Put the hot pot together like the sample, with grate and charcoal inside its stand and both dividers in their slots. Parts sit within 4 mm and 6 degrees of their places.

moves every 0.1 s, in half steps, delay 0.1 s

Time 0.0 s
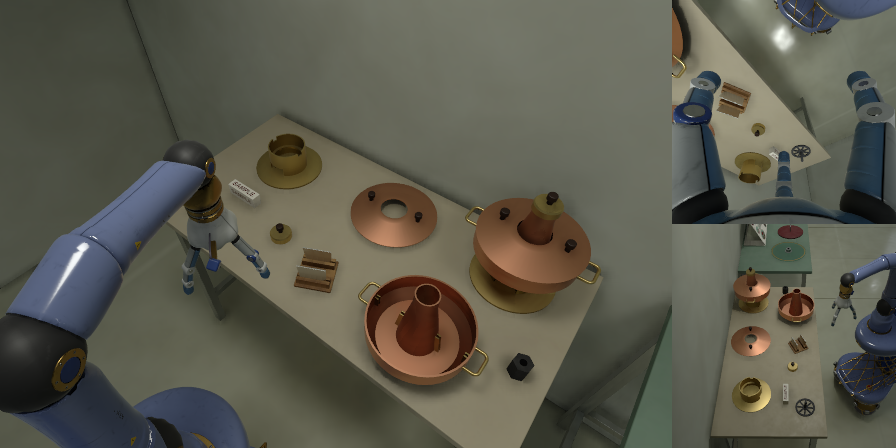C549 R445667376500600501404500528142t500418647i571541647m429541647e426598297

hold
R500496500
R500486500e500486500
R500472500e500470500
R500460500e500460500
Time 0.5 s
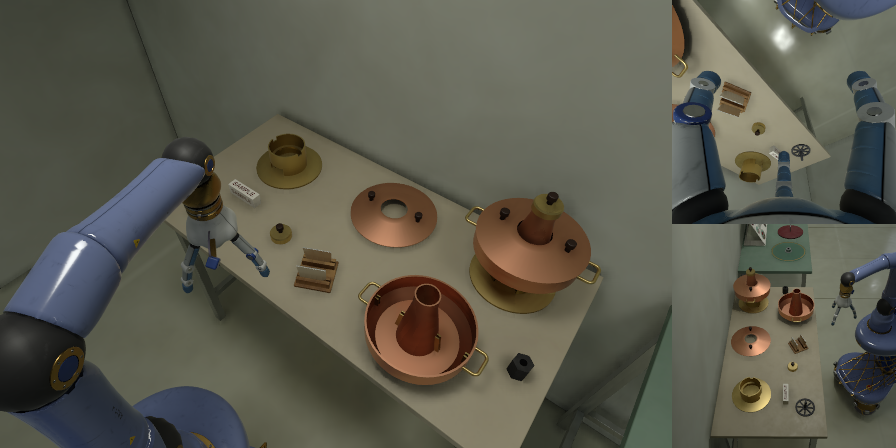C549 R445665376500600501404500528142t500418647i571541647m429541647e426597297

R500450500e500458500
R500446500e500458500
R500452500e500458500
R500458500e500458500
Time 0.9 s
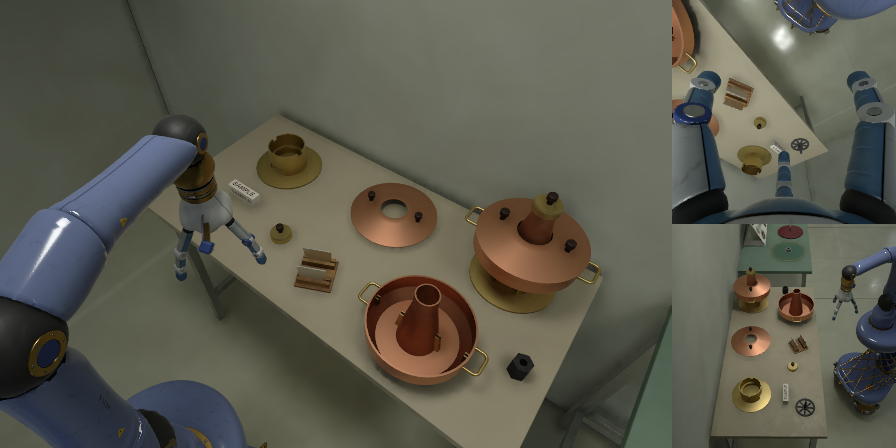C549 R445655376500600501404500528142t500418647i571541647m429541647e426588297

R500460500e500458500
R500460500e500458500
R500460500e500458500
R500458500e500458500
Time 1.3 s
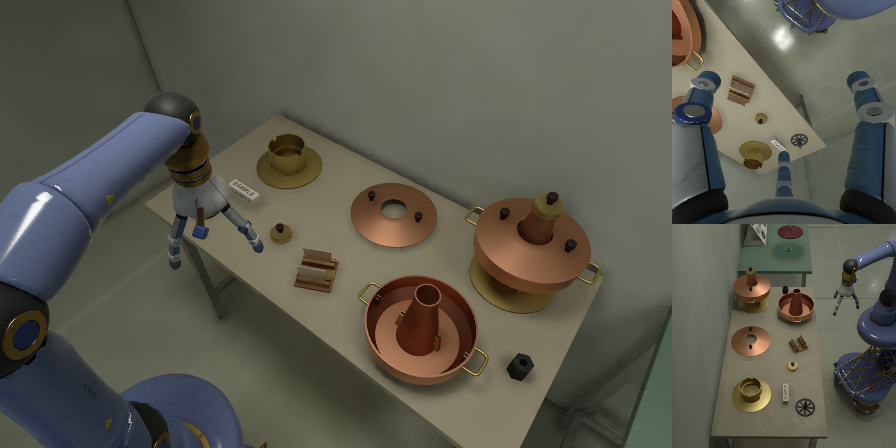C549 R445646376500600501404500528142t500418647i571541647m429541647e426579297

R500458500e500458500
R500458500e500458500
R500460500e500458500
R500466500e500458500
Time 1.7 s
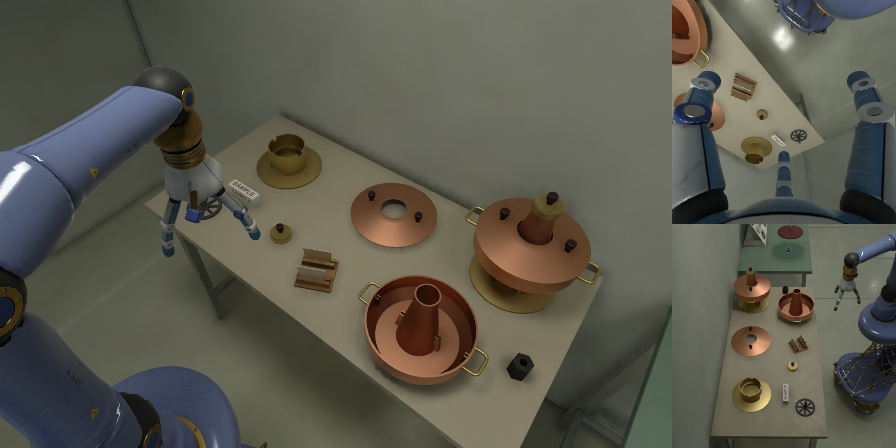C549 R445637376500600501404500528142t500418647i571541647m429541647e426570297

R500474500e501462502
Re500480500
hold
hold
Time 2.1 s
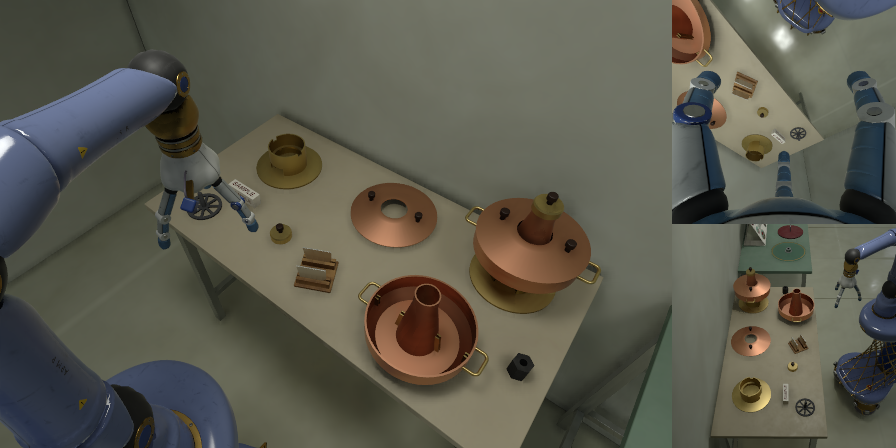C549 R445633376500600501404500528142t500418647i571541647m429541647e426563297

hold
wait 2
B503501498
B508503495
B514506491
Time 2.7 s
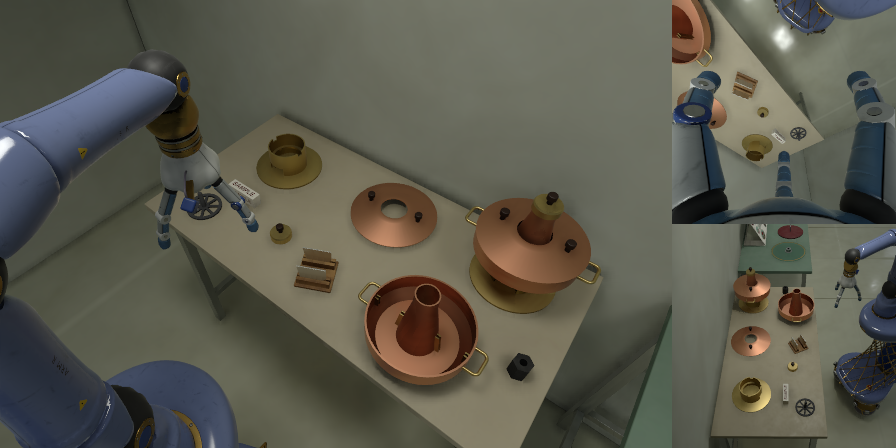C549 R445633376500600501404500528142t500418647i571541647m429541647e426563297

B519509486
B525511482
B530512479
B535514476
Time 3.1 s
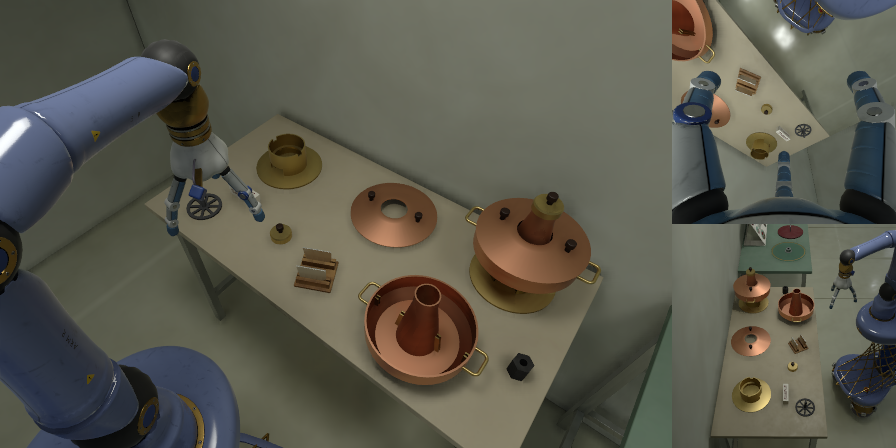C549 R448633384500600501405500532142t500418647i571541647m429541647e425563305

B539516473
B543517471
B545518469
B547519467
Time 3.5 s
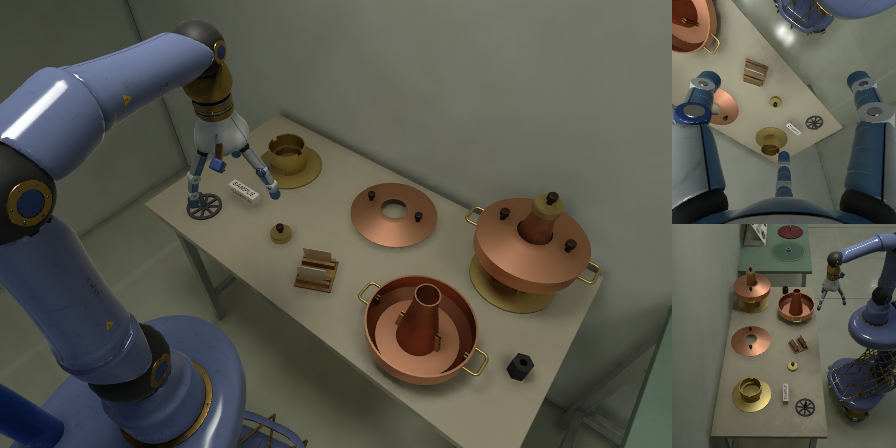C549 R454633399500600501408500539142t500418647i571541647m429541647e426563322

B548520467
B549520466
R501500502 B548519467
B547519468
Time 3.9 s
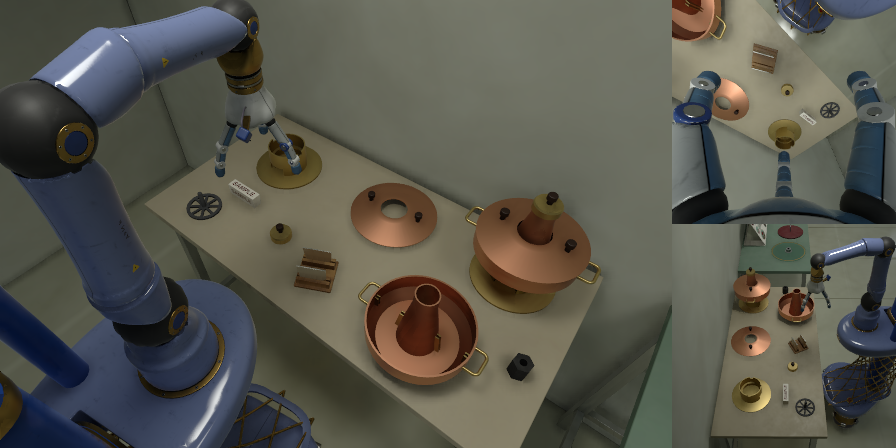C549 R464633417500600501412500548142t500418647i571541647m429541647e428563344

B545518469
B542517471
B538515474
B534514477
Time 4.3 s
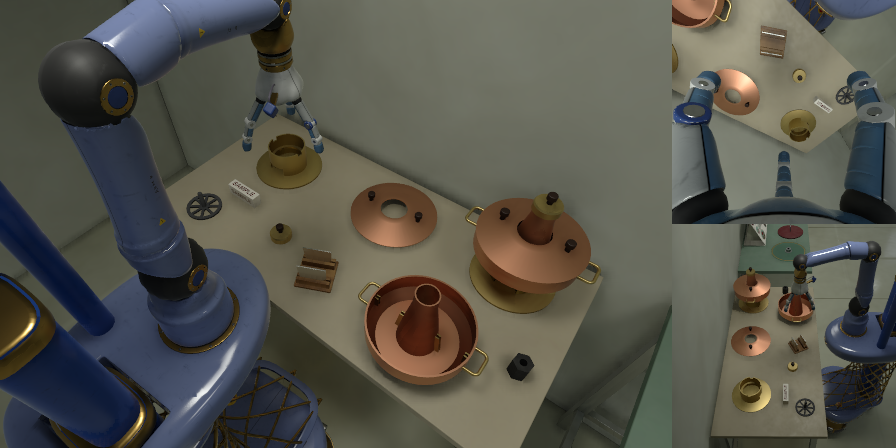C549 R475633433500600501417500556142t500418647i571541647m429541647e433563363

B529512480
B524510483
B518508487
B512505492
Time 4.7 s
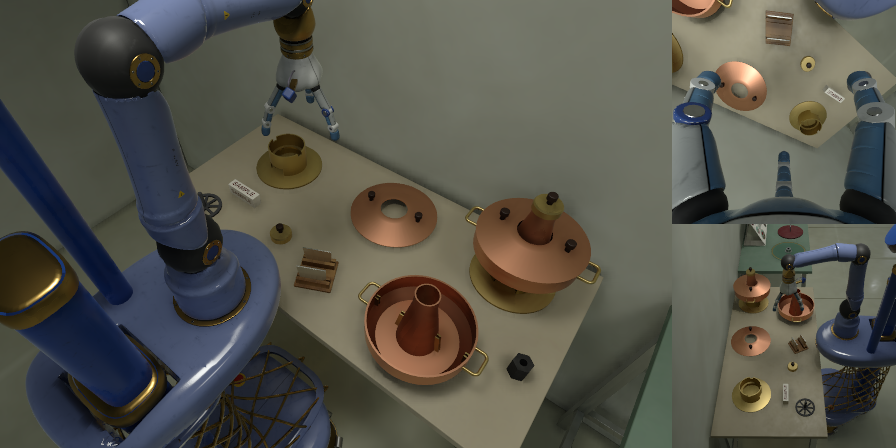C549 R483633443500600501421500561142t500418647i571541647m429541647e437563376

B506503496
hold
hold
hold
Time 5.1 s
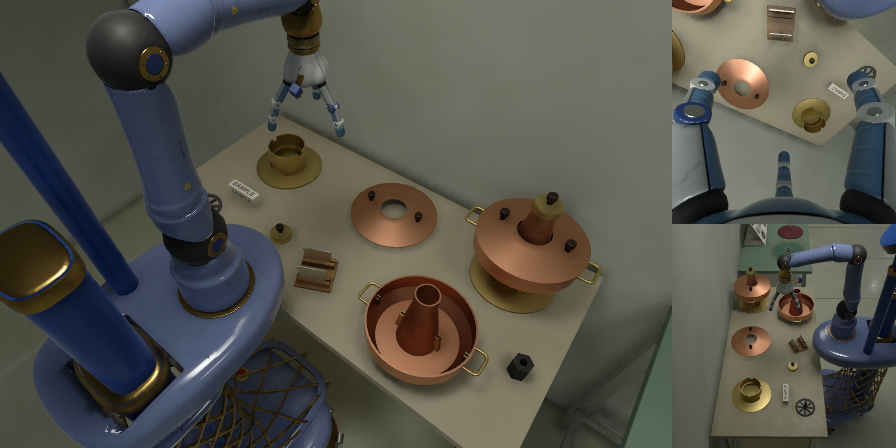C549 R485633446500600501422500562142t500418647i571541647m429541647e438563379

hold
hold
R483512508
R464526516500502500500
R445542524500506500500
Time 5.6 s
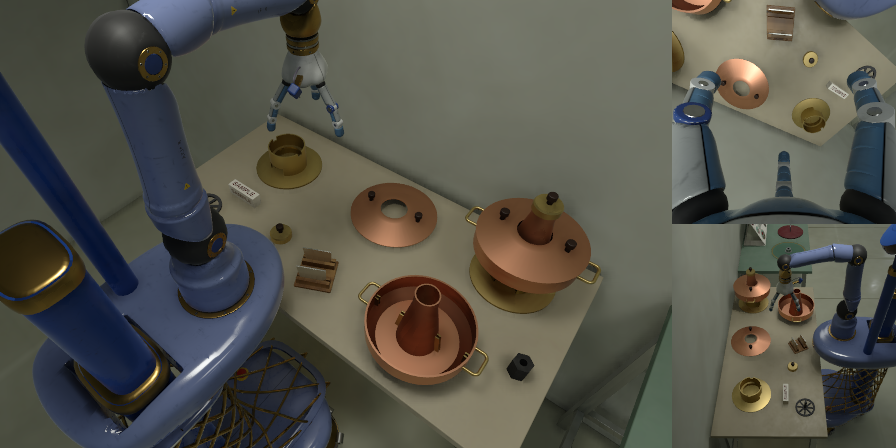C549 R484634446500600501422500562142t500418647i571541647m429541647e437563379

R433554531500510500500t500503500i498499500m502499500
R427560533500510500500t500508500i493496500m507496500
R422564534500510500500t500512500i490494500m510494500
R421564533501510502500t500510500i491495500m509495500
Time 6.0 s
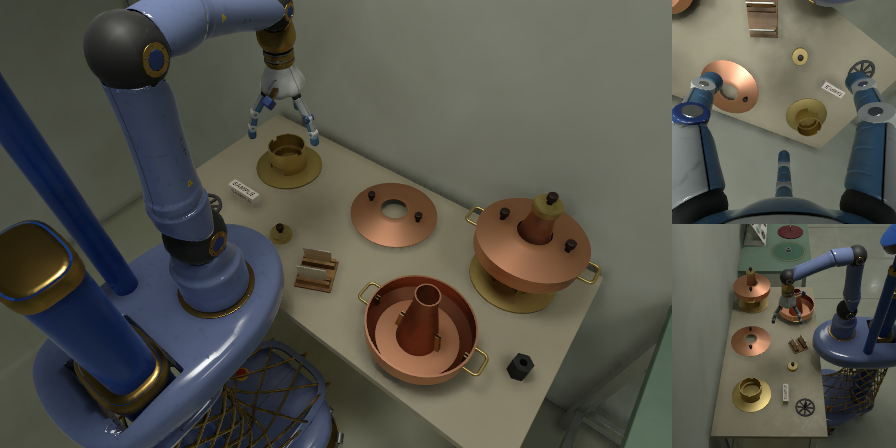C549 R469646453501600500426500567136t500424647i566538647m434538647e437563382

R421564533501512502500t500508500i491495500m509495500
R423562531501512502500t500506500i491495500m509495500
R421562533501510502500t500505500i491495500m509495500
R420564531501510502500t500506500i491495500m509495500
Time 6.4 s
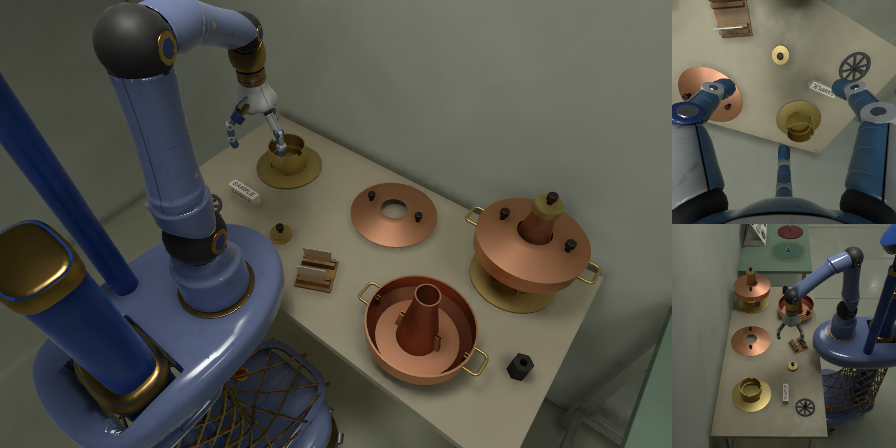C549 R454658460500600500431500573113t500434647i556532647m444532647e438564387

R421564533502510499500t500507500i491495500m509495500
R423564531502510499500t500507500i491494500m509494500
R421564530501510502500t500508500i490494500m510494500
R421564530501510502500t500508500i490494500m510494500
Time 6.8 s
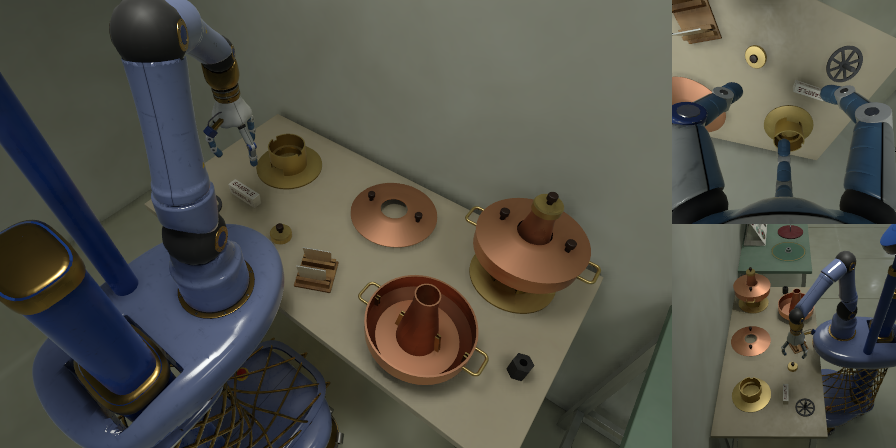C549 R437672467501600500437501578092t500442647i545526647m455526647e438566398

R423564531501510502500t500508500i490494500m510494500
R421566533501512502500t500508500i489494500m511494500
R423566531501512502500t500510500i489494500m511494500
R424566530503510500500t500512499i489494499m511494499
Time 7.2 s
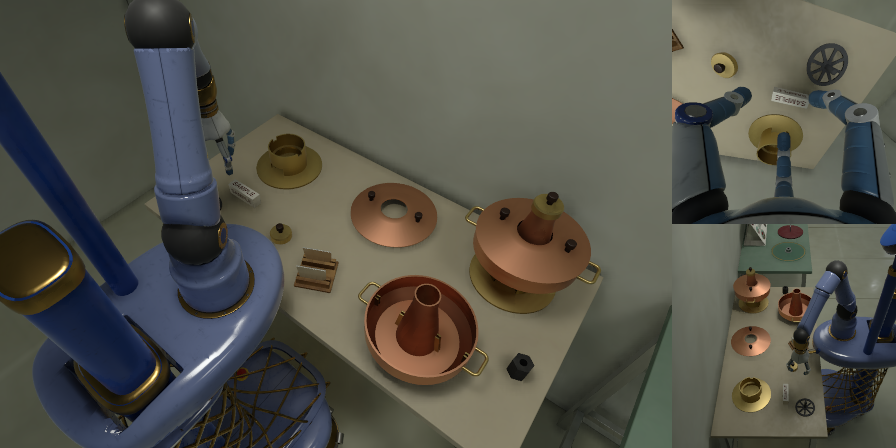C549 R420686473501600499444501583067t500452647i533519647m467519647e436571413

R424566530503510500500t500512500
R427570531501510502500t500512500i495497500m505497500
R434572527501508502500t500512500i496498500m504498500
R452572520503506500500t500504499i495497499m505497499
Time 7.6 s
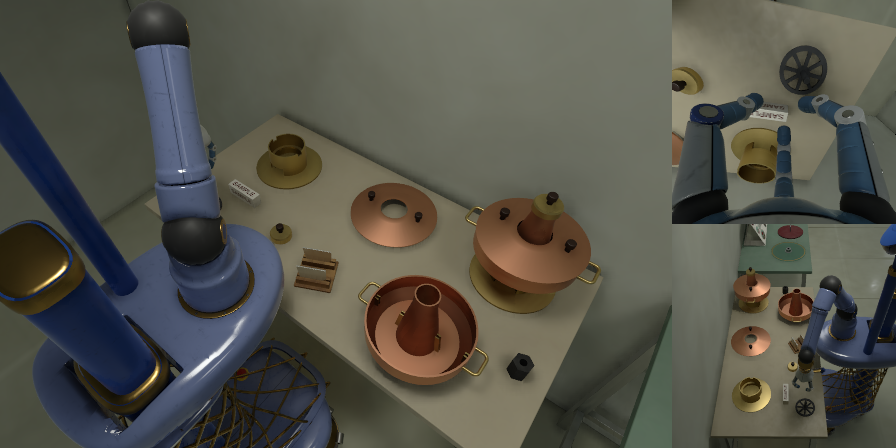C549 R401703480501600499451501587039t500469647i522513647m478513647e425583431

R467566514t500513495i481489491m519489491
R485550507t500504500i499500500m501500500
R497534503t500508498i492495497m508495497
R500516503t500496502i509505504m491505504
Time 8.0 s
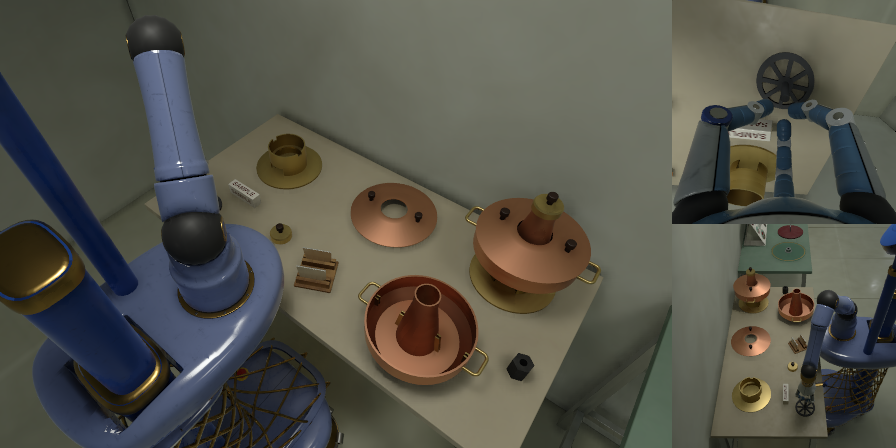C549 R395715482501600499453501588015t500479644i511507643m489507643e421590437

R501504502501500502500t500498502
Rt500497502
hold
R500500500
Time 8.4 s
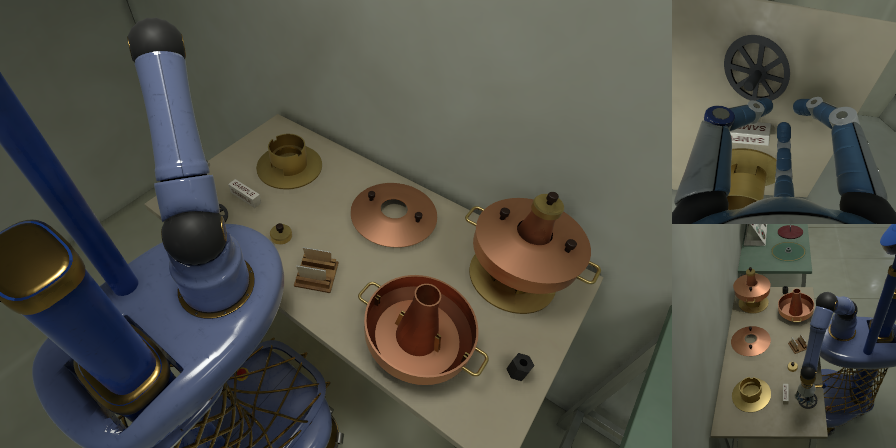C549 R395717482500600500453500588028t500477647i519511646m481511646e421591438

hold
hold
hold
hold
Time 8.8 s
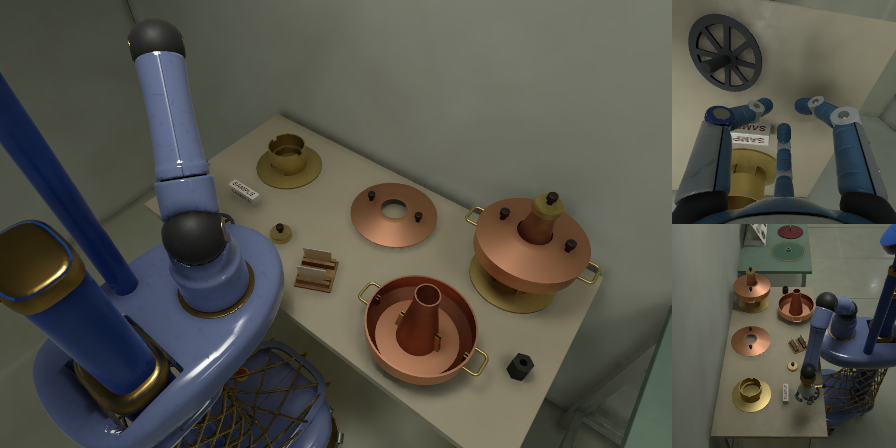C549 R395717482500600500453500588030t500477647i520511646m480511646e421591438

R511494481
R523490461
R536490440
R545492428
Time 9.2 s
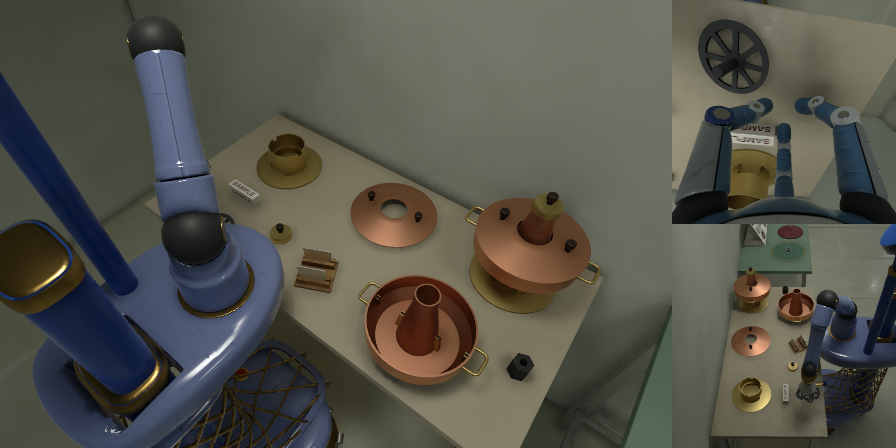C549 R398716479500600500453500588030t500477647i520511646m480511646e422588436

R544492431
R539496440
R526506459
R514514476
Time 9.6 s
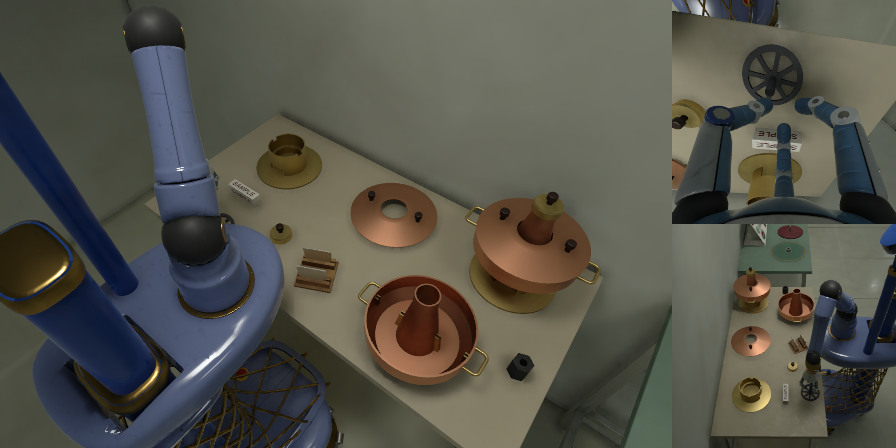C549 R407715463500600501452499588030t500477647i520511646m480511646e426581428

R507512489
hold
R500500500
hold
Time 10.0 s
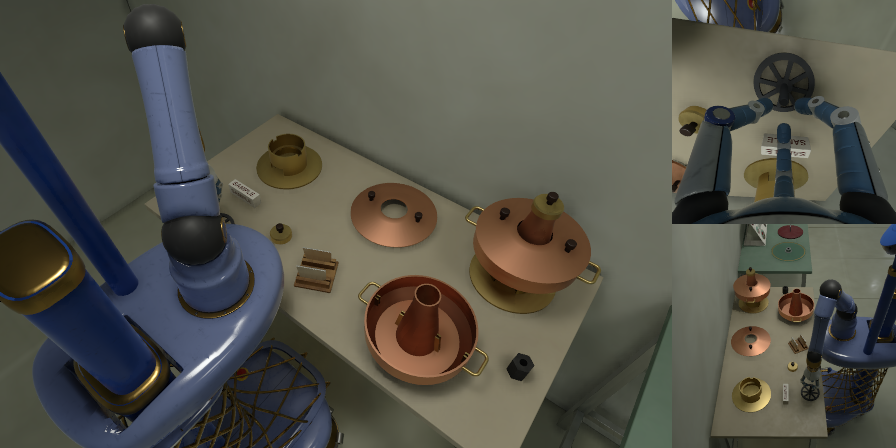C549 R409717461500600500453500588030t500477647i520511646m480511646e426581429

hold
hold
R499510498
R499524498
R499532498
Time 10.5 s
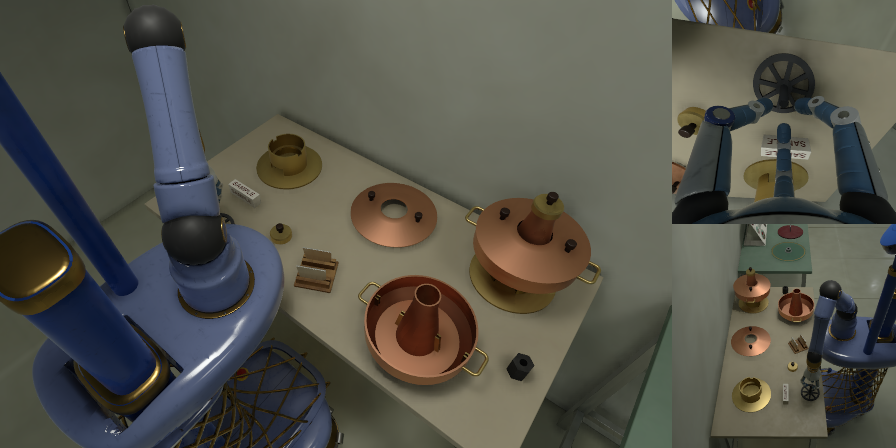C549 R408720461500600500453500588030t500477647i520511646m480511646e425583431

R499532498
R499530498
R500526500t500503500i498499500m502499500
R502516499t500505500i496498500m504498500
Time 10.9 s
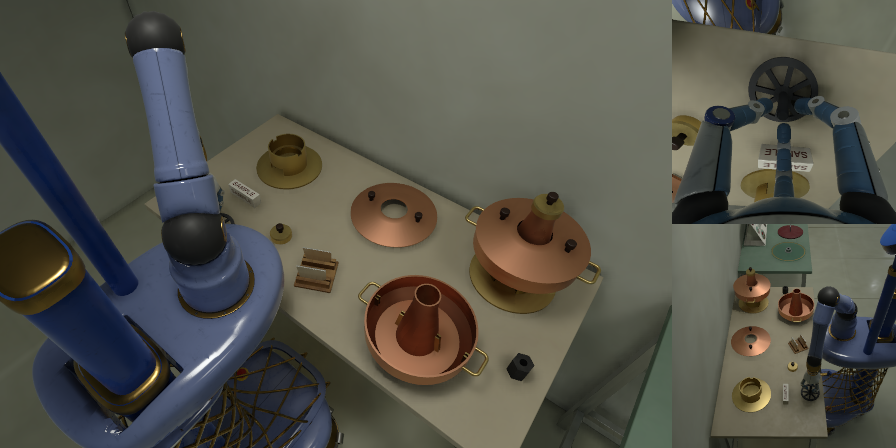C549 R408726461500600500453500588029t500477647i520511646m480511646e422587435

R500504500t500505500
Rt500505500i496498500m504498500
R500498500t500505500i496497500m504498500
Rt500505500i496497500m504497500
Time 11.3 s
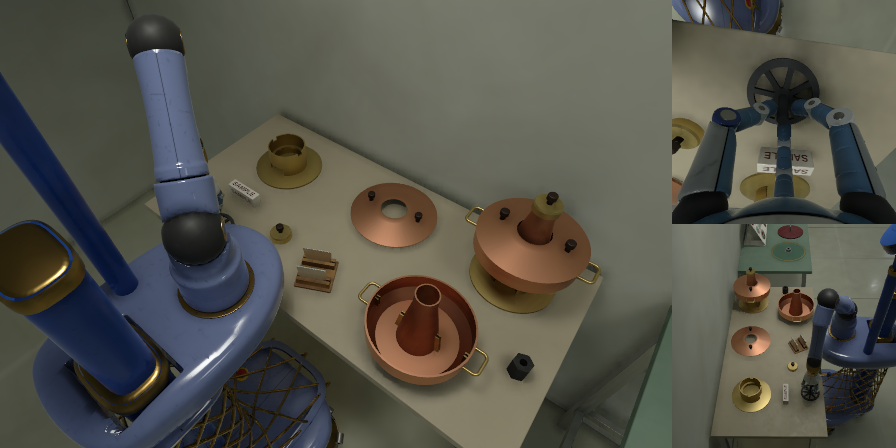C549 R408727461500600500453500588018t500484647i515509647m485509647e422588436

Rt500505500i496497500m504497500
Rt500500499i496498500m504497500
Ri495498500m505498500
Rt500508496i492495495m508496495
Rt500522489i477487483m523487483
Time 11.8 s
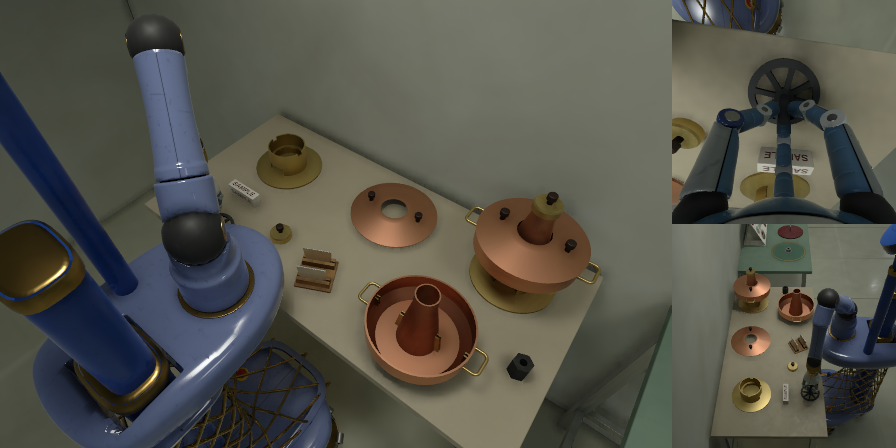C549 R408727461500600500453500588012t500485647i512507647m488507647e422588435

R502496499t500531480i465480467m535480467
R500476500t500532477i463479463m537479463
R500456500t500530478
R504446505500502500500m536479464
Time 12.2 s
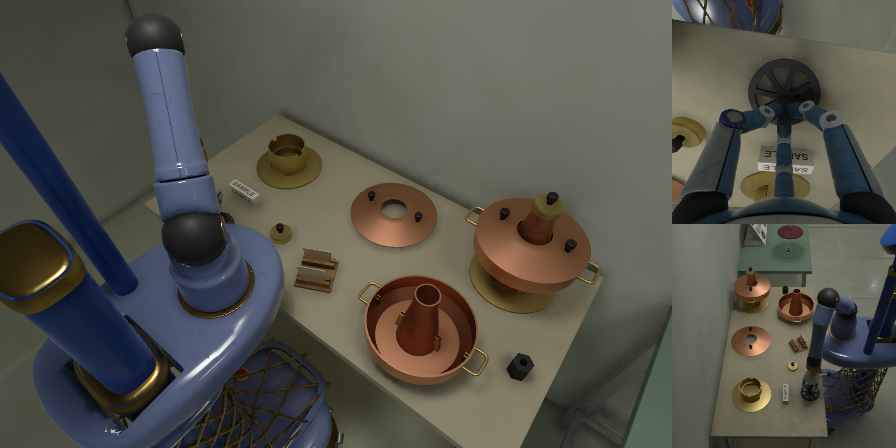C549 R408725461500600500453500588007t500489645i510507646m490506646e423586434

R509444511500506500500
R520450528500510500500
R531458542500514500500
R545464562498520501500
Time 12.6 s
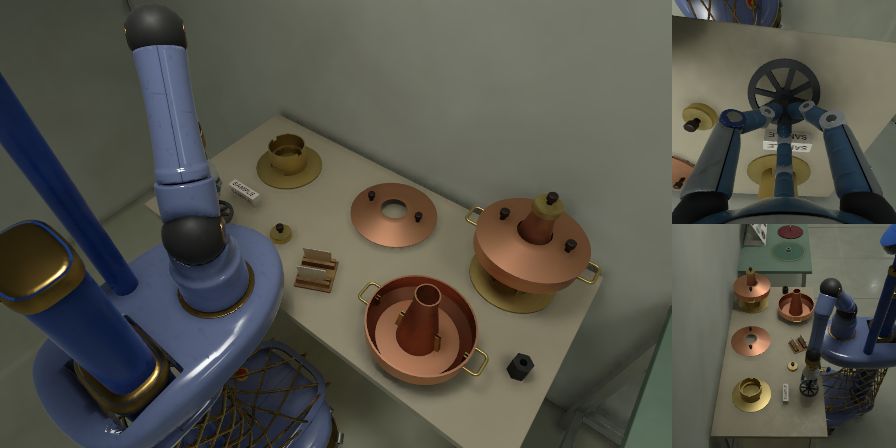C549 R410714464500600501456500590007t500490645i510507646m490506646e428580428

R556466576500524500500
R562470583500526500500
R565472587500528500500
R563474585500528500500
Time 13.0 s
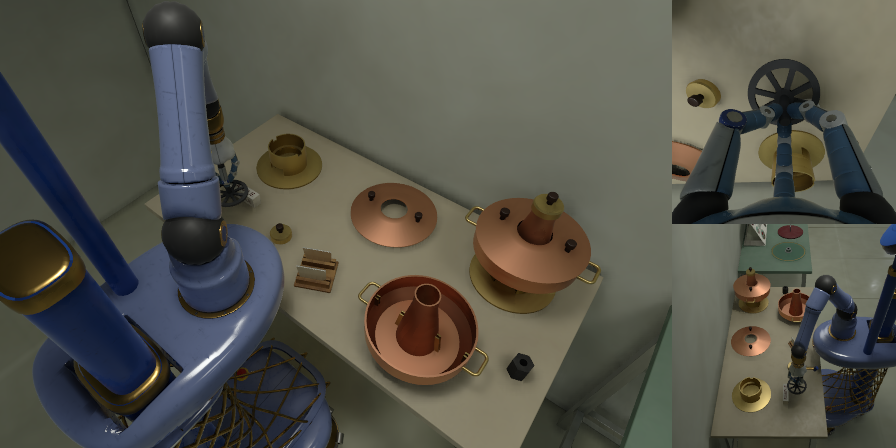C549 R421707479500600500472500596007t500490645i510507646m490506646e435581429

R563472585502526499500
R563472585502526499500
R563472585502526499500
R565472587502526499500
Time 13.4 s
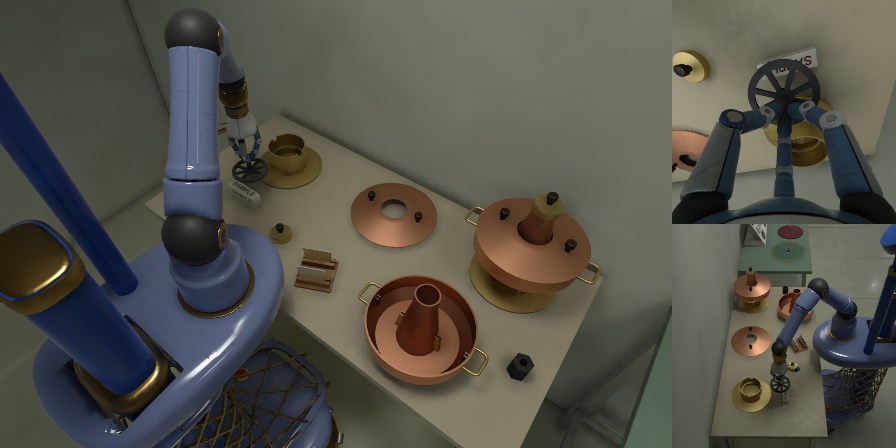C549 R437700499500600499494501600007t500490645i510507646m490506646e442588437

R563472585502526499500
R561474582502526499500
R557476577502524499500
R548486566502518499500m537480465
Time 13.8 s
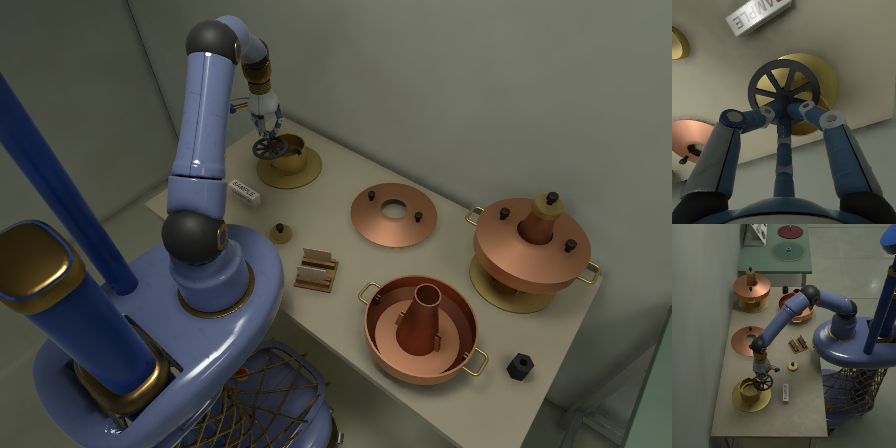C549 R450695517500600499513501599007t500490645i510507646m490506646e446598445

R537500550503512500500
R524516532503506500500
R515528522
R507530512
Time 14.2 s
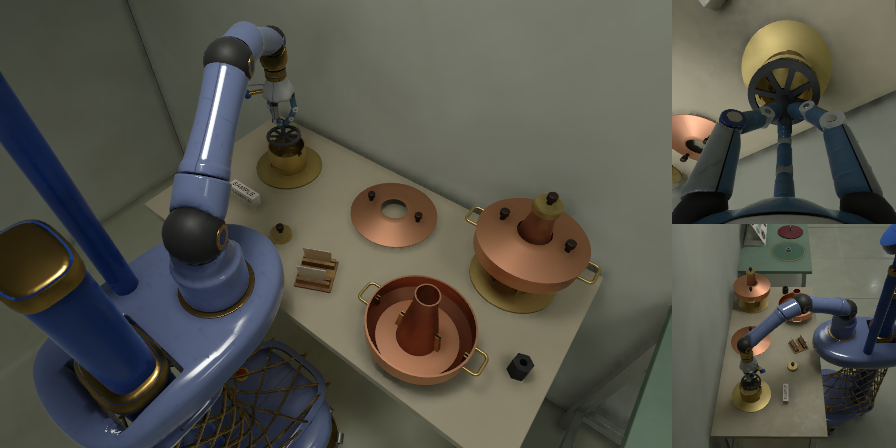C549 R457695526500600499521501598007t500490645i510507646m490507646e448606450

R504526505
R502514499
hold
hold
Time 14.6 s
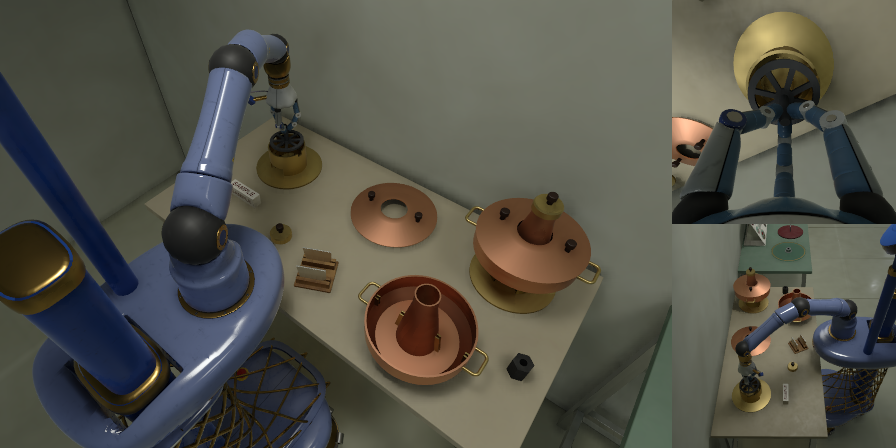C549 R458701528500600500520500598007t500490645i510507646m490507646e449610452

hold
hold
R497504497503500500500
R497510493507500502500
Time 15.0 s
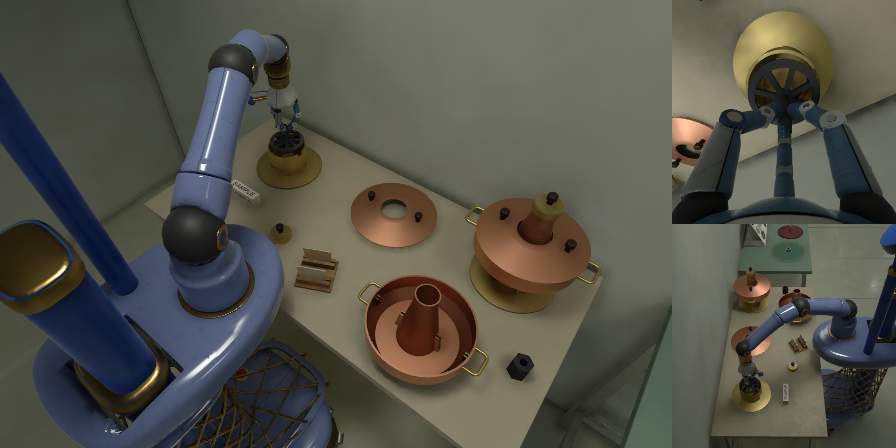C549 R458701528500600500520500598007t500490645i510507646m490507646e449610452

R497514493
R500518497
R500528500
R500536500
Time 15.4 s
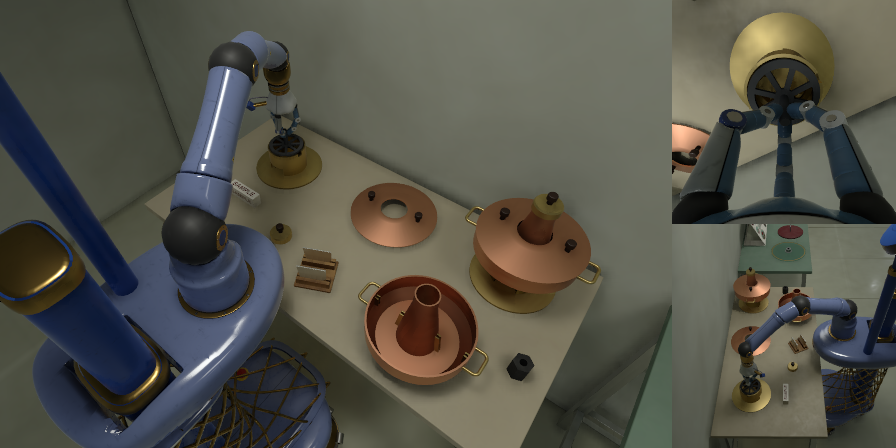C549 R458705527499600503520497598007t500490645i510507646m490507646e449609451

R500540500
R500536500i463479463m537481465
R500528500
R500516500
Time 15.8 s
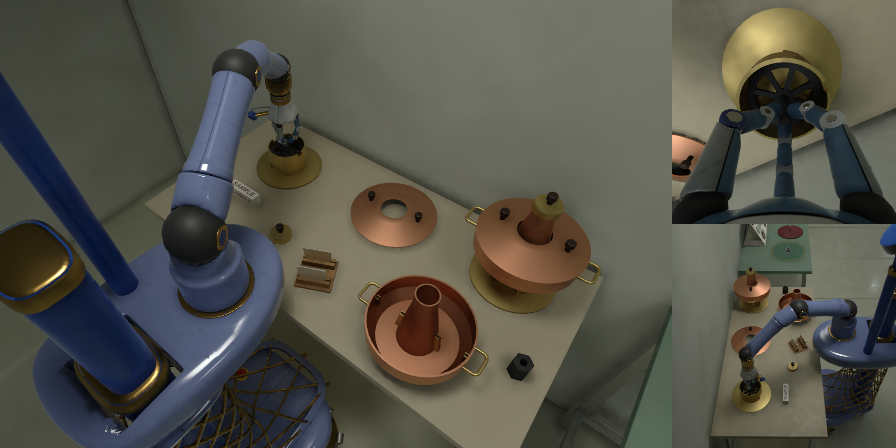C549 R458714527499600503520497598007t500490645i510507646m490507646e450614453

R500506500
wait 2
Rt500523485i469483474m530484476
Rt500508496i488493494m512494494
Rt500499500i501500500m500501500
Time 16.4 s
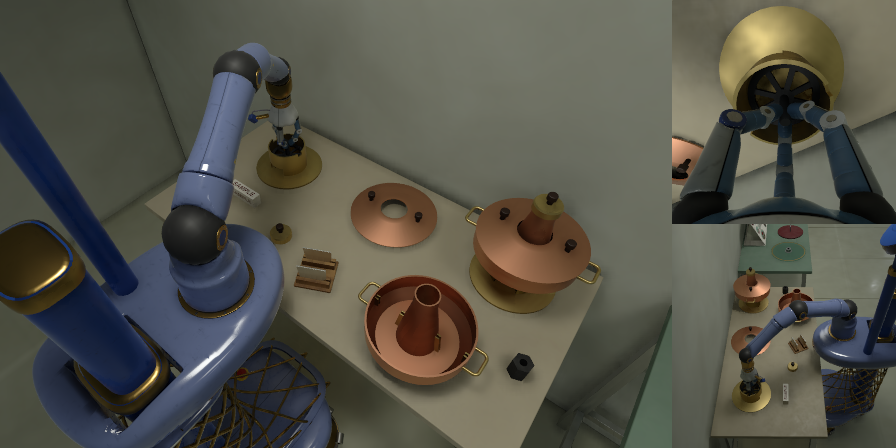C549 R458715527499600503520497598007t500490645i510507646m490507646e450614454

Rt500499500i501500500m499501500
Rt500499499i501501499m499501499
Rt500498499i501501499m499501499
Rt500495500i504502500m496502500
Rt500494501i505502500m495502500
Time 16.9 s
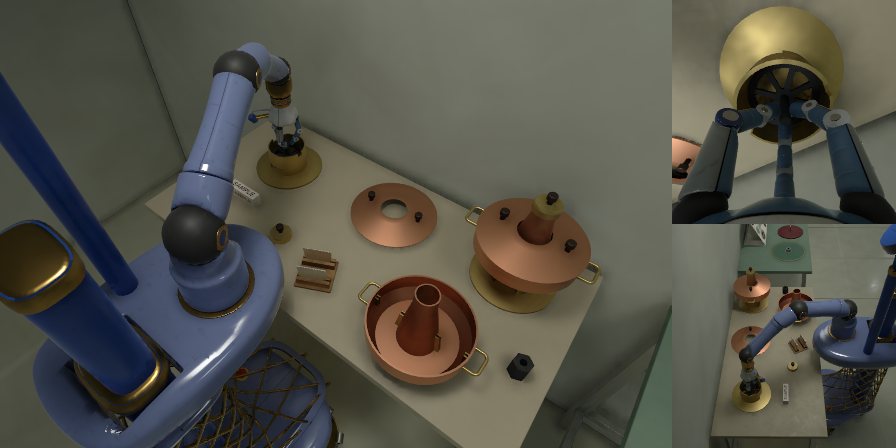C549 R458715527499600503520497598014t500486645i513509646m487509646e450614454

R500496500i504501500m496501500
R500476500m498500500
R502454499t500499501
R505448491
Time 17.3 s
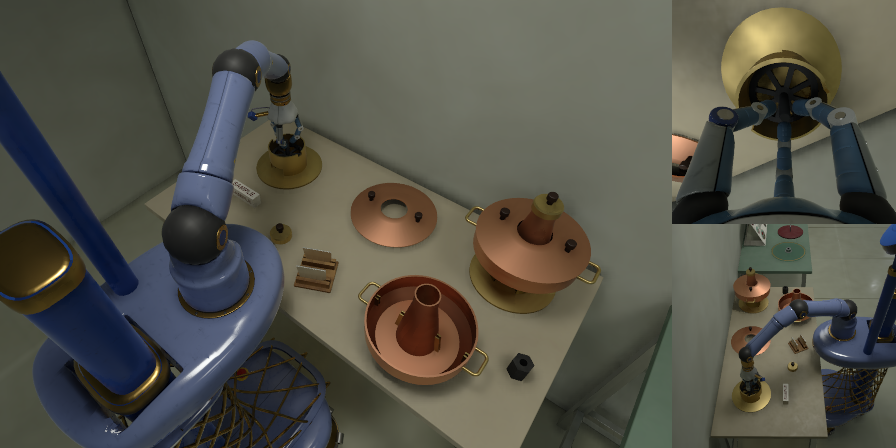C549 R458712527499600503520497598023t500481646i517510646m483510646e450613453

R513456482
R523466471t500499500
R533476458t500497500i502501500m498501500
R548482438t500492500i507504500m493504500
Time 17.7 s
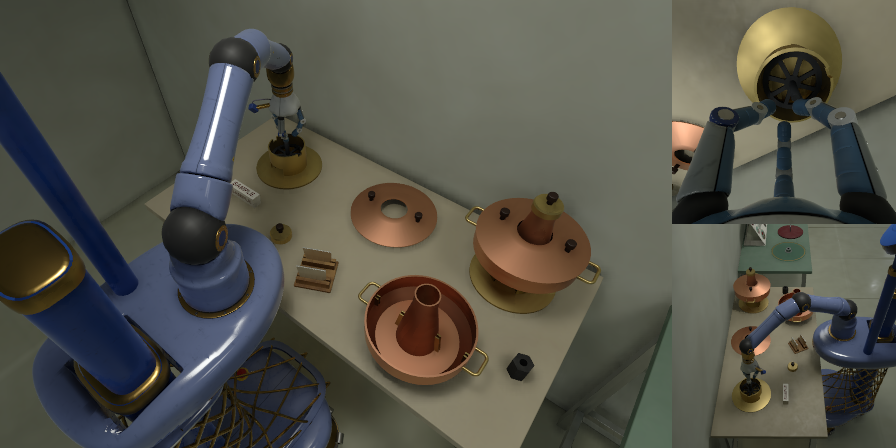C549 R462703521499600504520497598024t500480647i518510646m483510646e452603447

R559486424499502498500t500487500i511506500m488506500
R567490415t500487500i512507500m488507500
R569494414497502500500
R569494414
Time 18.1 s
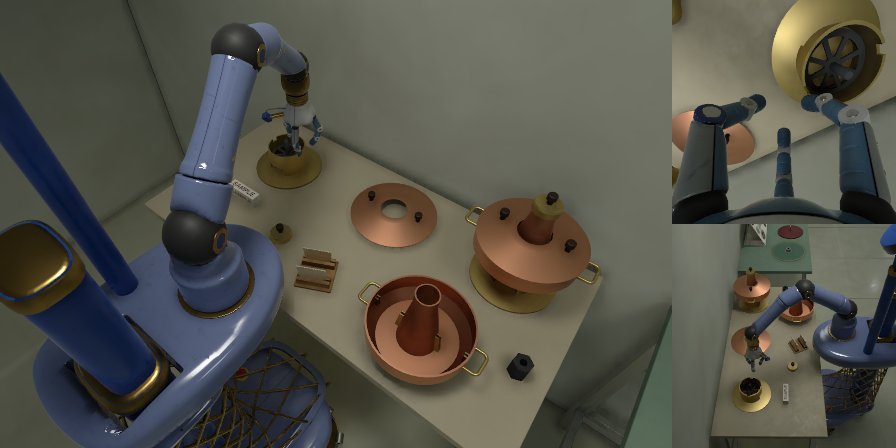C549 R474701506500600504521496598050t500466647i528516646m472516646e456594440

R571496412496502498500
R571498412
R569498414
R571498412499502498500
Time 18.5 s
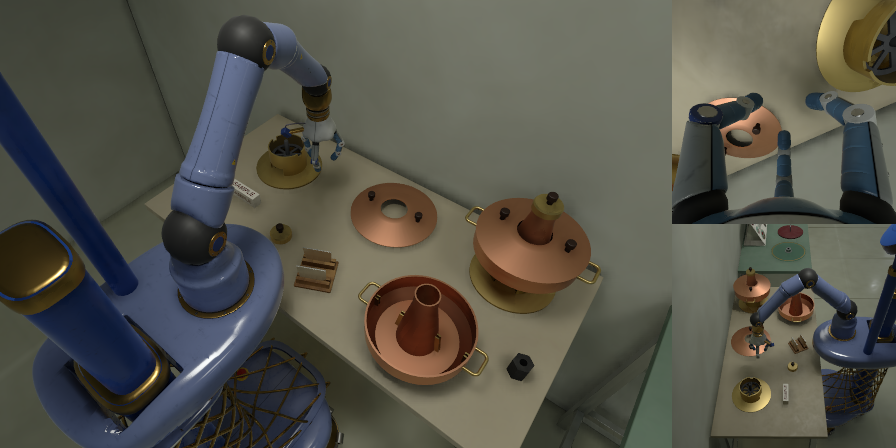C549 R491700485501600502523498597055t500464647i531518646m469518646e464585427

R569498411
R569500414499502498500
R569500414
R569500414499502498500
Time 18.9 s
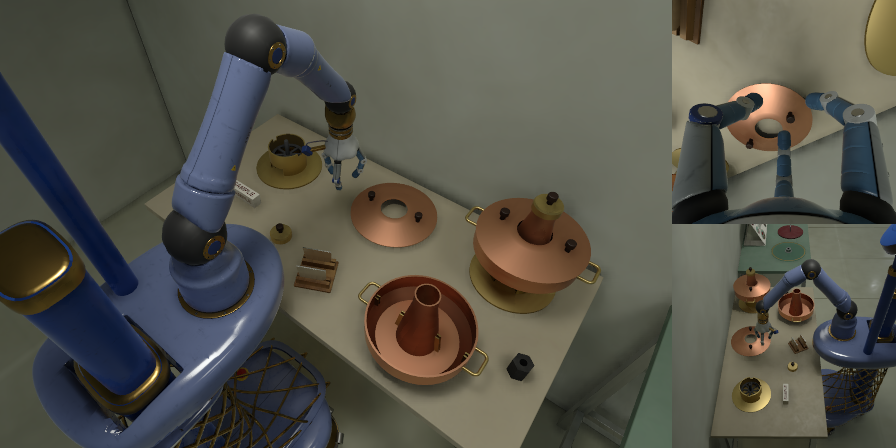C549 R506700466502600502524497597055t500464647i531518646m469518646e470582417

R569500414
R569500414497502497500e522496470
R569500414e523498471
R569502414499502498500
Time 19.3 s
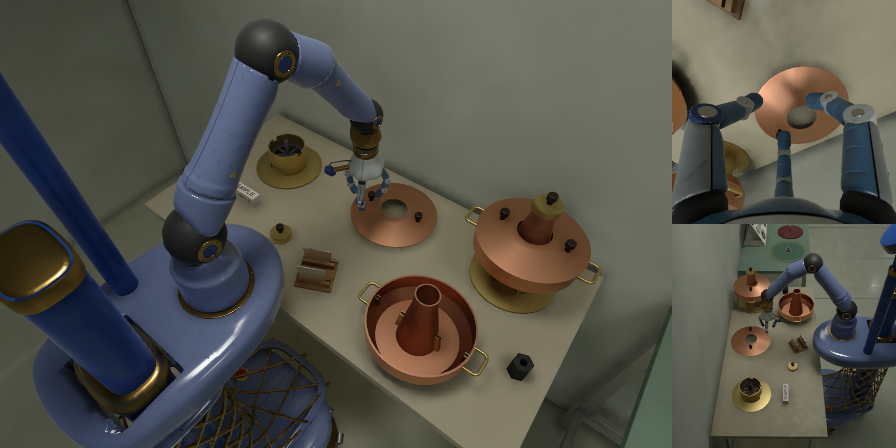C549 R519700450503600502525498597055t500464647i531518646m469518646e474580411

R569502414499502498500
R570502415499502498500
R569502416499502498500
R569504414499502498500
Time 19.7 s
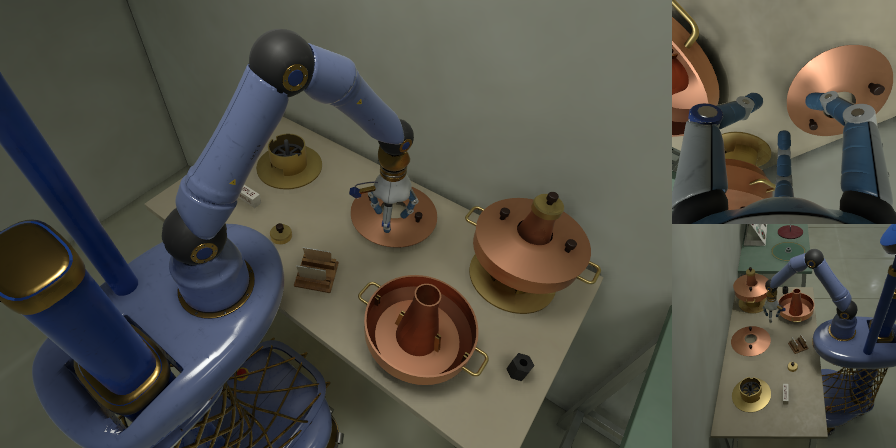C549 R534701432504600501526498597055t500464647i531518646m469518646e480581403

R571504412499502498500
R569504414499502498500
R569506414499502498500
R569506414
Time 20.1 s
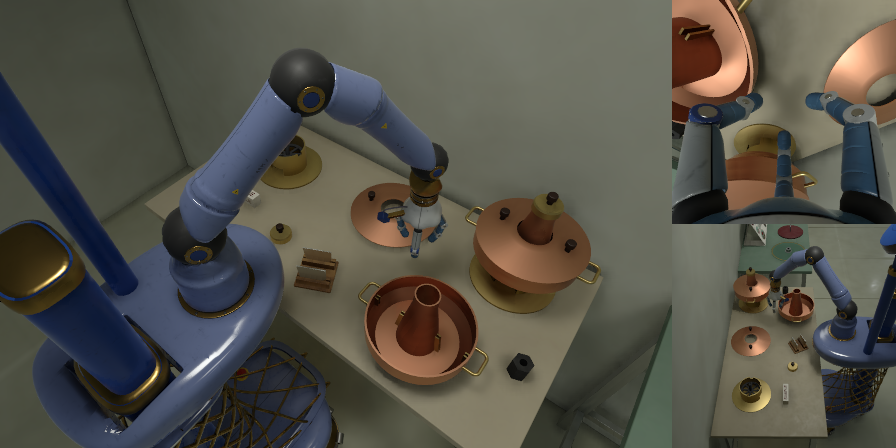C549 R549702413504600500527498596055t500464647i531518646m469518646e488584395

R570506415499502496500
R570508415
R569510416500502497500
R572512414499502498500
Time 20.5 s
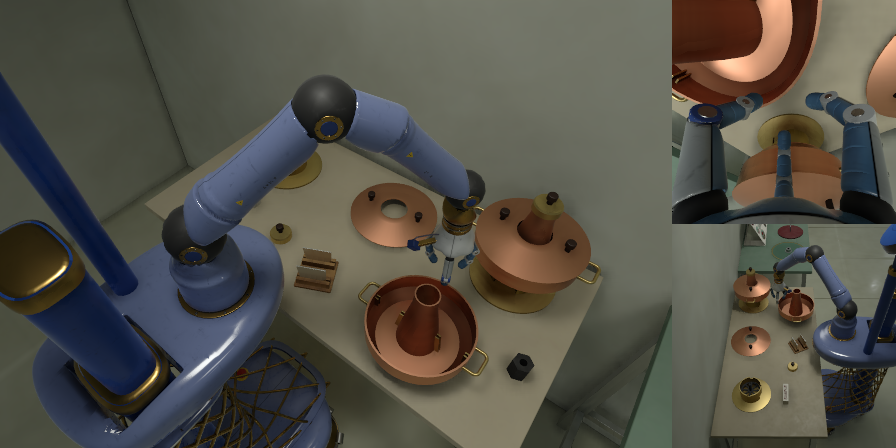C549 R564703394505600500528499596055t500464647i531518646m469518646e496589387

R571512412499502498500
R570514415499502496500
R569516416499502496500
R569520416
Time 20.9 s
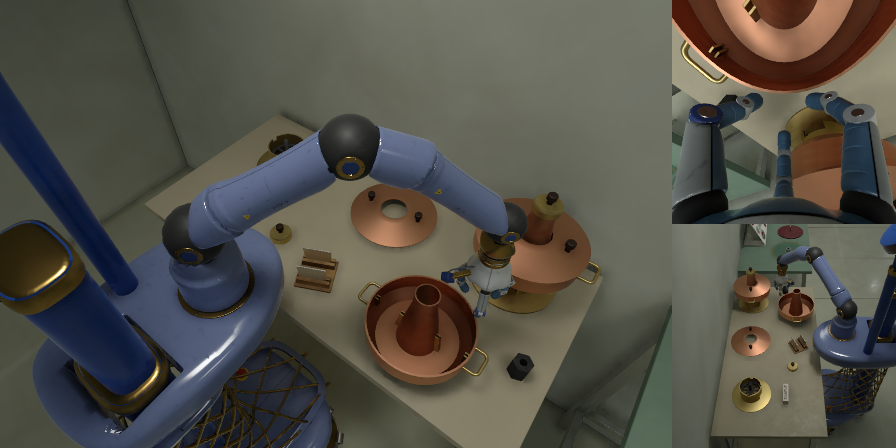C549 R581707374506600499530499595055t500464647i531518646m469518646e507603375

R569522416500502497500
R565526422
R558530432
R545536448
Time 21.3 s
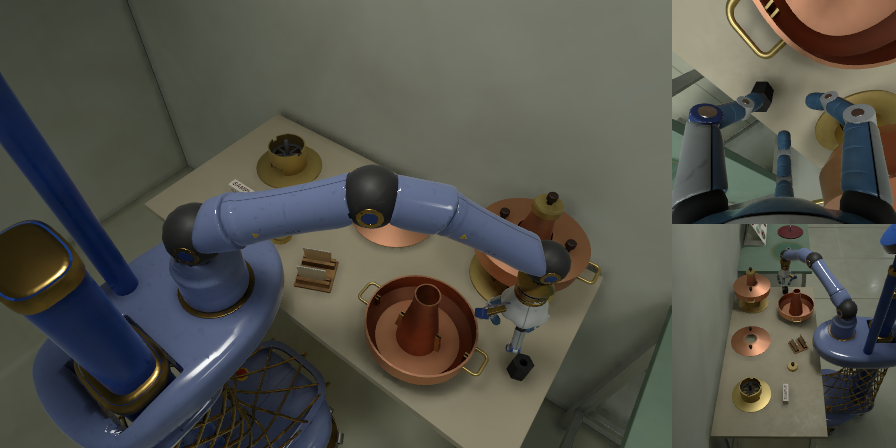C549 R593711358506600500530499595055t500464647i531518646m469518646e513616368

R532538464
R521536481
R509532492
R503520497
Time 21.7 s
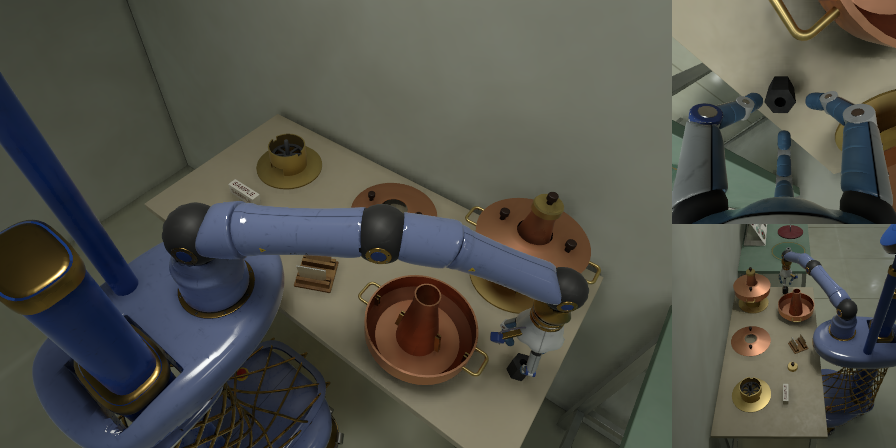C549 R599719352507600500530498595055t500464647i531518646m469518646e518633364

R500506500499502498500
hold
hold
hold
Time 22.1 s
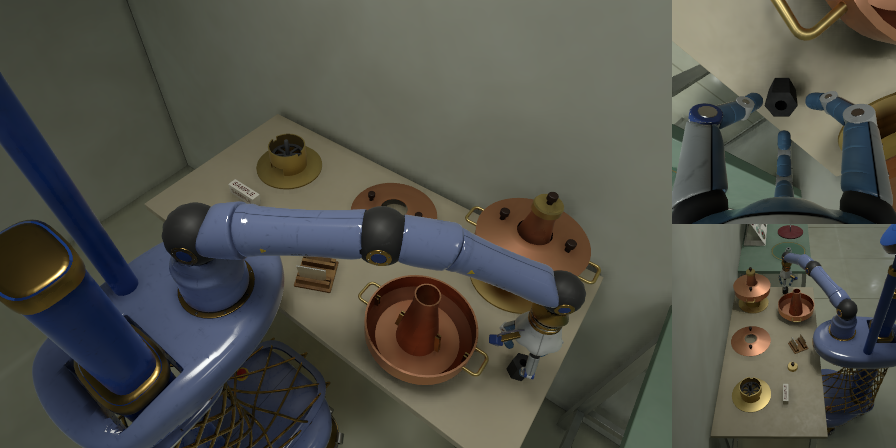C549 R600720351507600499531499595055t500464647i531518646m469518646e518634364

R503510497499500498500
R506520495500500497500
R506528495500500497500
R505532496
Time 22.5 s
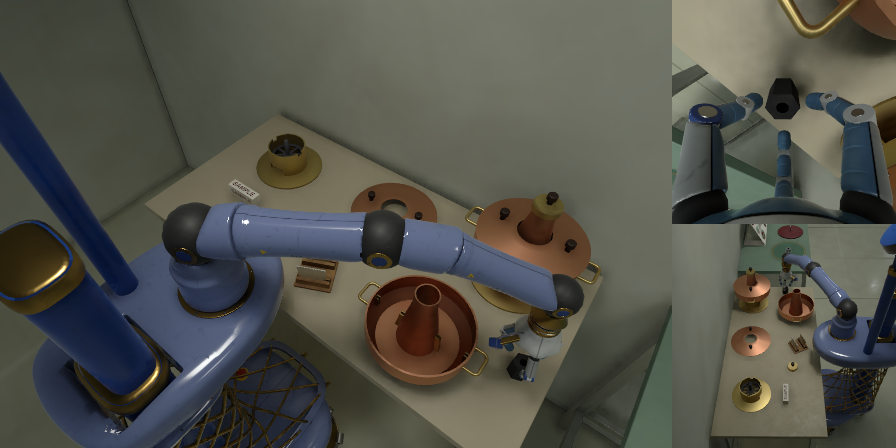C549 R601724351509600499531498595055t500464647i531518646m469518646e518637363

R502532499
R500526500t500503500i498499500m502499500
R500514500t500508500i493496500m506496500
Rt500512500i490494500m510494500
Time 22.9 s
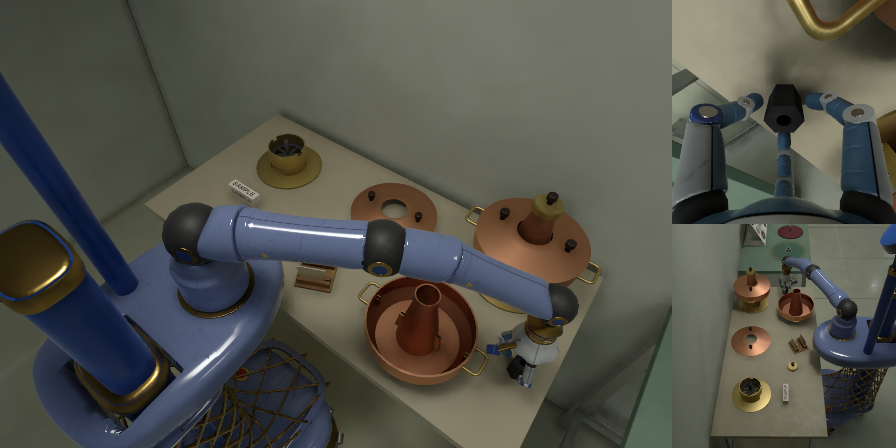C549 R601729350509600499531498595053t500466647i530518646m470518646e519641363

Rt500507500i490494500m509494500
R500498500t500509497i489494496m510494496
Rt500519490i476486486m523487486
Rt500530483i465480474m535481475
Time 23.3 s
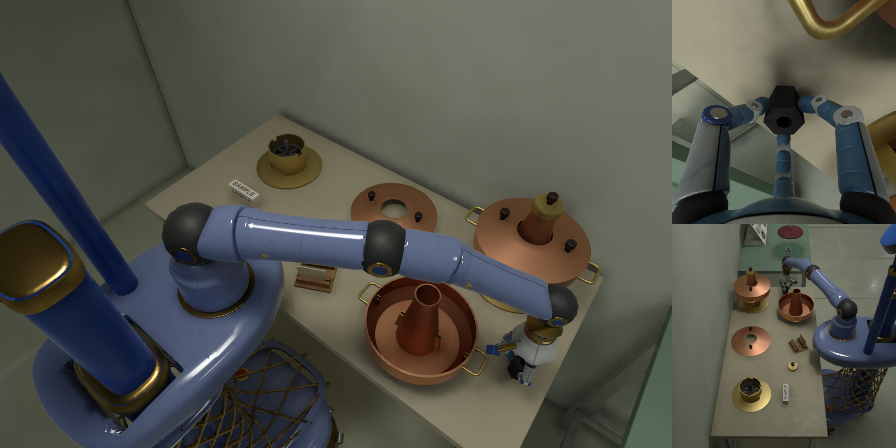C549 R601729350509600499531498595034t500475646i522513646m478512645e519642363

hold
Rt500530483i464479473m535480474
Ri464478472
hold
R500496500
R498476501
R498454501
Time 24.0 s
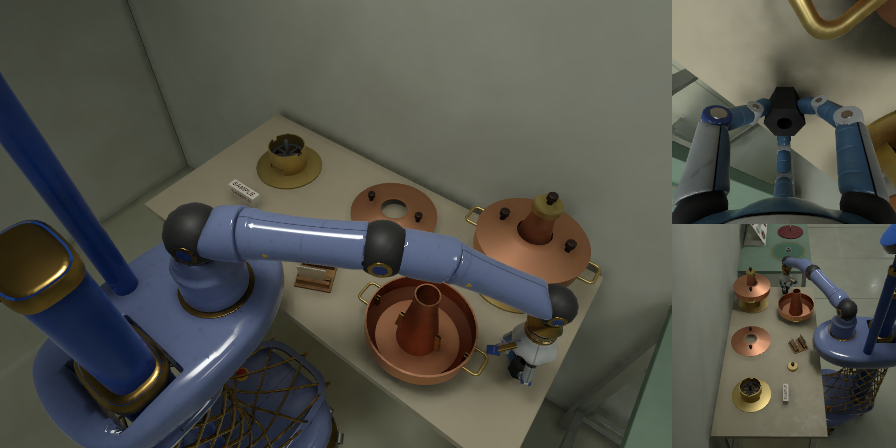C549 R601729350509600499531498595033t500476645i522513645m479512645e519641363

R493442511
R486444521
R476446540500504500500
R466448556500510500500
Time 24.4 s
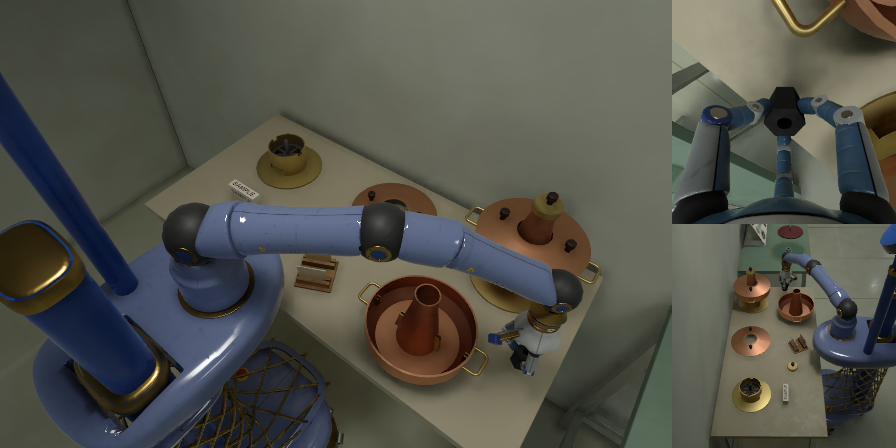C549 R600719353509600499531498595033t500476645i522513645m479512645e517630364

R455450572501512502500
R447450581500514503500
R442454588500514503500
R441458589500514503500
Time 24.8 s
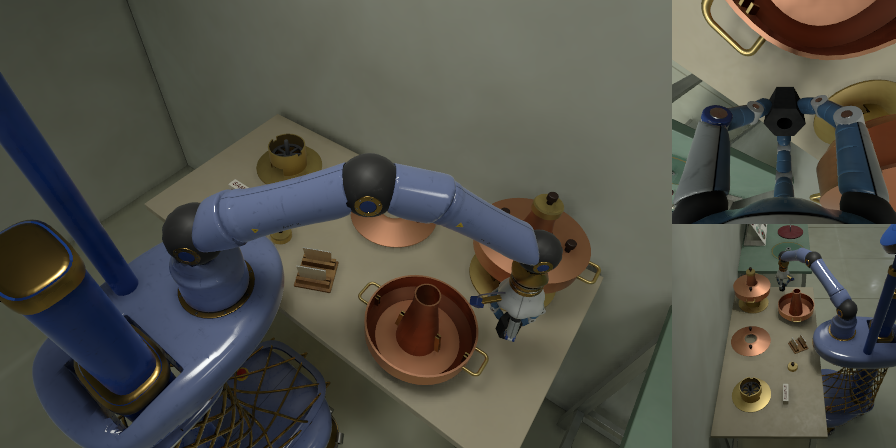C549 R591708367509600498539498592033t500476645i522513645m479512645e511610373

R439464590501514502500
R436468590501514502500
R433472590501514504500
R433474590501514504500
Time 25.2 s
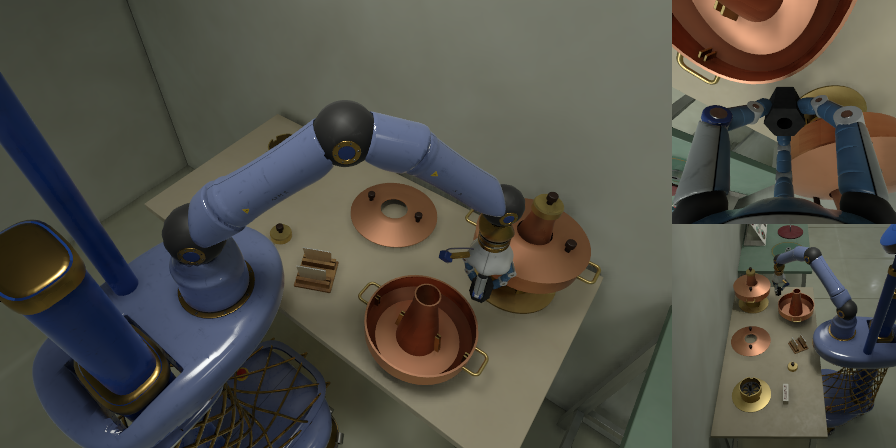C549 R578700386509600497548498588033t500476645i522513645m479512645e502596384

R433478590500516503500
R431480589500516503500
R429482588501514502500
R428486586501514502500
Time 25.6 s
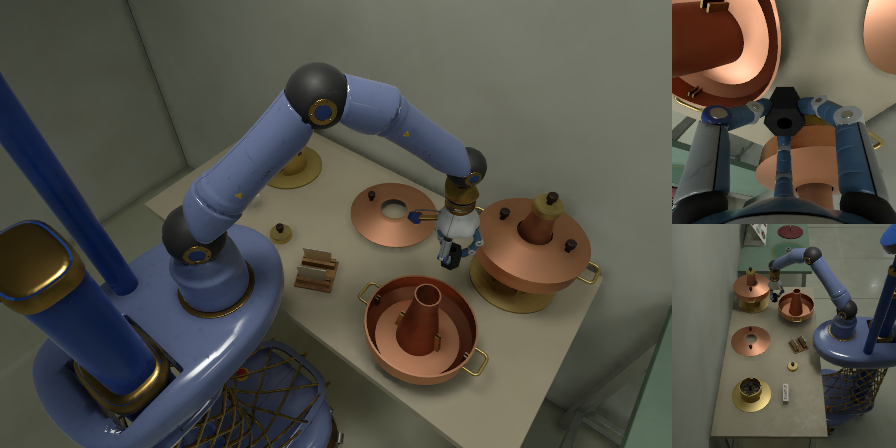C549 R563696405508600497558498582033t500476645i522513645m479512645e492587394

R428488586500514503500
R428488586500514503500
R428490586500514500500
R427492585500514500500
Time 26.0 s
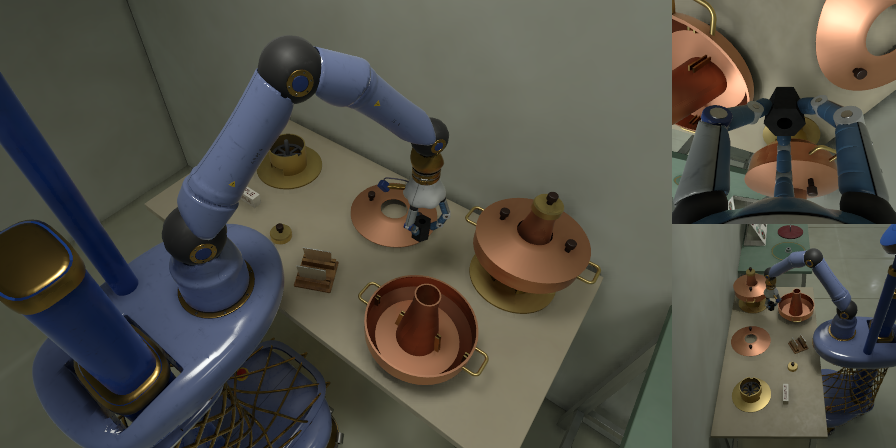C549 R548693424507600496566498575033t500476645i522513645m479512645e482582402

R428492586500514503500
R428492586500514503500
R427492585501514502500
R426494583500514500500
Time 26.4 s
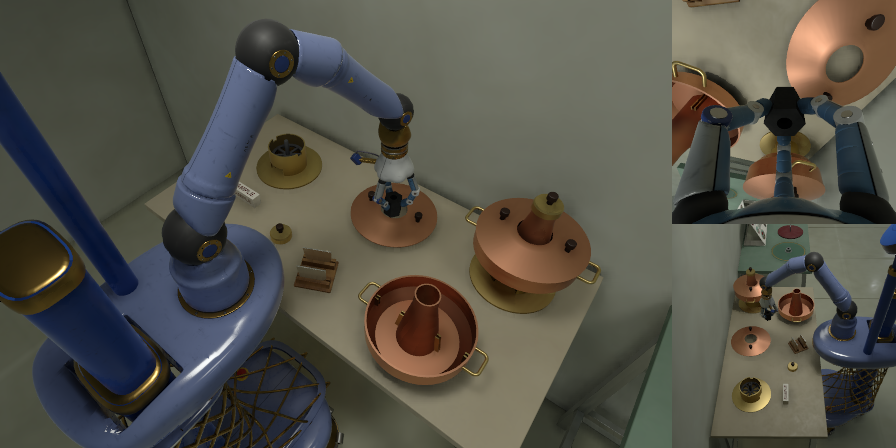C549 R532691442506600495574499568033t500476645i522513645m479512645e473579410

R427496585500514500500
R428496586501514502500i464477471
R427496585501514502500
R427496585500514500500
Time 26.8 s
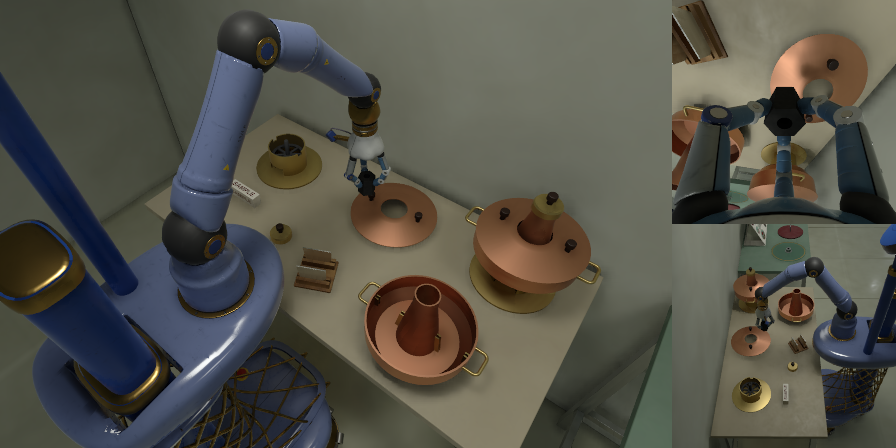C549 R516690460506600495581498559033t500476645i522513645m479512645e466579418

R425496586500514500500
R425498586500514500500
R427498585500514500500
R427498585501514502500
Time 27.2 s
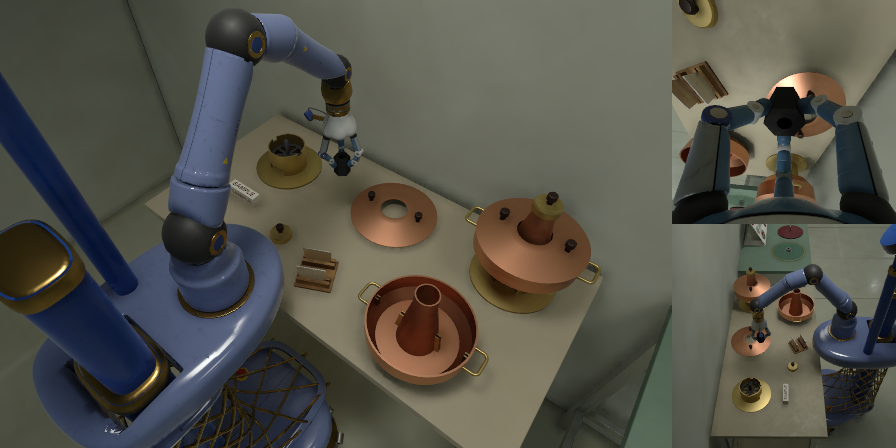C549 R500690479505600494586499550033t500476645i522513645m479512645e459582426

R427500585501514502500
R427500585500514500500
R427500585500514500500
R427502585502514499500
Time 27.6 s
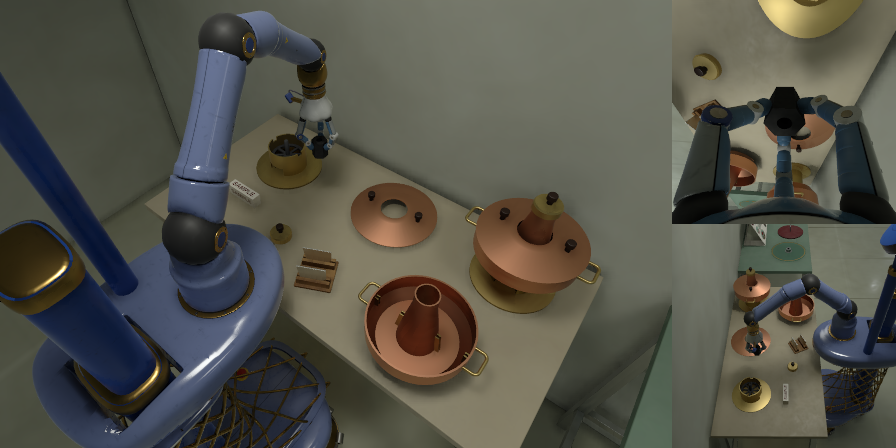C549 R484690497504600493591499541033t500476645i522513645m479512645e452589436

R427506585502512499500
R428508583503510500500
R437514574
R446518561
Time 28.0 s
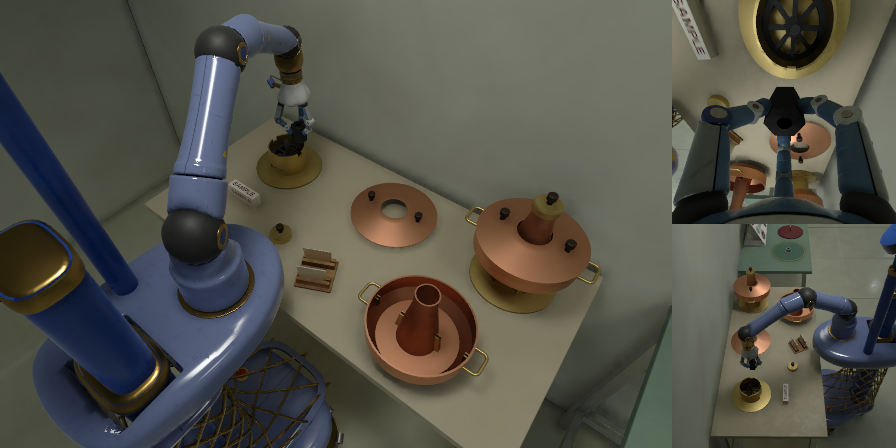C549 R468691515504600493595499532033t500476645i522513645m479512645e446599446

R460524545
R474530531
R488530517500500500500
R495526507
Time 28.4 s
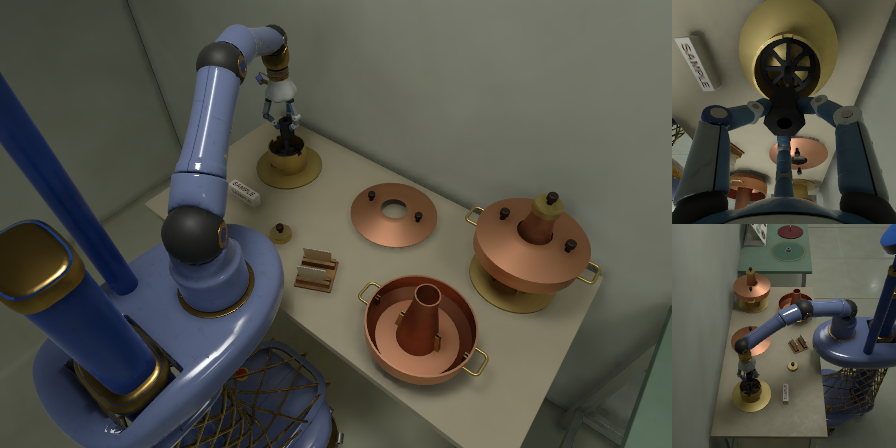C549 R459696525503600493595499532033t500476645i522513645m479512645e443610453

R498516501
hold
hold
hold
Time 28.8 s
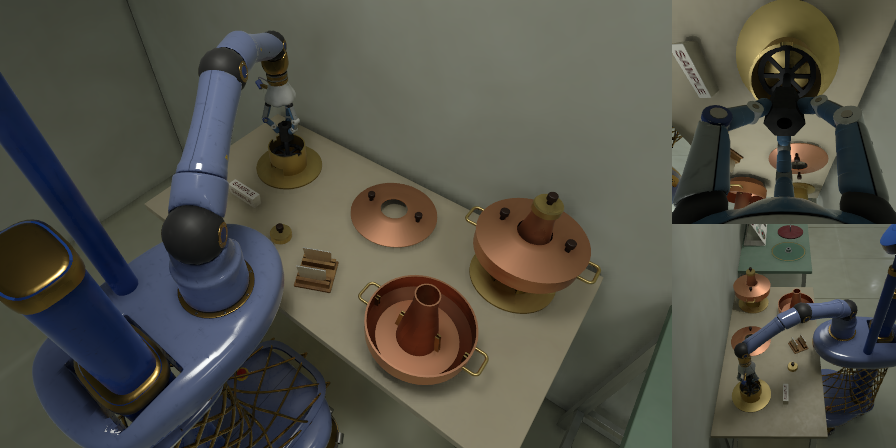C549 R458700526503600493595499532033t500476645i522513645m479512645e443613454

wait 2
R497502505503500500500
R493506508506500501500
R494510505
R497510503503502500500
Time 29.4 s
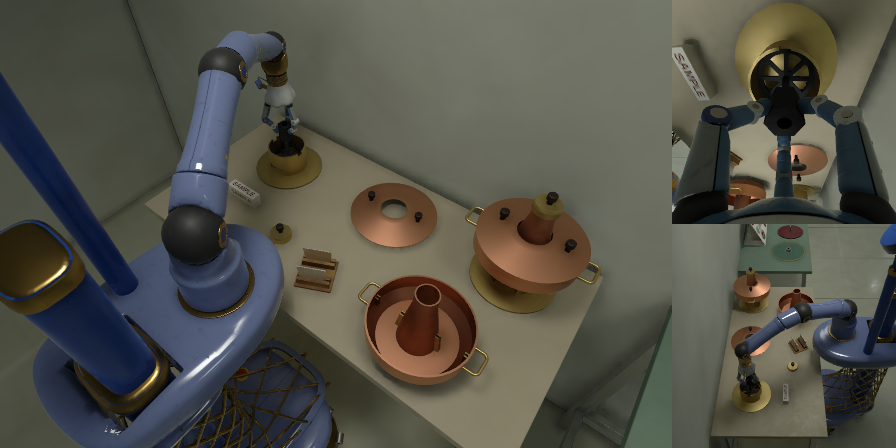C549 R458700527503600495595499532033t500476645i522513645m479512645e442613454

R500508500
R500502500
hold
hold
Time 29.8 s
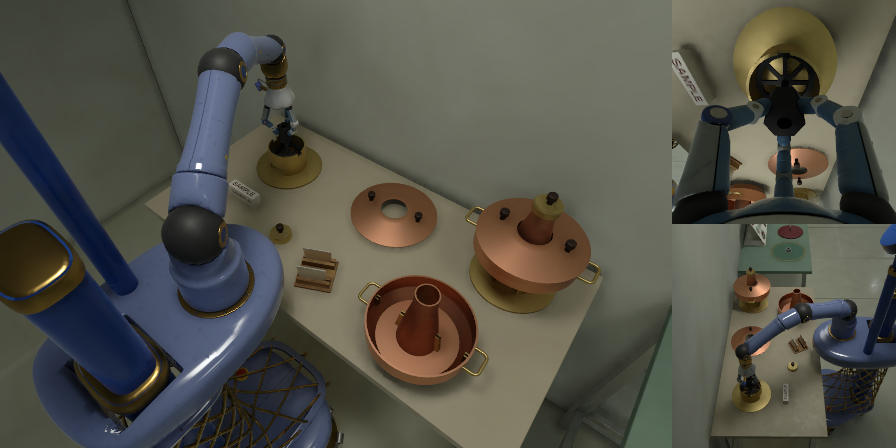C549 R457702528503600496595498531033t500476645i522513645m479512645e442613454

hold
R500510500498498501500
R500520500
R501536502
R500544500500498500500
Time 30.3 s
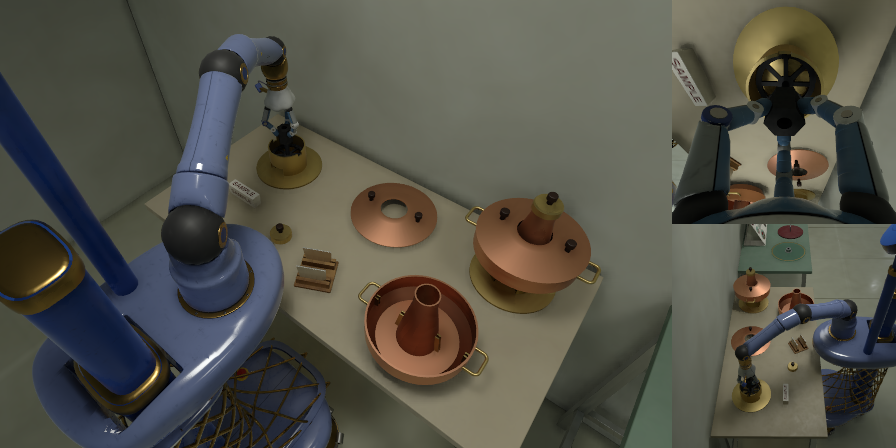C549 R457704528503600495595499532033t500476645i522513645m479512645e443615455

R500548500
R500546500
R500534500
R500522500
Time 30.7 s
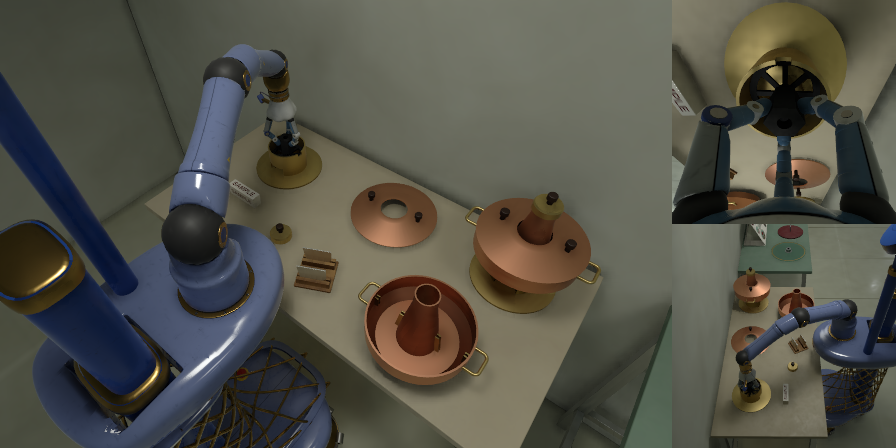C549 R457715528503600495595499532033t500476645i522513645m479512645e443621457

R500510500
hold
hold
Rt500523488i471481480m528483483
R499498498t500508497i489493495m510494496
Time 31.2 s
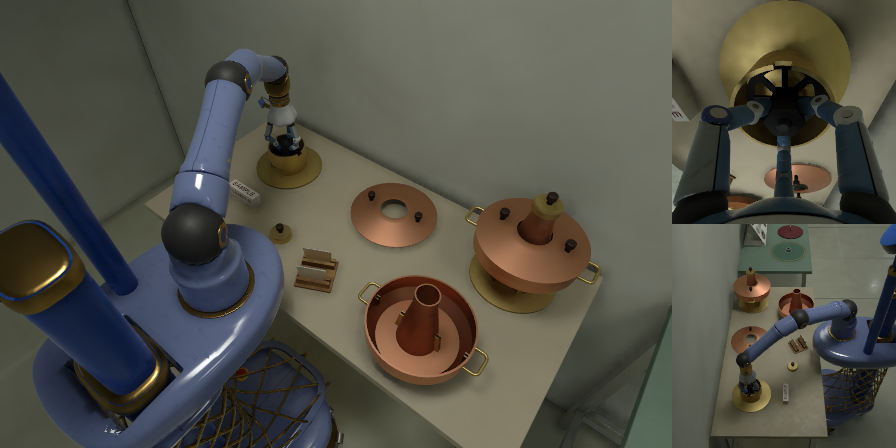C549 R457717528503600495595499532033t500476645i522513645m479512645e443622458

Rt500499500i500500501m500500501
Rt500499500i501501500m499501500
Rt500499500i501501500m499501500
Rt500499499i501501499m499501499
Rt500497500i503501500m498502500
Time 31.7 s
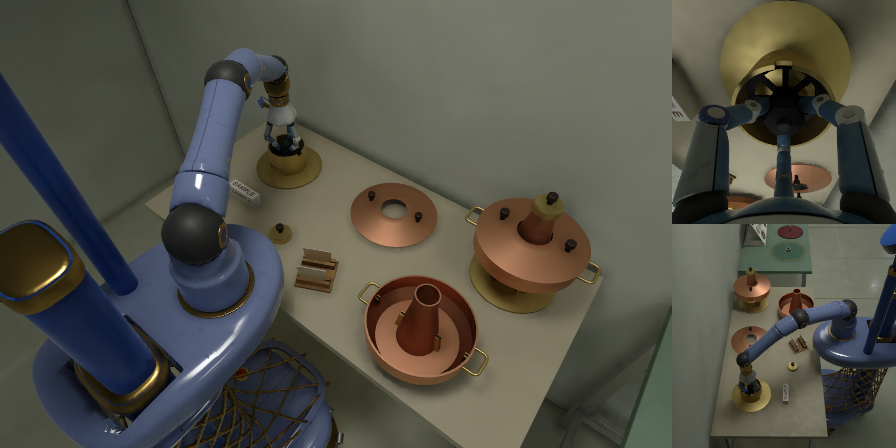C549 R457717528503600495595499532039t500473646i524514646m476514645e443621457

R500496500t500497500m497502500
R500474500i502501500m498501500
R502450499t500497500i502501500m498501500
R502440499t500497501m498501501
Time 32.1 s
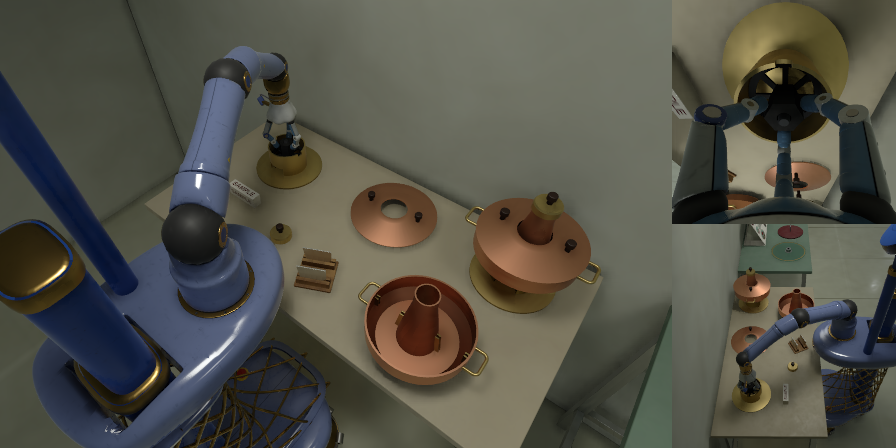C549 R457713528503600495595499532044t500470646i526515646m474515645e443620457

R500446500i502501501
R500466500m498501501
hold
hold
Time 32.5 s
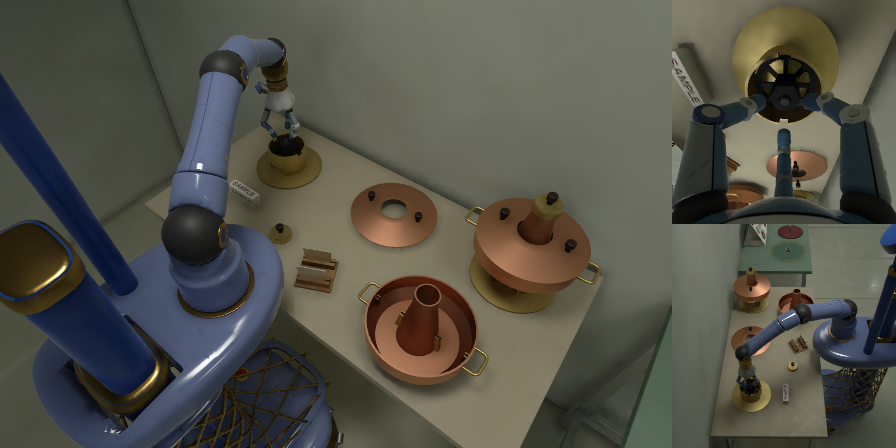C549 R457704528503600496595499532049t500467647i528516647m472516646e443615455

hold
R500498500 B500502500
B500508500
B500517499
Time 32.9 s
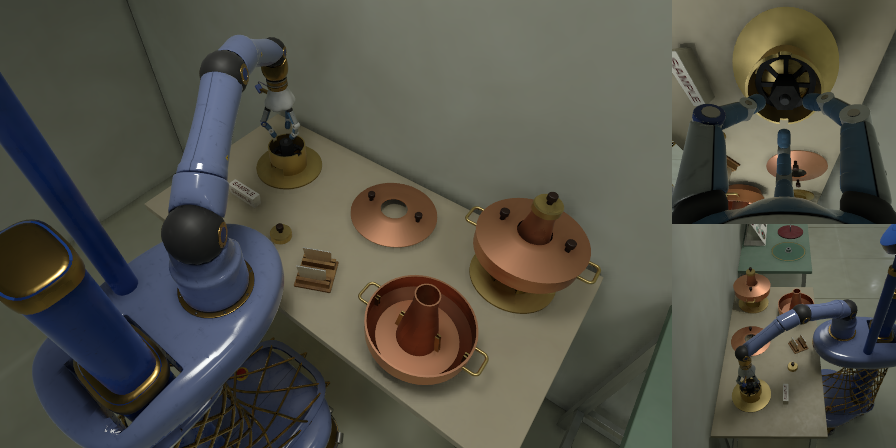C549 R457704528503600495595499532049t500467647i529516647m472516646e442615455

B500526499
B500533500
B500539500
B499543499
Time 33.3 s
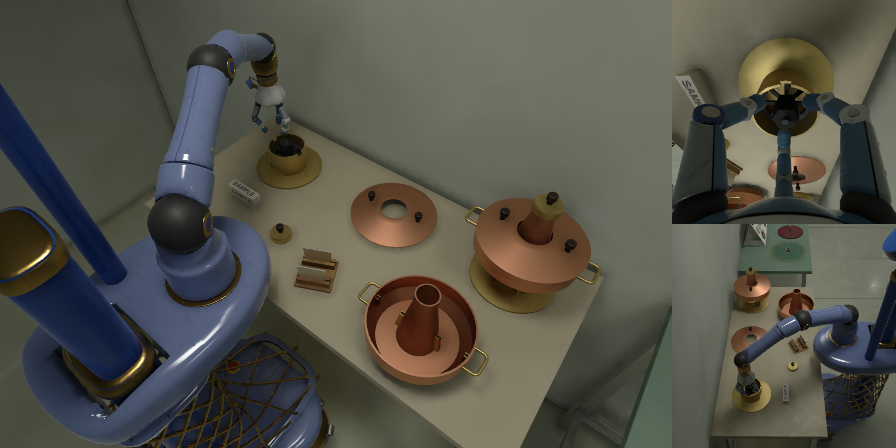C549 R448704536503600495595499532049t500467647i529516647m472517646e435615461

B499544499
B500544499
B500541499
B500537499
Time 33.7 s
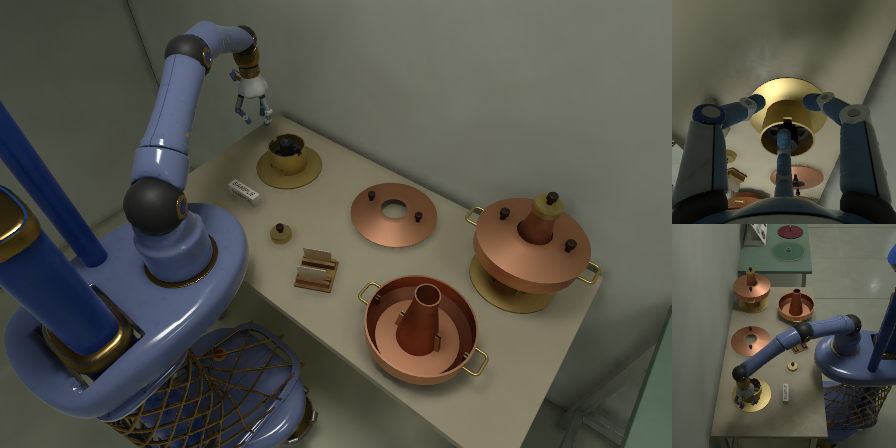C549 R434704547503600495595499532049t500467647i529516647m472516646e420615473

B500530499
B500521500
B500511500
hold
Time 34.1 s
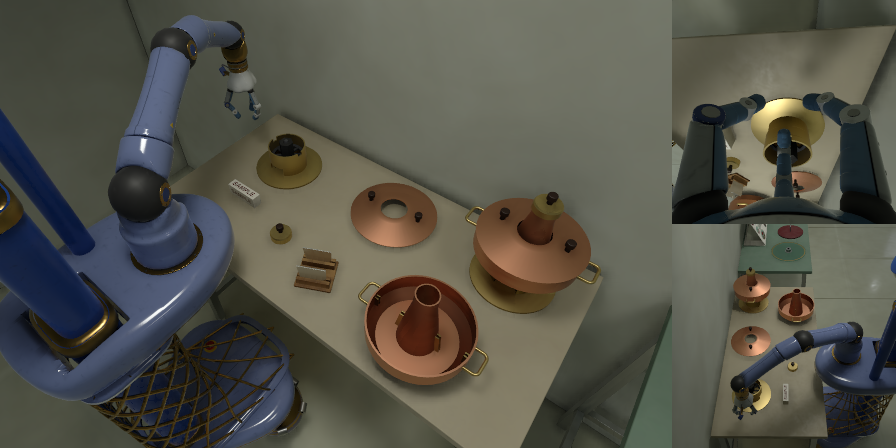C549 R425704554503600495595499532049t500467647i529516647m472516646e410615481

hold
hold
R514494476
R531488452t500497500i502502500m498501500
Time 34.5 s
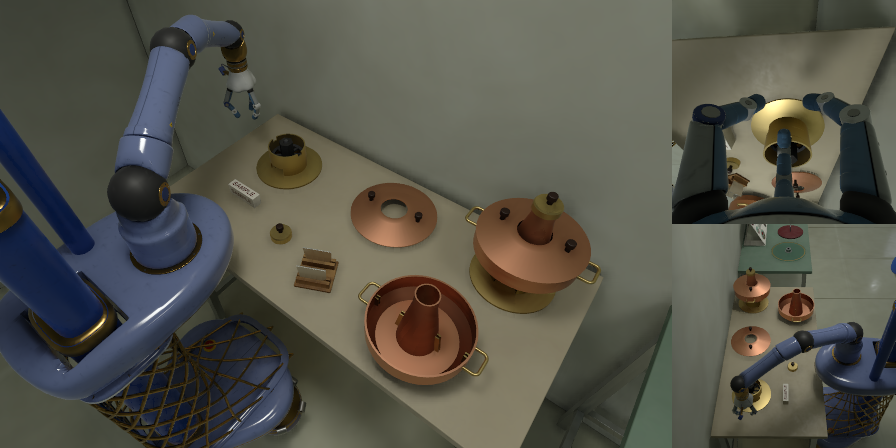C549 R426704553503600495595499532049t500467647i529516647m472516646e410612480

R548482428500504500500t500491500i507504500m493504500
R555482415500506500500t500490500i509505500m491505500
R558482410500506500500
R560482408500506500500
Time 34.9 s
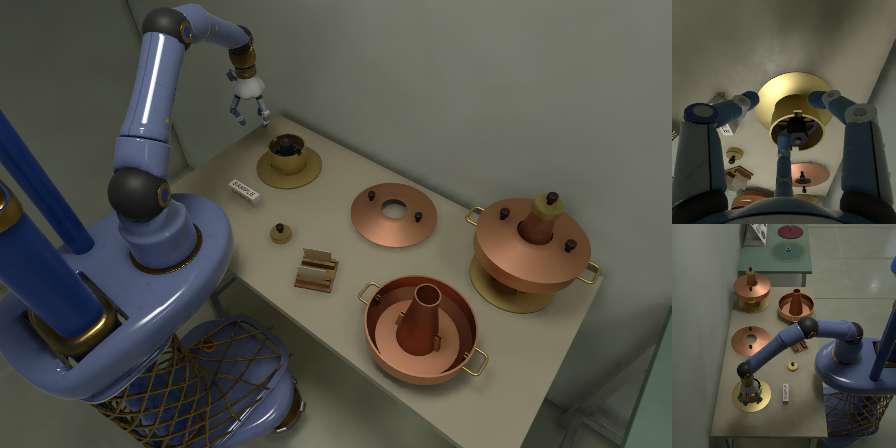C549 R435701538503600496596499529065t500459647i535520647m465520647e413601473

R560482408
R561482407498504501500t500499500
R560482408498506501500
R560484408498506501500
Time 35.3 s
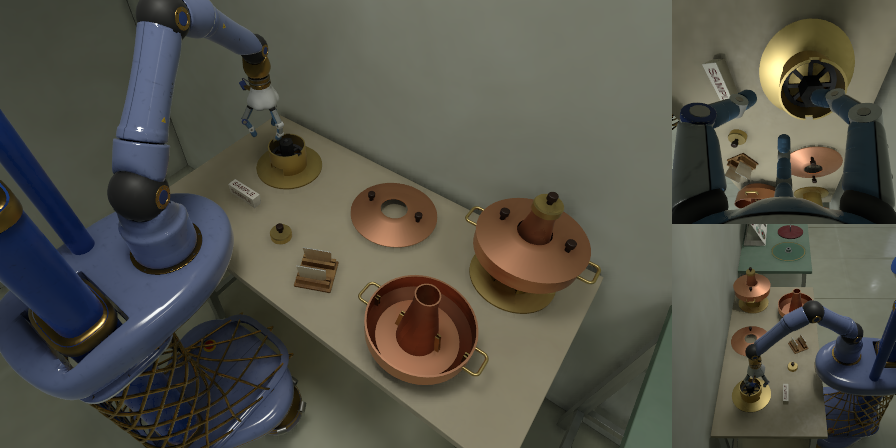C549 R448697519502600497597499526070t500457647i538521647m463522646e418588462

R560484408500506500500
R560482408500506500500
R560482408498506501500
R560484408498506501500
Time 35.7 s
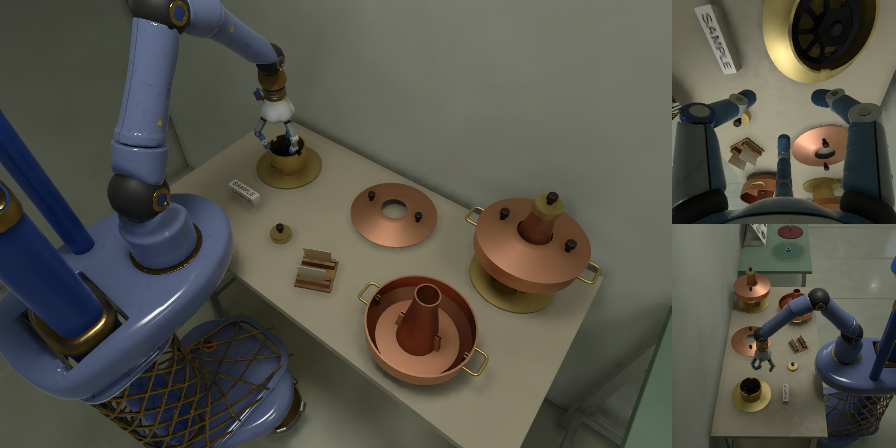C549 R461694499502600498598499522070t500457647i538521647m463522646e423580451

R561484410500506500500
R561484410499506498500
R560484408499506498500
R560484408498506501500
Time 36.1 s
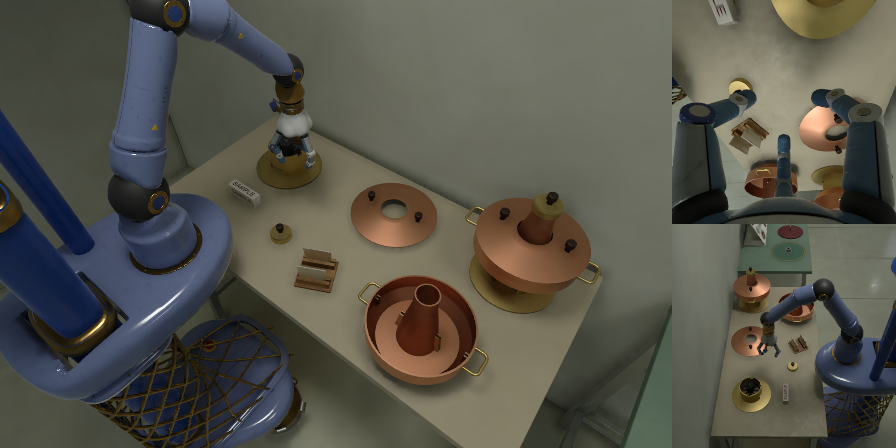C549 R474690479502600498598499517070t500457647i538521647m463522646e427575440

R560484408498506501500
R559484411500506500500
R559484411500506500500
R560484408500506500500
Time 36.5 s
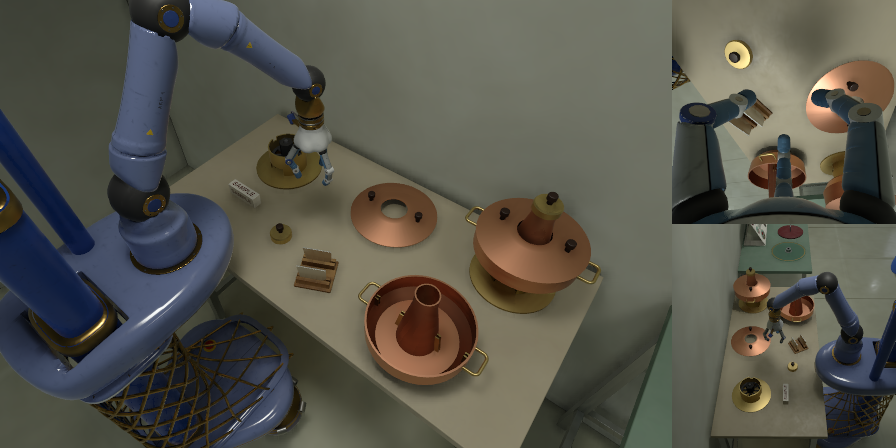C549 R487687460501600498599499513070t500457647i538521647m463522646e430573432

R561484410500504500500
R561482410500506500500
R561484410500506500500
R561484410500506500500
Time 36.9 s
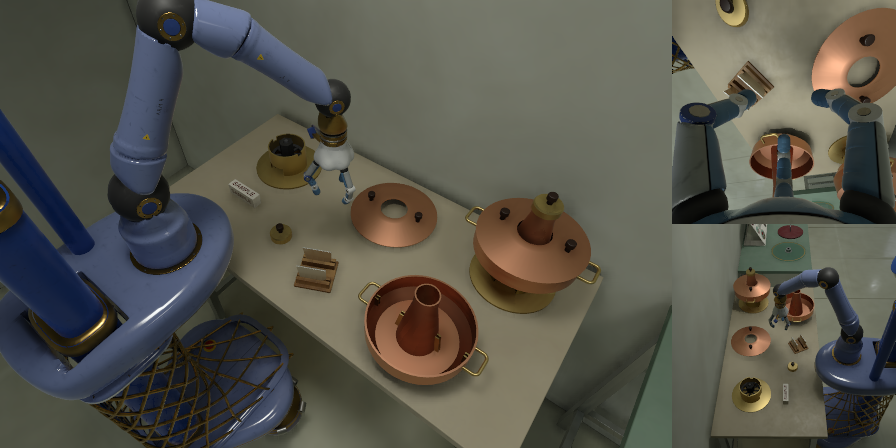C549 R500683440500600499600500509070t500457647i538521647m463522646e435573425

R560486408500506500500
R558486410500506500500
R560486408500506500500
R561486410500506500500
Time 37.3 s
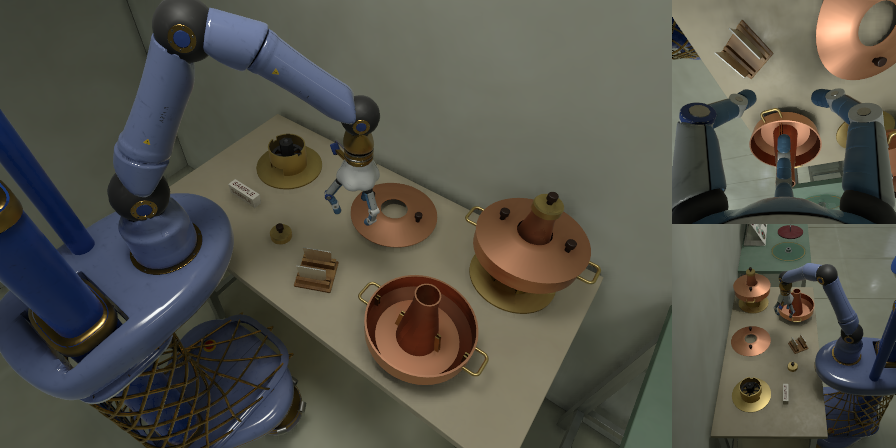C549 R513680421500600499600500505070t500457647i538521647m463522646e442575420

R561486410499506498500
R560486408499506498500
R560488408502506499500
R562490409
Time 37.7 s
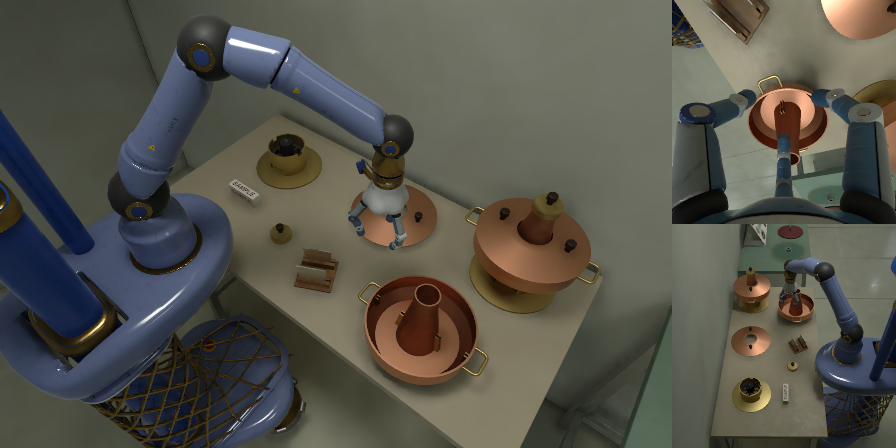C549 R527677399499600500600501500070t500457647i538521647m463522646e454581412

R562492409499504498500
R559496411499504498500
R551502420
R543508432
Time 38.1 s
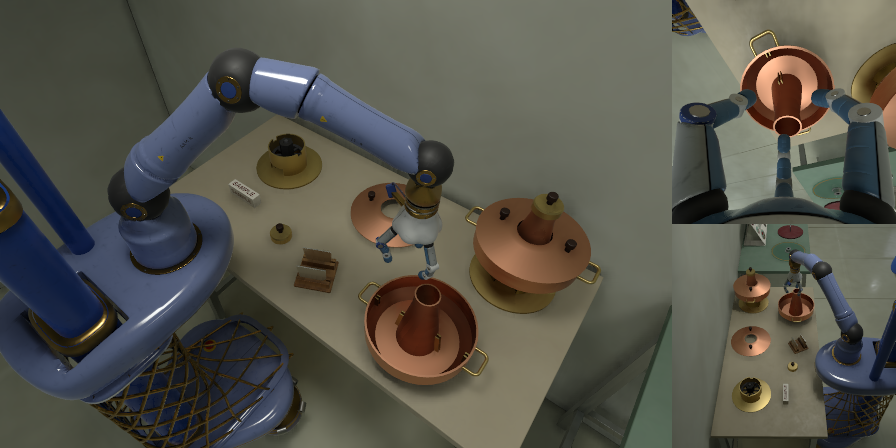C549 R538676382499600500600501498070t500457647i538521647m463522646e463589405

R532516451
R522524467
R513528482
R507526492
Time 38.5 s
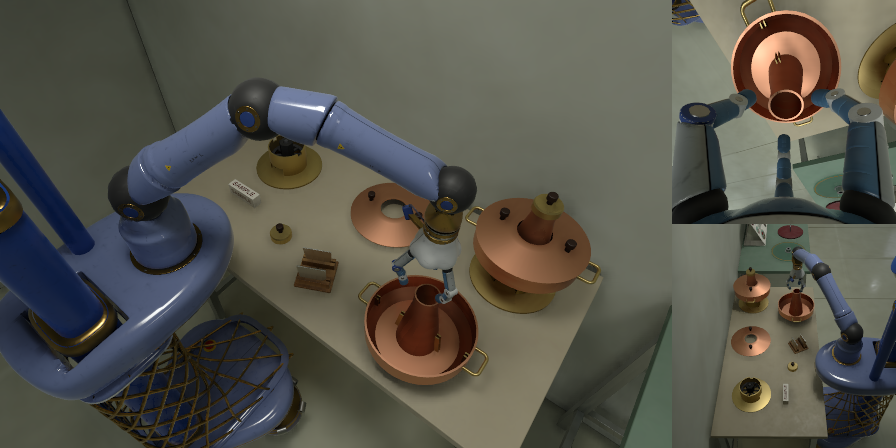C549 R545680372499600500600501498070t500457647i538521647m463522646e470597399

R502516499
R500506500500502500500
hold
hold
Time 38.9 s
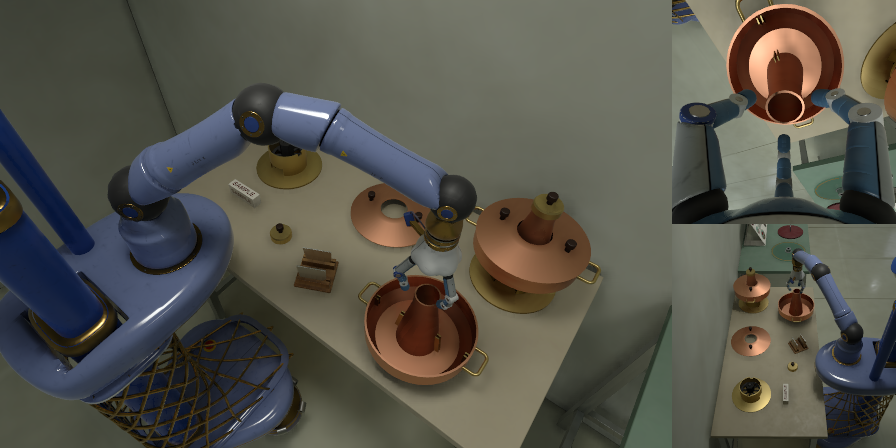C549 R545683372500600500600500497070t500457647i538521647m463522646e471599398

hold
R502512496
R505526491
R507540492
R503544497
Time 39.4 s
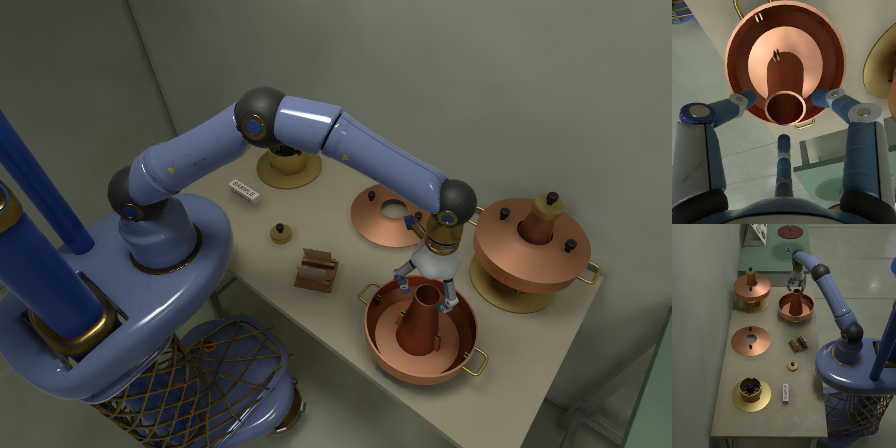C549 R546686371499600500600501497070t500457647i538521647m463522646e472601397

R500544500
R500536500t500503500i497499500m502499500
R498520501t500508500i492496500m507496500
Rt500512500i489494500m510494500
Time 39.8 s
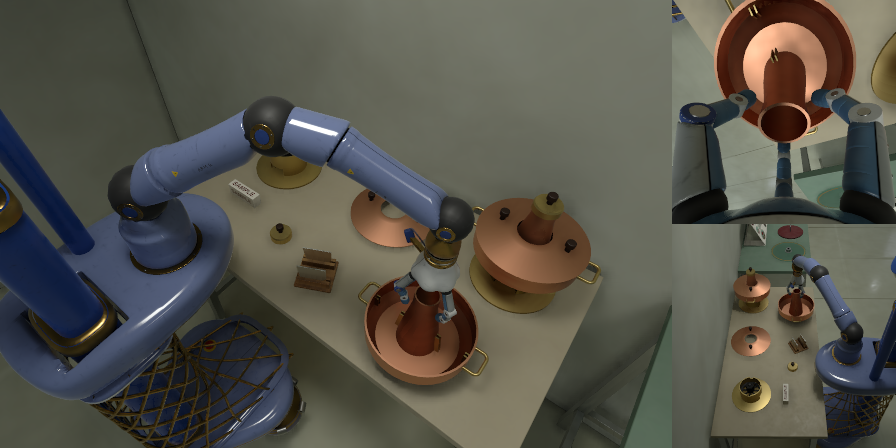C549 R546695370499600500600501497068t500458647i536521647m463521646e475605397

Rt500512500i489494500m510494500
Ri494496500m507496500
R502498499t500508497i488493495m511494496
Rt500521491i472484485m527485486
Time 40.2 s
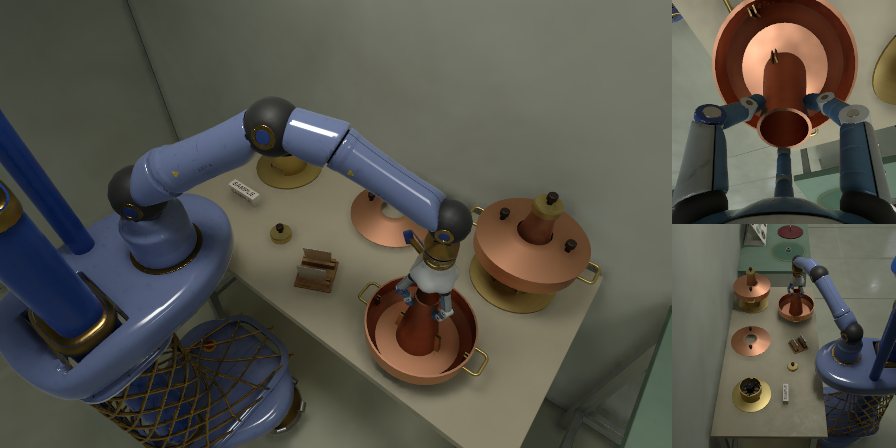C549 R546695371500600500600500497049t500468647i529517648m472516647e475604397

Rt500533482i459477471m539478473
hold
hold
hold
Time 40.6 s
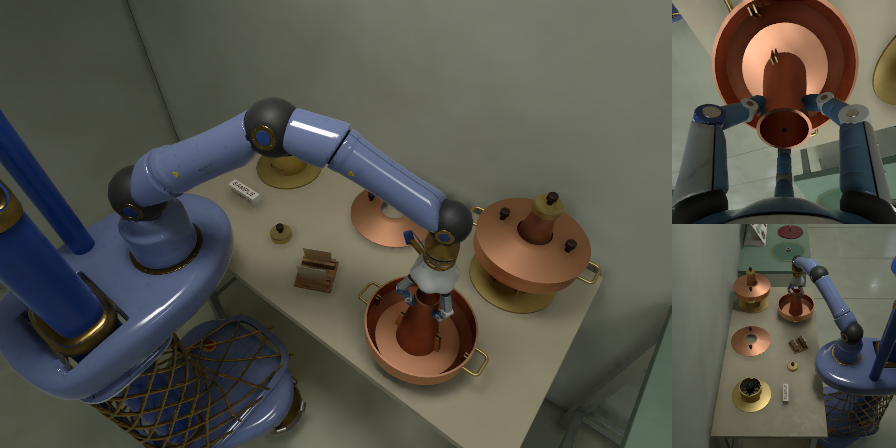C549 R546695370500600500600500497045t500470646i527516646m474516646e475605397

R500476500m537478475
R500456500
R497442505
R492438512
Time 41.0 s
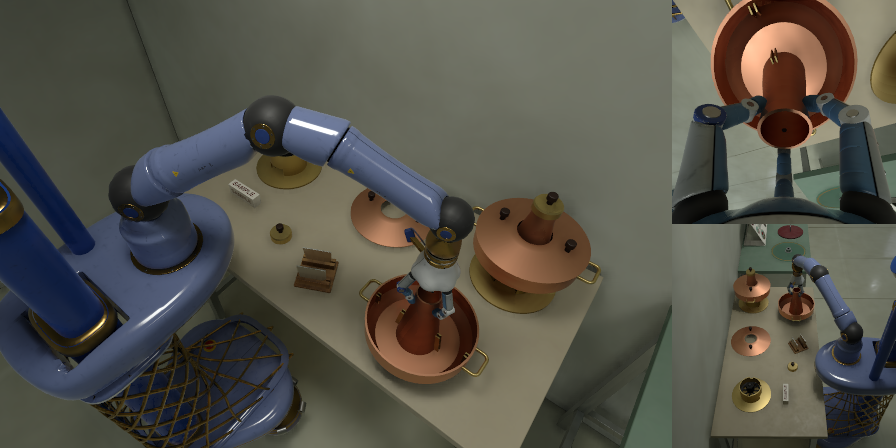C549 R546692370499600500600501497045t500470645i527516646m473516646e474603397

R485446523
R479458535
R470466552
R461466567
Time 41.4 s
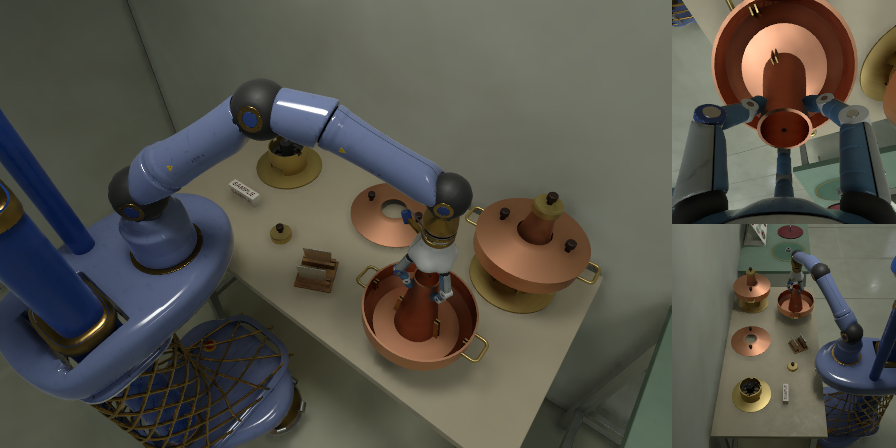C549 R544683375500600500600500497045t500470645i527516646m473516646e470597400

R453466582
R448468588
R444472594
R444474596
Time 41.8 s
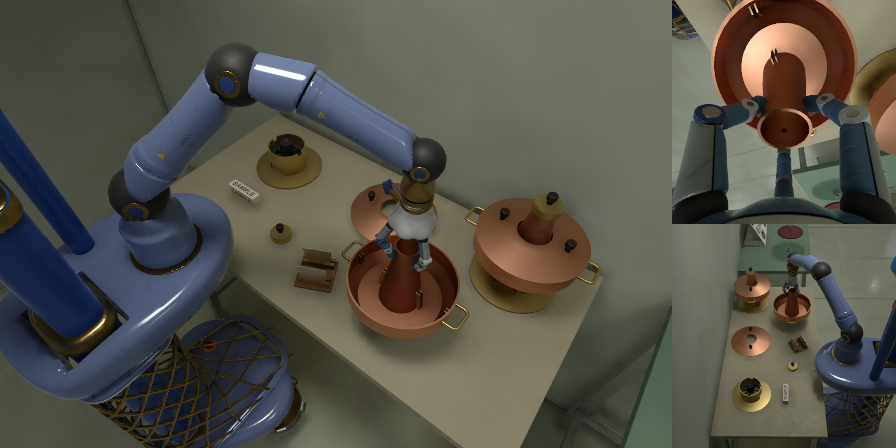C549 R535678391500600500600500497045t500470645i527516646m473516646e460586409

R446474595500502500500i461476472m538478474
R447474594
R446474595
R446474595
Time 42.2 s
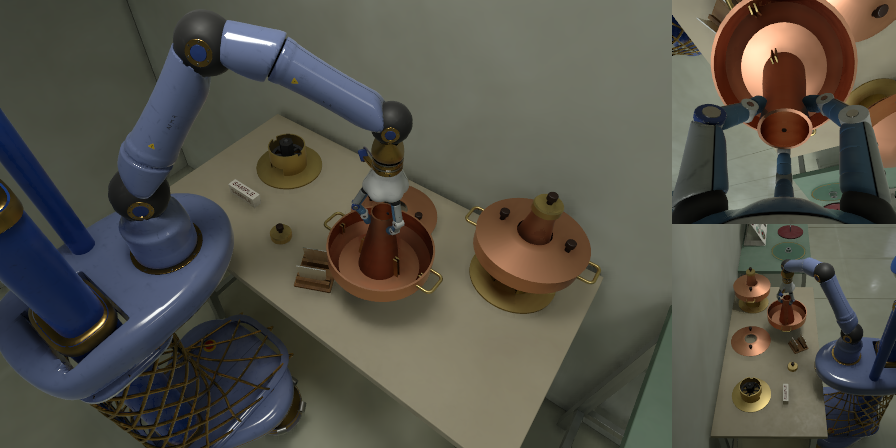C549 R523674412501600500600499496045t500470645i527516646m473516646e448578417

R446476595
R447476594
R446476592
R446476592500502503500
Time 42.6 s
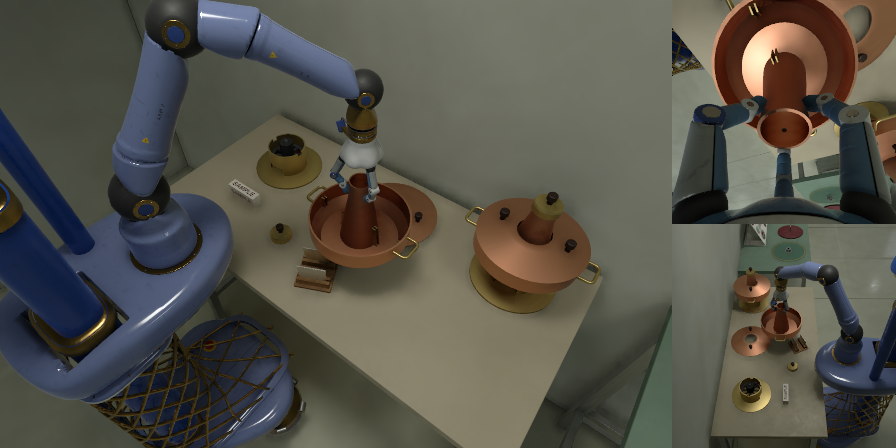C549 R512670432501600500600499496045t500470645i527516646m473516646e438573421

R446476595
R446478595
R444476594
R446476592
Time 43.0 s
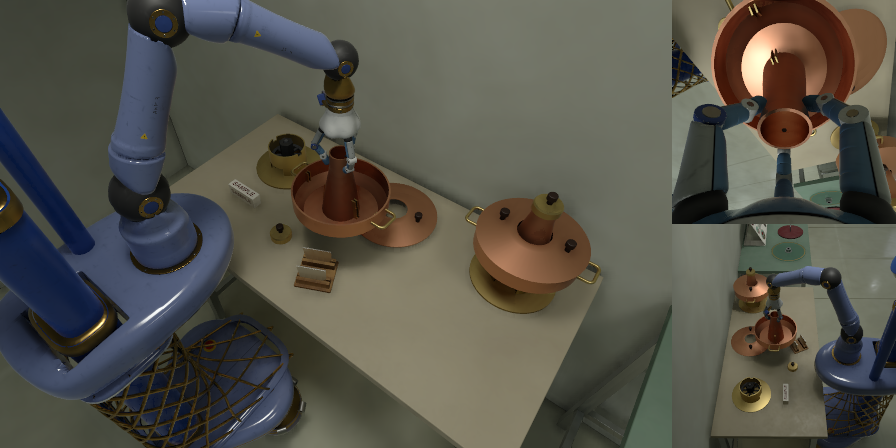C549 R500667453500600499600500495045t500470645i527516646m473516646e431571425

R447478594
R447478594500502500500
R446478595
R447478594
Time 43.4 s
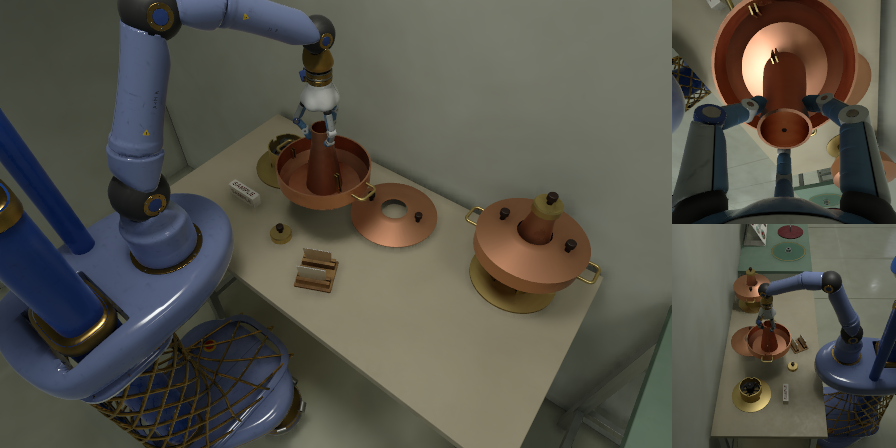C549 R489664473500600499600500495045t500470645i527516646m473516646e427571430

R447480594
R447480594
R446480592502500499500t500531484i462475472m538479474
R446480592
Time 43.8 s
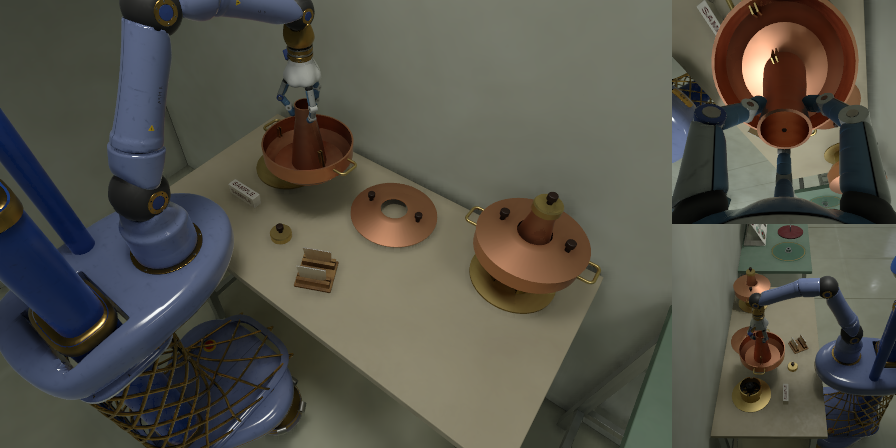C549 R476661496500600499600500494045t500470645i527516646m473516646e424574439

R448482591
R449488590
R456494576
R465498562
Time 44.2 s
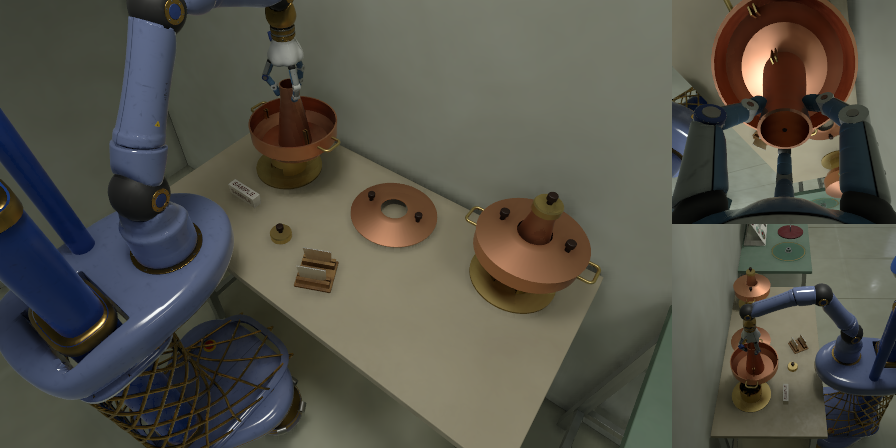C549 R466659514500600499600500494045t500470645i527516646m474516646e423578447

R472506545
R479514535
R485522523
R493528511
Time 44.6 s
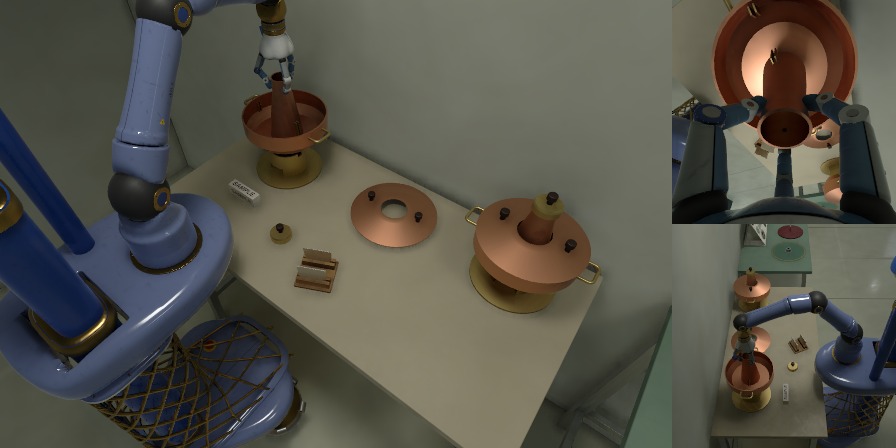C549 R460662525500600500600500494045t500470645i527515646m474516646e422583454

R498526501500502500500
R499520498
R499506498
hold
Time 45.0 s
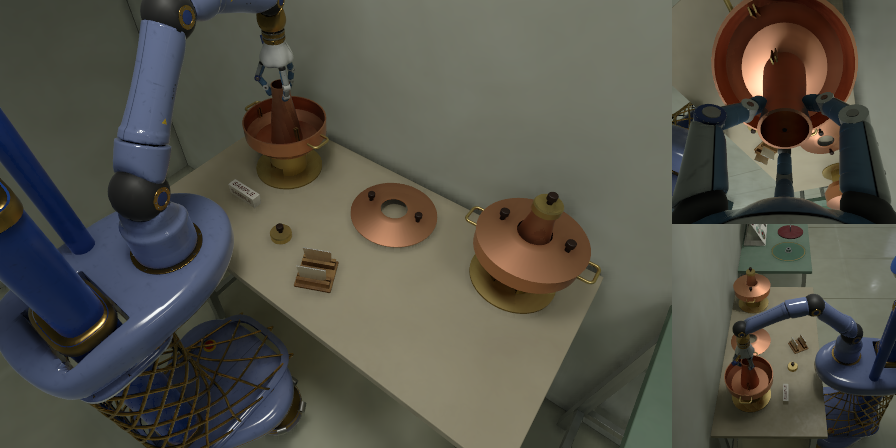C549 R459669527500600499600500493045t500470645i527516646m474516646e423585457

hold
Ri460477472m537477474
hold
R497490497
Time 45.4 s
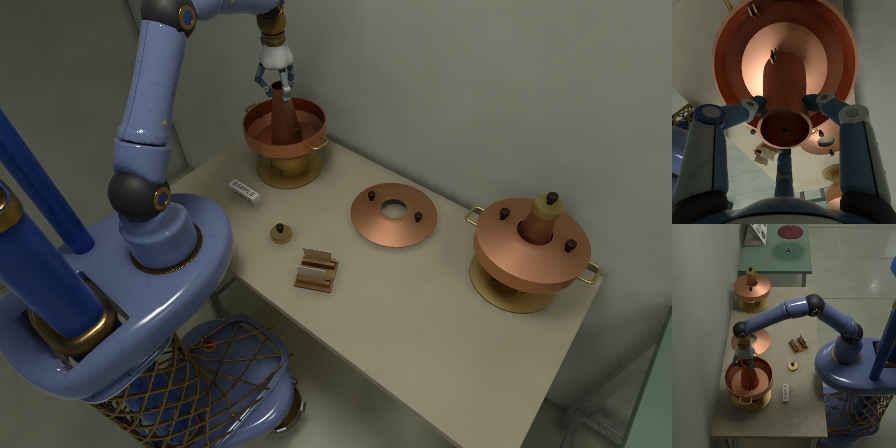C549 R459670527500600500600500493045t500470645i527516646m474516646e423585457

hold
hold
hold
R499492498
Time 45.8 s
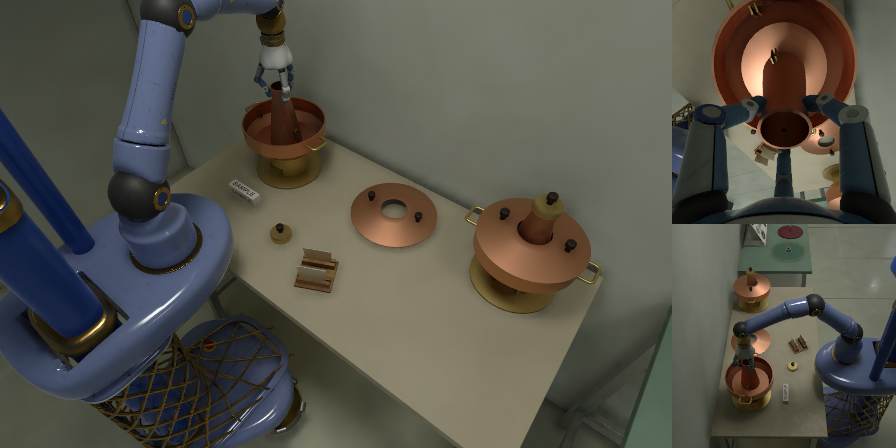C549 R458670526500600500600500493045t500470645i527516646m473515646e422585457

R497496500
R497498503502498499500
R497500503i462475472m538478474
R496498501
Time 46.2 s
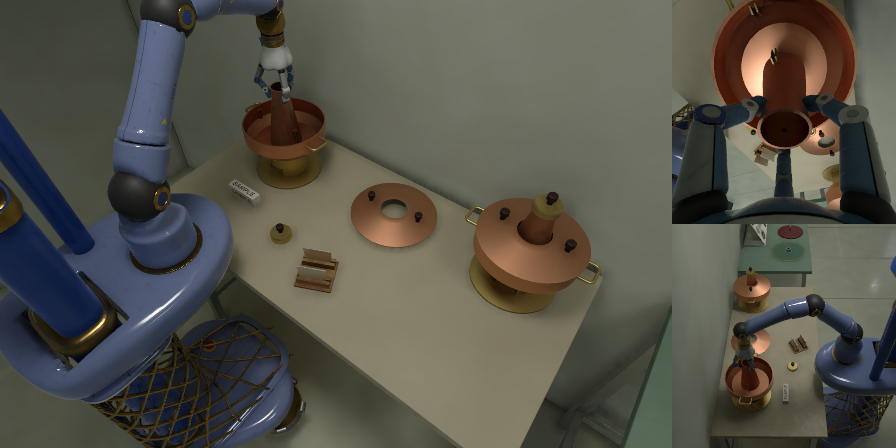C549 R458670527500600500600500494045t500470645i527516646m473515646e422585457

R497498500
hold
hold
hold
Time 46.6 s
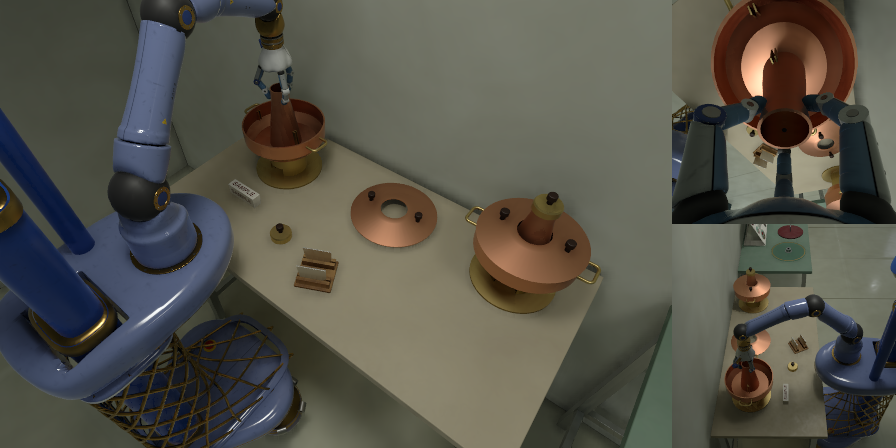C549 R458672527500600500600500494045t500470646i527516646m473516646e422585457

hold
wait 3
R499492498
R497494500
hold
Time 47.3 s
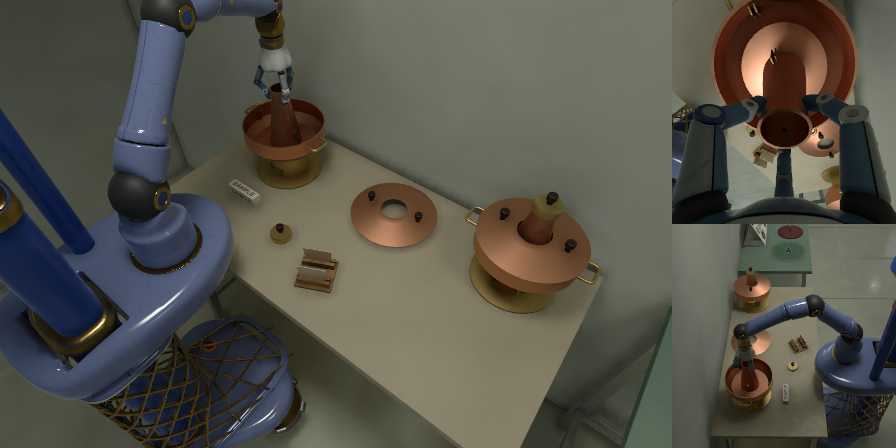C549 R458672527500600500600500494045t500470646i527516646m473516646e422585457

R499496498
R499500498
R499506498501500502500
R500506497
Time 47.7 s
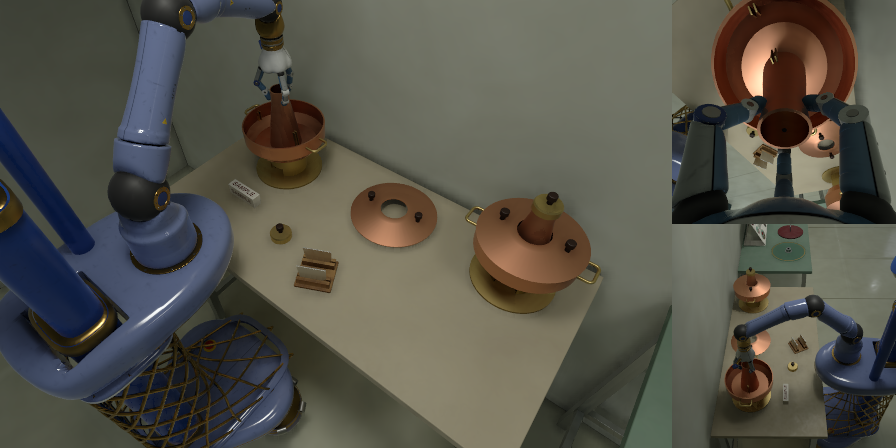C549 R458673527500600500600500494045t500470646i527516646m473516646e422586458

R500506497503502500500
hold
hold
hold
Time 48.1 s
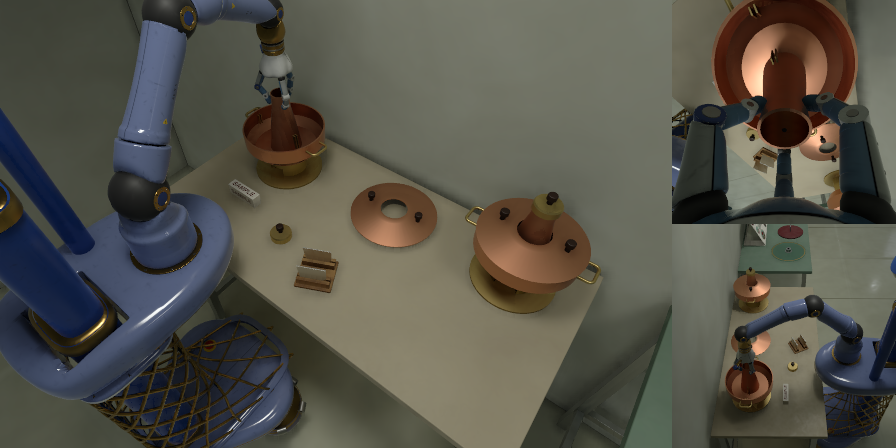C549 R457676527500600501600500493045t500470646i527516646m473516646e423586458

R500498497t500524489i469481481m530482482
Rt500508497i488493496m511493496
Rt500499500i500500501m500500501
Rt500499500i501501500m499501500
R499498498t500499500i501501500m499501500
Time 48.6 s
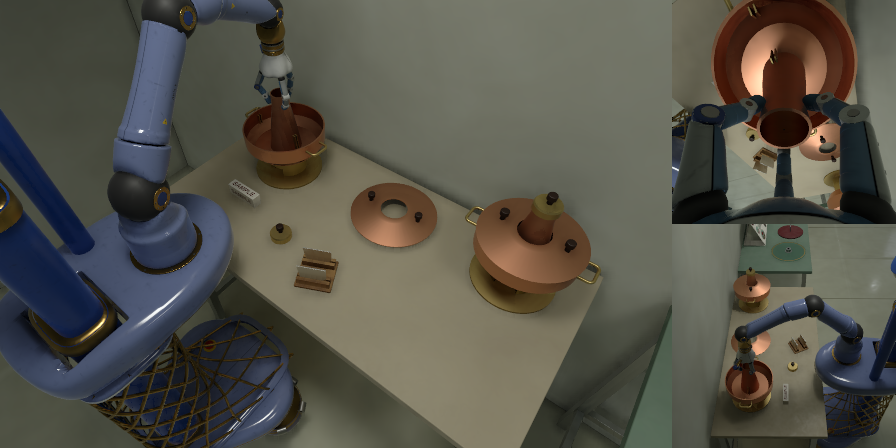C549 R458676527500600502600500493048t500468646i528516647m472516646e423586458

Rt500499499i501501499m498501499
Rt500495500i504503499m495503500
Rt500493500i506503499m494503500
Rt500494501i504503500
R500500500t500497501
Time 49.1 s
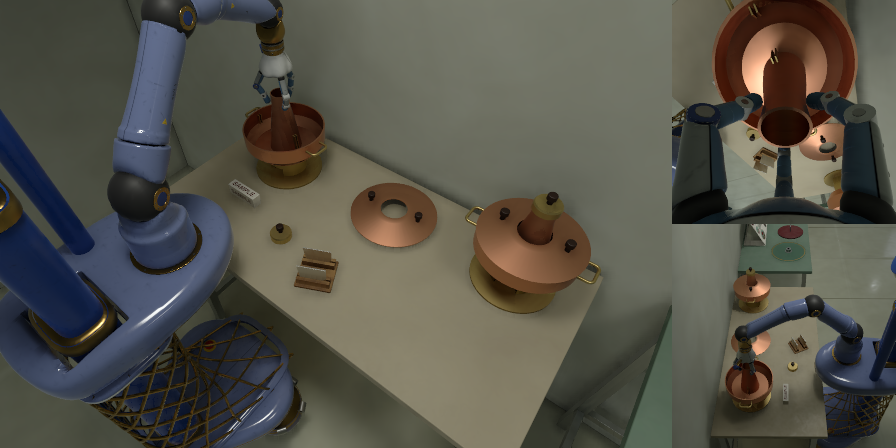C549 R457675527500600502600500493059t500463646i533519646m468519646e423586458

hold
R500500500
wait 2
R500472500
R500446500
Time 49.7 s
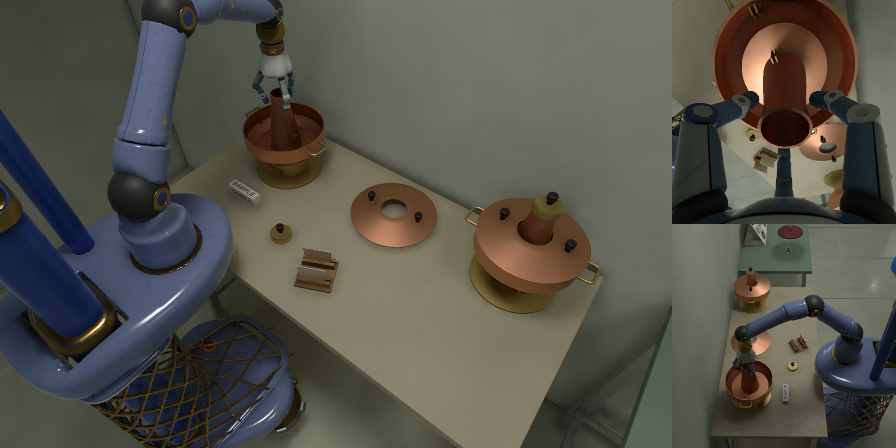C549 R457675527500600501600500493064t500460647i535521646m466520646e423586458

R500436497
R502442493
R505460481500506500500
R507476464500514500500
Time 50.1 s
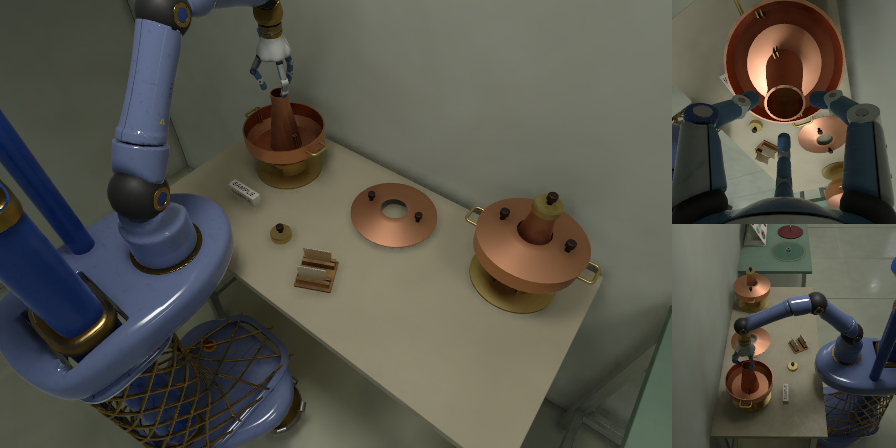C549 R458663526500600502600500493064t500460647i535521646m465520646e422583455

R510494446498522501500
R516506431498530501500t500503500i498498500m502499500
R518516421498534501500t500508500i493496500m506496501
R519522412497536500500t500512500i490494500m510494501
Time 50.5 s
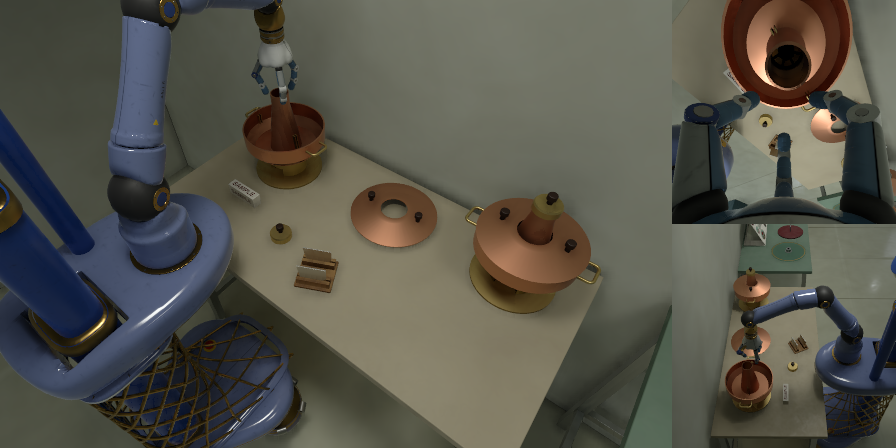C549 R460662514500600502597501475062t500461647i534520646m466520646e420577447

R520526410497538500500t500512500i490494500m510494500
R518528411498538501500t500512500i490494500m511494500
R517530412498538501500t500505500i495497500m505497500
R518530414497538500500t500504500i496497500m505497500
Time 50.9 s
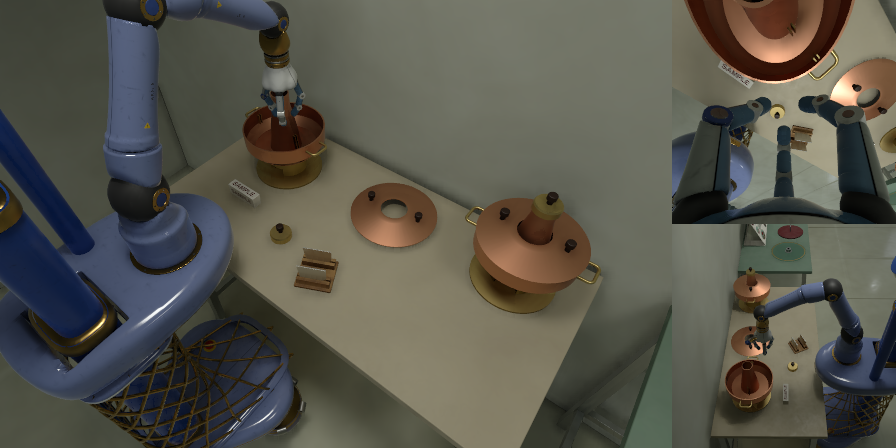C549 R465668495500600502586501449034t500476647i522513647m478513647e418572437

R518532414499540498500t500502499i498498499m503498499
R518532414500538500500t500509497i489494496m511494495
R517532412498538501500t500501499i499499499m502499499
R518534414497538500500t500506498i492496497m508496497
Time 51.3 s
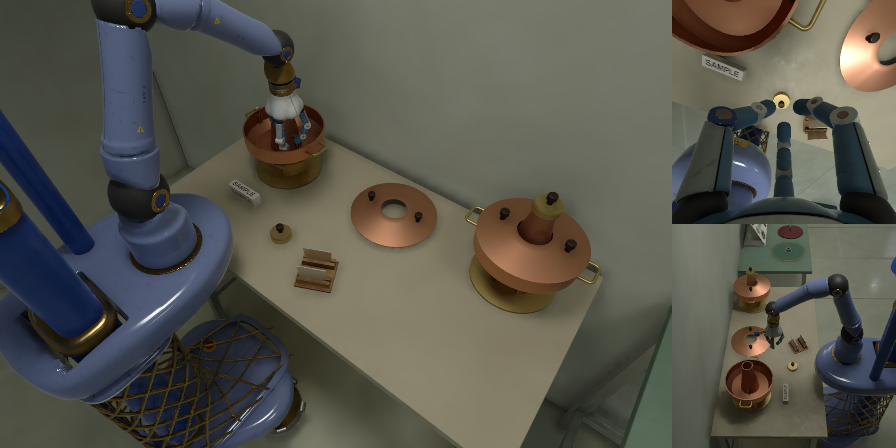C549 R469675476500600502568501427019t500482645i516509645m485509644e418569430

R518534414497538500500t500496502i503502503m496502503
R518534414498538501500i503502502m496502502
R518534414498538501500i504502502
R516536415499538498500
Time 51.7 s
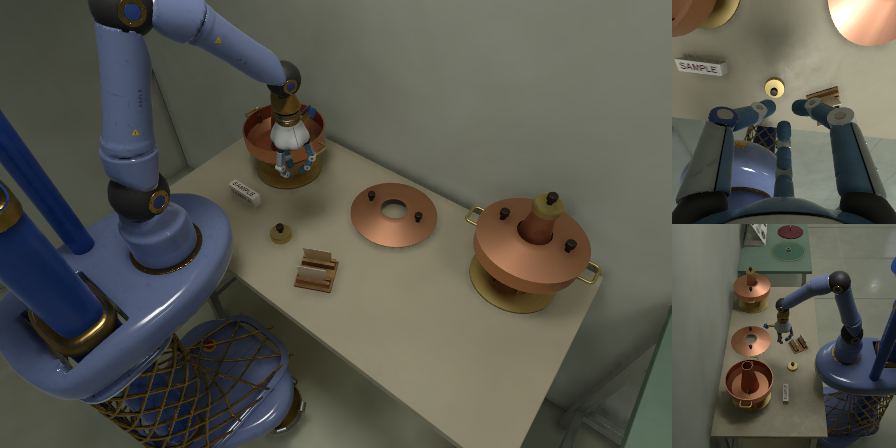C549 R472683457499600501544501410023t500480646i517510646m483510646e419568426

R516536415499538498500
R516536415497540500500
R518536414497540500500
R518536417500538500500
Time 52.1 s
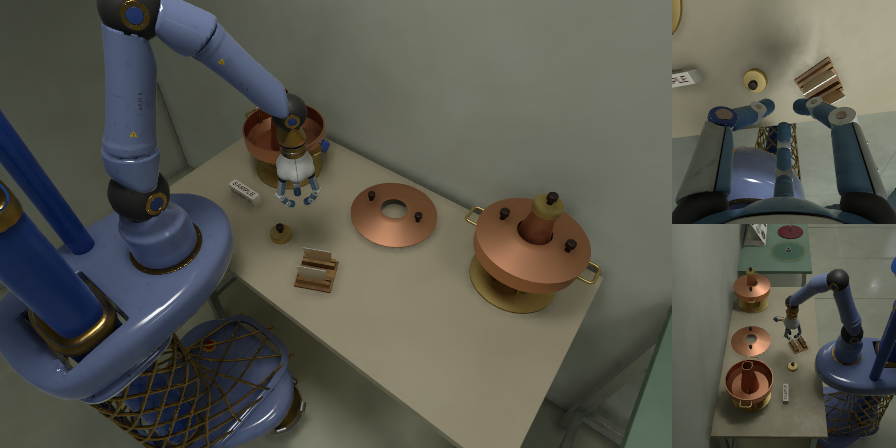C549 R476691439500600500516501401026t500479647i518510646m482510646e422568424

R518538417500538500500
R516540418497538500500
R516544421497534500500
R515550426499528498500
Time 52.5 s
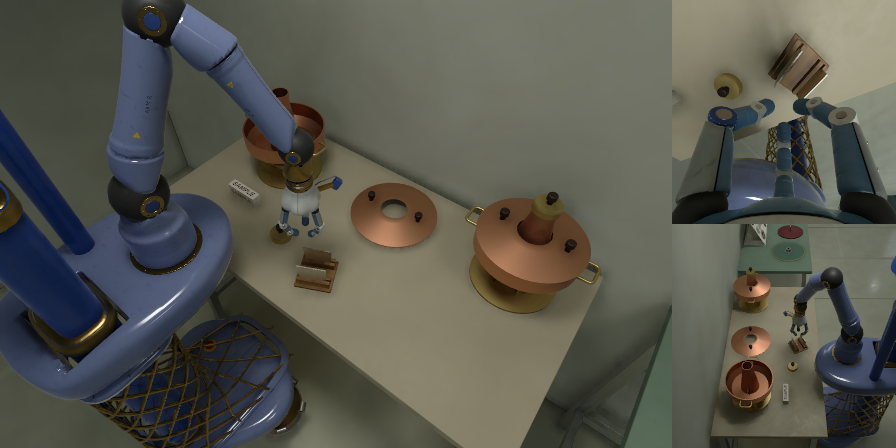C549 R480701419500600500485500401026t500479647i518510646m482510646e434572424

R510554443499518498500
R507552461
R504544479
R501532492
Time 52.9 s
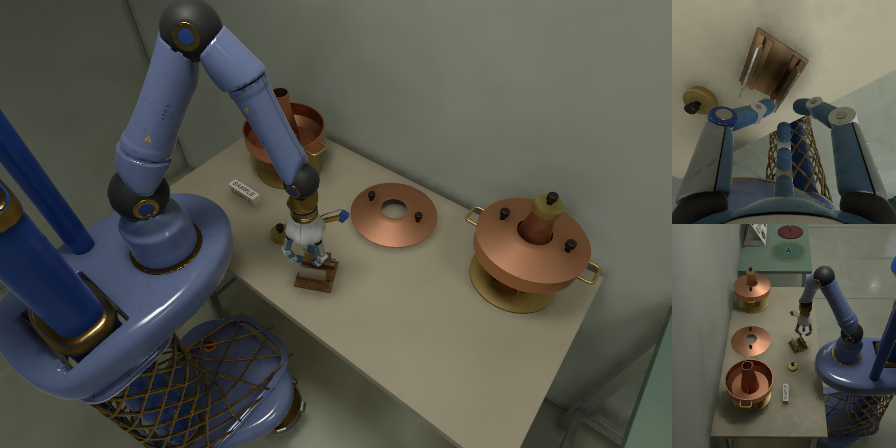C549 R482712410500600500478500403026t500479647i518510646m482510646e446577422

R500516500
hold
hold
hold
hold
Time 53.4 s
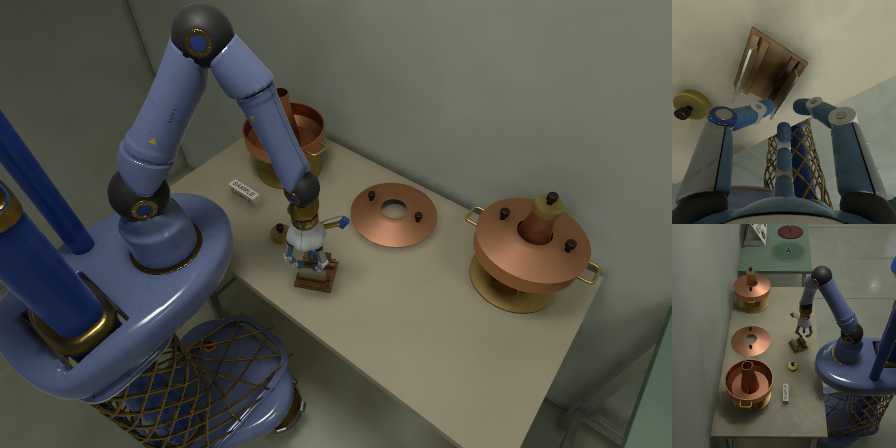C549 R482714410500600500478500402026t500479647i518510646m482510646e448579422

R500510500
R499522498
R500530497
R502530499
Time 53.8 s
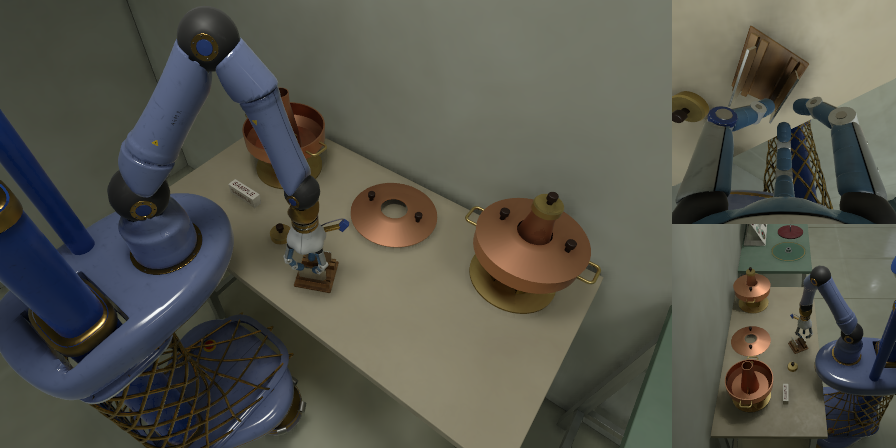C549 R482718409500600500478500403026t500479647i518510646m482510646e451581421

R500528500
R500524500t500503500i498499500m502499500
R500514500t500505500i496498500m504498500
Rt500505500
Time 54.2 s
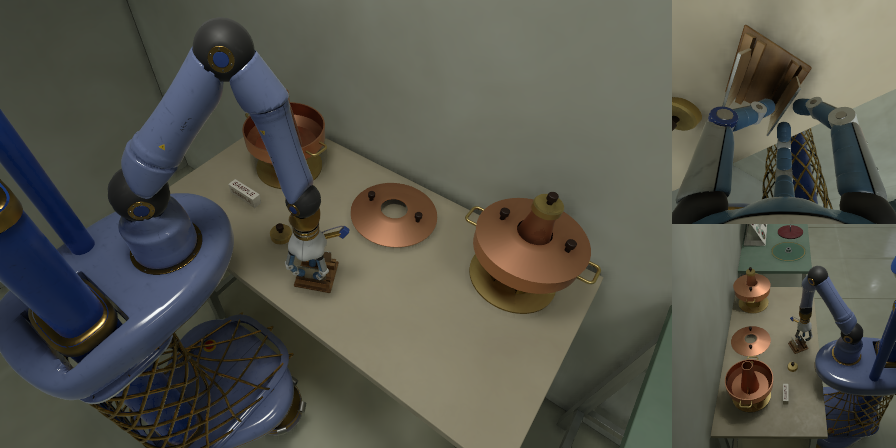C549 R482723409500600499478499403024t500480647i517510646m483510646e455584420

Rt500505500i496498500m504498500
Rt500505500i496498500m504498500
Rt500505500i496498500m504498500
Rt500505500i496497500m504497500
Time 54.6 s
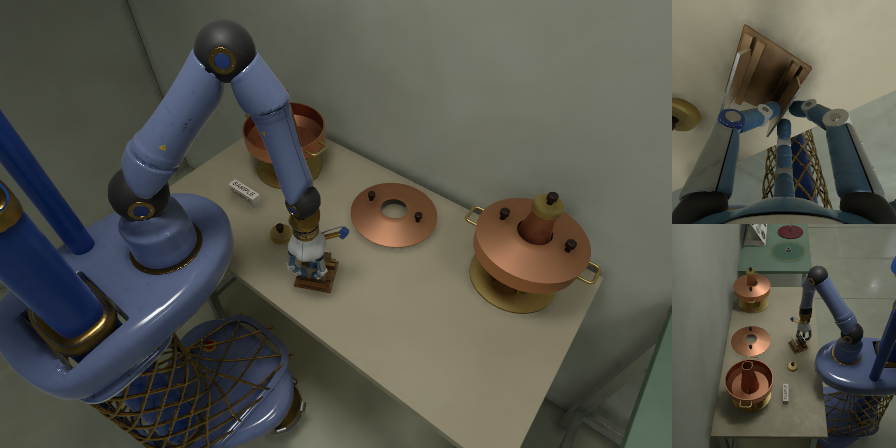C549 R482723409500600500478500402012t500487647i513507647m487508647e456584420

Rt500505500i496497500m504497500
Rt500501500i495497500m504497500
Ri500500499m505497499
Ri501500499m506496499
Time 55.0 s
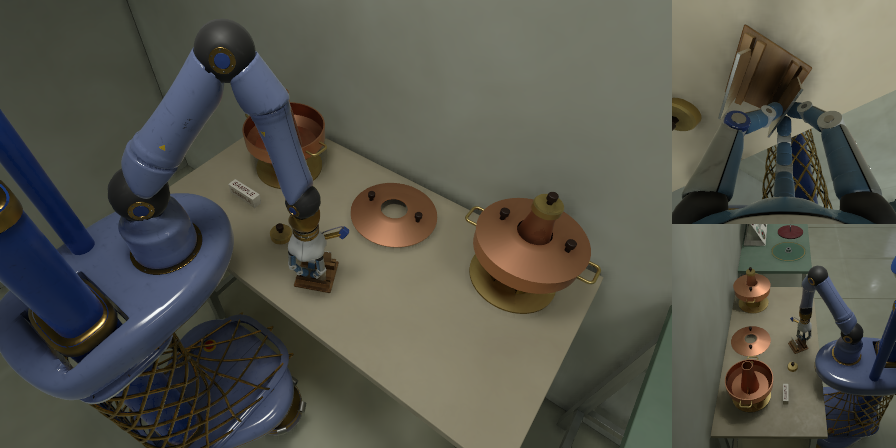C549 R482723409500600500478500403005t500489648i509506647m491505647e456584420

R500496500t500503499i498498499m502498499
R500476500t500516491i482489489m515490489
R500456503501498502500t500528482i469482475m528483474
R496446508500494500500t500534474i464478462m536478461
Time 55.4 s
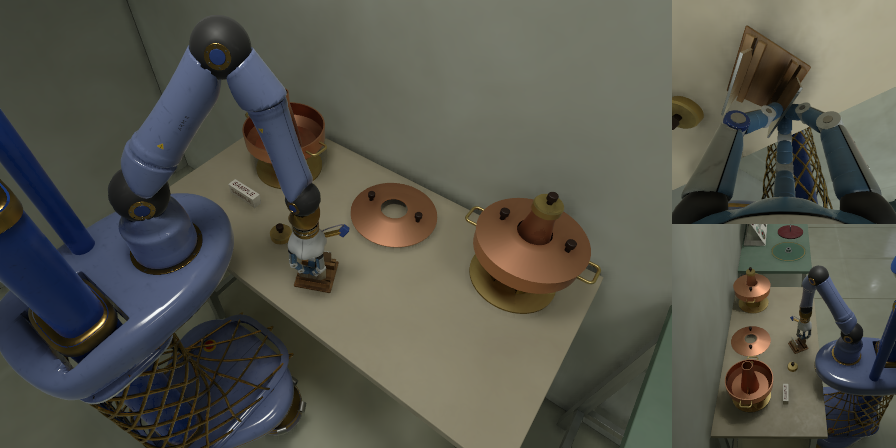C549 R482720409500600500478500402000t500490647i506504645m494504646e454583421

R493444516500488500500m535479462
R485446535500476500500t500532476
R478446556498462501500i466479464
R469448574498450501500t500531476
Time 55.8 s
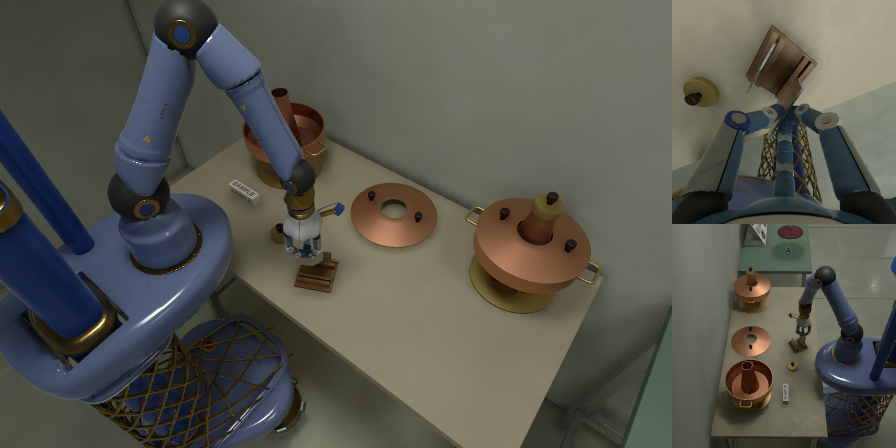C549 R480708415501600500491500400000t500492646i505504645m495504645e442575423

R464448583501444502500
R462450587501442502500
R463454591500440500500
R460458594500440500500
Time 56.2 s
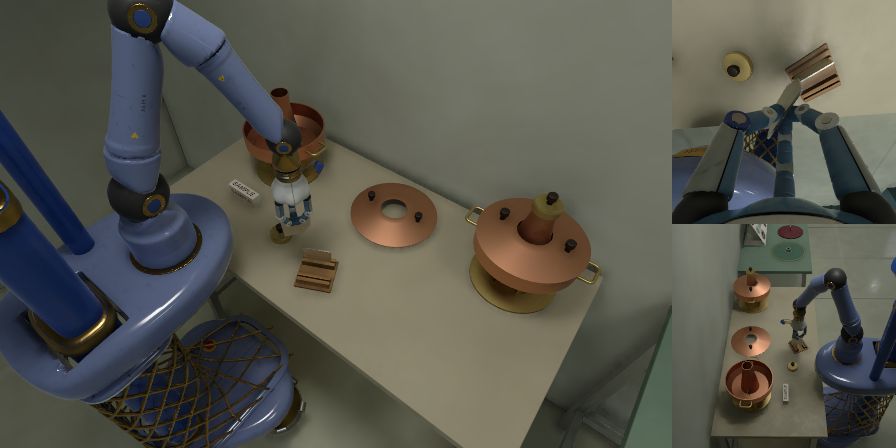C549 R471696436501600500538500407000t500492646i505505645m495504645e423568423

R459460592500442503500
R460460594500442503500
R460462594501442502500
R457464596501442502500
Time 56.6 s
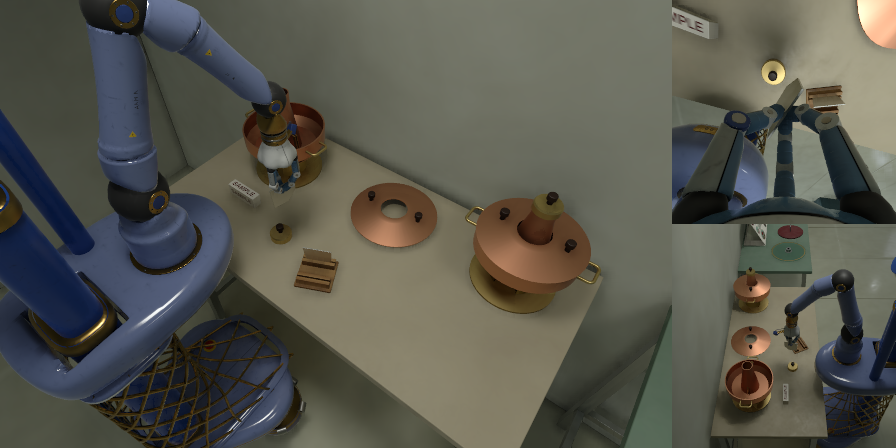C549 R464688453501600499569499428000t500492646i505505645m495504645e417566422

R457466596501442502500
R458468595501442502500
R458470598503440503500
R458470598501442502500
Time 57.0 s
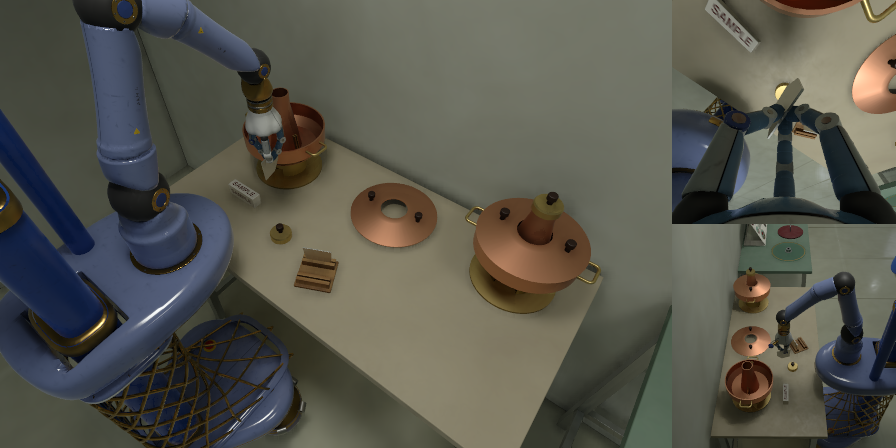C549 R453680477500600499595499470000t500492646i505505645m495504645e414567426

R460470597501442502500
R461472598501442502500
R462474600501442502500
R463476601501442502500
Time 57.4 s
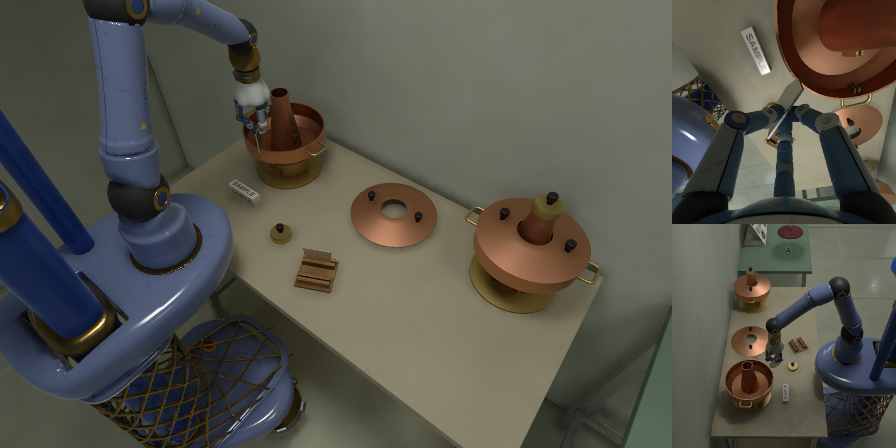C549 R444674498500600499599500512000t500492646i505505645m495504645e413570435

R468478603501442502500
R473482607501442502500
R481490608503442500500
R496500606503442500500
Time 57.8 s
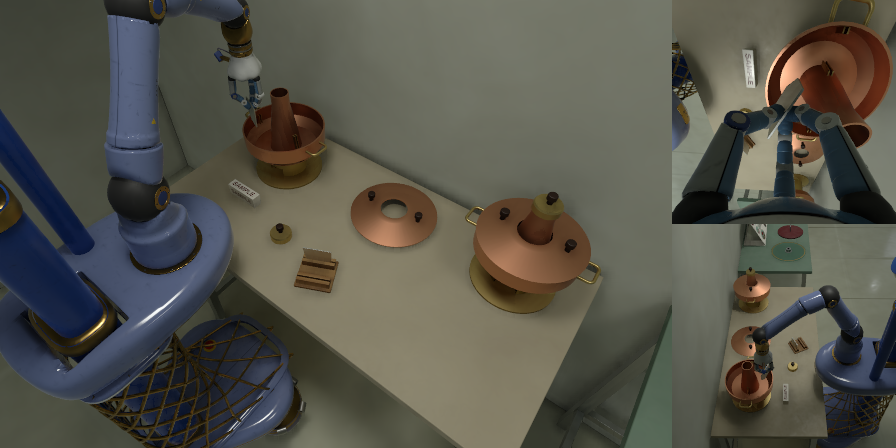C549 R438670518500600499587500549000t500492646i505505645m495504645e415575445

R506512600501448502500
R515524586501464502500
R518534567503482500500
R516544546
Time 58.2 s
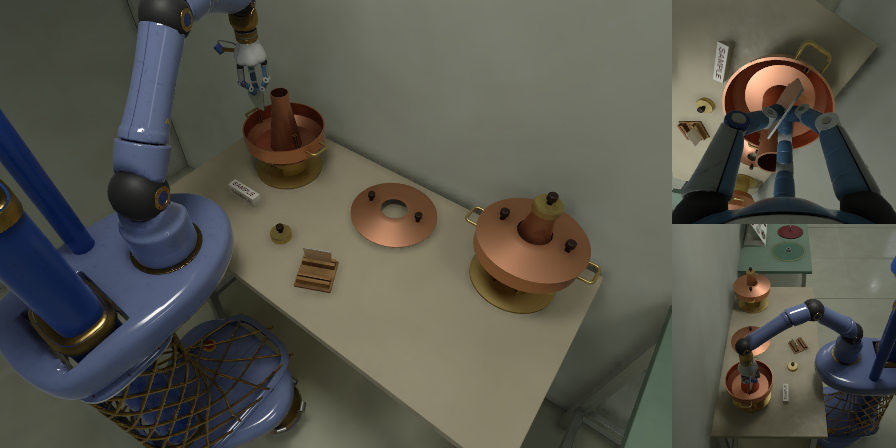C549 R440673537500600498567501574000t500492646i505505645m495504645e419587461

R513550528
R507542512503500500500
R503530503
R500516497
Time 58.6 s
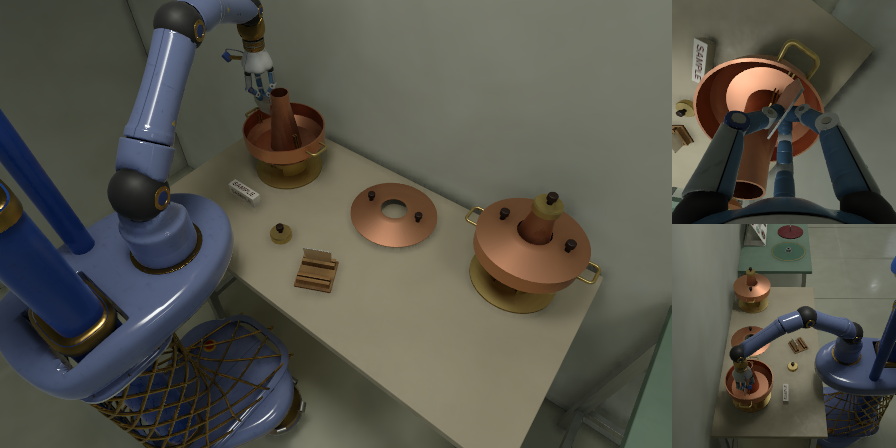C549 R442683543500600499566501575000t500492646i505505645m495504645e422596468

hold
hold
hold
hold
R502506499503500500500
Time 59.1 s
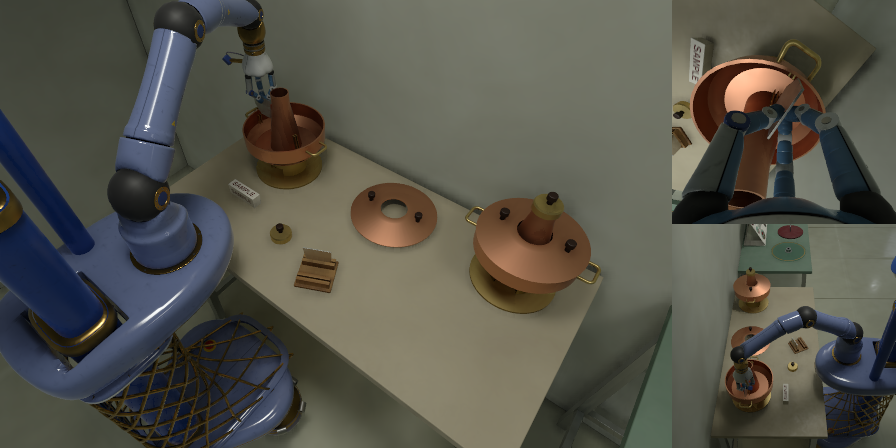C549 R442684543500600500566500575000t500492646i505505645m495504645e422596468

R500514497507500502500
R502518496
R503516495504500502500
R505516496
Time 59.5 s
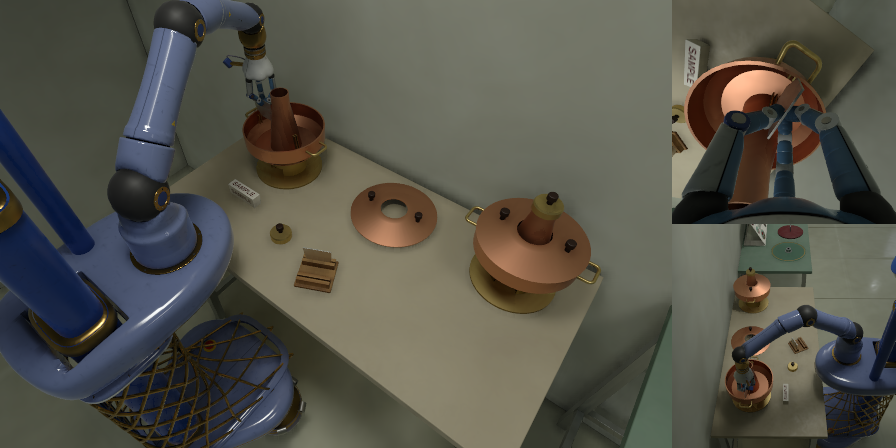C549 R442687542499600503566499575000t500492646i505505645m495504645e423595467

R505514496
R502508499
hold
hold
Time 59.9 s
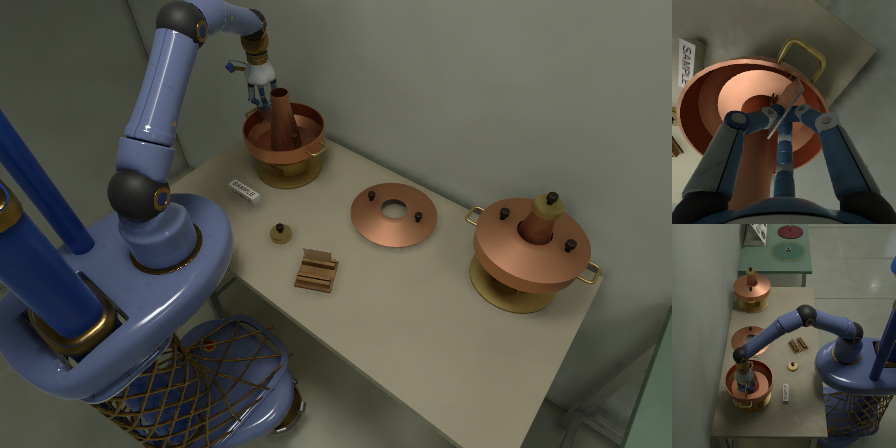C549 R442689542498600504566498575000t500492646i505505645m495504645e424595467

hold
hold
R502502499
R500502497
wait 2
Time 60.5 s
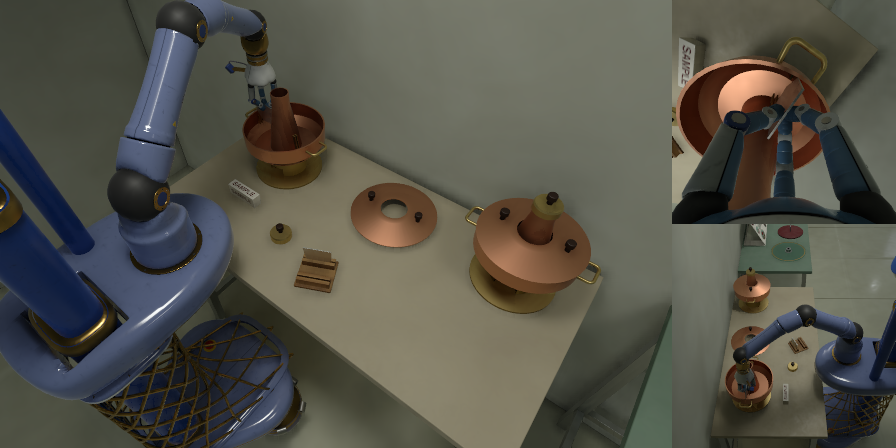C549 R443690541498600504566498575000t500492646i505505645m495504645e424595467

R500500500
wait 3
R502504499
R502508499
R502510499
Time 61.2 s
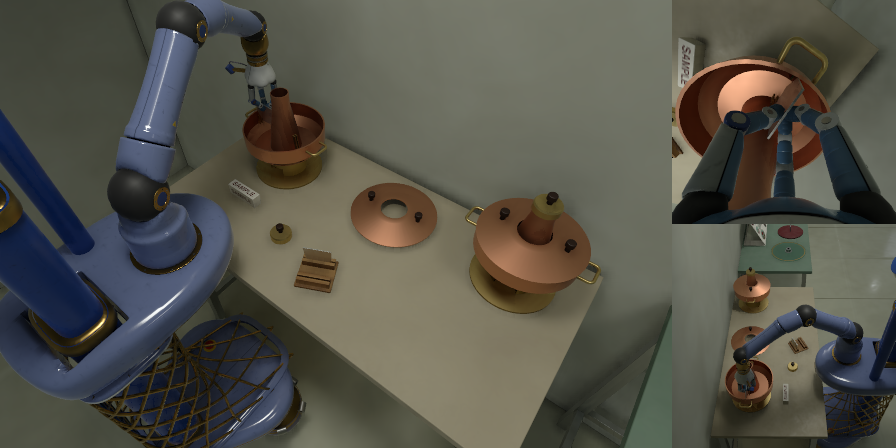C549 R443690541498600504566498575000t500492646i505505645m495504645e424595467

R502510499
R502512499
R502510499
hold
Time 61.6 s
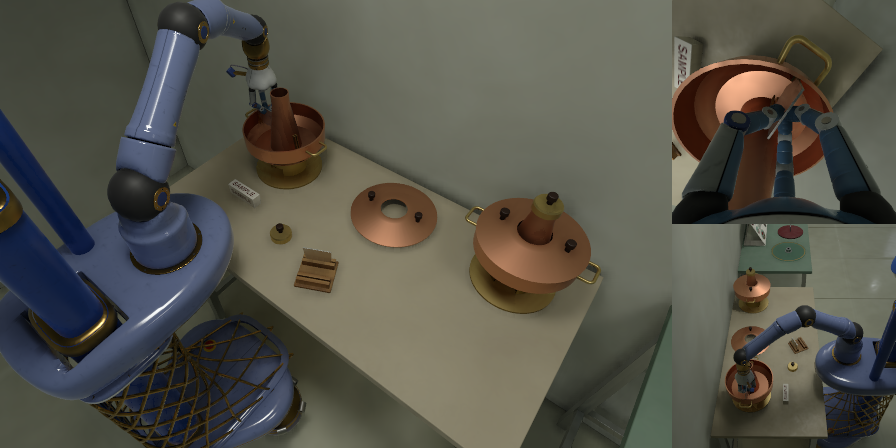C549 R443693541498600504566498575000t500492646i505505645m495504645e424596467

R500500500
hold
R500500500
R500502500
R500514500
R500528500498500501500
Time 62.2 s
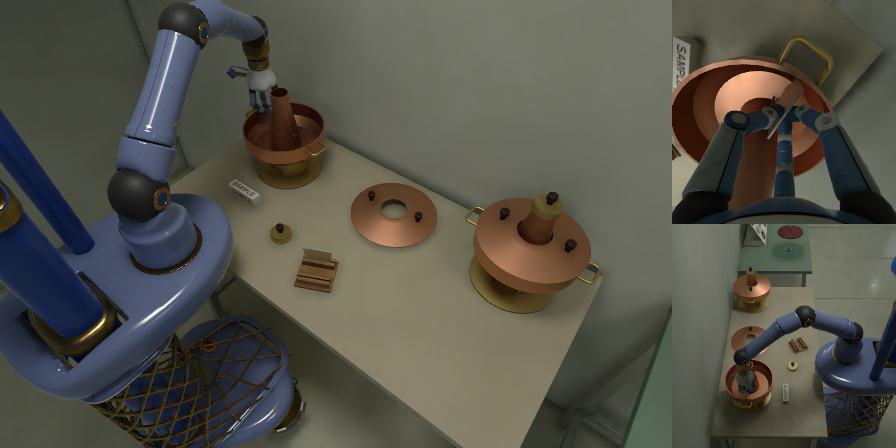C549 R443694541498600504566498575000t500492646i505505645m495504645e424597468

R501532502
R501530502
R500520500
R499514498
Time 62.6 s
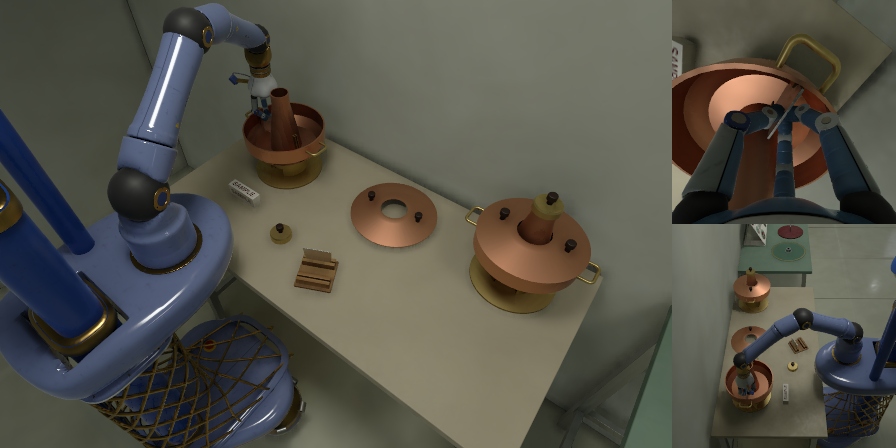C549 R443700542498600503566499575000t500492646i505505645m495504645e425600470

R500508500
hold
hold
R500500500t500517490i480487485m520487484
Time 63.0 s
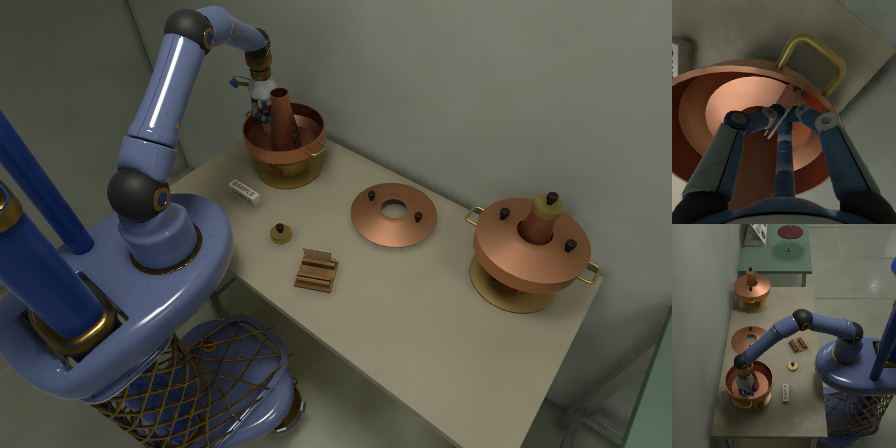C549 R443702541498600503566499575000t500492646i505505645m495504645e425601470

Rt500500501i499500500m501500500
Rt500499500i501500500m499500500
R500500500t500499499i501501499m499501499
Rt500499499i501500499m499500499
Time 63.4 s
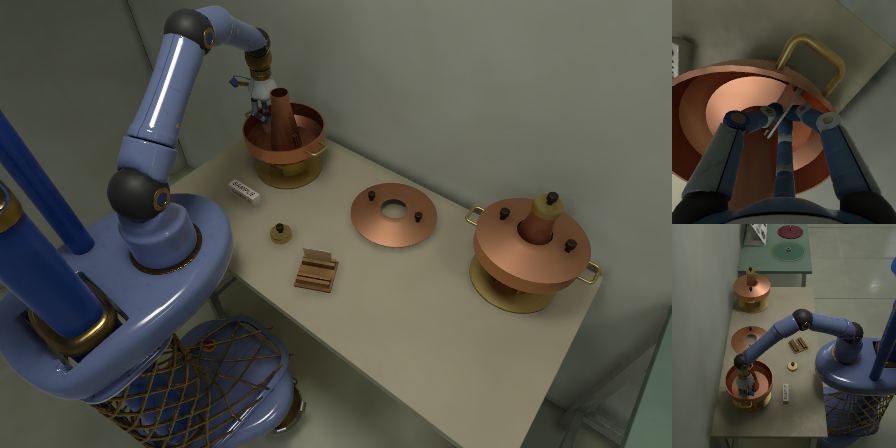C549 R443701541498600503566499575003t500490647i506506646m493506646e425600470

Rt500498499i502501499m499501499
Rt500495499i505502500m495502500
Rt500494500i506502501m494502501
Rt500496501
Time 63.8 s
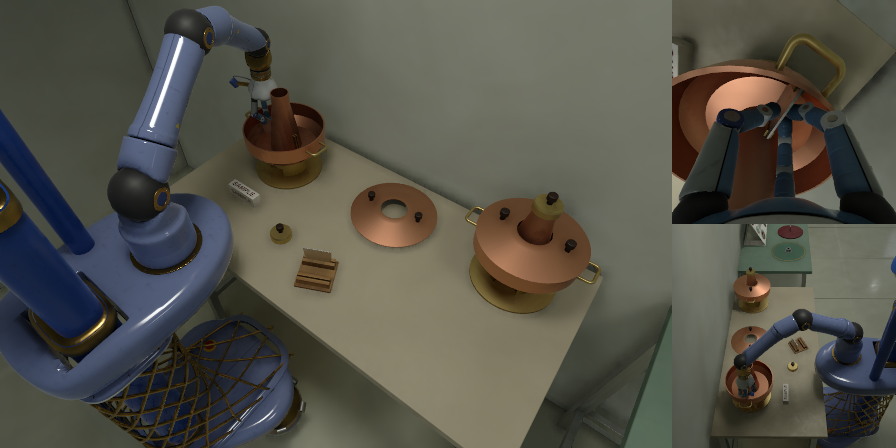C549 R443702541498600503566499575009t500486646i509507645m490507646e425600470

R500494500t500499501i503501501
R500474500i502500501
R500452500m499500500
R496444498500498500500
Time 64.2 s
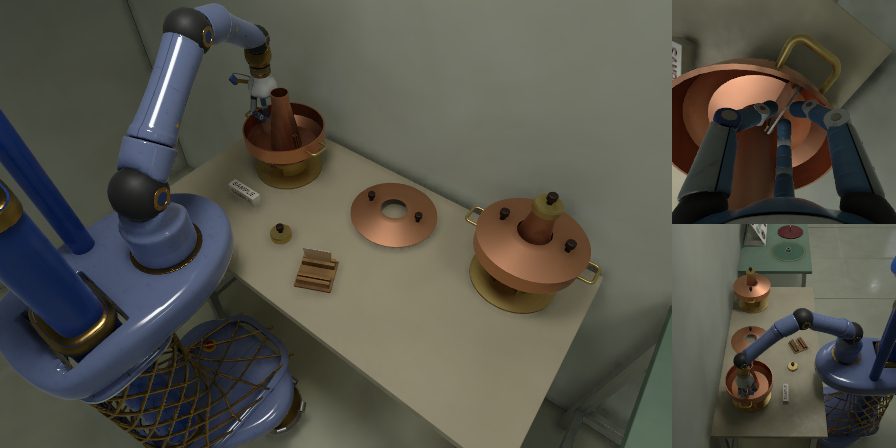C549 R443698542498600503566499575016t500483647i513508646m487508647e425599470

R489448496500494500500
R475460492500484500500
R463472486500476500500
R456484474500468500500
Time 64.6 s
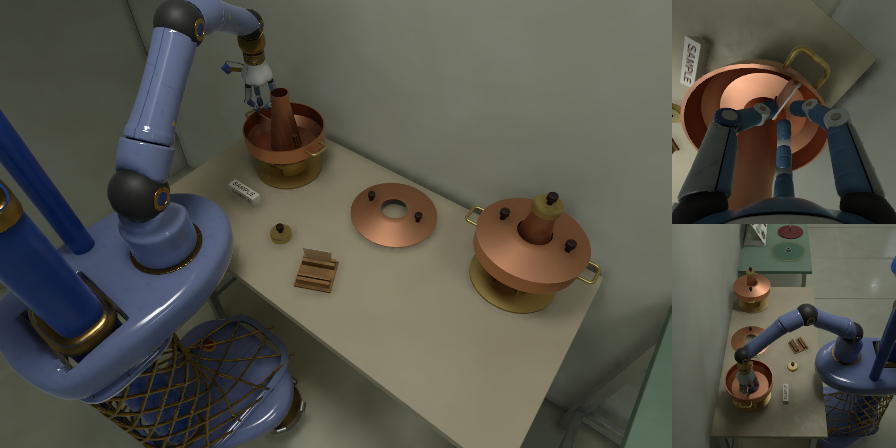C549 R438688540498600504558498582016t500484647i514508647m486508646e422592465

R456492461499464498500t500497500i503501500m497501500
R466498445499462498500t500495500i504502500m496502500
R480500431500458500500t500496500
R499502413500450500500
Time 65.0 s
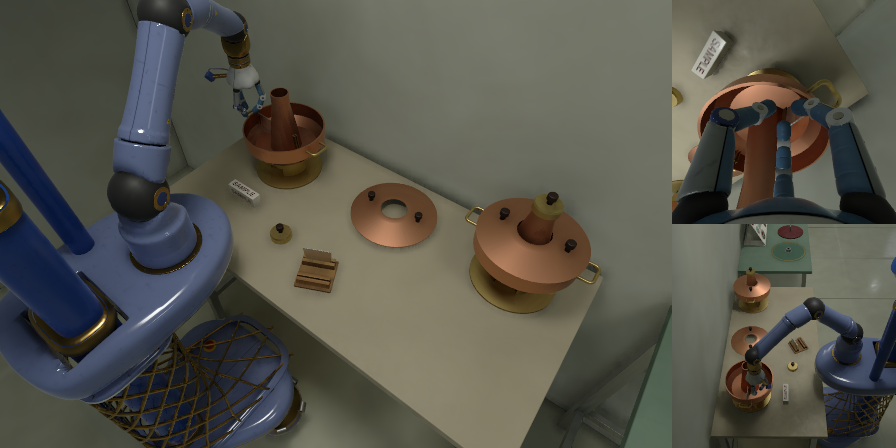C549 R431687531498600503536498593022t500480647i517509646m483509646e420586459

R516504402499444498500i501501500m499501500
R527508396499440498500
R535508397499438498500
R544508398499438498500
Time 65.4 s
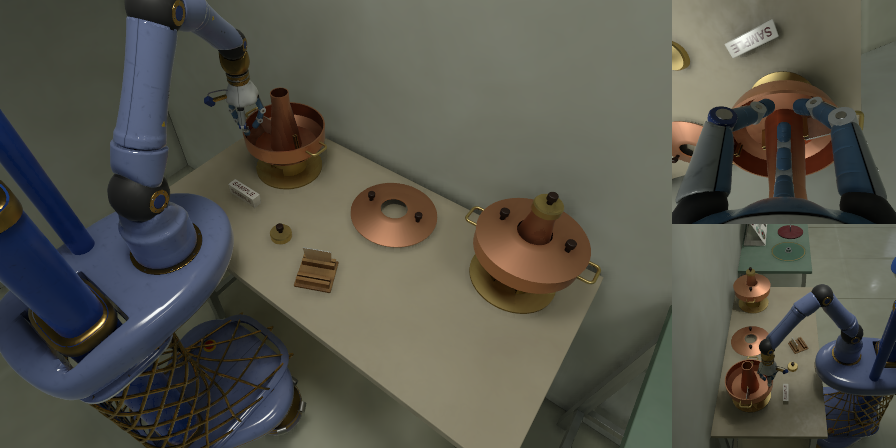C549 R435688510499600503495497600025t500479647i518510647m482510646e422577446

R549510401499438498500
R552512405497438500500
R553512406497438500500
R554512408499438498500
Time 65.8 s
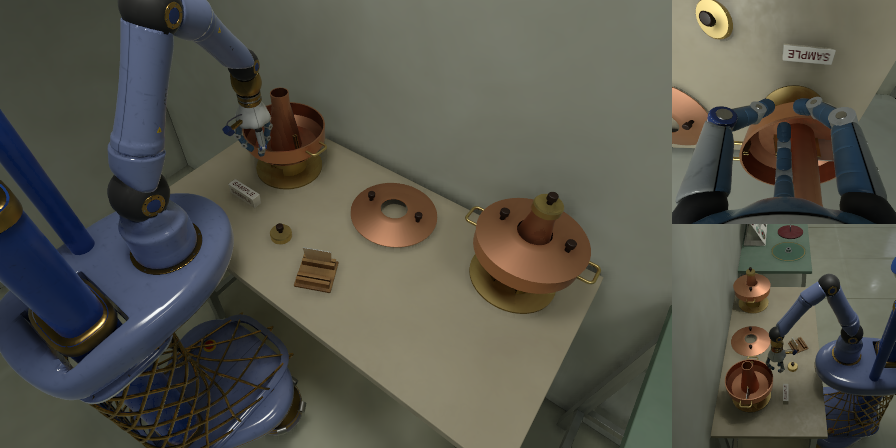C549 R447691487498600502446497584026t500479647i518510647m482511646e427571431

R557514408499438498500
R558516410499438498500
R559518411499438498500
R558518410499438498500
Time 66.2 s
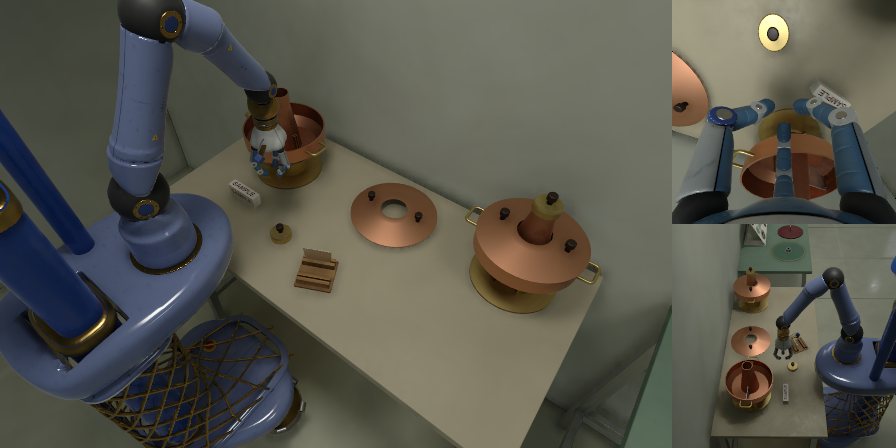C549 R460694467499600502414498551026t500479647i518510647m482511646e431570422

R557520411499438498500
R558520412499438498500
R557522411499438498500
R557524411499438498500
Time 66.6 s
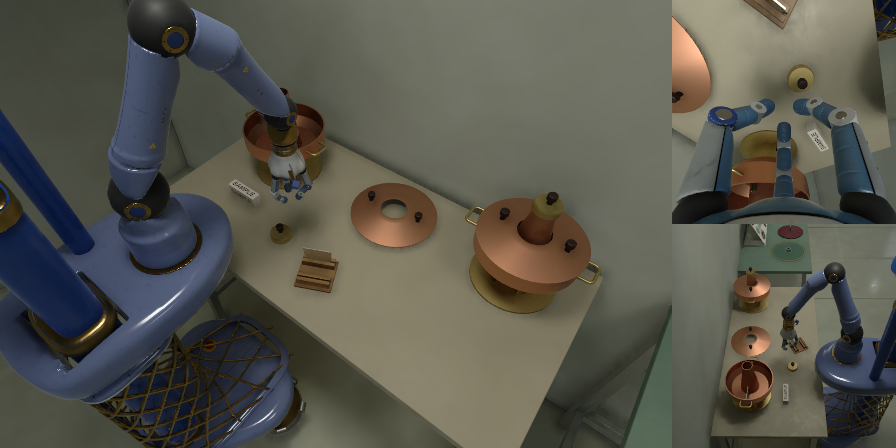C549 R470698450499600501401499514026t500479647i518510647m482511646e436571415

R556526414499440498500
R551532420499452498500
R544536431499466498500
R533538448499482498500
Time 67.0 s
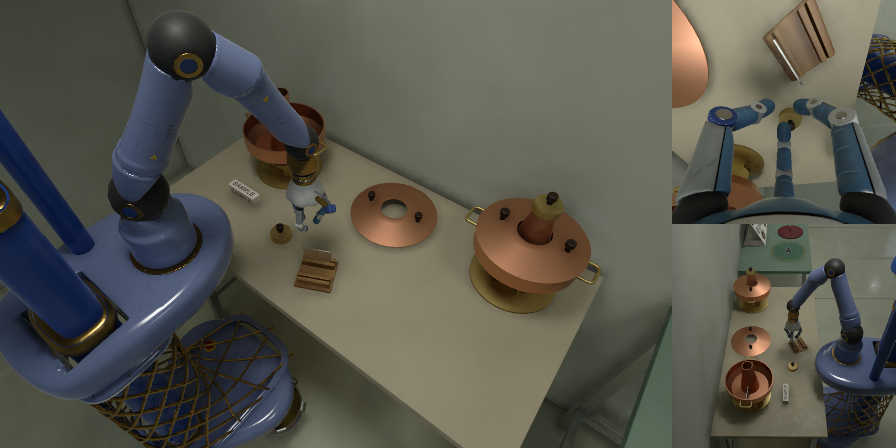C549 R483706431499600500404499473026t500479647i518510647m482511646e447576404

R524540466500494497500
R513536482e531522493
R505528493499500498500e523518500
R500516500
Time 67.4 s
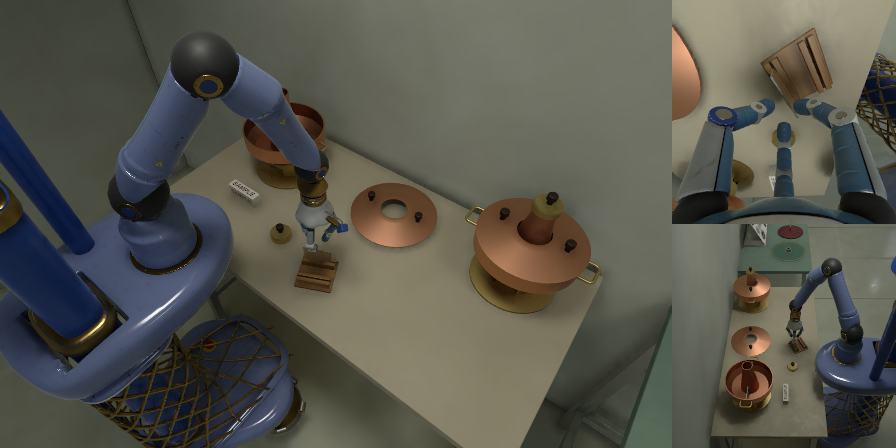C549 R486713425499600501405500470026t500479647i518510647m482511646e452579401

hold
hold
hold
hold
R498516501
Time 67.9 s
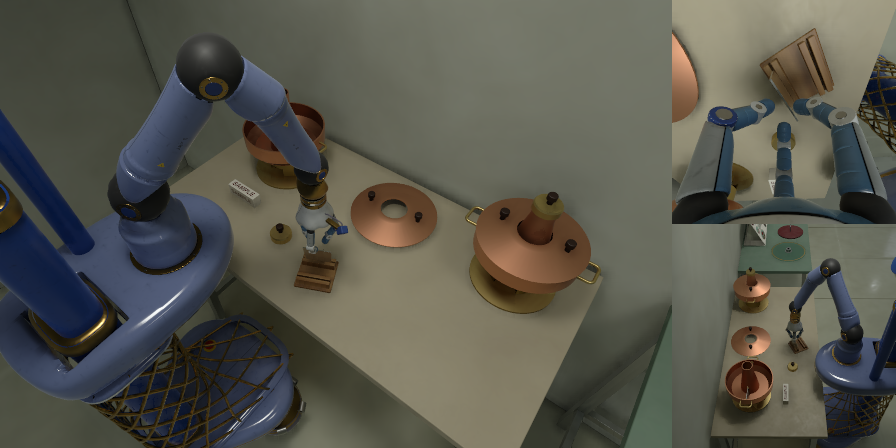C549 R486714426500600500405500470026t500479647i518510647m482511646e454581402

R498532501
R498540501
R498538501t500503500i498499500m502499500
R498522501t500505500i496497500m504498500
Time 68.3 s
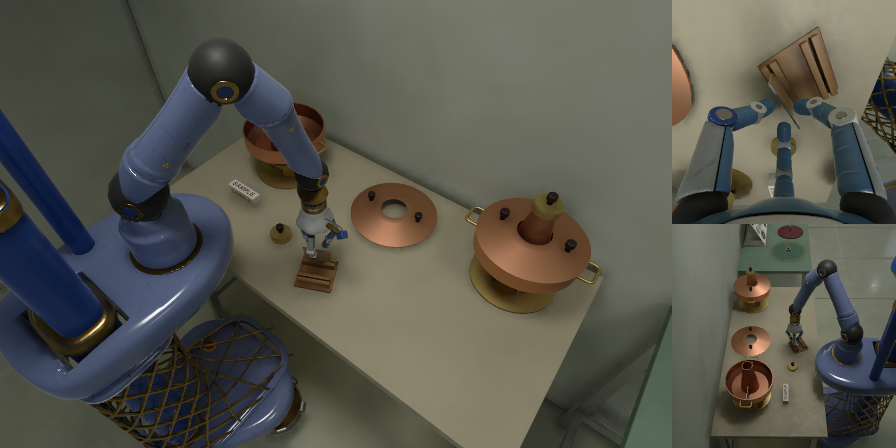C549 R486720426500600500405500470026t500479647i518510647m482511646e458584404

Rt500505500
Rt500505500i496497500m504497500
Rt500505500i495498500m504497500
Rt500505500i495498500m504497500
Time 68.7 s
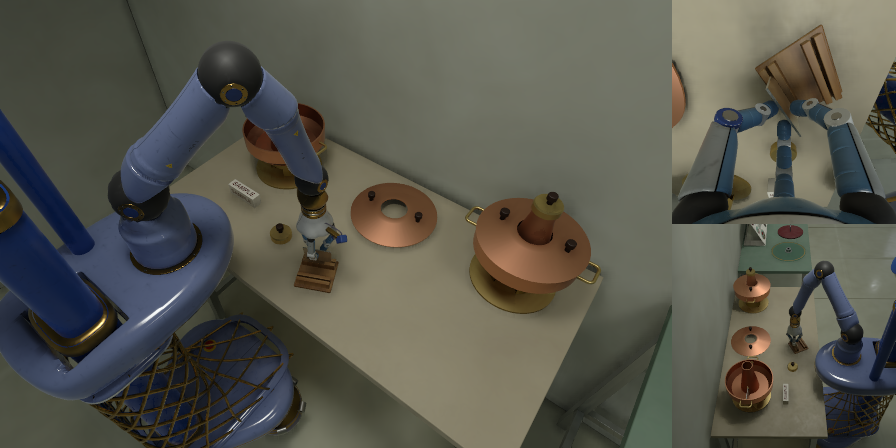C549 R486723426500600500405500470016t500485647i514508647m486508647e460586405

Rt500505500i495498500m505498500
Rt500505500i495497500m505498500
Ri499499500m505497500
Rt500500499m505497499
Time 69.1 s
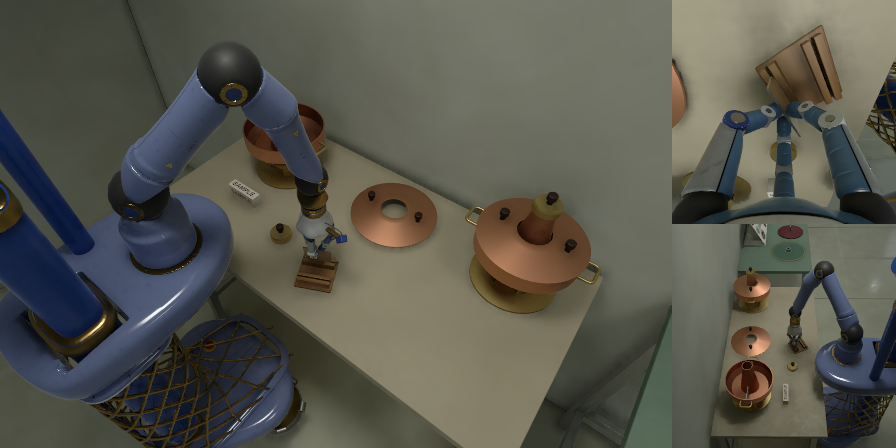C549 R486723426500600500405500470005t500490647i510506647m490506647e460586405

Rt500502499i497498498m502499499
R500496500t500514492i480488487m516492489
R500478500t500526483i467481473m529485475
R500456500t500532475i461477459m536480462
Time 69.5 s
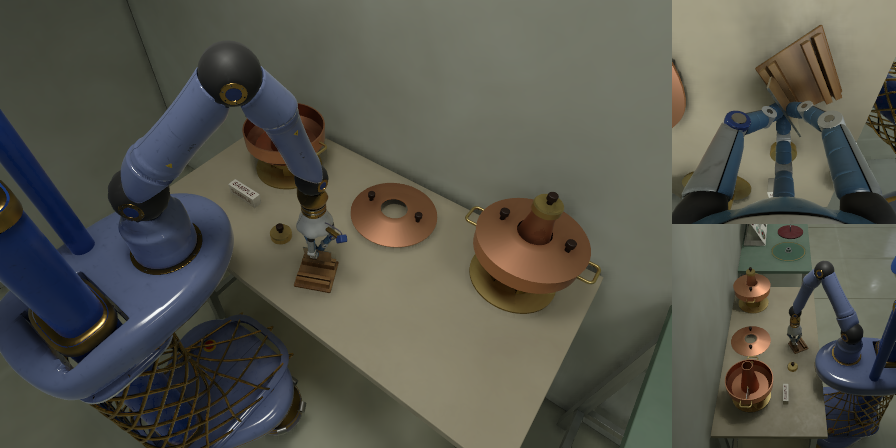C549 R486723426500600500405500470001t500492646i509506647m493503646e460585405

R499444506t500530476i462477460
R498444514500504500500i463477461
R496446534500508500500
R494448553500512500500
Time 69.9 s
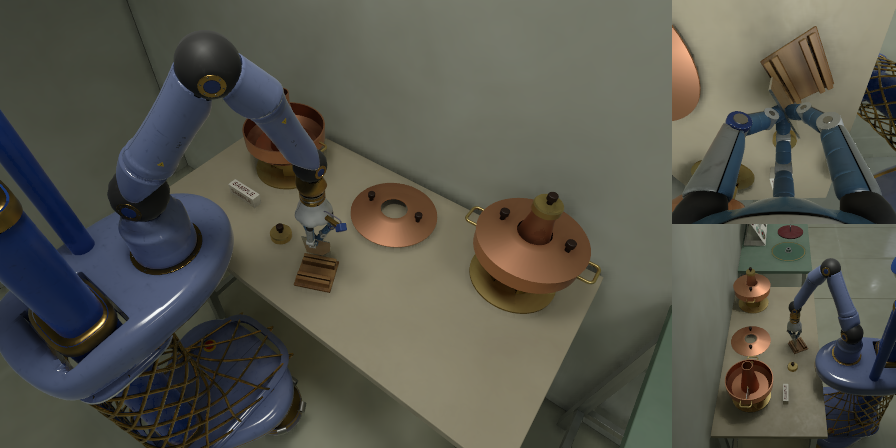C549 R486712427500600500404500471000t500495645i507506646m494502645e452579402

R492448573500514500500
R491450587500516503500
R488452594500516503500
R490454596500516500500
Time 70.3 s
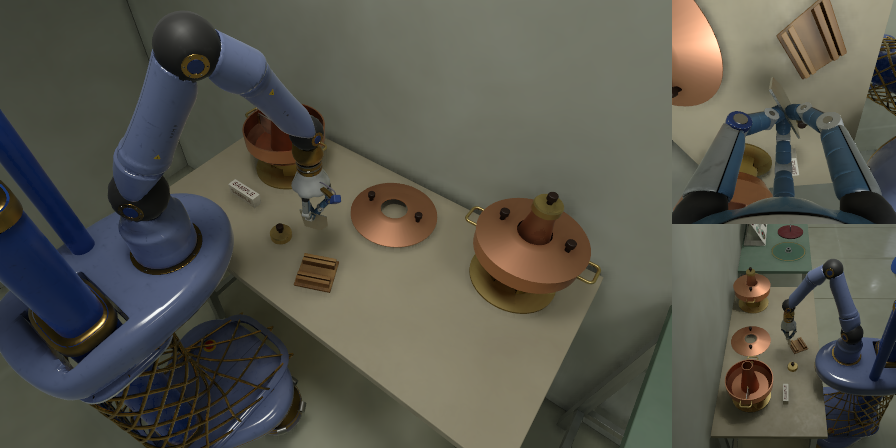C549 R484701442500600500402500481000t500495645i507506646m494502645e445575408

R490456596500518500500
R489456598500518500500
R489458598501516502500
R489458598503516500500
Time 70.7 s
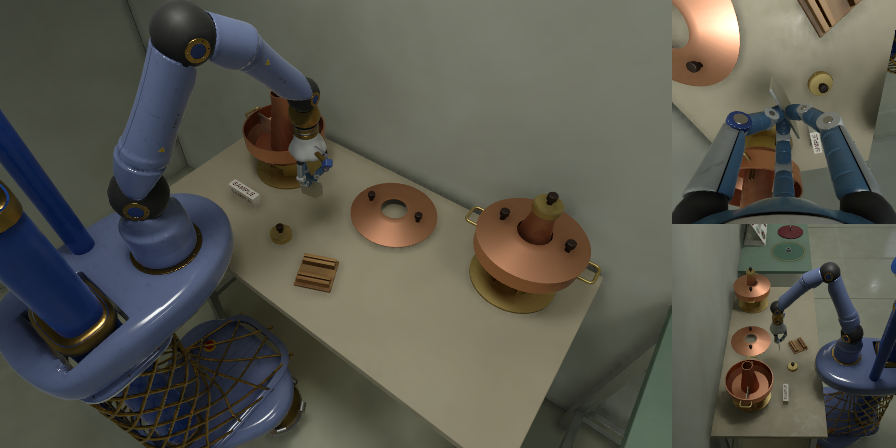C549 R481690465500600499400500495000t500495645i507506646m494502645e442575418

R489460598502518499500
R488460600500518500500
R486464601500516500500
R488468600500516500500
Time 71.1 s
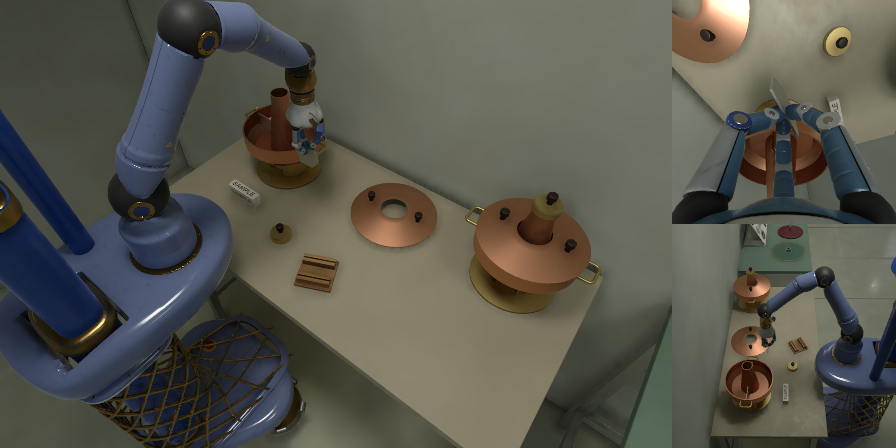C549 R479681487500600499400500508000t500495645i507506646m494502645e443578428

R488474597502516499500
R489480588502514499500
R491492572503510500500
R494506553
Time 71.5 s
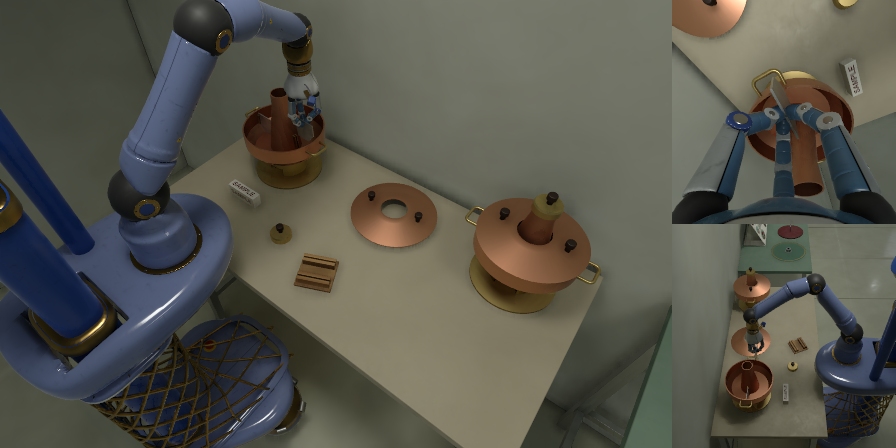C549 R476676507500600499402500519000t500495645i507506646m494502645e445584439

R496522534
R496534521
R498534510
R501526502
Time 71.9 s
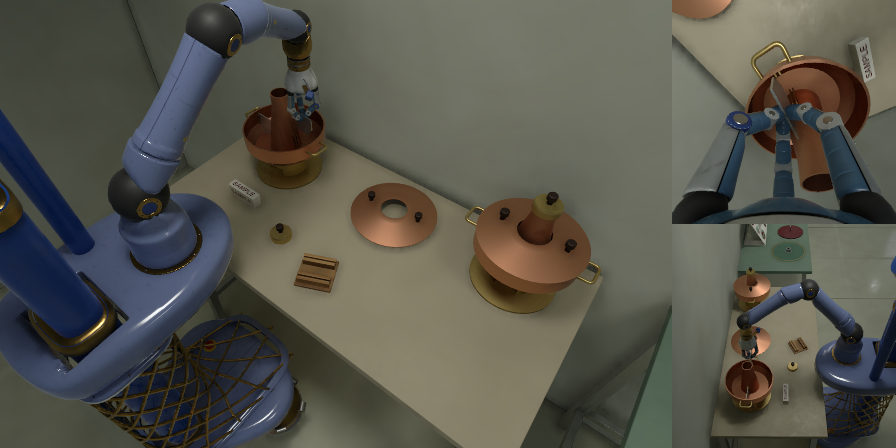C549 R475681513500600500402500520000t500495645i507506646m494502645e447588444

R502514499
hold
hold
hold
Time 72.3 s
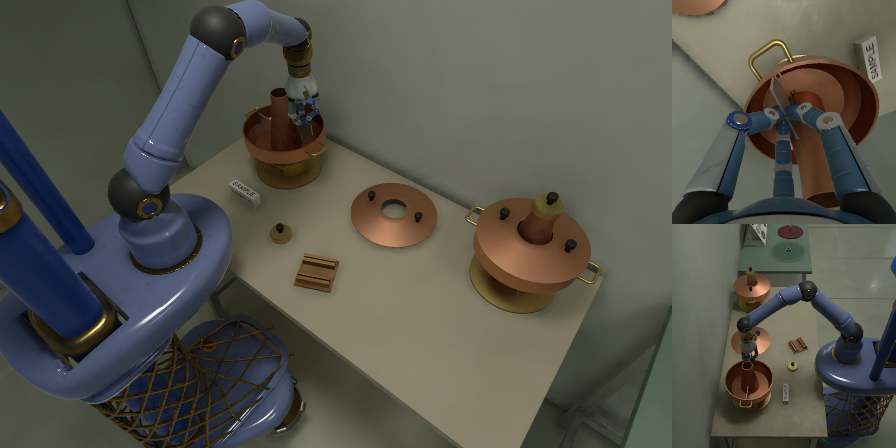C549 R475684513500600500402500520000t500495645i507506646m494502645e447589444

hold
R499504498498494501500
R497510500500488503500
R498516501500486503500
R497518500500488503500
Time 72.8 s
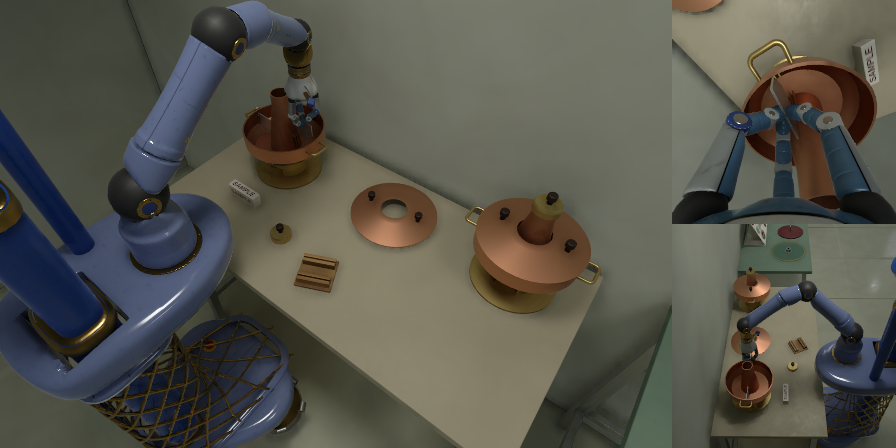C549 R475685513499600500401499516000t500495645i507506646m494502645e448589444

R496516501
R497516503
hold
R500504500
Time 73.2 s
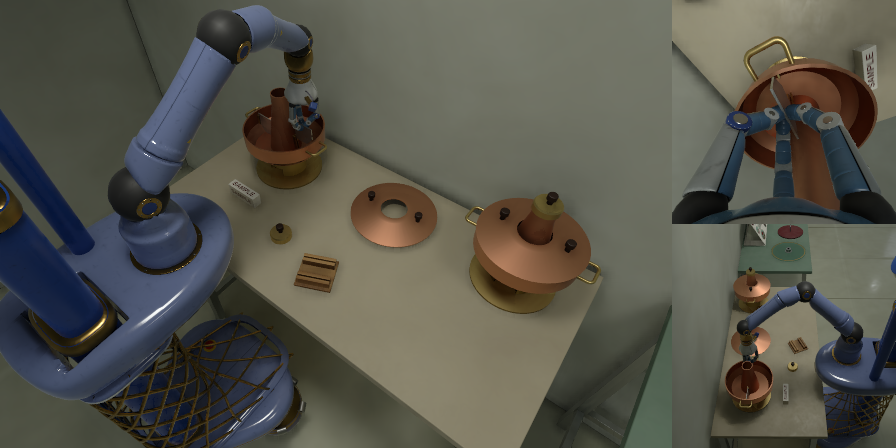C549 R474689514498600500401498510000t500495645i507506646m494502645e449591445

hold
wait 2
R498502501
R497506503
R497508503
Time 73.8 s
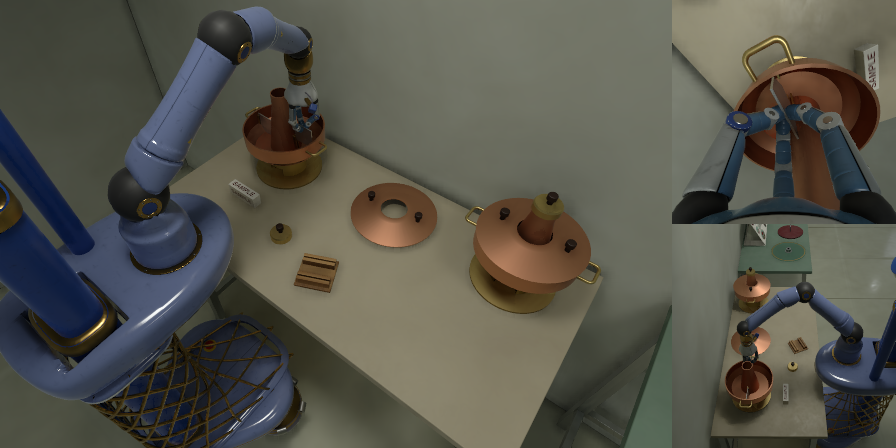C549 R474690514498600500401498510000t500495645i507506646m494502645e450591445

R498508501
R498508501
R498508501
R498508501
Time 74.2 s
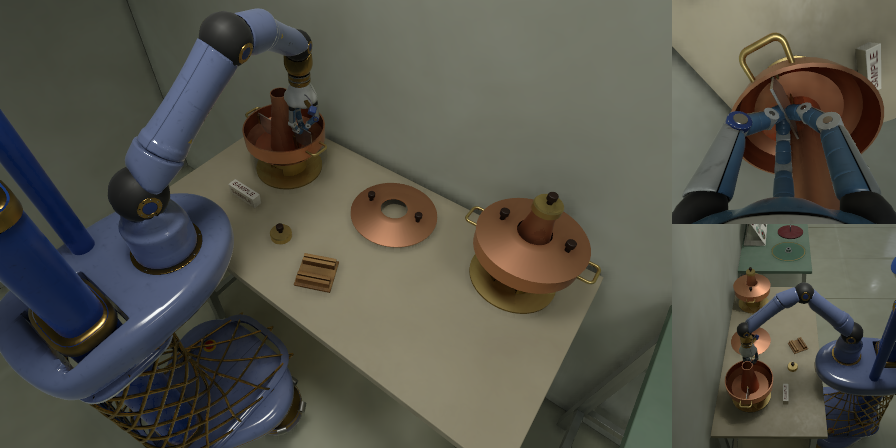C549 R474692514498600500401498510000t500495645i507506646m494502645e450592446

R500508500
hold
hold
hold
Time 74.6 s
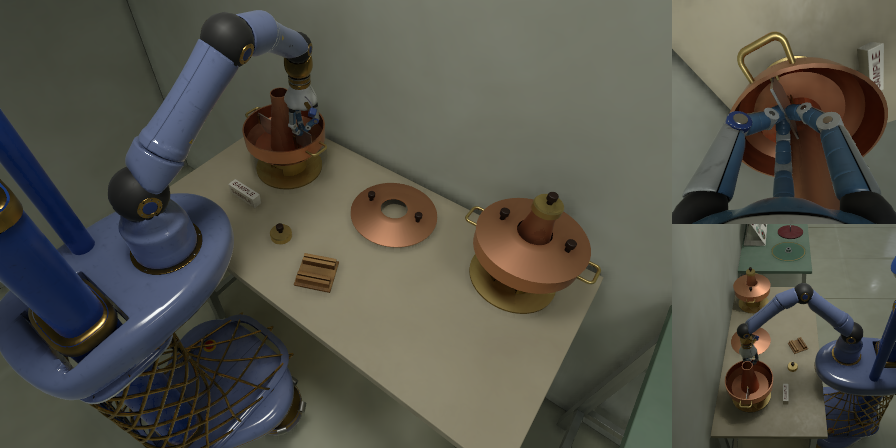C549 R474693514498600500401498510000t500495645i507506646m494502645e450593447

R500516500
R500530500
R502532499500498500500
R502528499
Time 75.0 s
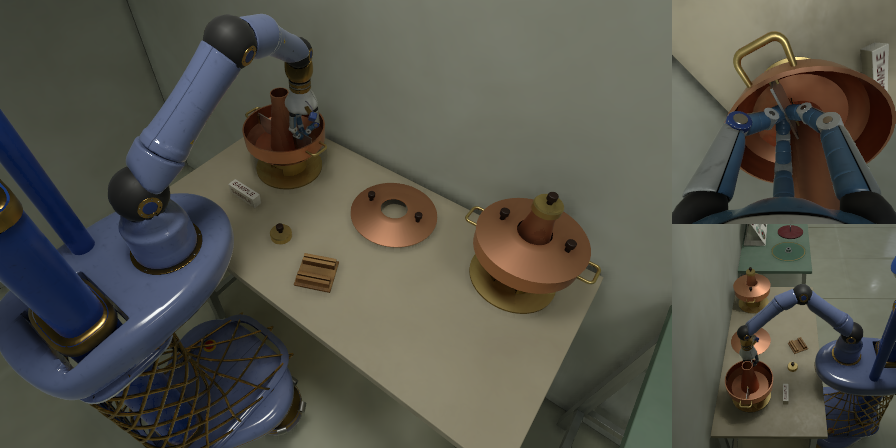C549 R474697514498600500401498510000t500495645i507506646m494502645e451594448

R499522498
R498514501
R500506500
hold
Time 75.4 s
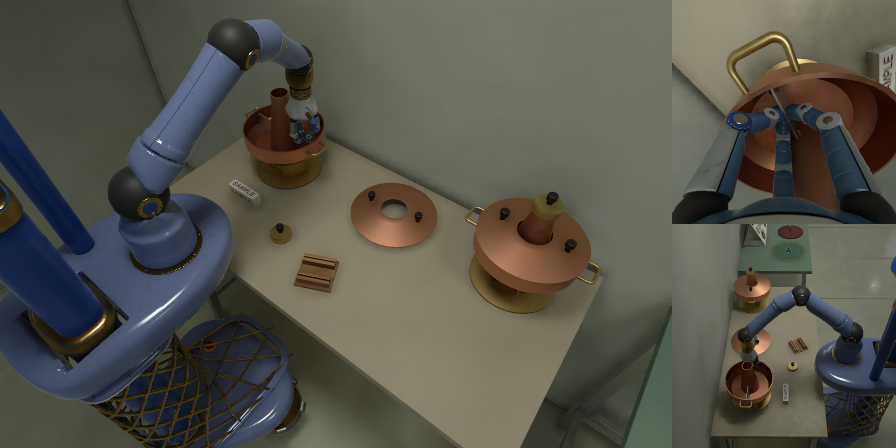C549 R474702514498600499400498509000t500495645i507506646m494502645e452596449

hold
Rt500516490i479486484m521489484
R500498500t500499500i499500500m501500500
Ri501500500m499500500
Rt500499500i501500500m499501500
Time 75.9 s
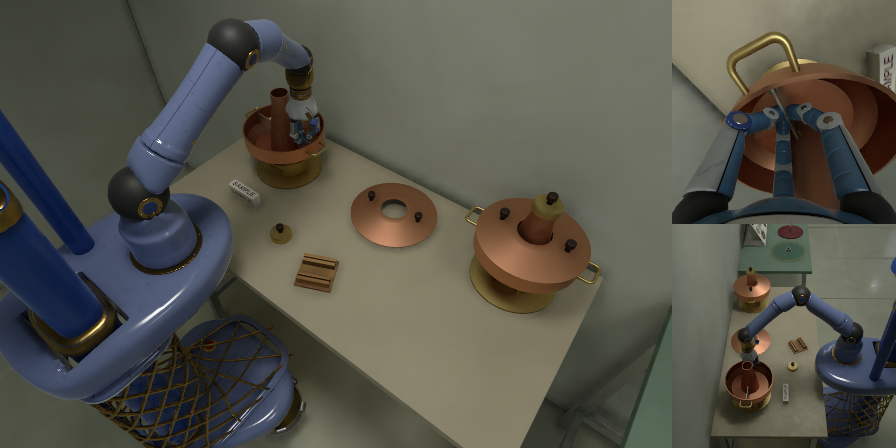C549 R474702514498600500400498509000t500493645i508507647m494502645e452596449

Rt500499499i501500499m499501499
Rt500498499i501500499m499501499
Rt500494500i505502499m495504500
Rt500494501i505501499m494505501
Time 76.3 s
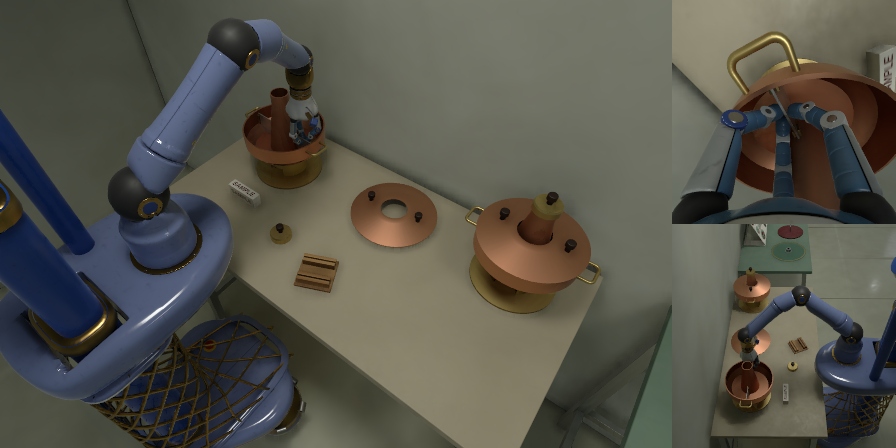C549 R474701514498600500400498509005t500490645i510508647m491503645e452596449

Rt500495501i504501500
R500496500
R500474500i500500501
R502450499
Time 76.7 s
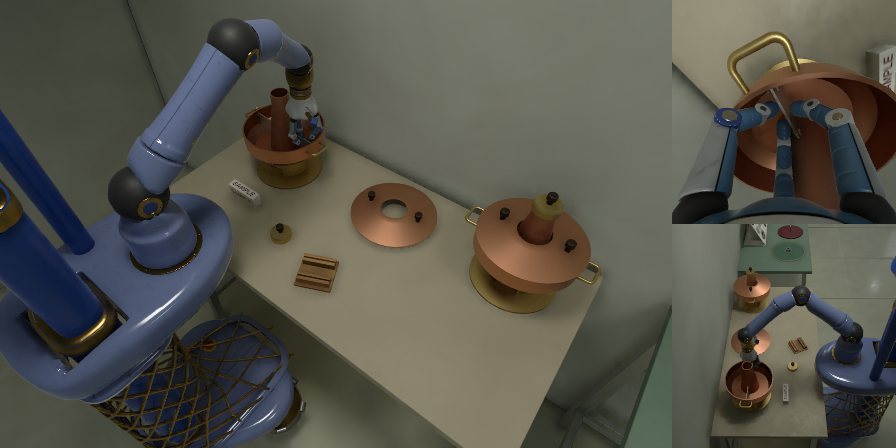C549 R474701514498600499400498510016t500484646i514509646m486508646e452596449

R503442497500506500500i500499500
R508450494500512500500t500499501
R521466488500522500500
R536480478500532500500
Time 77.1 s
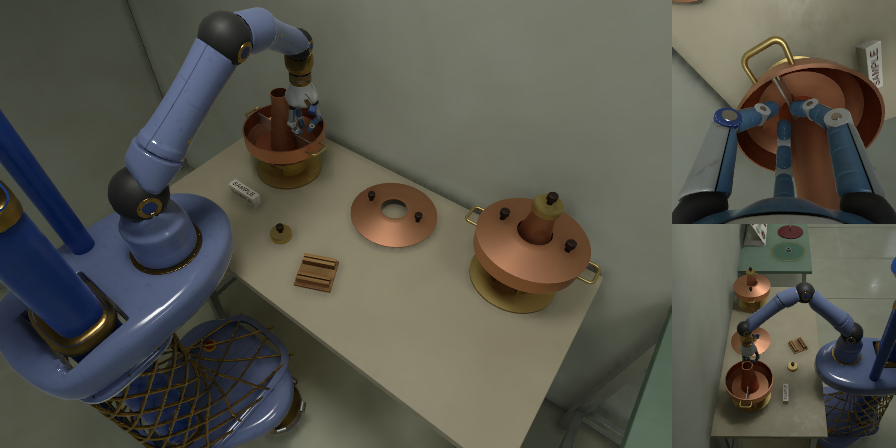C549 R476689513498600500402498518017t500484647i514508646m485508646e449591445

R555498466498544501500
R570512456497556500500t500497499i502502500m498502500
R582526449499566498500t500492499i507504500m493504500
R587536445499572498500t500491500i508505500m492505500
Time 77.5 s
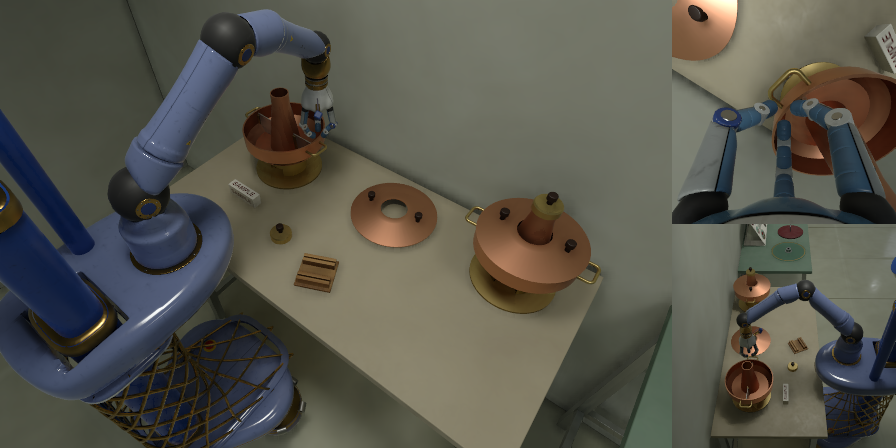C549 R490691504498600500417498555022t500480646i516510646m483510646e453592442

R587542443499574498500
R587546443497574497500
R587546445497574497500
R583548446499574498500
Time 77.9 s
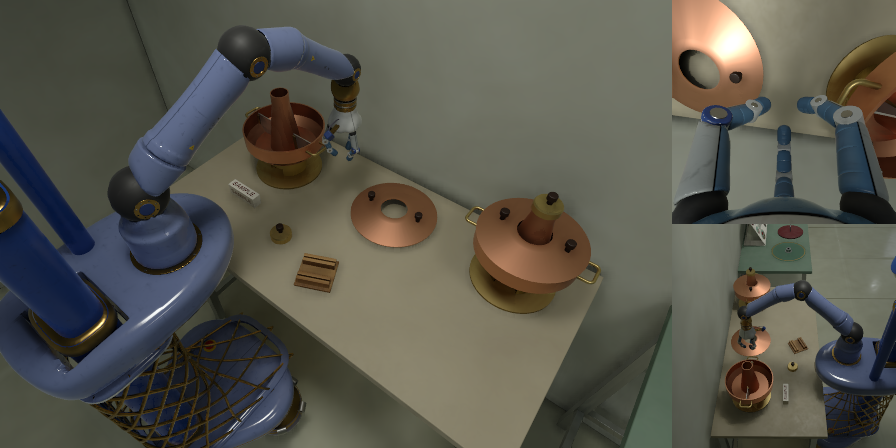C549 R506699494499600500452500588036t500474647i522513646m477513646e458596441

R577550449500570497500
R567552456500562497500
R549556468500544497500
R531560481499528498500
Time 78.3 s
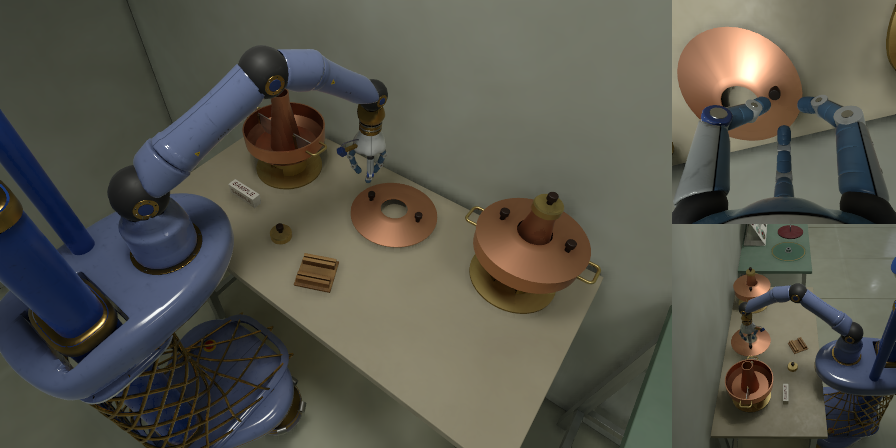C549 R522710484499600500498500600036t500474647i523513646m477513646e465606441

R514550489
R505536496
R500518500502500499500
hold
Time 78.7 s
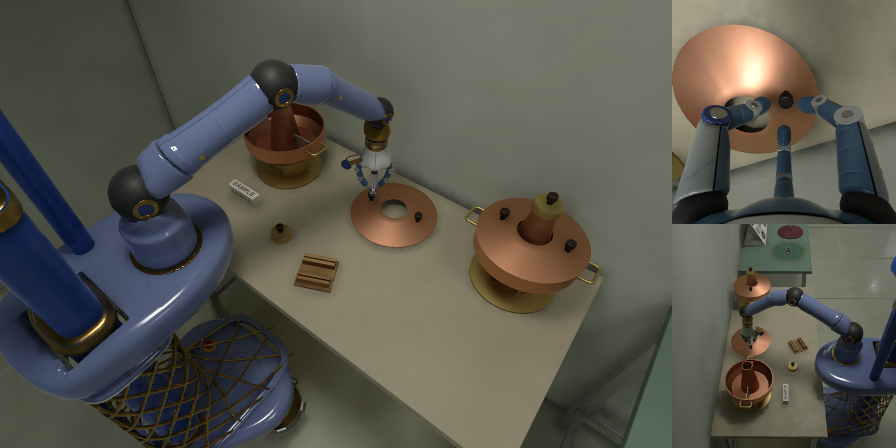C549 R525720482499600500507501600036t500474647i523513646m477513646e469613442

hold
hold
R500500500
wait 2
R498512501
R497524503500498500500
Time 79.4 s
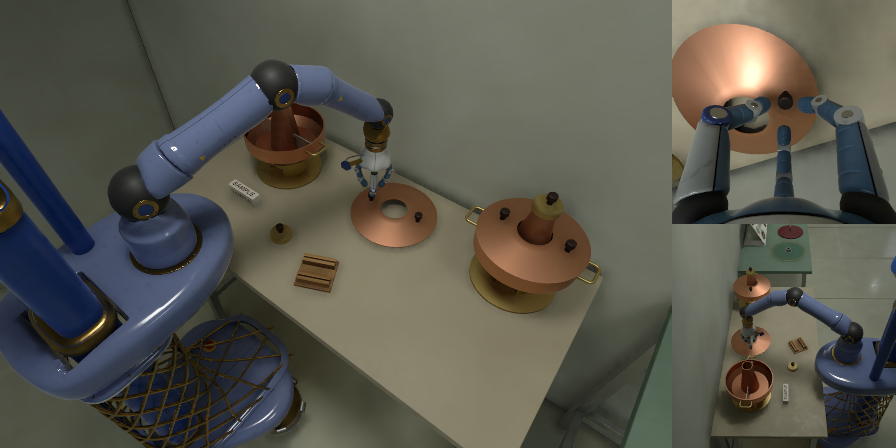C549 R525720482500600500507500600036t500474647i523513646m477513646e469613442

R500532503
R498534501
R500534500
R500530500t500503500i498499500m502499500
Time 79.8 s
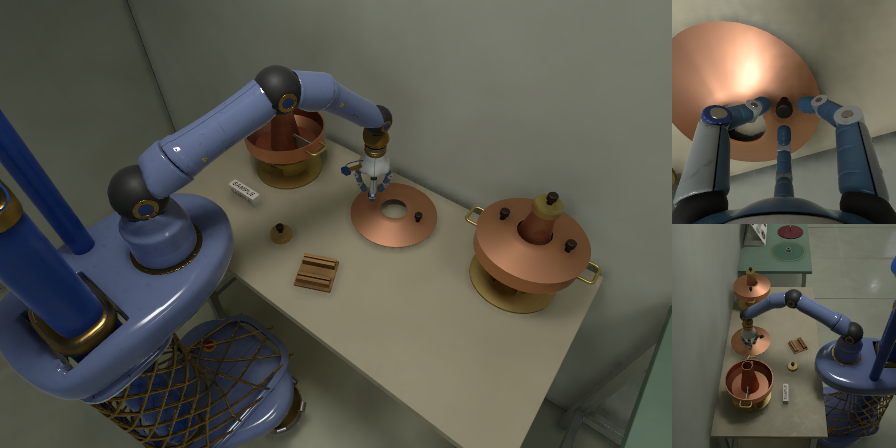C549 R525726482500600500506500600036t500474647i523513646m477513646e471617443

R500516500t500505500i496498500m504498500
Rt500505500
Rt500505500i496498500m504498500
Rt500505500i496497500m504498500
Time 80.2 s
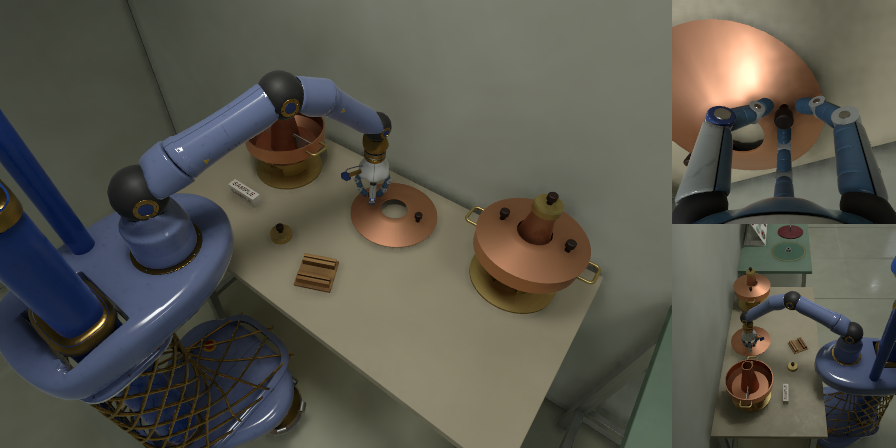C549 R525730482500600500506500600029t500478647i520512646m480512646e471620444

Rt500505500i496497500m504498500
Rt500505500i496497500m504497500
Rt500501500i496498500m504497500
Ri495498500m504497500
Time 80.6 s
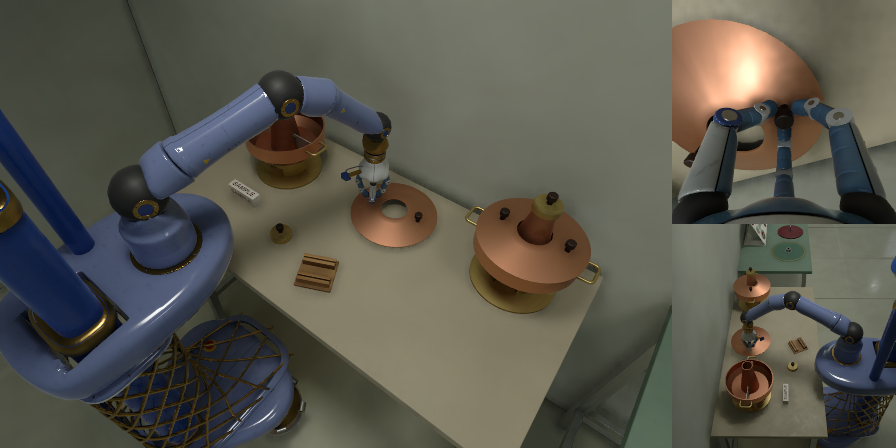C549 R525730482500600500506500600019t500483647i516509647m484510646e471620444

Ri500500499m502499500
Rt500515493i484491491m515492491
R500498500499500498500t500527484i471483477m528484478
R500496500497500493500t500534477i463478465m536479465
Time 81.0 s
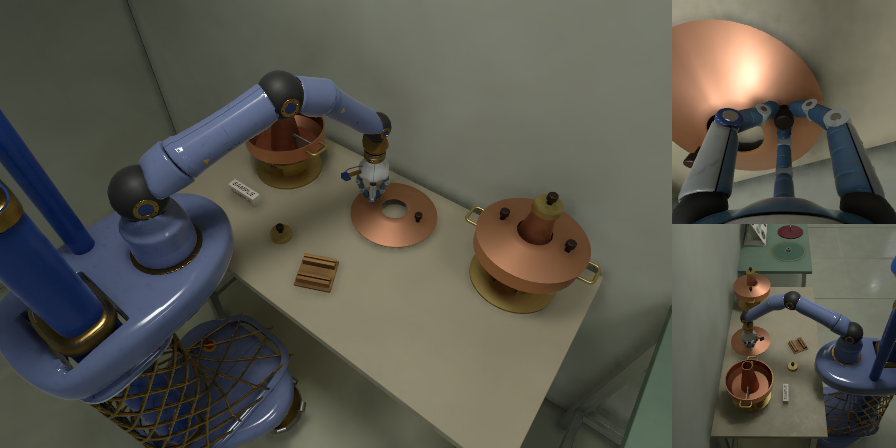C549 R525731482500600500506500600012t500487646i512508646m488508646e471620444

R498494501492500486500t500529479
R496492501485500478500t500527481i467479468m533478468
R496488501483500475500i467480469
R498478501486500476500i468481471
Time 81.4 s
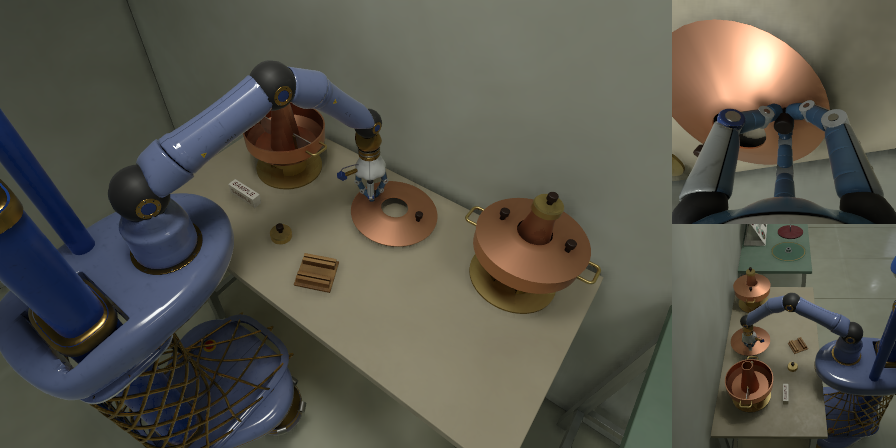C549 R524730482511599492506507600007t500489644i510505643m489508644e467617448

R498466501488500482500
R495448504
R491436508496500495500
R480424516
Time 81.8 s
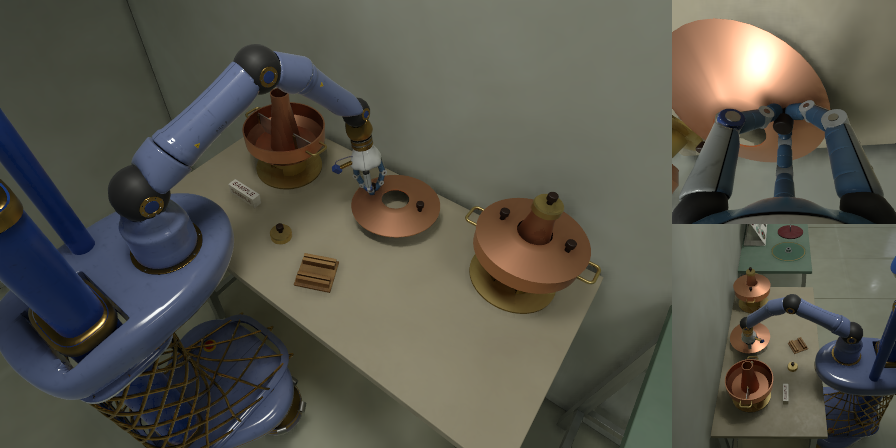C549 R524722483521597486507512599007t500489644i509505643m489508644e460611454

R469416528499502498500i468482472m533477468
R458408537499504498500
R450408540499504498500
R445408544497504500500
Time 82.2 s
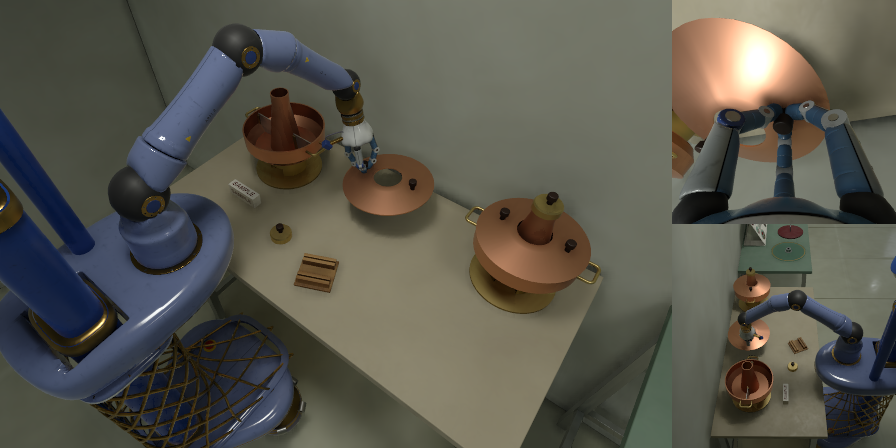C549 R517704489521597486509512599007t500489644i509506643m489507645e452601453

R445408547497504500500
R444410548499504498500
R441412548499504498500
R439414549499504498500
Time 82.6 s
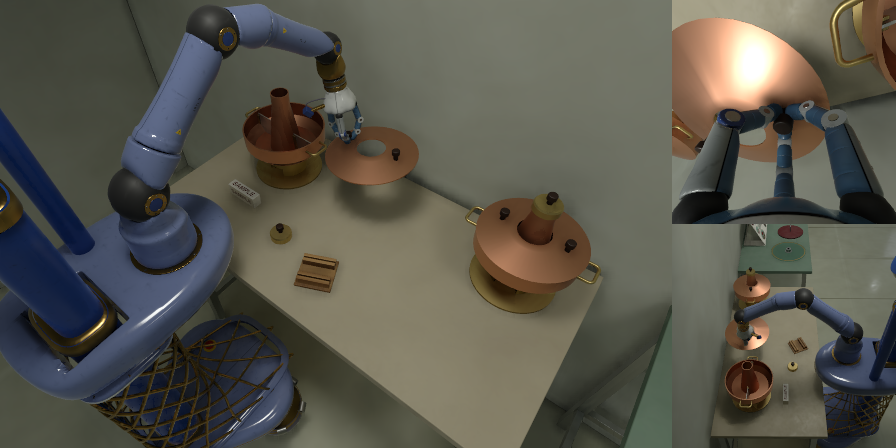C549 R503683500520597486512512599007t500489644i509506643m489507645e440590453

R436416551497504500500
R435418553497504500500
R432422552499504498500
R426430555499504498500i469482473m533476467
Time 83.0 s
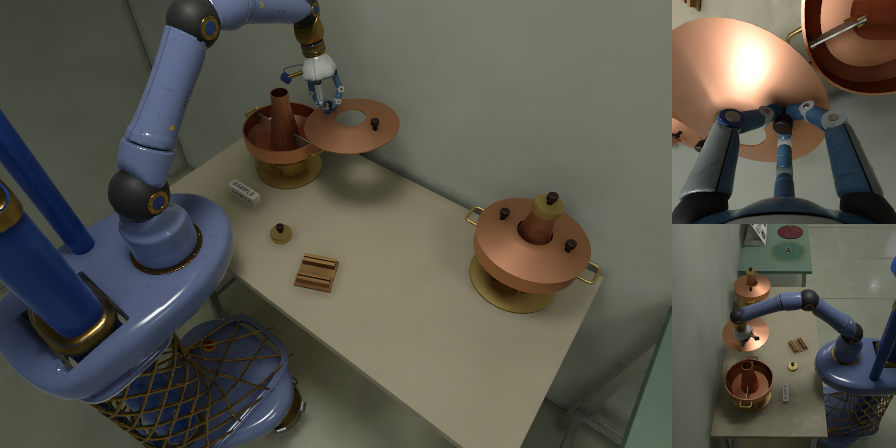C549 R489666511520597485515512598007t500489644i509506643m489507645e432587454

R421436556499504498500
R418444558499504498500
R416452558499504498500
R410462557499504498500
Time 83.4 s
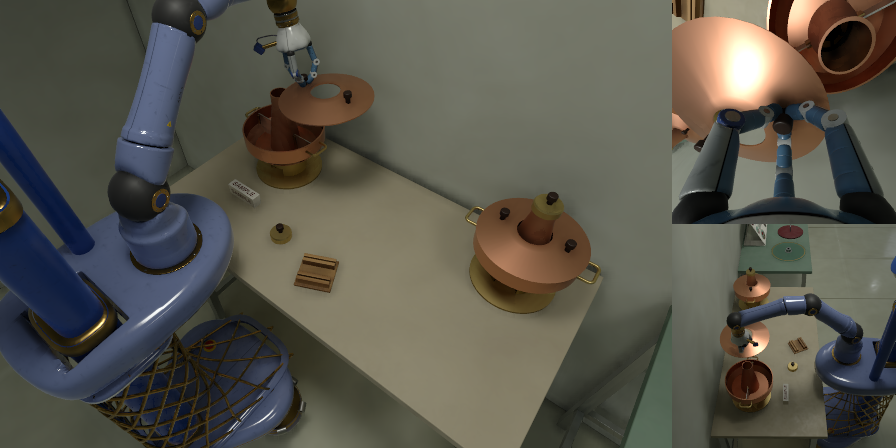C549 R474655521519597485518512598007t500489644i509506643m489507645e427587457

R408470558497504500500
R410478557497504500500
R418490551499504498500
R432500540t499528480i469483474m533476466
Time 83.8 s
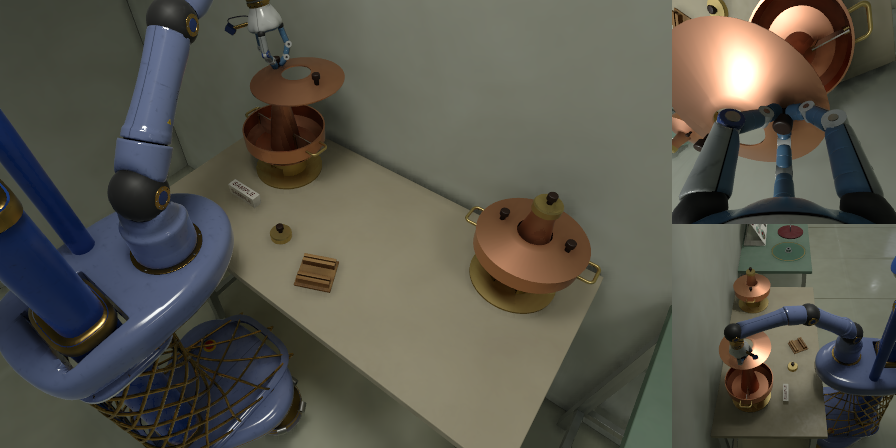C549 R455650534519597483521513597007t500489645i509506643m489507645e420592465

R447508530
R462518523
R473528514
R485528507
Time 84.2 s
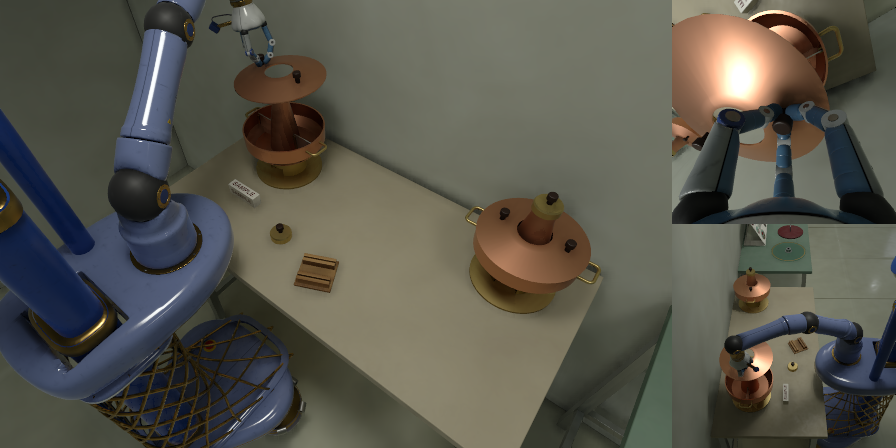C549 R444653540519597483521512597007t500489644i509506643m488507645e416597470

R494524502
R497512500t499528480i470483475
hold
hold
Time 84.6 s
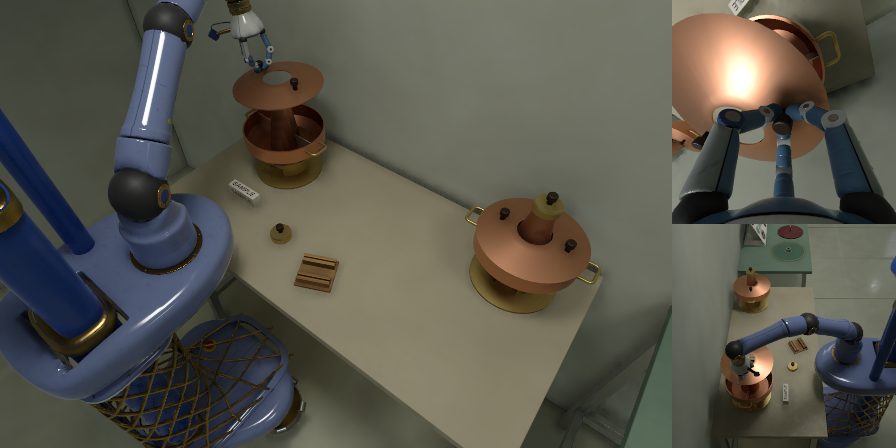C549 R443658541519597484521512597007t500489645i509506643m488507645e415598471

hold
R500504497498496501500
R499512496498492504500t499528480i471483476m534477465
R501522494499492506500
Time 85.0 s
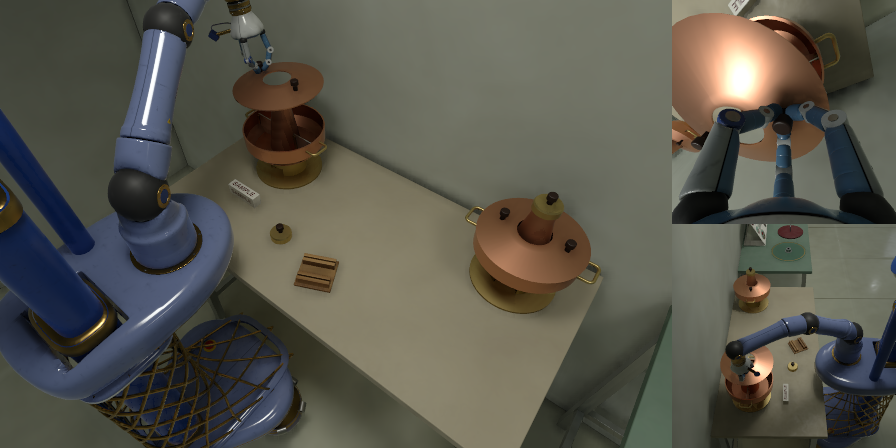C549 R443659540518597484519513597007t500489645i509506643m488507645e415598471

R499530496501492504500
R499540496
R499548498500498500500
R500542500
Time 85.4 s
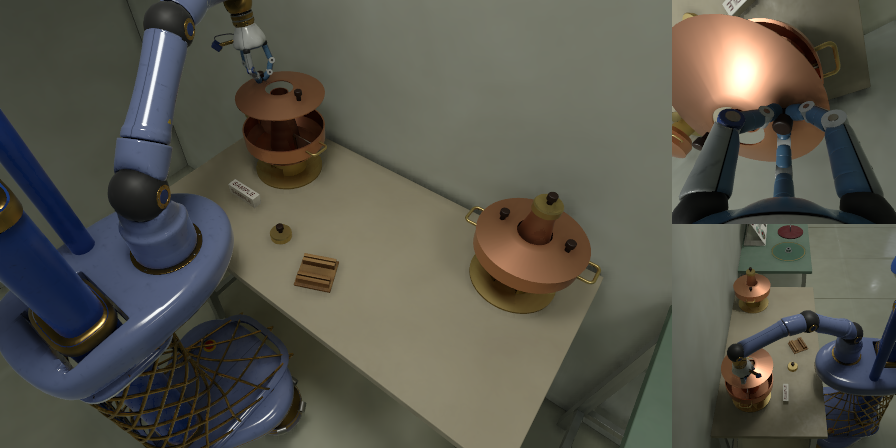C549 R443667540515598485514512598007t500489645i509506643m488507645e416597470

R500530497t499528480i471483477m534477464
R500514497t499528480
R499502498t499528480
Rt499528480i472483477
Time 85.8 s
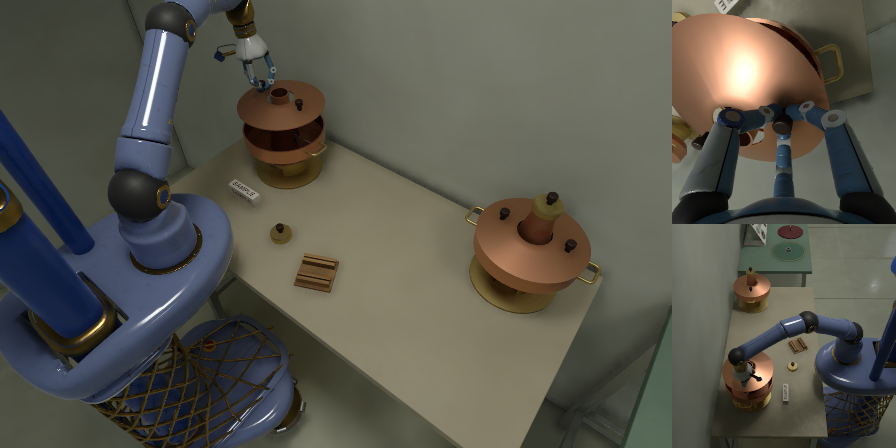C549 R443673540515598486514512598007t500489645i509506643m488507645e417597470

Rt499528480
Rt499528480i472483478
Rt499528480
Rt498528480m535476464
Rt498528480
R500498500t498528480
R500510500499502498500t498528480
R500524500t498528480m535476463
R499538498500502500500t498528480i472484479
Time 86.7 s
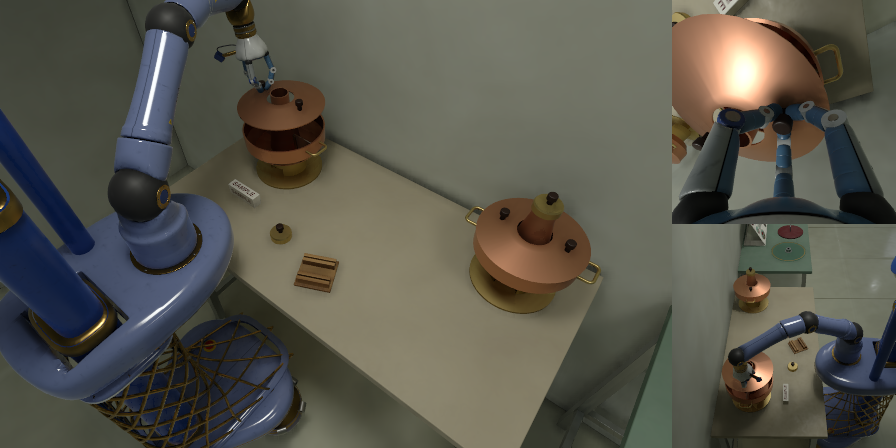C549 R443674540515598486515512598007t500489645i509506643m488507645e417598471

R500544497t498528480i473484479
R502542499t498528480
R500538500t498528480
R499528498t498528480
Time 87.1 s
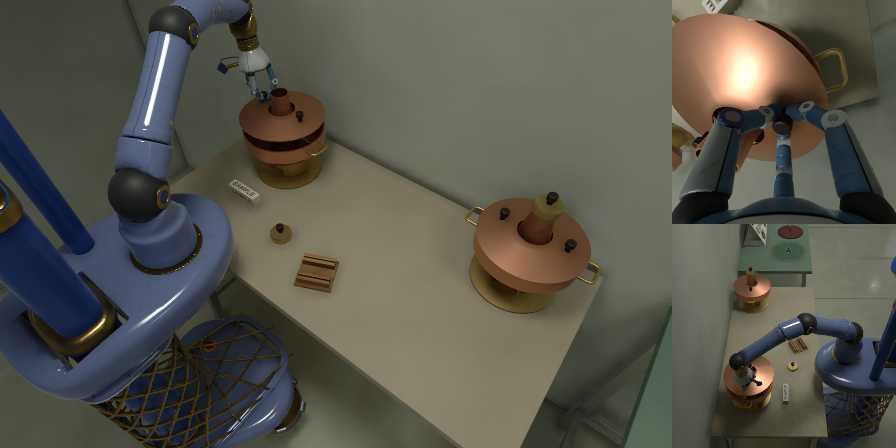C549 R443684540514598486516512598007t500489644i509506643m489507645e417601472

R499518498t498528480
R499508498t498528480
Rt498528480i473484480
Rt498528480
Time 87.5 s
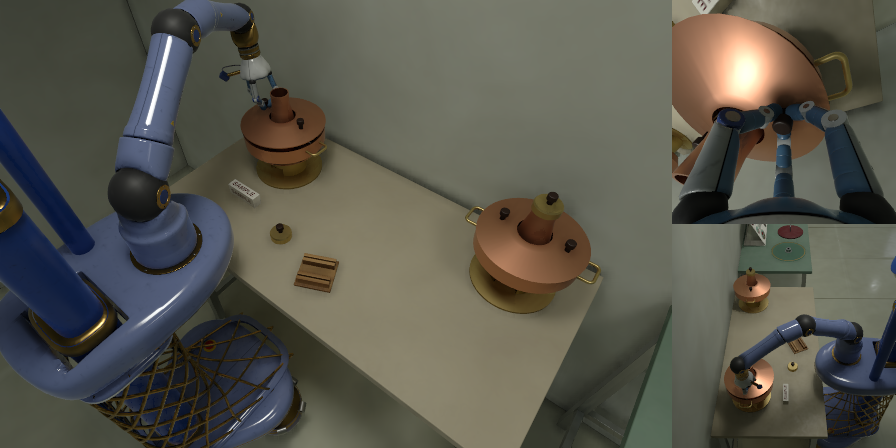C549 R443688540514598486516512598007t500489645i509506643m489507645e417601473

Rt498528480m535476462
Rt498528480
Rt498528480i474484480
Rt498528480
Rt498528480
Rt498528480i474484481
R498500501t498528480
R498504501500500497500t498528480
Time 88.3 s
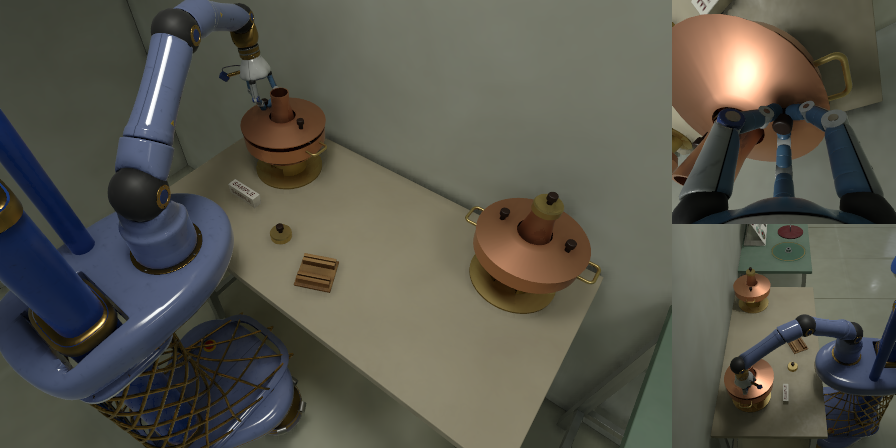C549 R443688540514598486516512598007t500489644i509506643m489507644e417601473

R498508501t498528480
R499510498t498528480
R499512498t498528480
R500510500t498528480m535476461
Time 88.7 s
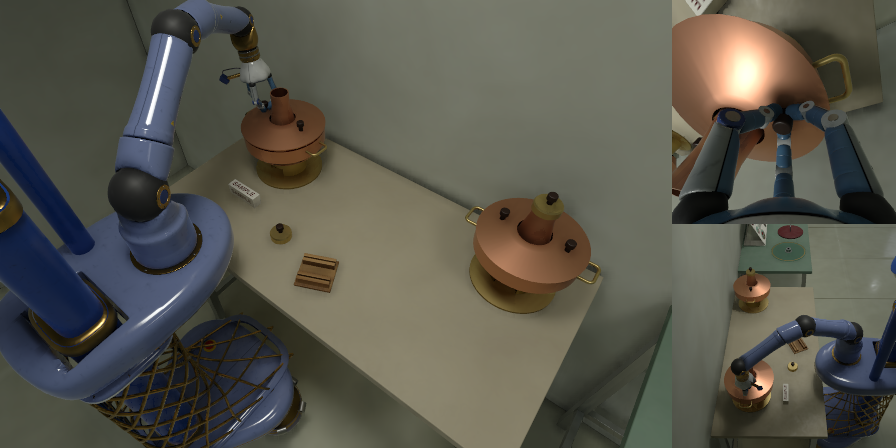C549 R442691540514598487516511598007t500489644i509506643m489507644e417602473

Rt498528480
Rt498528480i475484482
Rt498528480
Rt498528480
R499500498500500500500t498522486i480488487m529480473
R499498498t499508496i493496497m511492493
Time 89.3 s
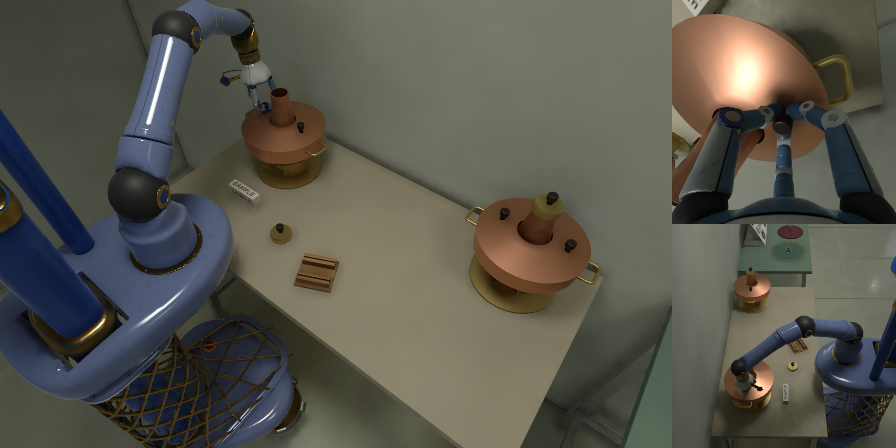C549 R442692540514598487516511598007t500489644i509506644m489507644e417602474

Rt500499500i500500501m500500501
Rt500499500i501500500m499500500
Rt500499500i501501500m499501500
Rt500499499i501501499m499501499
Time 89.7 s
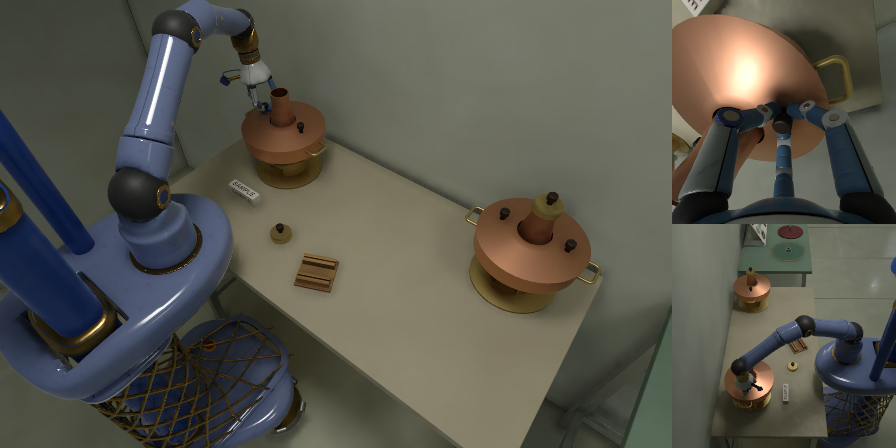C549 R442692540514598487516511598012t500486645i511507645m487508645e417602474

Rt500494500i505503500m495503500
R502498499t500489500i510506501m491505500
Rt500489501i509505502m490506501
Rt500494501m493504501
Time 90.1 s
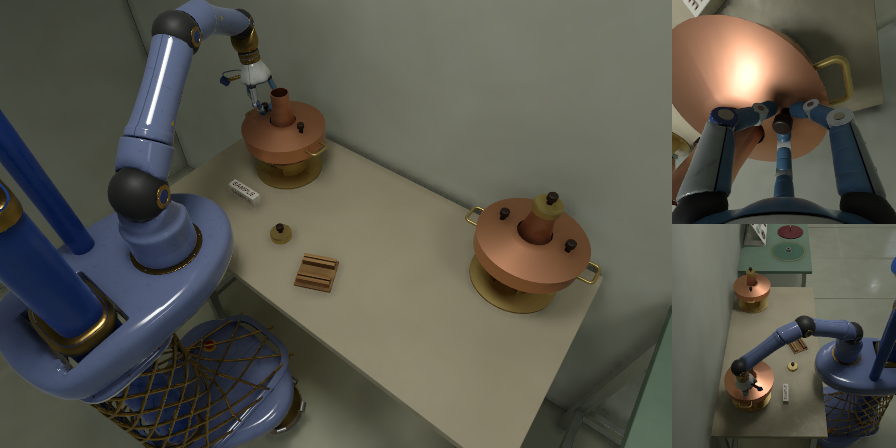C549 R442692540514598487516511598022t500480645i515509644m483510645e417602474

Ri503501501m498501501
R500486500m501499501
R500462500i501500501
R499444498
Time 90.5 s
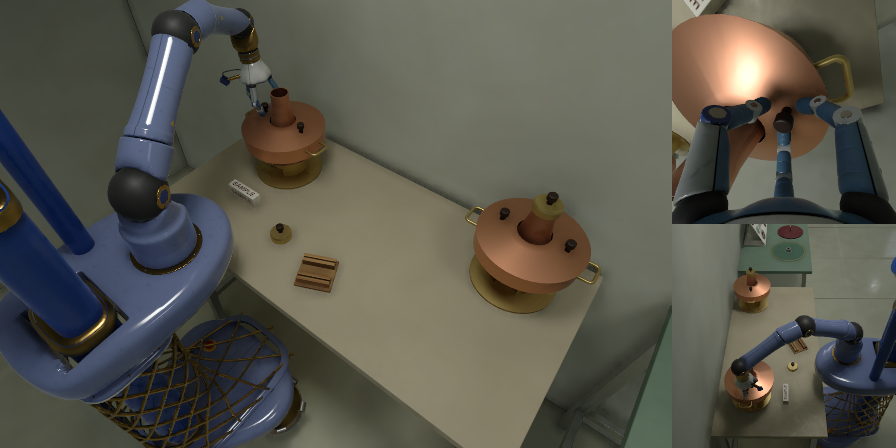C549 R442689540514598487516511598035t500474646i521512646m477513646e417601473

R499440498
R495448494
R489460483500498503500
R478474466
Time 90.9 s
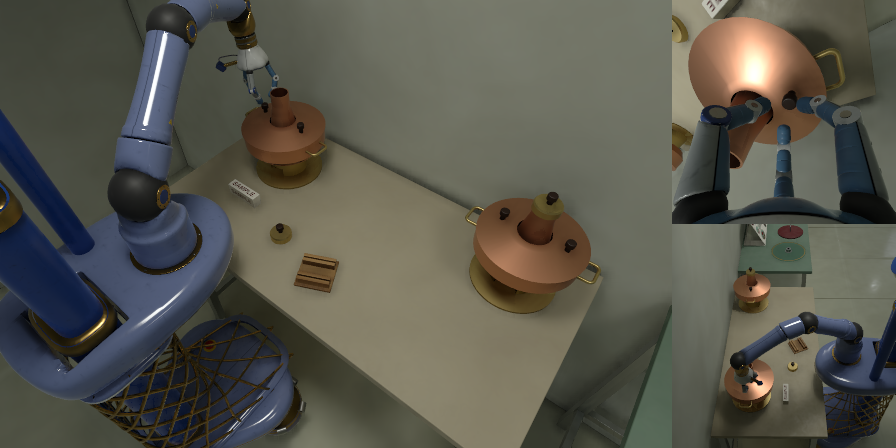C549 R442679540514598487516510598035t500474646i522513647m478513647e416597470

R470484453501498502500
R466498435503498503500i501500500m499500500
R468510415502498506500
R478520402502496506500
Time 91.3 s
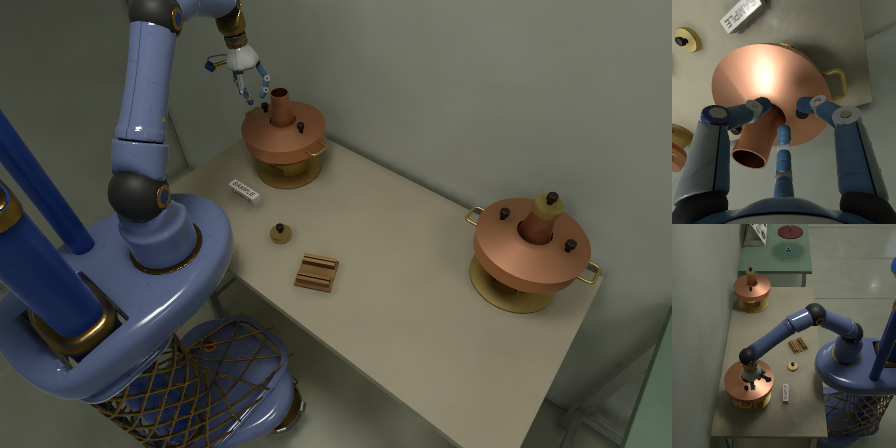C549 R435676528512599489513509599035t500474646i522513647m478513647e413583458

R492528398502496506500
R507534400502496506500
R520536404502496506500
R529540405
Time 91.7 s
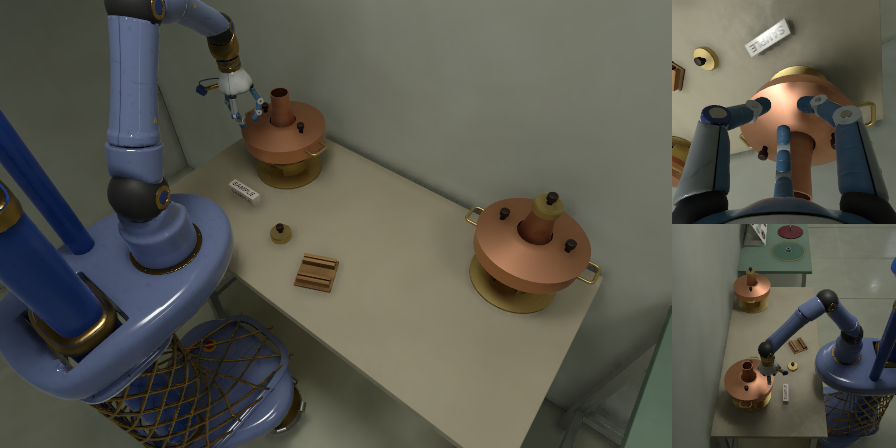C549 R434682509509599492510507599035t500474646i523513647m477513647e413576447

R533542407501498504500
R535542410502496506500
R538542410504496505500
R539544412504496505500
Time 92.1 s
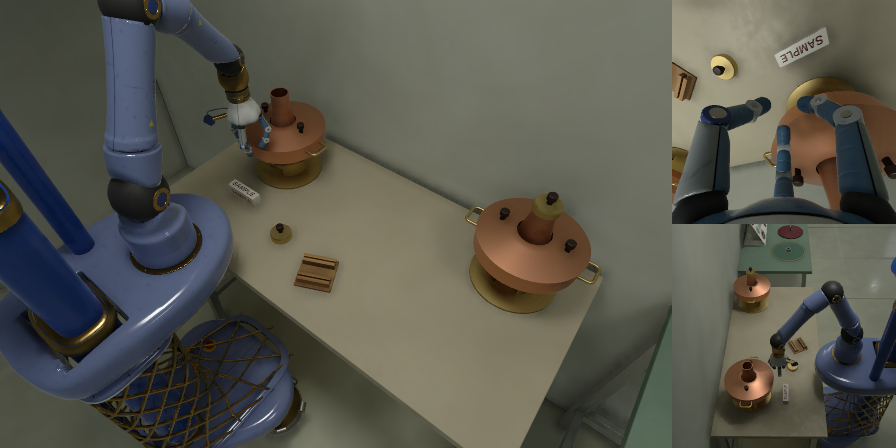C549 R441691489506600494508505600036t500474646i523513647m477513647e416572438

R539544412504496505500
R541546413504498505500
R541548413504498505500
R537550419503496503500
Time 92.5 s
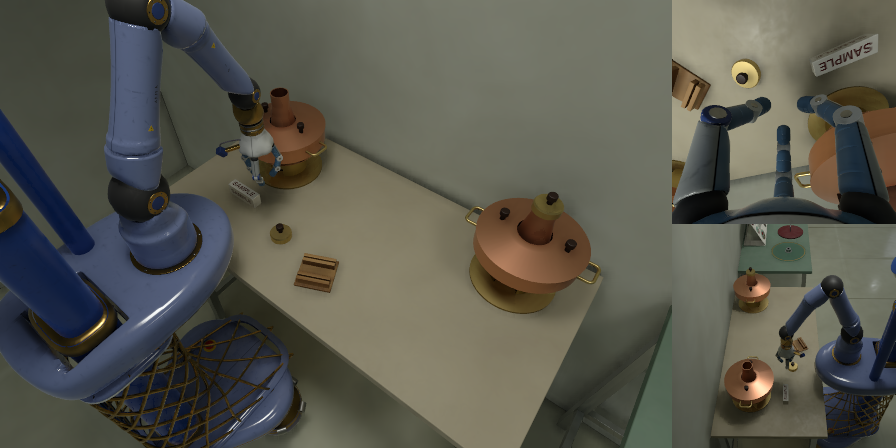C549 R450702468502600498505501600036t500474646i523513647m477513647e425571433

R533552427503496503500
R526554440
R520556458
R511550476500500500500
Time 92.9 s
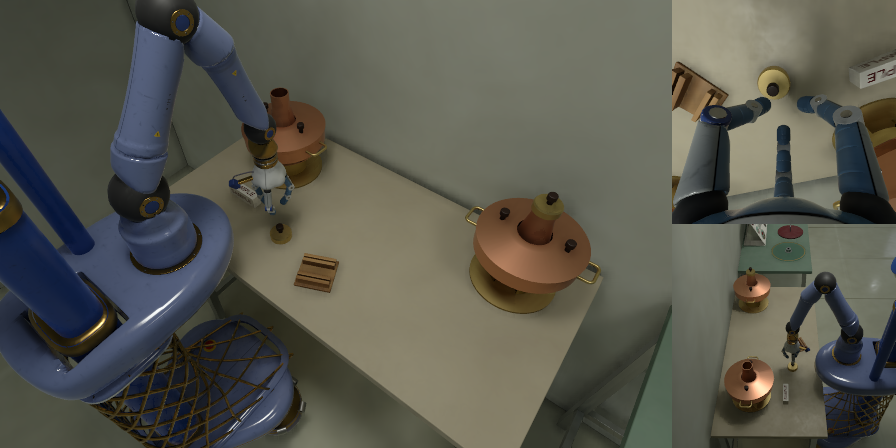C549 R457712455500600500503500600036t500474646i523513647m477513647e434575432

R506538488
R502522496
R500510500
hold
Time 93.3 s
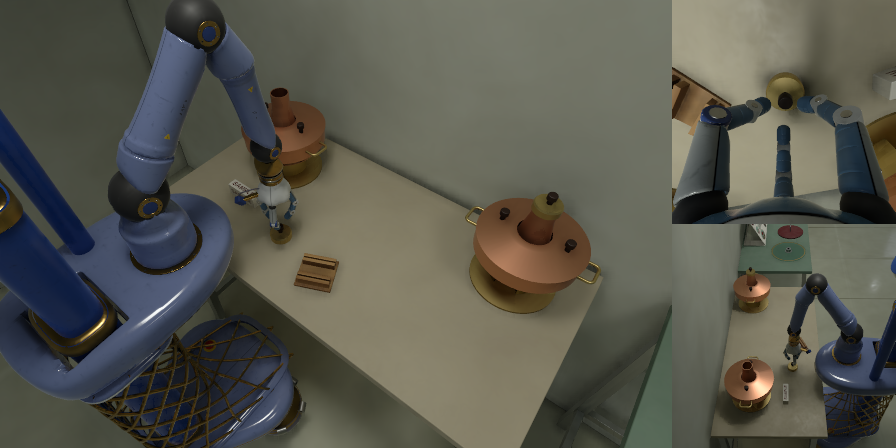C549 R458721451500600500503500600036t500474646i523513647m477513647e442580436

hold
hold
hold
R501514502
R503530503
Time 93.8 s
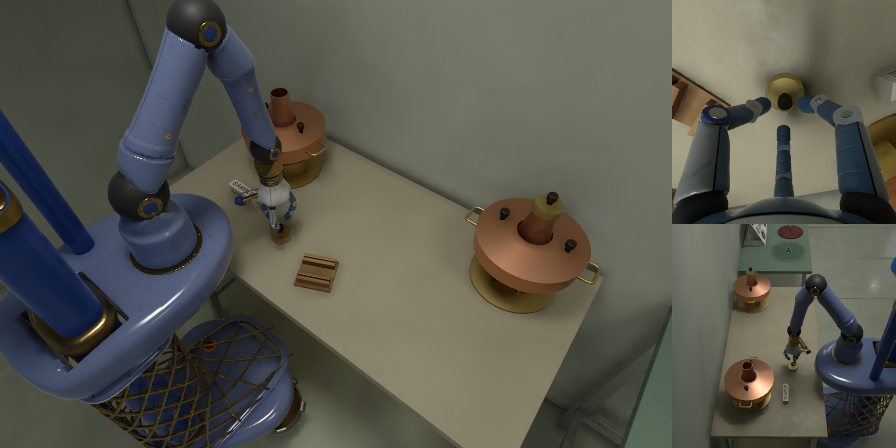C549 R458722452500600500503500600036t500474646i523513647m477513647e442581437

R503538503
R498534501t500502500i497499500m503499500
R497520500t500507500i492496500m507496500
R500504500t500511500i489494500m511494500
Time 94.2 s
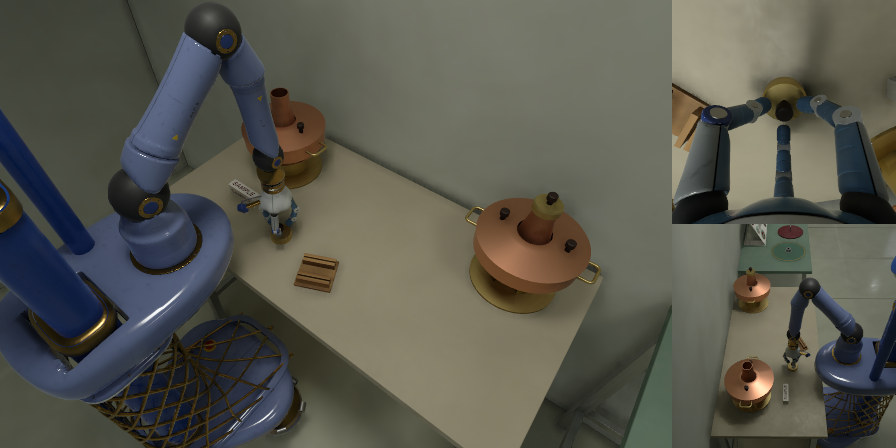C549 R458729452500600500503500600033t500476646i521512647m478512647e446586441

Rt500503499i495497498m505498498
Rt500513494i482490490m518490490
Rt500522487i472484479m527485480
Rt500523487m526485481
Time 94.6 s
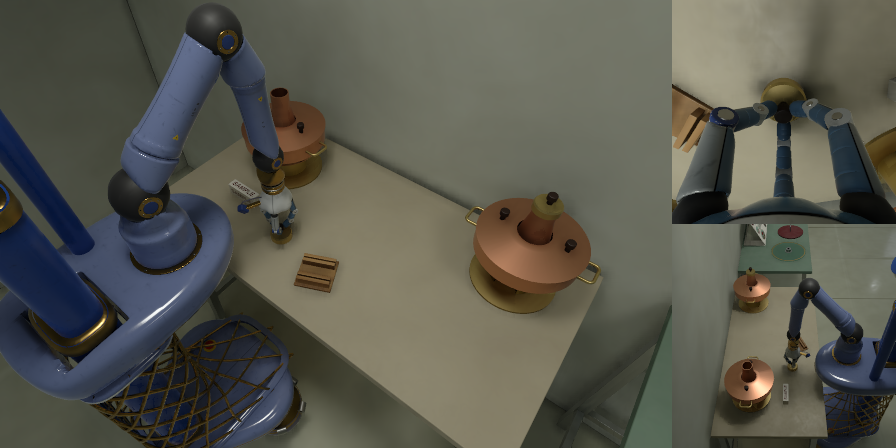C549 R459729452500600500503500600016t500483645i514508645m487508645e447586441

Rt500521488i474485481
Rm525485482
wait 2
R500478500
R501454502
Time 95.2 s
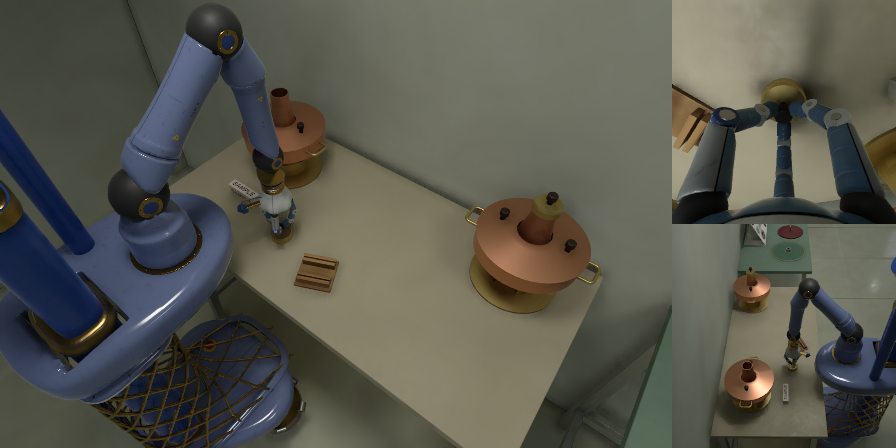C549 R459729452500600500503500600015t500484645i513508645m487508645e447586441

R499438506
R500430516t500522487i472484479m526483480
R502422534t500525484i469482475m530481476
R502416550t500528482i467480471m533480472
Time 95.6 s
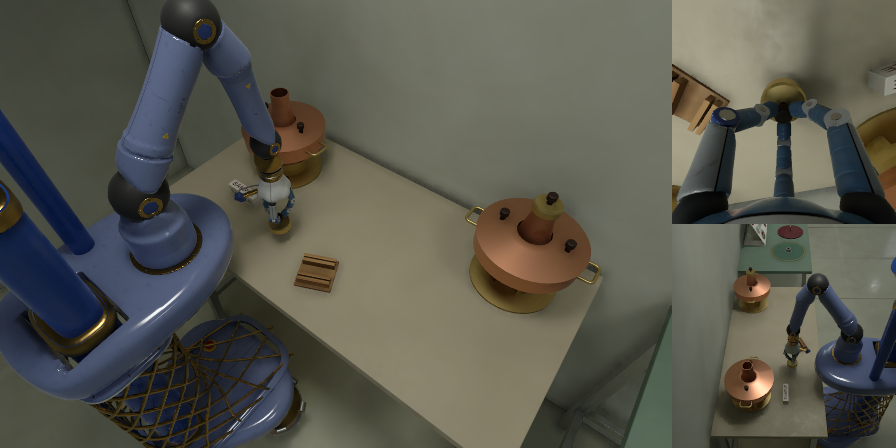C549 R458717454500600500503500600014t500484645i513508645m487507645e438577434

R502416563t500529480i466479469m534480470
R502416570
R502418573
R502420573
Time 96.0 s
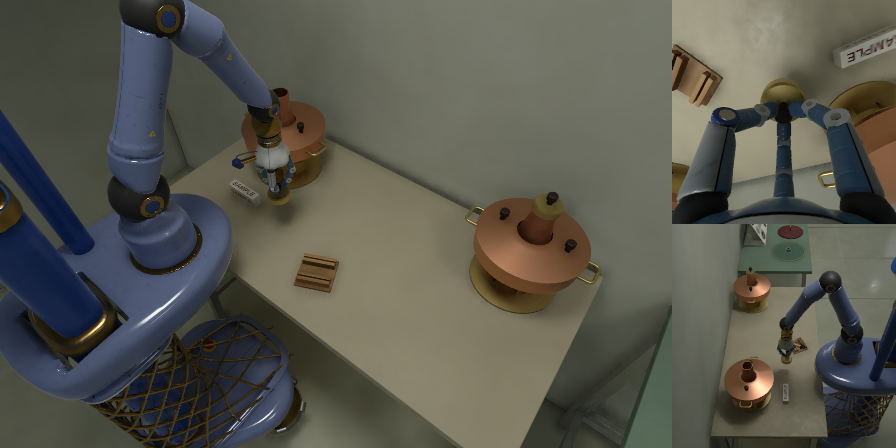C549 R459696468500600500503500600014t500484644i513507645m487508645e425570428

R502420576
R502420576
R500420577500500500500
R500424577
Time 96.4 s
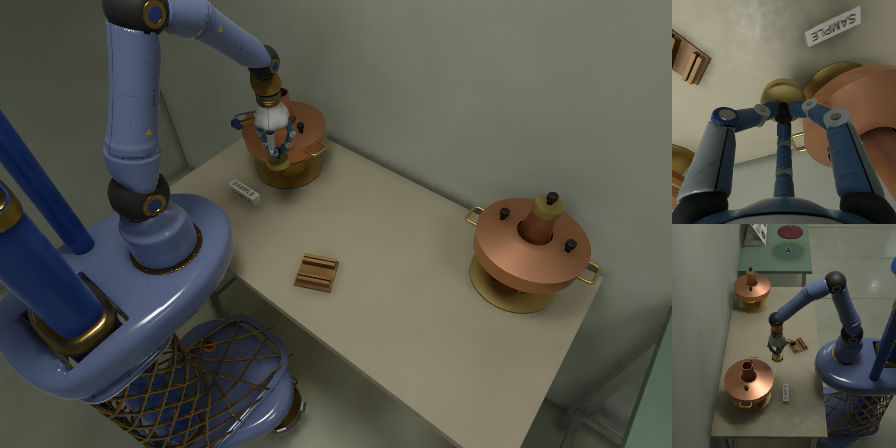C549 R459681482500600500503500600014t500485644i513507645m487508645e422569428

R501426581e497508528
R501426584
R499430585m533478470
R501434587
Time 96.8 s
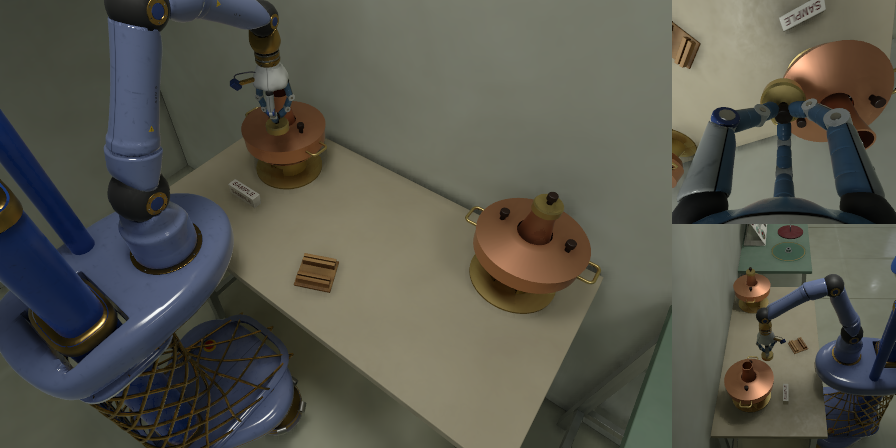C549 R458665499500600500503500600014t500485644i513507645m487508645e421571433

R499442588
R498450587
R497468577
R499486562
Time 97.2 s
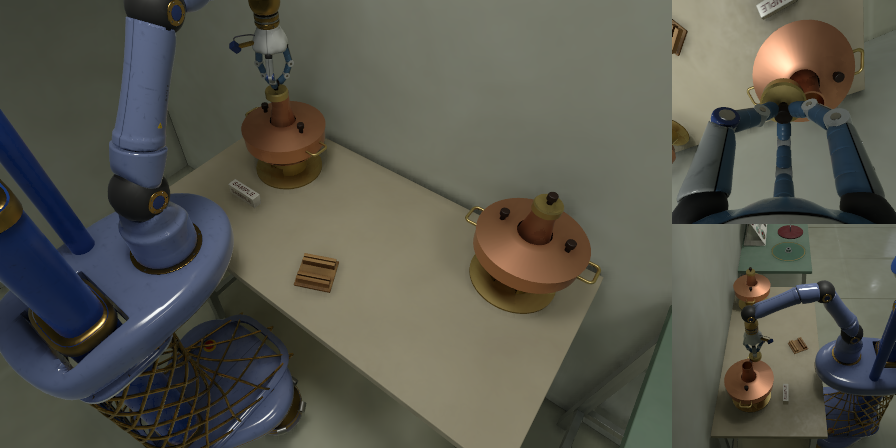C549 R458652517500600500503500600014t500484644i513507645m487507645e424576444

R501508543
R500524528
R500528516
R499526506
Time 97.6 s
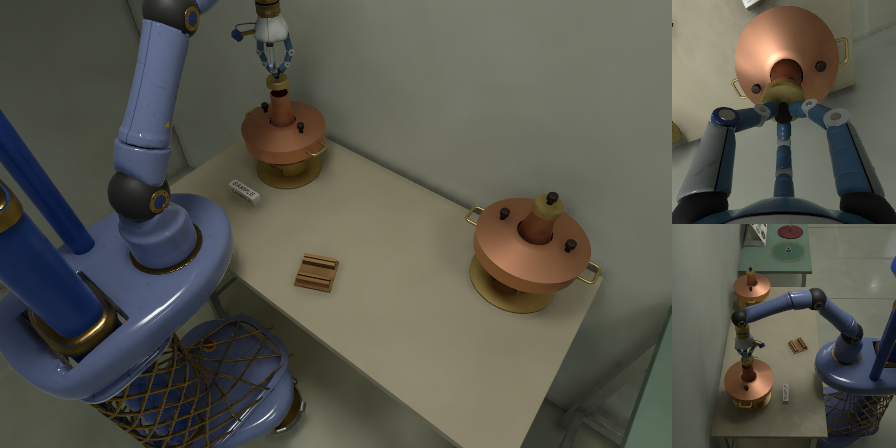C549 R457652527500600500502500600014t500484644i513507645m487507645e426582452

R500514500
hold
hold
hold
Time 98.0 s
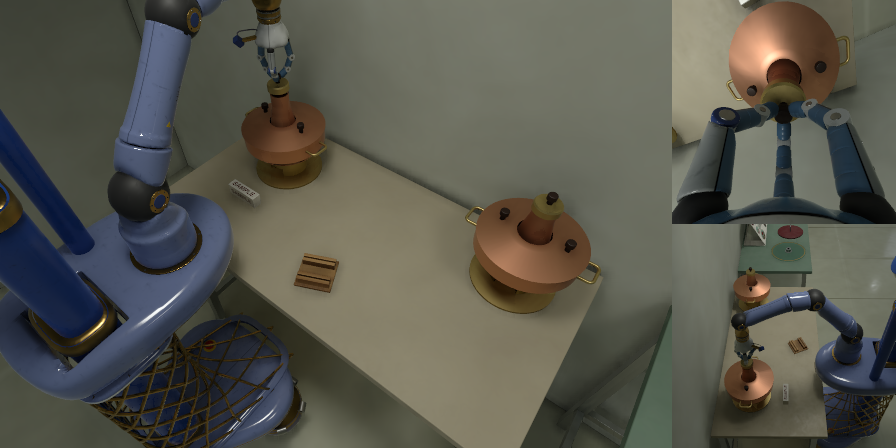C549 R457656527500600500502500600014t500484644i513507645m487507645e427583453

hold
R500506500
R502514499503500500500
R502518499
R500518500
R498516501
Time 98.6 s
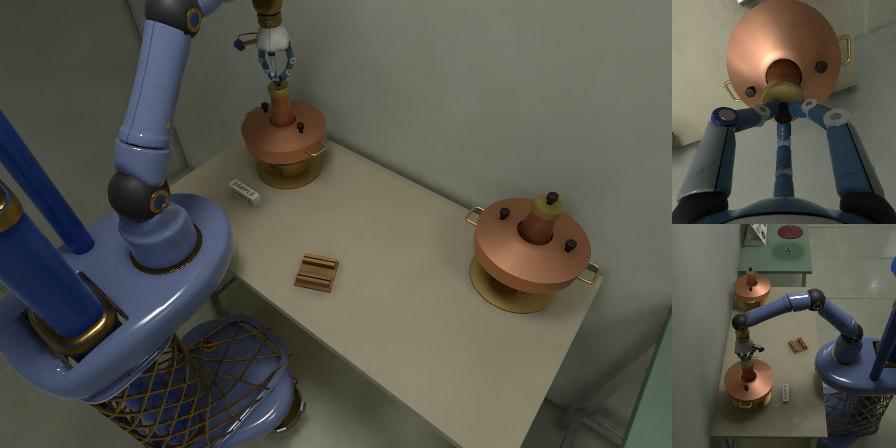C549 R458658527500600501503499600014t500484644i513507645m487507645e427583452

R500516500
R502514499
R500512500
hold
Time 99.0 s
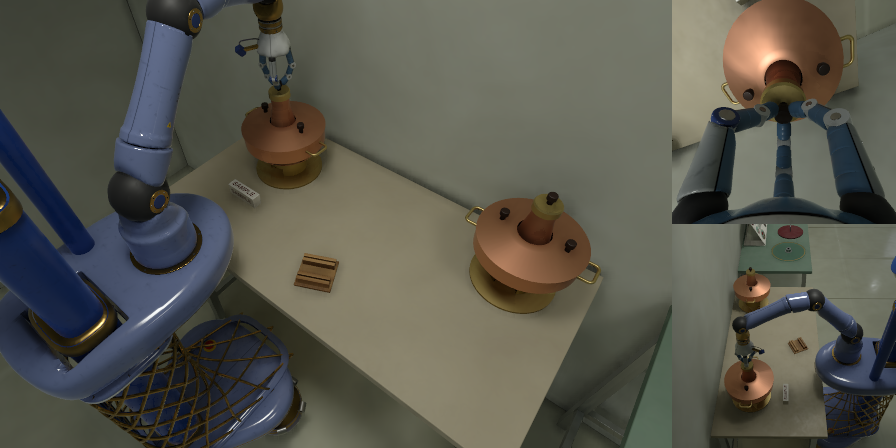C549 R458662528500600501502499600014t500484644i513507645m487507645e427583453

hold
hold
Rt500516492i480488487m518487488
Rt500501500i499500500m501500500
Rt500499500i501500500m499500500
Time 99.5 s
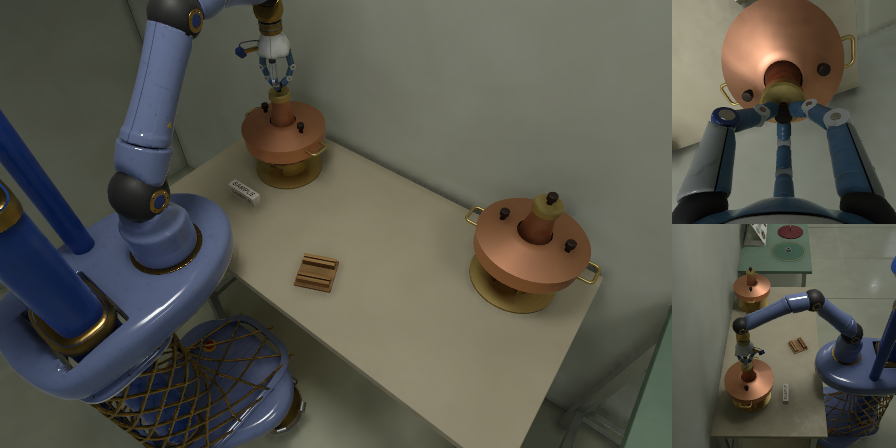C549 R458663528500600501502499600015t500484645i513507645m487507645e427584453

Rt500499500i501500500m499501500
Rt500499499i501500499m499500499
R502496499t500498499i501501499m499501499
R502478499i501501499
R500458500i501501500
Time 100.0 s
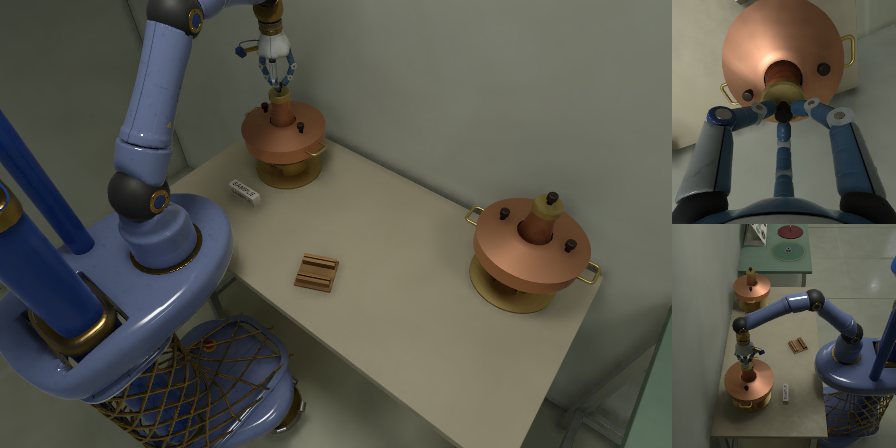C549 R458662528500600501502499600021t500481645i516509645m484509645e427583453

R497442497i503501500m498501500
R494436489t500499501i503502501m497501501
R489438473t500498502i503502501m497502502
R484444461t500497502m497502502
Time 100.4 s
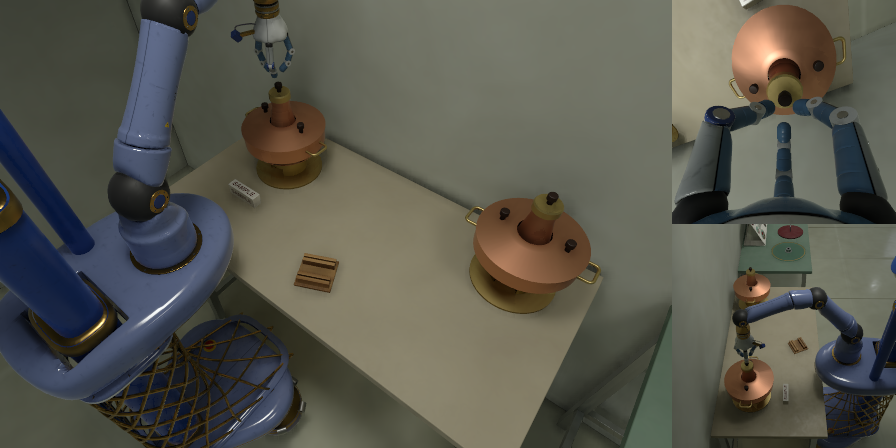C549 R457650526500600502502498600025t500479645i518510645m482510645e426581451

R483456460i502501501m498501501
R486470470
R493484485
hold
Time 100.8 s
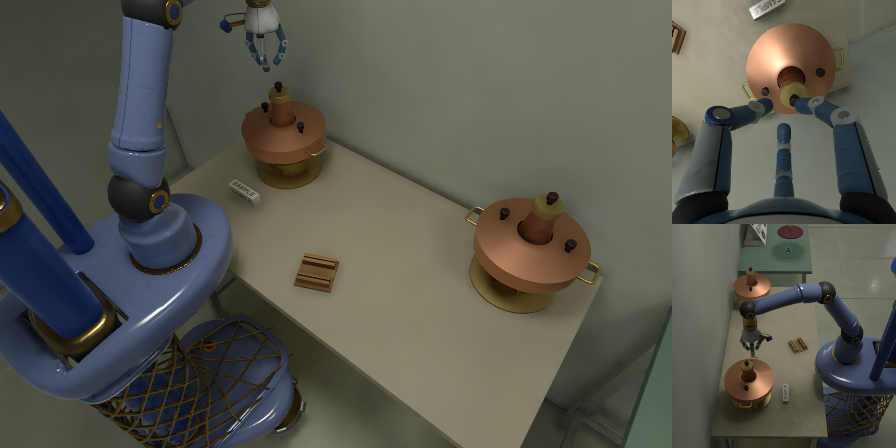C549 R454641518500600502502498600030t500477646i520512647m480511646e422575442

R500500500
hold
hold
hold
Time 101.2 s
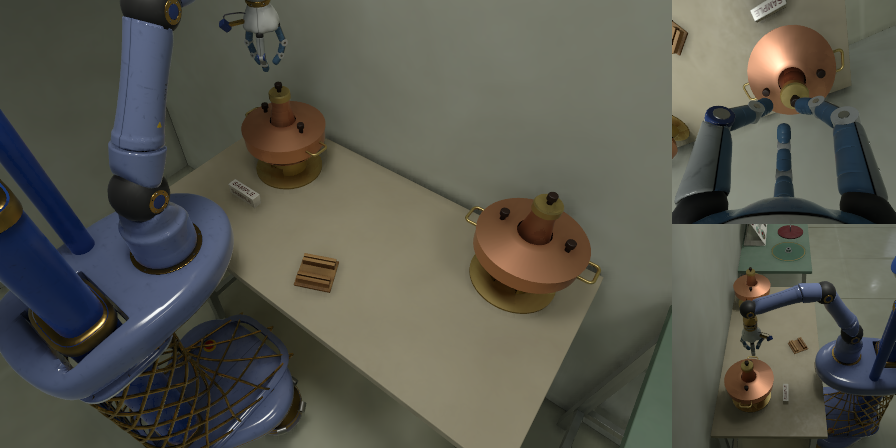C549 R454641518500600501502499600030t500477647i520512647m480511646e422575443

hold
hold
hold
hold
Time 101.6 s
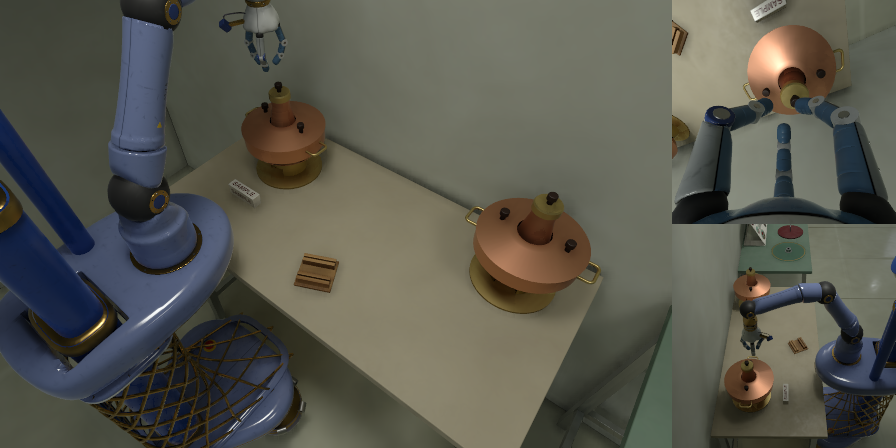C549 R454641518500600501502499600030t500477647i520512647m480511646e422575443

hold
hold
hold
hold
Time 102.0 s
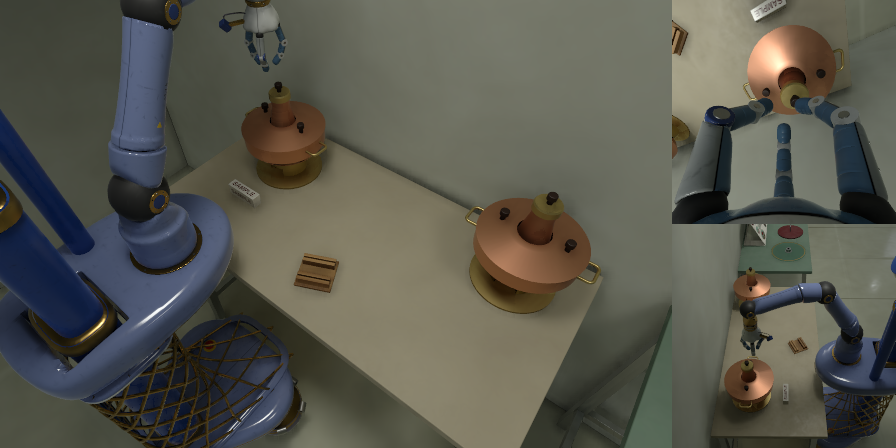C549 R454641519500600501502499600030t500477646i520512647m480511646e422575443

done
